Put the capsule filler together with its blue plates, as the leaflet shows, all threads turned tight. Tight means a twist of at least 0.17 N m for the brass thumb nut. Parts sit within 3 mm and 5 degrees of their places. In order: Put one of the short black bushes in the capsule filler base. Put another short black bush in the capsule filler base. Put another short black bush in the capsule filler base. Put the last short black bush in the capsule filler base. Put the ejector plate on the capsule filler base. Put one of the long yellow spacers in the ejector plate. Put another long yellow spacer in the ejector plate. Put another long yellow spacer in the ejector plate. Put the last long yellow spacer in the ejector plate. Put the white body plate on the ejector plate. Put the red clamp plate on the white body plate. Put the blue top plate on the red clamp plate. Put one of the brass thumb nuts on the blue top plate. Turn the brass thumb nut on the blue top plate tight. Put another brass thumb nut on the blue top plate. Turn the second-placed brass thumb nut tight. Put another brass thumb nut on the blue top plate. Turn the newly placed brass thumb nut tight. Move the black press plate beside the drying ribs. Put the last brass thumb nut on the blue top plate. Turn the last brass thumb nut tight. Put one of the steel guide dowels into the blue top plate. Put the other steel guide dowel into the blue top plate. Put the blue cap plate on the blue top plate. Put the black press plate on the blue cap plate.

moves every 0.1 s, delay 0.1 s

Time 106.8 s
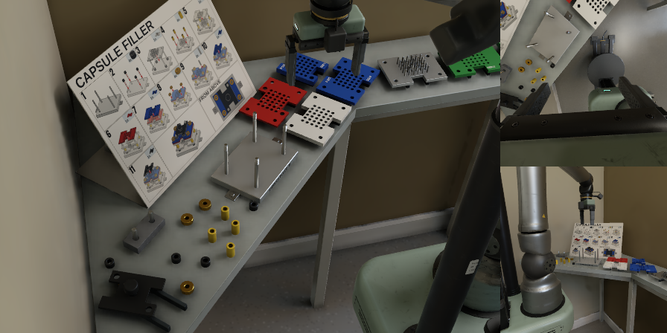C546 R532697495500600500597500524110e600628436

hold
R494499494
R484497485
R476505476
R472521472500500500460
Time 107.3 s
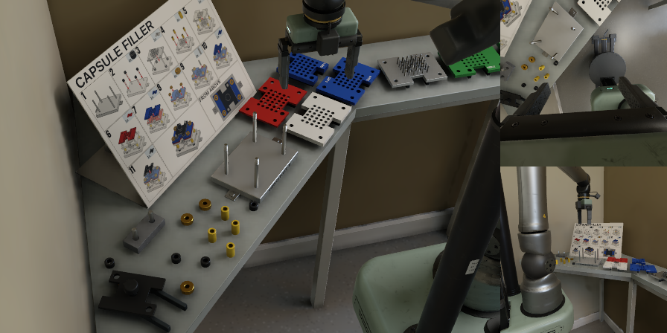C546 R527696490500600500597500524110e599628436

R470532471500500500460
R470535471500500500460
R471536470500500500460
R471536470500500500473
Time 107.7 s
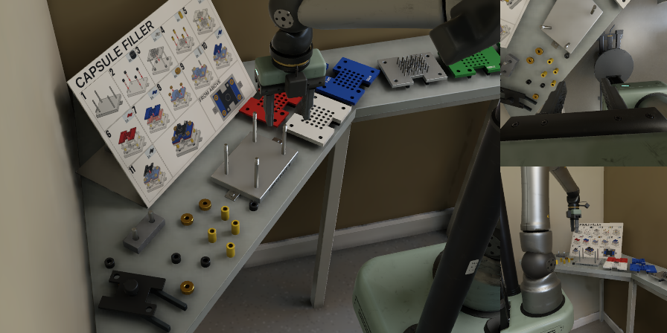C546 R514710478500600500597500524041e593629439

R471536471
R471535471
R471535471
R470536471
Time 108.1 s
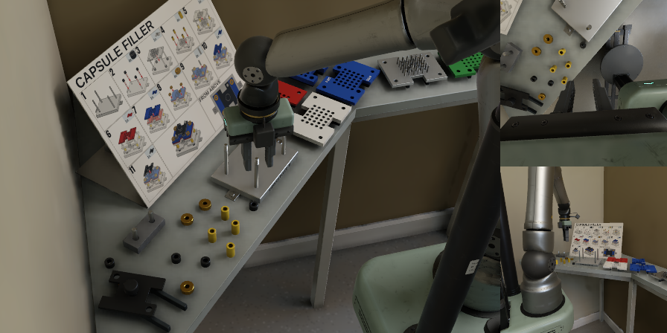C546 R501726465501600500597499524029e583631443

R470536471
R471535471
R472536472
R473537473
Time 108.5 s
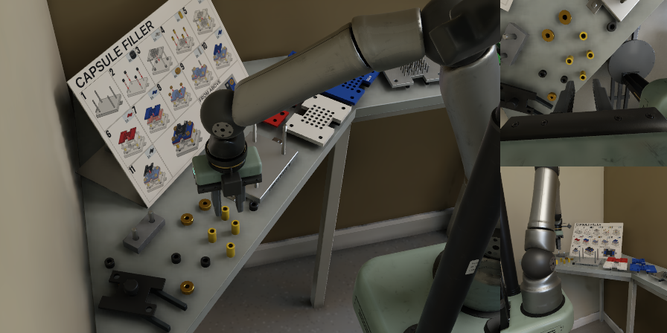C546 R488742452501600500597499524029e567636447

R476537477
R483535483
R491524491
R497510496
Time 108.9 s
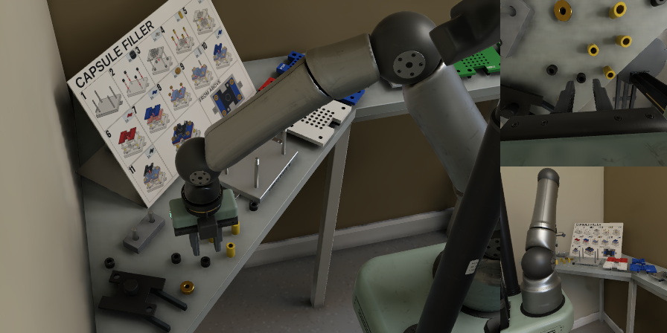C546 R479758443501600500597499524029e552644447

hold
hold
R500506501
R500513501
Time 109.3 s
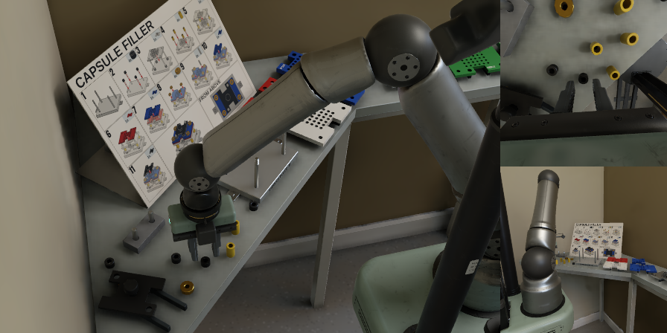C546 R479759442500600500597500524029e550646447

R500515500
R500513500
R500508500
hold
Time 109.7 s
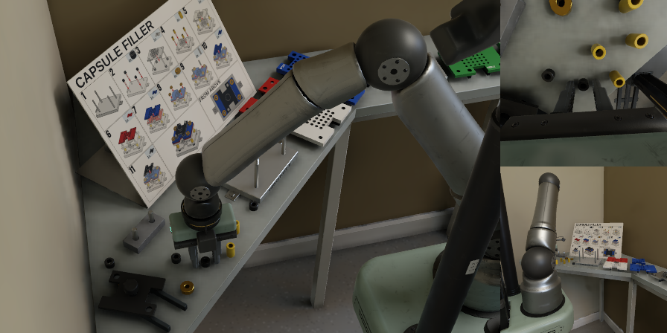C546 R479764443500600500597500524029e547648447

R500500500
R499500500500500500472
hold
hold
hold
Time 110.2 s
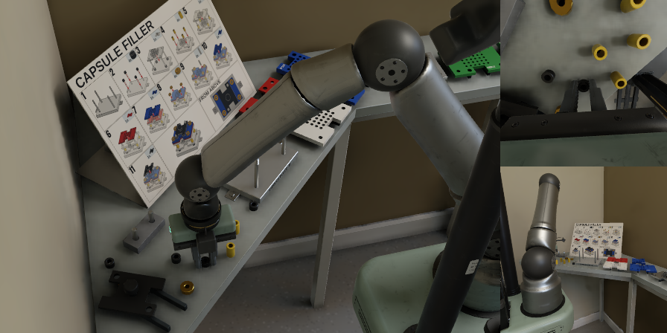C546 R478765443500600500597500524017e547648447

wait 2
R504485503
R508470506
R515464512
R521466518
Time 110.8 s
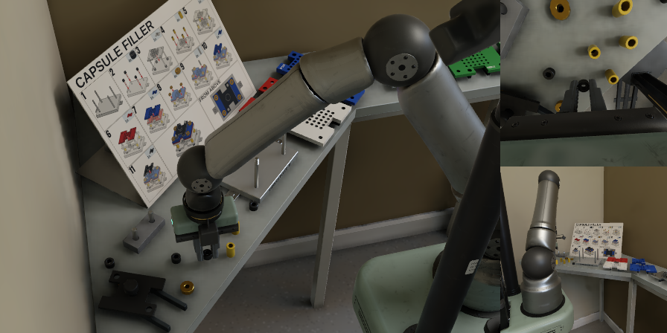C546 R480759444500600500597500524017e551645447

R527468522
R529471525
R528475529
R526479533
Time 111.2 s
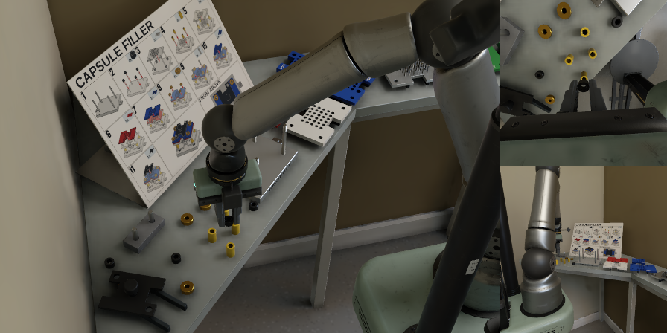C546 R491744453500600500597500524017e567637447

R522483537
R517487541500500500500
R510493545
R505499546
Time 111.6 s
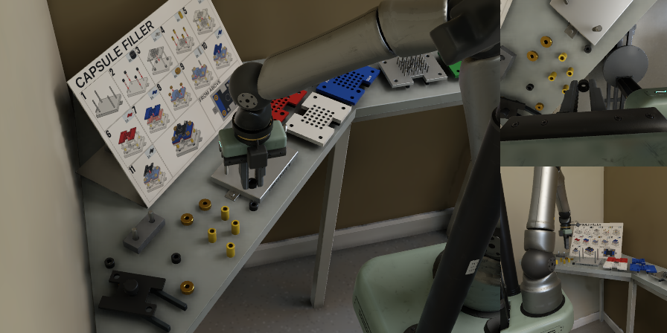C546 R501737469500600500597500524017e576633448

R502505539
R502506530
R501505517
hold
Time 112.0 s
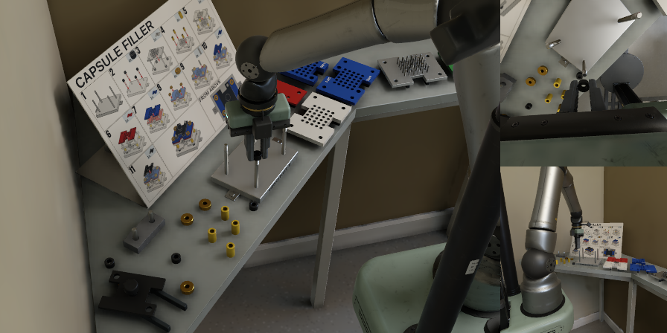C546 R503738486500600500597500524017e574635454

R500500500
hold
R500501500
R500505500
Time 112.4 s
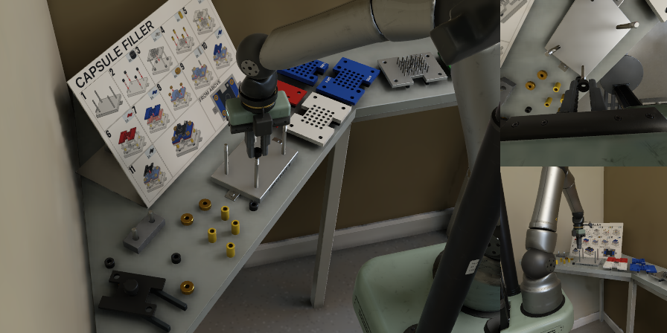C546 R503738488500600500597500524017e574635454

R500509500
R499511500
R499511499
R500511500
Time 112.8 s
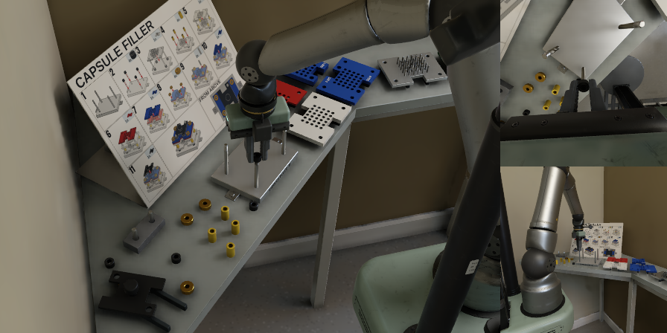C546 R502741488500600500597500524017e573636455

R500511500
R500507500
hold
hold
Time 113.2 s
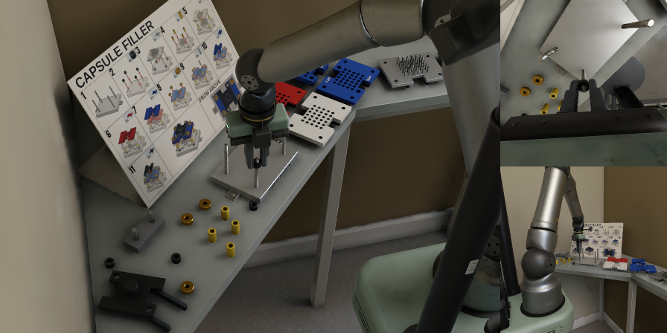C546 R502746488500600500597500524017e571637457

R500512500
R500525500
R500530500
R501529500
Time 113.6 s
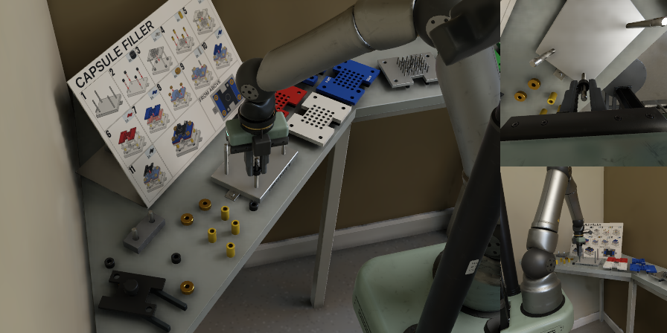C546 R502751488500600500597500524017e569638458

R500523500
R500515500
R501507499
hold
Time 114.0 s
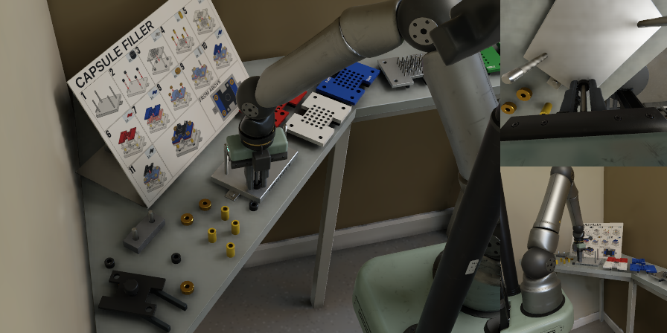C546 R503761488500600500597500524017e564642461

hold
R500501500500500500510
hold
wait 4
R500497500
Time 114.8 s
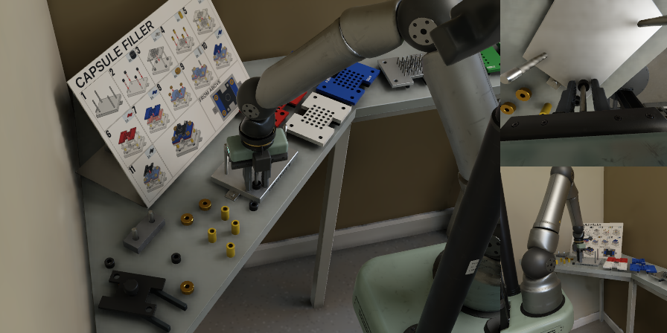C546 R503761488500600500597500524026e564642461

R500481499
R500464497
R501456488
R501458478
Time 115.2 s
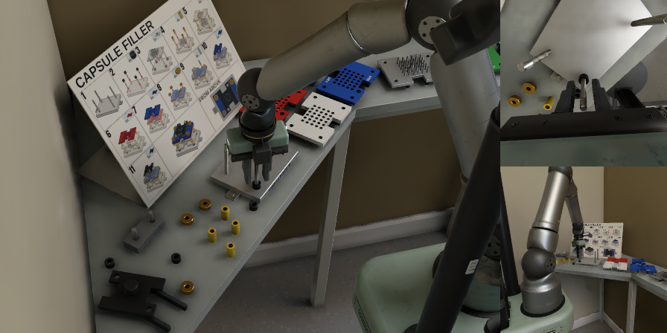C546 R503753487500600500597500524027e568639459

R502470464
R501484454499500500503
R493497451
R483506454
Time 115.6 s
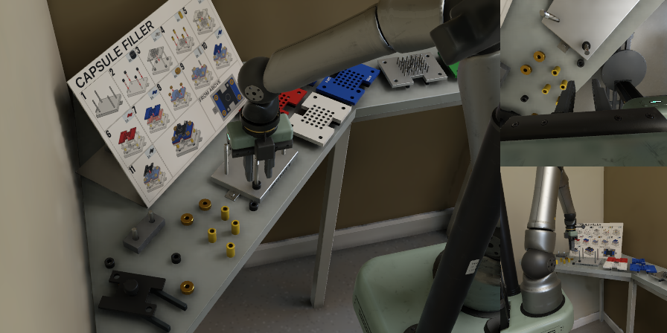C546 R503740472500600500597500524030e576633449

R471513461
R461515469500500500500
R456516476
R454517480
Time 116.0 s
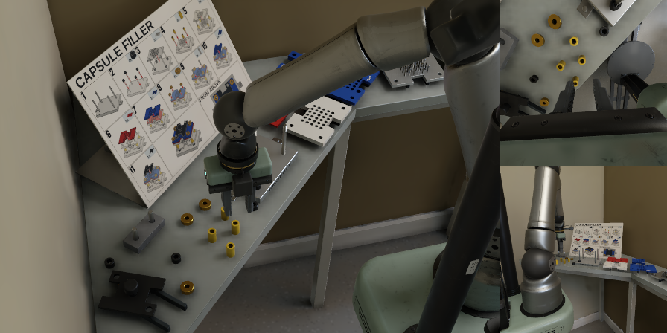C546 R491744455500600500597500524030e567637447

R454519483
R456522485
R464524488
R475524492
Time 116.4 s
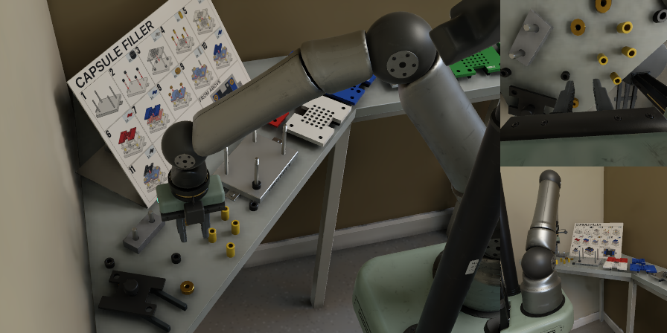C546 R474751448500600500597500524030e548647448

R488515496
R496505499
R500500501
hold
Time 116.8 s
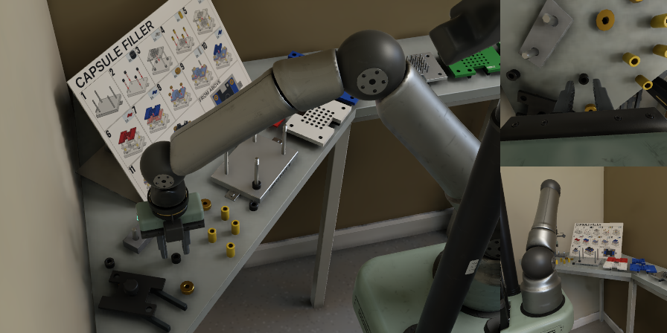C546 R465759444500600500597500524030e541653448

hold
hold
R500505500
R500511500
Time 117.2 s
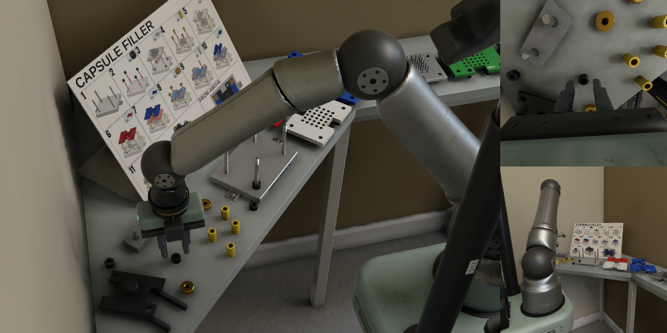C546 R465759445500600500597500524030e541653448

R500513501
R500511501
R500507500
hold
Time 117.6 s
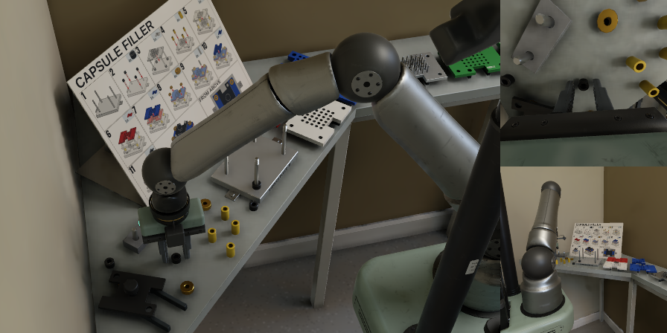C546 R465764445500600500597500524030e539655449

hold
R500500500500500500471
hold
hold
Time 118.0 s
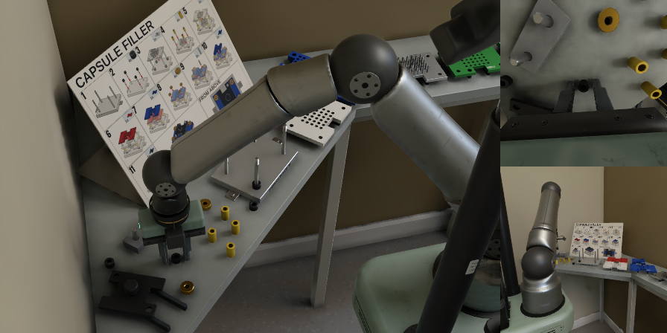C546 R465765445500600500597500524030e539655449

hold
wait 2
R502484505
R505469512
R510465522
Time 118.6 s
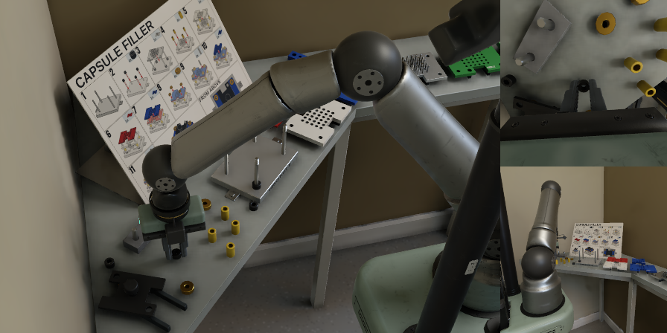C546 R465760446500600500597500524017e540654449

R514470531
R516474538
R517478541
R517480542
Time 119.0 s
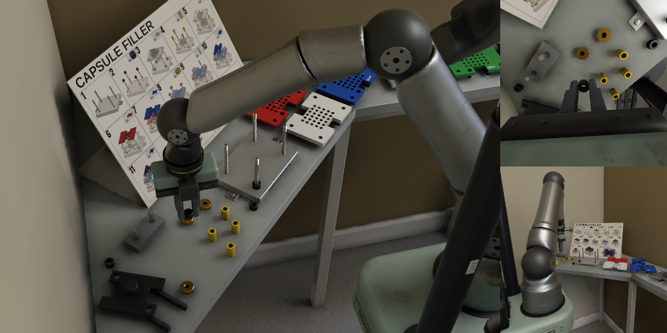C546 R471747461499600500597501524017e550647452

R518480542
R518481541
R517481542
R518483543
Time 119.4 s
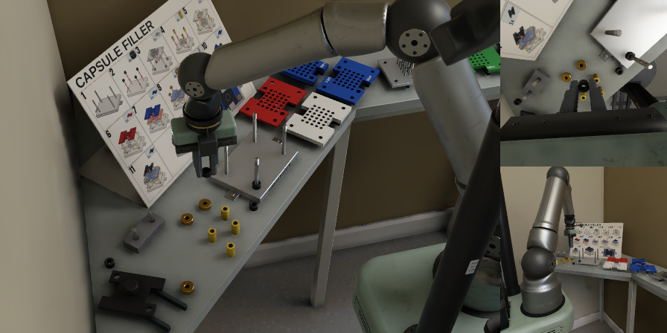C546 R479739479500600500597500524017e558643457

R518488541
R514500533
R510510524
R505510513
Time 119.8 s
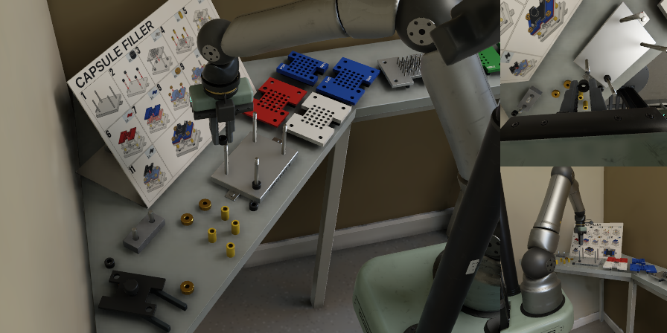C546 R486735494500600500597500524017e563642462

hold
hold
R500500500
R500501500
R500505500
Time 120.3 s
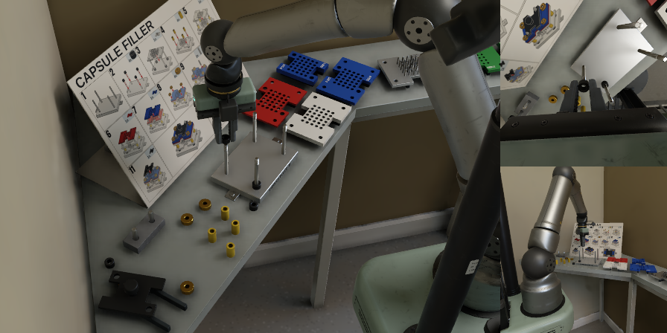C546 R487738497500600500597500524017e563643463

R500509500
R500511500
R500511499
R500511500
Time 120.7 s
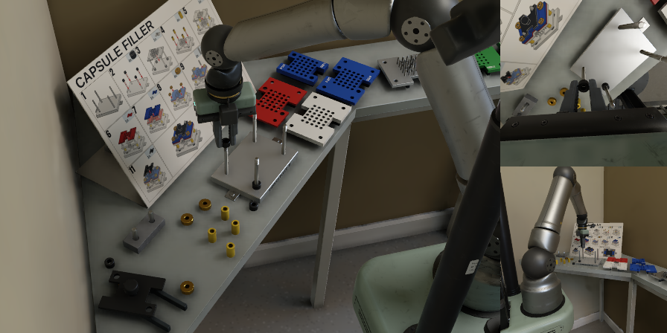C546 R487741497500600500597500524017e562644464

R500510500
R500506500
hold
hold
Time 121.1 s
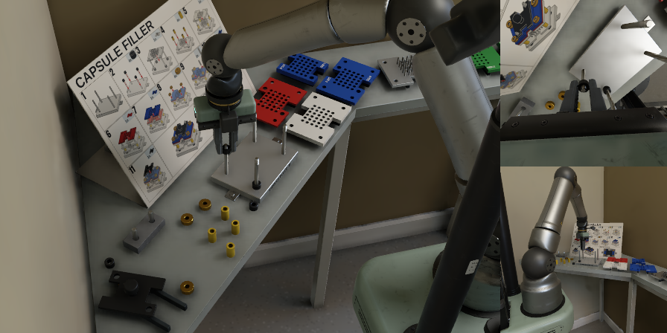C546 R487745497500600500597500524017e560645465

R500513500
R500525500
R500530500
R500528500
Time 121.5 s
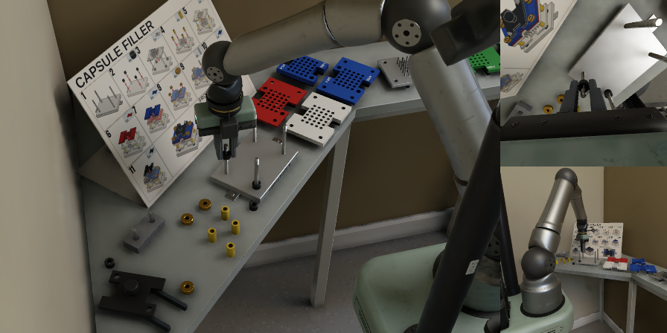C546 R487749497500600500597500524017e559646466

R500523500
R500515500
R500507500
hold
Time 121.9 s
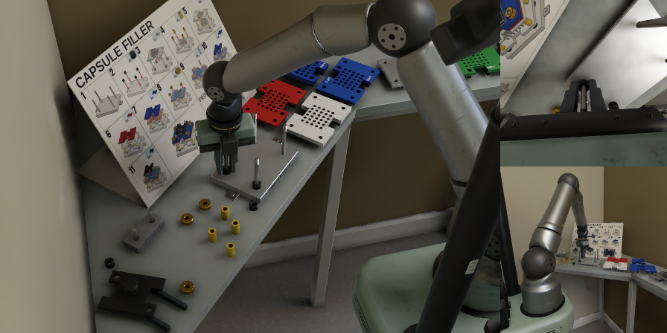C546 R487761497500600500597500524017e555650468

hold
R500500500500500500510
hold
hold
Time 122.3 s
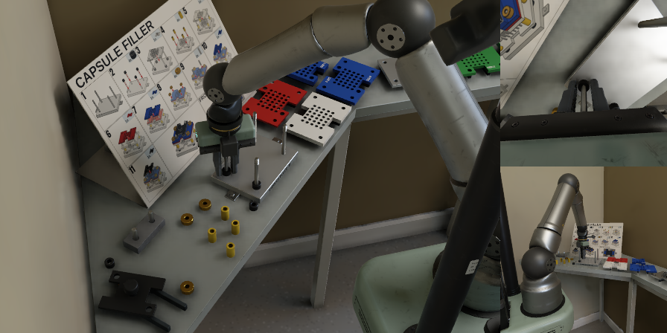C546 R487761497500600500597500524027e555650469

hold
R500497500
R500483500501504500500
R500467500502507500500
R500457500503510500500
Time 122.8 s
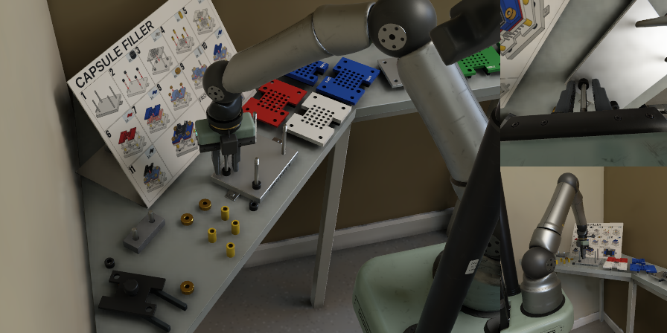C546 R487758497500600501598500522027e556648467

R501453499503512500500
R506454492503512500500
R511460484503512500500
R518479473503512500500
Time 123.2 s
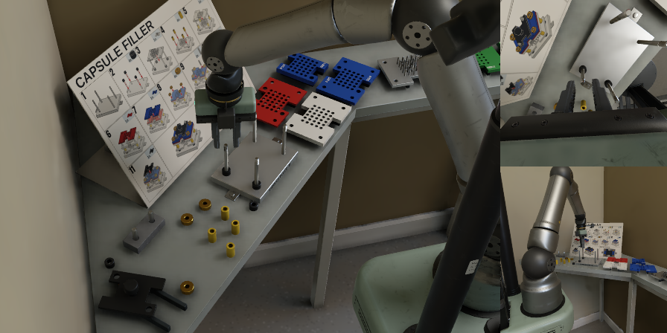C546 R488738496500600505600500505027e563641459

R523500466503512500500
R523519467503512500500
R518532473503512499500
R512541482503512499500
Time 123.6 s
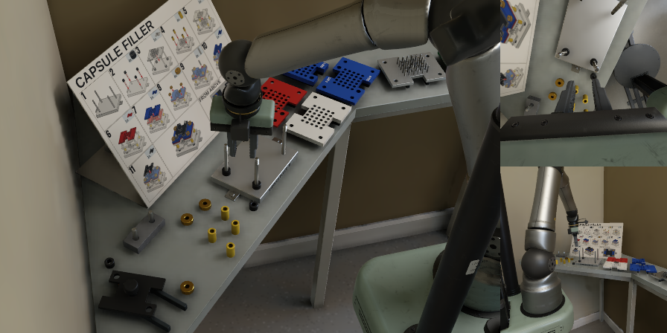C546 R497736483501600510599501487027e571635449

R508545489503512499500
R505541495502512499500
R502533499502512499500
R500518500
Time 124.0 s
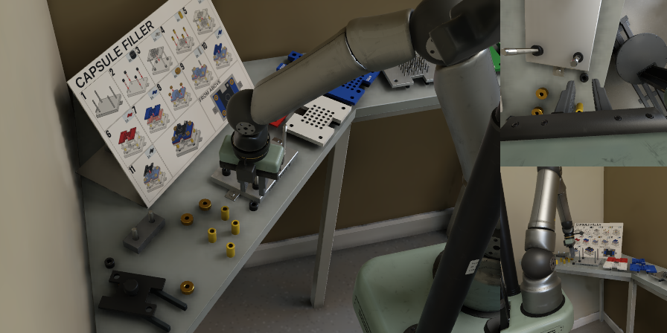C546 R501755477505599513595500469027e564638449

R499505500501502500500
hold
R500500500
R500501500
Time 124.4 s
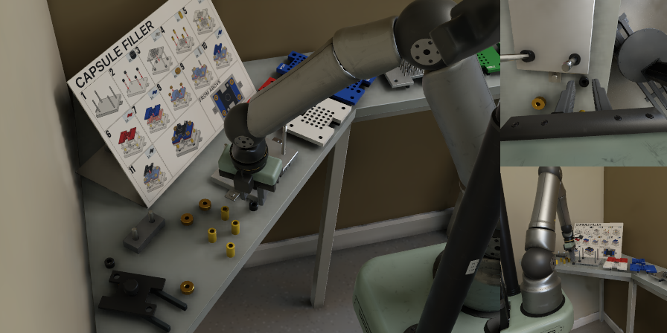C546 R501759477506599515593500462027e561640449

R501505500
R501510500
R500512500
R500511501
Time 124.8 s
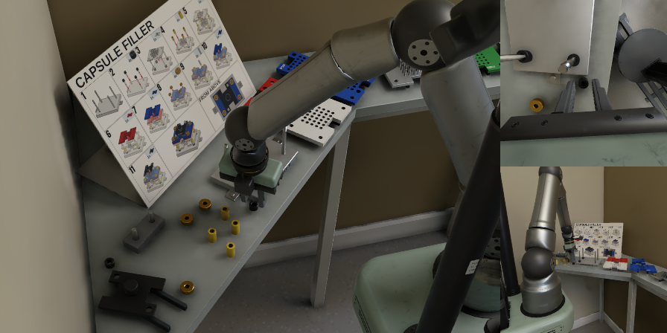C546 R501762477506599515593500462027e559641450

R500507501
R500502500
hold
R500500500500500500474
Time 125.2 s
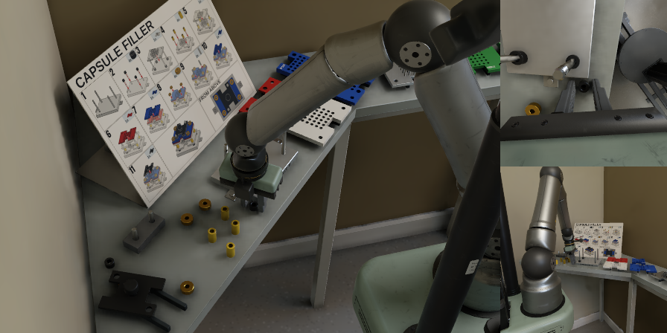C546 R501765477506599515593500462027e558642450

R500500500
hold
hold
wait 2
R500481500
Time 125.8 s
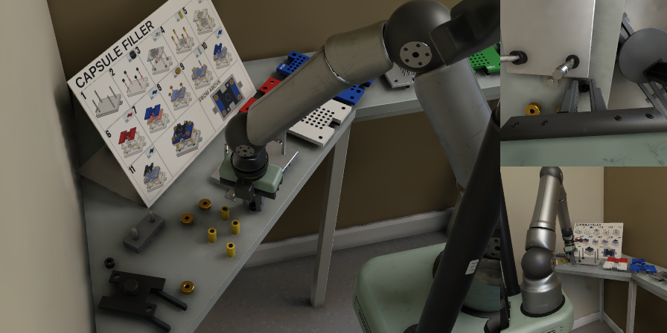C546 R501765477506599515593500462017e558642450

R500462500
R501451501
R501449504
R505451512
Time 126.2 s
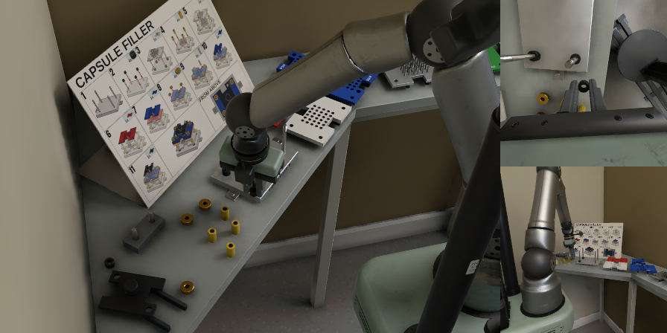C546 R501751477506599515593500462017e566637448

R511458523
R516474536
R520490545
R522502549
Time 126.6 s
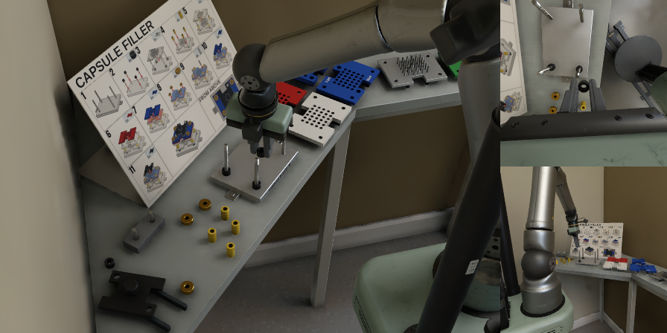C546 R506733487506599515593500462017e576633447

R522508547
R519511541
R515512532
R509508518
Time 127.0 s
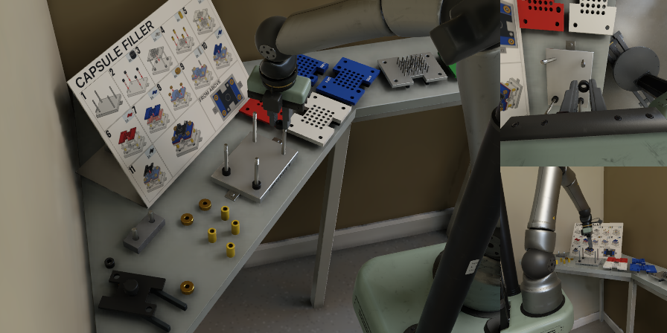C546 R514735505506599514593500462017e576634453

hold
hold
hold
R499501500
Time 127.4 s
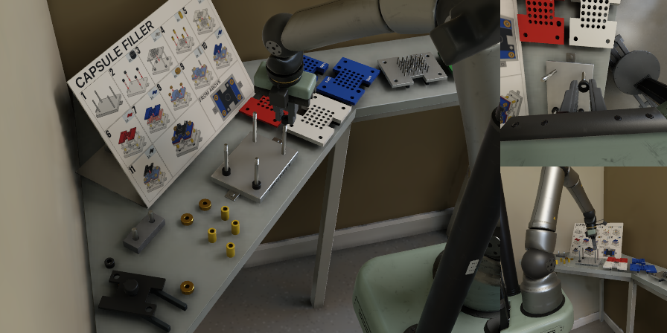C546 R517738512506599515593500462017e575635454

R499502500
R499506500
R500509499
R500510499
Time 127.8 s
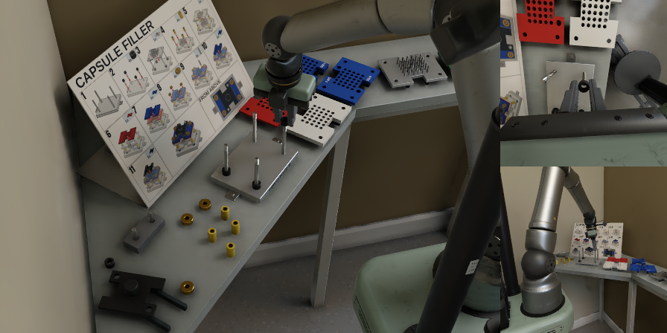C546 R517739512506599515593500462017e575635455

R500510500
R500510500
R500509500
R500505500
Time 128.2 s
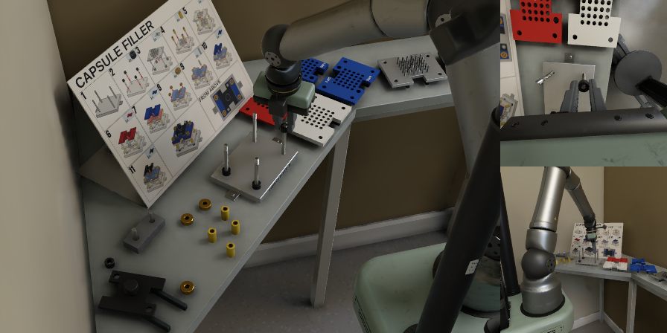C546 R517744512506599515593500462016e573636456

R500502500
hold
hold
R500512500
R500525500
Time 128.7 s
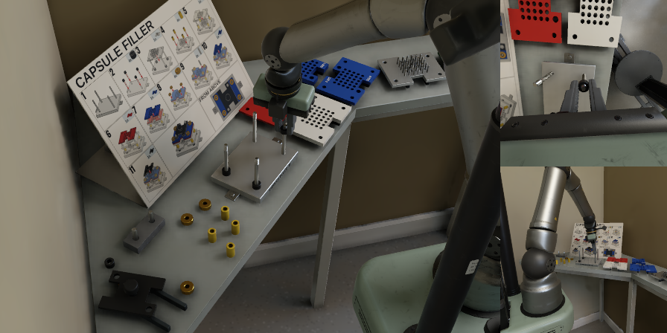C546 R517745512506599515593500462016e572636456

R499531500
R500528500
R500522500
R500515500
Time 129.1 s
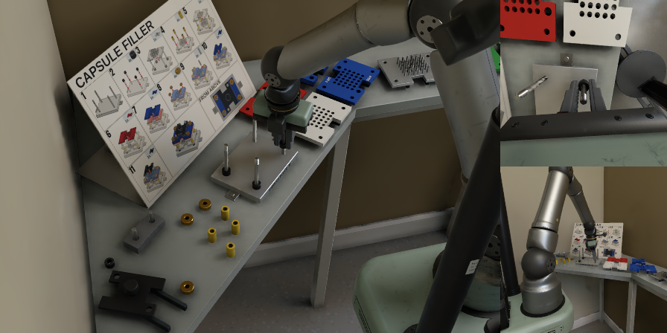C546 R517756512506599515593500462016e567640460

R500508500
hold
hold
R500500500500500500510
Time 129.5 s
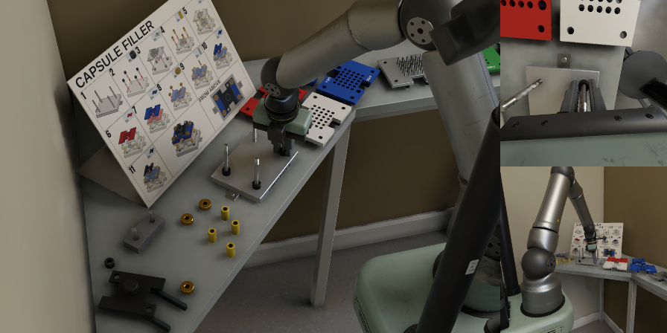C546 R517761512506599515593500462016e565641462

hold
hold
hold
R500497500500499500500
R500486500500495500500
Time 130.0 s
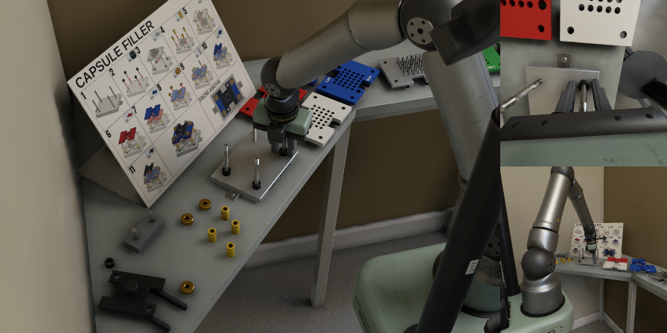C546 R517761512506599515593500462026e565641462

R500473500500490500500
R499465500501486500500
R498462500501483500500
R497462498501482500500
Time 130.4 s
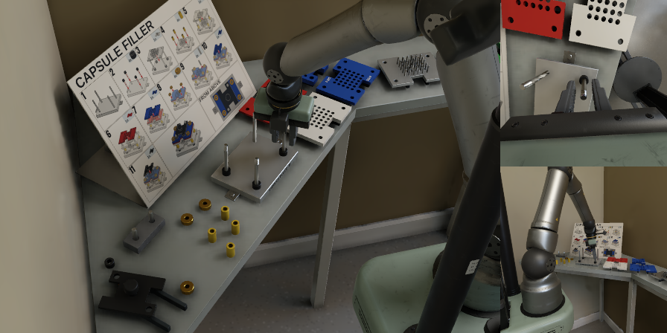C546 R517751512504599516597500476026e571637458

R495463494500482500500
R489467488500483500500
R485472482501483500500
R480480476501483500500
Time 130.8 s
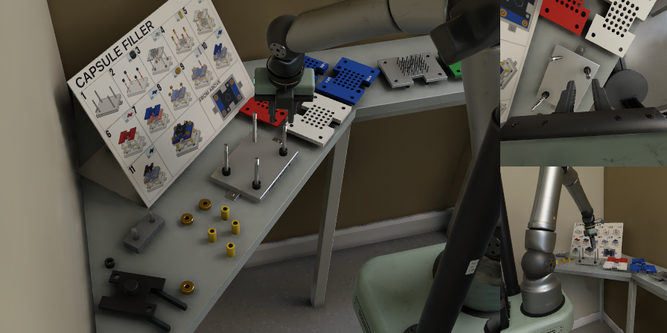C546 R515736510500598517600501499026e579633453

R477487473501483500500
R475494471501483500500
R475499469501483500500
R475501470501483500500
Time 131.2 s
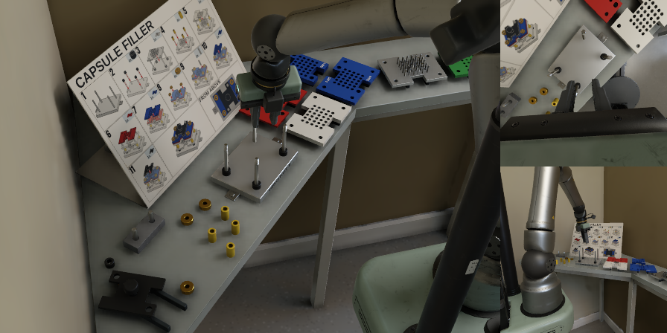C546 R506728499495598518597500525026e580632449

R474503471501482500500
R473504472501482501500
R472505472500483501500
R471506473500483501500
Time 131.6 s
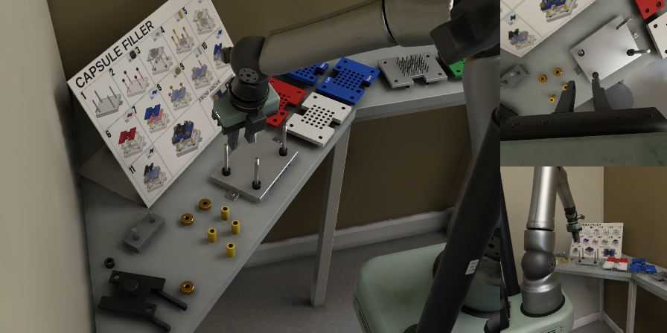C546 R494729486490598518586499550026e577633448

R471508474501483501500
R471509474501483501500
R470510475500483501500
R470511477500483501500
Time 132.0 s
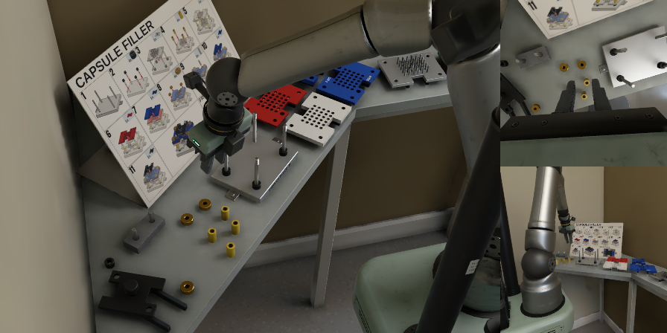C546 R480732473484597515568500574026e570636449

R470511478500483501500
R470512479500482501500
R469514479501482501500
R469515480501483501500
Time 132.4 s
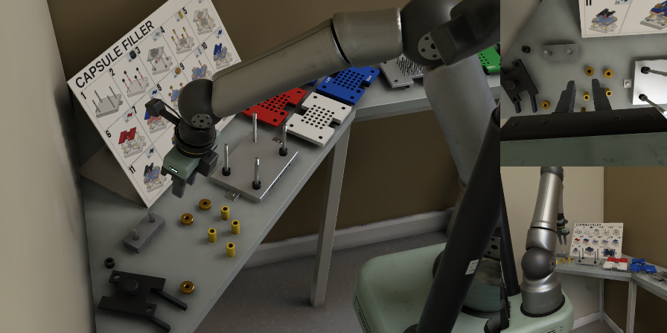C546 R468736464480597511549500587026e560641452

R469515480500483501500
R469515481500483502500
R469516481500483502500
R470516481500483501500
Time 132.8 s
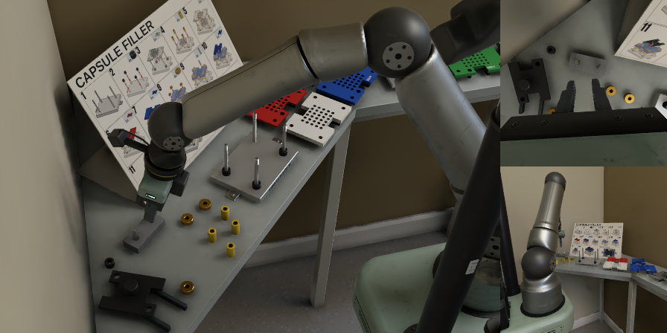C546 R453744454476597505521500598026e549648454

R470517482500483501500
R471519482500482502500
R474521484500483502500
R481520488499483501500
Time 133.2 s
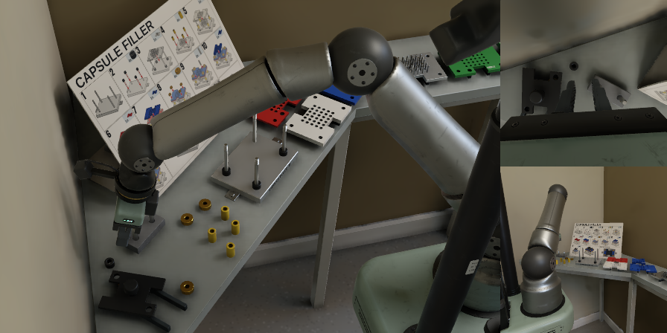C546 R440752446474597499494500600026e537659457

R488518492499484501500
R495511497500490501500
hold
hold
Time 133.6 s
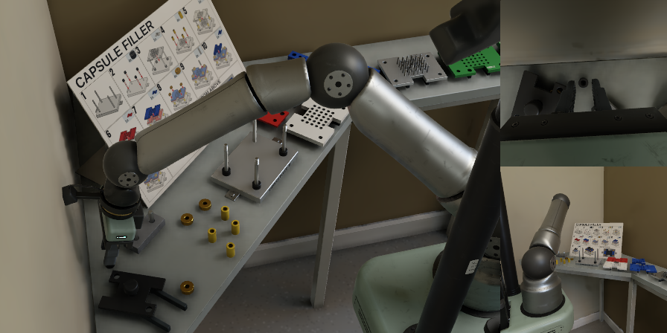C546 R434759442474596493473500596026e531667460

hold
R499506500
R499511500
R500513500
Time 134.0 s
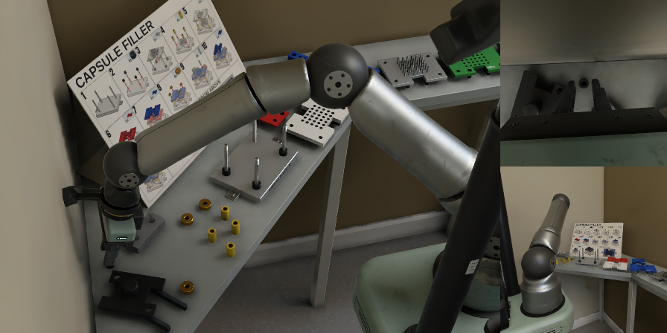C546 R434760442473596492472500596026e531668460

R501511500
R500507500
hold
hold
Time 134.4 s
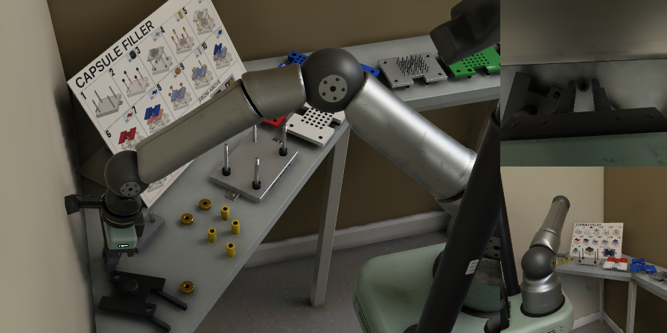C546 R434764442474596492472500596026e530670460

R500499500500500500474
hold
hold
hold
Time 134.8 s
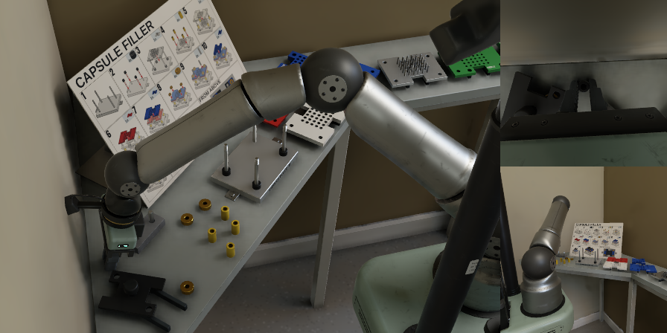C546 R433764442474596492472500596017e530670460

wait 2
R504484503500501500500
R509468507
R518463514500501500500
R526468521500502500500
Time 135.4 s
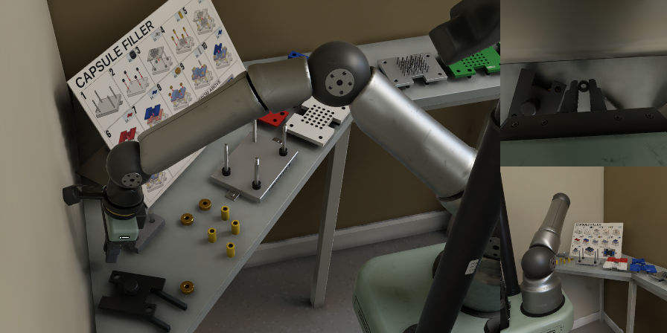C546 R435757443473596493473500596017e533665460

R533473526e534473515
R536479529500502499500
R537483531
R537484530499501500500
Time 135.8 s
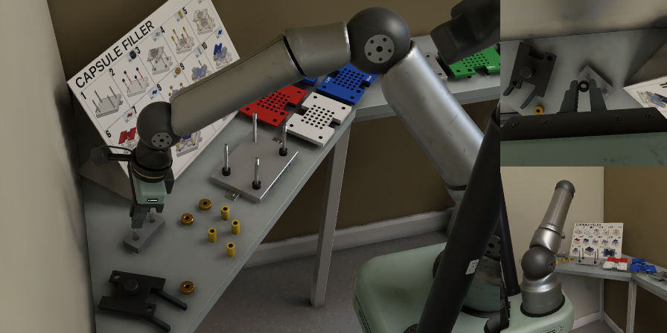C546 R449745454473596494476499597017e548653465

R537485532499502500500
R536487534500502499500
R535488535
R534489536500501500500
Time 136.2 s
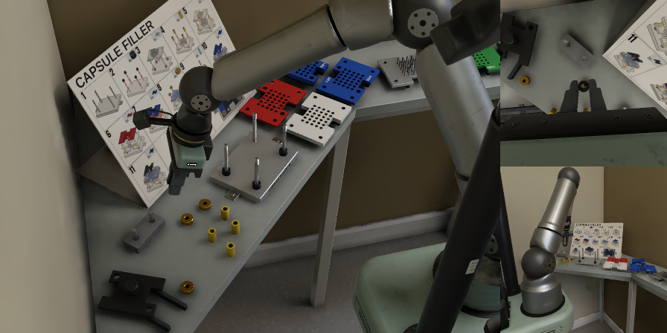C546 R463739466473596494478500598017e563645469

R533490537500502500500
R532491538500502500500
R530494540500502499500
R528496542
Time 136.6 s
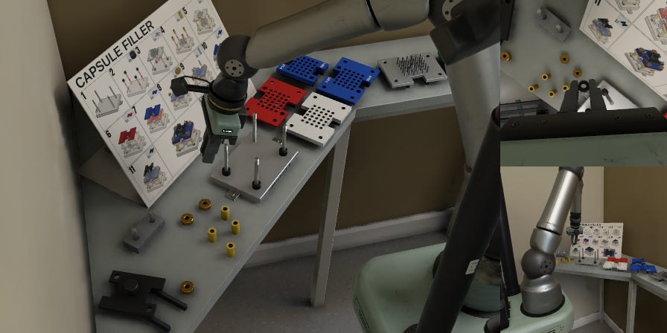C546 R480734485472596495481500598017e576640470

R526498544500502500500
R525499545
R524501545500502500500
R523504544
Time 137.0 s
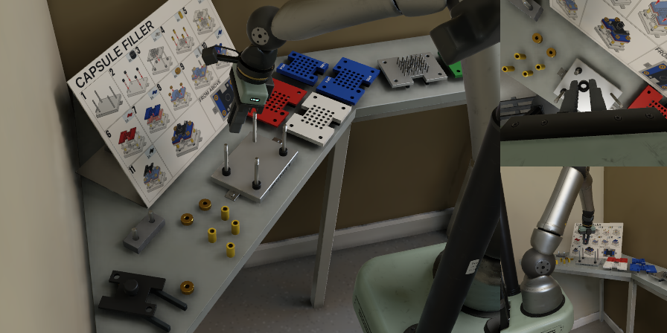C546 R492733504472596495483500599017e584640474

R520510536500502500500
R514514526
R507510514
R502503505
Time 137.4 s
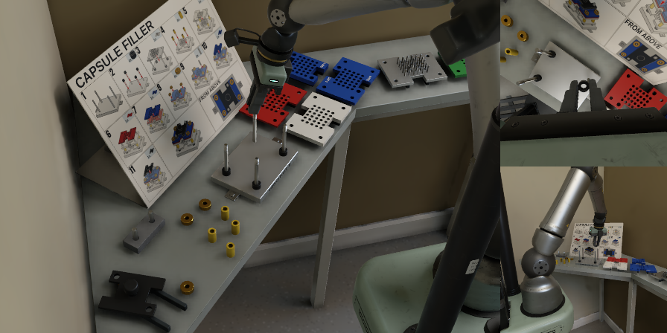C546 R501737519472596496486500599017e588642481

hold
hold
R500504500
R500509500
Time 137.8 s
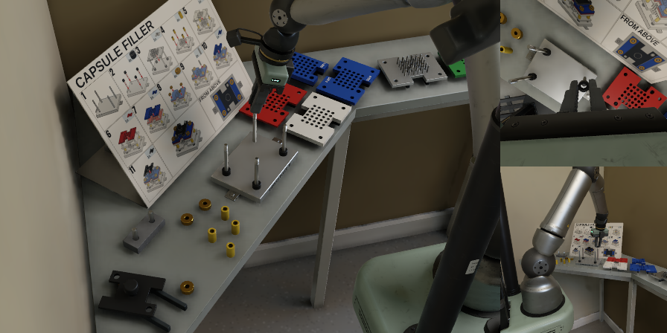C546 R501738521472596496486500599017e588643481

R500511500
R500511499
R500510499
R500510500
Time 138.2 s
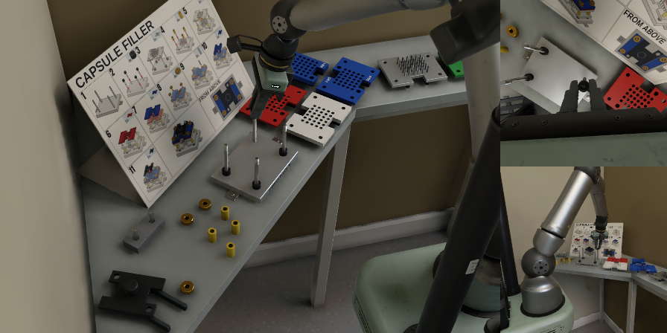C546 R501741521472596496486500599017e587644483

R500506500
R500504500
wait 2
R500500500
R500498501
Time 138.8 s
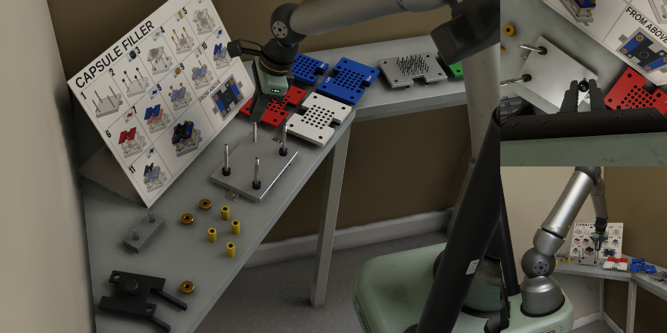C546 R501744521472596496486500599016e586644484

R500500501
R500504500
R500504500
R500502500
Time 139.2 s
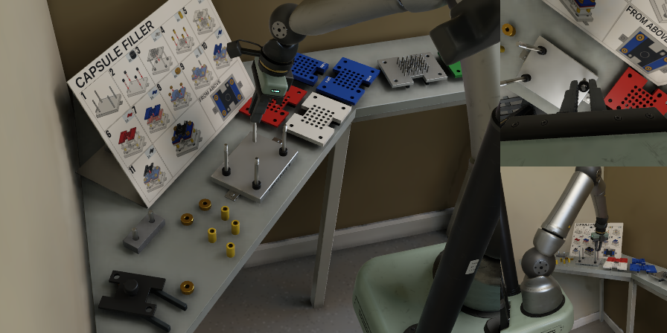C546 R501745521473596496486500599016e586645484

hold
hold
R500512500
R500525500
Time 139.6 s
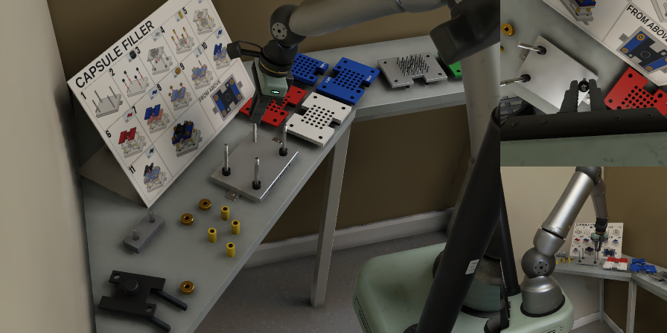C546 R501745521472596496486500599016e586645484

R500530500
R500528500
R500522500
R500515500
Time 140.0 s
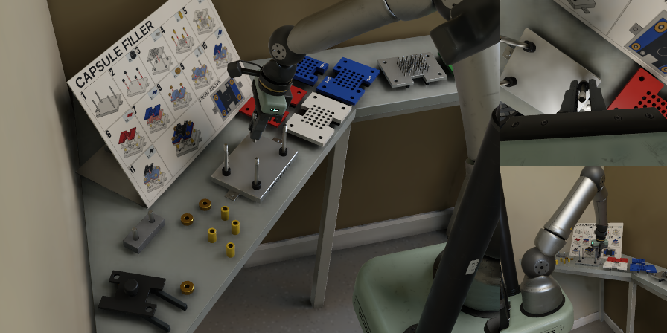C546 R501757521472596496486500599016e583649489

R500507500
R500503500
hold
hold
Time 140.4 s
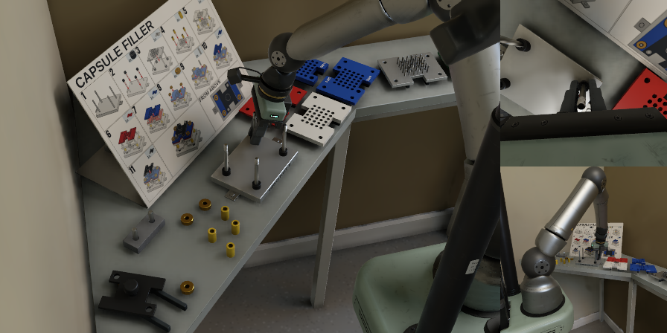C546 R501761521472596496486500599016e582650491

R500500500500500500510
hold
hold
hold
R500490500500500499500
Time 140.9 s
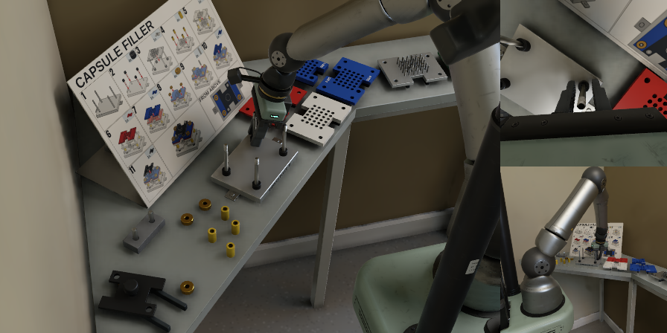C546 R501761521472596496486500599026e582650490

R501472500500500498500
R505458501501499498500
R511452504501499497500
R521457509500499497500
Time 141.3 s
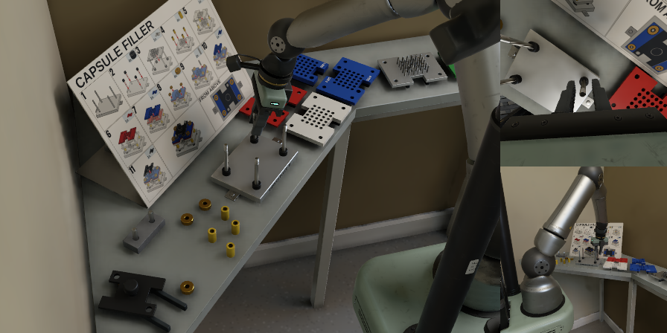C546 R502750521474597497485500599026e585646486

R533467513500499497500
R544480517500499497540
R548491519500499497540
R549498521500499497526
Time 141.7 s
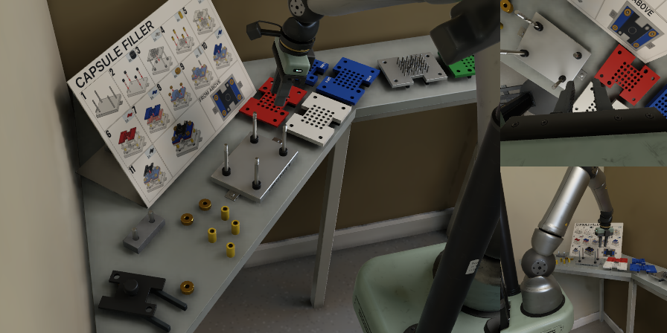C546 R516735526479598497484500599044e593640478

R550501522500499496500
R549502524501499496500
R548504525501499497500e518502504
R547504526500499497500
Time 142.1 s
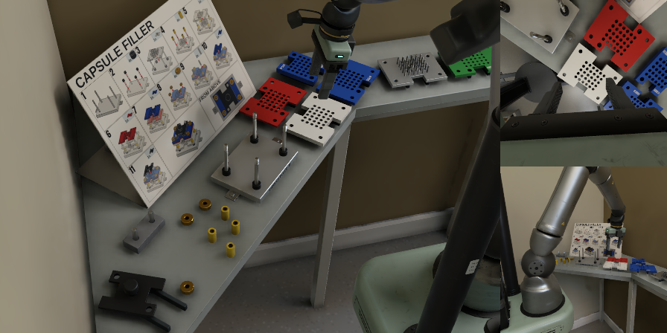C546 R538735536484599497482500598070e601638476

R547505528500499497500
R545506530501499496500
R544507531501499496500
R542508533501499497500
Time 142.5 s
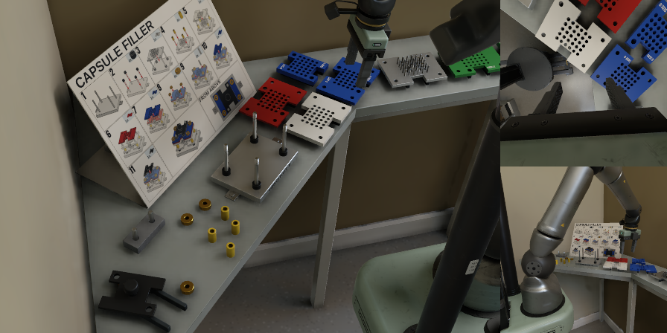C546 R556737547488599497481500598070e608641480

R541509534501499497500
R540510535501499497500
R538510536501498497500
R538512537501499497500
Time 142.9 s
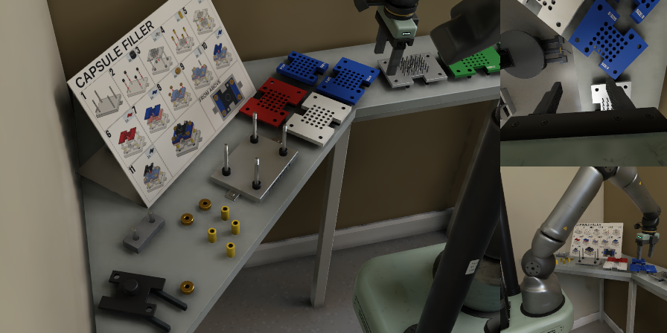C546 R574740561492600498479500598070e614646488

R538514536501499496500
R534517532501499496500
R525521524501499497500
R515518515501499498500
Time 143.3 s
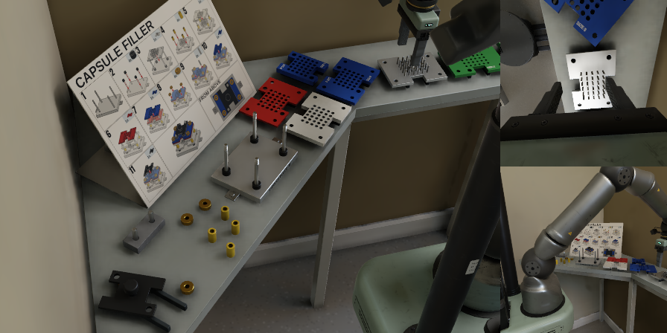C546 R593747579498600499477501597070e618656498

R507509507
hold
hold
hold
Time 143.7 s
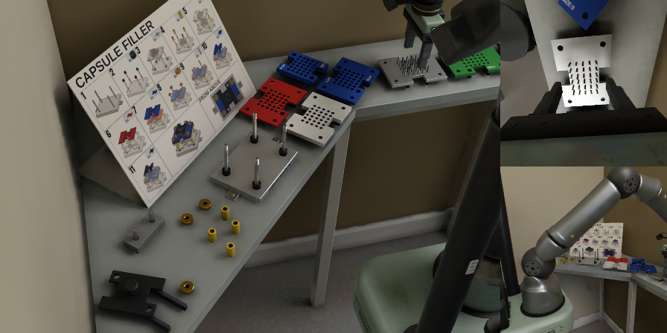C546 R597752583500600499476500597070e619659502

hold
R500507500
R500514500
R500517500
R499516500
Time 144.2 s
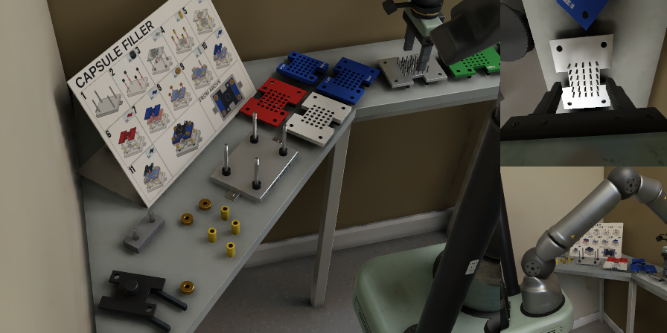C546 R597755583500600500476500597070e619660503

R500517500
R500516501
R500509500
hold
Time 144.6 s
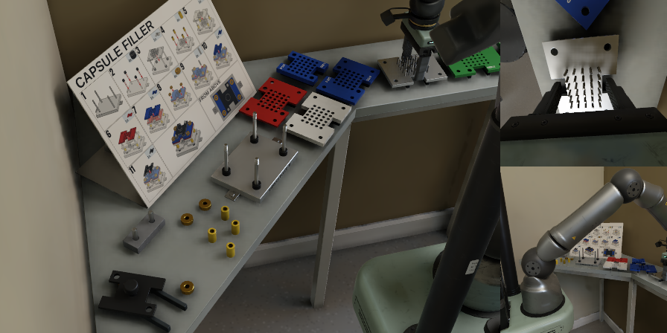C546 R597762583500600500476500597070e619663505

hold
R500500500500500500460
R500500500500500500460
R500500500500500500460
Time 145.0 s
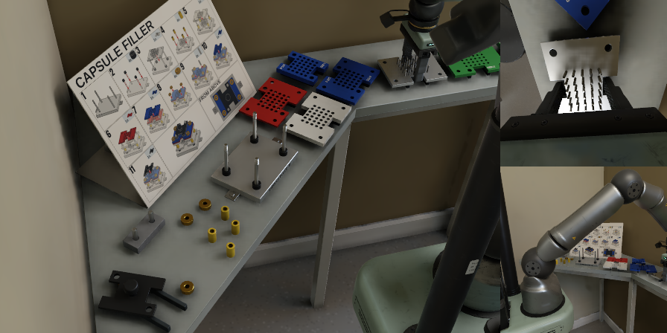C546 R597763583500600500476500597057e619663505

R500500500500500500490
R500500500500500500490
R500500500500500500490
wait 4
R496484495500497500500
R490469488500494500500
R480466477501493500500
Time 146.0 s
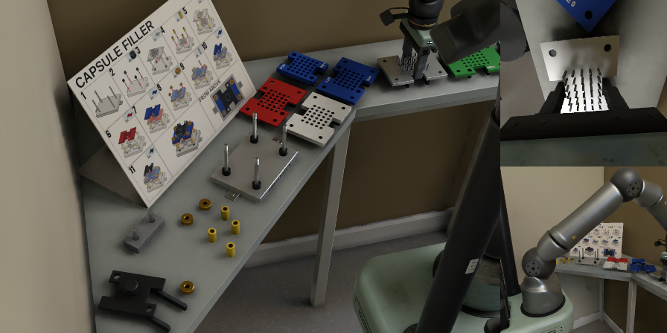C546 R596761582500600500475500597058e619662504

R473473469500492500500
R469479464500491499500
R467483462500491500500
R466486461499491500500
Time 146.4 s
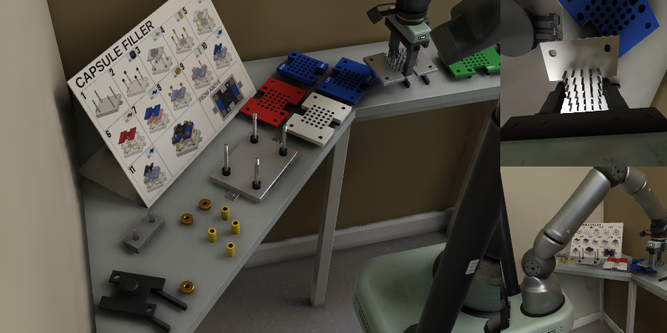C546 R584748567501600501461499592058e615650493

R466487462499491500500
R465488462500492500500e491485479
R465488463500492500500
R464489464499491500500
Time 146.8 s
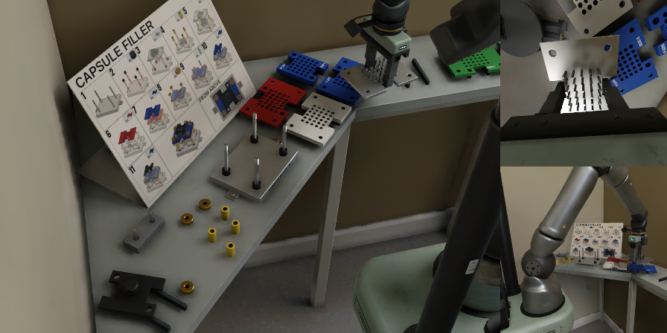C546 R568742550500600501450500586058e610642483

R462490465499491500500
R461491466500492501500
R460492466500492501500
R459493467500491500500
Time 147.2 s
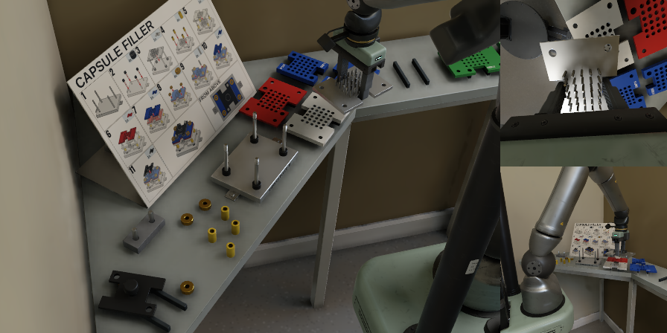C546 R554739537500600500440500580058e605638475

R458494469500491500500
R457496471499491500500
R456498473499491500500
R455499474500492500500
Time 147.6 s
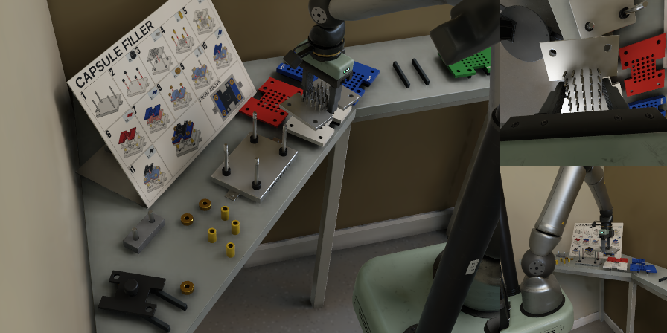C546 R535737523500600500430500571058e598637473

R454498474501492500500
R455499474500491500500
R456501475500491501500
R461504478500492501500
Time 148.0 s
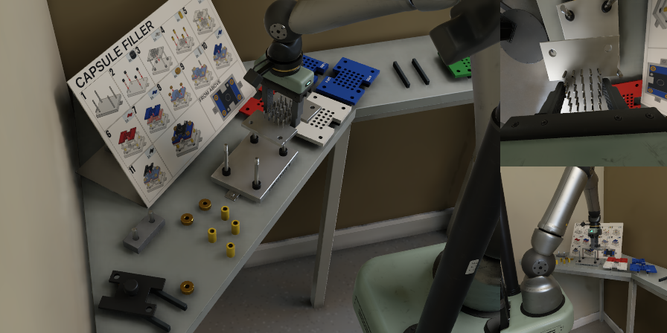C546 R515736511501600500421501561058e589640476

R469505482500492500500
R483503491
R495501498
R500499500
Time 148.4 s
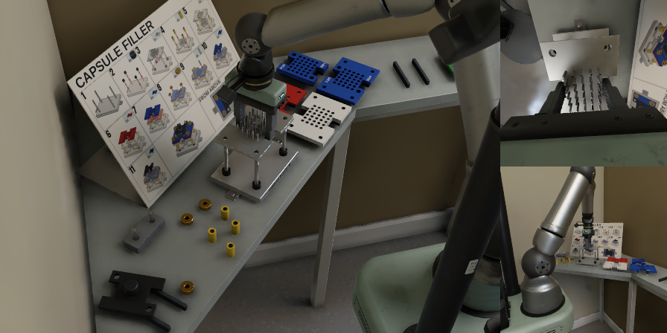C546 R502739504501600500415500552058e581644480

hold
R501499500500499500500
R501500500
R501501500
R500505500
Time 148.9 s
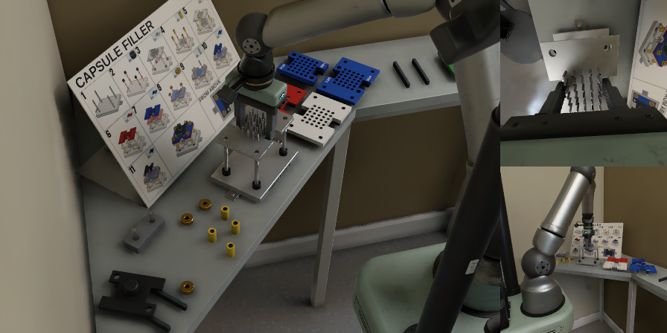C546 R502739504500600500414500552058e581644480

R500509500
R500510500
R500510500
R501510500500499500500
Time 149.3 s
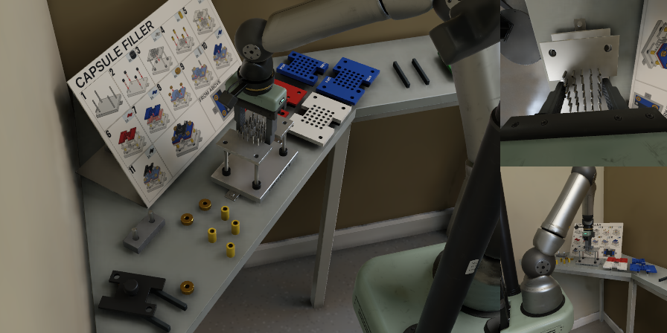C546 R502742504500600500414500552058e580645481

R500509500
R500505500
hold
hold
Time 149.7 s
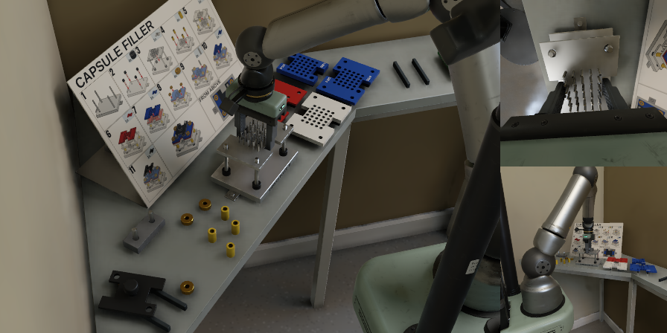C546 R502746504500600500414500551058e579646483

hold
R500510500
R500520500
R500524500
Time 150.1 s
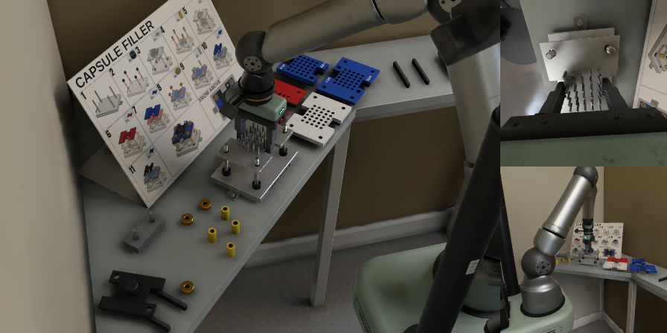C546 R502750504500600500414500551058e579646483

R501522500
R500517500
R500511500
hold
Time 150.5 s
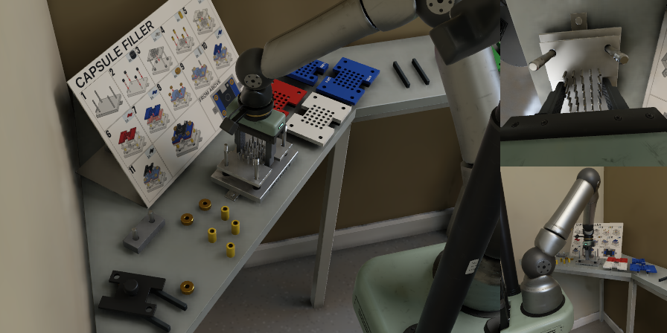C546 R502758504500600500414500551058e576650487

R500500500
hold
hold
R500500500500500500510
hold
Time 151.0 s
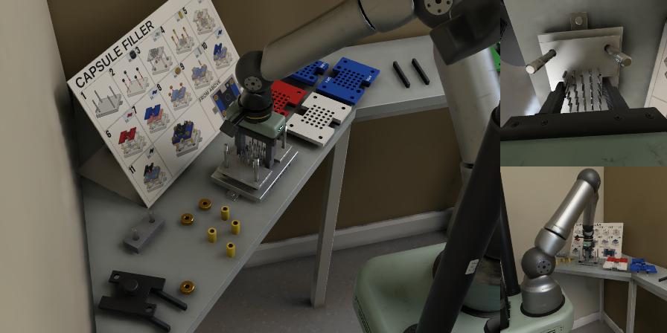C546 R502759504500600500414500551058e575650487

hold
hold
R500491500500502500500
R500476500500505500500
R500463497500507500500
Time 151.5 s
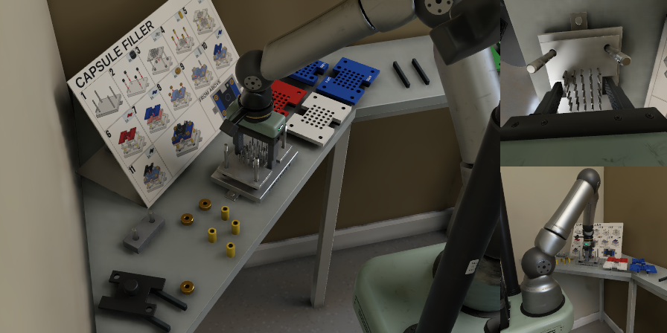C546 R502758504500600500415500552068e575650486

R501456494500509500500
R502458484500511500500e513483478
R503466472500511500500e512483474
R501480463499511500460
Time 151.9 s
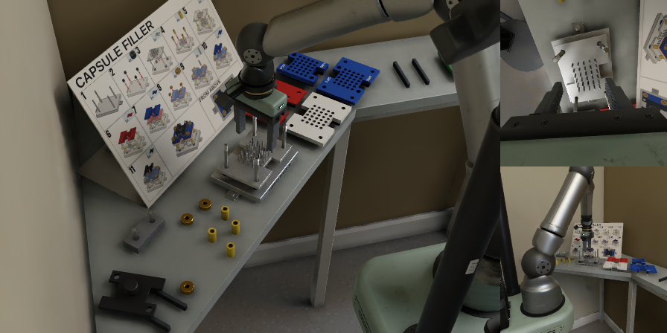C546 R502740501500600501423500563068e581642478

R497496456499511500460
R490510458500511500460
R482520463500511500488
R474526470500511500500
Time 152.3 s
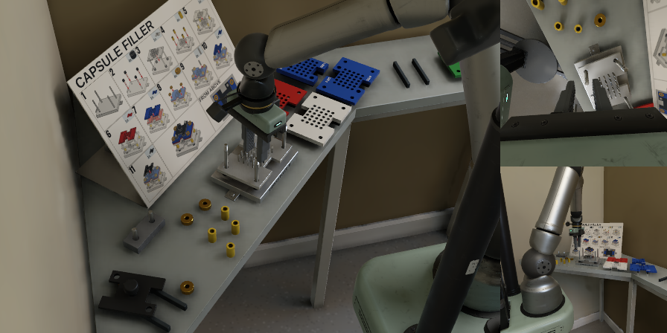C546 R501737483500600500434500576028e580638468

R471530477500510500500
R475531483499510500500
R483531489499511500500
R490522494500509500500
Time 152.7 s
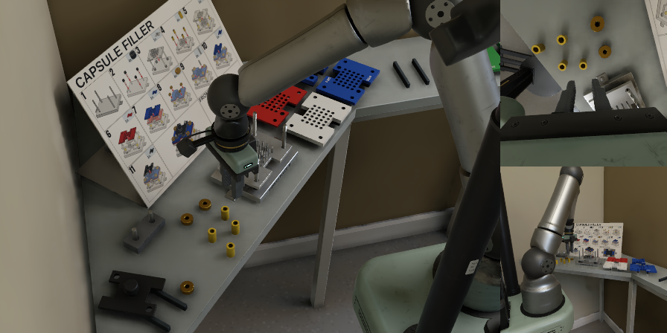C546 R490750472500600500448500585026e567644471

R496510497
hold
hold
hold
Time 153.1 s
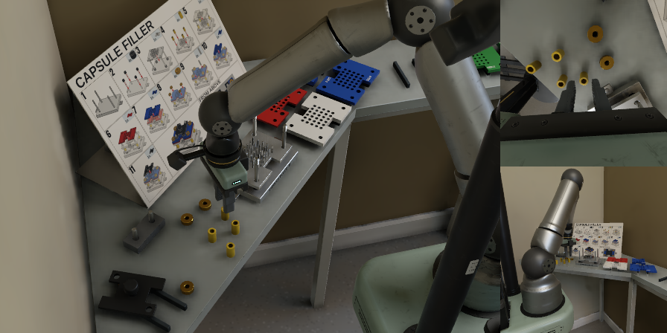C546 R487756470500600500455500589026e562647472

R500506500
R500513500
R500517500
R501515500
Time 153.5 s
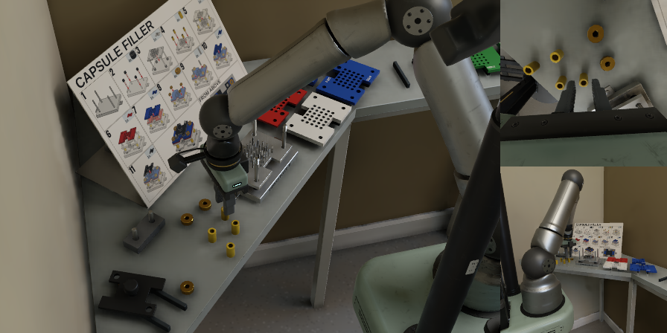C546 R487758471500600500454500589026e561648473

R501509501
hold
R500500500
R500500500500500500474
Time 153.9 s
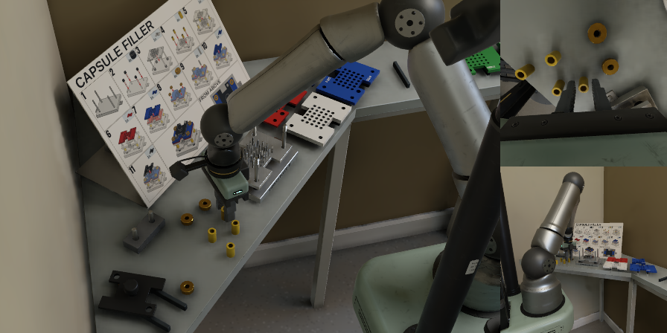C546 R487763471500600500454500589026e559649474

hold
hold
hold
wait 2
R500484500
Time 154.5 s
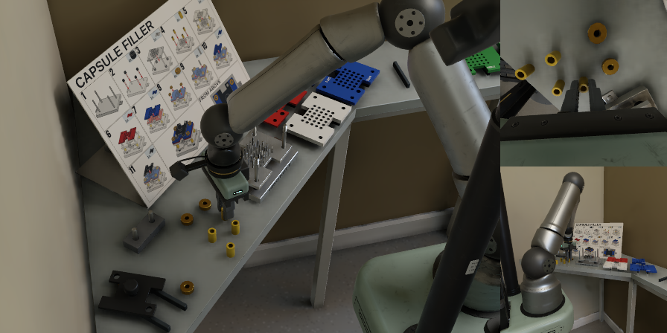C546 R487763471500600500454500589015e559649474

R501467501
R504458504
R507457508
R512459515
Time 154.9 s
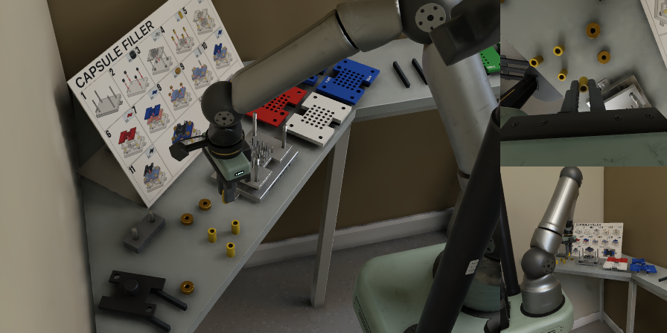C546 R488748472500600500454500589015e565645471

R518462520
R523470526
R526480528
R521497524
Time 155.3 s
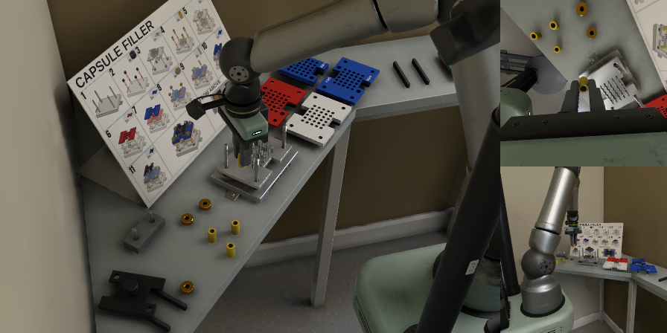C546 R497733482500600500454500589015e577638466

R514510517
R507511508
R503504503
hold
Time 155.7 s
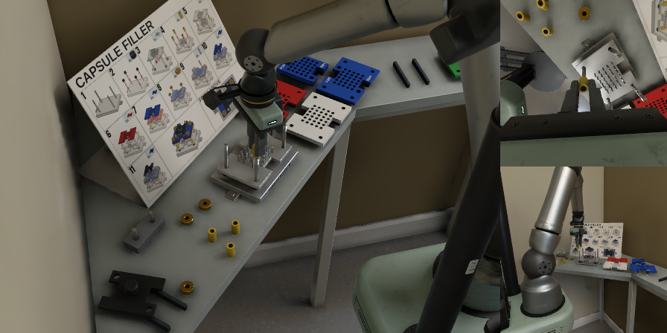C546 R503736488500600500454501589015e581637467

R500500500
R500501500
R500505500
R500509500
R499511500
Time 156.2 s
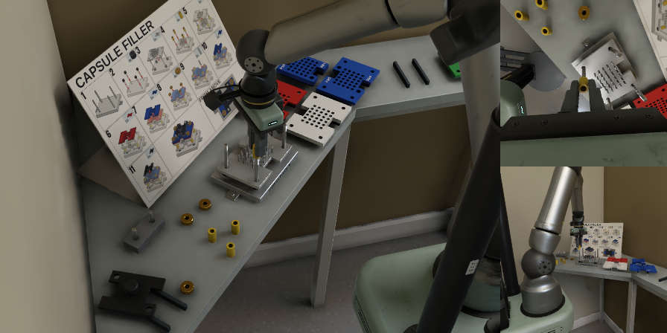C546 R503737488500600500454500589015e581637467

R500511500
R500510500
R500510500
hold
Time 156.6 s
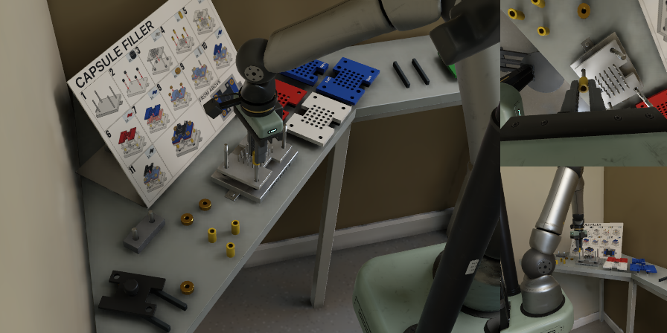C546 R503741488500600500454500589015e579639469

R500504500
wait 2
R500501500
R501499500
R501501500
R500504500
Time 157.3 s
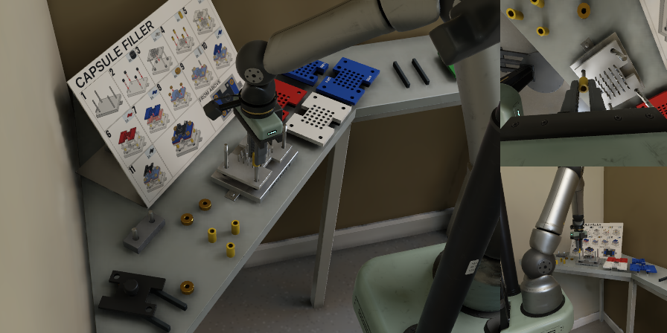C546 R503742488500600500454500589015e579639469

R500504500
hold
hold
hold
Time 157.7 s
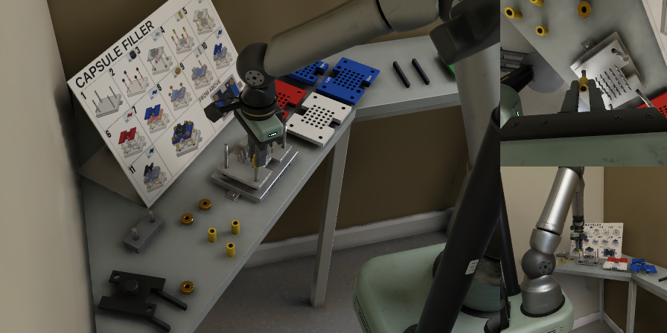C546 R503743488500600500454500589015e579639469

R500514500
R500527500
R500527500
R500518500
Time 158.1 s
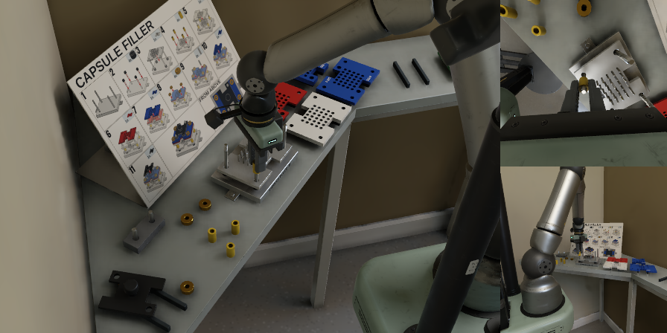C546 R503749488500600500454500589015e577641472

R500510500
hold
hold
R500501500500500500510
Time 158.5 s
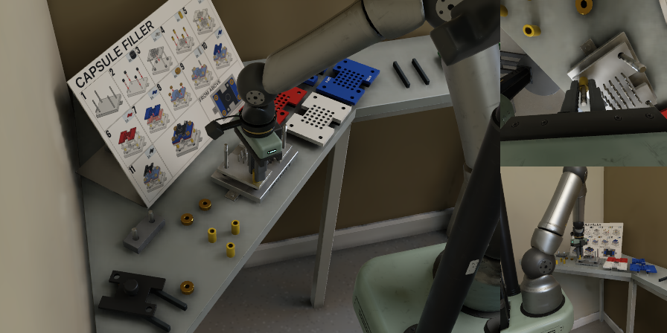C546 R503754488500600500454500589015e575642474

hold
R500500500
hold
R500490500500501500500
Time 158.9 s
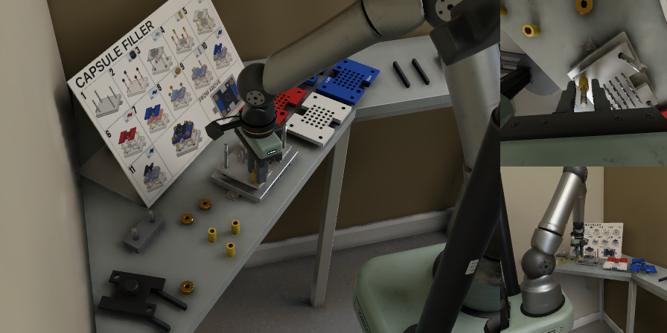C546 R503754488500600500454500589025e574642474

R500475500500502500500
R499462499500503500500
R499456497500505500500
R495463488500507500500
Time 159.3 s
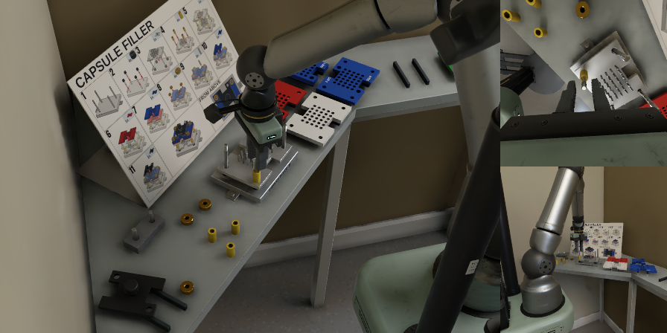C546 R502742487500600500458500591025e578639469

R490480474500507500500
R486501466500506500500
R486520465500507500500
R487532467500507500500
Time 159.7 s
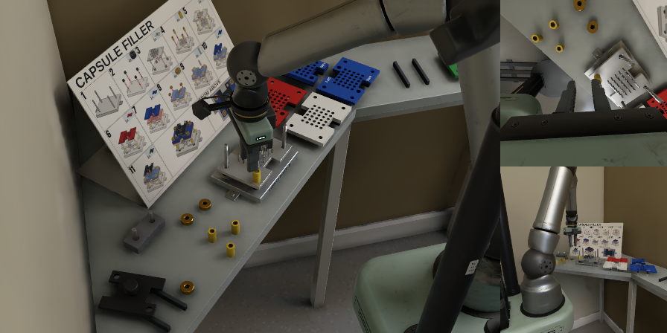C546 R498736476500600500467500595025e579636462

R487536469500506500500
R490534474500506500500
R493532482500507500500e480511507
R496523489500505500500
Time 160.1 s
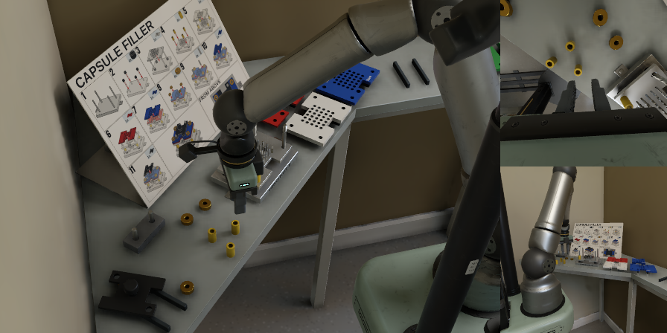C546 R493751464500600500477500597025e568640464

R498510495
hold
hold
R500500501
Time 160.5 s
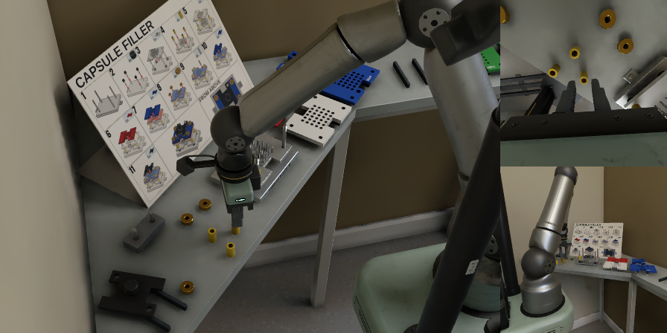C546 R492755462500600500480500598025e564643465

hold
R500501500
R500507500
R500514500
R499516500
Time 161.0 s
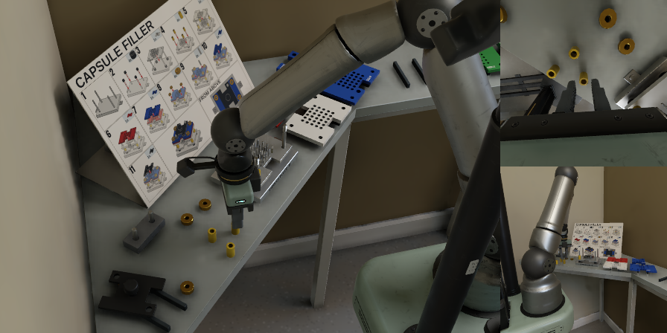C546 R492758462500600500480500598025e564643466

R499515500
R500509500
hold
R500500500
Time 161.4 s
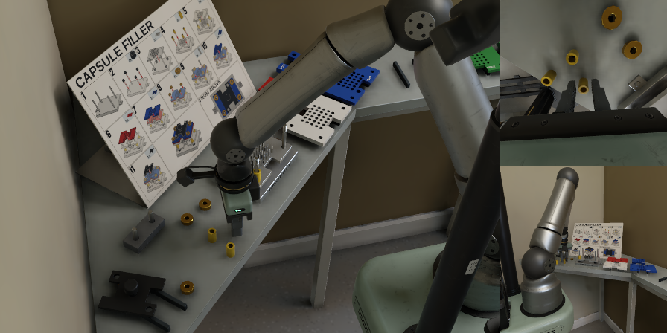C546 R492763462500600500480500598025e561646467

R500500500500501500476
hold
hold
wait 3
R501485502
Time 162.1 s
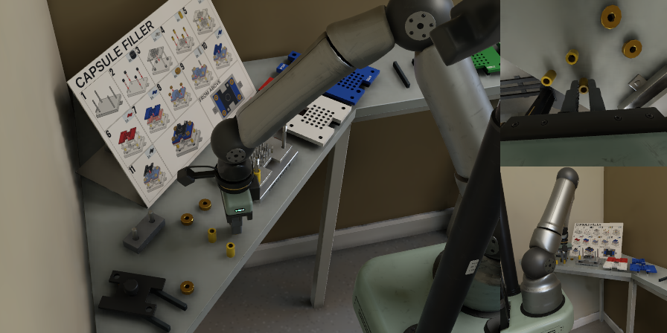C546 R492763462500600500481500598014e561646467

R503469505
R506460510
R508459516
R510461523
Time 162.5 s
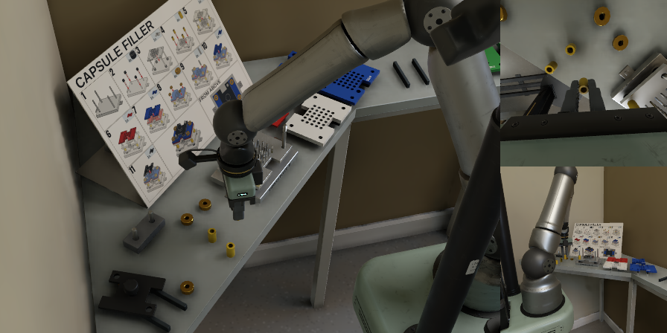C546 R494751464500600500481500598014e568641465

R509466528
R501474534
R493482539
R485491542
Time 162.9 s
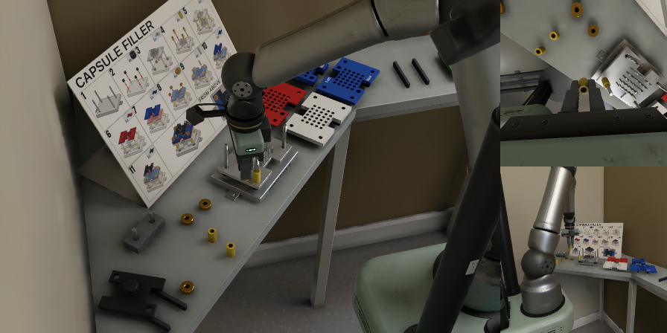C546 R496736476500600500481500598014e576637463

R480498541
R481504535
R485507526
R492505514
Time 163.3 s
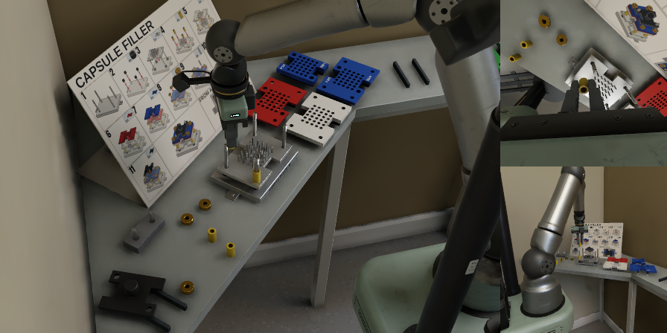C546 R489735494501600500481500598014e571643473

hold
hold
hold
R499504500
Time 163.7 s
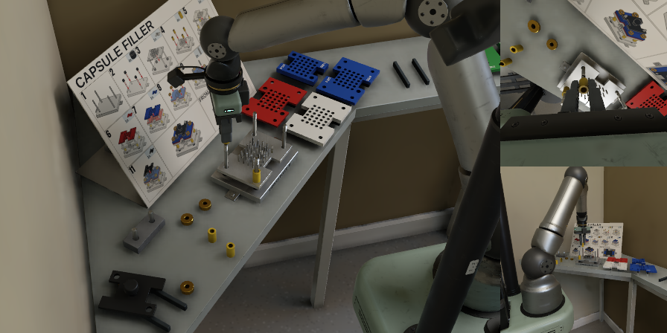C546 R487736497500600500481500598014e569645475

R499509499
R500511499
R500511500
R500511500
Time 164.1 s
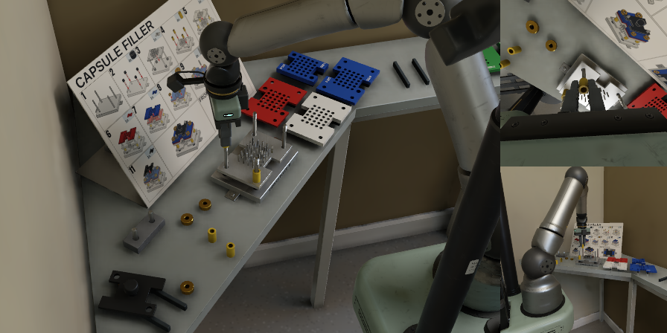C546 R487739497500600500481500598014e568646476

R500510500
R501506500
hold
hold
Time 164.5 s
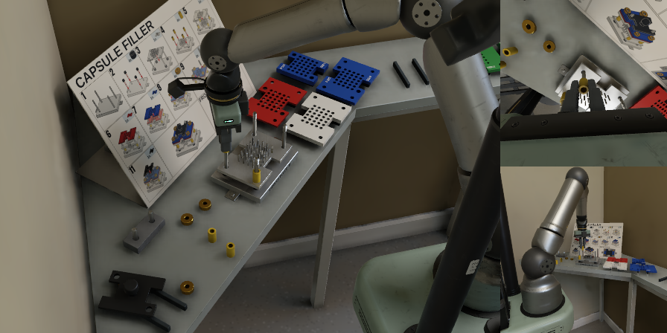C546 R487742497500600501481499598014e567647476

R501500500
R501498500
R500500500
R500504500
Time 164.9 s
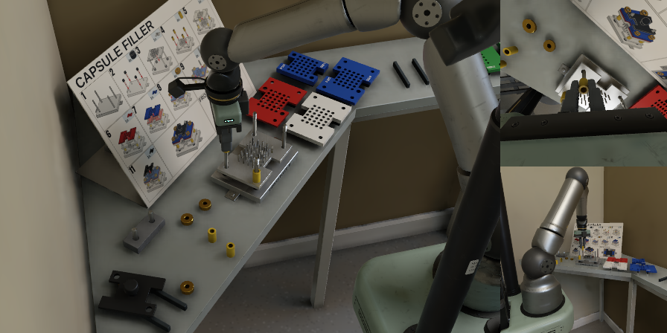C546 R487742497500600500481500598014e567647476

hold
hold
R500500501499500501500
R500498501
R500500500
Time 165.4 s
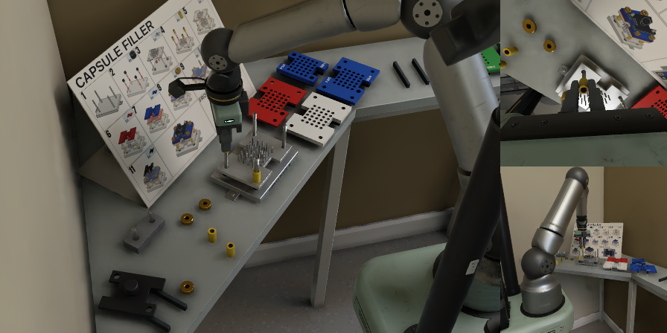C546 R487742497500600500481500598014e567647477

R500504499
R500504500
hold
R500500500
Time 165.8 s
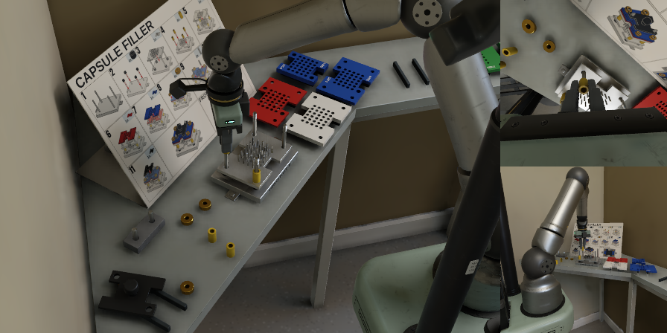C546 R487743497499600500481500598014e567647477

hold
R500503500
R500514500
R500526500
R500526500
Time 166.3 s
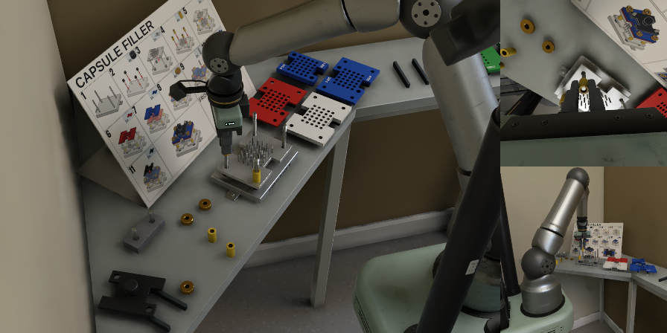C546 R487745497499600500481500598014e567648478

R500518500
R500509500
hold
hold
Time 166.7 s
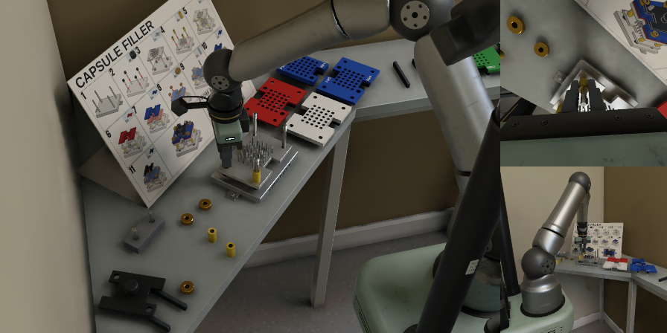C546 R487754497499600500481500598014e564650480

hold
R500500500500500500510
hold
hold
hold
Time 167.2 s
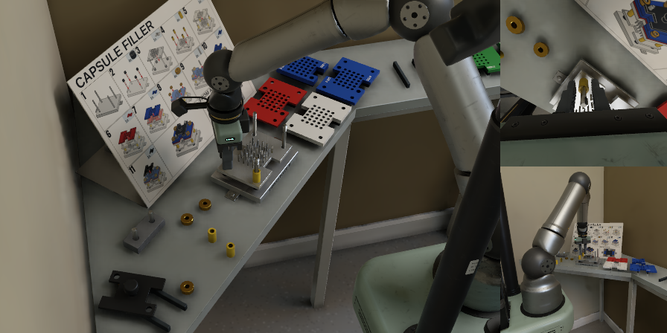C546 R487754497499600500481500598024e564650480

R500491500
R500475500
R500461498
R499455496500501500500
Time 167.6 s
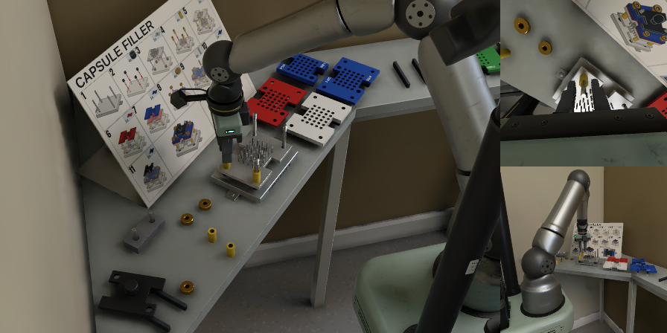C546 R487747497499600500481500598024e566649478

R498460487500502500500
R496473473e506490486
R495492461500501500503
R494511459500502499500
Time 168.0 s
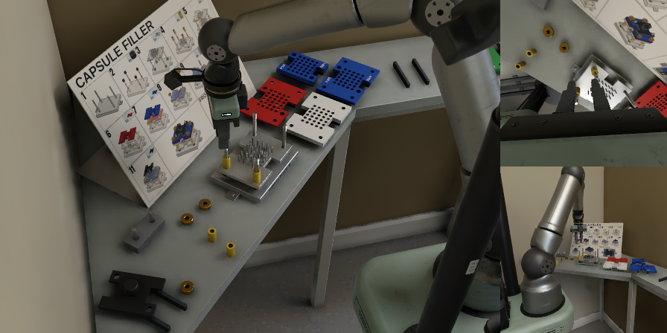C546 R486732488499600500483500599025e570643472

R494522458
R494526459500501500500
R495528460500501500500
R494530461500501500500
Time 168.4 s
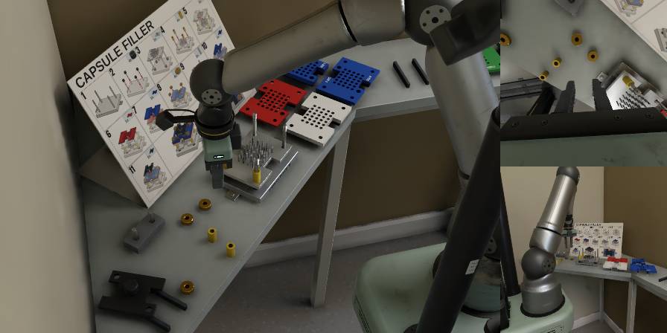C546 R483741470500600500485500599027e566643467

R495530467500502500500
R497528476
R498521487
R499510495
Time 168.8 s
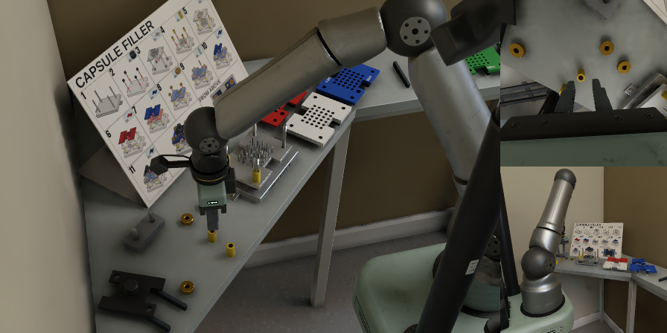C546 R481753458500600500487500599027e558646465

hold
hold
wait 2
R500507500
R500514500
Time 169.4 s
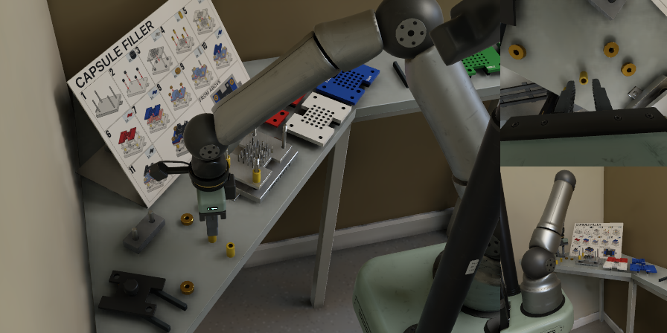C546 R481756457500600500487500599027e556647465

R499517500
R499515500
R500509500
R500503500500501500500
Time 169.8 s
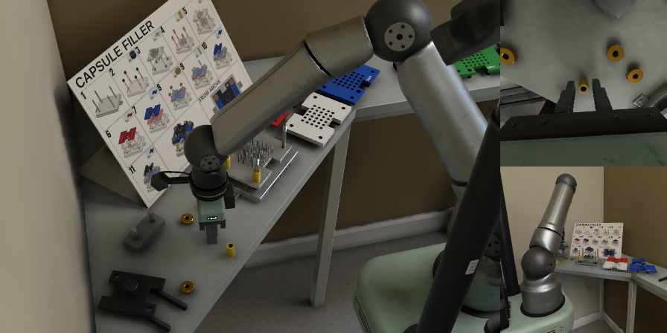C546 R481762457500600500487500599027e553650466

R500500500
R500500500500500500473
hold
hold
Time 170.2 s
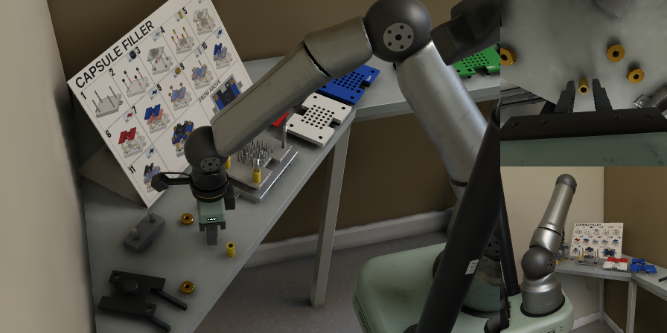C546 R481763457500600500488500599015e553650466

hold
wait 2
R504485503
R509469507
R518464514
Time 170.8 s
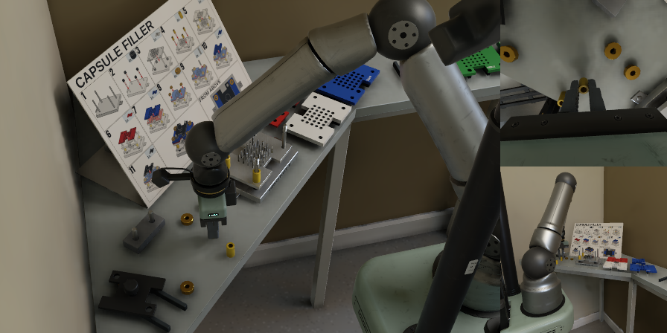C546 R481760457500600500488500599015e555648466

R524468520
R529471524
R532474525
R532478528
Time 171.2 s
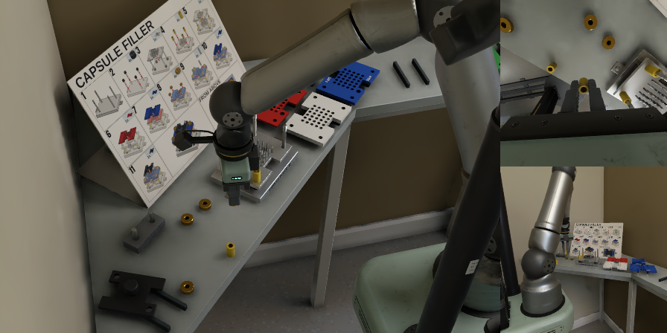C546 R493744467499600500488500599015e569640463

R531481532
R529484535
R526486538
R522490542
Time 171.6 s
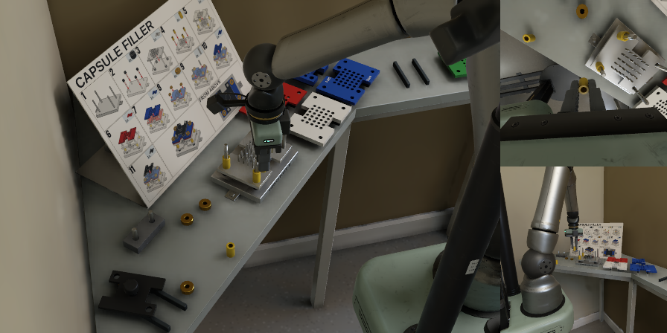C546 R507736481500600500488500599015e582634459

R518494544
R514498546
R512501546
R510504540
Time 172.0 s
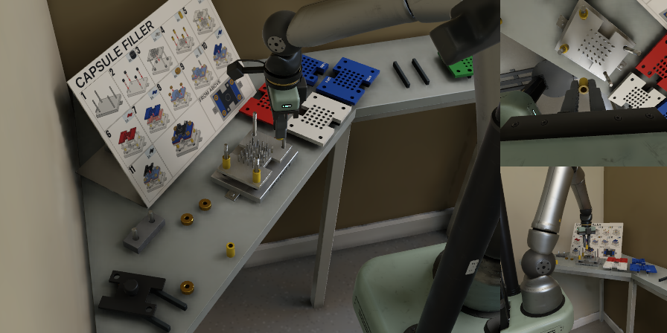C546 R514734498500600500488500599015e586634462

R507507530
R504505517
hold
hold
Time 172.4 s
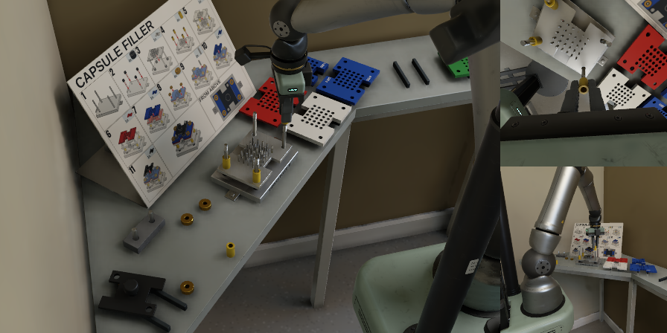C546 R517736512500600500488500599015e586637469

hold
R499505500
R499509499
R500511499
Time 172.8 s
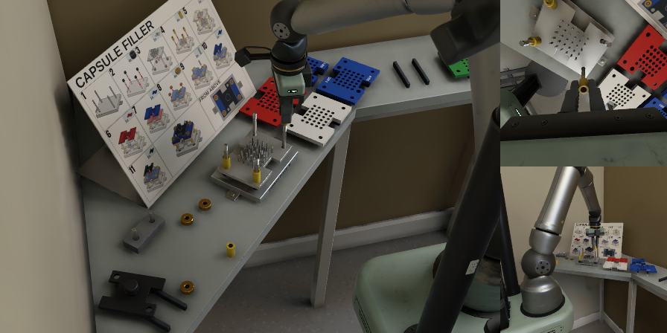C546 R517737512500600500488500599015e586637469

R500510500
R500510500
R500510500
R500506500
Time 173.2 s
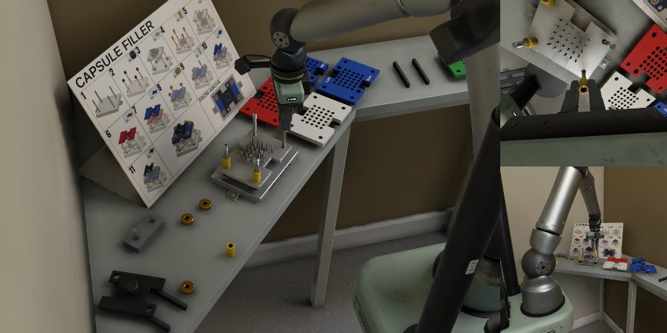C546 R517742511500600500488500599015e585638471

hold
hold
R500514500e499505510
R500528500
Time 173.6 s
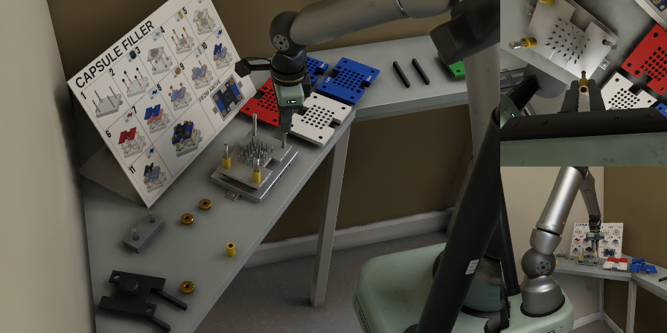C546 R517743512500600500488500599015e584639472

R499527500
R499518499
R500509500
R500503500
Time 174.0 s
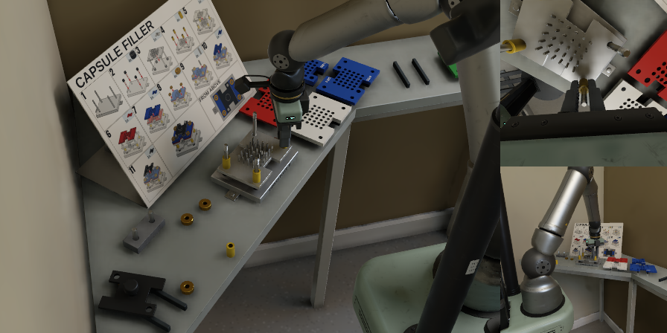C546 R517754511500600500488500599014e582642478

hold
hold
R500501500500500500510
hold
hold
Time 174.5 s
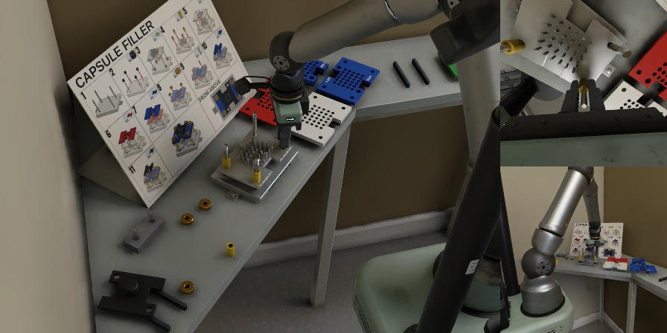C546 R517754511500600500488500599024e582642478

hold
R500490500
R500473500
R500459498500501500500
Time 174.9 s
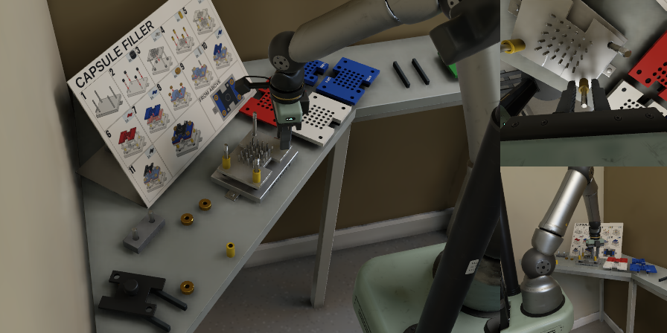C546 R517752511500600500488500599024e582642477

R499453496
R494457487
R488469472499501500500
R483486461500501500503
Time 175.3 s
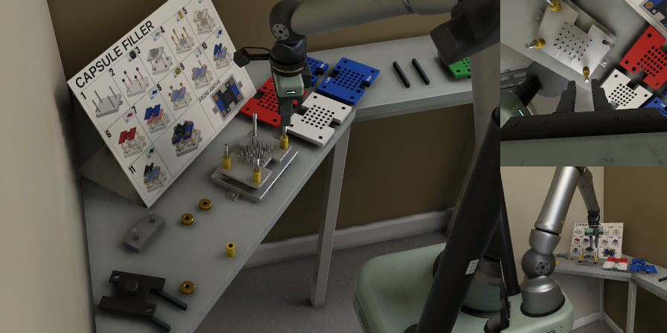C546 R516734509500600500489500599024e587636468

R481503457500501499500
R481513455
R481518455500501500500
R481518455500502501500
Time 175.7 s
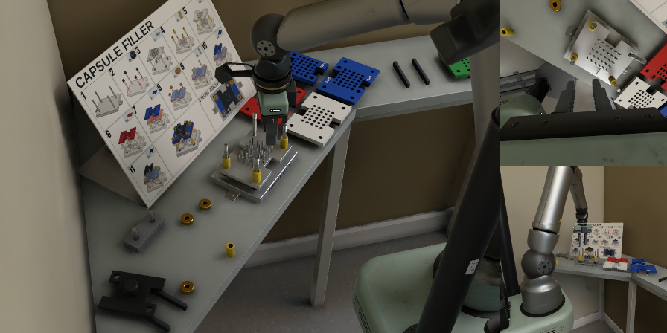C546 R508733490500600500490500600027e584635462

R481518456
R482518456499501500500
R482518456
R481520457500501500500
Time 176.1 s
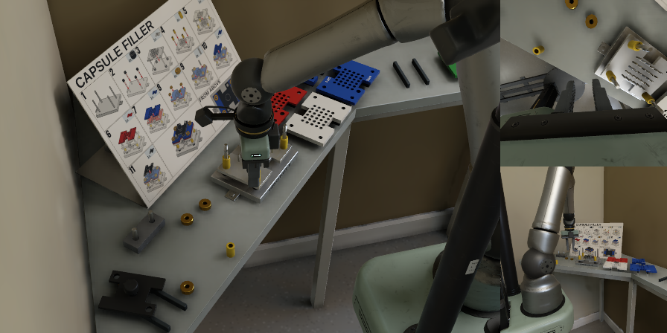C546 R500740473500600500492500600027e577636460

R481521457
R484523463500501500500
R489525473
R493520484
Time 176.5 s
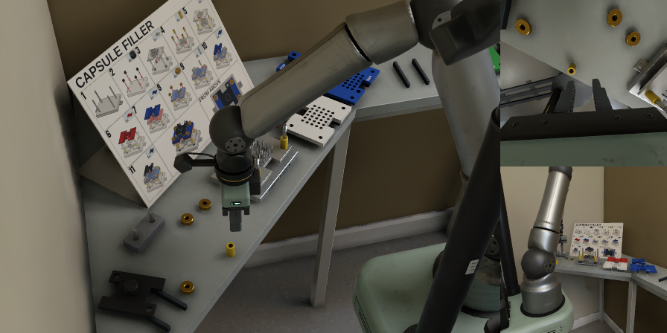C546 R492750452500600500494500600027e565640460

R497509493500501501500
hold
hold
hold
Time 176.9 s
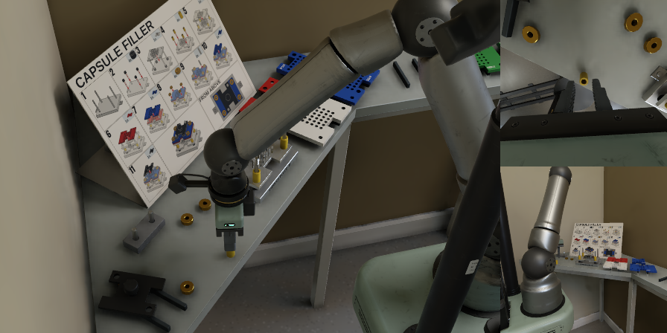C546 R490756448500600500495500600027e561642460

R500507500
R501514500
R501517500
R501516501
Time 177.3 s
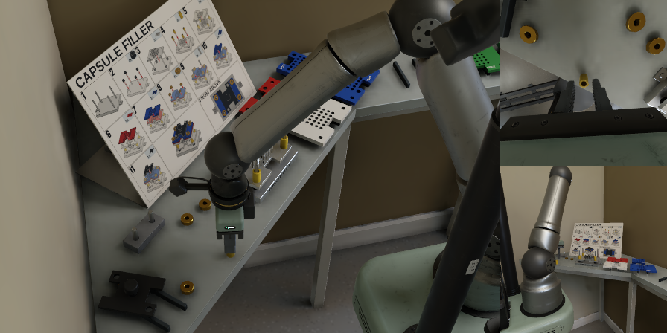C546 R490758448500600500495500600027e560643460

R500509501
R500503500
hold
R500500500500500500473
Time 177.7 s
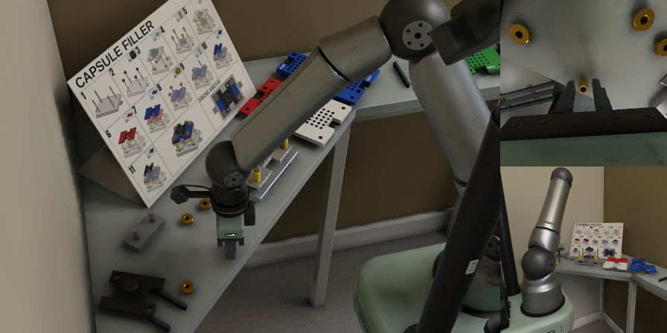C546 R490763448500600500495500600027e557645461

hold
hold
hold
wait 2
R501483505
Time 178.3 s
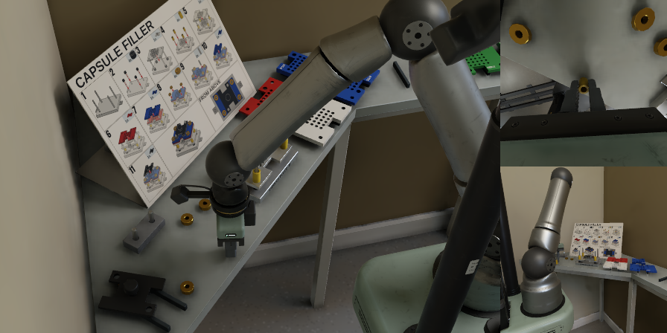C546 R490763448500600500495500600015e557645461

R502466512
R504463525
R505469537
R507476545
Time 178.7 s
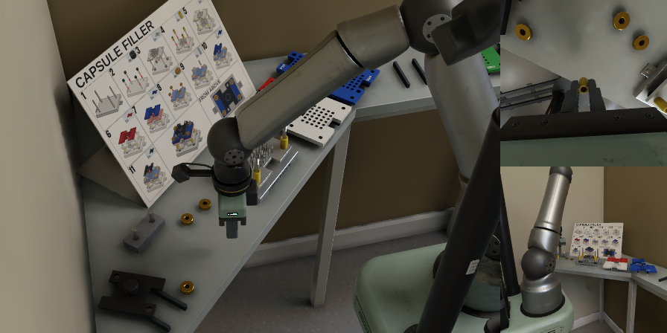C546 R491752454499600500495499600015e565641460

R508481548
R507484550
R508485550
R508486550
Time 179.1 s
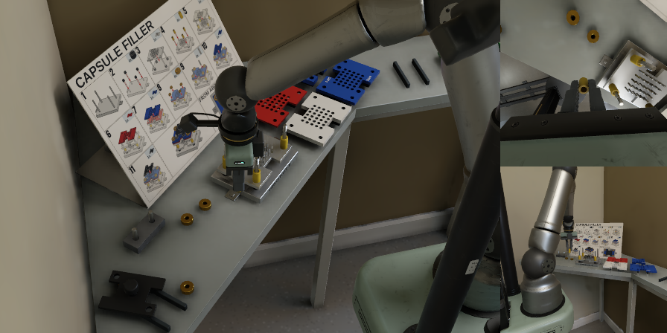C546 R494742475500600500495500600015e572639464

R508486550e509504518
R507486550e508506519
R508486550500500500500e505506517
R507488550
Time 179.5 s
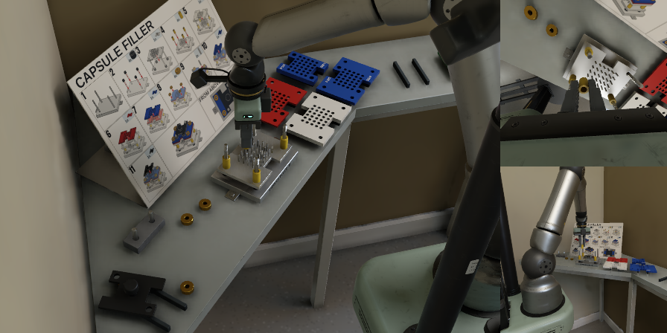C546 R498736497500600500495500600015e577640471

R508492549
R506504540
R504513528
R502511515
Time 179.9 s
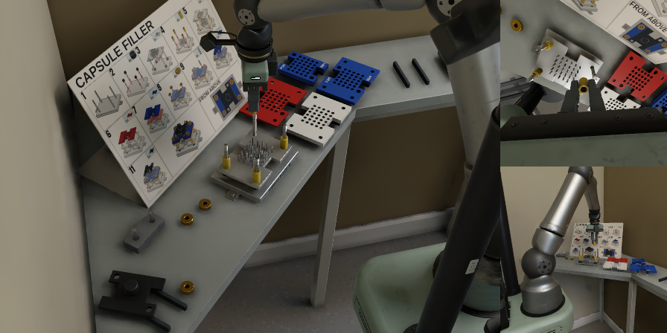C546 R501733517500600500495500600015e577644479

R501504505
hold
hold
R500501499
R500503498
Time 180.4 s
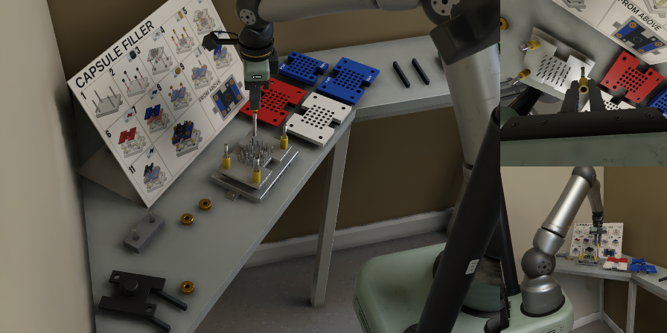C546 R502736521500600500495500600015e577646482

R500506498
R500508499
R500510500
R500511500
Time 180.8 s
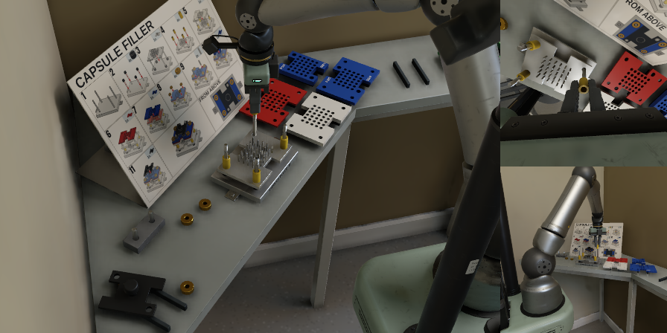C546 R501738521500600500495500600015e576646482

R500510500
R500509500
R500506500
hold
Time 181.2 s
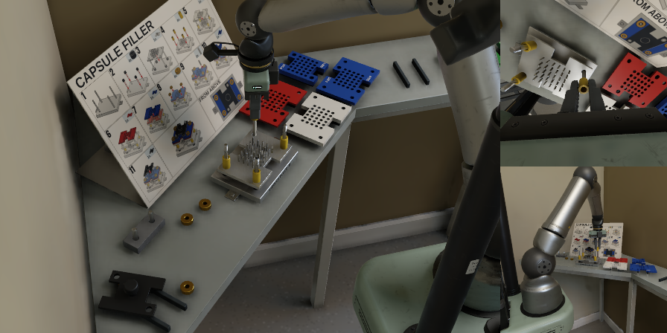C546 R502742521500600500495500600015e576647483

hold
R500501500
R499499500
R499501500
R500504500
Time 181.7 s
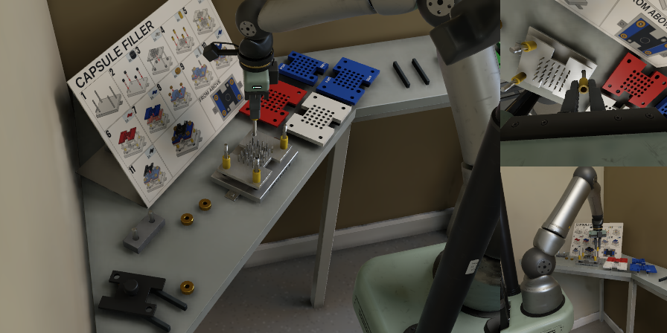C546 R502742521500600500495500600015e576647483

R500504500
hold
hold
R500514500
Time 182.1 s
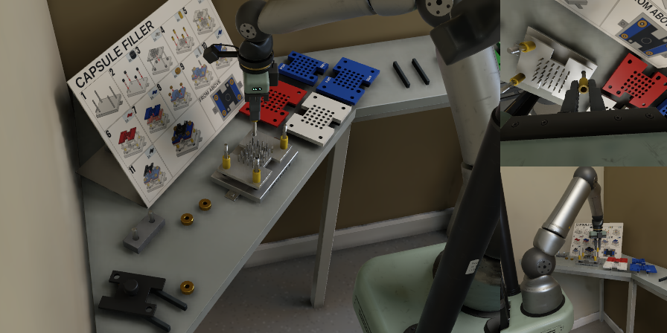C546 R502743521500600500495500600015e575648484

R500527500
R499527500
R499518499
R500510499
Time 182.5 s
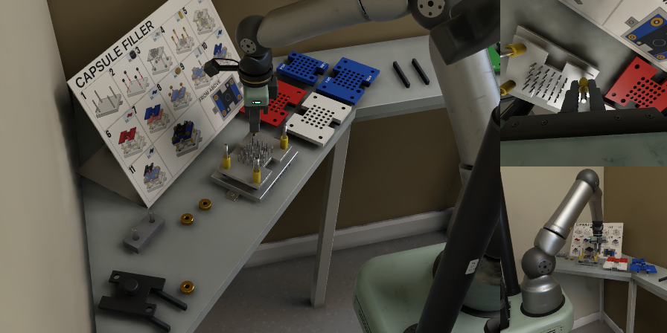C546 R501752521500600500495500600015e573650486

hold
hold
R500501500500500500510
hold
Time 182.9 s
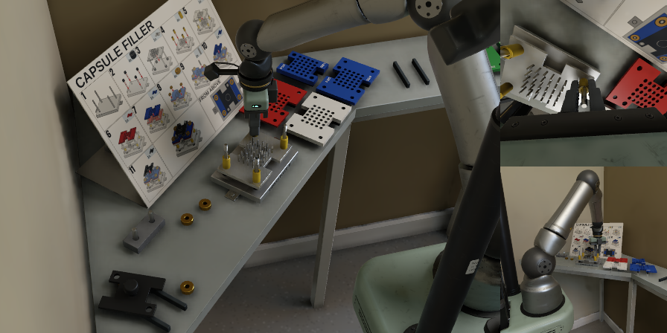C546 R501754521500600500495500600015e573651487

hold
hold
R501492500500498500500
R501480501500495500500
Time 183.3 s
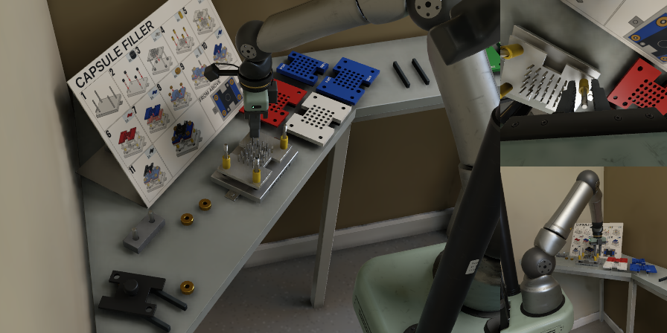C546 R501754521500600500494500600024e573651487

R506474503500491499500
R513476506499486499500
R520482510499484500500
R525490513500483500500
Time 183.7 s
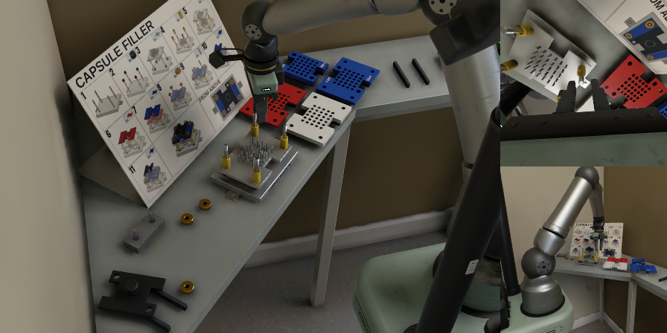C546 R504745522500600500481500598024e577648485

R527497513500483500540
R527501513500483500540
R527503514500483500531
R527504514500483500500
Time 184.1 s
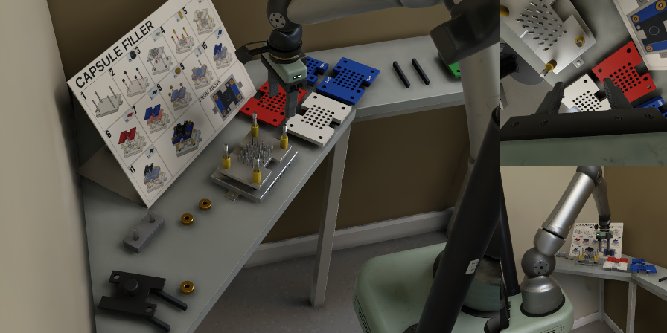C546 R517742528500600500453500588070e586645485

R527506514500484500500
R527507513500484500500
R526509513500483500500
R524511512500483500500
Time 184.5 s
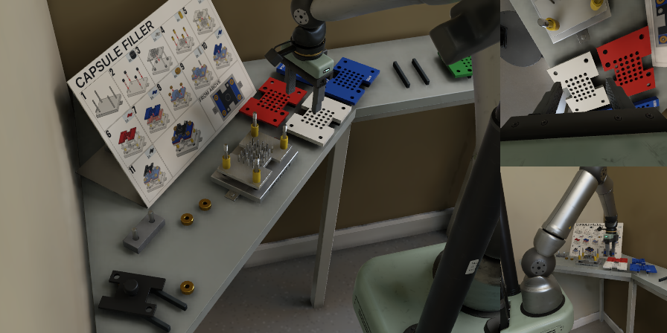C546 R529745535500600500432500574070e593645487

R519512510500483500500e515506510
R513514506500483500500
R507511503500487500500
R502505501
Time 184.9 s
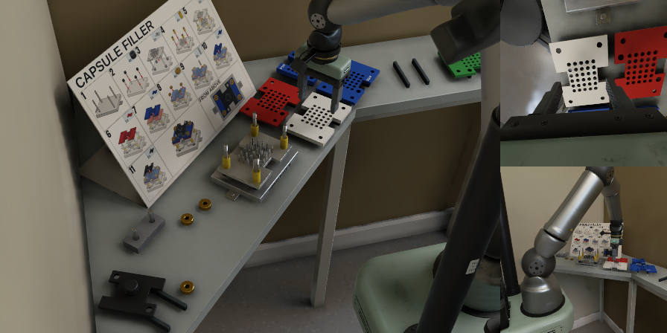C546 R536750538500600500417500556070e599647490

hold
hold
R500507500
R500514500
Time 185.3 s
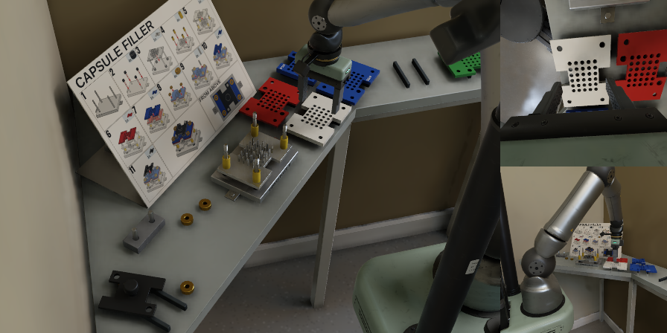C546 R537751538500600500415500552070e600648491

R500517501
R500517500
R500517500
R501515501
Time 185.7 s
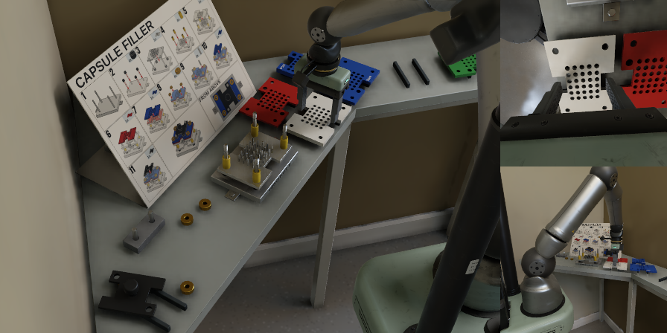C546 R537759538500600500415500552070e599651494

R501509500
R500503500
hold
R500500500500500500460
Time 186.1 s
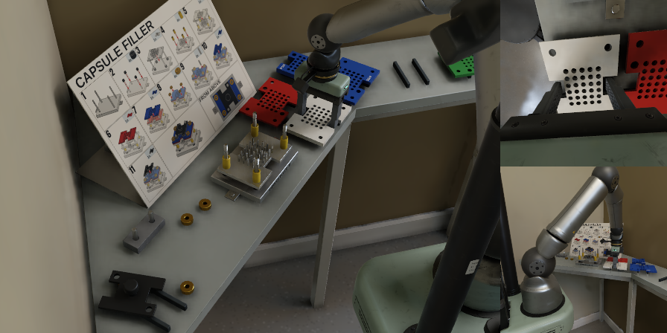C546 R537762539500600500415500552070e598652496

R500500500500500500460
R500500500500500500460
R500500500500500500490
R500500500500500500490
R500500500500500500490
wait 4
R500483500
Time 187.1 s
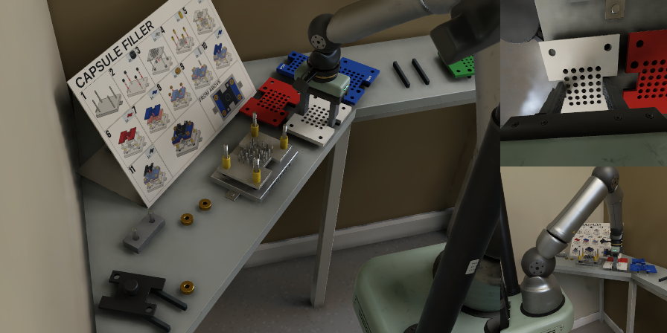C546 R537762539500600500415500552057e598652496

R499466499
R496456496
R491456492
R483461484
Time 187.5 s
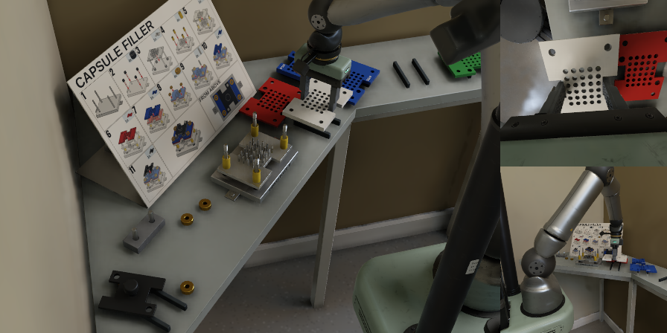C546 R536748537500600500415500552057e600647490

R475469476
R470480470
R467489468
R466494467
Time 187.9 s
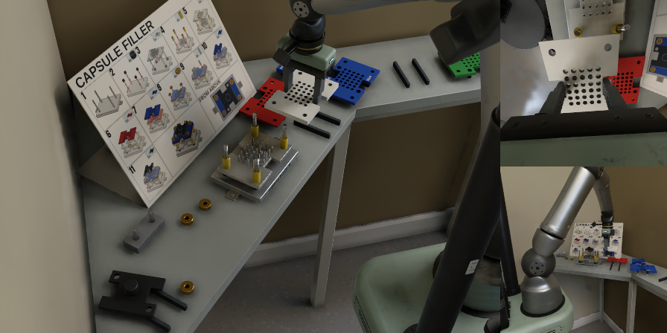C546 R525736526500600500415500552057e596642483

R465496466
R465498466
R466501468
R472507473
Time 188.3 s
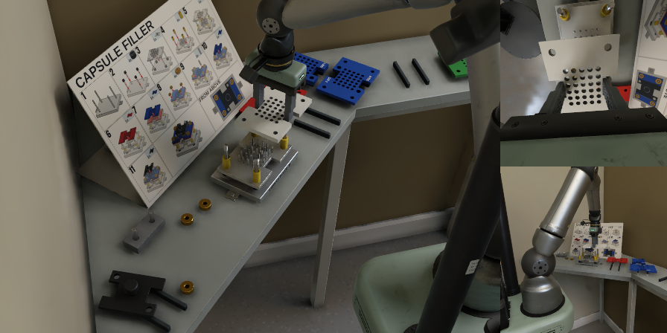C546 R509735511500600500415500552057e588642480

R480511480
R490508489
hold
R500500500
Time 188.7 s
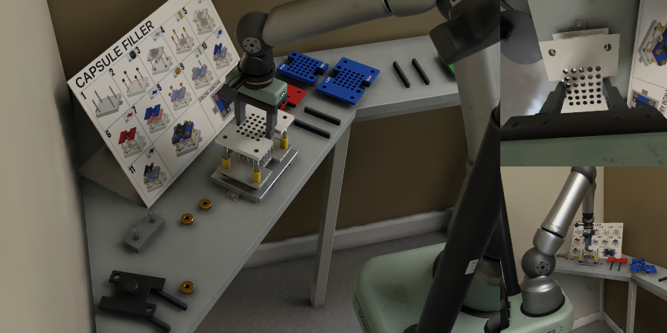C546 R502738504500600500415500552057e582644481

hold
R500500500
R501504500
R500509500
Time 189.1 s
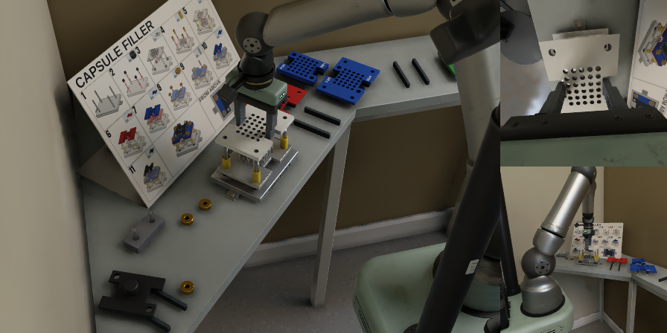C546 R502739504500600500415500552057e581644481

R500512500
R500512500
R500511500
R500510500
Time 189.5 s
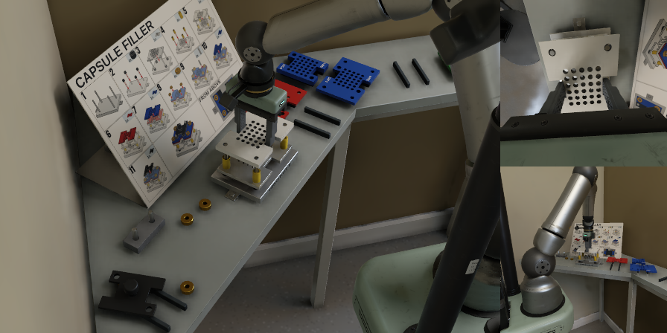C546 R502744504500600500415500552058e580645482

R500506500
R500504500
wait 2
R500501500
R500498500
R500500500
R500504500
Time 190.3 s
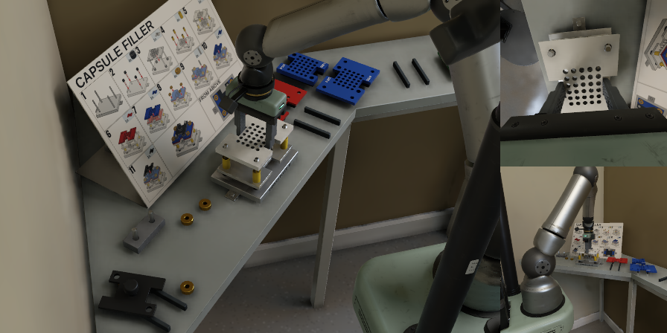C546 R502745504500600500415500552058e580646483

hold
hold
R501501501
R501498501499500500500
R501500500e503503505
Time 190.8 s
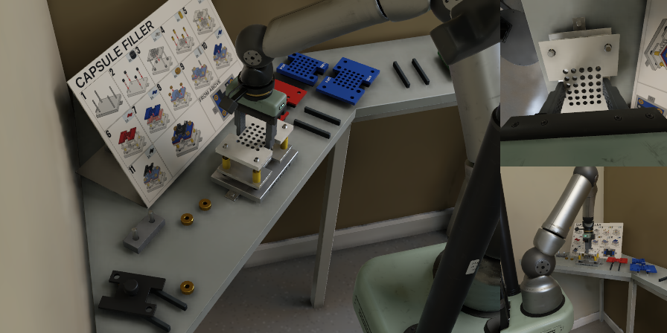C546 R502745504500600500415500552058e580646483

R500504500e501503505
hold
hold
hold
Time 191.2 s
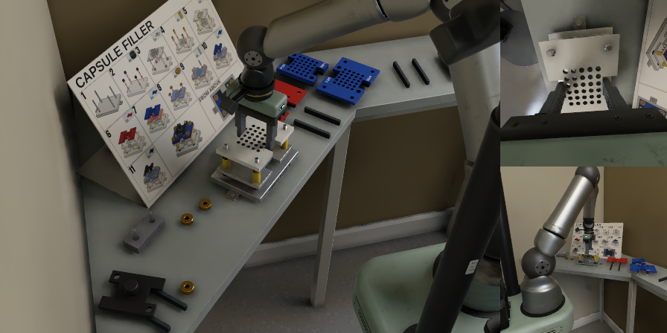C546 R502746504500600499415500552057e580647484

R500507500
R500514500
R500511500
hold
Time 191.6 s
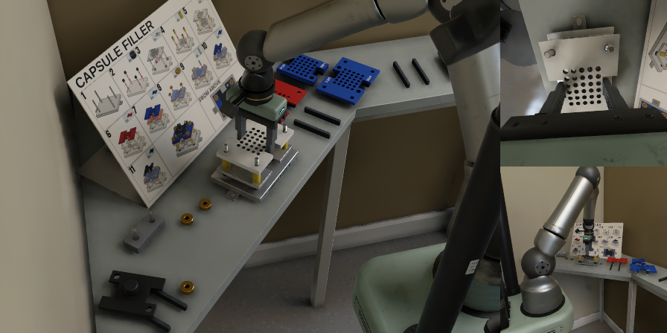C546 R502749505500600499415500552057e579648485

hold
hold
R500501500500500500511
hold
hold
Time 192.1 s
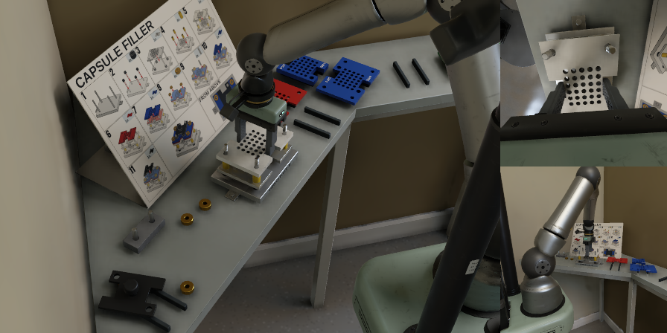C546 R502750504500600499415500552057e579648486

hold
R501491500
R502475502
R506466508
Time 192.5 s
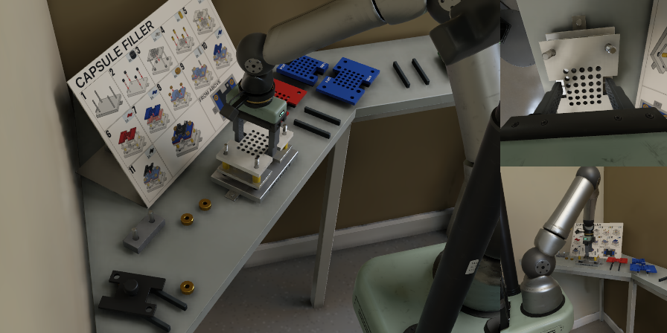C546 R502749505500600499415500552069e580647485

R513466517
R520476527
R523491536
R520503542
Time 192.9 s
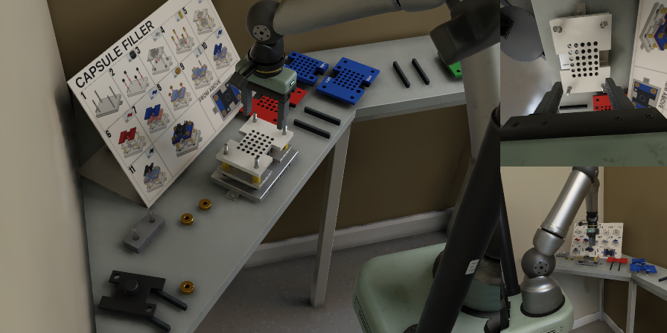C546 R508735512499600500415500552069e586643482

R513510545
R507514545
R502516545
R498518544
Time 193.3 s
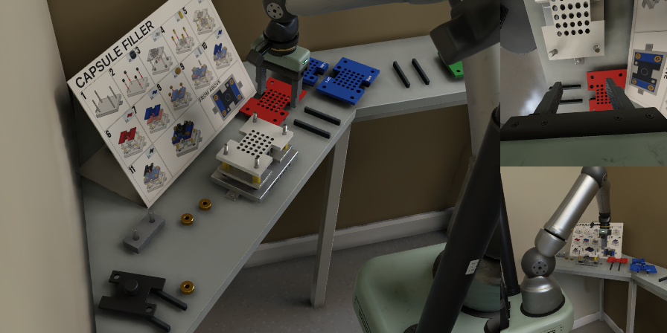C546 R514739531500600499415500552069e588649490

R497521544
R498523538
R498524527501500500500
R498519515
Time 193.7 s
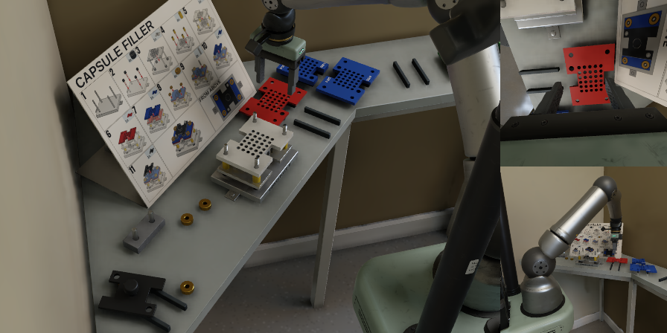C546 R513748550500600499415500552069e585660502

R499509505
hold
hold
hold
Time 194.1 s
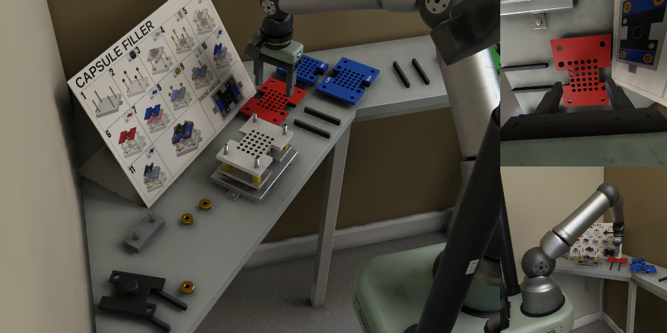C546 R513753553500600500415500552069e583664505

R500506500
R500512500
R500515501
R500515500
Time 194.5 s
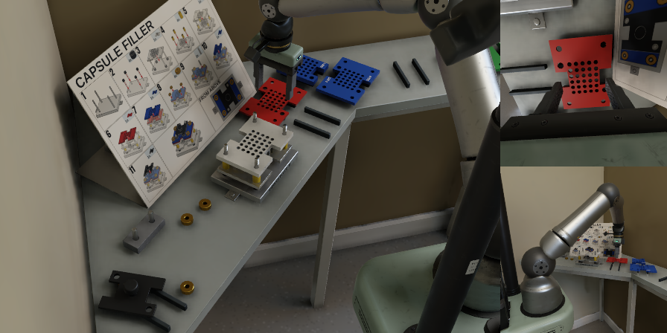C546 R513754553500600500415500552069e583665505

R500515500
R500514500
R500508499
hold
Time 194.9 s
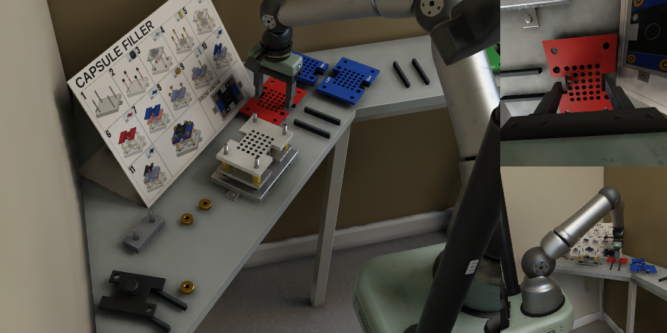C546 R513762554500600500415500552069e582667507

R500500500
R500500501500500500460
R500500500500500500460
R500500500500500500460
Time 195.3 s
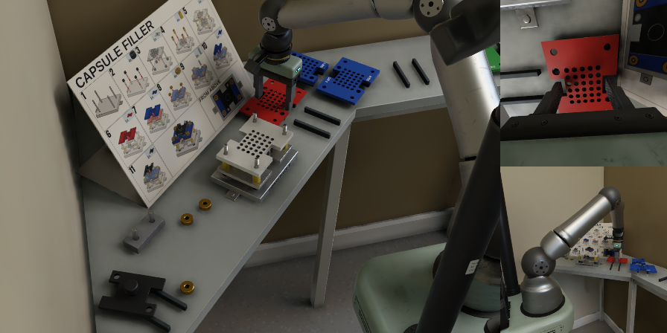C546 R513762553500600500415500552069e582668507

R500500500500500500490
R500500500500500500490
R500500500500500500490
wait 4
R500483500
R500466499e505489493
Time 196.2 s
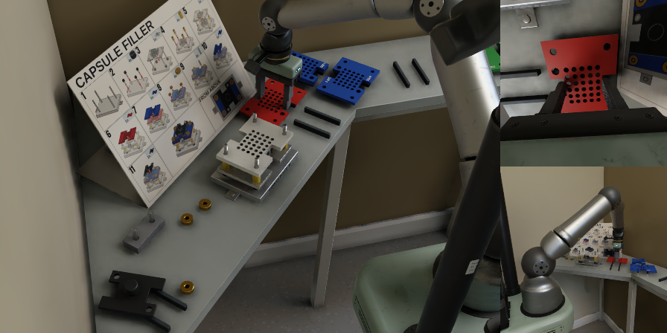C546 R513762553500600500415500552057e582668507

R499456494e506484489
R497455488e504481485
R494460476e503478481
R493469466
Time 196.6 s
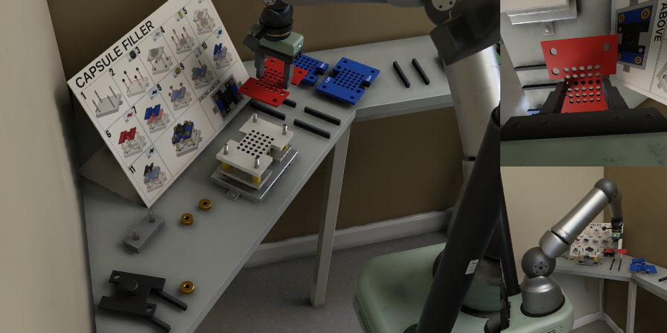C546 R512743549500600500415500552057e584661502

R491481458
R490490454
R489494452
R489496452
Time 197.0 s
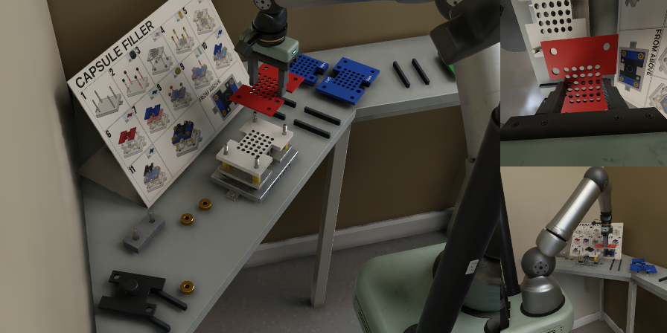C546 R508736533500600500415500552057e585651492

R489498452
R490501453
R492507461
R494511472
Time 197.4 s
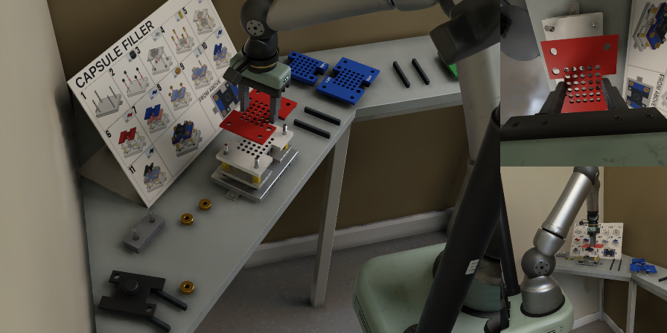C546 R503735510500600500415500552057e583645483

R497508485
hold
hold
hold
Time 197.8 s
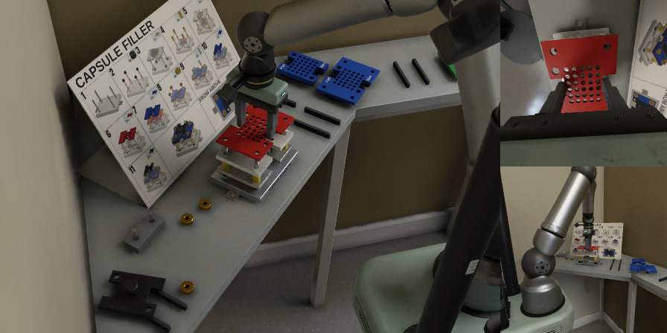C546 R502738504500600500415500552057e582644481

R500504500
R500509500
R499511500
R499510500
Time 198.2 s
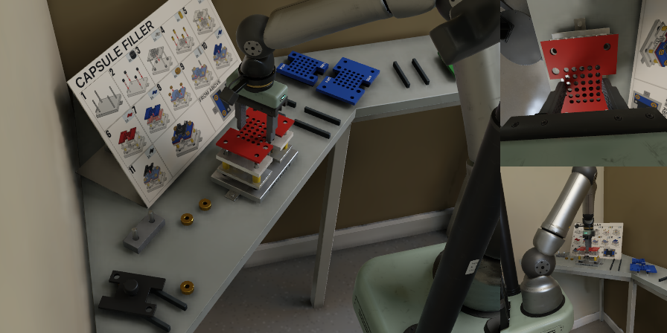C546 R502741504500600500415500552057e581644481

R500510500
R501510500
R500510500
R500509500
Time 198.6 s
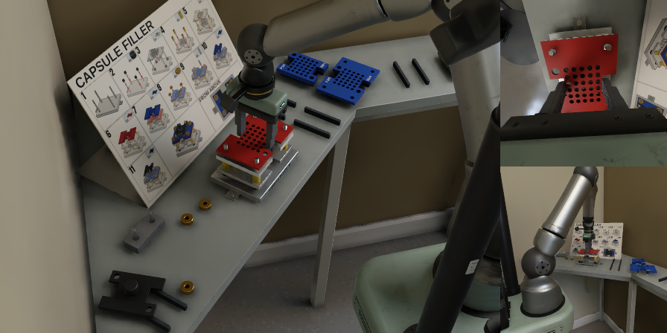C546 R502745504500600500415500552057e580646483

R500506500
hold
hold
hold
R500500500500500499511
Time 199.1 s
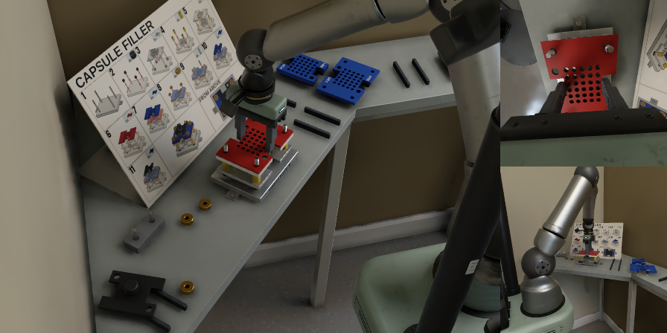C546 R502747504500600500415500552057e579646484

hold
hold
hold
R502490502
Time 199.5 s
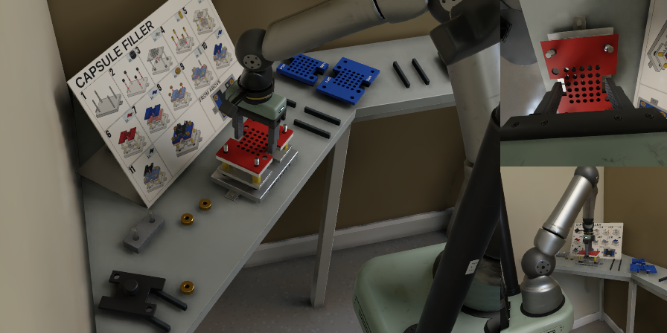C546 R502747504500600500415500552068e579647484

R504474505
R511467514
R521473526
R529486536500500500503
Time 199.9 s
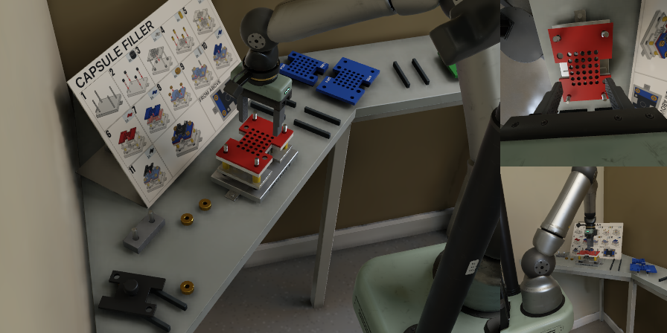C546 R504738507500600500415500552068e583644481

R533498540e521502509
R533505541
R533508541
R532509540
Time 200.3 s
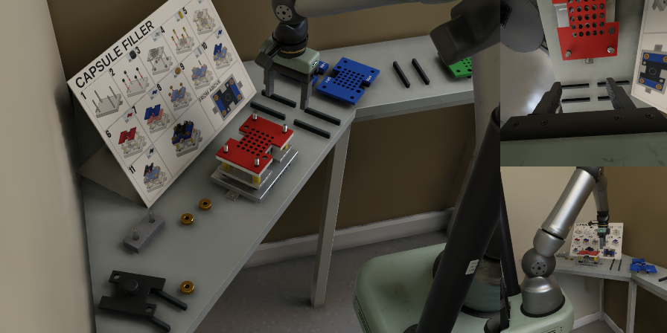C546 R518736524500600500415500552071e592644484

R533510540
R534509541
R533509541
R533509541
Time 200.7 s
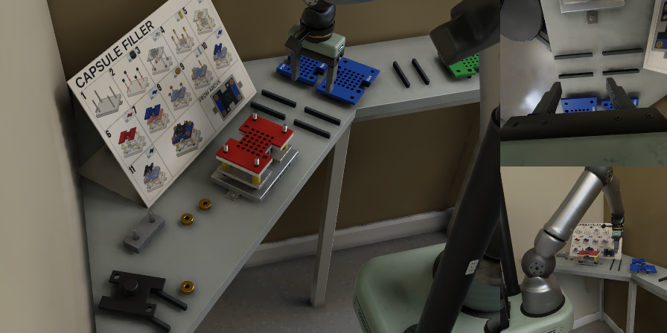C546 R534740544500600500414500552071e599647490

R533509540
R533510540
R533512540500501500500
R529516535
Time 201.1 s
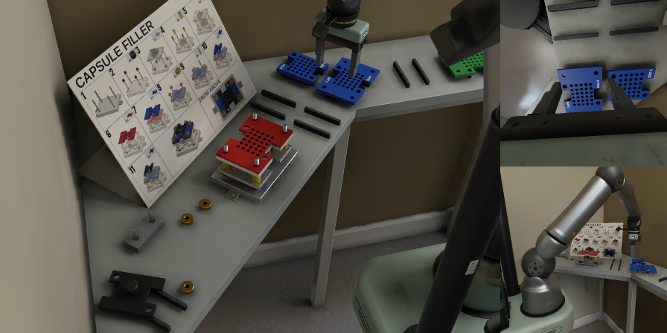C546 R547744560500600500415500552071e604653498

R522520527
R512517516
R505509507
hold
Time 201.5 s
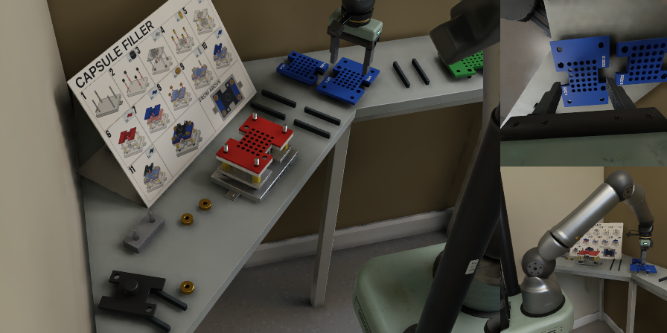C546 R557752572500600499415500553071e608661504

hold
hold
R500506500
R500513500
R500516500
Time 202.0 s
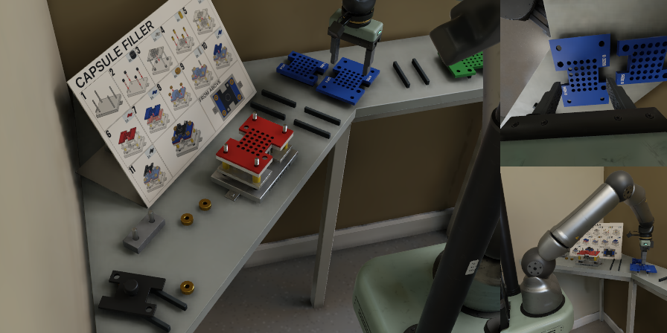C546 R558753572500600500415500553071e608661505

R500515499
R501516499
R501515500500499500500
R500508501
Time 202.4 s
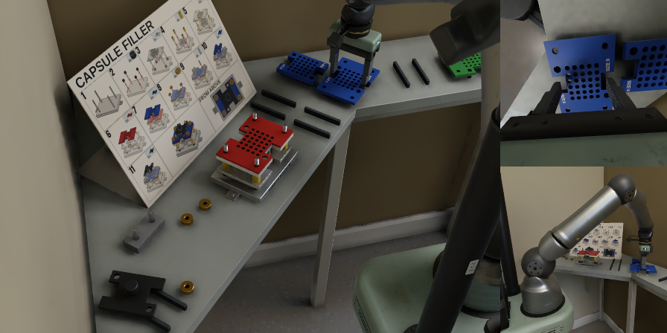C546 R558760572500600500415500553071e608664507

hold
R500500500
R500500500500500500460
R500500500500500500460
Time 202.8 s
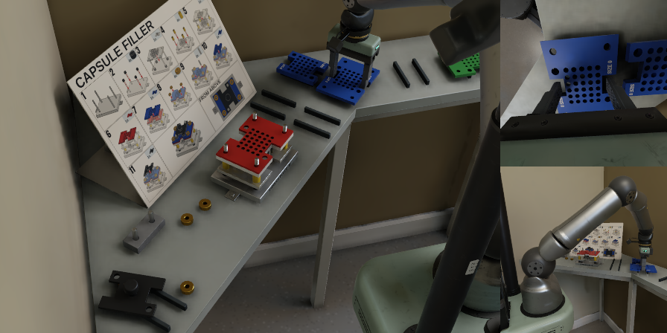C546 R558762572500600500414500552071e608665508

R500500500500500500460
R500500500500500500490
R500500500500500500490
R500500500500500500490
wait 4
R497484494
R493469486
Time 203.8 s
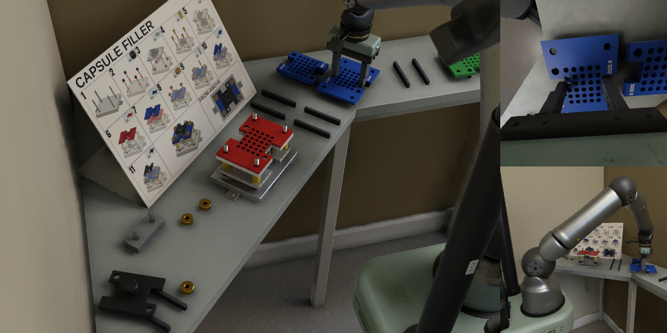C546 R558762572500600500414500552057e608665508

R488465474e501476479
R482471464
R479476458
R477480456
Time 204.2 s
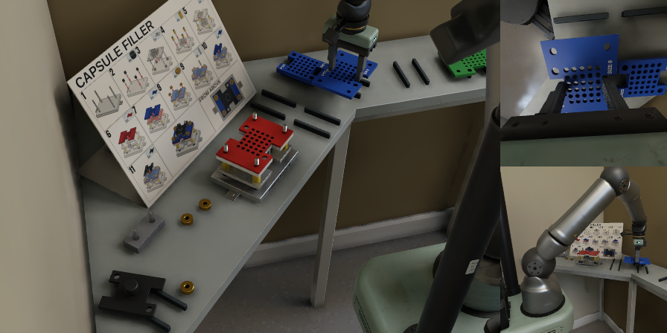C546 R553749562500600500415500552057e607655499

R476484456
R475485456
R472486457
R470488459
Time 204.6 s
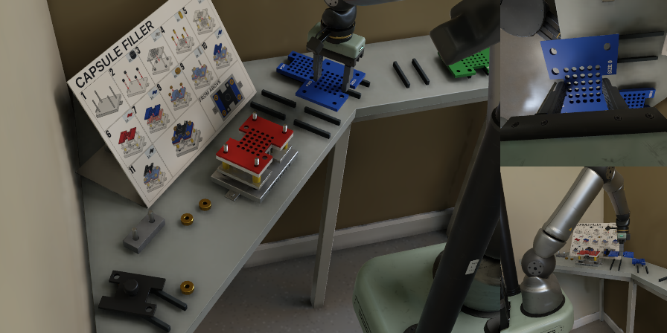C546 R543742545500600500415500552057e603645487

R468490460
R466491461
R463494464
R460497466
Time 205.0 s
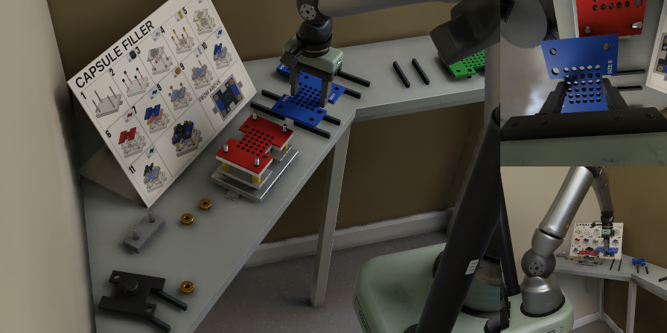C546 R528737524500600500414500552057e597641480

R459499468
R459501469
R463504474
R471506479
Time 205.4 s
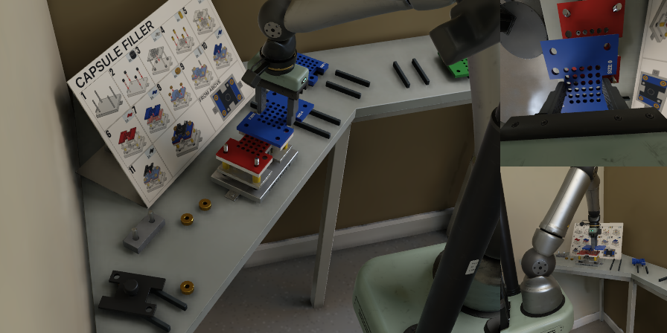C546 R510736510501600500415501552057e587642480

R484504489
hold
hold
hold
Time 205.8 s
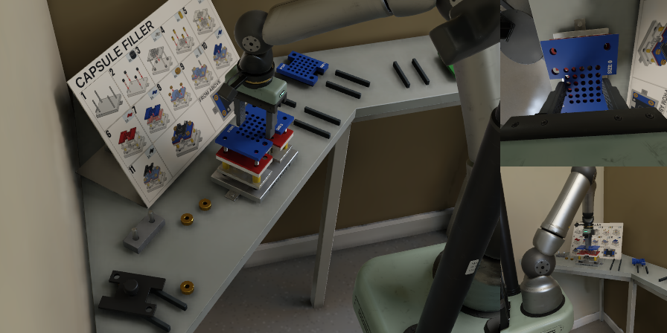C546 R502738504501600500414500552057e582644481

R500505499
R500510499
R500512500
R501511501
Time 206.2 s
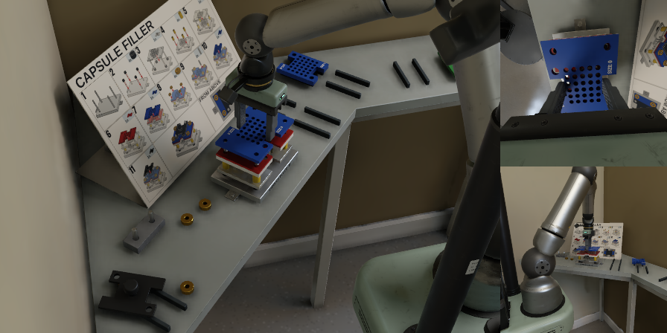C546 R502740504500600500415500552057e581645481

R500511500
R500511500
R500507500
hold
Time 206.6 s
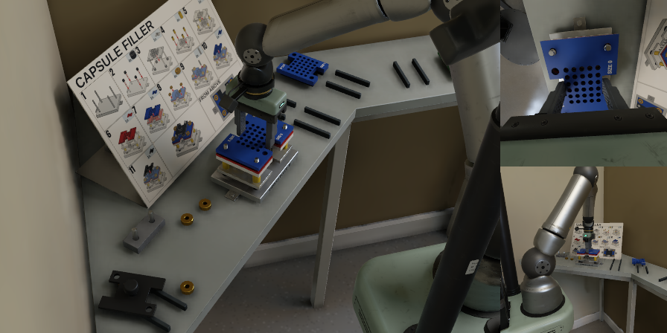C546 R502745504500600500414500552058e580646483

hold
R501500500
R501497500
R501500500
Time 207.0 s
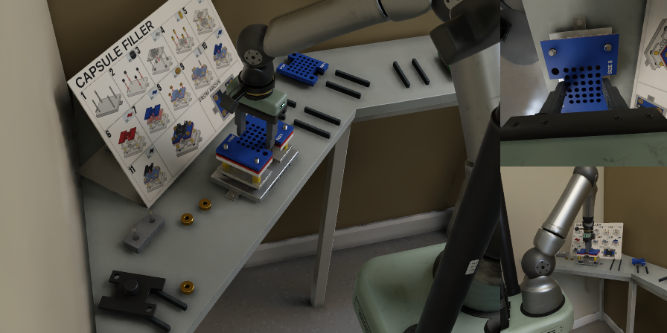C546 R502745504500600500414500552057e580646483

R500504500
R500504500e501502504
R500501500
hold
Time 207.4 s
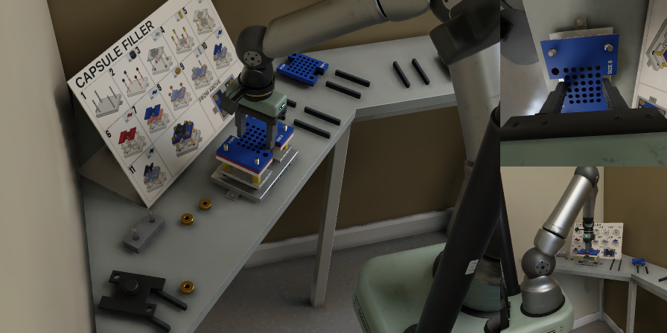C546 R502746504500600500414501552057e580646484

hold
R500500500500500500511
hold
hold
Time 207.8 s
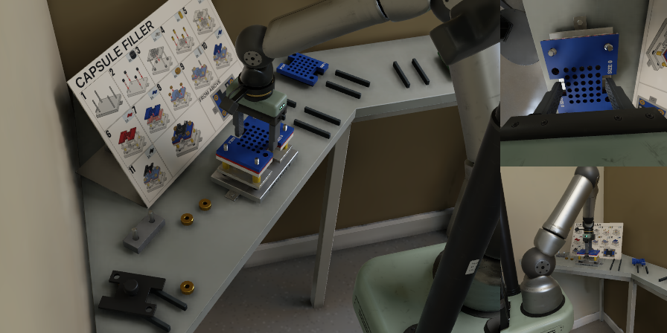C546 R502746504501600500414501552068e580646484

hold
R500497499
R499482497501497500500
R499468493501494500500
R497467479500492500500
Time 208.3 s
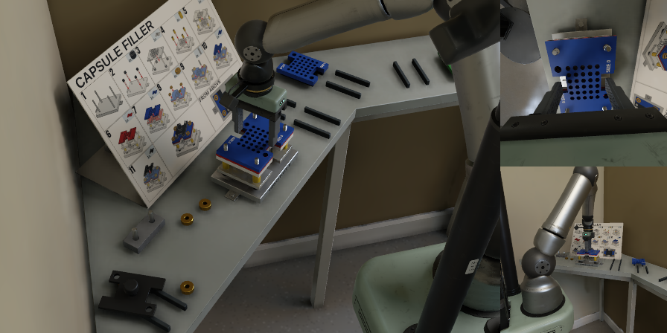C546 R502740503500600501413500549068e581645483

R493477465499491500468
R485496459500490500500
R478513461500490500500
R471526470500491500500
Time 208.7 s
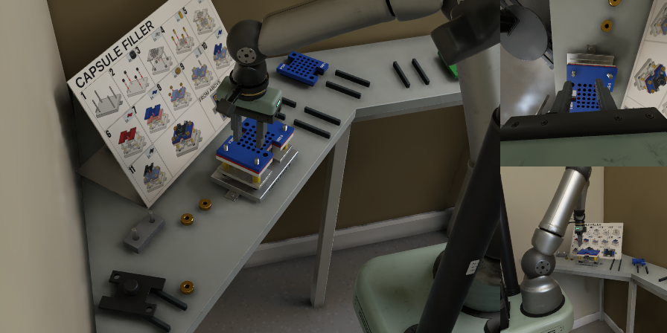C546 R499733491500600501408500538036e581641476

R467532479500491500500
R465537484499490500500
R468538487500490500500
R476536491500491501500
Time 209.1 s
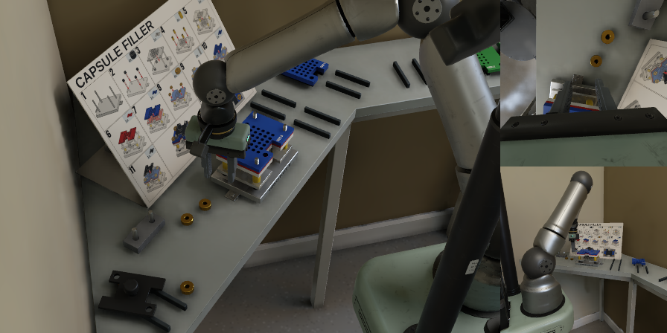C546 R483749479501600500403501522036e566650481

R484531494500492501500
R492518498500495500500
hold
hold
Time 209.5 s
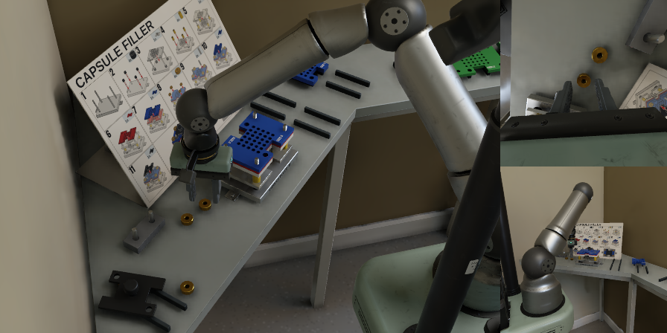C546 R477760477501600500401501513036e556659485

R501499500500500501500
R500500500
hold
R500501500
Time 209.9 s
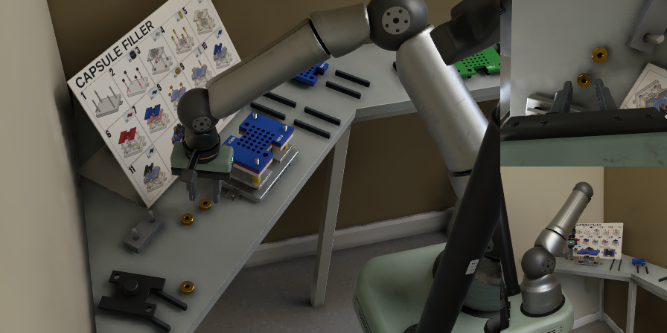C546 R477759477500600500401500513036e557659485

R500506500
R500511500
R500514500
R500513500
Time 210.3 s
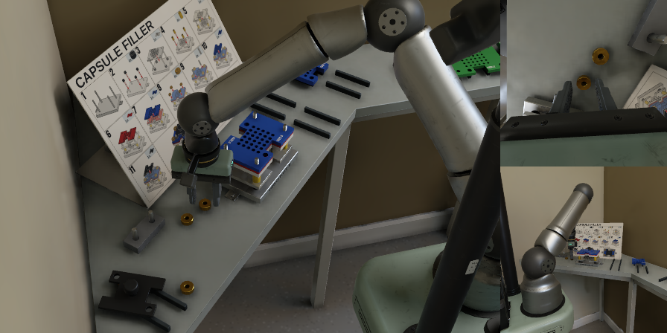C546 R477762477500600500401500513036e556660485

R500508500
hold
hold
R500499500500500500464
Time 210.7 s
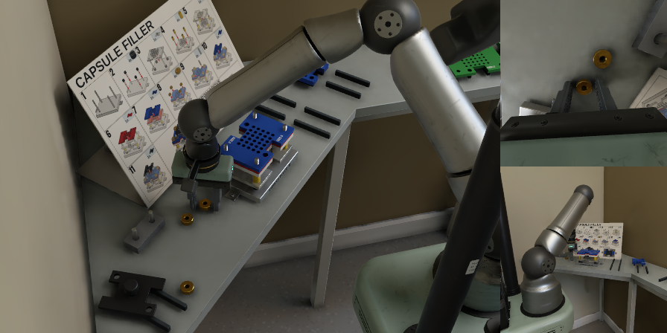C546 R477765477500600500401500513036e554661486

hold
hold
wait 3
R500488501500494500500
R500475502500488500500
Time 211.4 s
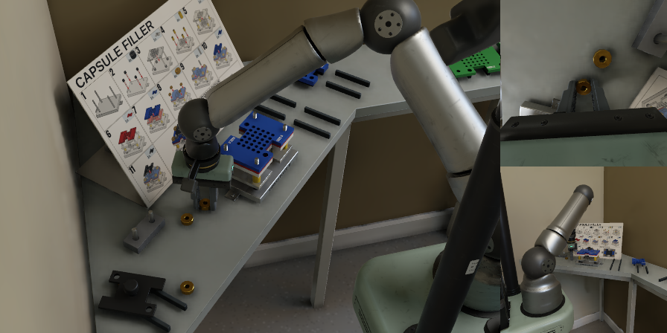C546 R477765477500600500401500513022e555661486

R502467504500486500500
R504466507500485500500e516492504
R506465512500484500500
R508467516500485500500
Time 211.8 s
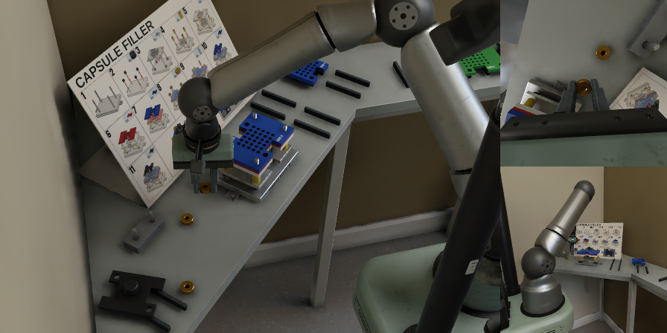C546 R478752479500600500400500492022e560657486

R510471519500485499500
R512474523500484499500
R514480527500484500500
R515486527500485500500
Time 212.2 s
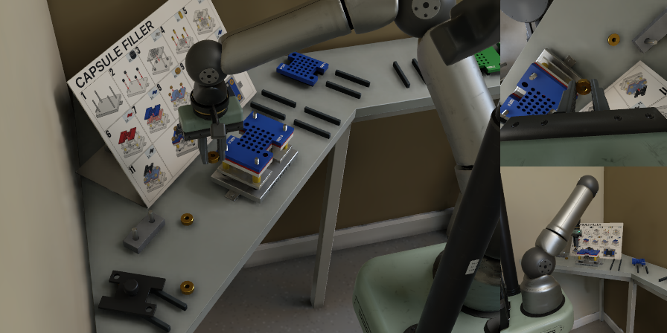C546 R482739487500600500405500469022e568654488

R511498521500485500500
R506509513500486500500
R502510506500491500500
hold
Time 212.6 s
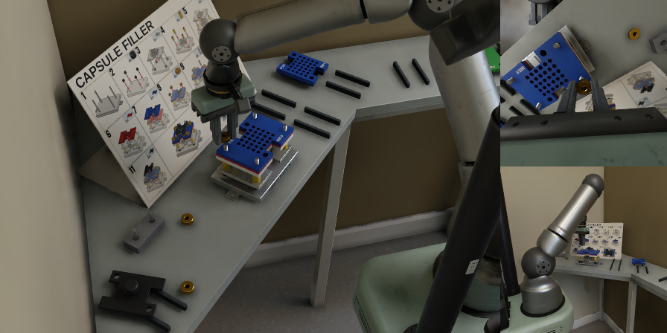C546 R487737497500600500415500448022e574655492

hold
hold
R500505500
R500509500
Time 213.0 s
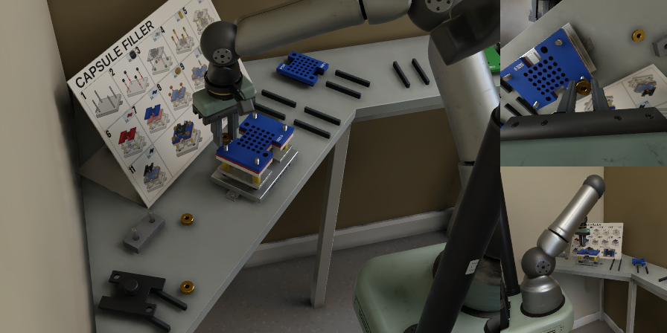C546 R487738497500600500416500446022e574656493

R500511500
R500511500
hold
hold
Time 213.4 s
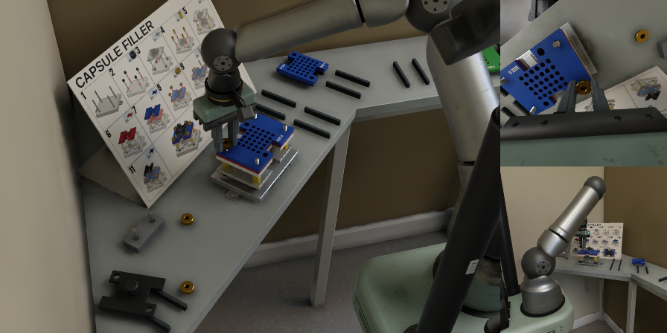C546 R487743497500600500416500446022e573657494

R499502500500523500500
R499502500500546500500
R499502500500555500500
R500502500500556500500
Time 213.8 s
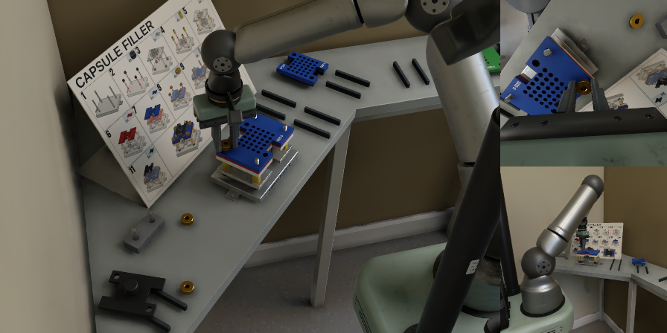C546 R487743497500600500406500467022e572654491

R500502500500555500500e495492486
R500502500500555500500
R500502500500556500500
R500502500500556500500
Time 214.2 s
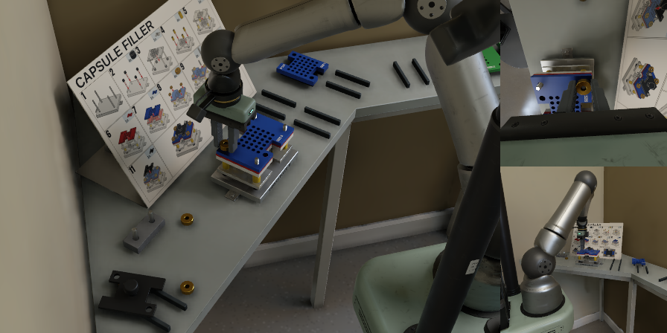C546 R487743497500600500417500556022e570650484

R500502500500556500500
R500502500500556500500
R500502500500556500500
R500502500500555500500
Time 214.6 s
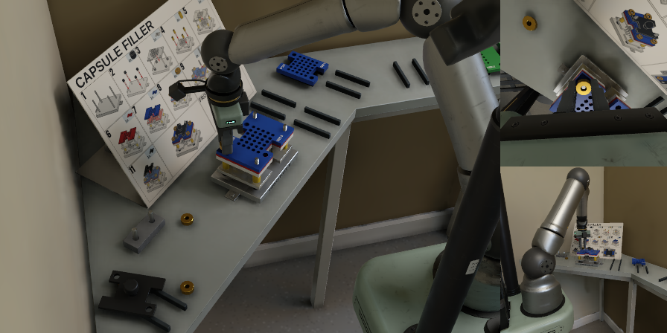C546 R487743497500600500476500597022e567647477

R500501500500555500500
R500501500500556500500
R500501500500556500500
R500501499500555500500
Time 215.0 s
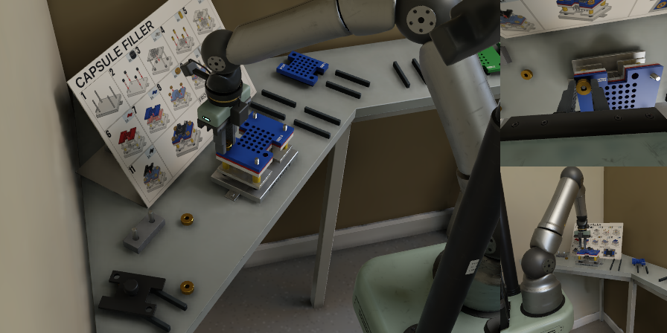C546 R487743497500600500565500576022e564645471

R500501499500555500500
R500501499500555499500
R500501499500555499500
R500501499500555500500
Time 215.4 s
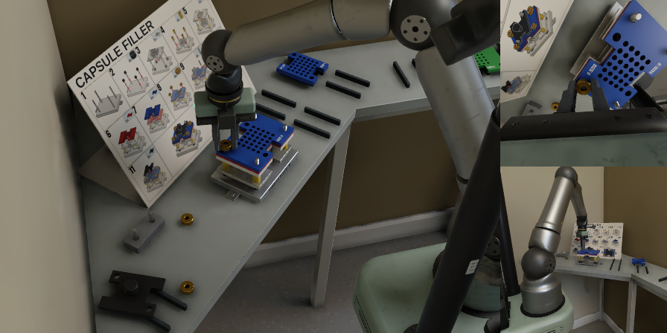C546 R487743497500600500600500503022e561644465

R500501499500555500500e495500492
R500501499500555500500
R499501499500555500500
R499501499500551500500
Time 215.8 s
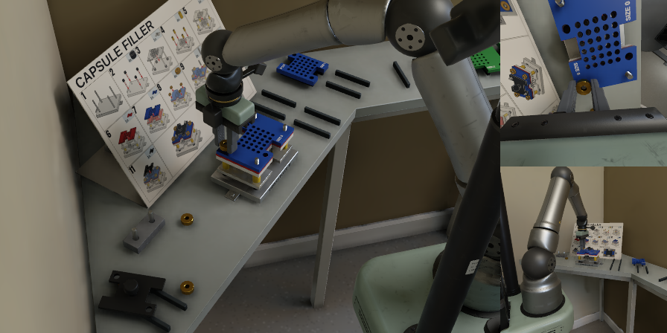C546 R487743497500600500569500428022e559644461

R499501500500532500500
hold
hold
hold
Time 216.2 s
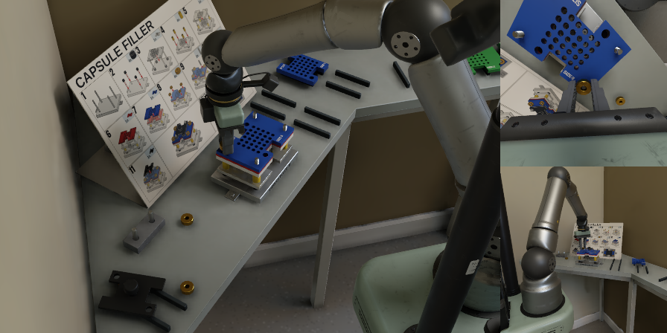C546 R487743497500600500526500403022e558644458

R499501500500477500510
R499501500500453500509
R500501500500445500500
R500500500500445500500
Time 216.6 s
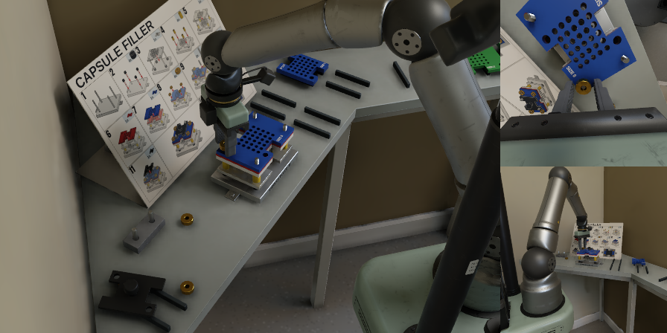C546 R487743497500600500557500418031e559644460

R500500500500445500500
R500500500500445500500
R500500500500445500500
R500500500500446500500
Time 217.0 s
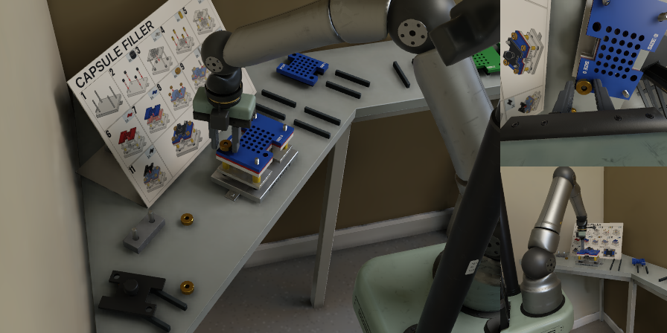C546 R487743497500600500597500477031e561644464

R500500500500446499500
R501500500500445499500
R500500500499445500500e507503516
R500500500499446500500
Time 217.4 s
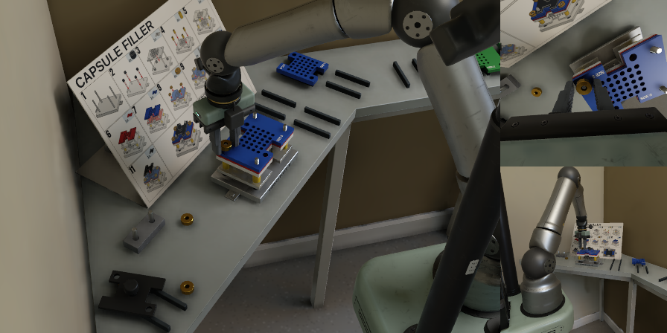C546 R487743497500600500576499565031e563645469

R500500501500445500500
R500500500500445500500
R500500500500446500500
R499500500500446500500
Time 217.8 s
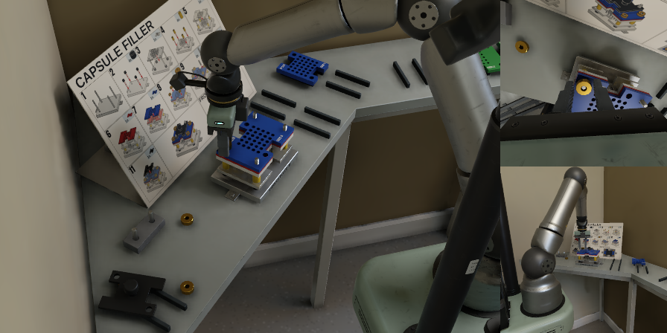C546 R487743497500600500503500600031e566647476

R500500500500445500500
R500500500499445500500e508509518
R500500500499446500500
R500500500500446500500
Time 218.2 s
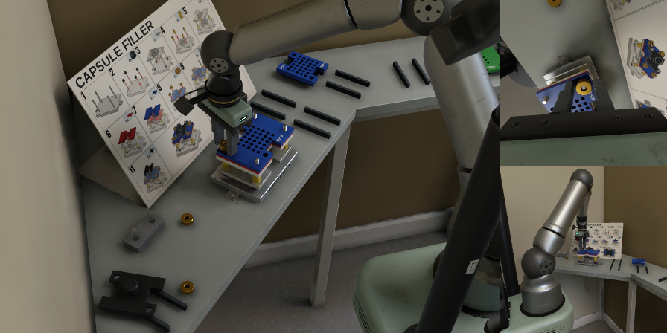C546 R487743497500600500428500569031e569650482

R500500500500445500500
R500501500500445500500
R500500500500446500500
R500500500500453500469
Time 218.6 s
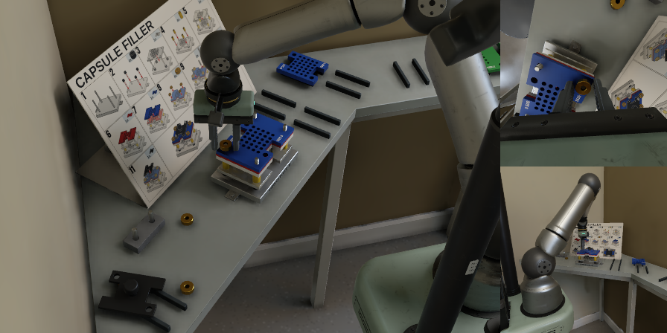C546 R487743497500600500400501493031e571654489

R500500500500492500500
R500500500500533501500e498494493
R500500499500551500500
R500500499500555500500
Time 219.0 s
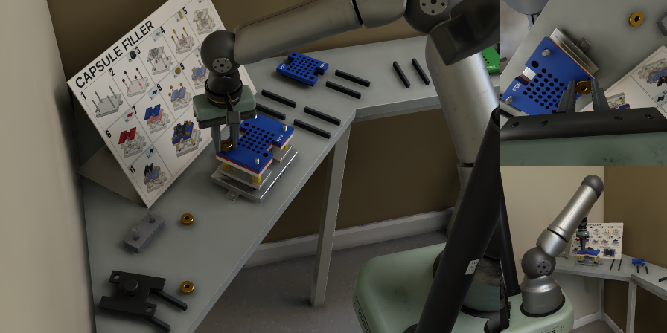C546 R487743497500600500402500478022e572655491

R500500499500555500500
R500500499500555500500
R499500499500555500500
R499500499500554500500
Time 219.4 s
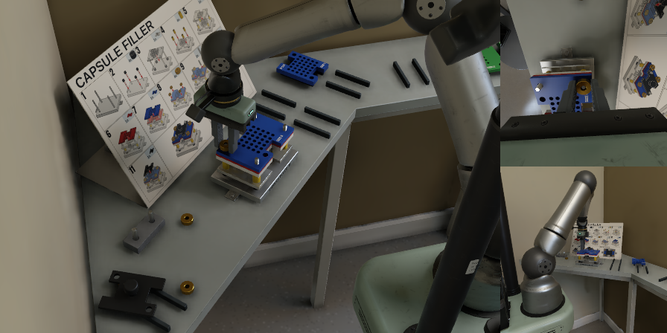C546 R487743497500600500413500549022e570650484

R499500500500554500500
R499500500500555500500
R499500500500555500500
R499500500500555500500
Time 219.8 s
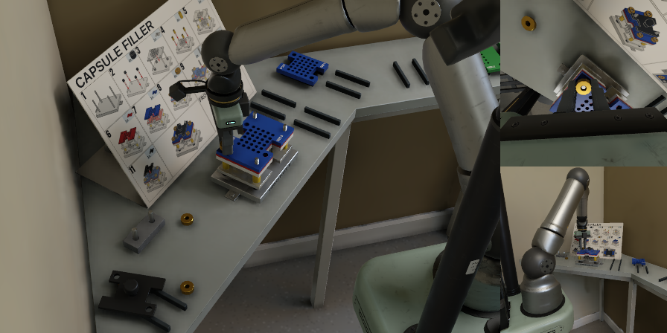C546 R487743497500600500488500599022e567647477

R499500500500554500500
R499500500500554500500
R499500500500555500500
R499500500501555500500
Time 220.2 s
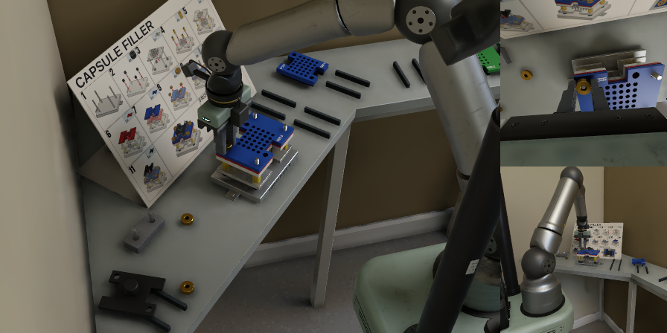C546 R487743497500600500565500576022e564645470

R499500500500555499500e495499491
R499500500500555499500
R500500500500554500500
R500499500501554500500
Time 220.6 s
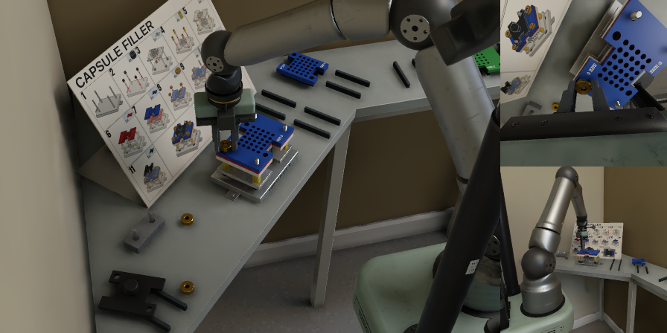C546 R487743497500600500599500512022e561644466

R500499500501555500500
R500499500500555500500
R500499500500555500500
R500499500500551500500
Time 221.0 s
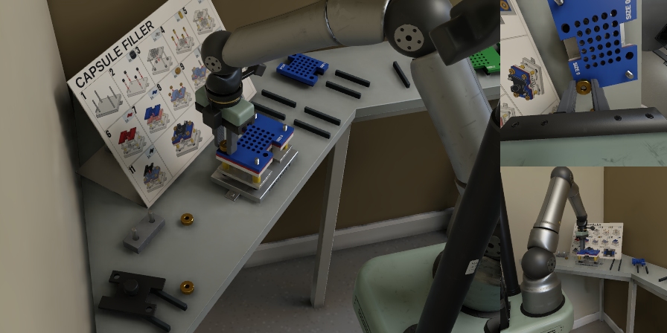C546 R487743497500600500569500427022e559644461

R500499500500531500500
R500499500500511500500
hold
hold
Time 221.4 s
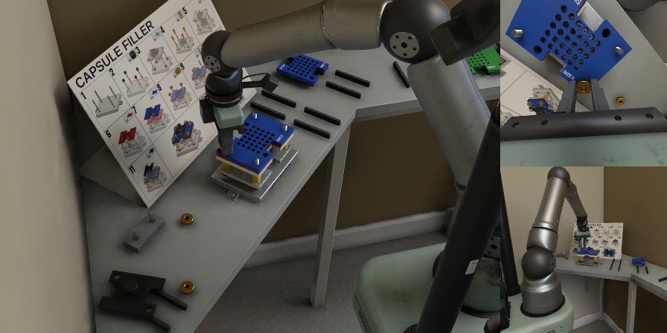C546 R487743497500600500526500403022e557644458

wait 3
R500498500
hold
hold
R500498500500477500510
R500498500500453500509
R501499500500446500500
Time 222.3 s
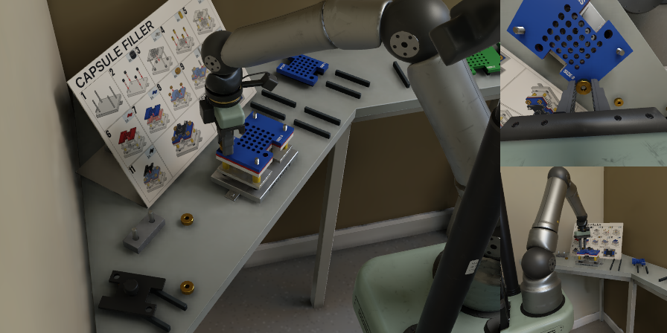C546 R487743497500600500539500408033e558644459

R500501500500446500500
R500501500500445500500
R500500500500445499500
R500500500500446500500
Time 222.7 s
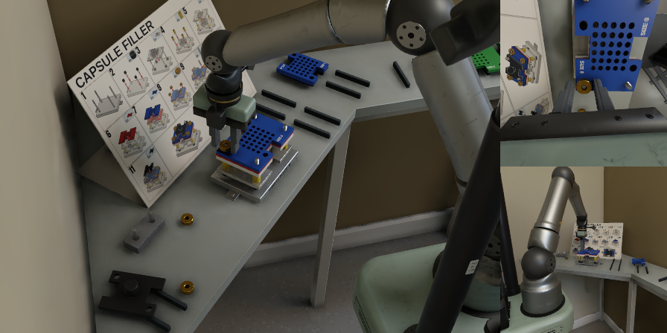C546 R487743497500600500595500467031e560644463

R500500500500446500500e507502514
R501500500500445500500
R500500500500445500500
R500500500500446500500
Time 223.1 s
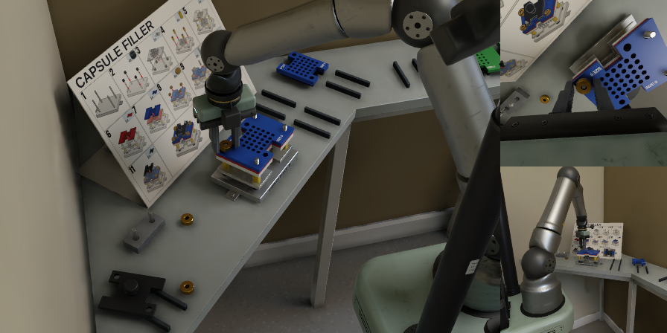C546 R487743497500600500588500548031e563645469

R500500500500446500500
R500501500499446500500
R500500500500445499500
R500500500500445500500
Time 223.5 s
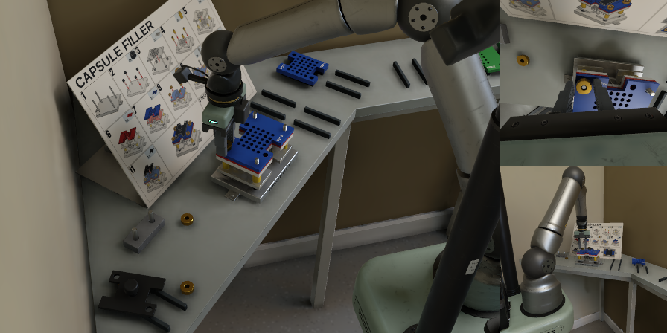C546 R487743497500600500534500594031e566646474

R500500499500445500500
R500500500500446500500
R500500500500446500500e507508518
R500500500499446500500
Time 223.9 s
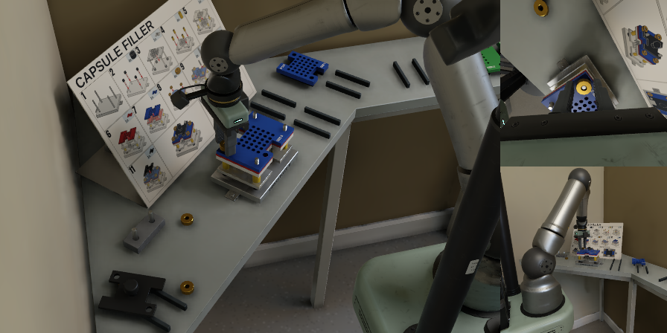C546 R487743497500600500444500583031e568648480

R500500500499445500500
R500500500500445500500
R500500500500446500500
R500500500500446500500
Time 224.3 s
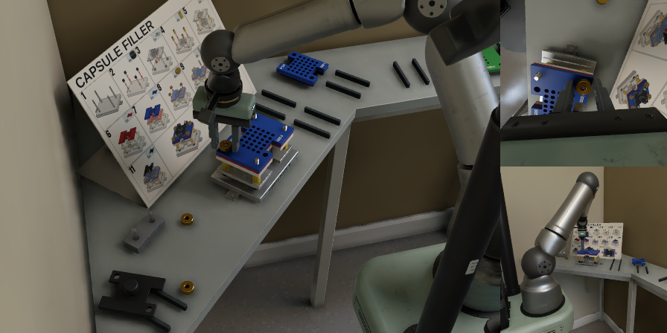C546 R487743497500600500401500514031e571653488

R499500500500453501469
R500500500500491500500
R499500500500532500500
R499500500500552500500
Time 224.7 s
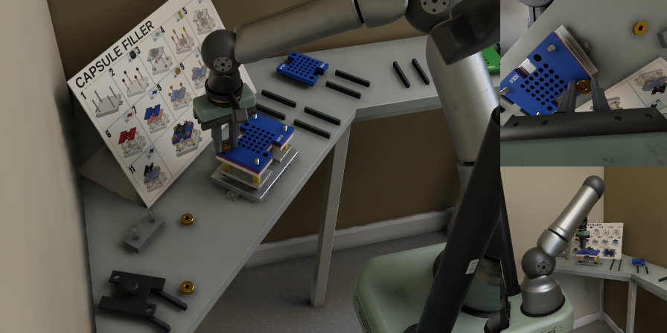C546 R487743497500600500410500456023e572656492

R500500500500555500500e495490484
R500500500501555500500
R500500500501555500500
R500500500500555500500
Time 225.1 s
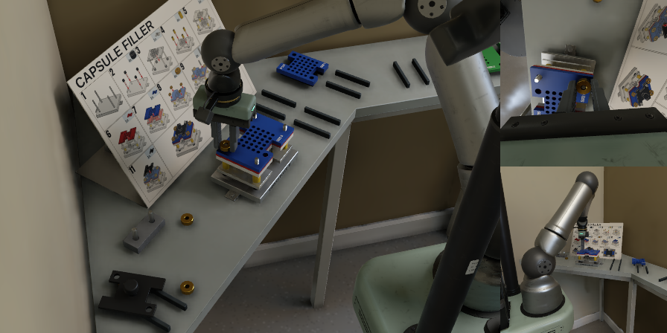C546 R487743497500600500408500539022e570651485

R500500500500555500500
R500500500500555500500
R500500500500555500500
R500500500500555500500
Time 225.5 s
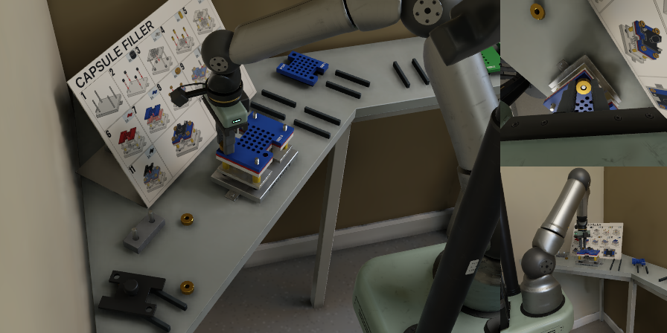C546 R487743497500600500458500591022e567647478

R500500500500554499500
R500500500500554499500
R500500500500555500500e495497490
R500500500501555500500
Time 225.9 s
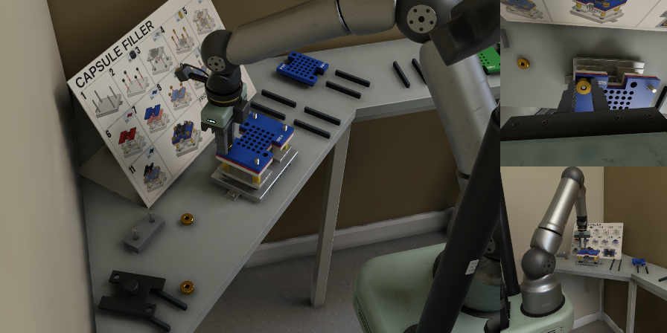C546 R487743497500600500548500587022e564646472

R500500500501555500500
R500500500500554500500
R500500500500554500500
R500500500500555500500
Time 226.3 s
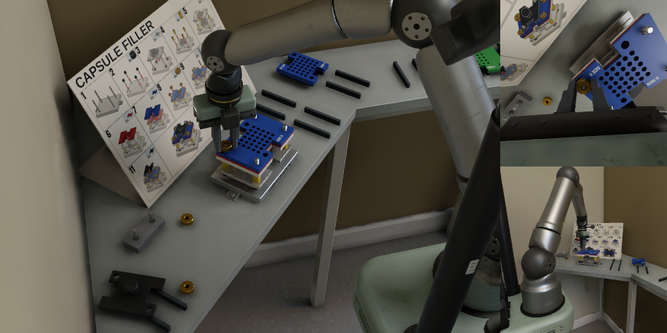C546 R487743497500600500597500523022e562644467

R500500500500555500500
R500500500500554499500
R500500500500554499500
R500500500501555500500
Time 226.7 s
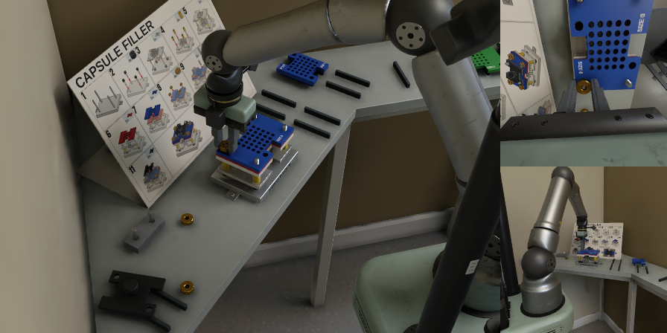C546 R487743497500600500582500443022e560644462

R500500500501551500500
R500500500500531500500
R500500500500511500500
hold
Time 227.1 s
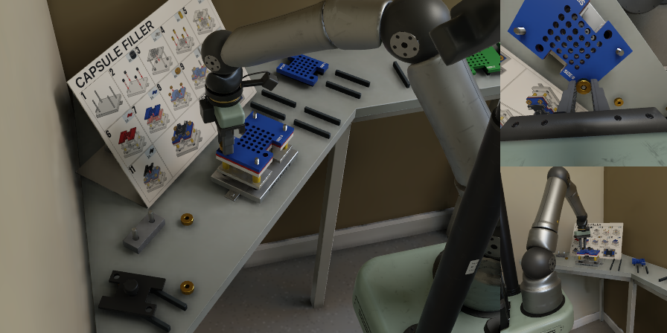C546 R487743497500600500528500404022e557644458

hold
hold
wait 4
R500501500500477500510
R500501500500454500509
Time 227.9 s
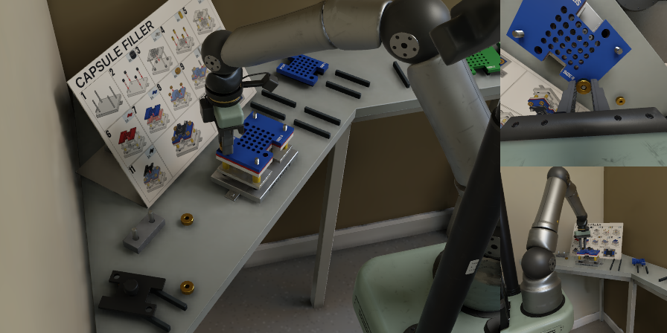C546 R487743497500600500526500404022e557644458

R500501500500446500500
R500500500500445500500
R500500500500445500500e507502514
R500500500500445500500
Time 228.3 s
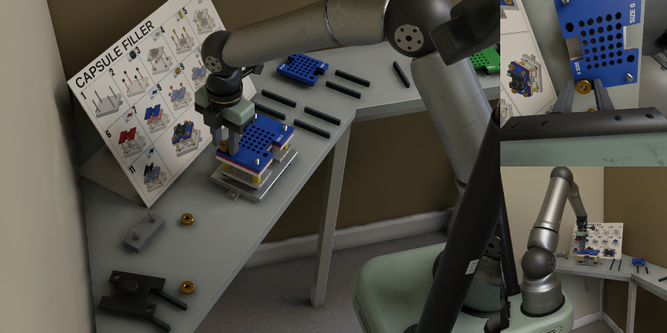C546 R487743497500600500586500448031e560644462

R500500500500446500500
R500500500500446500500
R500500500500445500500
R500499500500445500500
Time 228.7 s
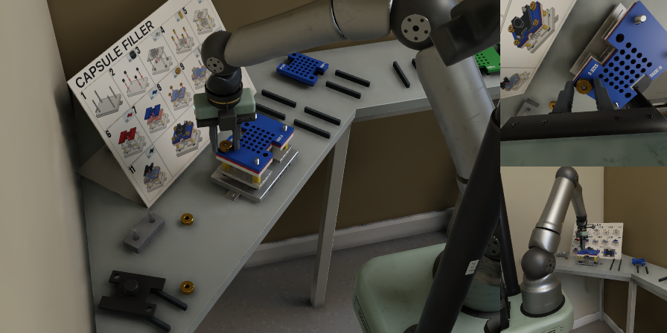C546 R487743497500600500596500528031e562645467

R500500500500446499500
R500500500500445499500
R499500500499445500500
R500500500499446500500
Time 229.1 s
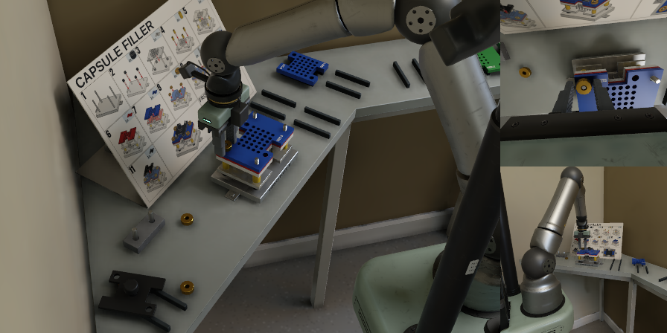C546 R487743497500600500543499590031e565646472

R500500500500446500500
R500500500500445500500e507506517
R500500500500445500500
R500500500500446500500
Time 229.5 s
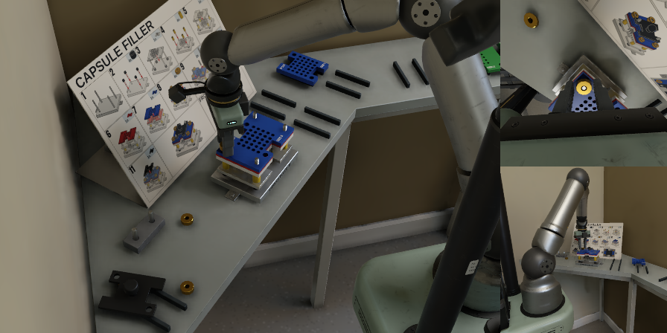C546 R487743497500600500462500592031e567648479

R500500499500446500500
R500500500499445500500
R500501501499445500500
R500501500500445500500
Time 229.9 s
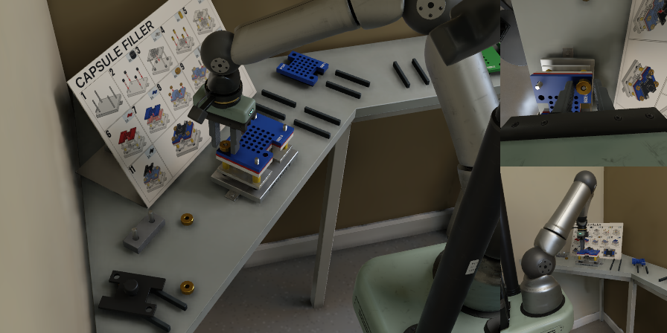C546 R487743497500600500406500534031e570651486

R500500500500445500500
R500500500500453500469e506512517
R500500500500492500500
R500500500500533501500
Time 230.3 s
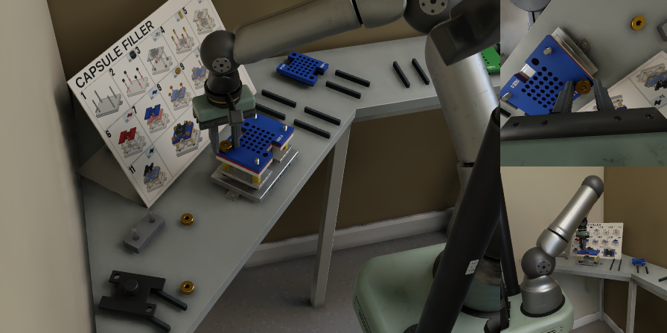C546 R487743497500600500407500464031e573656493

R499500500500552501500
R500500500500555500500
R500500500500555500500
R500500500500555500500
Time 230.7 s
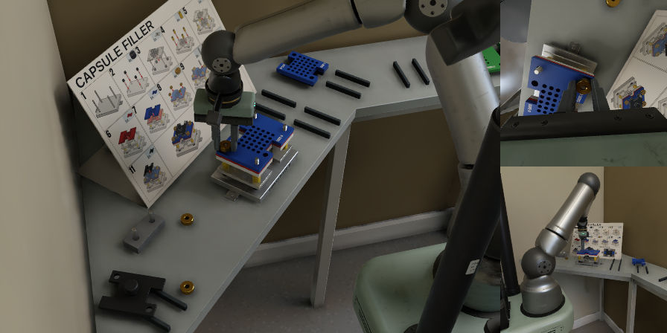C546 R487743497500600500402500520022e571652487

R500500500500554499500
R500500500500554499500
R500500500500555500500
R500500500500555500500
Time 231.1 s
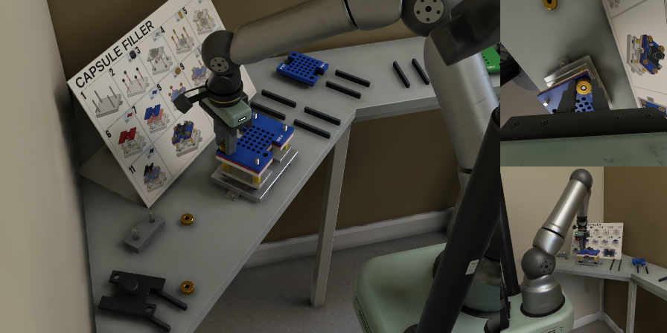C546 R487743497500600500449500586022e568648480

R500500500500555499500
R500500500500555499500
R500500500500554500500e495497490
R500500500501554500500
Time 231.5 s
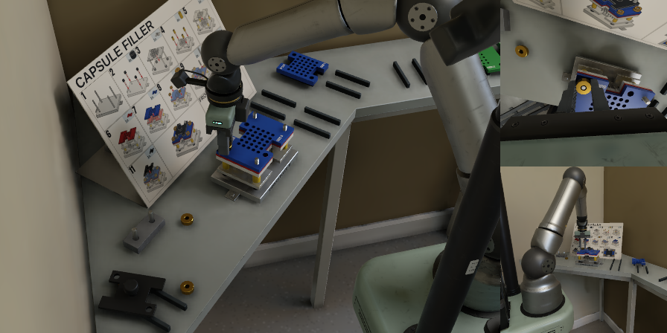C546 R487743497500600500530500595022e565646473

R500499500501555500500
R500499500500555500500
R500499500500555500500
R500499500500555500500
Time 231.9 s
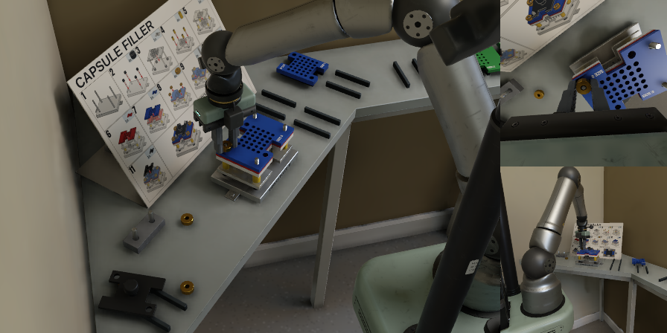C546 R487743497500600500591500542022e563645468

R500499500500554499500
R500499500500554499500
R500499500501555500500
R500499500501555500500
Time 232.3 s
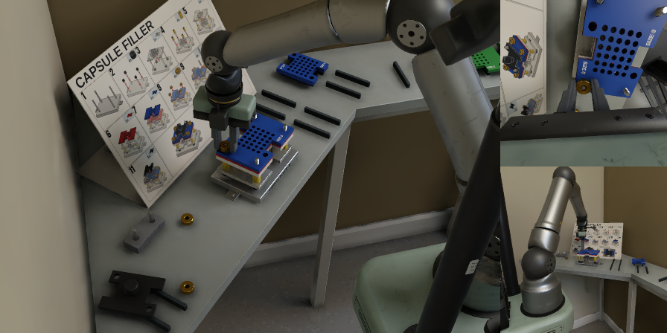C546 R487743497500600500592500462022e560644463

R500499500500555500500
R500499500500551500500
R500499500500532500500
R500499500500513500500
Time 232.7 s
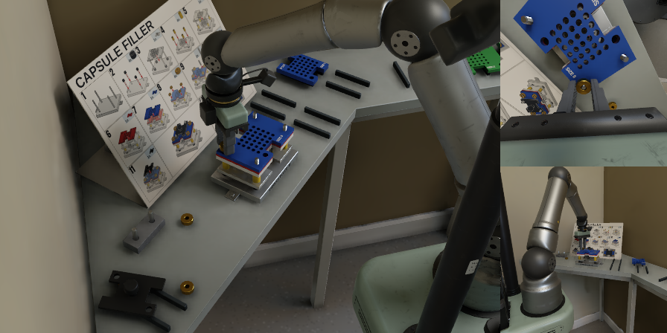C546 R487743497500600500537500407022e558644458

hold
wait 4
R500498500
hold
hold
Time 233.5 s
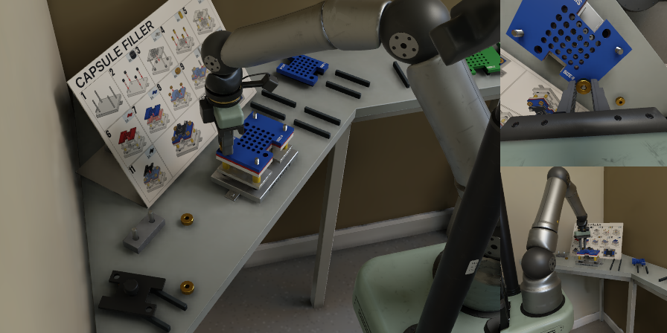C546 R487743497500600500527500404023e557644458

R500498500500478500510
R500498500500454500500
R500499500500446500500
R500500500500446500500
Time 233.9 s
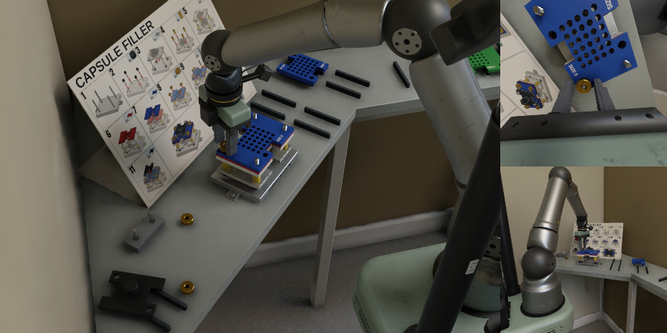C546 R487743497500600500566500425033e558644459

R500501500500445500500e507501514
R501500500500445500500
R501500500500445499500
R500500499500445499500
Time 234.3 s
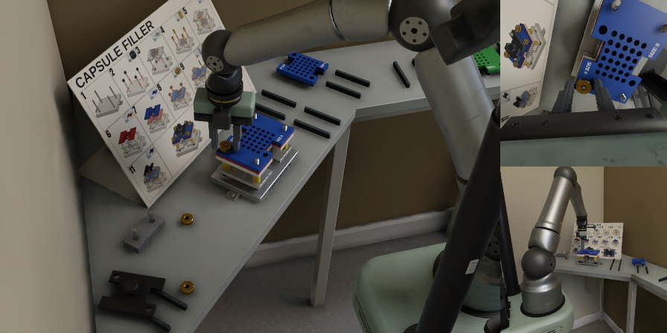C546 R487743497500600501600500498033e561644465

R499501500499445500500
R500500500499446500500
R500500500500446500500
R500500500500445500500
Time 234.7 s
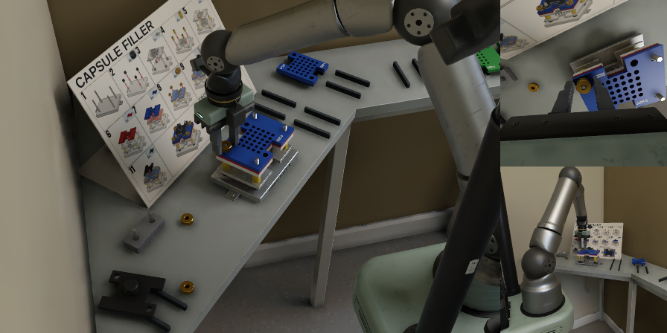C546 R487743497500600500568500573033e564645470

R500500500500445500500
R500497500500448500500
R500481497500464500500
R498467493499482500500
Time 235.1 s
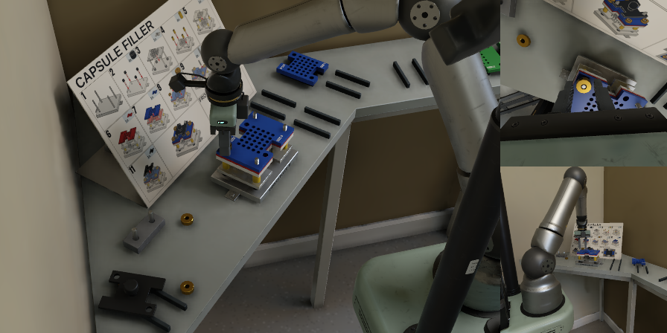C546 R487742497500600500497500600033e566646475

R495467478500488500500
R491479463500487500504
R489496454500486500500e496498491
R489512452500486500500
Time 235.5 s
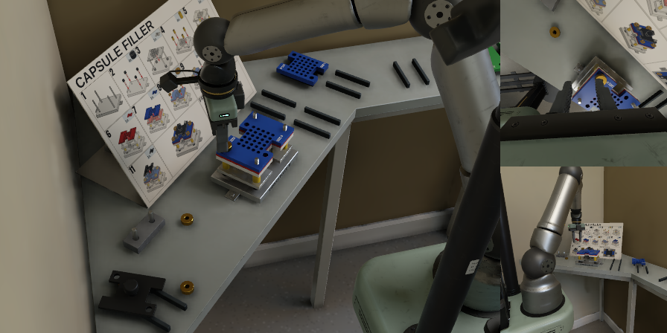C546 R484730485500600500476500597037e569643470

R489520451500486499500
R489520451500486500500
R488521452499486500500
R489521452500486500500
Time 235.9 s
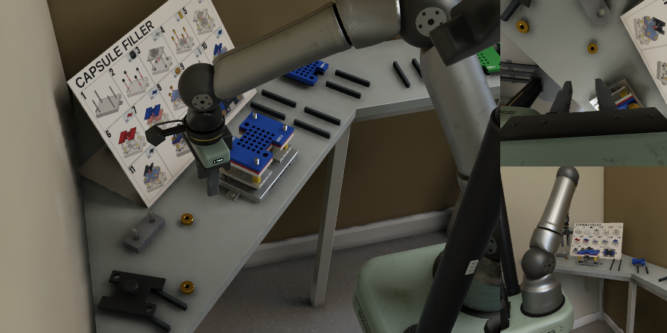C546 R479738464500600500455500589037e563644467

R488521451500486500500
R489521451500486500500
R489523453500486500500
R490524456499486500500
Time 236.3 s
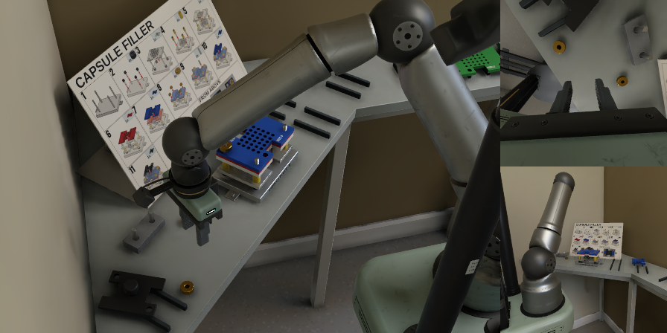C546 R474748442501600501437500578037e554648464

R492526465499486500500
R494526476500486501500
R497516488500492501500
R500505496
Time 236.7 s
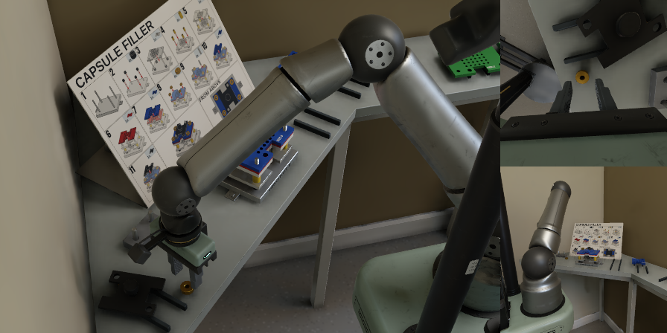C546 R471758429500600500423500564037e543655460

hold
hold
R500506500
R500512500
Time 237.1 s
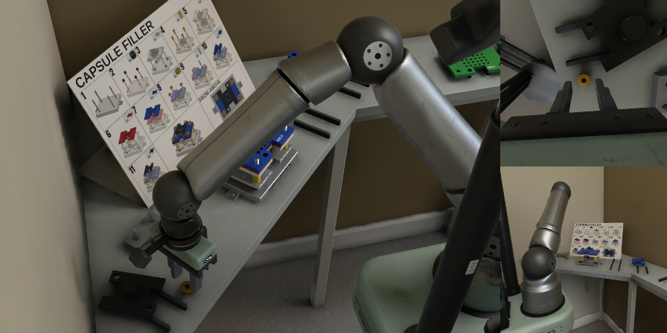C546 R471759428500600500422500563037e543655460

R500514500
R501512500
R501507500
hold
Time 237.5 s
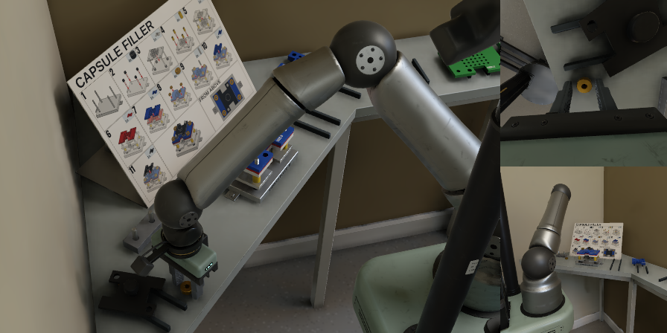C546 R471764428500600500422500563037e540657460

hold
R499500501500499500464
hold
R500500500
hold
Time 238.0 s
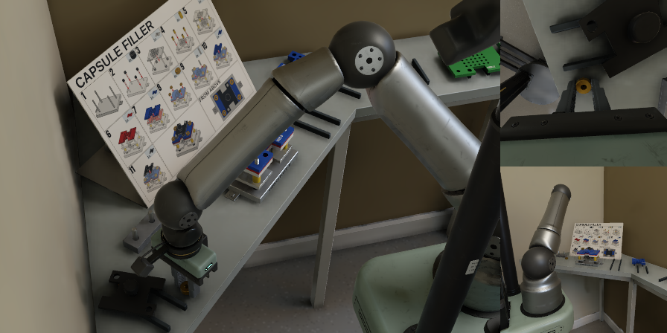C546 R471765428500600500422500562023e540658460

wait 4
R500501500
hold
hold
R502487504500494500500
R504474510500486500500
R509469518500483500500
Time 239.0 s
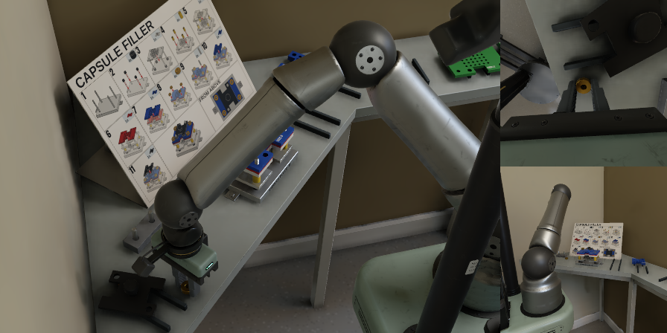C546 R471763429500600500420500559022e541657461

R513473526500482500500
R517477532500482500500
R518481534500482499500
R518484535500481499500e527493520
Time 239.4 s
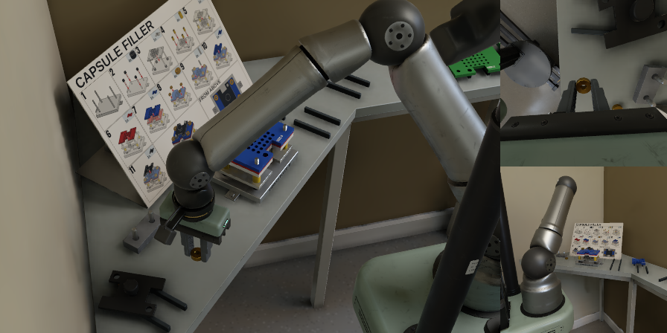C546 R477751439499600500407499536022e552651467

R519485536500481500500e527494520
R519485536500482500500
R519485535500482500500
R518486536500482500500
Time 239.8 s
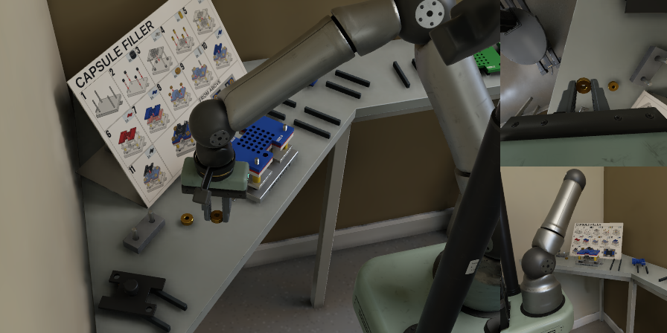C546 R485744455500600500400500508022e565647475

R518486536500481499500
R518485536500481499500
R519486536500482500500
R520490537500482500500
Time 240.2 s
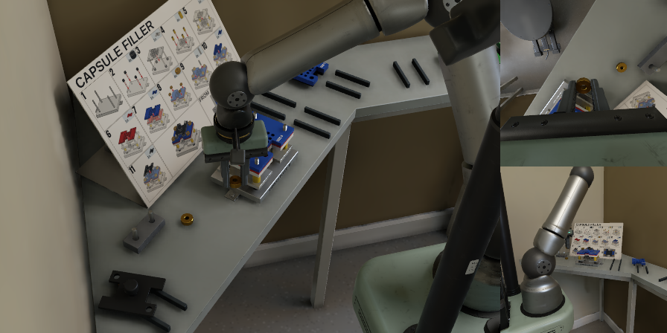C546 R492738469500600500402500483022e577645481

R518494536500481500500
R514504528500482500500
R509512518500483500500
R504510508500489500500
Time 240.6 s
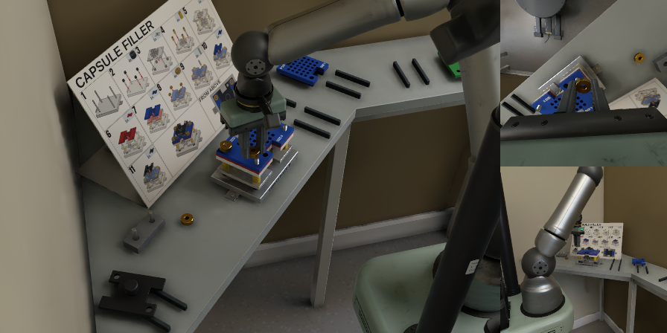C546 R501735486500600500412500453022e586647486

R501504502
hold
hold
R500505500
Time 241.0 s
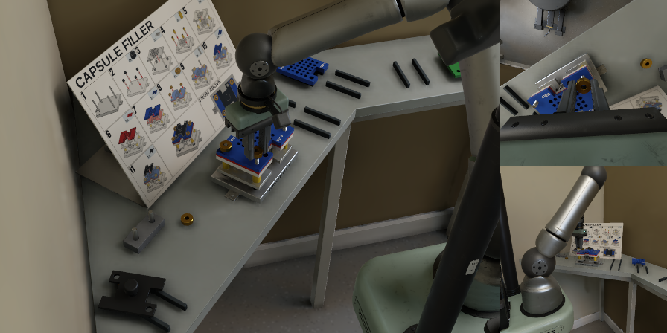C546 R502738488500600500417500445022e587648489

R500510499
R500512500
R500510500
R500506500
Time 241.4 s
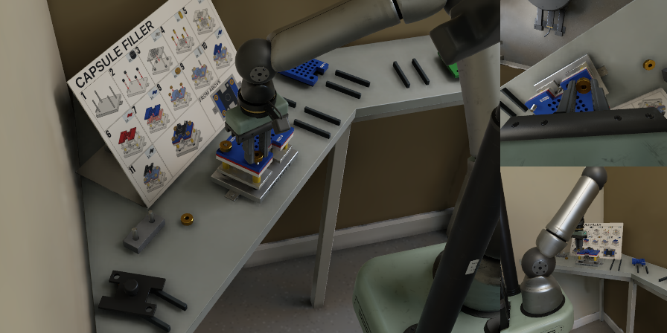C546 R502742488500600500417500445022e586649490

hold
R500503499500500500500
hold
R500503499500504500500
R500503500500523500500
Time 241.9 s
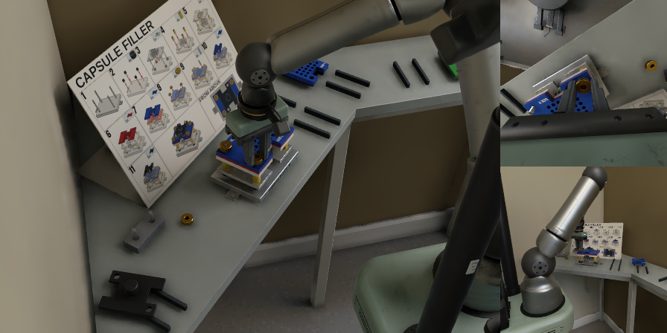C546 R502743488500600500417500445022e586649490

R500503500500544500500
R499503499500554500500
R499503499500555500500
R499503499500555500500
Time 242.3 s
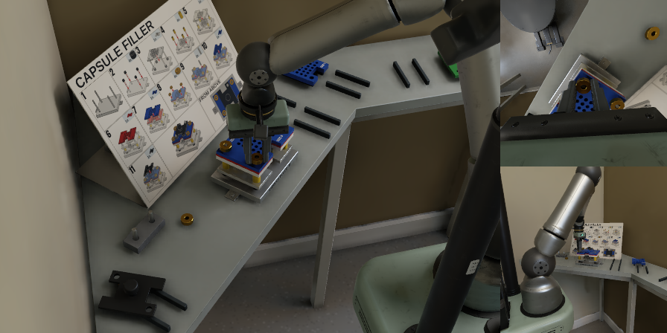C546 R502743488500600500400500496022e584645483

R499503499500556500500e492493483
R499503499500556500500
R499503499500556500500
R498502500500556500500
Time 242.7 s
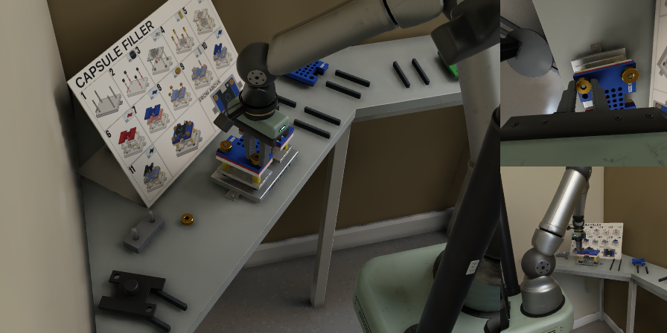C546 R503743488500600500423500564022e581641475

R498502500500556500500
R498502500500556500500
R498502500500556500500
R498502500500555500500
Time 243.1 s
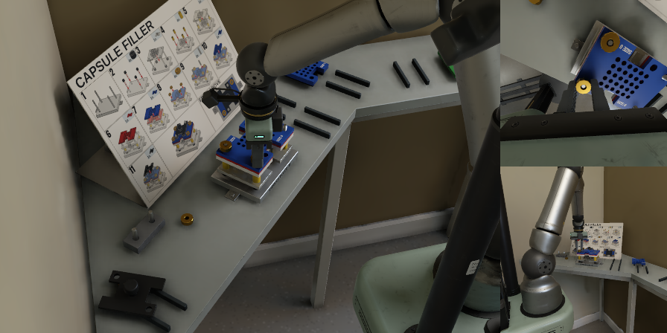C546 R503743488500600500496500600022e578639468

R498502501500555500500
R498502501500556500500
R498502501501556500500
R498502501501556500500
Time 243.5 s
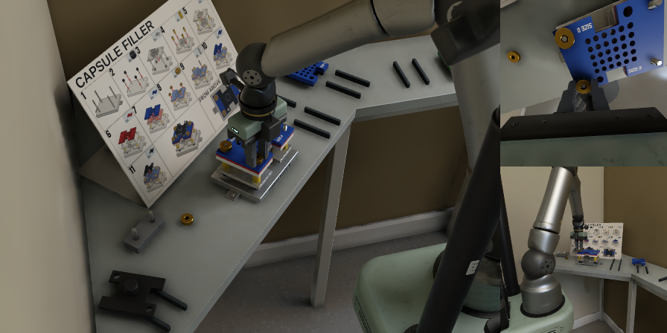C546 R503743487500600500578500562022e575637463

R499502501501556500500
R499502501501556500500
R499502501501556500500
R499502501501556500500
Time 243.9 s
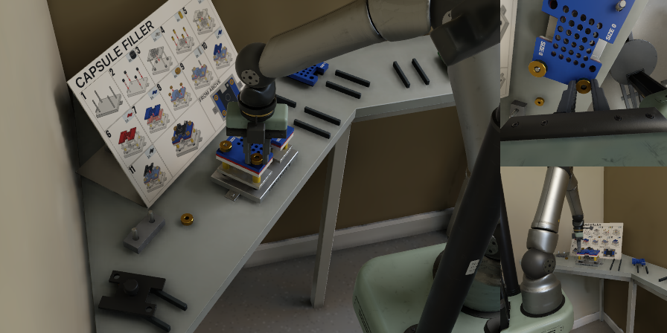C546 R502743487500600500599500483022e573637459

R499502501500555500500e497500496
R500502501500555500500
R500502501501552500500
R500502501501533500500
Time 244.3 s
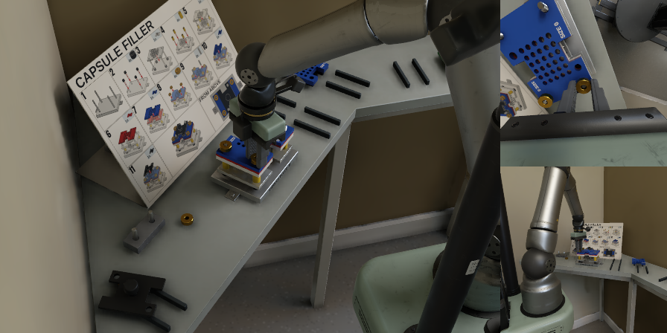C546 R502743487500600500562500422022e572637456

R500502501500512500500
hold
hold
R500502501500477500510
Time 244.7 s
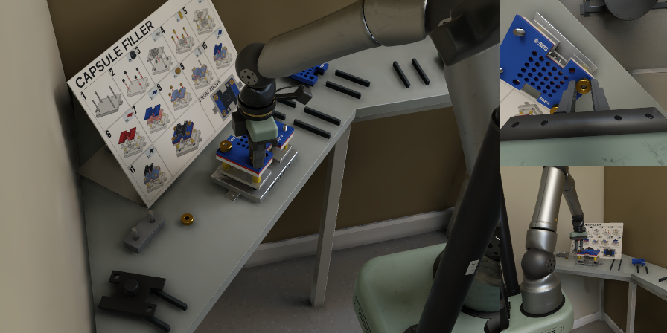C546 R502743488500600500527500404022e571636455

R500502501500454500509
R500501501500446500500
R500500499500445500500
R500500499500445500500
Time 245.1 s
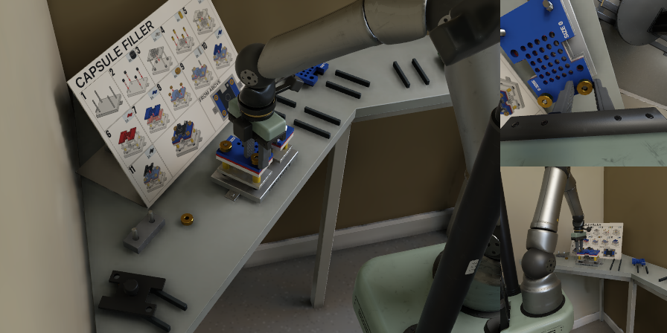C546 R502743488500600500573500432031e572637457

R500500500500446500500
R500500500500446500500
R500500500499445500500
R500500500500445500500
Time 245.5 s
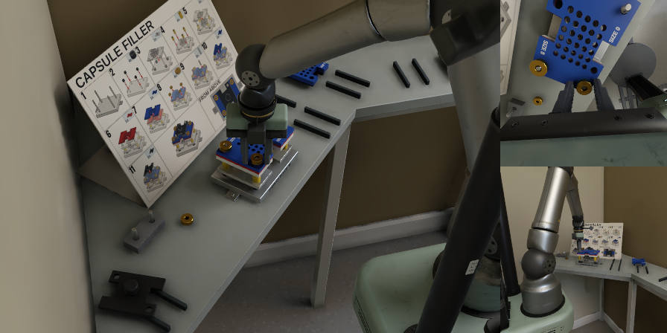C546 R502743488500600500600500498031e574637460

R500500501500446500500e506502513
R500500500500445500500
R500500501500445500500
R500500499500446500500
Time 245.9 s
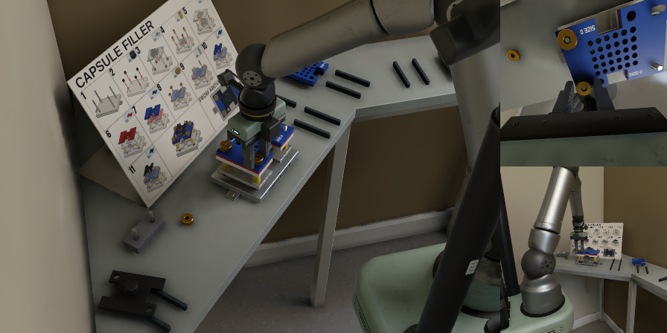C546 R502743488500600500568500573031e576638465

R500500500500446500500
R500501500500445500500
R500500500500445500500
R500500500500445500500
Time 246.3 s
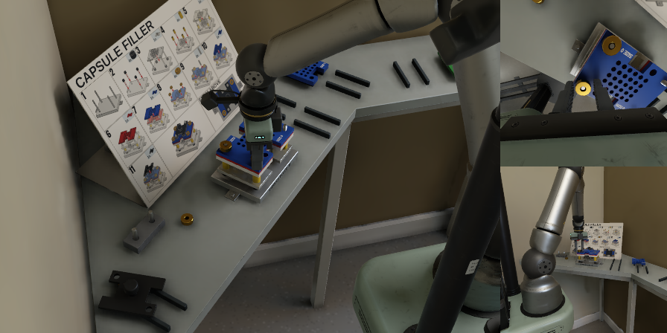C546 R502743488500600500481500598031e579639470

R500500500500445500500
R500500500500446500500e507509520
R500500500500446500500
R500500500500445500500
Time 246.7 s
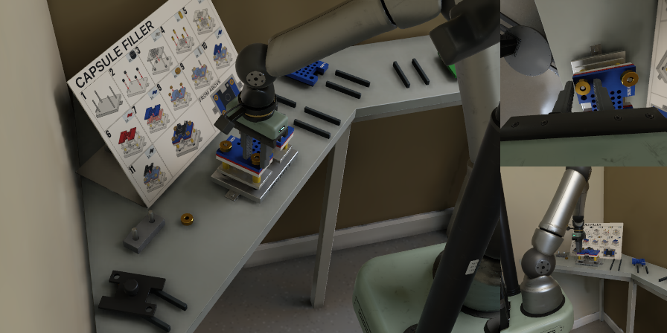C546 R502743488500600500415500552031e581642477

R500500499500445500500
R500501500500446500500
R500501501500454500469
R500500500500492500500
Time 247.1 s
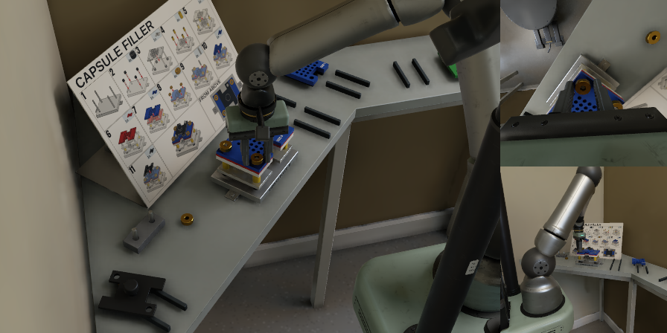C546 R502743488500600500404500472031e584647486

R499500499500533500500
R499500499500551500500
R499500499500555500500
R499500499500556500500
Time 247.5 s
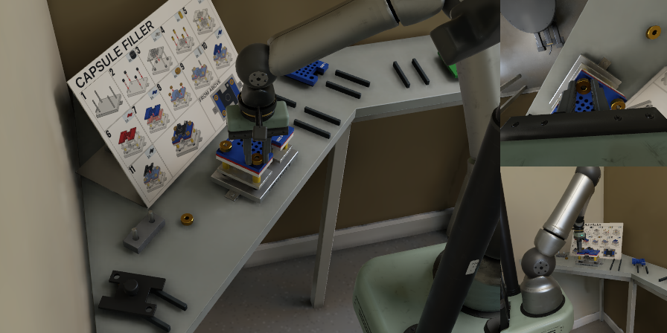C546 R502743488500600500400500497022e583645483

R499500499500556500500e494492483
R499500499500556500500
R498500500500556500500
R498500500500556500500
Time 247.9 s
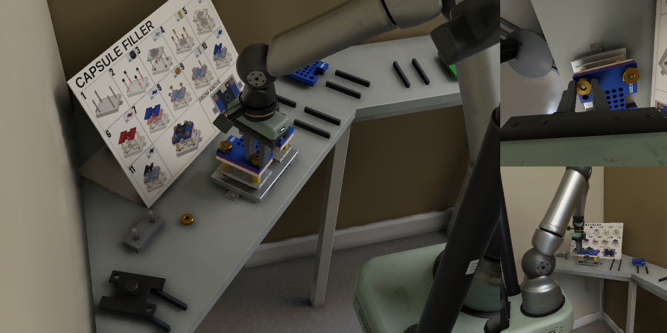C546 R503743488500600500431500573022e581641475

R498500500500555500500
R498499500500556500500
R498499500501556500500
R498499500501556500500
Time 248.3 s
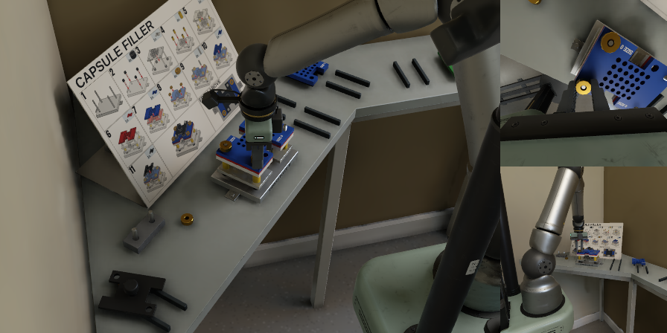C546 R503743488500600500507500600022e578639468

R498499501501556500500
R498499501501556501500
R498499501501555501500
R498499501501556500500
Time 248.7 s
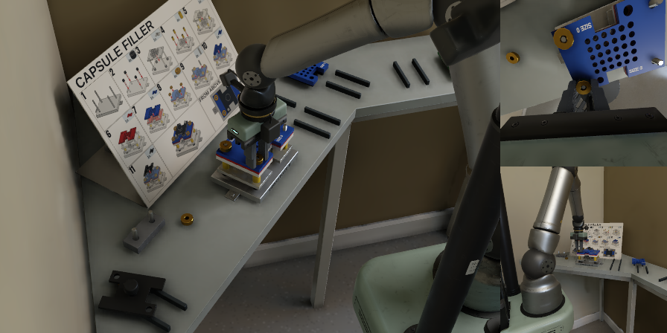C546 R503743487501600500572500569022e575638463

R499499501501556500500
R499499501501556500500
R499499501501556500500
R499499501501555500500
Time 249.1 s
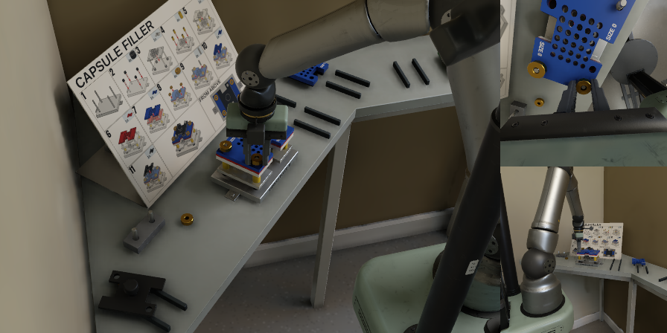C546 R502743487500600499598500482022e573637459

R499499501501555500500
R500499501501555500500
R500499501501551500500e498499496
R500499501500531500500
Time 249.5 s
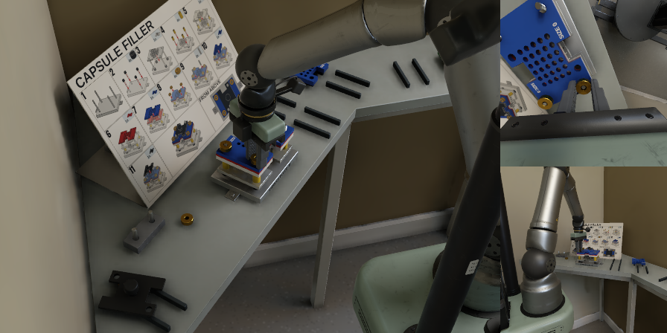C546 R502744488500600500553500415022e571637455

R500499501500511500500
hold
hold
R500499501500476500510
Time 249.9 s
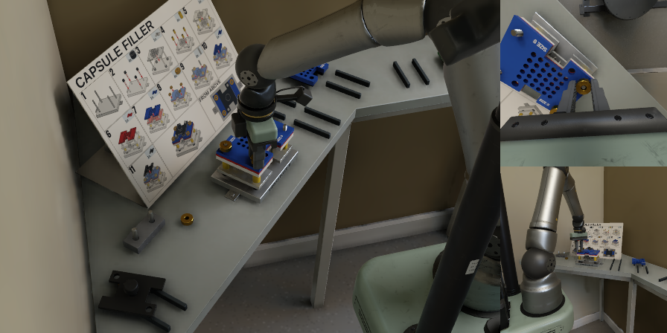C546 R502744488500600500527500404022e571636455

R500499501500453500509
R501500500500445500500
R500500499500445500500
R500500500500445500500
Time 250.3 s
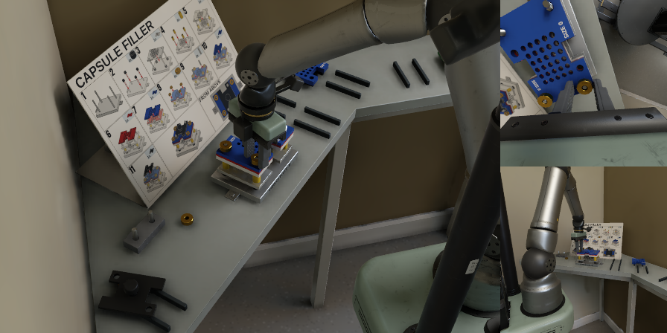C546 R502743488500600500574500432031e572637457

R500500500500445500500
R500500500500446500500
R500500500500446500500
R500500500500445500500
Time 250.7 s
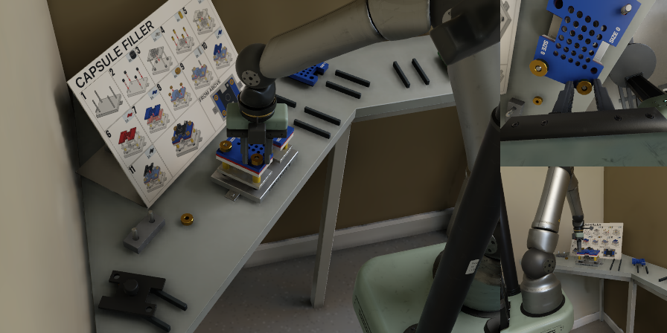C546 R502743488500600500600500509031e574637460

R500500499500445500500
R500500500500445499500
R500500500500446499500
R500500500499446500500e506504515
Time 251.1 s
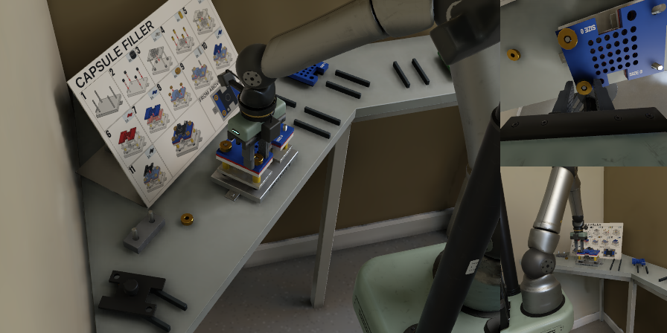C546 R502743488500600500568500573031e576638464

R500500500499445500500
R500500501500445500500
R500500500500446500500
R500500500500446500500
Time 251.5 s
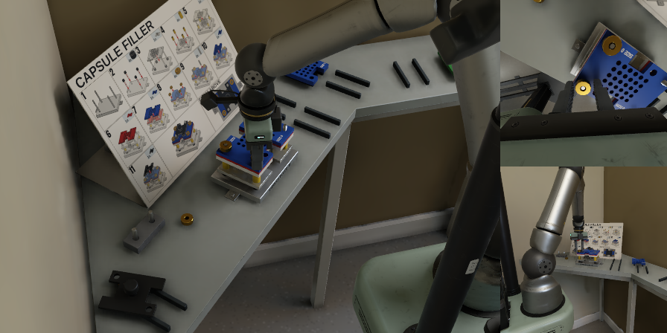C546 R502743488500600500492500600031e578639470

R500501500500445500500
R500500499500445500500
R500500500499445500500e508509521
R500500500499445500500
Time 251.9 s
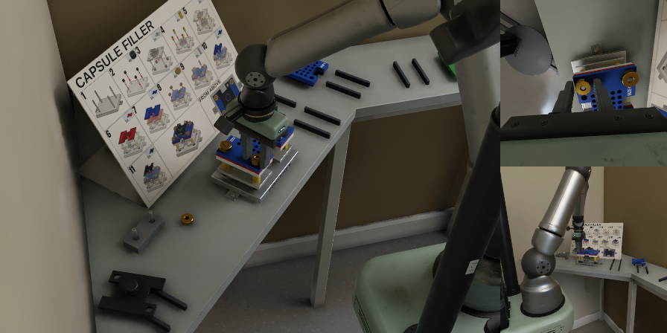C546 R502743488500600500415500552031e581642477

R500500500500446500500
R500500500500446501500
R500501500500453500469
R500500500500492500500
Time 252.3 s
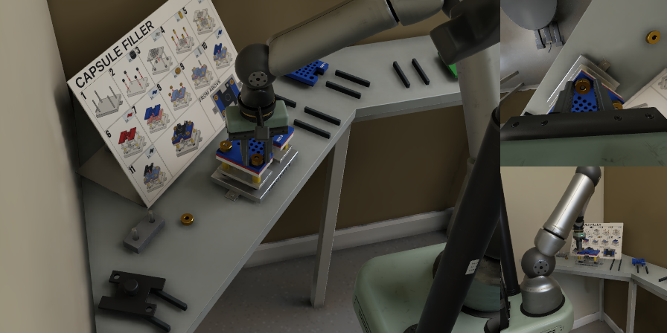C546 R502743488500600500404500472031e584646486

R499500499500533500500
R500500499500551500500e494490481
R499500499500555500500
R499500499500556500500
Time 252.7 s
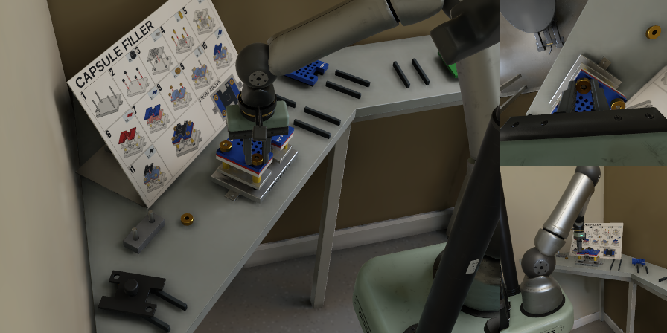C546 R502743488500600500400500497022e583645483

R499500499500556500500
R499500499500556500500
R498500499500556500500
R498500499500556500500
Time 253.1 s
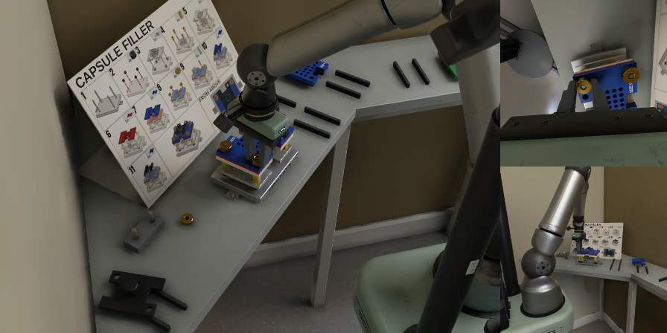C546 R503743488500600500431500572022e580641474

R498500500500556500500
R498500500500556500500
R498500500501556500500
R498500500501556500500
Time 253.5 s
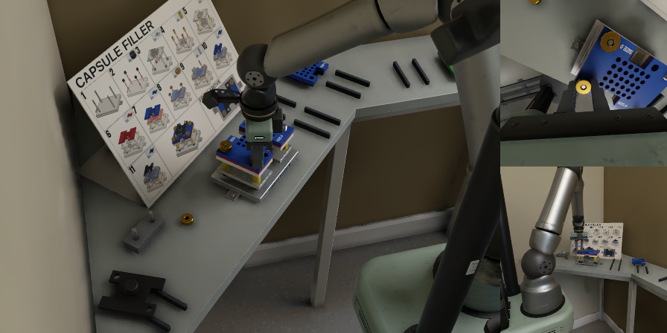C546 R503743488500600500507500600022e578639468

R498499501500556500500
R498499501500556500500
R498499501501556500500
R498499501501556500500
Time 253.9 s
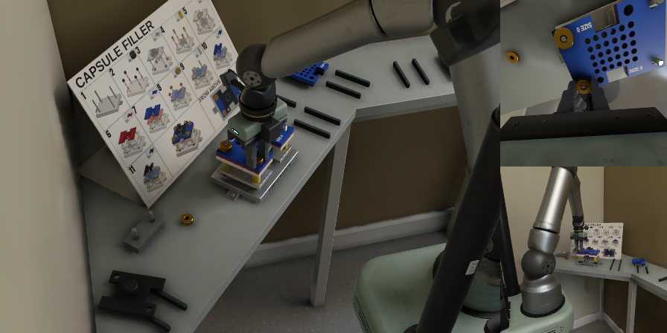C546 R503743487500600499579500562022e575638463

R498499502501556500500e497499494
R499499502501556500500
R499499502501556500500
R499499502501556500500
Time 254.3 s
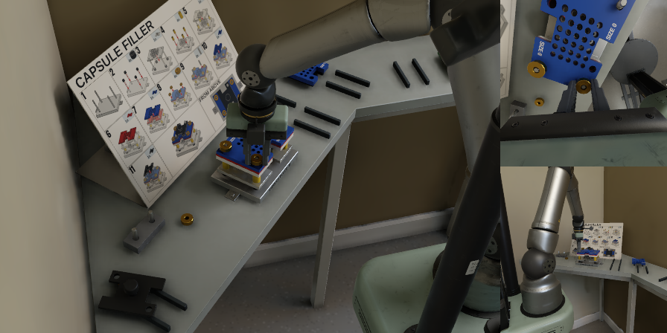C546 R502743487500600499600500493022e574637459

R500499502501556500500
R500499502501555499500
R500499501501552499500
R500499501501533500500
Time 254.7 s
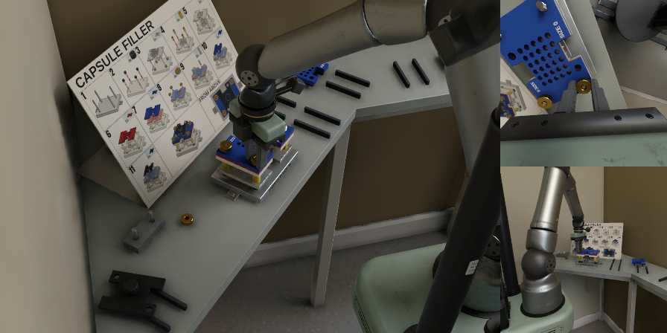C546 R502743487500600500554500416022e572637456

hold
R500499501500502500500
hold
R500499501500496500510
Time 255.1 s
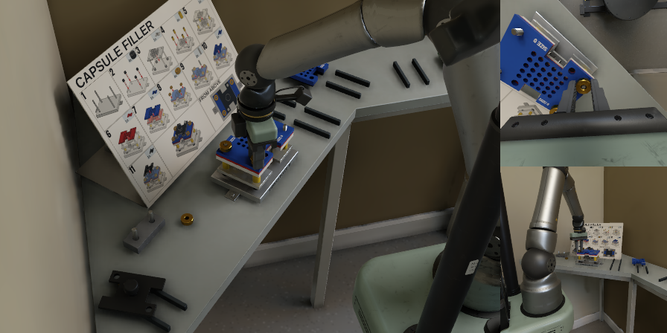C546 R502744488500600500527500404022e571637455

R500499501500477500509
R500499501500456500500
R500500500500447500500
R500500500500445500500
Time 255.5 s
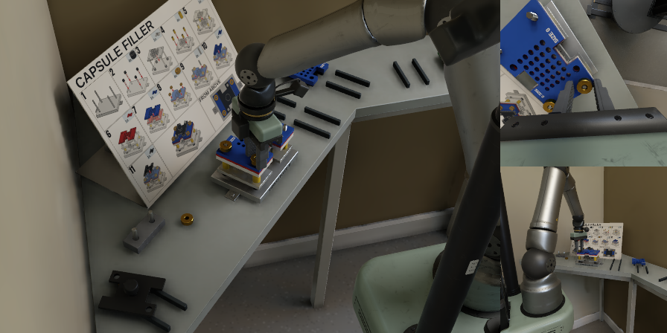C546 R502743488500600500558500418031e572637456

R501500499500445500500
R500500499500445500500
R500500500500446500500
R500501501499446500500
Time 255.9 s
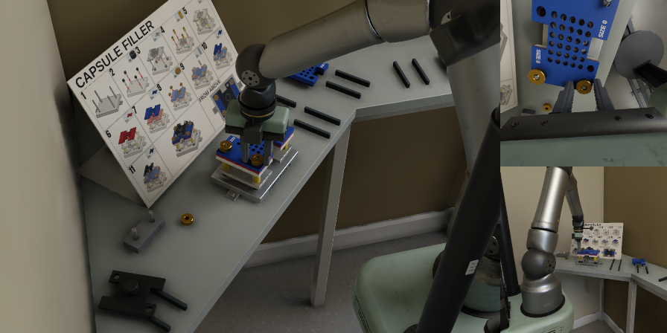C546 R502743488500600500598500478031e573637459

R500500500499445500500e505502513
R500500500500445500500
R500500500500445500500
R500500500500446500500
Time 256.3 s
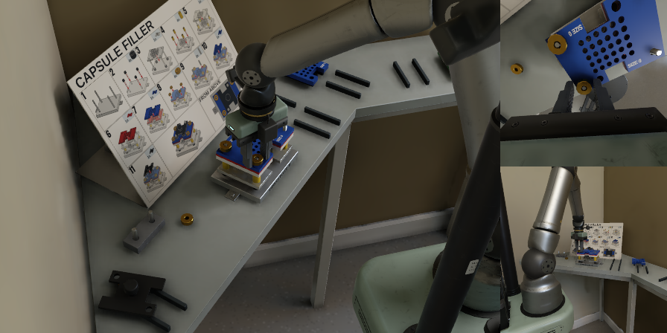C546 R502743488500600500575500566031e576638464

R500500500500446500500
R500500500500445500500
R500500500500445500500
R500500500500446500500
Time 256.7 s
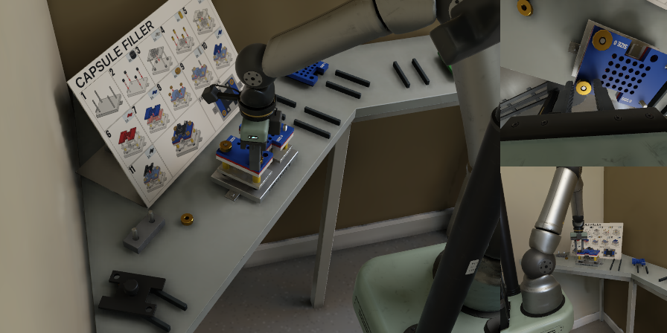C546 R502743488500600500502500600031e577639468

R500500500500446500500e507506517
R500500500500445500500
R500500500500445500500
R500500499500446500500
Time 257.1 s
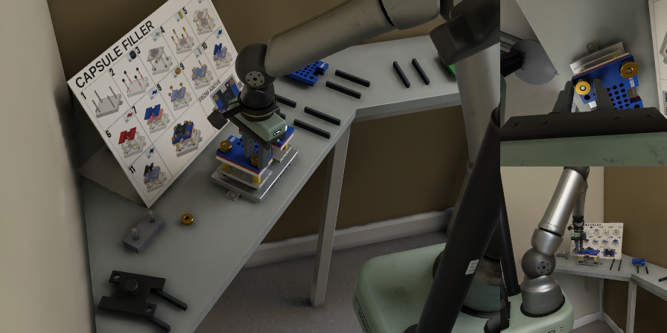C546 R502743488500600500427500569031e580641475

R500500500500446500500
R500500500500445500500
R500501500499445500500
R500500500499453500469e507513522
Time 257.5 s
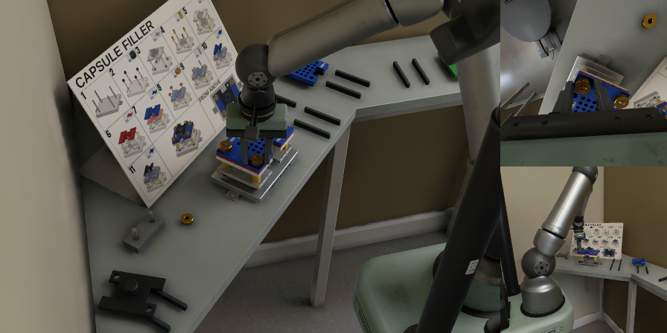C546 R502743488500600500400500503031e583645483

R500500501500492500500
R499500500501533500500
R499500500501552500500
R499500500500556500500
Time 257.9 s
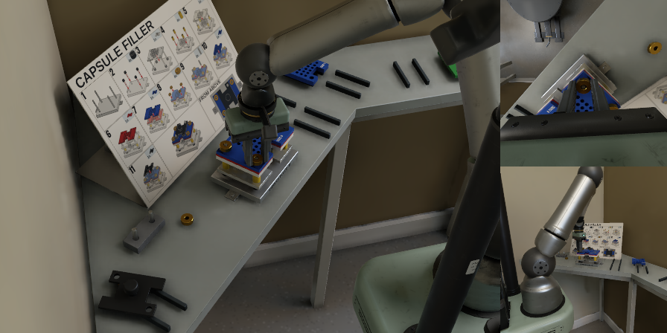C546 R502743488500600500405500468022e584646485

R499500500500556500500
R499500500500556500500
R499500500500556500500
R499500500501556500500
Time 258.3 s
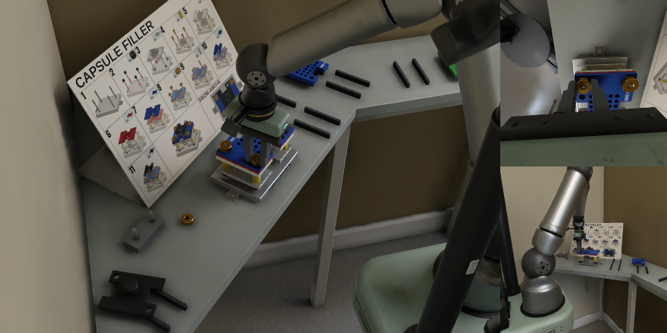C546 R503743488500600500417500556022e581641476

R498500500501556500500
R498500500500556500500
R498500500500556500500e495497490
R498500500500556500500
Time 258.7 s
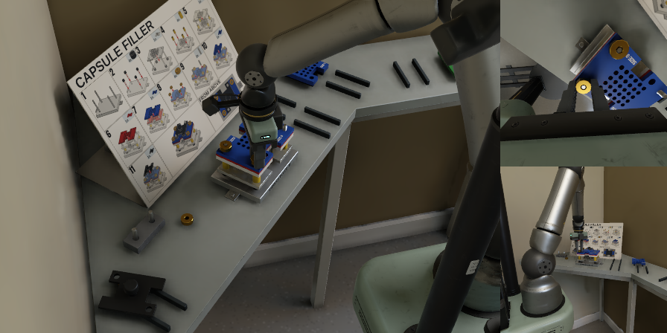C546 R503743488500600500476500597022e578639469

R498500500501556500500
R498500501501556500500
R498500501501556501500
R498500501501556501500
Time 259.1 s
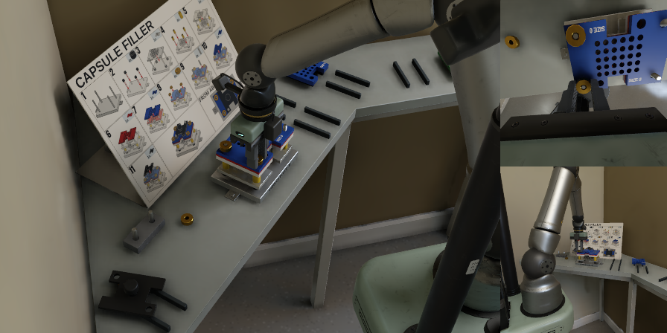C546 R503743488501600500564500577022e576638464

R499500501501556500500
R499500501501556500500
R499500501501556500500
R499500501501556500500
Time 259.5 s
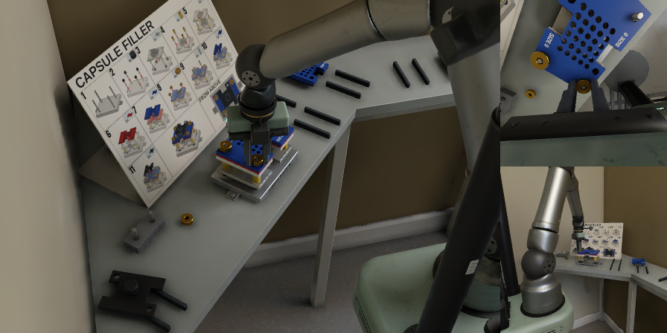C546 R502743487500600500600500504022e574637460

R499499501501556500500
R499499501501555500500
R500499501501555500500
R500499501500552500500
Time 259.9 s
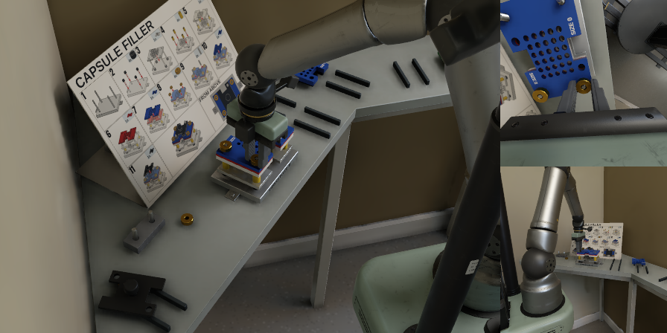C546 R502743488500600500570500428022e572637456

R500499501500533500500
hold
hold
hold
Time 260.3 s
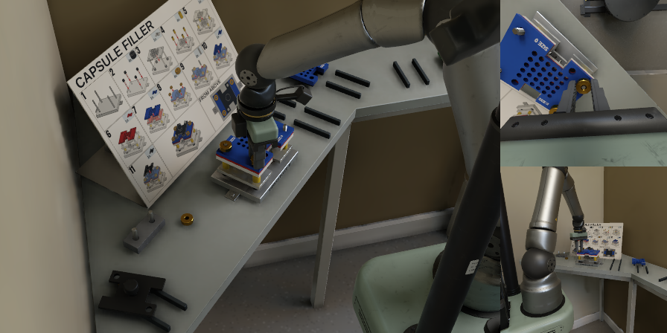C546 R502743488500600500529500404023e571636454

R500499501500479500510
R500499501500456500500
R500500500500446500500
R500501499500445500500e505501511
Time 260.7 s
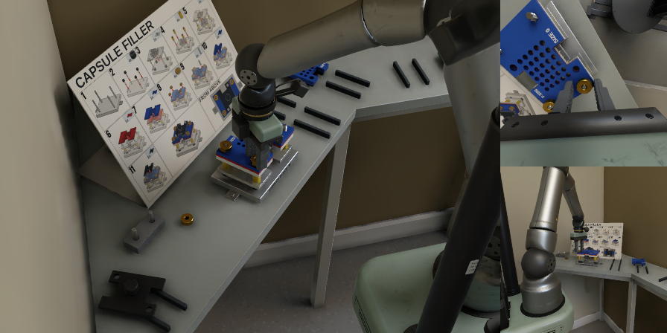C546 R502743488500600500557500418033e571636455

R500500500500445500500
R500500501500445500500
R500500499499445500500
R500500499499445500500
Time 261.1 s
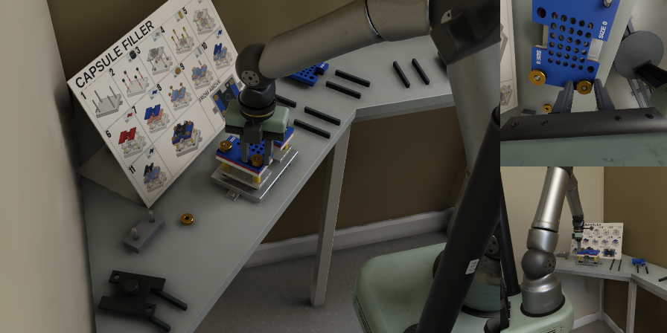C546 R502743488500600501599500488033e573637459

R500500500500445500500
R500500500500445500500
R500500500500445500500
R500500500500445500500
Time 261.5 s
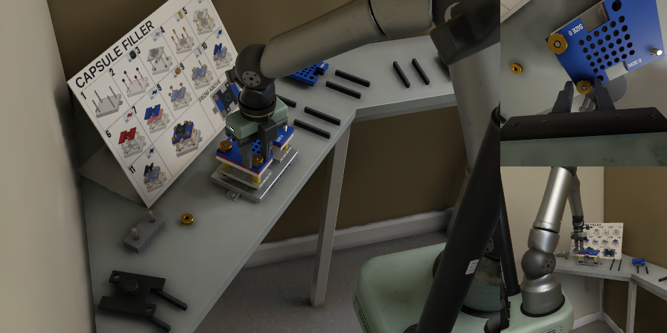C546 R502743488500600500581500558033e575637463

R500500500500445500500
R500498500500449500500
R498485498500464500500
R493473496500480500500
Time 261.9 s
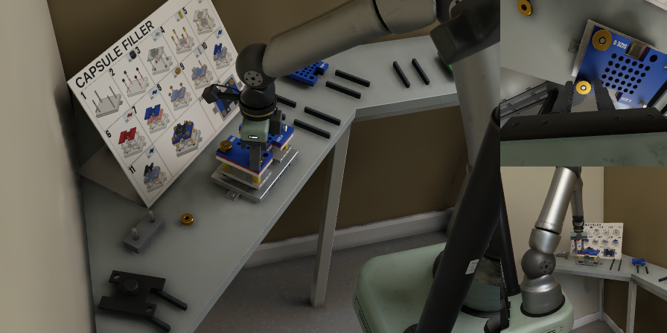C546 R502743488500600500503500600033e578638467

R481480489500486500500
R469496482500485500504
R464512479500484500500e473517517
R465521479500484500500
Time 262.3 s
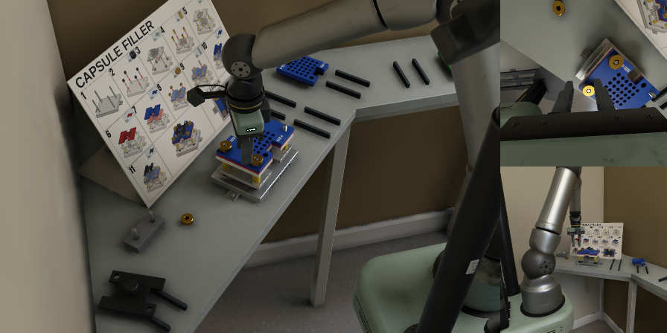C546 R494736483500600500475500597036e575639468

R466525480500485500500
R467526479500484500500
R468528481500484500500
R471530483500484500500
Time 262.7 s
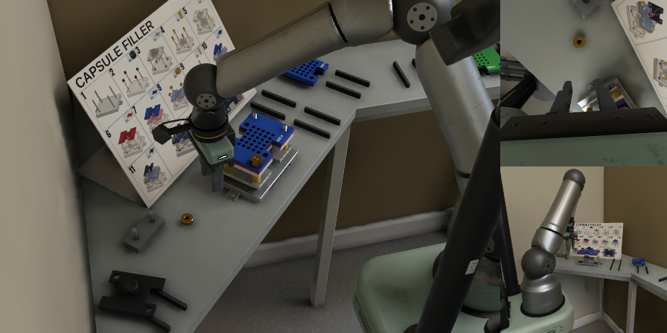C546 R479746474500600500452500588037e561649474

R478529487500484501500
R486525491500485501500
R493514496500491500500
R498504499
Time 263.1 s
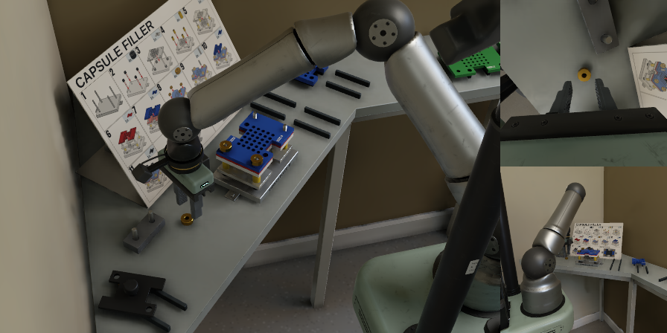C546 R469758468500600500433500574037e549659477

hold
hold
R499506499
R500511499
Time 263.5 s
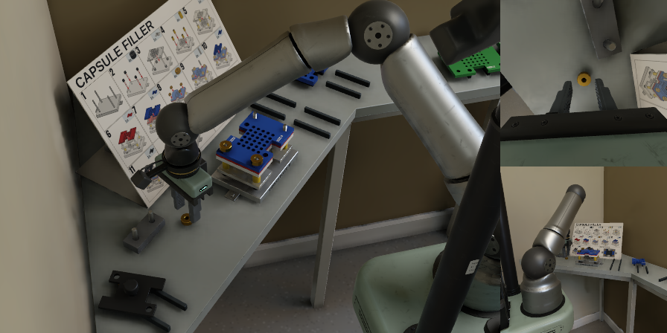C546 R469759468501600500431500572037e548660477

R500514500
R500513500
R500508500
R500502500
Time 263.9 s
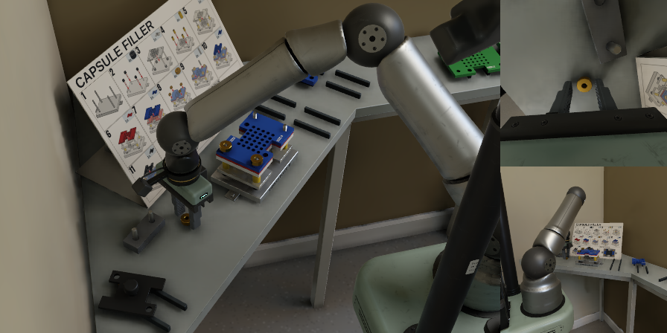C546 R469765468501600500431500572037e546662478

hold
R500500500500500500464
hold
hold
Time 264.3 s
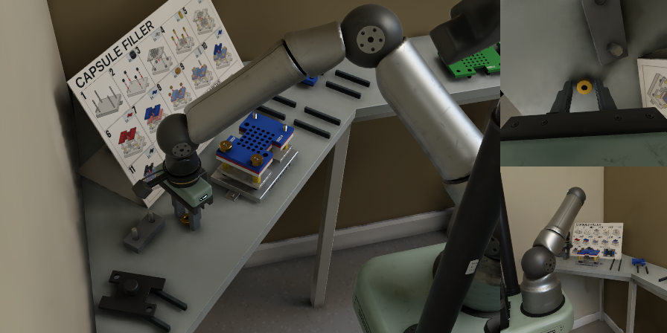C546 R469765468500600500431500572023e546662478

hold
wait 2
R502486503500494500500
R506472506500487500500
R513466511499484501500
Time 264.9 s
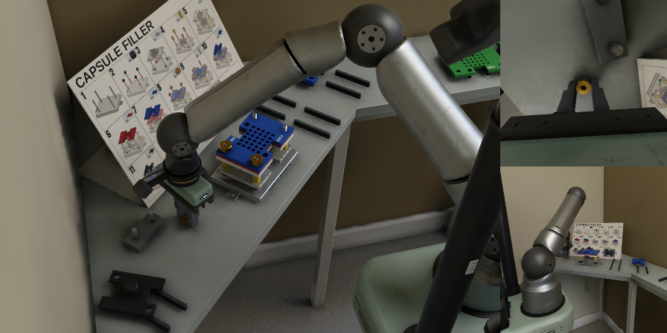C546 R469763468501600500428500570022e547661478

R519468515499483500500
R524470519500483500500
R526474521500483500500
R528477523500483499500
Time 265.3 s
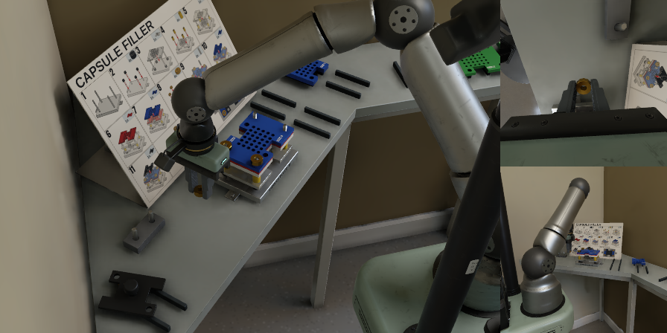C546 R477749474499600500413500549022e559653480

R527478525500483499500e532490508
R525480528500483500500
R524483531500483500500
R522486533500483500500
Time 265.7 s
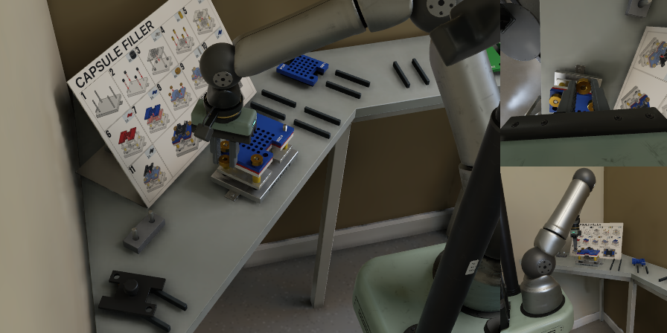C546 R489739485500600500403500525022e573649483

R519489536500483500500
R515493540500483500500
R512497541500482500500
R509501542500482500500
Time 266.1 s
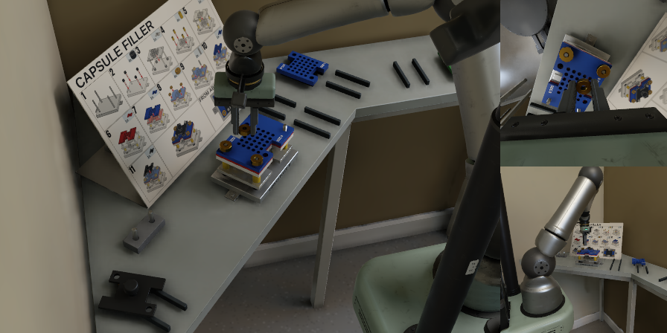C546 R497734501500600500400500499022e583649488

R508505540500483500500
R506510532500483500500
R505513522501484500500
R502509511501490500500
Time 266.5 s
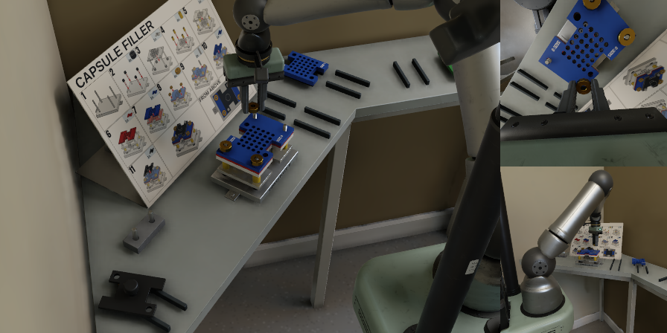C546 R501736518500600499404500472022e586655497

hold
hold
hold
R500505500
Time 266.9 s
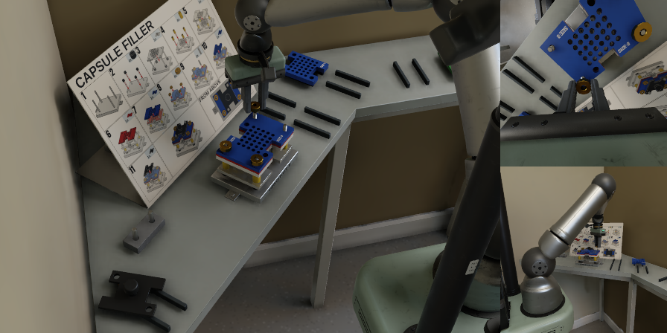C546 R501739521500600500407500464022e586657499

R500509500
R500511500
R500510499
R500507499
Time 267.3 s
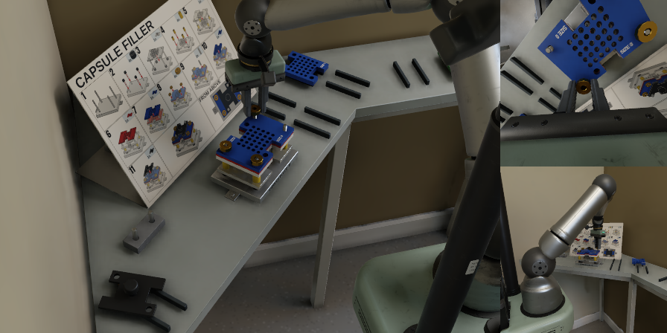C546 R501741521500600500407500464022e586658500

hold
hold
R499502499500523500500e497497497
R499502499500546500500
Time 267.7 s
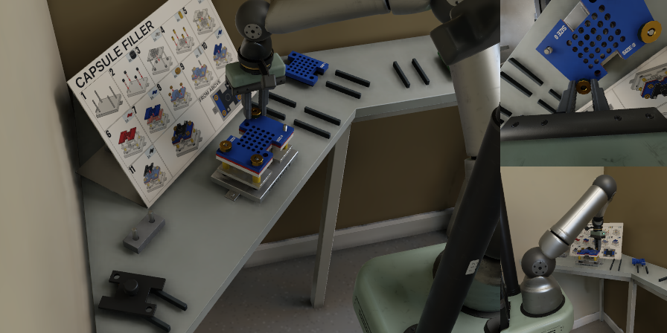C546 R502743521500600500405500468022e586658500

R499502499500555500500
R499502499500556500500
R499502499500555500500
R499502499500555500500
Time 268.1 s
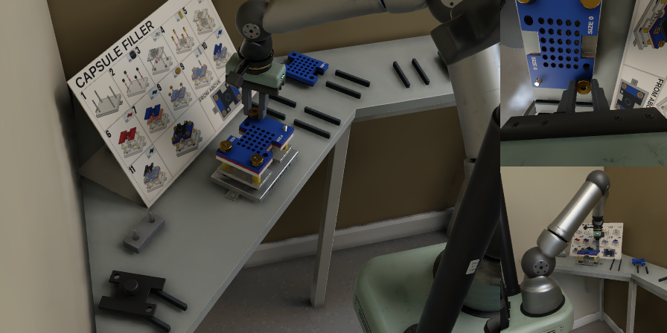C546 R502743521500600500412500548022e582654494

R499502499500556500500
R499502500500556500500
R499502500500555500500
R499502500500556500500e492496489
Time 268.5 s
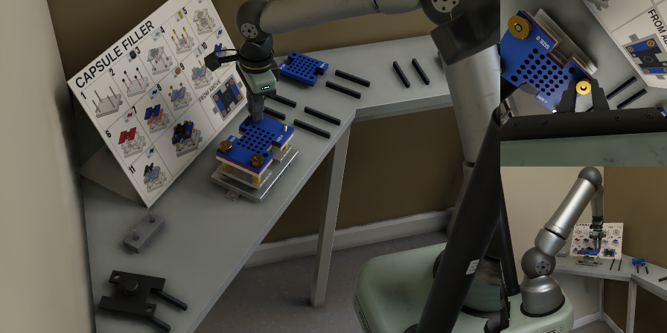C546 R502743521500600500476500597022e578649488

R499502500500556500500
R499502500500556500500
R499502500500556500500
R499502500500556500500
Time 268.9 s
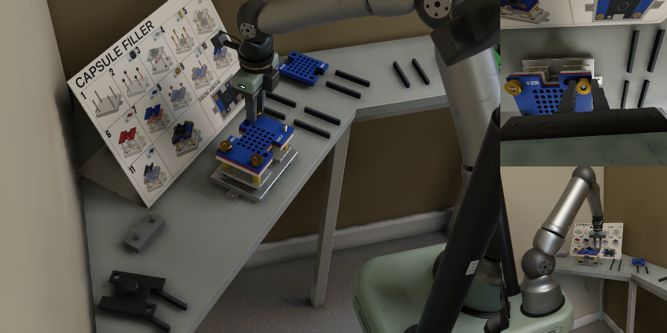C546 R502743521500600500556500583022e574647482

R499502500500555500500
R499502500500555500500
R499502500500556500500
R499502500500556500500
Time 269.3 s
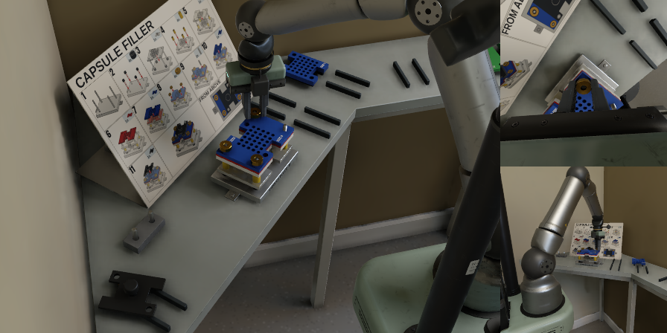C546 R502743521500600500599500514022e571646477

R499502500500556500500
R499502500500556500500
R499502500500555500500e493499493
R500502500500555500500
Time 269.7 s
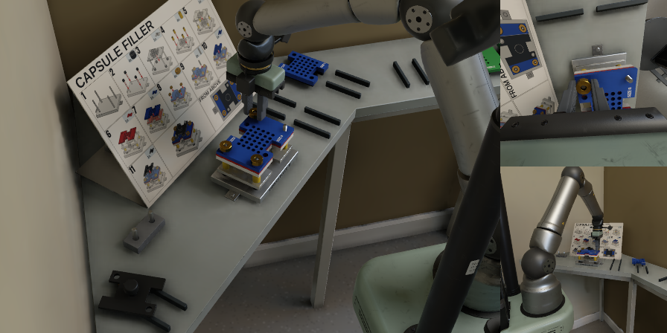C546 R502743521500600500583500444022e567645472

R500502500500556500500
R500502500500552500500
R500502500500533500500
hold
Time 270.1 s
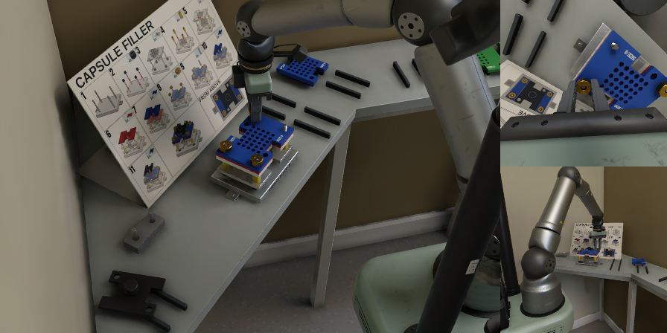C546 R502743521500600500510500401022e564644469

hold
hold
R500502500500477500510
R500502500500454500509
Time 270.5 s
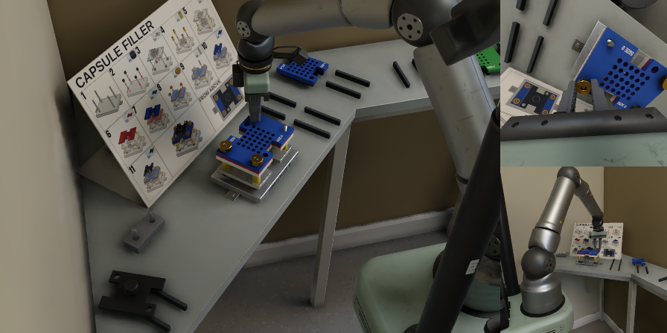C546 R502743521500600500506500400022e563644468

R500502500500446500500
R500500500500446500500
R500499500500445500500
R500499500500445500500
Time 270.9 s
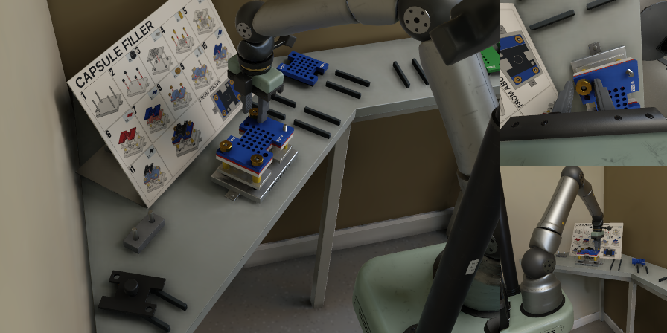C546 R502744521500600500580500439031e566645472

R500500500500446500500
R500501500500446500500e509503513
R500500500500445500500
R500500500500445500500
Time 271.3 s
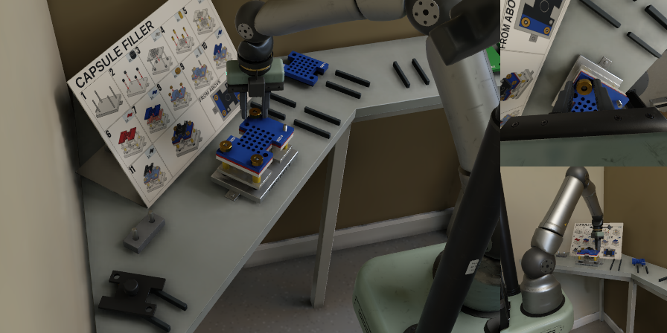C546 R501743521500600500600500508031e570645476

R500500500500445500500
R500500500500446500500
R500500500500446500500
R500501500500446500500
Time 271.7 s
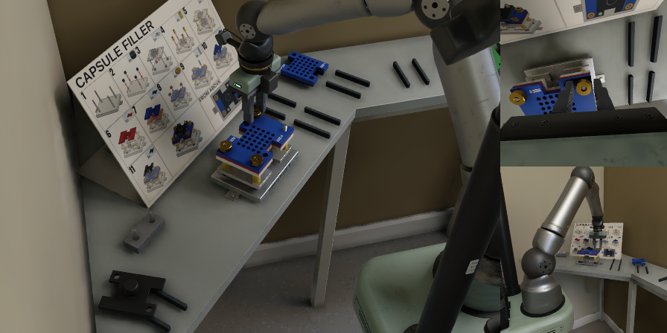C546 R501743521500600500552500585031e574647481

R500500500500445500500e510507515
R500500500500445500500
R500500500500445500500
R500500500500445500500
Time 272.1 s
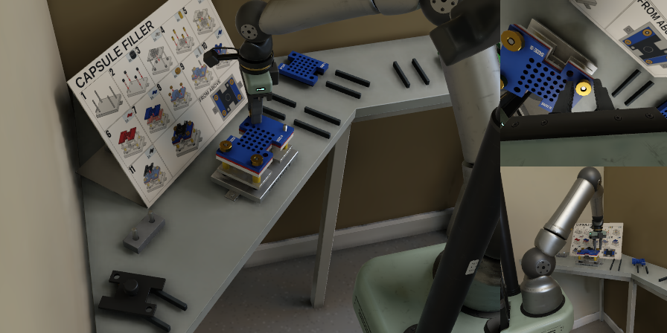C546 R502743521500600500472500596031e578649487

R500500500500446500500
R500500500500446500500
R500500500500445500500
R500500500500445500500e510512517
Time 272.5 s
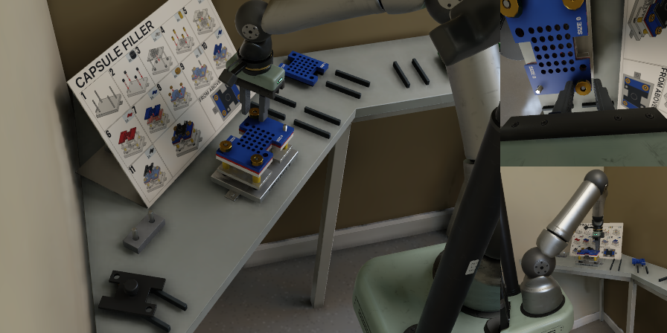C546 R501743521500600500415500553031e581653493

R500501500500446500500
R500501500500454500469
R500500500500492500500
R500500500500532500500
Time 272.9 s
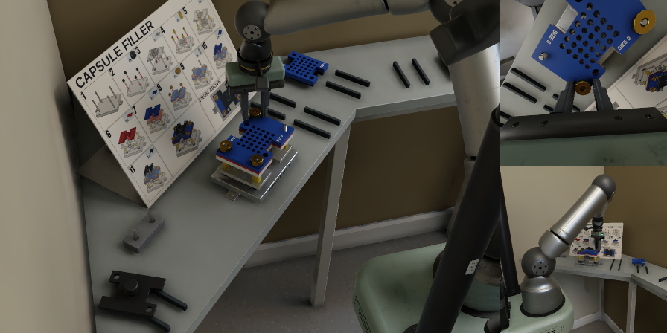C546 R502744521500600500403500476023e585658500

R499500499500551500500
R499500499500555500500
R499500499500556500500e492490486
R499500500500555500500
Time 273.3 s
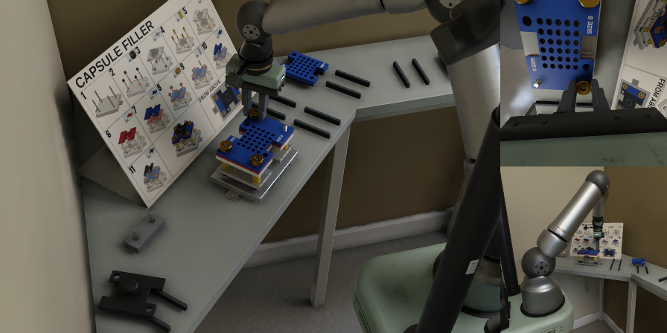C546 R502744521500600500413500549022e582654494

R499500500500555500500
R499500500500555500500
R499500500500555500500
R499500500500555500500
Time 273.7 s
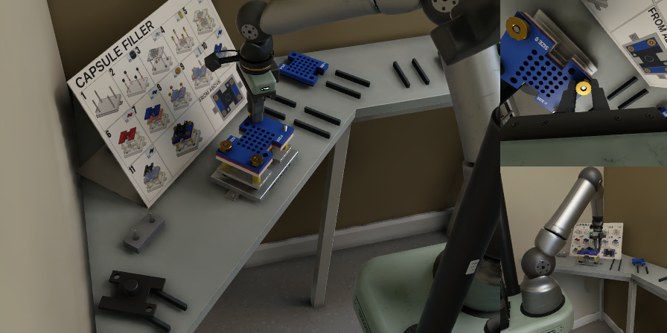C546 R502744521500600500468500595022e578650488

R499500500500555500500
R499500500500555500500
R499500500500555500500
R499499500500555500500e492497491
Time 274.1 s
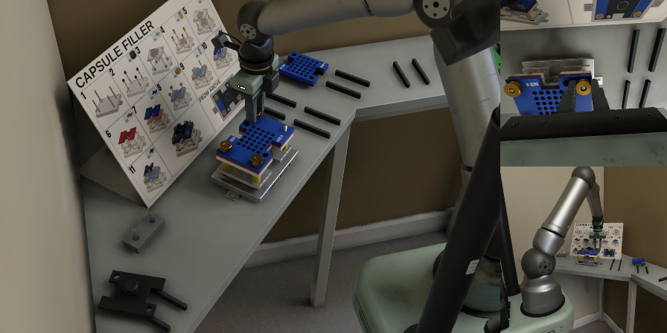C546 R502744521500600500549500587022e574647482

R499499500500554500500
R499499500500554500500
R499499500500555500500
R499499500500555500500
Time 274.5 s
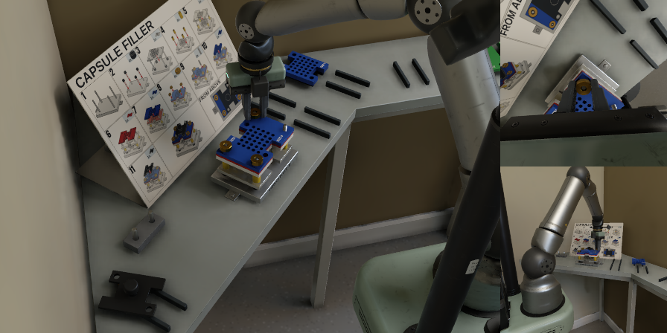C546 R502744521500600500597500523022e571646477

R499499500500555500500
R499499500500555500500
R499499500500555500500
R500499500500554499500
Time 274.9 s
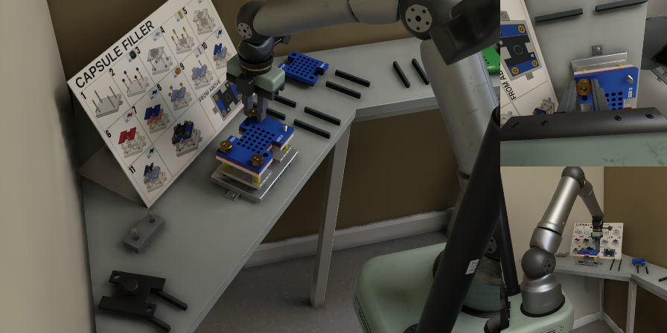C546 R502744521500600500582500443022e567645472

R500499500500554499500
R500499500500551500500
R500499500500532500500
R500499500500511500500
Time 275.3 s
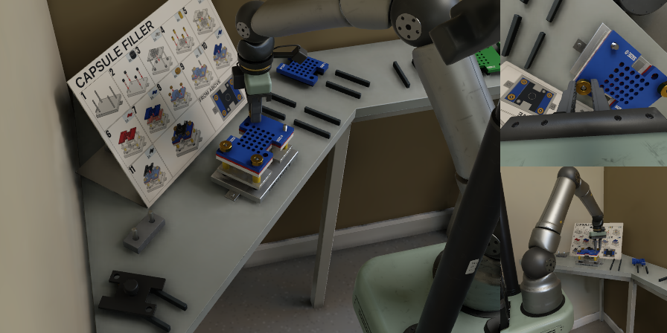C546 R502744521500600500515500401022e563645468

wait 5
R500498500
hold
hold
R500498500500477500510e506500506
R500498500500454500509
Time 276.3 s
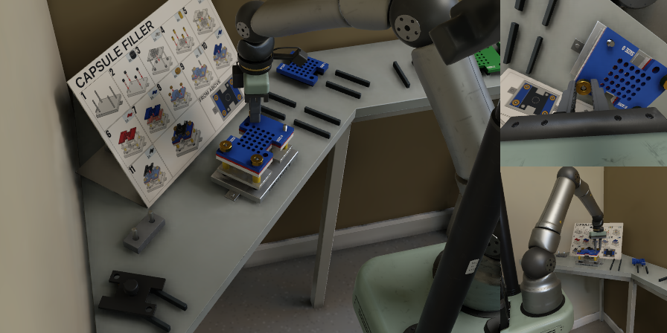C546 R502744521500600500510500401023e562645468

R501499500500446500500
R500501499500445500500
R500501500500445500500
R500500500500445500500
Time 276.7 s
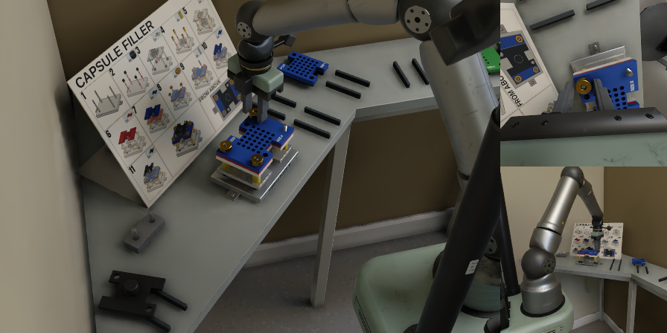C546 R502743521500600500580500440031e566645472

R500500500500445500500
R500500500500446500500
R500501500500446500500
R500501500500445500500
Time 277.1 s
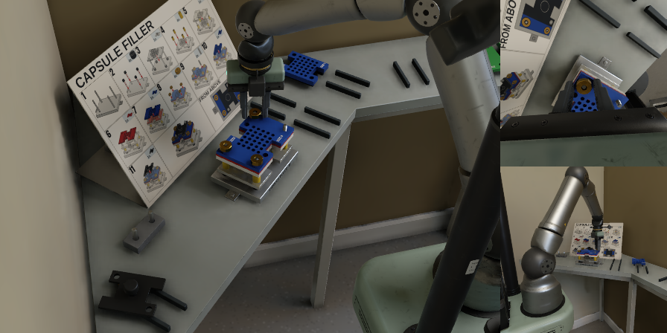C546 R501743521500600500598500518031e570645476

R500500500500445499500e510505515
R500500500500446499500
R500500500499446500500
R500500500499445500500
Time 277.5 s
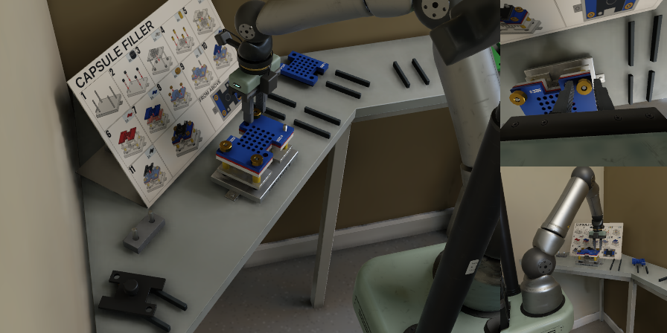C546 R501743521500600501561499579031e574647481

R500500501500445500500
R500500500500446500500
R500500499500446500500
R500500500500445500500
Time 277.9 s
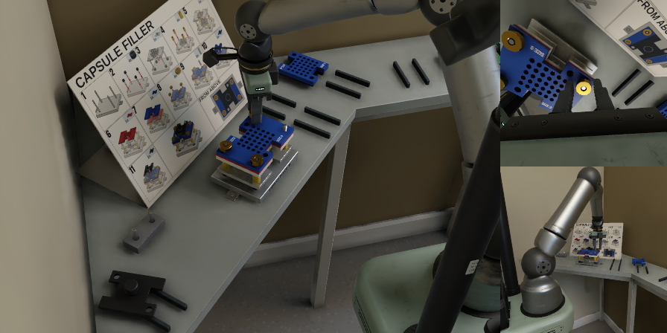C546 R501743521500600500472500596031e577649487

R500500500500445500500
R500500500500446500500
R500500500500446500500e511511517
R500500500499445500500
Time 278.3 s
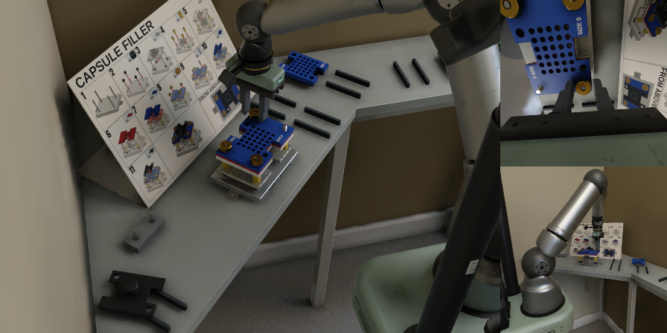C546 R501743521500600500415500553031e581652492

R500500500499445500500
R500500500500453500469
R500501500500492500500
R500501500500533500500
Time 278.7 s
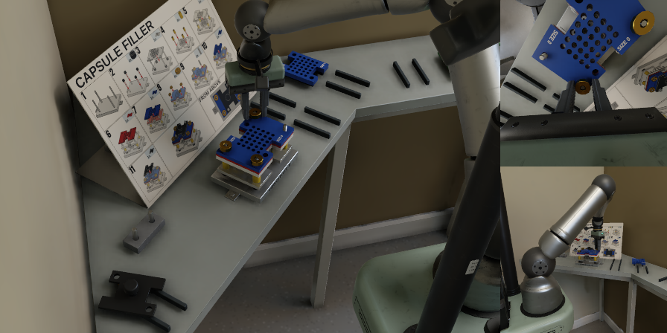C546 R502743521500600500403500476023e585658499

R499501500500551500500
R499501500500555500500
R500501500501556500500
R500501500501556500500e492491486
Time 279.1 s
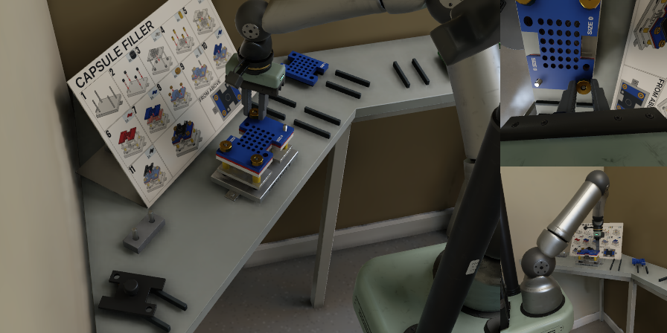C546 R502743521500600500413500549022e582654494

R499500500500555500500
R499500500500555500500
R499500500500555500500
R500500500500555500500
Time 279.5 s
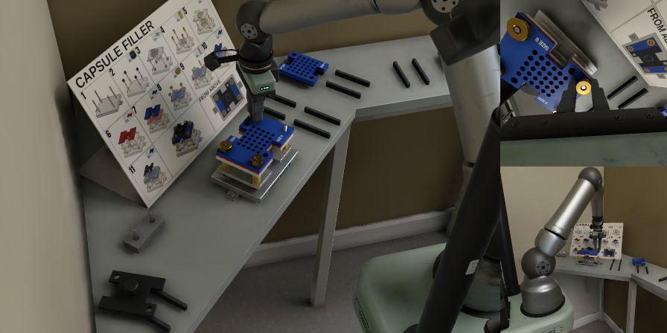C546 R502743521500600500468500595022e578650488

R500500500500554500500
R500500500500554500500
R500500500500555500500
R500500500500555500500
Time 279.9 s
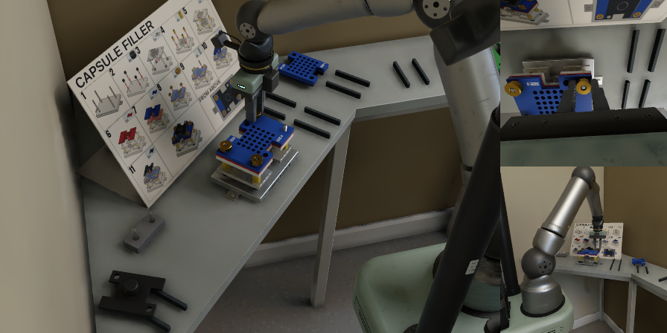C546 R502743521500600500557500582022e574647482

R500500500500555500500
R500500500500555500500
R500500500500554499500e493499492
R500500500500554499500
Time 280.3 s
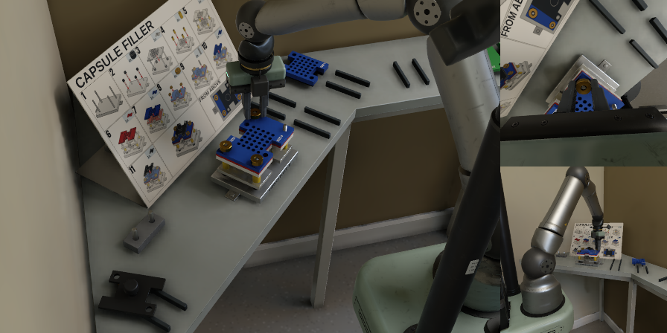C546 R502743521500600500598500522022e570645476

R500500500500555500500
R500500500500555500500
R500500500500554500500
R499500500500554499500
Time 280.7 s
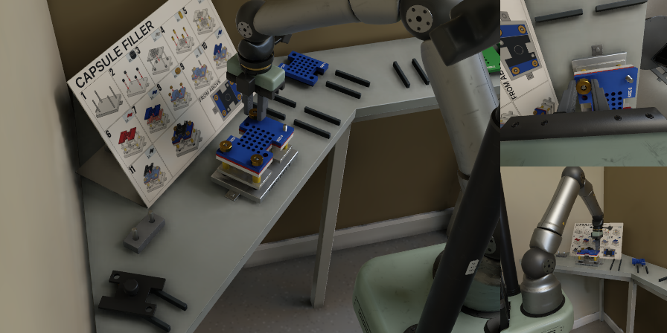C546 R502743521500600500576500435022e567645472

R499500500500555499500
R499500500500551500500
R500500500500531500500
R500500500500511500500
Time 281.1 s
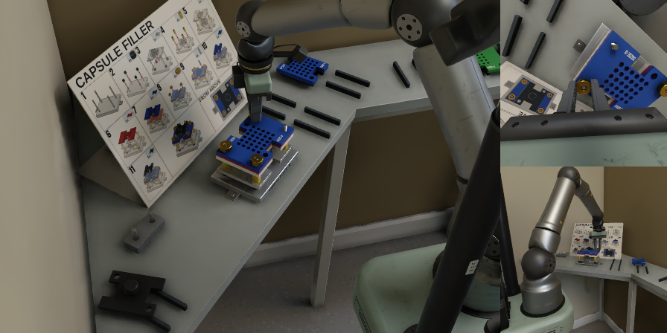C546 R502743521500600500510500400022e563645468

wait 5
R499501500
hold
hold
R499501500500477500510
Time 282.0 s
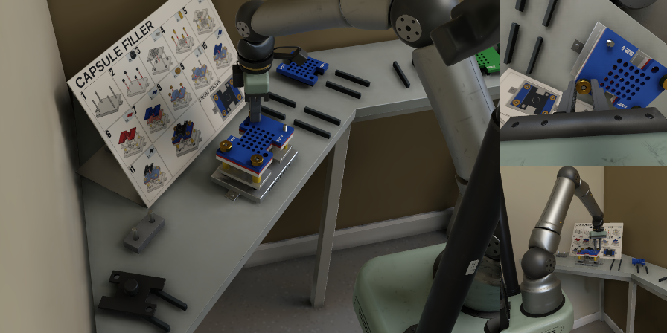C546 R502743521500600500505500400022e563645468

R499501500500453500509
R500501500500445500500
R501500500500446500500e511500512
R500500500500446500500
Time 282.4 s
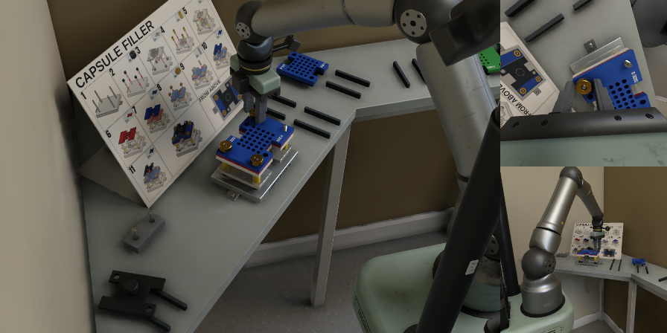C546 R501744521500600500557500418031e565645470

R500500500500445500500
R500500499500445500500
R501500500499446500500
R500500500499446500500
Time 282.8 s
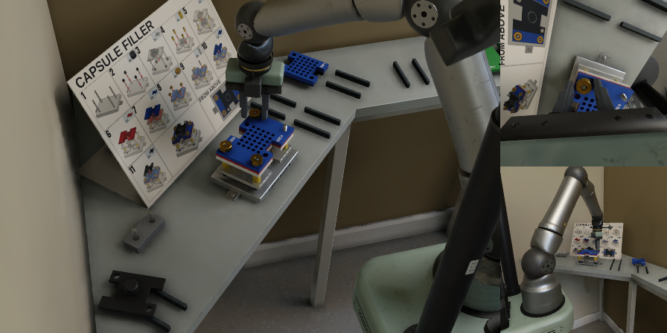C546 R502743521500600501600500498031e569645475

R499500500500445500500
R500500500500445500500
R500500500500445500500
R500500500500446500500
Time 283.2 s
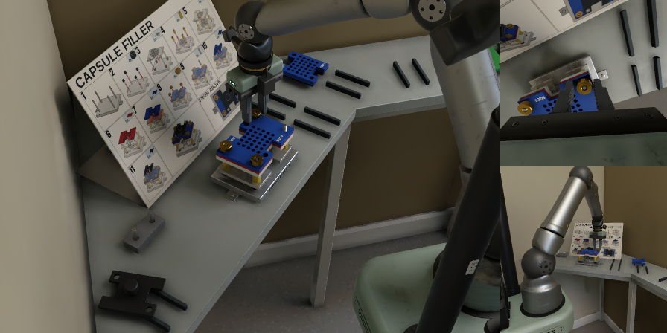C546 R501743521500600500569500573031e572647480

R500500500500446500500
R500500500500445500500e511506516
R500500500500445500500
R501501500500446500500
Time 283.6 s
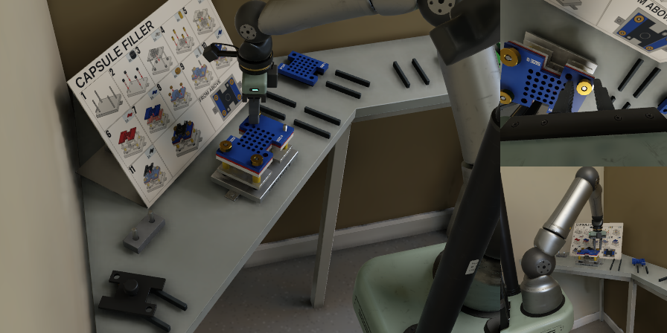C546 R501743521500600500492500600031e576648485

R500500500500446500500
R500500500500445500500
R500500500500445500500
R500500500500445500500
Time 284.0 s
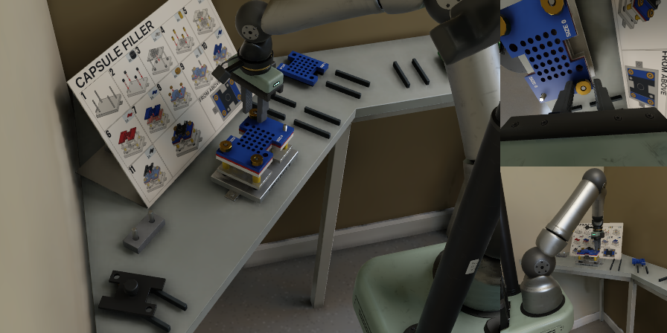C546 R501743521500600500428500569031e581652491

R500500500500446500500
R500501500500446500500e509514518
R500500500500453500469
R500500501500491500500
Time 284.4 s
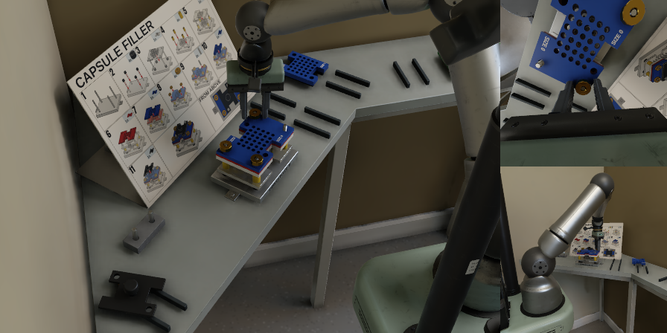C546 R502744521500600500401500484029e585656498

R499500500500533500500
R499500500500552500500
R499500500500555500500
R499500500500555500500
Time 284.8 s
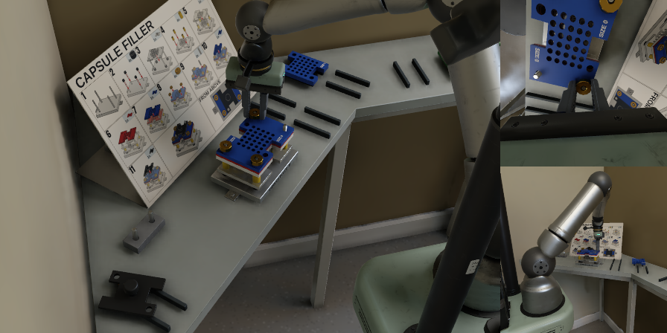C546 R502744521500600500404500530022e583655496

R500500500500555500500
R500500500500555500500
R500500500500555499500e491494487
R500500500500555499500
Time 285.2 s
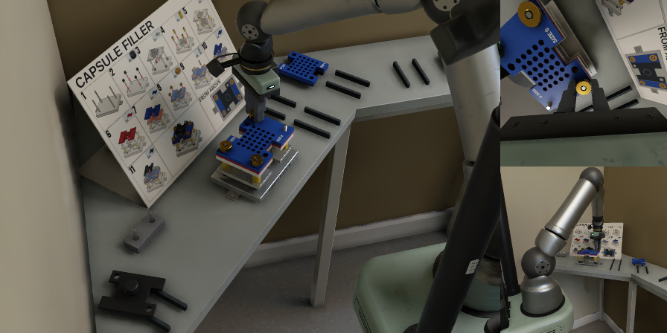C546 R502744521500600500458500591022e579650489

R500500500500555500500
R500500500500555500500
R500499500500554500500
R500499500500554500500
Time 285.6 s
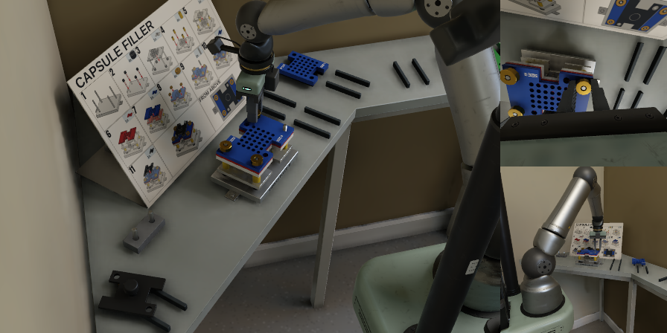C546 R502744521500600500539500592022e575648483

R500499500500555499500
R500499500500555499500
R500499499500554500500e494497491
R500499500501554500500
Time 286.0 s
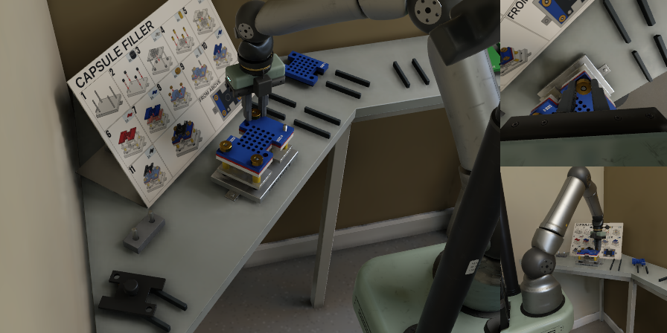C546 R502744521500600500591500542022e571646478

R500499500500555500500
R499499500500555500500
R499499499500554500500
R499499499500554500500
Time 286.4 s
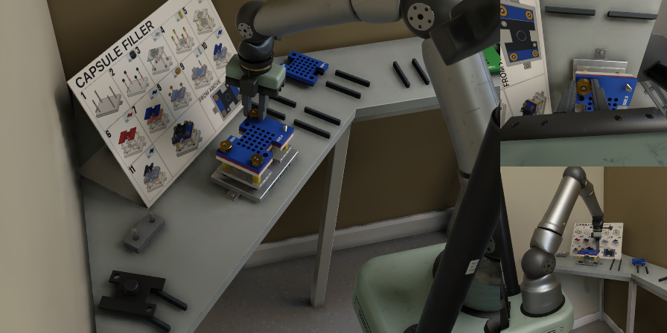C546 R502744521500600500592500461022e568645474

R499499500500555500500
R499499500500555500500
R499499500500551500500
R500499500500533500500
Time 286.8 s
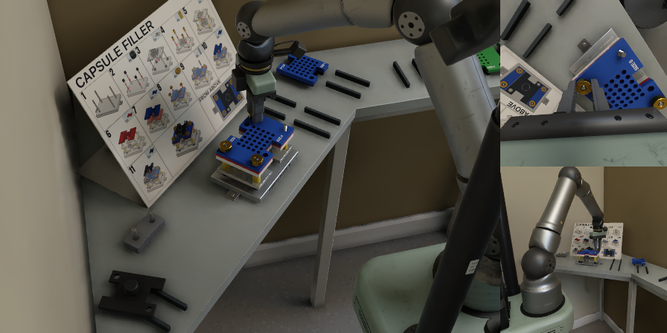C546 R502744521500600500534500406022e564645469

hold
R500499500
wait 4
R500498500
hold
hold
R500498500500502500510
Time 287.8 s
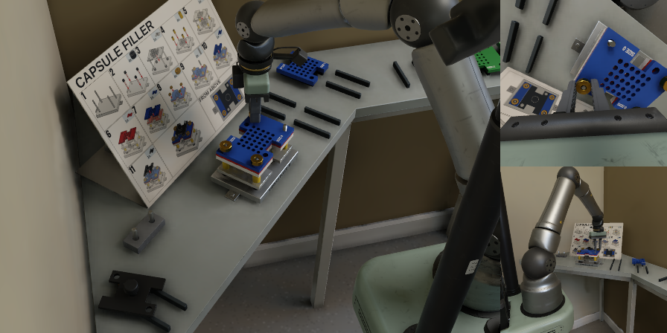C546 R501744521500600500507500400023e563645468

hold
hold
hold
R499491498500498500500
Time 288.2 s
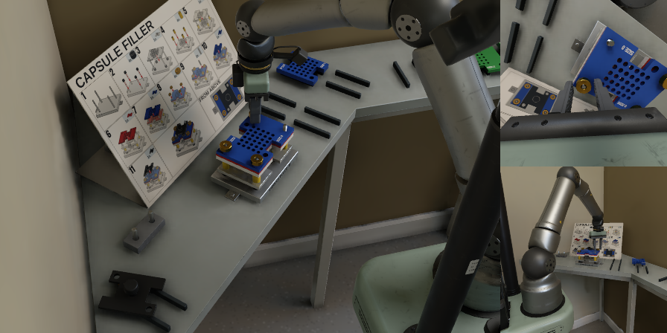C546 R501743521500600500506500400033e563645468

R498474495500493500500
R492467485500488500500
R484474470500485500500
R477487459500484499505
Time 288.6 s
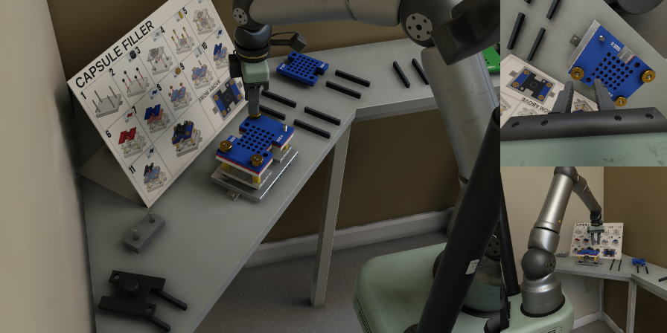C546 R499733516499600500519500402033e565642465

R475499455500483499500
R474506455500483500500
R475508454500483500500
R475509454500483500500
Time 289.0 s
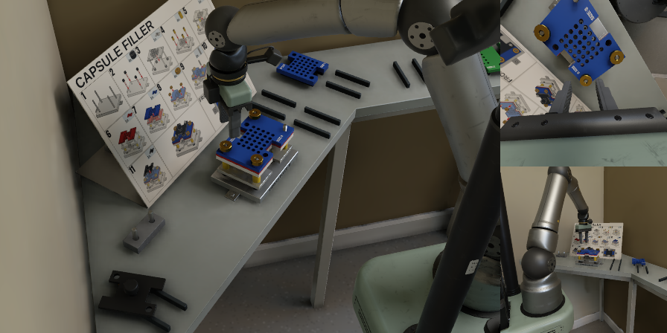C546 R488732496500600500543500410038e563641459

R475509454500483500500e489504495
R474508454500483500500
R474508455499483500500
R474509454499483500500
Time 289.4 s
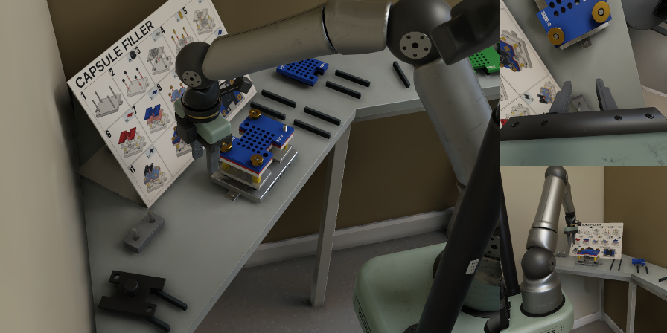C546 R477736476500600501565500424038e558643455

R475509454500483501500
R475508454500483501500
R475508454500483500500
R474508454500483500500
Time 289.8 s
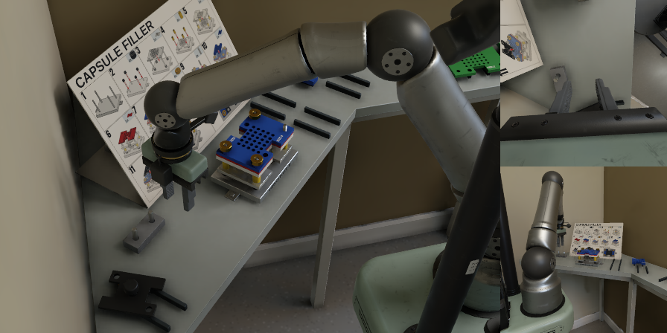C546 R465740456500600500583500444038e550647451

R475509454500483500500
R475510455499483500500
R475512455499483500500
R478516460500483500500
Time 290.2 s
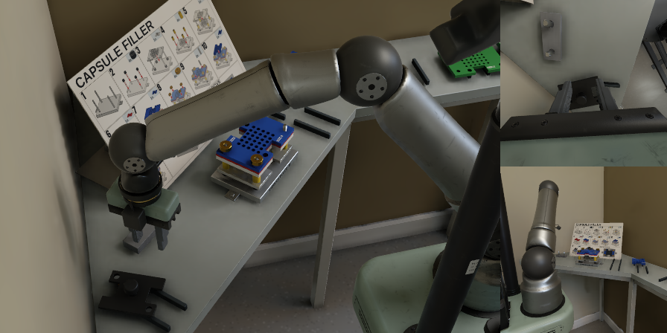C546 R454744436500600500595499467038e540654446

R483520469500483501500
R490517481500488501500
R496508493500494501500
hold
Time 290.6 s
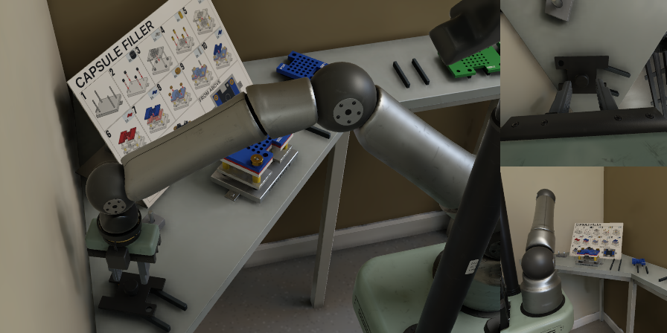C546 R448751424500600500599500488038e531662441

hold
hold
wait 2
R500501500
hold
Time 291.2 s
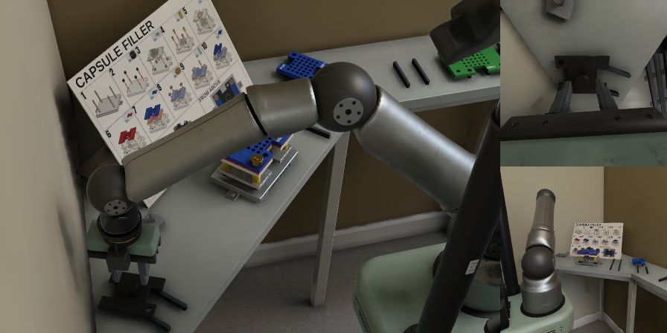C546 R448751424500600500599500489038e531662441

hold
hold
R498506500
R497512499
R498514499
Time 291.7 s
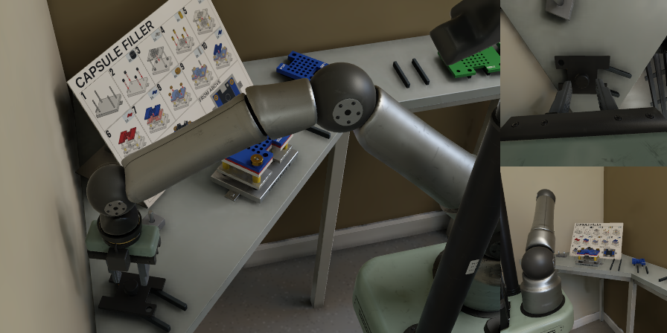C546 R447752424500600500599500489038e531663441

R500511500
R500511500
R500510500
R500506500
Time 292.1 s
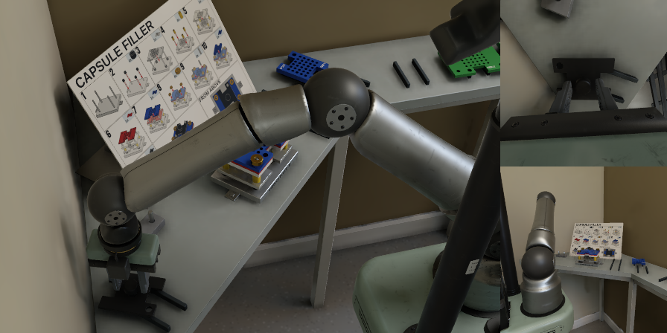C546 R447757424500600500599500489038e529665441

hold
hold
R500500500500500500462
hold
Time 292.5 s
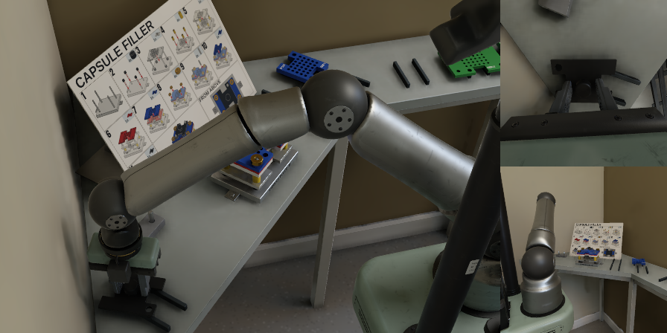C546 R447760424500600500599500489038e528665441

hold
hold
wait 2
R503485503500501500500
R507472509500502499500
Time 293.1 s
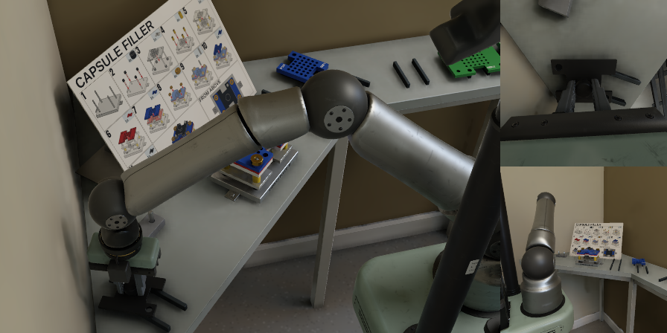C546 R447760424500600500599500489025e528665441

R515473520500502500500
R523485531500502500500
R528495536
R529502537500502500500
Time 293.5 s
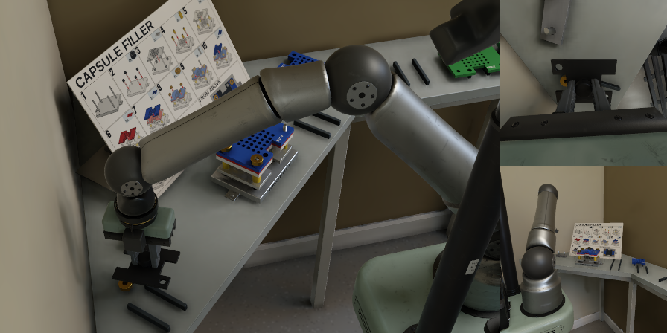C546 R453750432500600500599500486025e536657445

R529506537500502499500e520486519
R529507537500502499500
R529508537500502500500
R528509535500502500500
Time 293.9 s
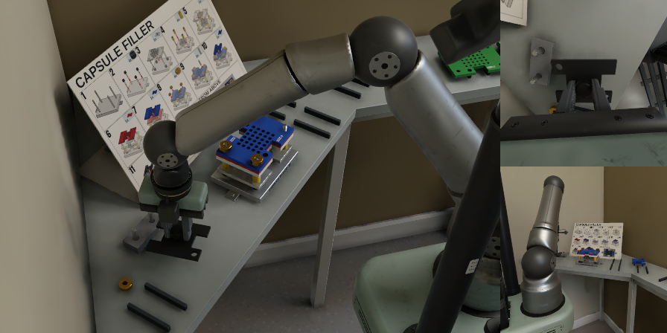C546 R468752450500600500598500483025e545650452

R524510531500502500500
R518511524500502500500
R510507513
hold
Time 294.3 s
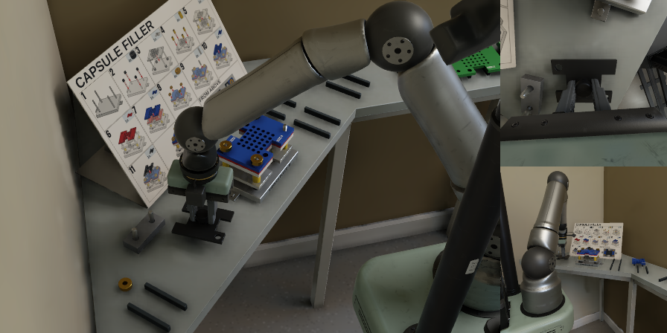C546 R477757463500600500598500480025e552647457

hold
hold
R500503500
R500507500
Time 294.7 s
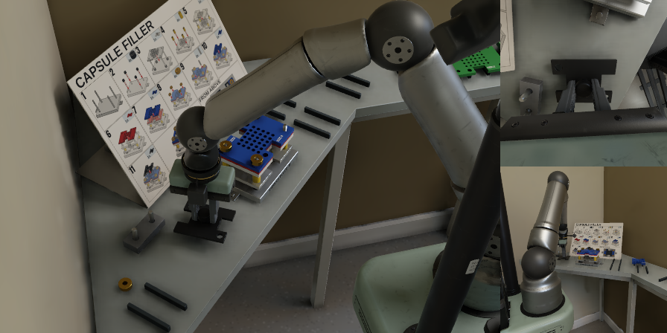C546 R477757463500600500598500480025e552647457

R500509500
R500509500
R500509499
R500508499
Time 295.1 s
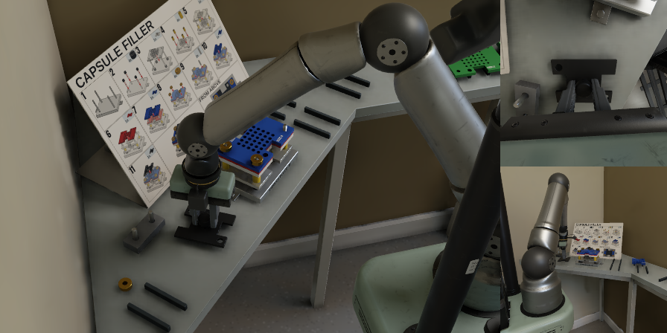C546 R478761463500600500598500480025e550648458

R500505500
hold
hold
R500501500500500499512
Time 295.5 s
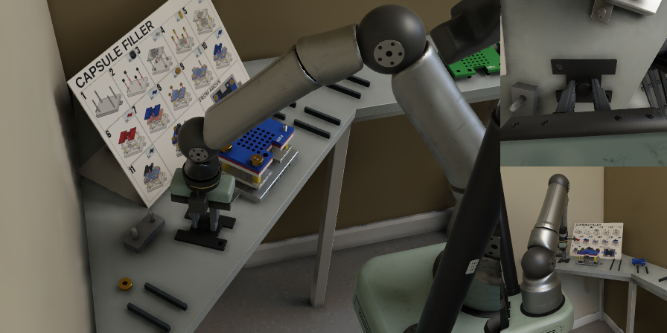C546 R477763463499600500598501480025e549649458

hold
R500498500
R500488500500496500500
R500478499500491500500
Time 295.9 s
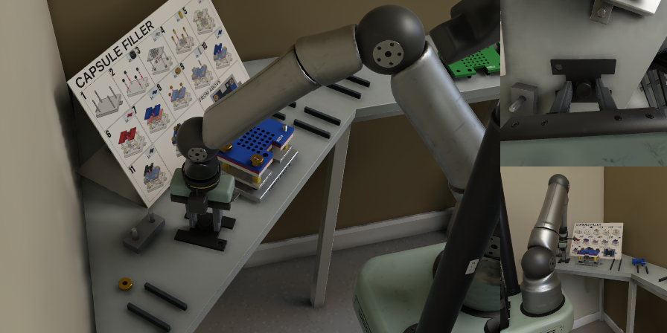C546 R478762463500600500598500481037e549649458

R500474499499486500500
R500474498499483500500
R501475497500482500500
R501476494500482500500
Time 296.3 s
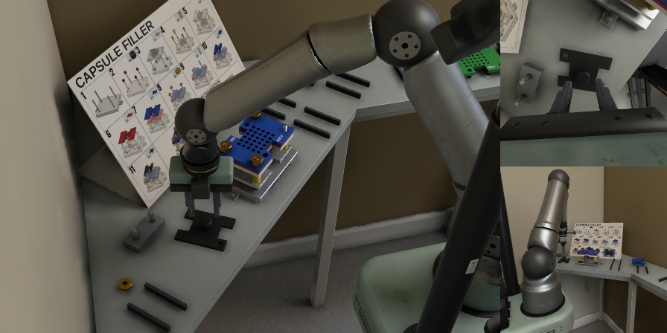C546 R478751462500600500600500503037e554646458

R502478490500482500500
R503480487500482500500
R505485482500482500500
R505491479500482500500
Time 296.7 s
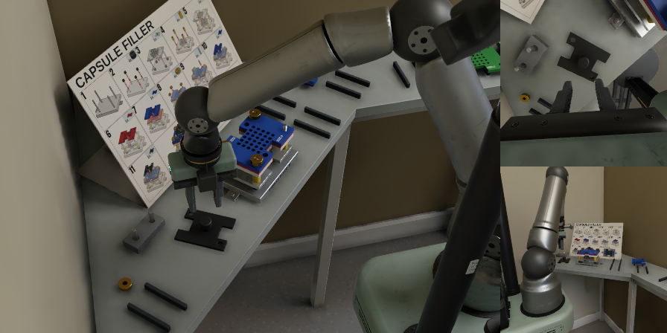C546 R479742458500600500596500527037e559642456

R502497476500482500500
R498502476500483500500
R492505478500483499500
R487506480500482499500
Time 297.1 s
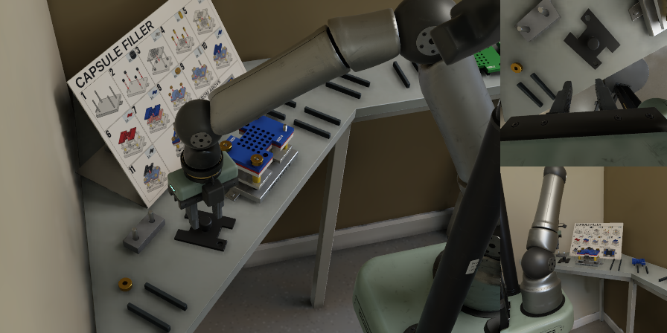C546 R479741447500600500584500555037e560641454

R483507483500482500500e483513506
R480507486500482501500e481514507
R479508489499482500500e480515505
R478508489499482500500e479516503
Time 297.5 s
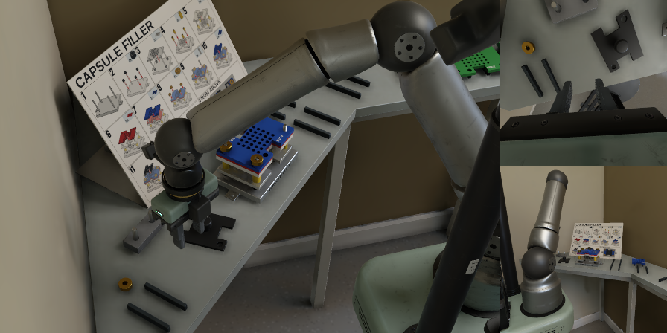C546 R471744440500600500565500576037e553646456

R478508490500482500500e479517503
R478508492500482500500
R477508493500482501500
R477508493500483501500
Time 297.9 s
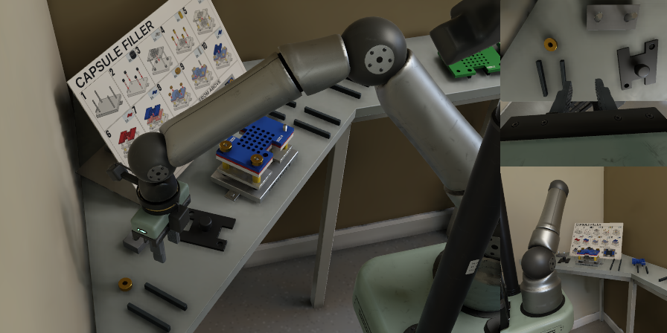C546 R461747436501600500542500591037e543654457

R478508492500482500500
R478510492500482500500
R478511493500482500500
R479511493500482501500
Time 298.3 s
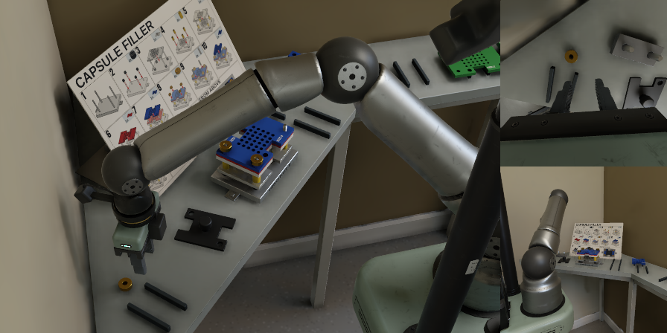C546 R451751433501600500515500599037e534663457

R481512494500482501500
R484513495500482500500
R489513496500483500500
R494512498500484501500
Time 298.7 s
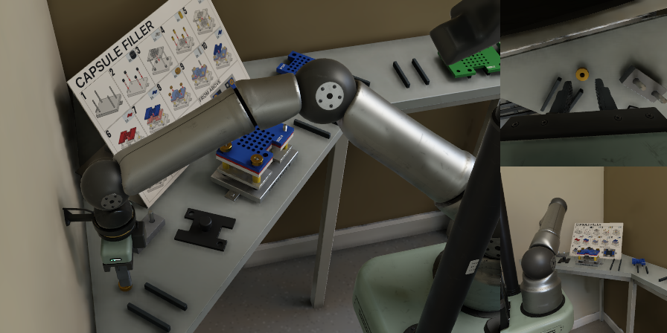C546 R443757430501600500488500599037e527672456

R498506500500490501500
R499502500
hold
R500500500500500500500
R500501500
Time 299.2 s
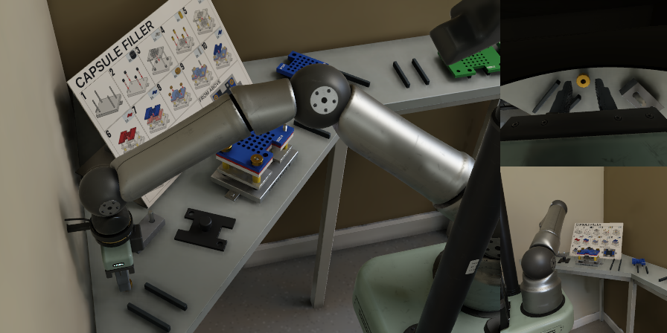C546 R442759430500600500476500597037e525675456

R500506500
R501511499
R501513499
R500512499
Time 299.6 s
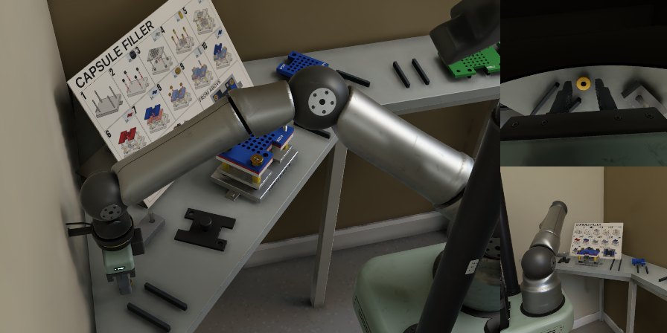C546 R443762430500600500476500597037e525675456

R500508500
hold
hold
R500500500500500500464
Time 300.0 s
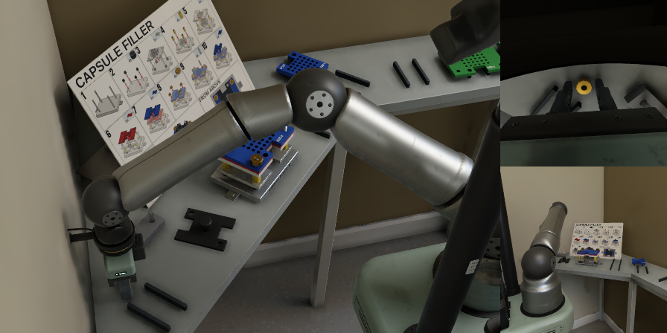C546 R443765430500600500476500597037e524677456

hold
hold
hold
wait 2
R504485504500493500500
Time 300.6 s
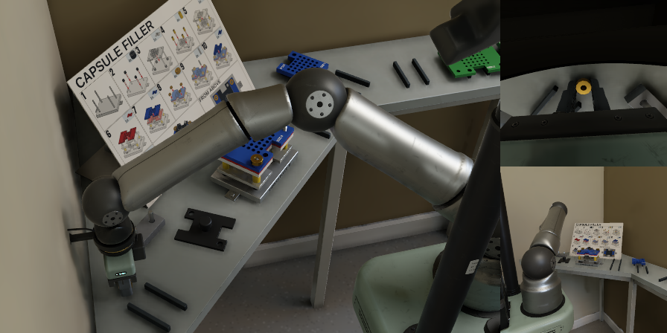C546 R443765430500600500476500597023e524677456

R510470508500486500500
R520466516500483500500e521478518
R528472522500482499500
R533476527500482499500
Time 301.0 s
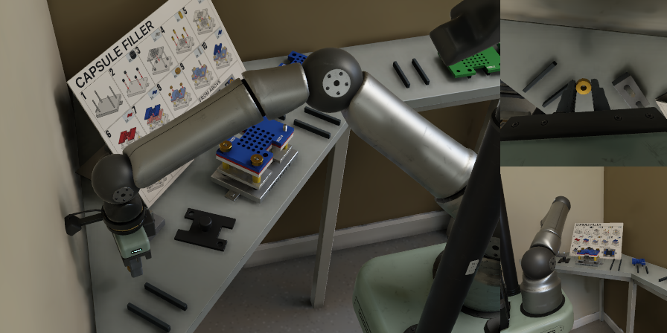C546 R449754435500600500456500590023e530670461

R535480527500482500500
R536483528500482500500
R536484529500482499500
R536484529500482499500
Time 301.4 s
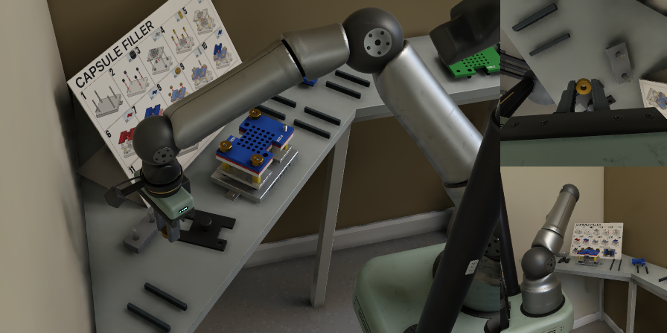C546 R465745447499600500433499574023e545658470

R535485530499482499500e537484519
R534486531500482500500e537487518
R533488533500482500500e537488515
R533489533500482499500
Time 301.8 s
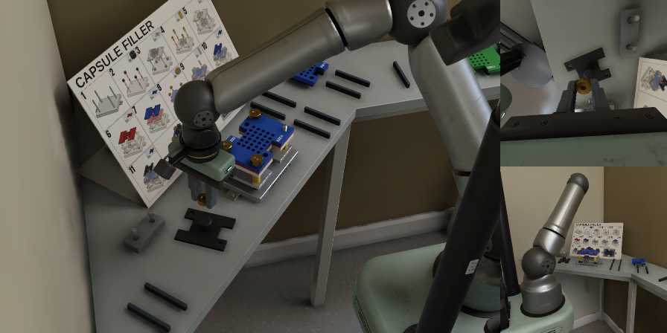C546 R480739460499600500415499553023e561651478

R532490535500482499500
R531491536500482500500
R530493537500482500500
R529495539500482500500
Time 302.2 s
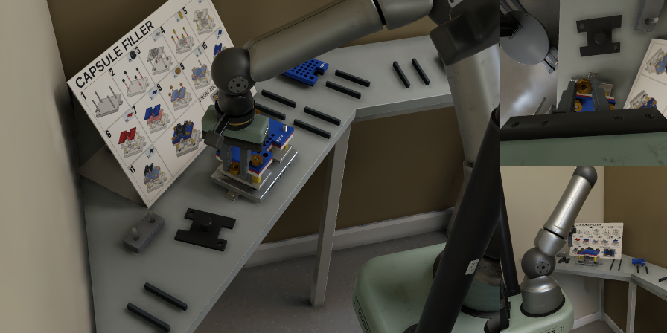C546 R494735476500600500404500528023e578646483

R527497541500481500500
R526499541500481499500e528507518
R525500541500482499500e526510519
R524502542500482500500
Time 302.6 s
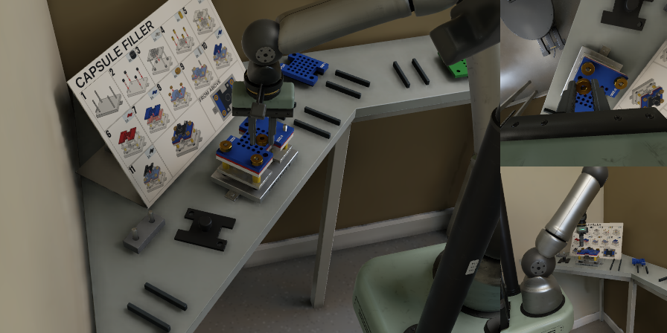C546 R505734491500600500400500503023e591647489

R524504541500482500500
R519509533500482500500
R514513524500483500500
R508509513501489500500
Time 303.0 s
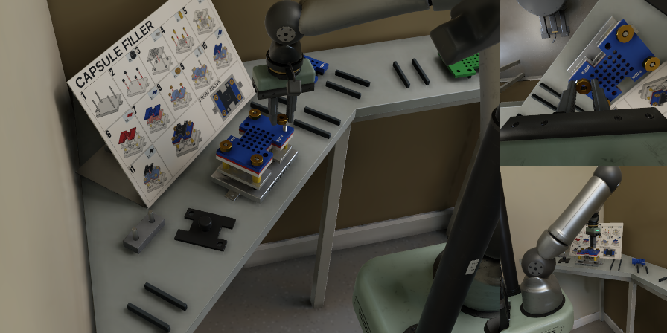C546 R515736510500600500404500472023e601653497

R503503504
hold
hold
R500505500
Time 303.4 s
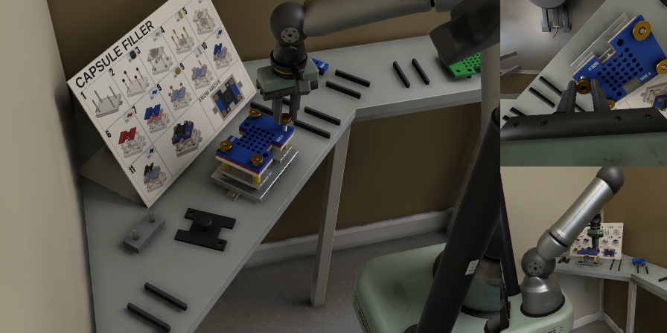C546 R517738512500600500406500466023e603655499

R500510500
R499512500
R499510500
R500506500
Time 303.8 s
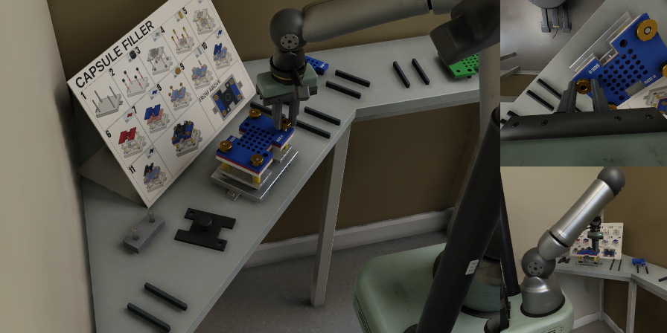C546 R517742512500600500406500466022e602656500

hold
hold
R499502500500523500500
R499502500500547500500
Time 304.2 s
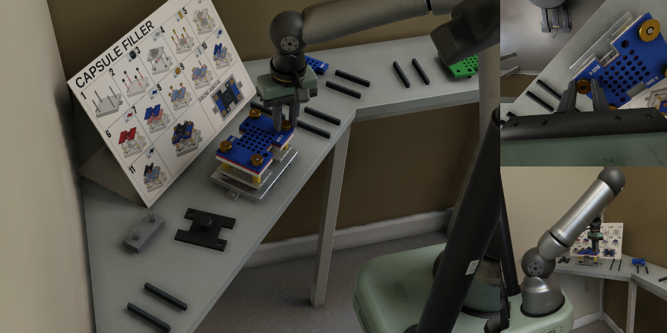C546 R517743512500600500405500470022e602656500

R499502500500555500500e490484482
R499502500500555500500
R499502500500555500500
R499502500500556500500
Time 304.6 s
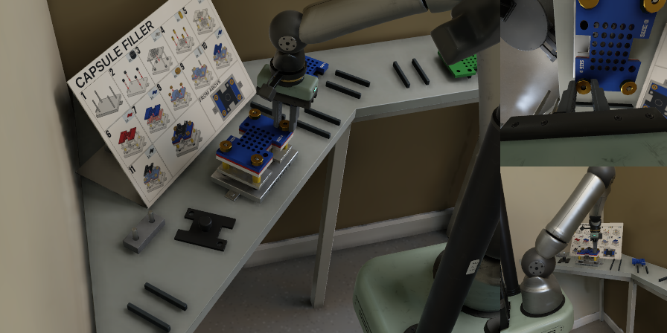C546 R517743512500600500413500549022e598649492

R499502500500556500500
R499502500500556500500e488490483
R499502500500556500500
R499502500500556500500
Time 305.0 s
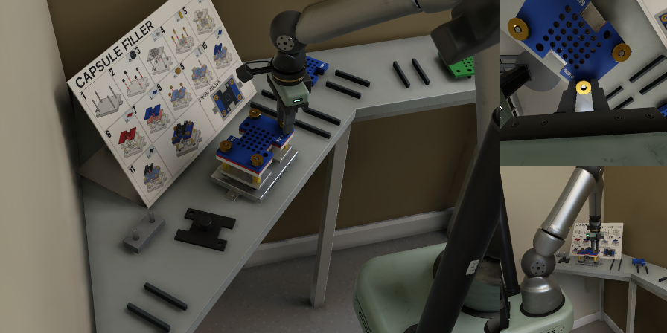C546 R517743512500600500478500598022e593643484

R499502500500556500500
R499502500500555500500
R499502500500555500500e491497490
R499501501500556500500
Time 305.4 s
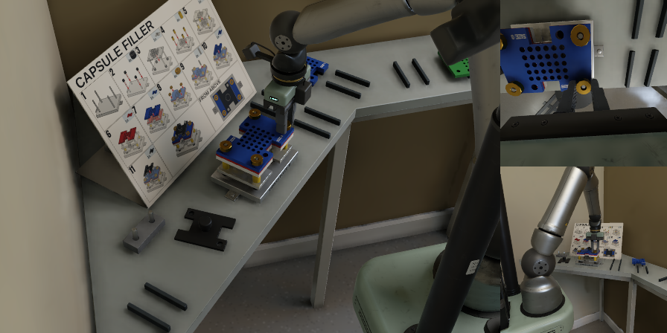C546 R517743512500600500558500582022e588640477

R499501501500556500500
R499501501500556499500
R499501501500556499500
R499501501501556500500
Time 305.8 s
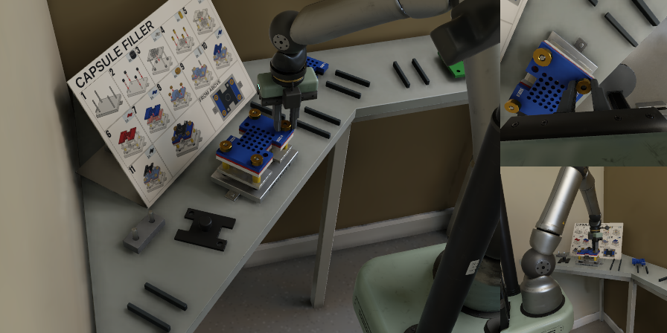C546 R517743511500600500599500511022e584639472

R499501501501556500500
R499501501500555500500
R499501501500555500500e495499495
R499501501501556500500
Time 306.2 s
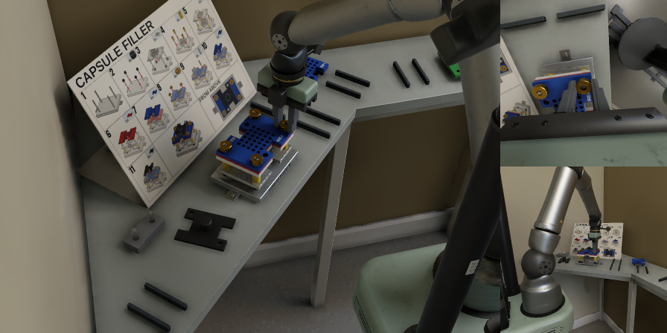C546 R517743511500600500575500434022e581638468

R499501501501556500500
R499501501500552500500
R499501501500533500500
hold
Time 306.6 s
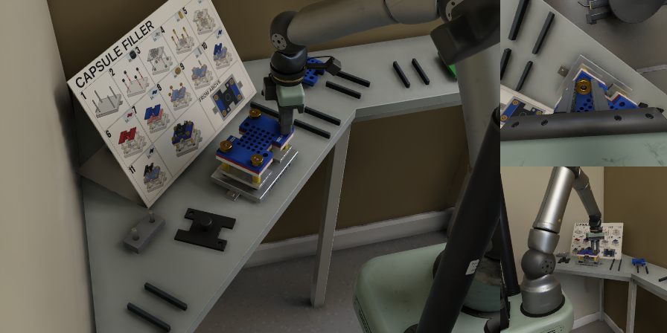C546 R517743512500600500508500400022e578637465

hold
hold
R499501500500477500510
R499501500500454500509
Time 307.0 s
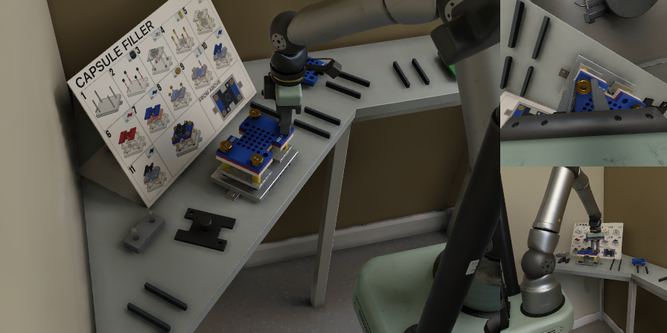C546 R517743512500600500508500400022e578637465

R500501500500446500500
R500500500500446500500
R500500500500445500500e508502510
R500500500500445500500
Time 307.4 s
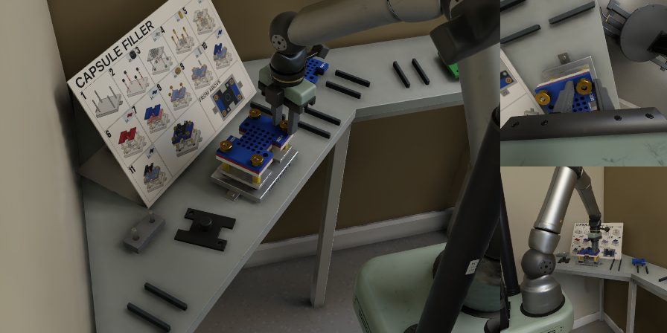C546 R517743512500600500578500437031e580638467

R501500500500445500500
R500500500500446500500
R500500500500446500500
R500500500499445500500
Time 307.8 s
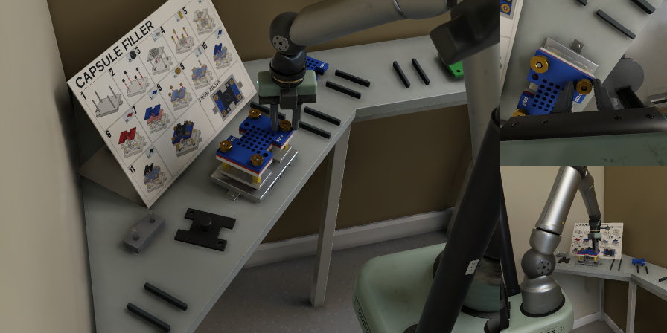C546 R517743512500600500600500506031e583638471

R500500500500445500500e509505514
R500500501500446500500
R500500500500446500500
R499501500500445500500
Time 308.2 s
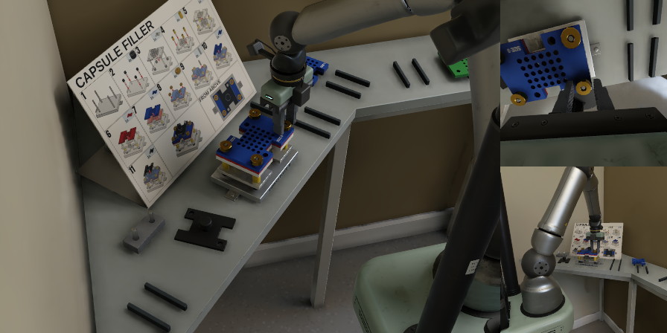C546 R517743512500600500555500584031e587640476

R500500500500445500500
R501500500500446500500e511508517
R500500500500446500500
R500500500500445500500
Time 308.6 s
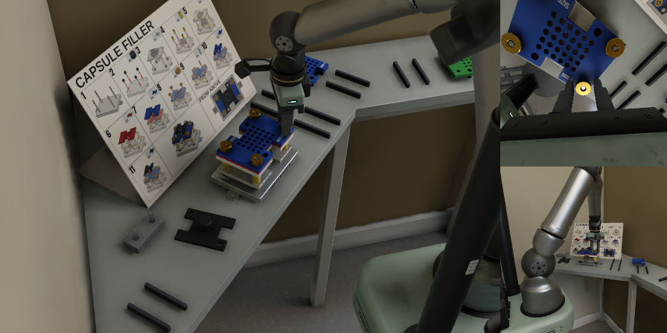C546 R517743512500600500475500597031e592643482

R500500500500445500500
R500500500500446500500
R500501500500445500500e512516522
R500501500500445500500
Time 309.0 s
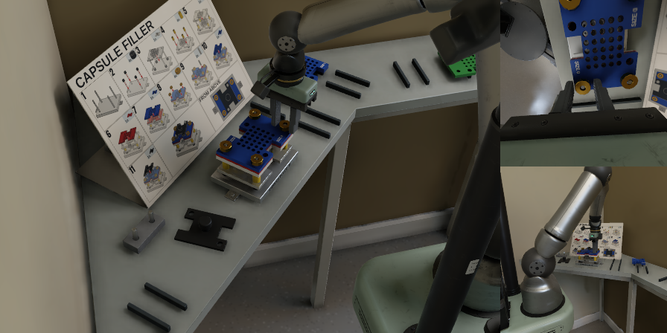C546 R517743512500600500411500546031e596647490

R500500500500446500500
R500500500500453500469
R500500500500492500500
R500500500500533500500
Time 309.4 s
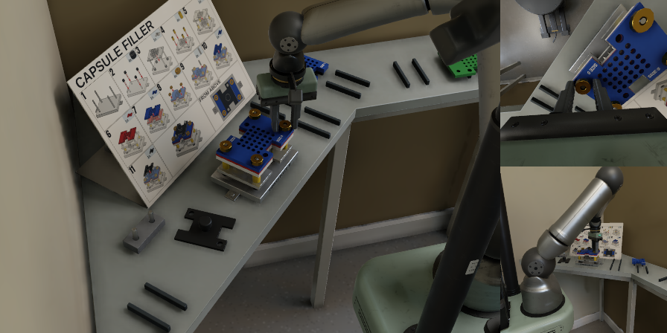C546 R517743512500600500402500478023e601655499

R499500499500552500500e490485482
R499500499500555500500
R499500499500556500500
R499500500500556500500
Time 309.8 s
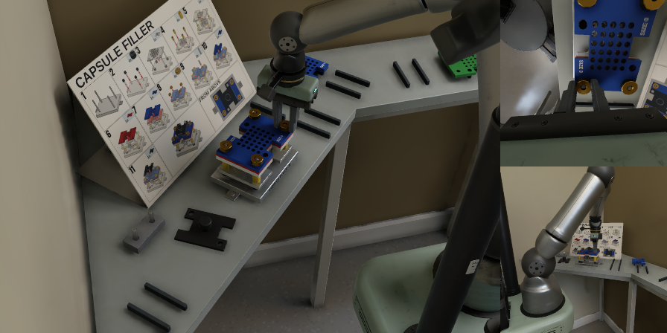C546 R517743512500600500414500551022e598649492

R499500500500555500500
R498500500500555500500
R498500500500555500500e489492485
R498500500500555500500
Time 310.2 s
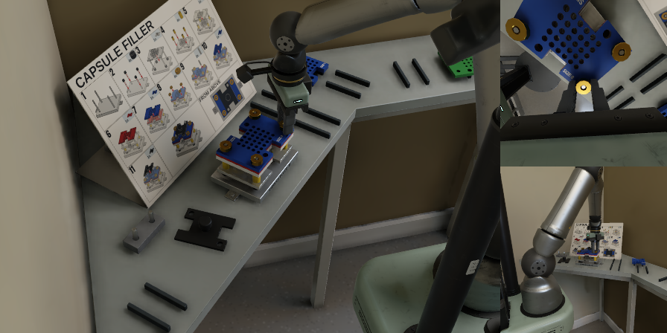C546 R517743512500600500480500598022e592643483

R498500500500556500500
R498500500500556500500
R498500501500556500500
R498500501501555500500
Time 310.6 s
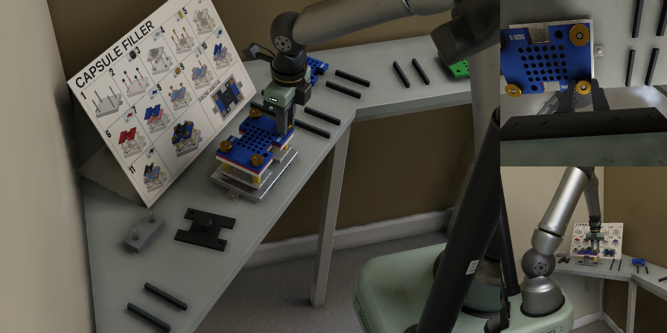C546 R517743511500600500559500581022e588640477

R498500501501555500500e493497491
R499500501501556500500
R499500501501556500500
R499500501501555500500
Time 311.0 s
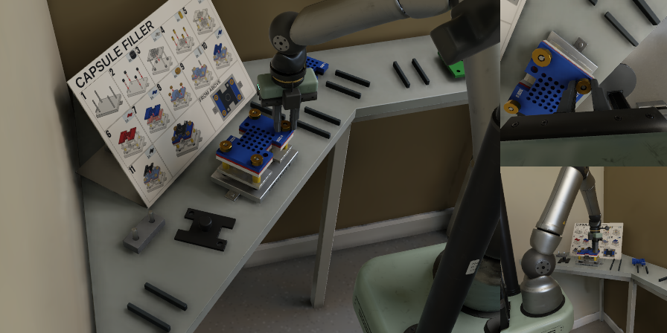C546 R517743511500600500599500510022e584639472

R499499501501555500500
R499499501501556500500
R499499501501556500500
R500499501500555500500
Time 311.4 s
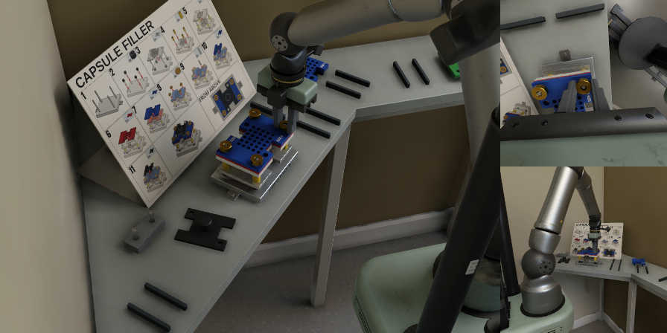C546 R517743511500600500574500433022e581638468

R500499501500554500500
R500499501500551499500
R500499501500532499500
R500499500500511500500
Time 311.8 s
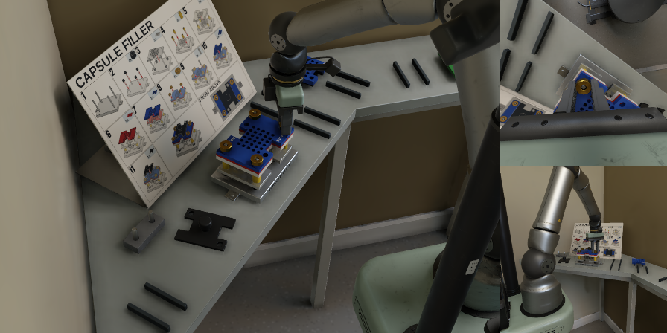C546 R517743512500600500513500401022e578637465

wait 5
R500498500
hold
hold
R500498500500477500510e505500505
R500498500500454500509
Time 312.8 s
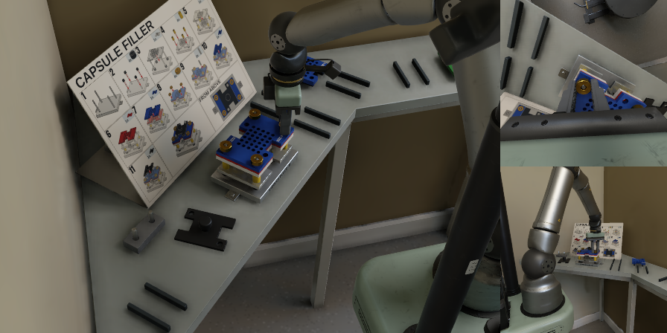C546 R517743512500600500503500400022e577637464

R500499500500446500500
R500501499500445500500
R501501500500445500500
R500500500500446500500
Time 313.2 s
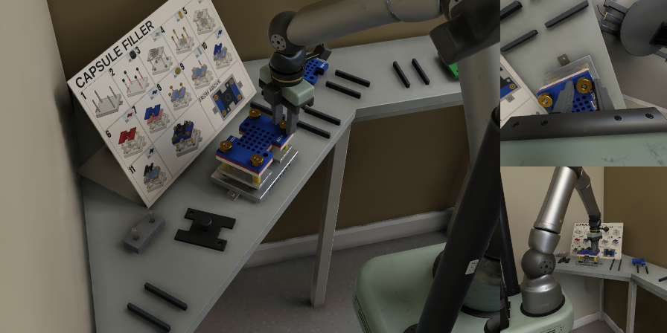C546 R517743511500600500564500423031e580638467

R500500500499446500500
R500500500499445500500e509503512
R500500500500445500500
R500500500500445500500
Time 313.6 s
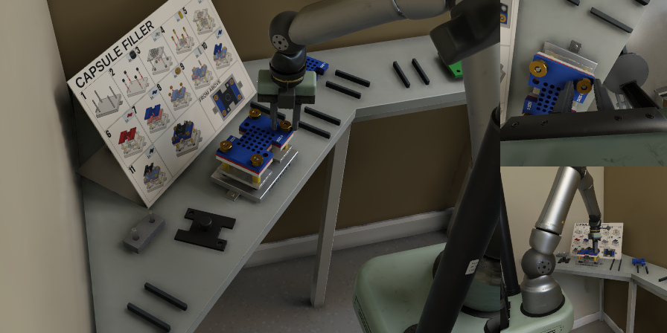C546 R517743511500600500600500506031e583638471

R500501499500445500500
R500500501500446500500
R500500500500446500500e510505514
R500500500500445500500
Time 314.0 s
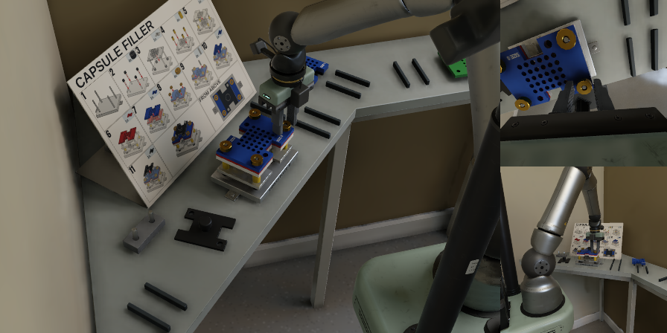C546 R517743512500600500563500578031e587640475

R501500500500445500500
R500500500500446500500
R500500500500446500500
R500500500499445500500e512511519
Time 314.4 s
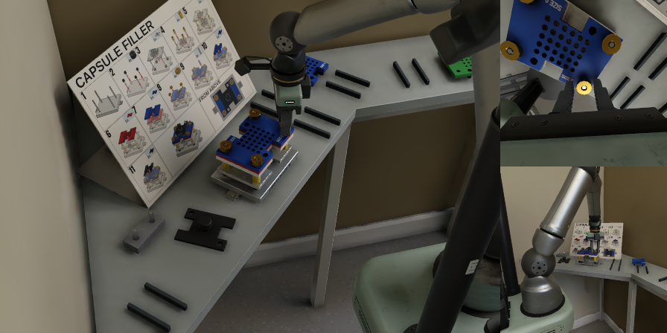C546 R517743511500600500485500599031e591642482

R500500500500445500500
R500500500500446500500
R500500499500446500500e511515521
R500501500500445500500
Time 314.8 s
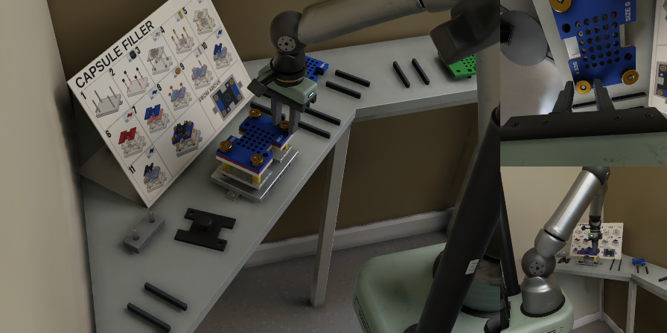C546 R517743511500600500417500555031e596647489

R500501501500445500500
R499500500500453500469
R500500500500492500500
R501500500500533500500e495490489
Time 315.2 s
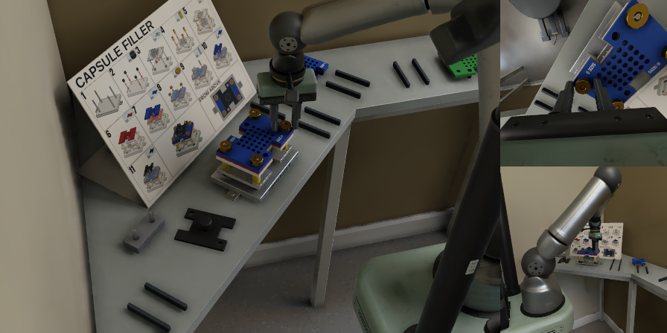C546 R517743512500600500401500486031e601654498

R499500499500552500500
R499500499500556500500
R499500499500555500500
R499500499500555500500
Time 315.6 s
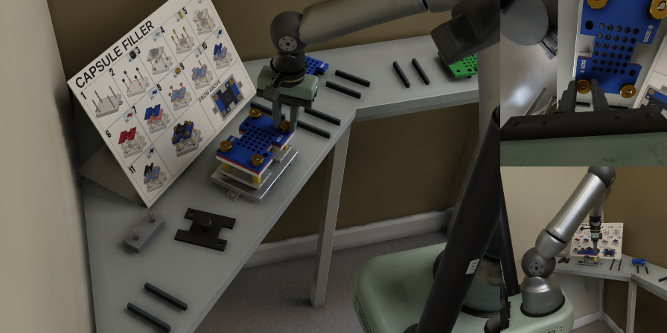C546 R517743512500600500409500542022e597648491

R499500499500555500500
R499500499500555500500e489491484
R499500499500555500500
R498500500500555500500
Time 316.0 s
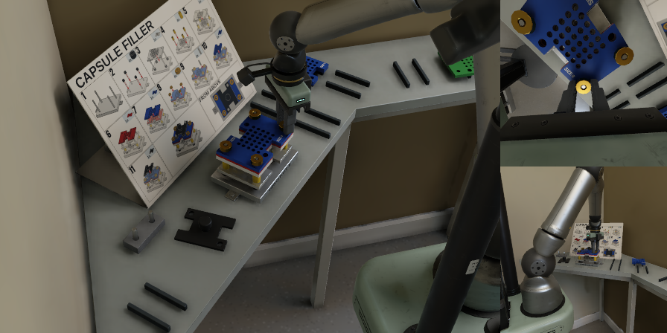C546 R517743512500600500470500595022e592643483

R498500500500555500500
R498500500500555500500
R499500500500555500500
R499500500500555500500e493497490
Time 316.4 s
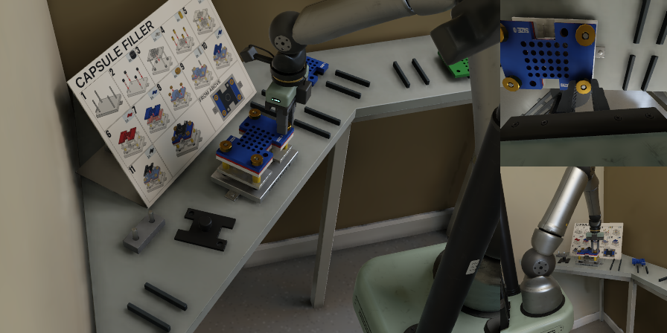C546 R517743511500600500551500586022e587640476

R499500500501555500500
R499500500501554500500
R499500500500554500500
R499500500500555500500
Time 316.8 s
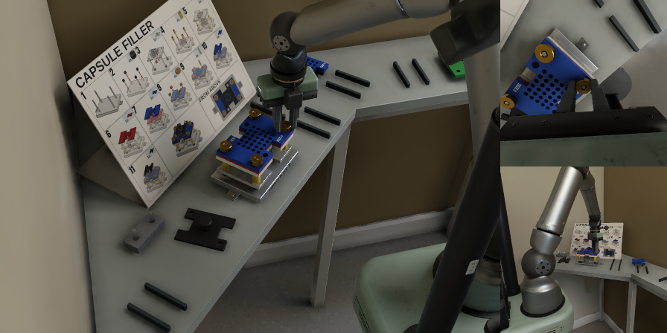C546 R517743511500600500598500520022e584639472

R499499500500555500500
R499499500500555500500
R499499500500555500500
R499499500500554499500
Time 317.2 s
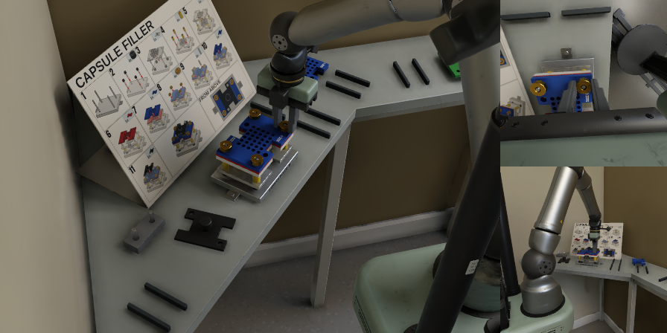C546 R517743511500600500587500450022e581638467

R500499500500555499500e495499495
R500499500500551500500
R500499500500532500500
hold
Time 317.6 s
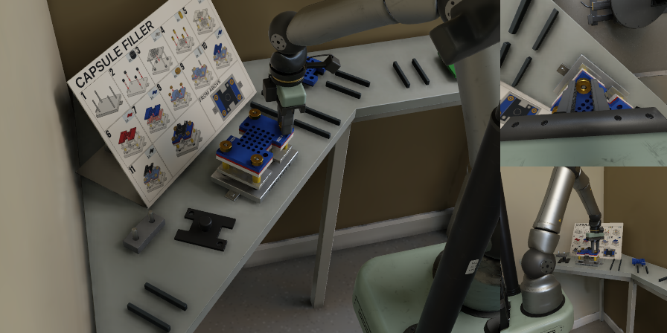C546 R517743512500600500513500401022e578637465

hold
R500499500500500500500
R500499500500496500510
R500499500500477500509
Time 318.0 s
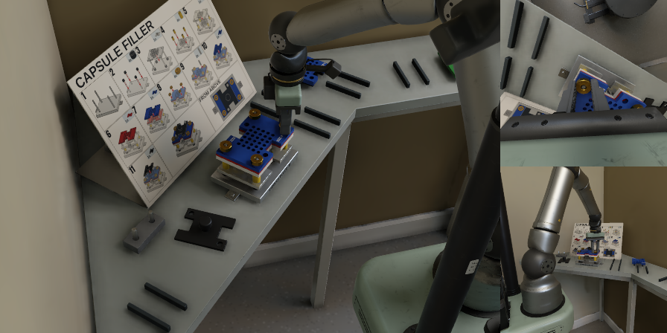C546 R517743512500600500503500400022e578637465

R500500500500456500500
R500501500500447500500
R500500500500446500500
R500500500500446500500
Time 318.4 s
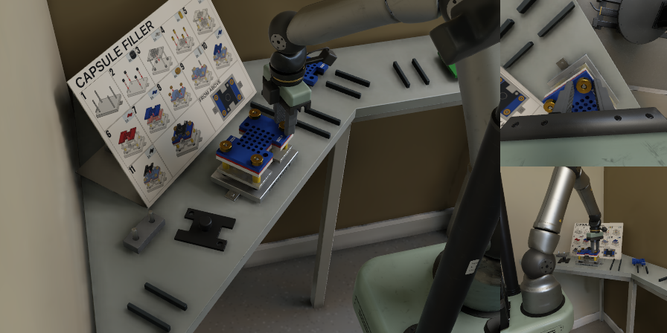C546 R517743512500600500547500412031e579637466

R500500500500445500500e508502510
R500501500500445500500
R501500500499445500500
R500500499499445500500
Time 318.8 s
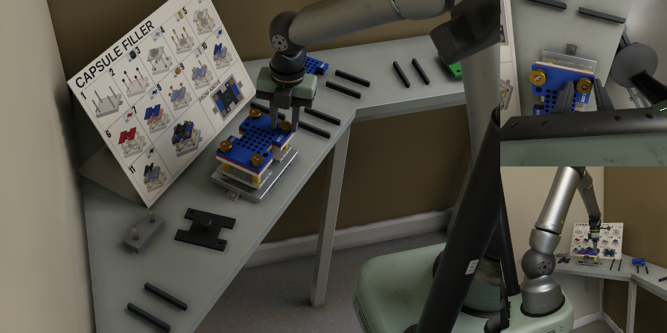C546 R517743512500600500599500485031e583638470

R500500500500446500500
R500500500500446500500
R500500500500445500500e510505513
R500500500500445500500
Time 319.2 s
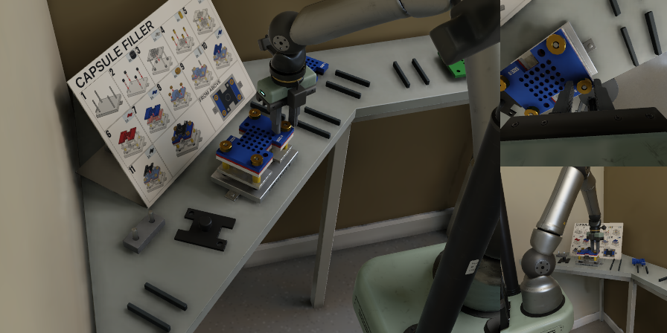C546 R517743511500600500584500555031e586639474

R500500500500446500500
R500500500500446500500
R500500500500445500500
R500500500500445500500e512509519
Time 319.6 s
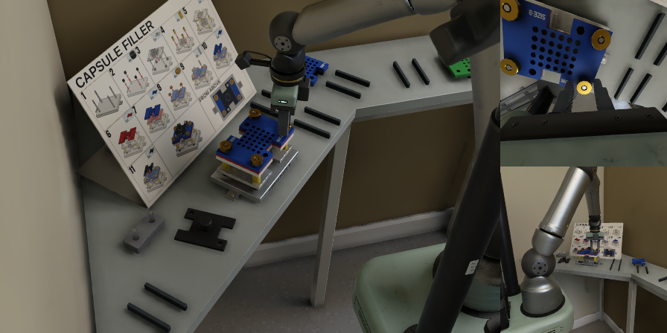C546 R517743511500600500506500600031e590642480

R500500500500446500500
R500501501499446500500
R500500500500445500500
R500500500500445500500
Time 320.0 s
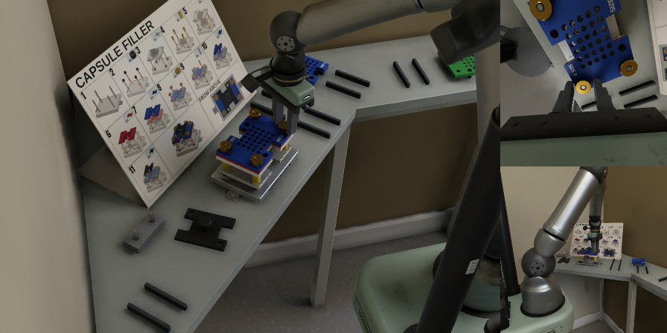C546 R517743511500600500430500571031e595646488

R500500499500446500500
R499501500500446500500e512518522
R500500500500453500469
R501500501500491500500
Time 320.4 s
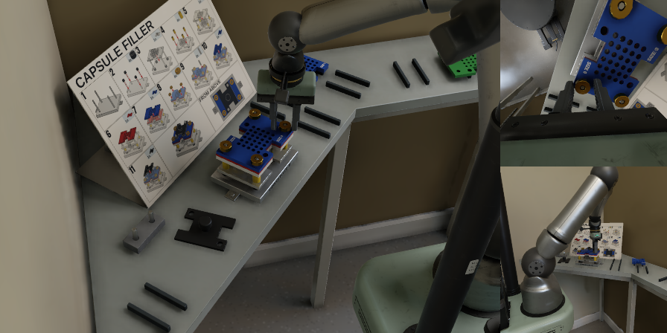C546 R517743511500600500400500496031e600652496

R500500500500533500500
R499500499500552500500
R499500499500555500500
R499500499500555500500
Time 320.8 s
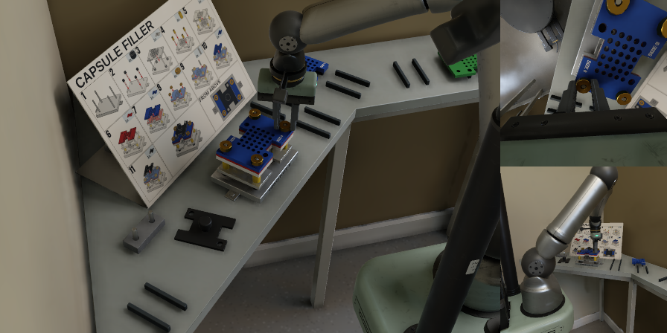C546 R517743512500600500402500522022e598650493

R499500499500555500500e489488482
R499500499500556500500
R498500499500556500500
R498500499500555500500
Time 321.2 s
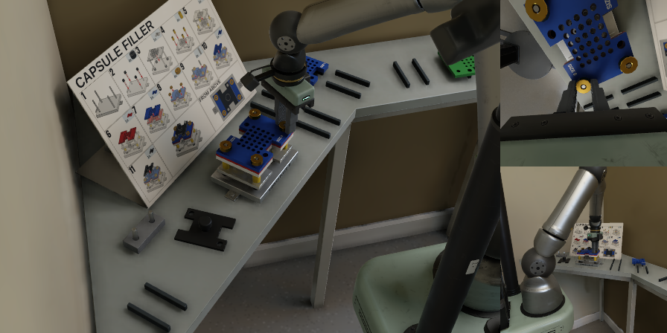C546 R517743512500600500451500587022e594644485

R498500499500555500500
R498500500500555500500
R498500500500556500500e491495488
R498500500501556500500
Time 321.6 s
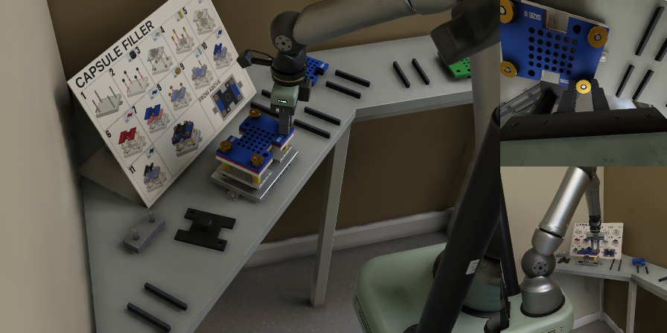C546 R517743511500600500521500598022e588641478

R498500500501555500500
R498500500500555500500
R499500500500555500500
R499500501501556500500
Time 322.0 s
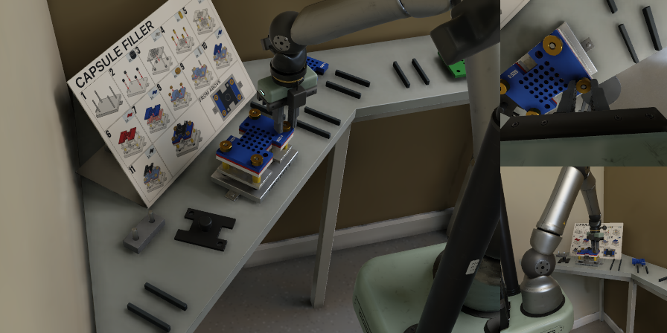C546 R517743511500600500591500541022e585639473

R499500501501556500500
R499500501500555500500e495499494
R499500501500555500500
R499500501500555500500
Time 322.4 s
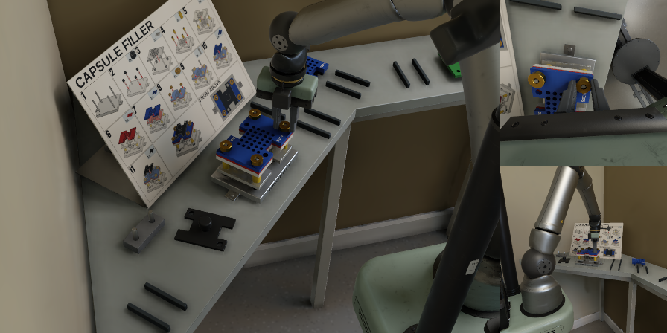C546 R517743511500600500591500459022e581638469

R500500500500555500500
R500500500500554499500
R500499500500551499500
R500499500500532500500
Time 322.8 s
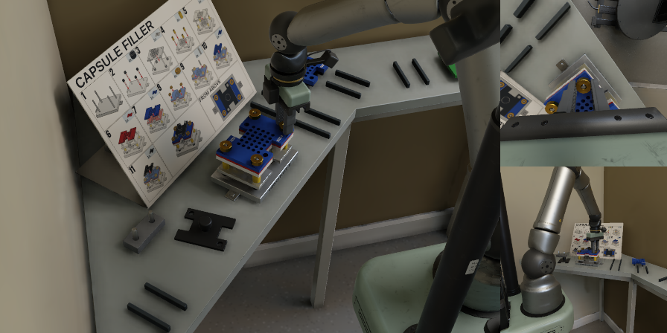C546 R517743511500600500532500405022e579637465

R500499500500512500500
hold
hold
R500499500500502500510
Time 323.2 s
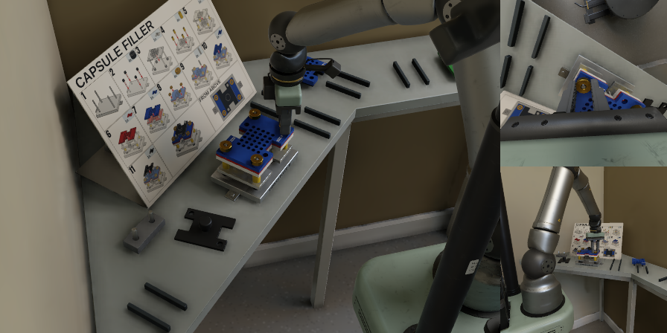C546 R517743512500600500505500400023e577637464

hold
hold
hold
R500498499500500500500
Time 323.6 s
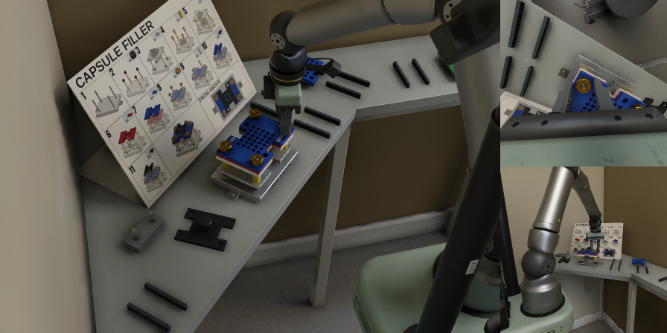C546 R517743512500600500504500400033e578637464

R497484498500496500500
R493471495500492500500
R481472486500489500500
R469481478500487500492
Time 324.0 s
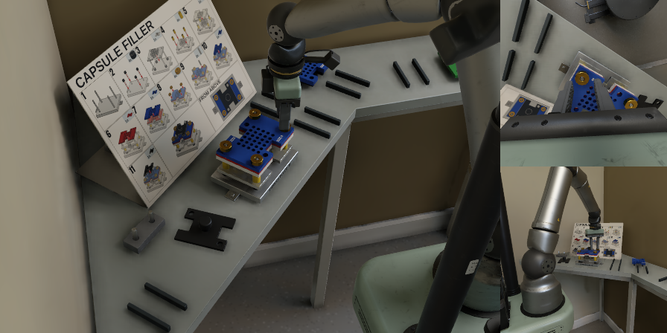C546 R515736510500600500510500400033e579636462

R462494474500487500500
R462504472500487500500
R461510471500486500500e480510508
R460511471500486500500
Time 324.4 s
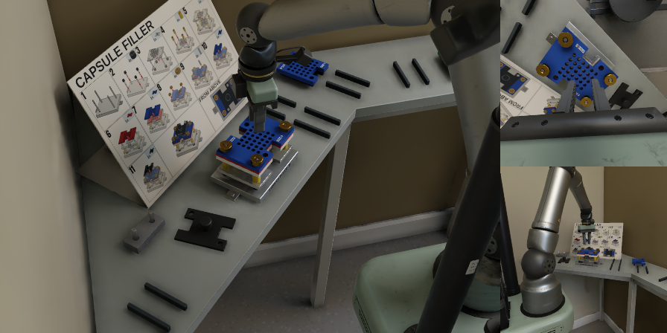C546 R500732500500600500529500404025e573638461

R461511473500487500500
R461510472500487500500
R461510471500486501500
R461511472500486501500
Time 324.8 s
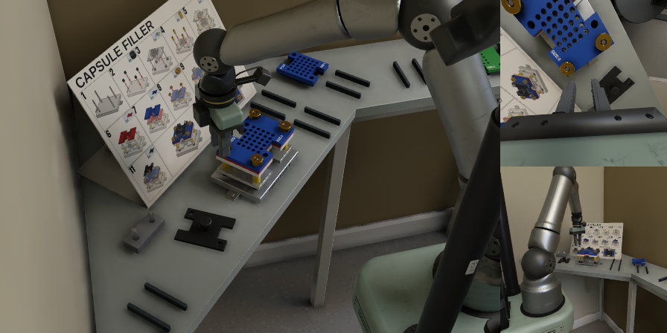C546 R483737487501600500548500412025e562643464

R461511472500487500500
R461511472500487500500
R462513472500486501500
R464516473500486501500
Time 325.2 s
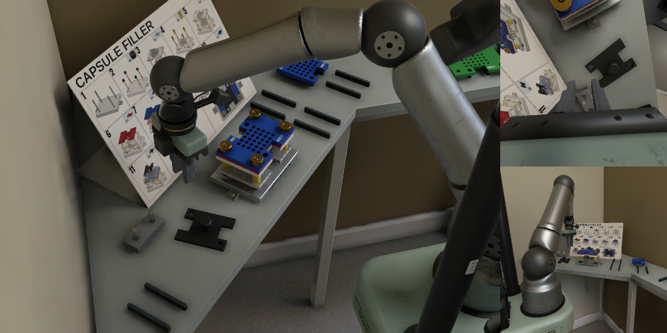C546 R465742475501600500565500424025e549652464

R471519479500487500500
R480520486500488500500
R490513493500492501500
R497505498
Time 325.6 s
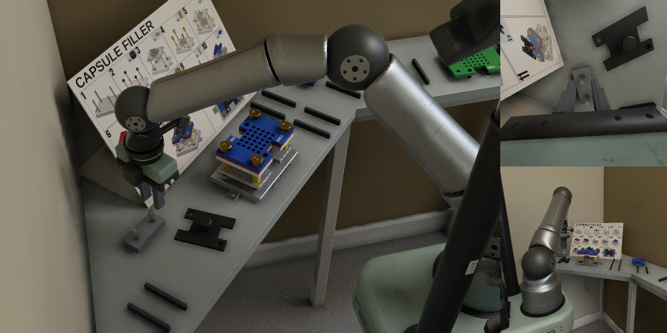C546 R453750465501600500579499439025e538661462

hold
hold
hold
hold
hold
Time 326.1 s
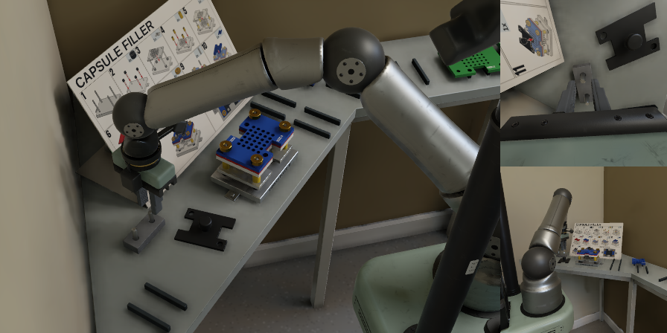C546 R452751465500600500581500441025e537662462

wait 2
R500507501
R500514501
R499517500e495508506
R499515500e496508506
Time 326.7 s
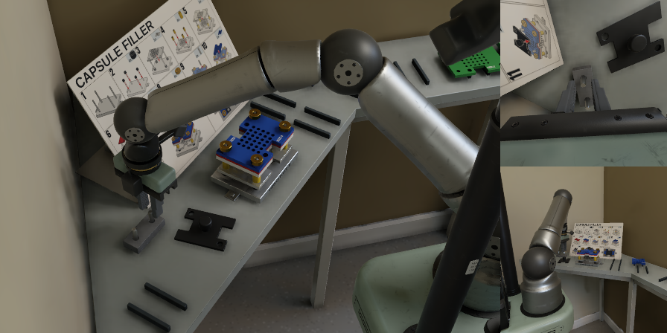C546 R452755465500600500581500441025e536663462

R500509501e497504502
R500503500
hold
R500500500500500500476
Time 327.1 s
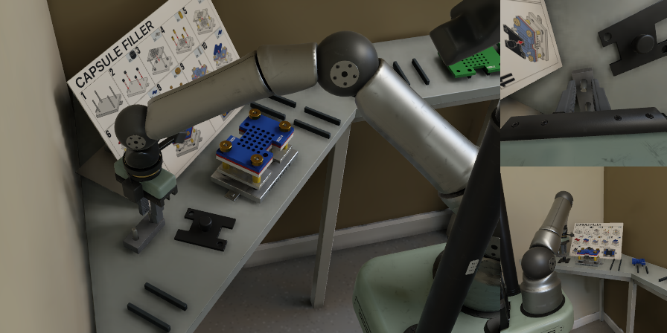C546 R452758465500600500581500441025e535665464

hold
hold
hold
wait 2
R500483500
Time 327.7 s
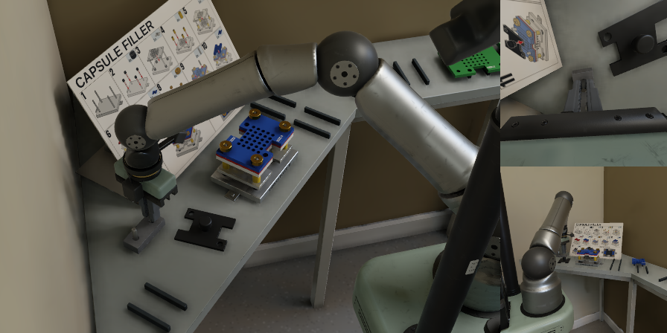C546 R452758465500600500581500441009e535665464

R503466501
R511457503
R519458505
R529463507
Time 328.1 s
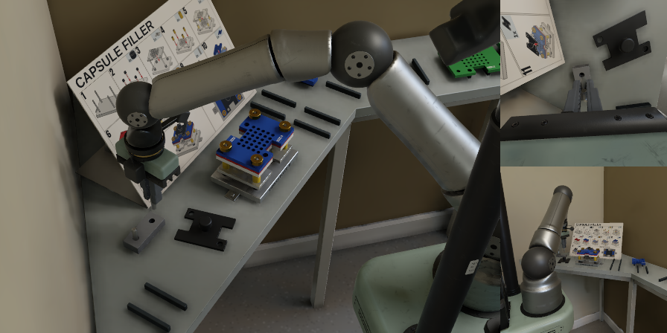C546 R455744466499600500581501441009e540659463

R536468509
R539473511
R541476512
R543479514
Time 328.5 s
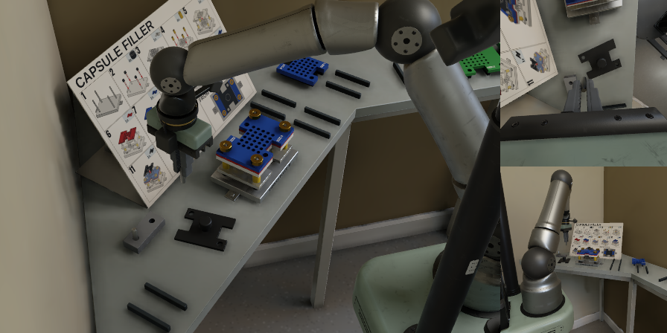C546 R471730470499600500581501441009e555647461

R543481516
R542484519
R541486523
R539492528
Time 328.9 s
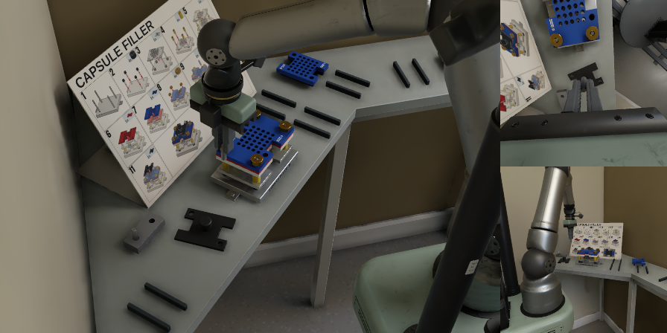C546 R489722478499600500581501441009e571637457

R535500531
R529514530
R523527525e506501511
R514533516
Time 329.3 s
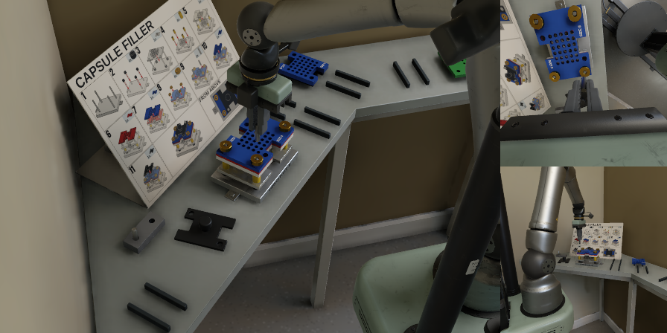C546 R504725490500600500581500441009e581634455

R507530507
R502518501
R500505500500500500500
R500500500
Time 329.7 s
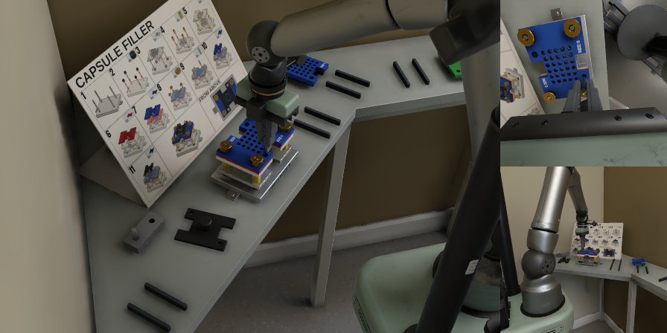C546 R507735493500600500581500441009e580635460

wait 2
R500503500
R500506500
R500507500
R500507500
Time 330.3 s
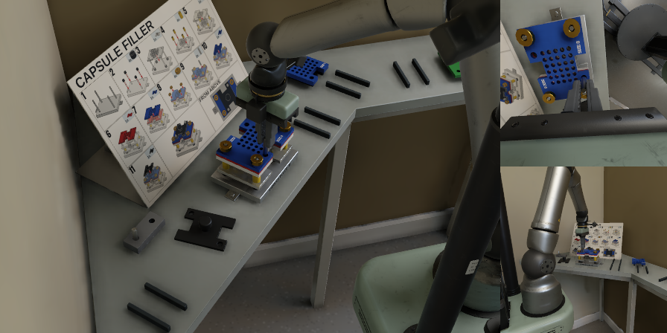C546 R507737493500600500581500441009e579635460

hold
hold
hold
R500506500
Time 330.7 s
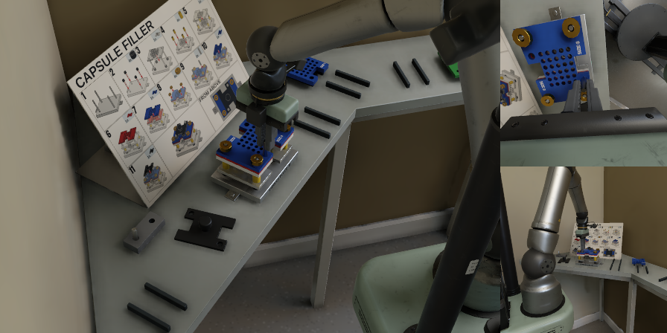C546 R507738493500600500581500441009e579636461

R500510500
R500508500
R500505499500500500510
R500503500
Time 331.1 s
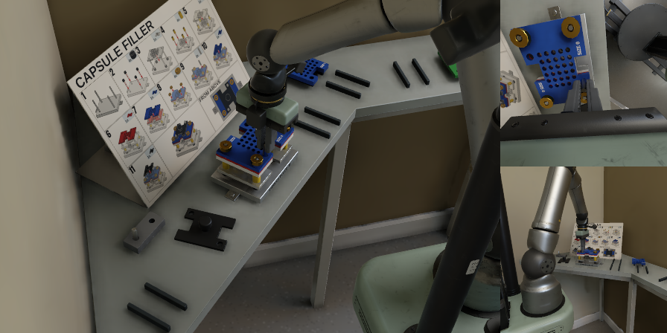C546 R507740493500600500581500441009e578636461

R500497500
R500485500
R500477500
R500483500
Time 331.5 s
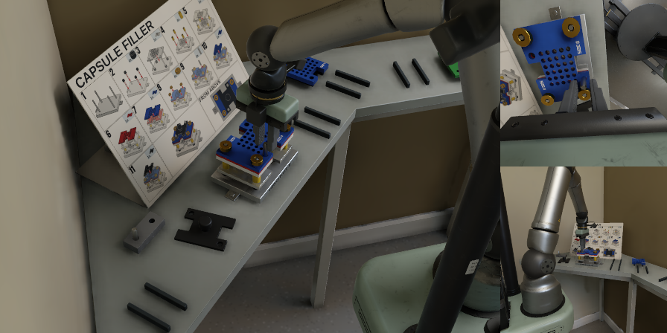C546 R507737493500600500581500441019e579636461

hold
hold
R500500500500500500481
hold
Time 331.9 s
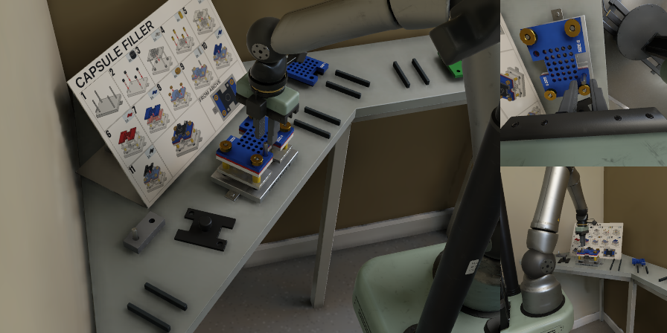C546 R507734493500600500581500441019e580635459

hold
hold
R500501500
R500505500
R500509500
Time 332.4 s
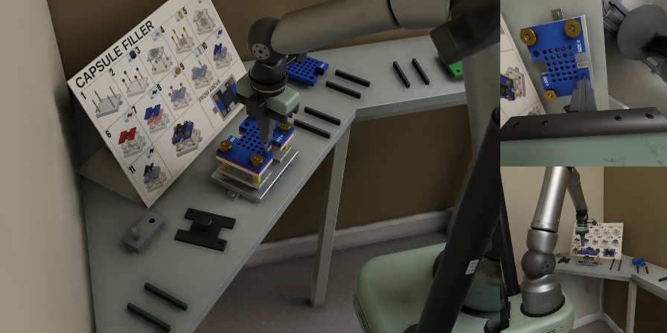C546 R507734493500600500581500441000e580635459

R500511500
R500511500
R500512500
R500514500
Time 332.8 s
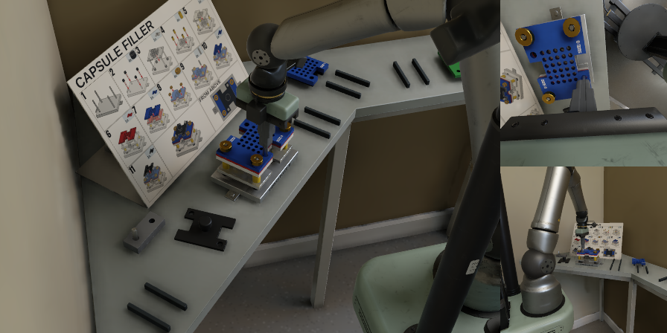C546 R507737493500600500581501441000e579635460

R500514500
R500514500499500499500
hold
hold
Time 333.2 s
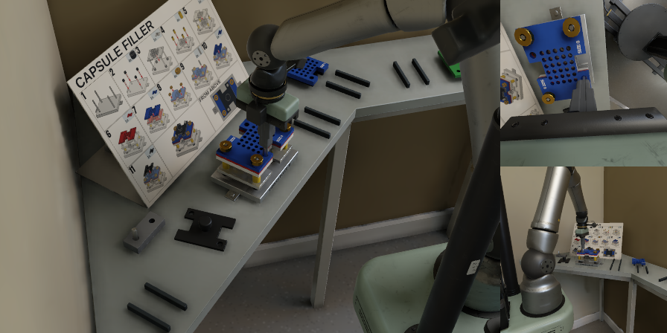C546 R507737493500600500581501441000e579635460

R499497499
R497481497499499499500
R489467488500497500500
R480467477500496500500
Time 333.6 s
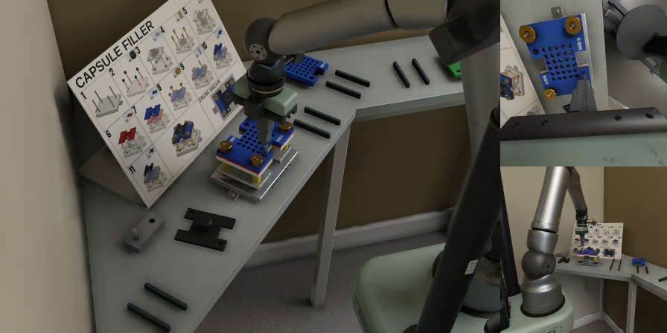C546 R506732492501600500581499442000e580635459

R472480469500495500500
R468493465500495500524
R465502465500496500500
R462507468500496500500
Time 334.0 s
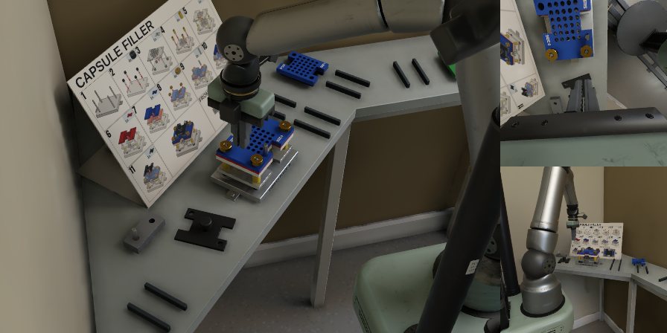C546 R495724480500600500585500447003e576635456

R461512473500496500500
R459515475500496501500
R458518478500496501500
R458520481500495500500e462525508
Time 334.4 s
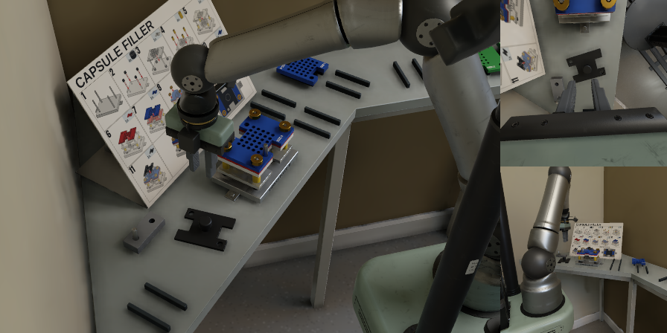C546 R475730466500600500589500453024e563641459

R458522483500495500500e462528507
R458523484500496501500
R459524484500496501500
R462526485500496501500
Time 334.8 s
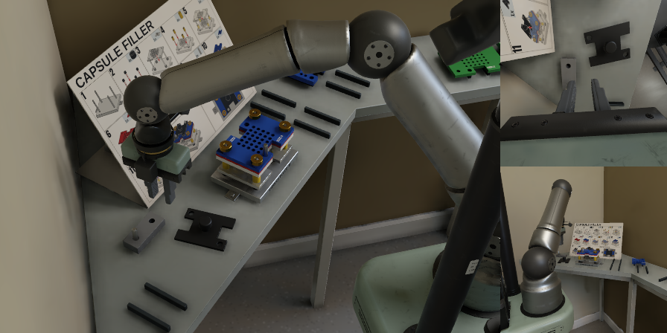C546 R457740459501600500591499459024e545654461

R470527489500495501500
R480525493500496500500
R490516497500498500500
R497505499500499501500
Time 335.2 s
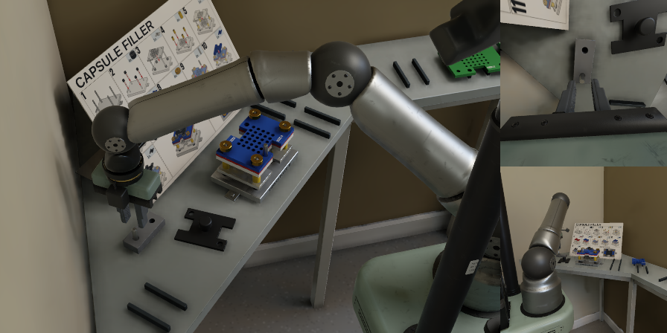C546 R445751454501600500594499465024e532666459

hold
hold
R500507500
R501514500
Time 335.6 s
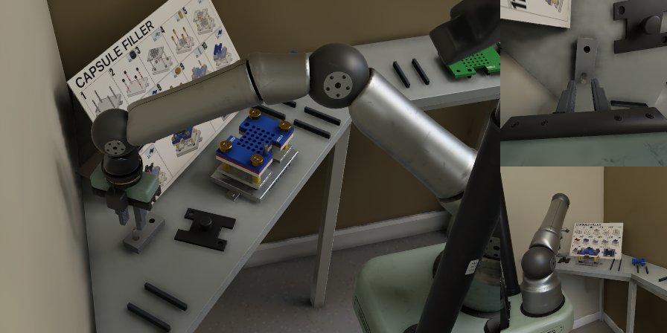C546 R445751454500600500594500466024e532667459

R501517501
R500515501
R500509500
hold
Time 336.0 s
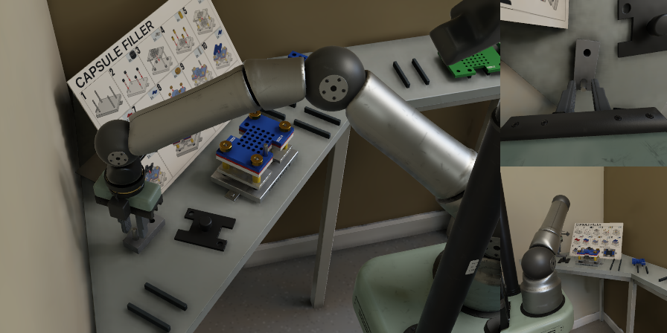C546 R445758455500600500594500466024e530669460

hold
R500500500500500500476
hold
hold
hold
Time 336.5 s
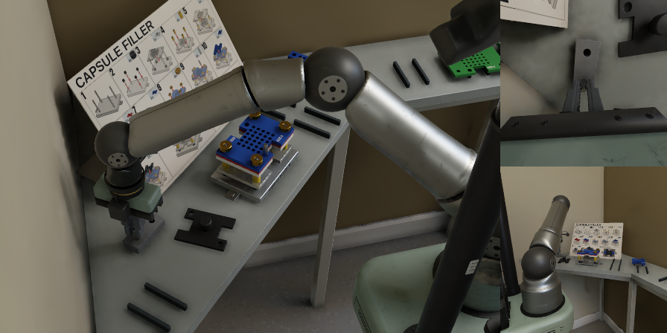C546 R445758454500600500594500466009e530669460

hold
hold
R502483502
R505466504
R515460511e520479506
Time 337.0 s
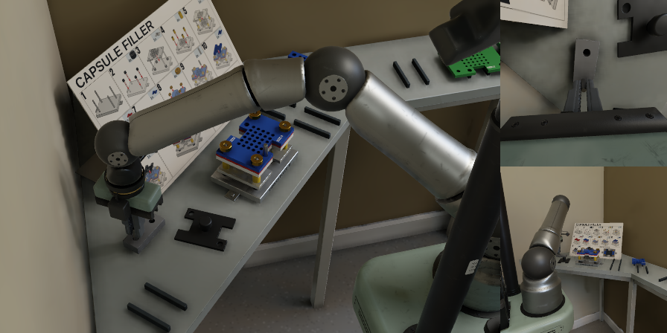C546 R445756455500600500594500466009e531668460

R525465518
R534472524
R537480526
R539485529
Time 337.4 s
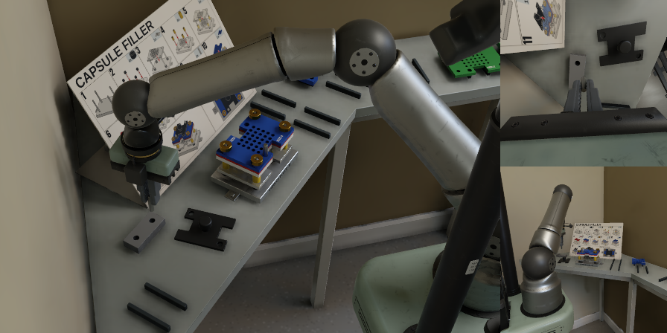C546 R456740462500600500594500466009e543657463

R539487531
R538488533
R536490534
R533492537
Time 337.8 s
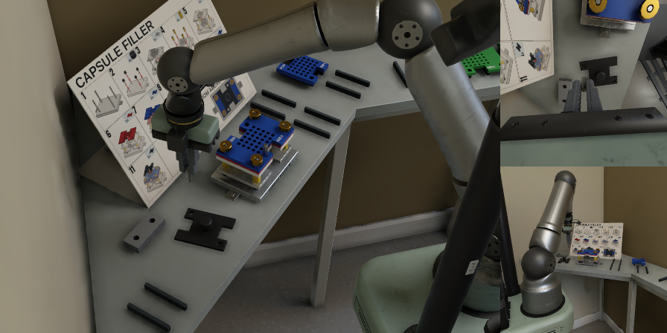C546 R473734475500600500594500466009e558646465

R531493539e523492510
R528495542
R525498545
R522500546
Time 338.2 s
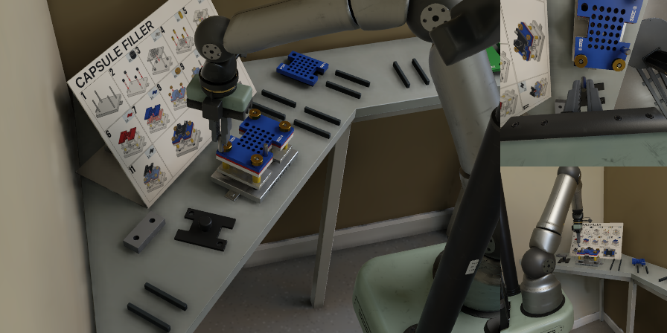C546 R485731490500600500594500466009e568642469

R521503545
R517509537
R512514527
R506510515
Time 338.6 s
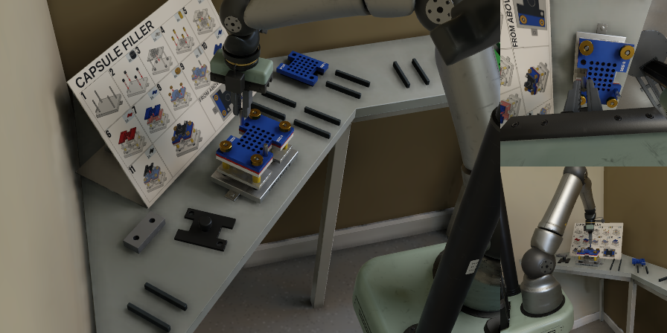C546 R495732510500600500594500465009e572644475

hold
R500500500
hold
hold
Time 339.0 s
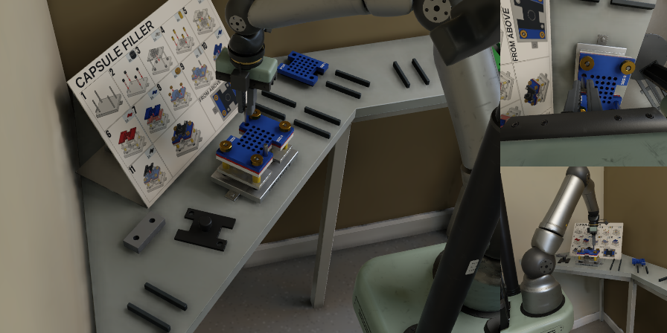C546 R497735515500600500594500466009e572645477

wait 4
R500503499
R500506499
R500507500
R500507500
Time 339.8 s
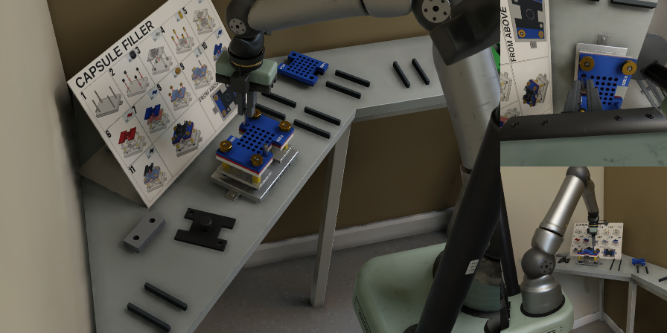C546 R497737515500600500594500466009e572645477

hold
R500505500
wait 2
R500501500
R500499500
R500501500
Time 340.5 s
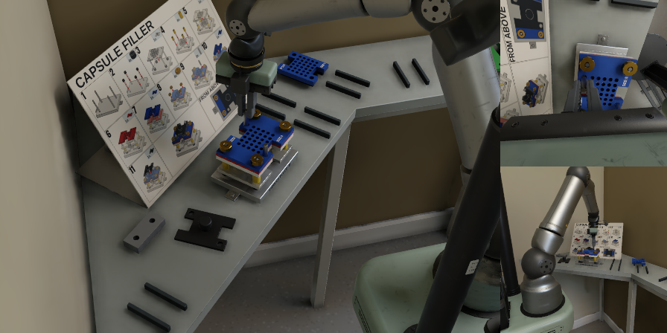C546 R497737515500600500594500466009e572645477

R500504500
R500505500
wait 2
R500501500
R500499500501500499500
R500501500
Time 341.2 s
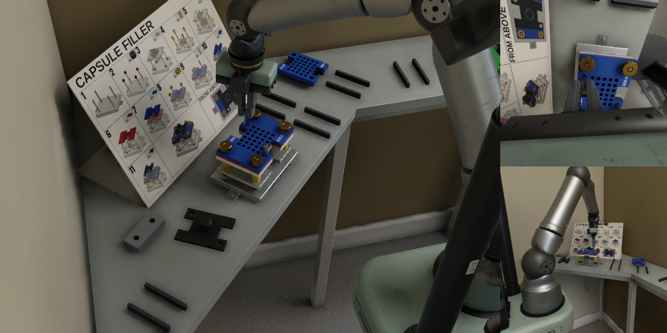C546 R497737515500600500594500466009e572645477

R500504500
R500505500
hold
hold
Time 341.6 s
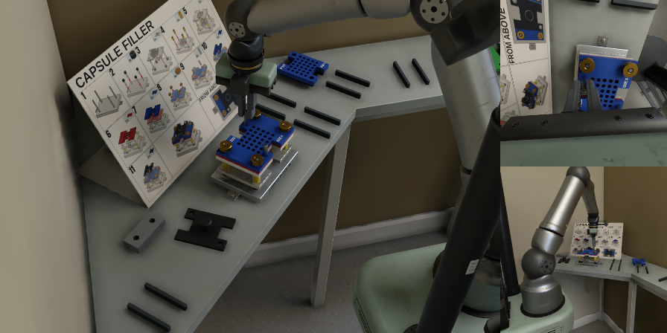C546 R497738515501600501594500465009e571645477

R499507499
R499511499
R499510499
R500507499499500500510
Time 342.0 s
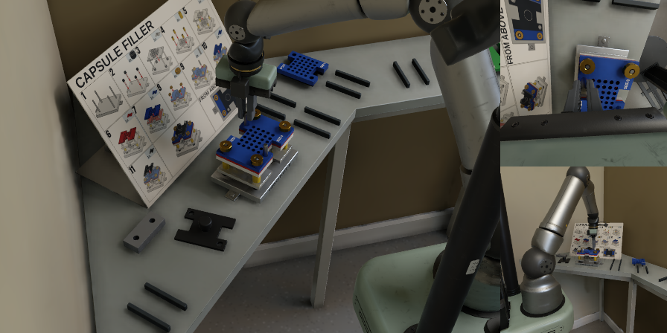C546 R497739515501600502594500465009e571645477

R500505499
R500501499
R500486500499500501500
R500477500
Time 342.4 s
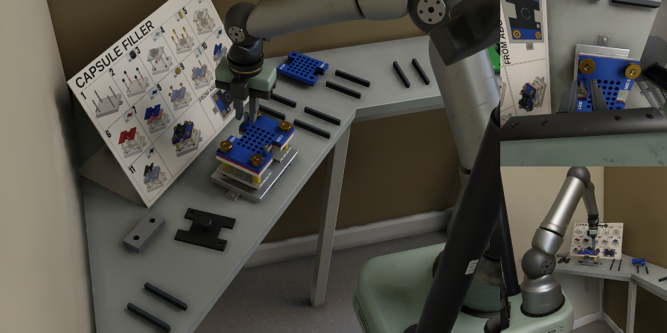C546 R497739515501600501594499466019e571646477

R499484500
hold
R500499500
R500500500500500500481
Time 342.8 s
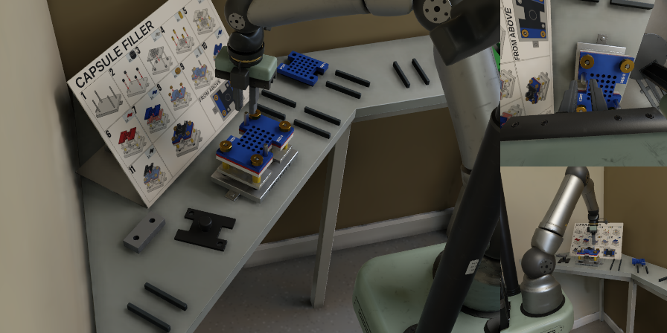C546 R497734515500600500594500466019e572644476

R500500500
hold
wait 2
R500504500
R500509500
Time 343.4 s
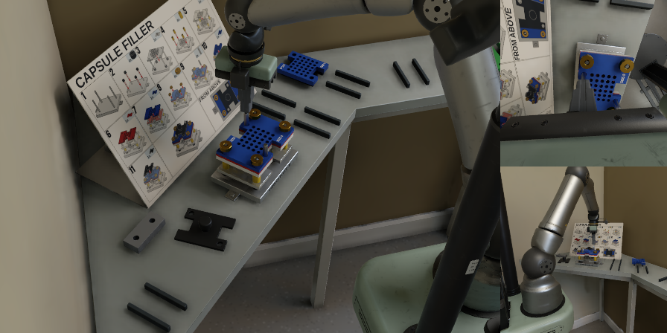C546 R497734515500600500594500466000e572644476

R500511500
R500511500
R500514500
R500517500
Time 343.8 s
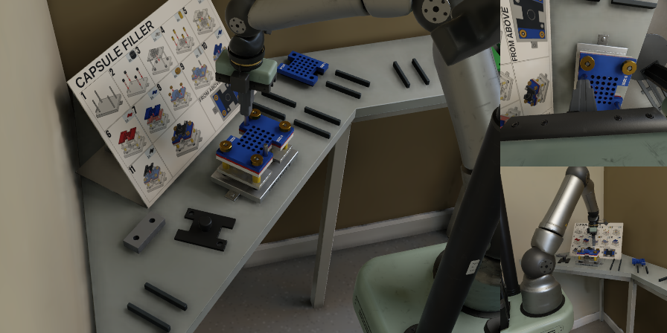C546 R497736515500600501594500466000e572645476

R501515500
hold
hold
R500498500e503501502
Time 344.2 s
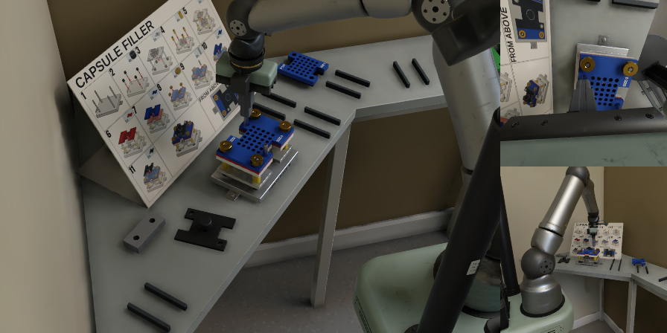C546 R497737515500600501594501466000e572645477

R502481503500501499500e506497498
R507467514501502499500
R513466525502503499500
R517484536502503499500
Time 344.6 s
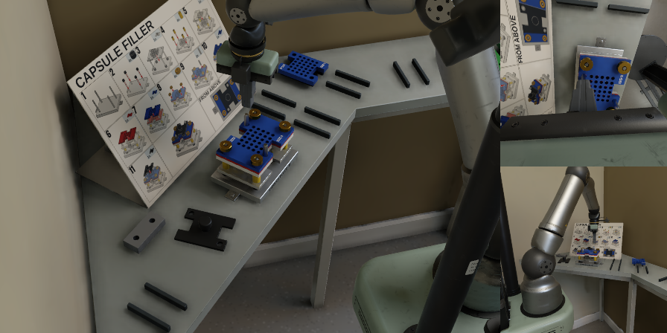C546 R499730518501600501593500464000e574644476

R521500542502503499540
R522511544502503499540
R521515544503503499540
R521516543503503499536
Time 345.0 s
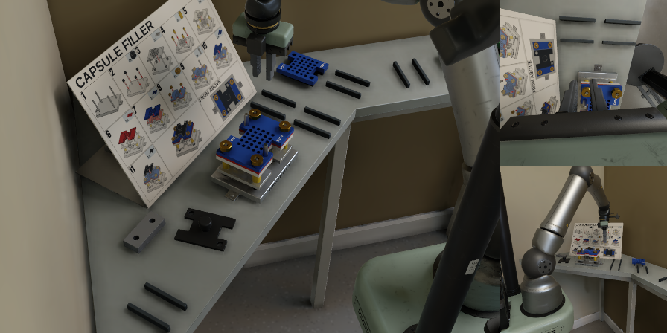C546 R507727535502600504592499460034e576646481

R522517543502503499500
R521516543502503499500
R521516544503503499500
R521516543503503499500
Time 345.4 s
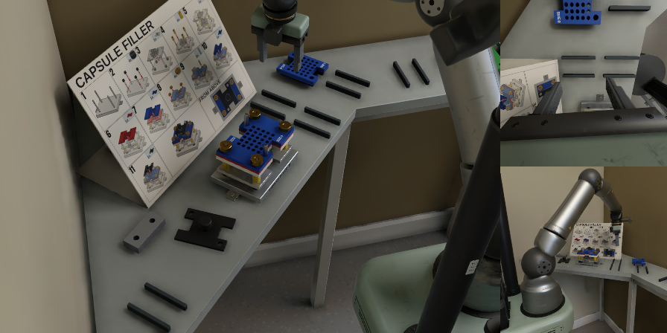C546 R517734554504600507590499455070e576652489

R522517543503503499500e504519523
R521519542503503499500
R520521540502503499500
R515523531502503499500
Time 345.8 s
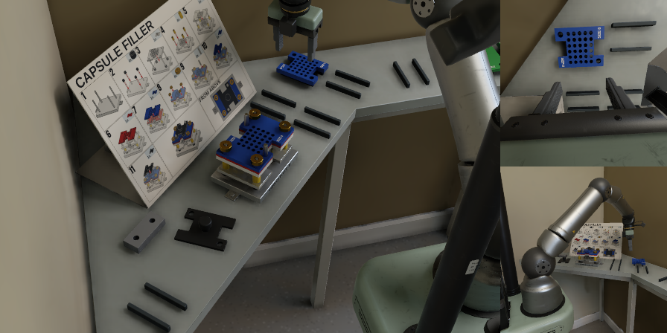C546 R525741571506599510588500452070e577660499

R511523522502503499500
R505514510502502499500
R502505503
hold
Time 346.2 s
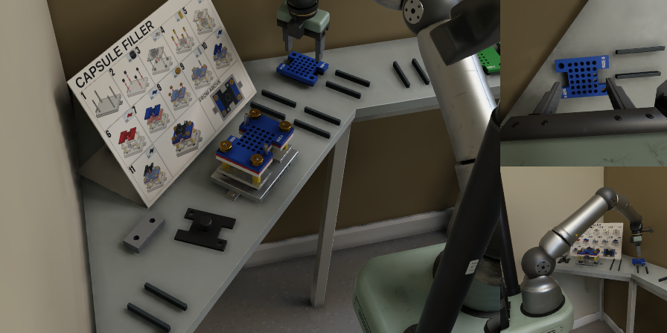C546 R531751583508599513585499448070e577667505

hold
R499507500
R499514500
R500517500
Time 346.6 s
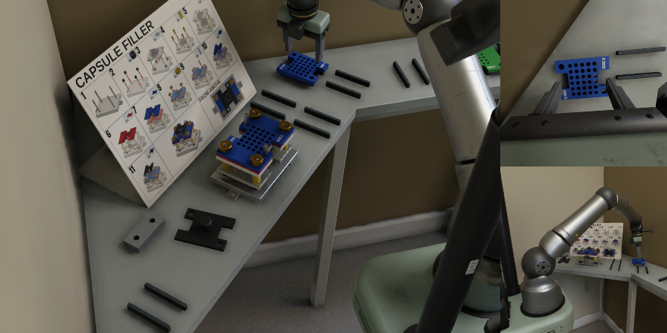C546 R531752583508599513585500448070e576668505

R500516500
R500517500
R500516501
R500509501
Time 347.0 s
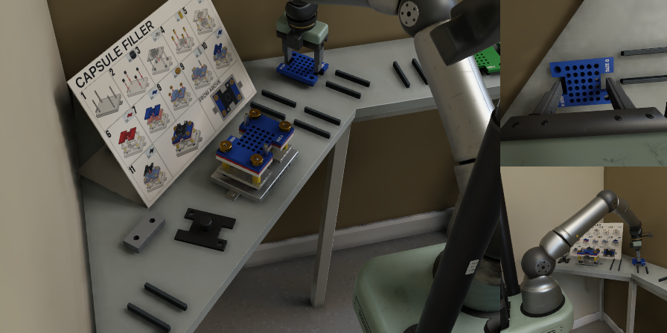C546 R531759583509599513585499448070e576670507

hold
hold
R500500500500500500460
R500500500500500500460
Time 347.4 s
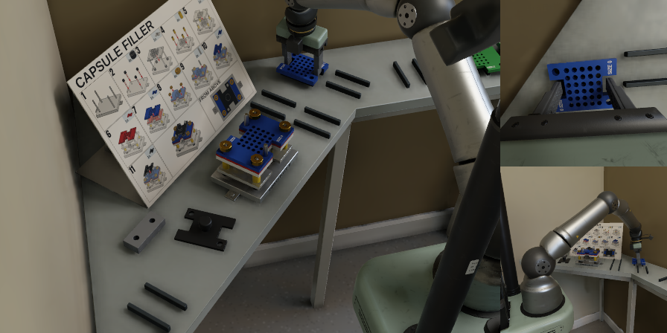C546 R531762584509599513585500448070e575671507

R500500500500500500460
R500500500500500500490
R500500500500500500490
R500500500500500501490
hold
R500500500500500500500
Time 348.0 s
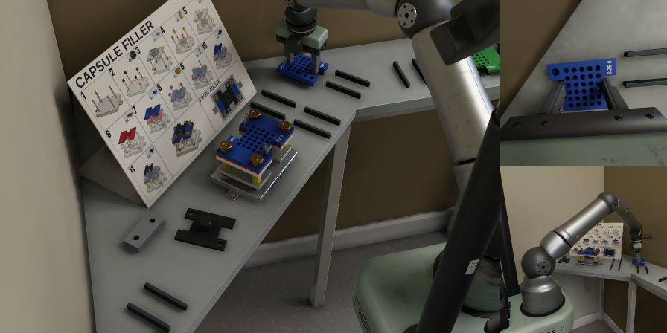C546 R531762584508599513585500448057e575671507

hold
hold
hold
R499484494
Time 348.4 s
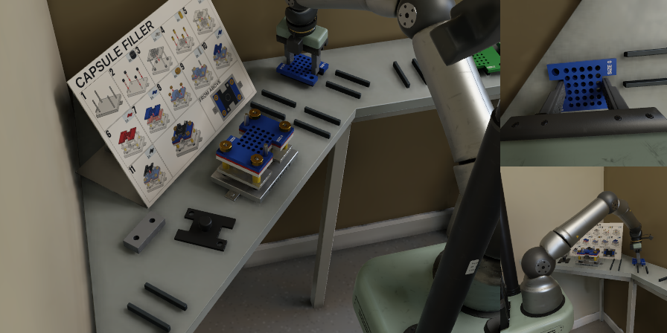C546 R531762584508599513585500448057e575671507

R498468486
R496463473
R494469464e507469475
R492474457e507469472
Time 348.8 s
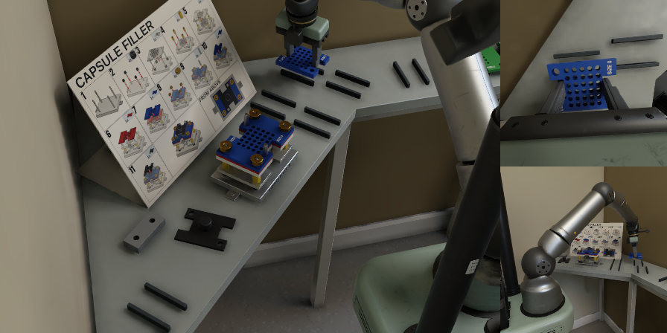C546 R530750575508599513585500448057e577663501

R492477454e505471470
R491480453e504473469
R490482453e504476470
R489483452
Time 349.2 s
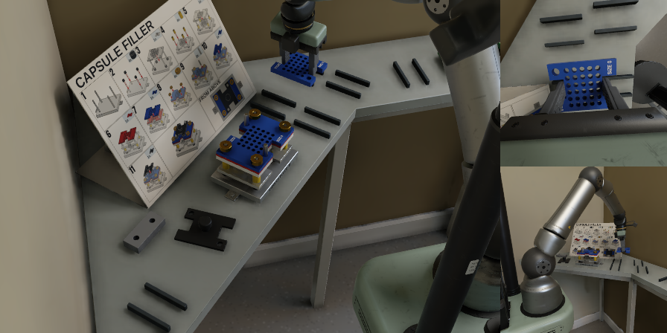C546 R526740555508599514585500448057e579650488

R487484452
R484486453
R482488454
R479491455
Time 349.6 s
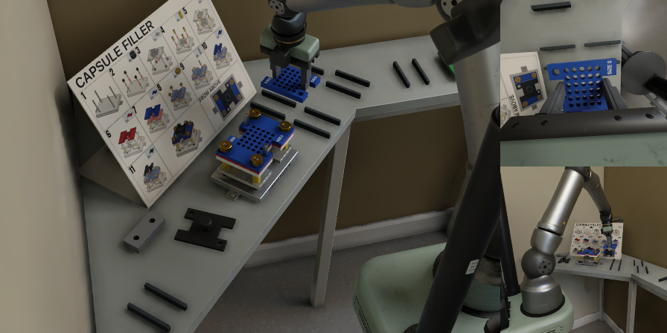C546 R520733534508599513585500448057e580641475

R476494455
R473498456
R472501459
R475504465
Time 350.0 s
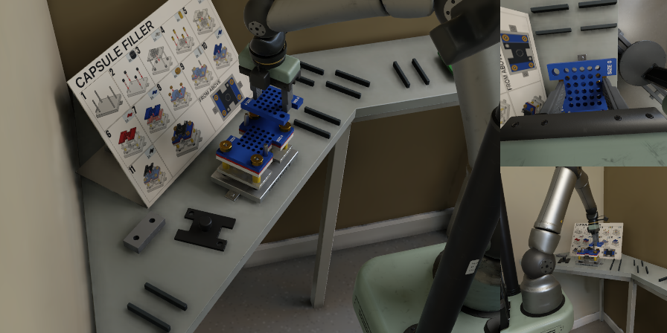C546 R509731514508599513585500448057e577638467

R480506472
R489504484
hold
hold
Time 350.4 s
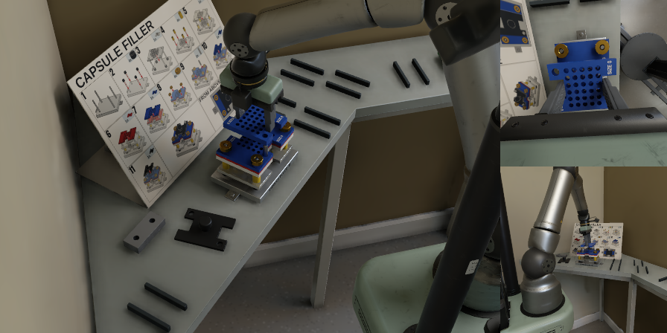C546 R502733504508599513585500448057e573639465

hold
R500503500
R501507500
R501509500
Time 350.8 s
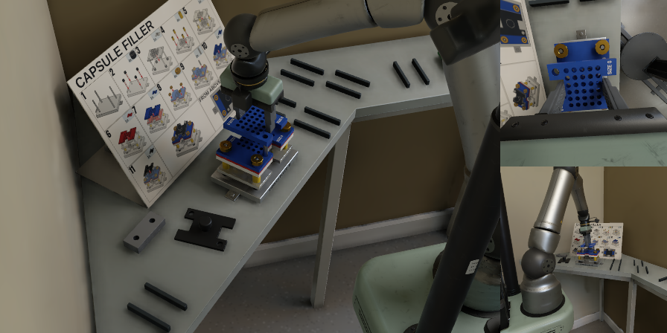C546 R502734505508599513585500448057e573639465

R500508500
R500505500
hold
hold
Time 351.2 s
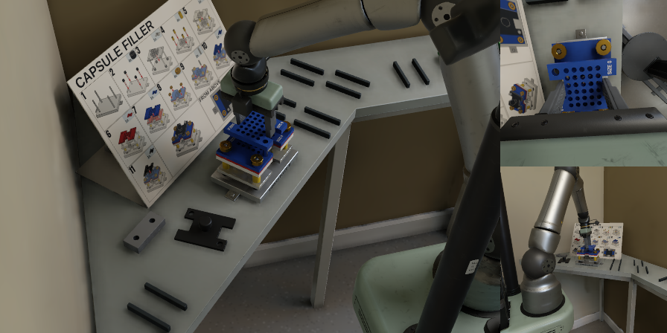C546 R502737505508599513585500448057e572639466

R500508500
R500516500
R500515500
R500510500
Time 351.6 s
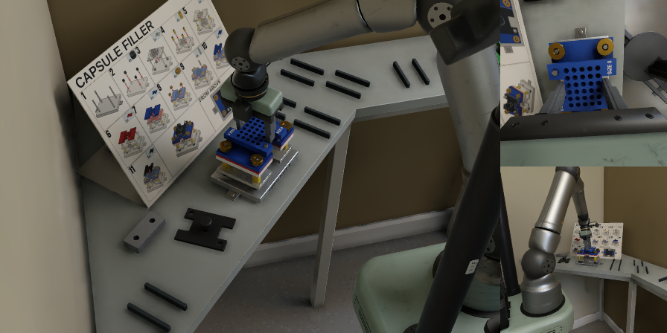C546 R502741505508599513585500448057e571640467

hold
R500501500
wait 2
R500500500500500500511
hold
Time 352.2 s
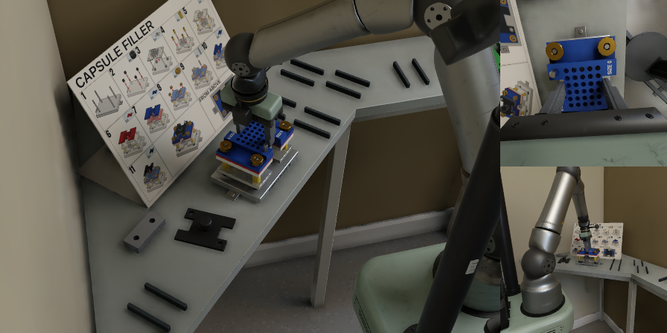C546 R502743504508599513585500448057e570641467

hold
hold
R500491499
R499476498499500501500e510495496
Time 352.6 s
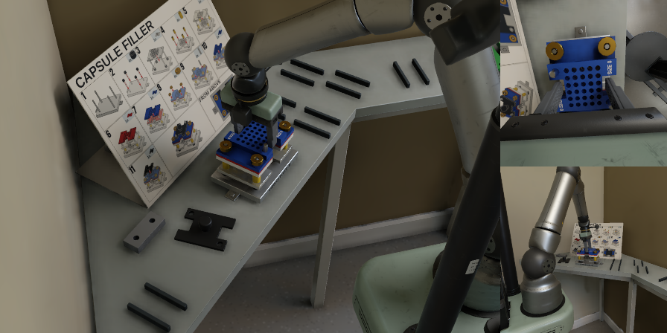C546 R502743504508599513585500448068e570641467

R495468491498500501500
R488469479498500501500
R481481468498500501500
R478498462497500502500
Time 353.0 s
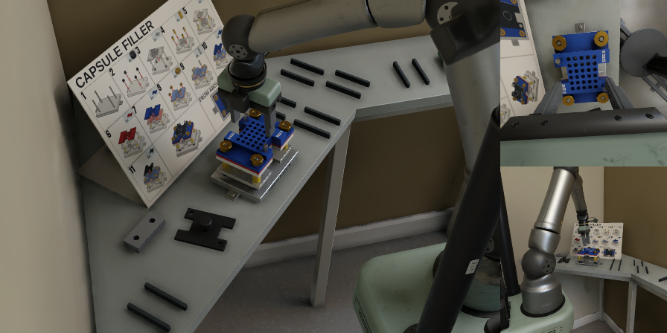C546 R499732500507599511585500448068e573639464

R477512461497500502470
R477517460497500502500
R477519461497500501500
R478521462497500501500
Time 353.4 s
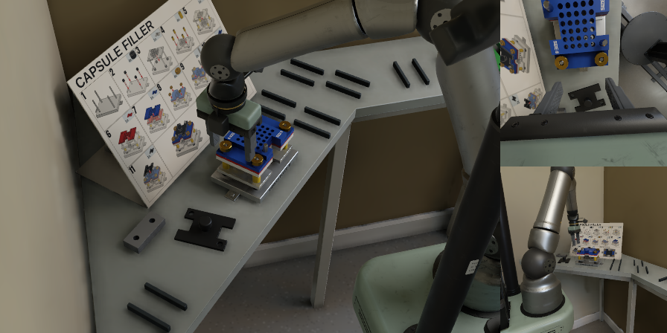C546 R491733485504600508585500448068e568640462

R479525464497500502500
R481529467497500502500
R485532475498500502500
R491532485498500502500
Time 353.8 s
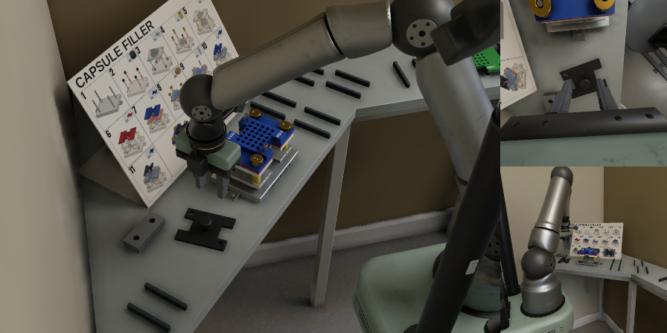C546 R480745467502600503585499448038e559644461

R496523492498500502500e491509508
R498510497e497504507
Re500501502
hold
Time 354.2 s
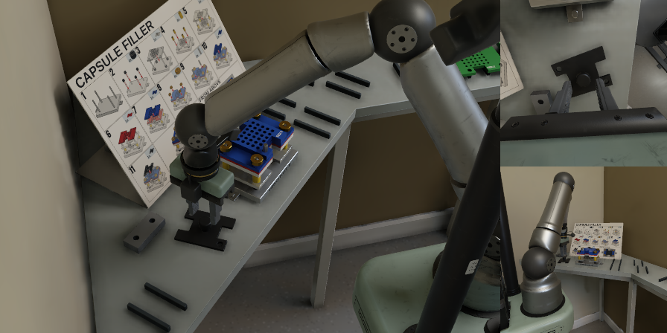C546 R478755462500600500585500448038e554648464

hold
R500507500
R500515500
R500519501
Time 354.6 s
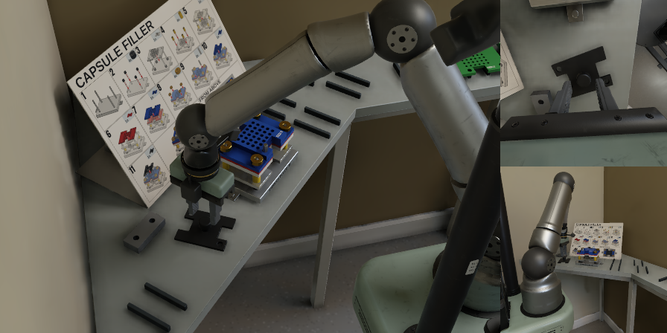C546 R478756463500600500585500448038e553649464

R500517501
R500510500
hold
R500500500
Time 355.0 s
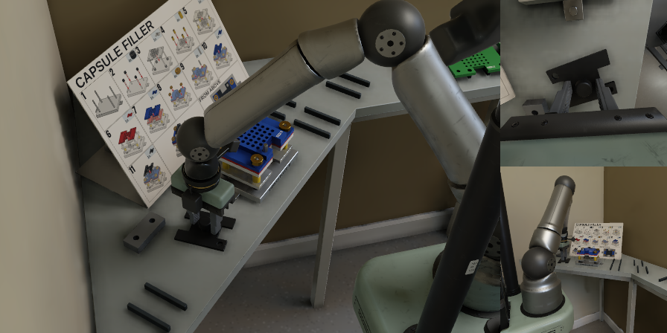C546 R477763463500600500585500448038e551651465

R500500500500500500462
hold
hold
hold
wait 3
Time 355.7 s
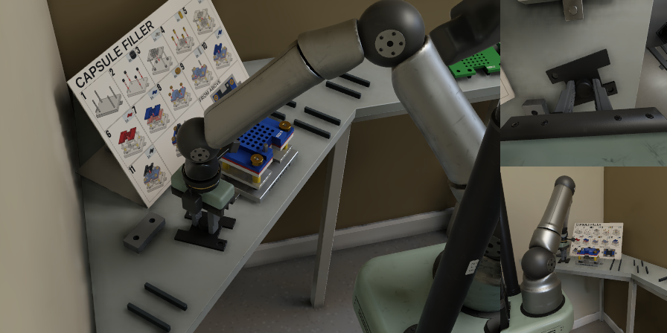C546 R477763463500600500585500448028e550651465

hold
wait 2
R503483502500501500500
R507467505500503500500
R514459510499505500500
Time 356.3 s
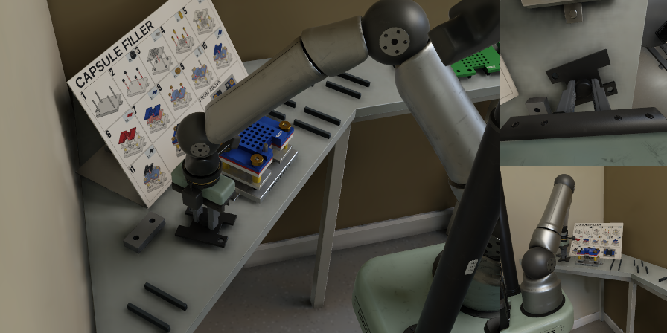C546 R478758463500600500585500447024e552650464

R520460515499505500500
R526461519500505500500
R528464521500505499500
R527467524500505499500
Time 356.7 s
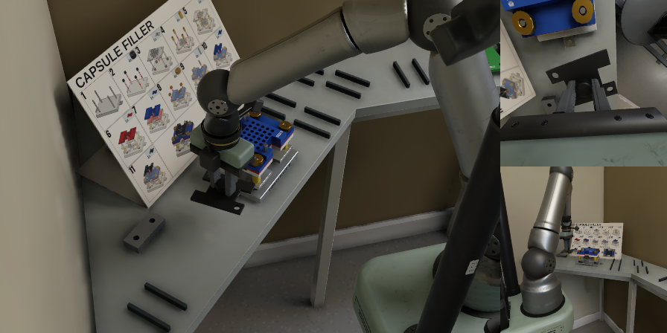C546 R488741470499600500580500440024e566641461

R526470528500505500500
R523475534500505500500
R519481541500505499500
R512491546500505499500
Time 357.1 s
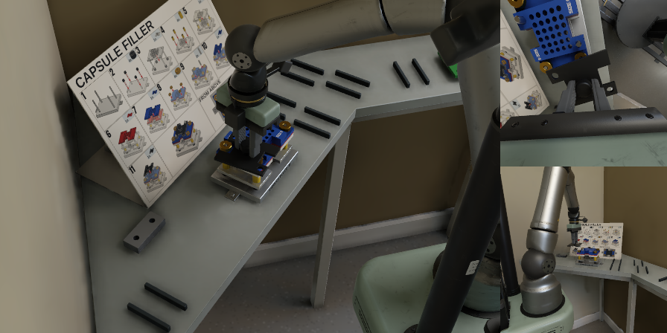C546 R499728484500600500575500434024e577635457

R507499547500505500500
R504509540500505500500
R502514528501505500500e495507518
R501510514
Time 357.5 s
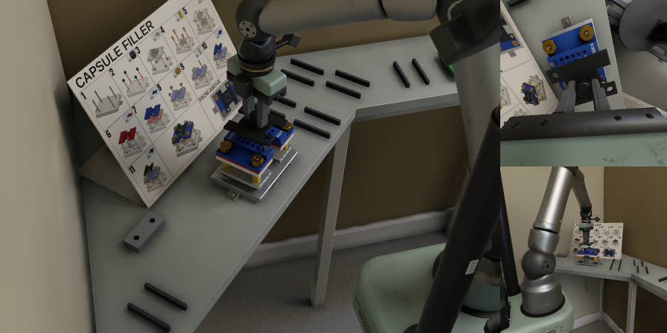C546 R502729502500600499570499429024e577637463

R501504505
hold
hold
R499500499
R499502499
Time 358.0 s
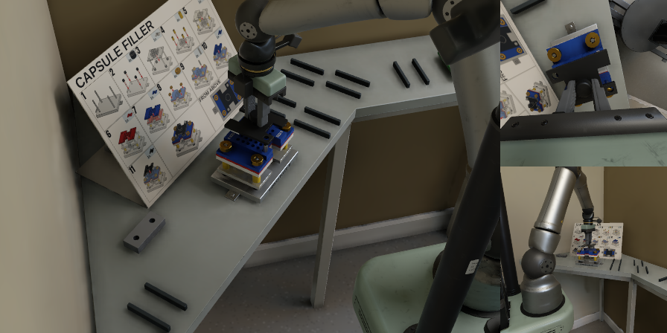C546 R502731505500600500569500428024e576638466

R499504499
R500506499
R500508500
R500508500
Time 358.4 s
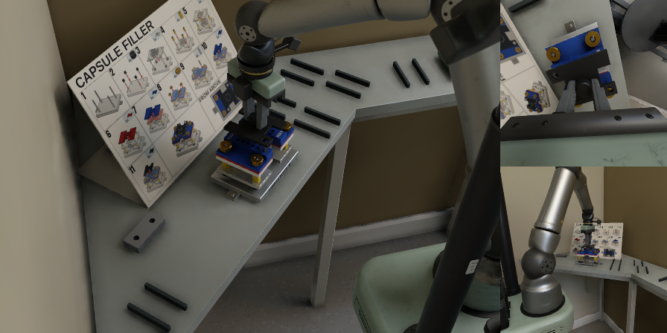C546 R502733504500600500569500428024e576639467

hold
hold
hold
R500506501
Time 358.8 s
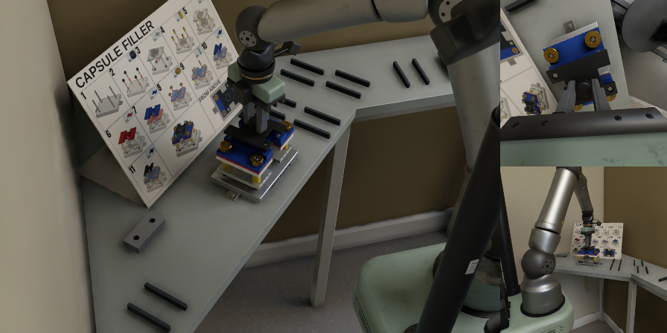C546 R502735504500600500569500428024e575639467

R500512500
R500509500
hold
hold
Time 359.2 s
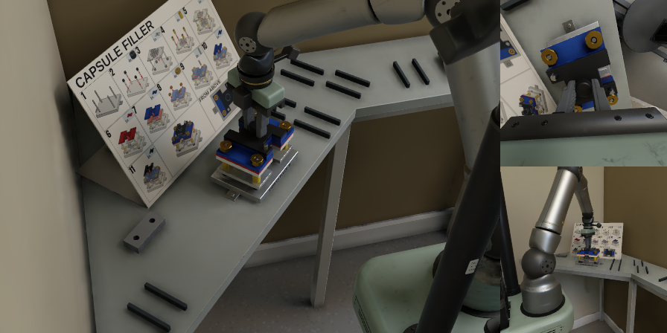C546 R502738504500600500569500428024e574640468

R500500500500500500512
hold
hold
hold
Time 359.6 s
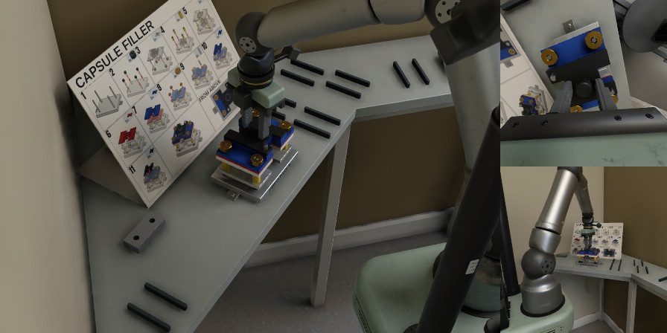C546 R502738504500600500569500428036e574640468

R500498500
R501484500
R502468499
R508460494
R514460489500500500534
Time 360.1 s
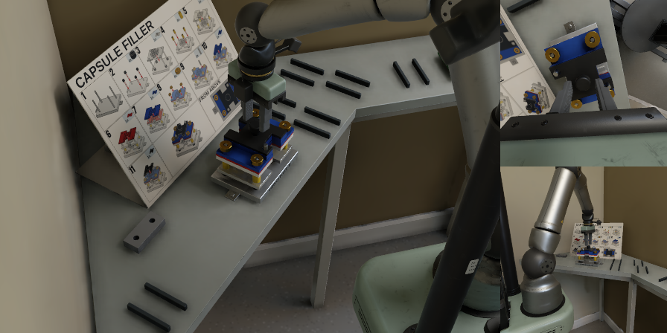C546 R502731504500600500569500428036e576638466

R519470485
R520481484
R513491490
hold
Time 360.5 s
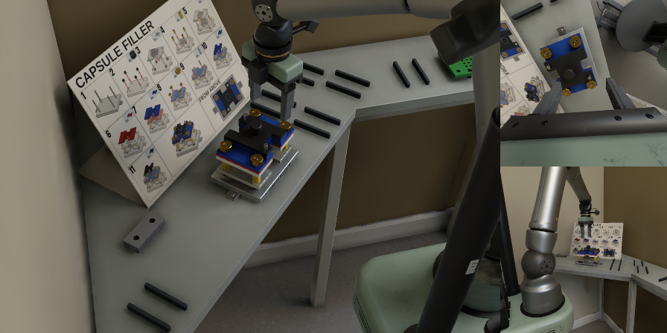C546 R510718498500600501569500428070e585633455

hold
hold
hold
hold
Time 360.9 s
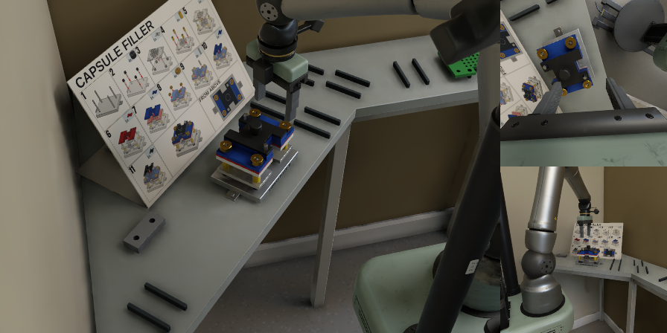C546 R511717497500600500569500428070e586632454

hold
hold
hold
hold
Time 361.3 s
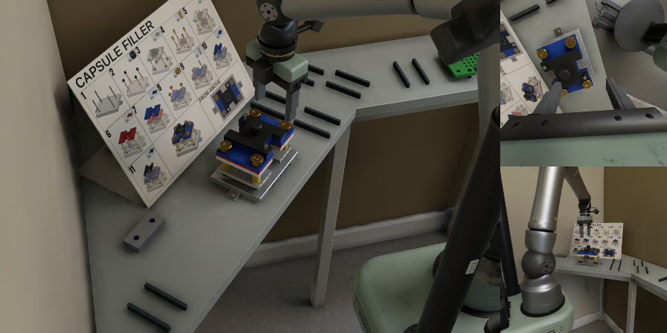C546 R511717497500600500569500428070e586632454

hold
hold
hold
hold
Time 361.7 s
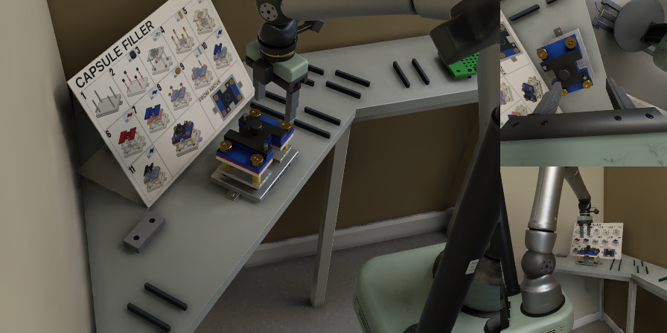C546 R511717497500600500569500428070e586632454

done
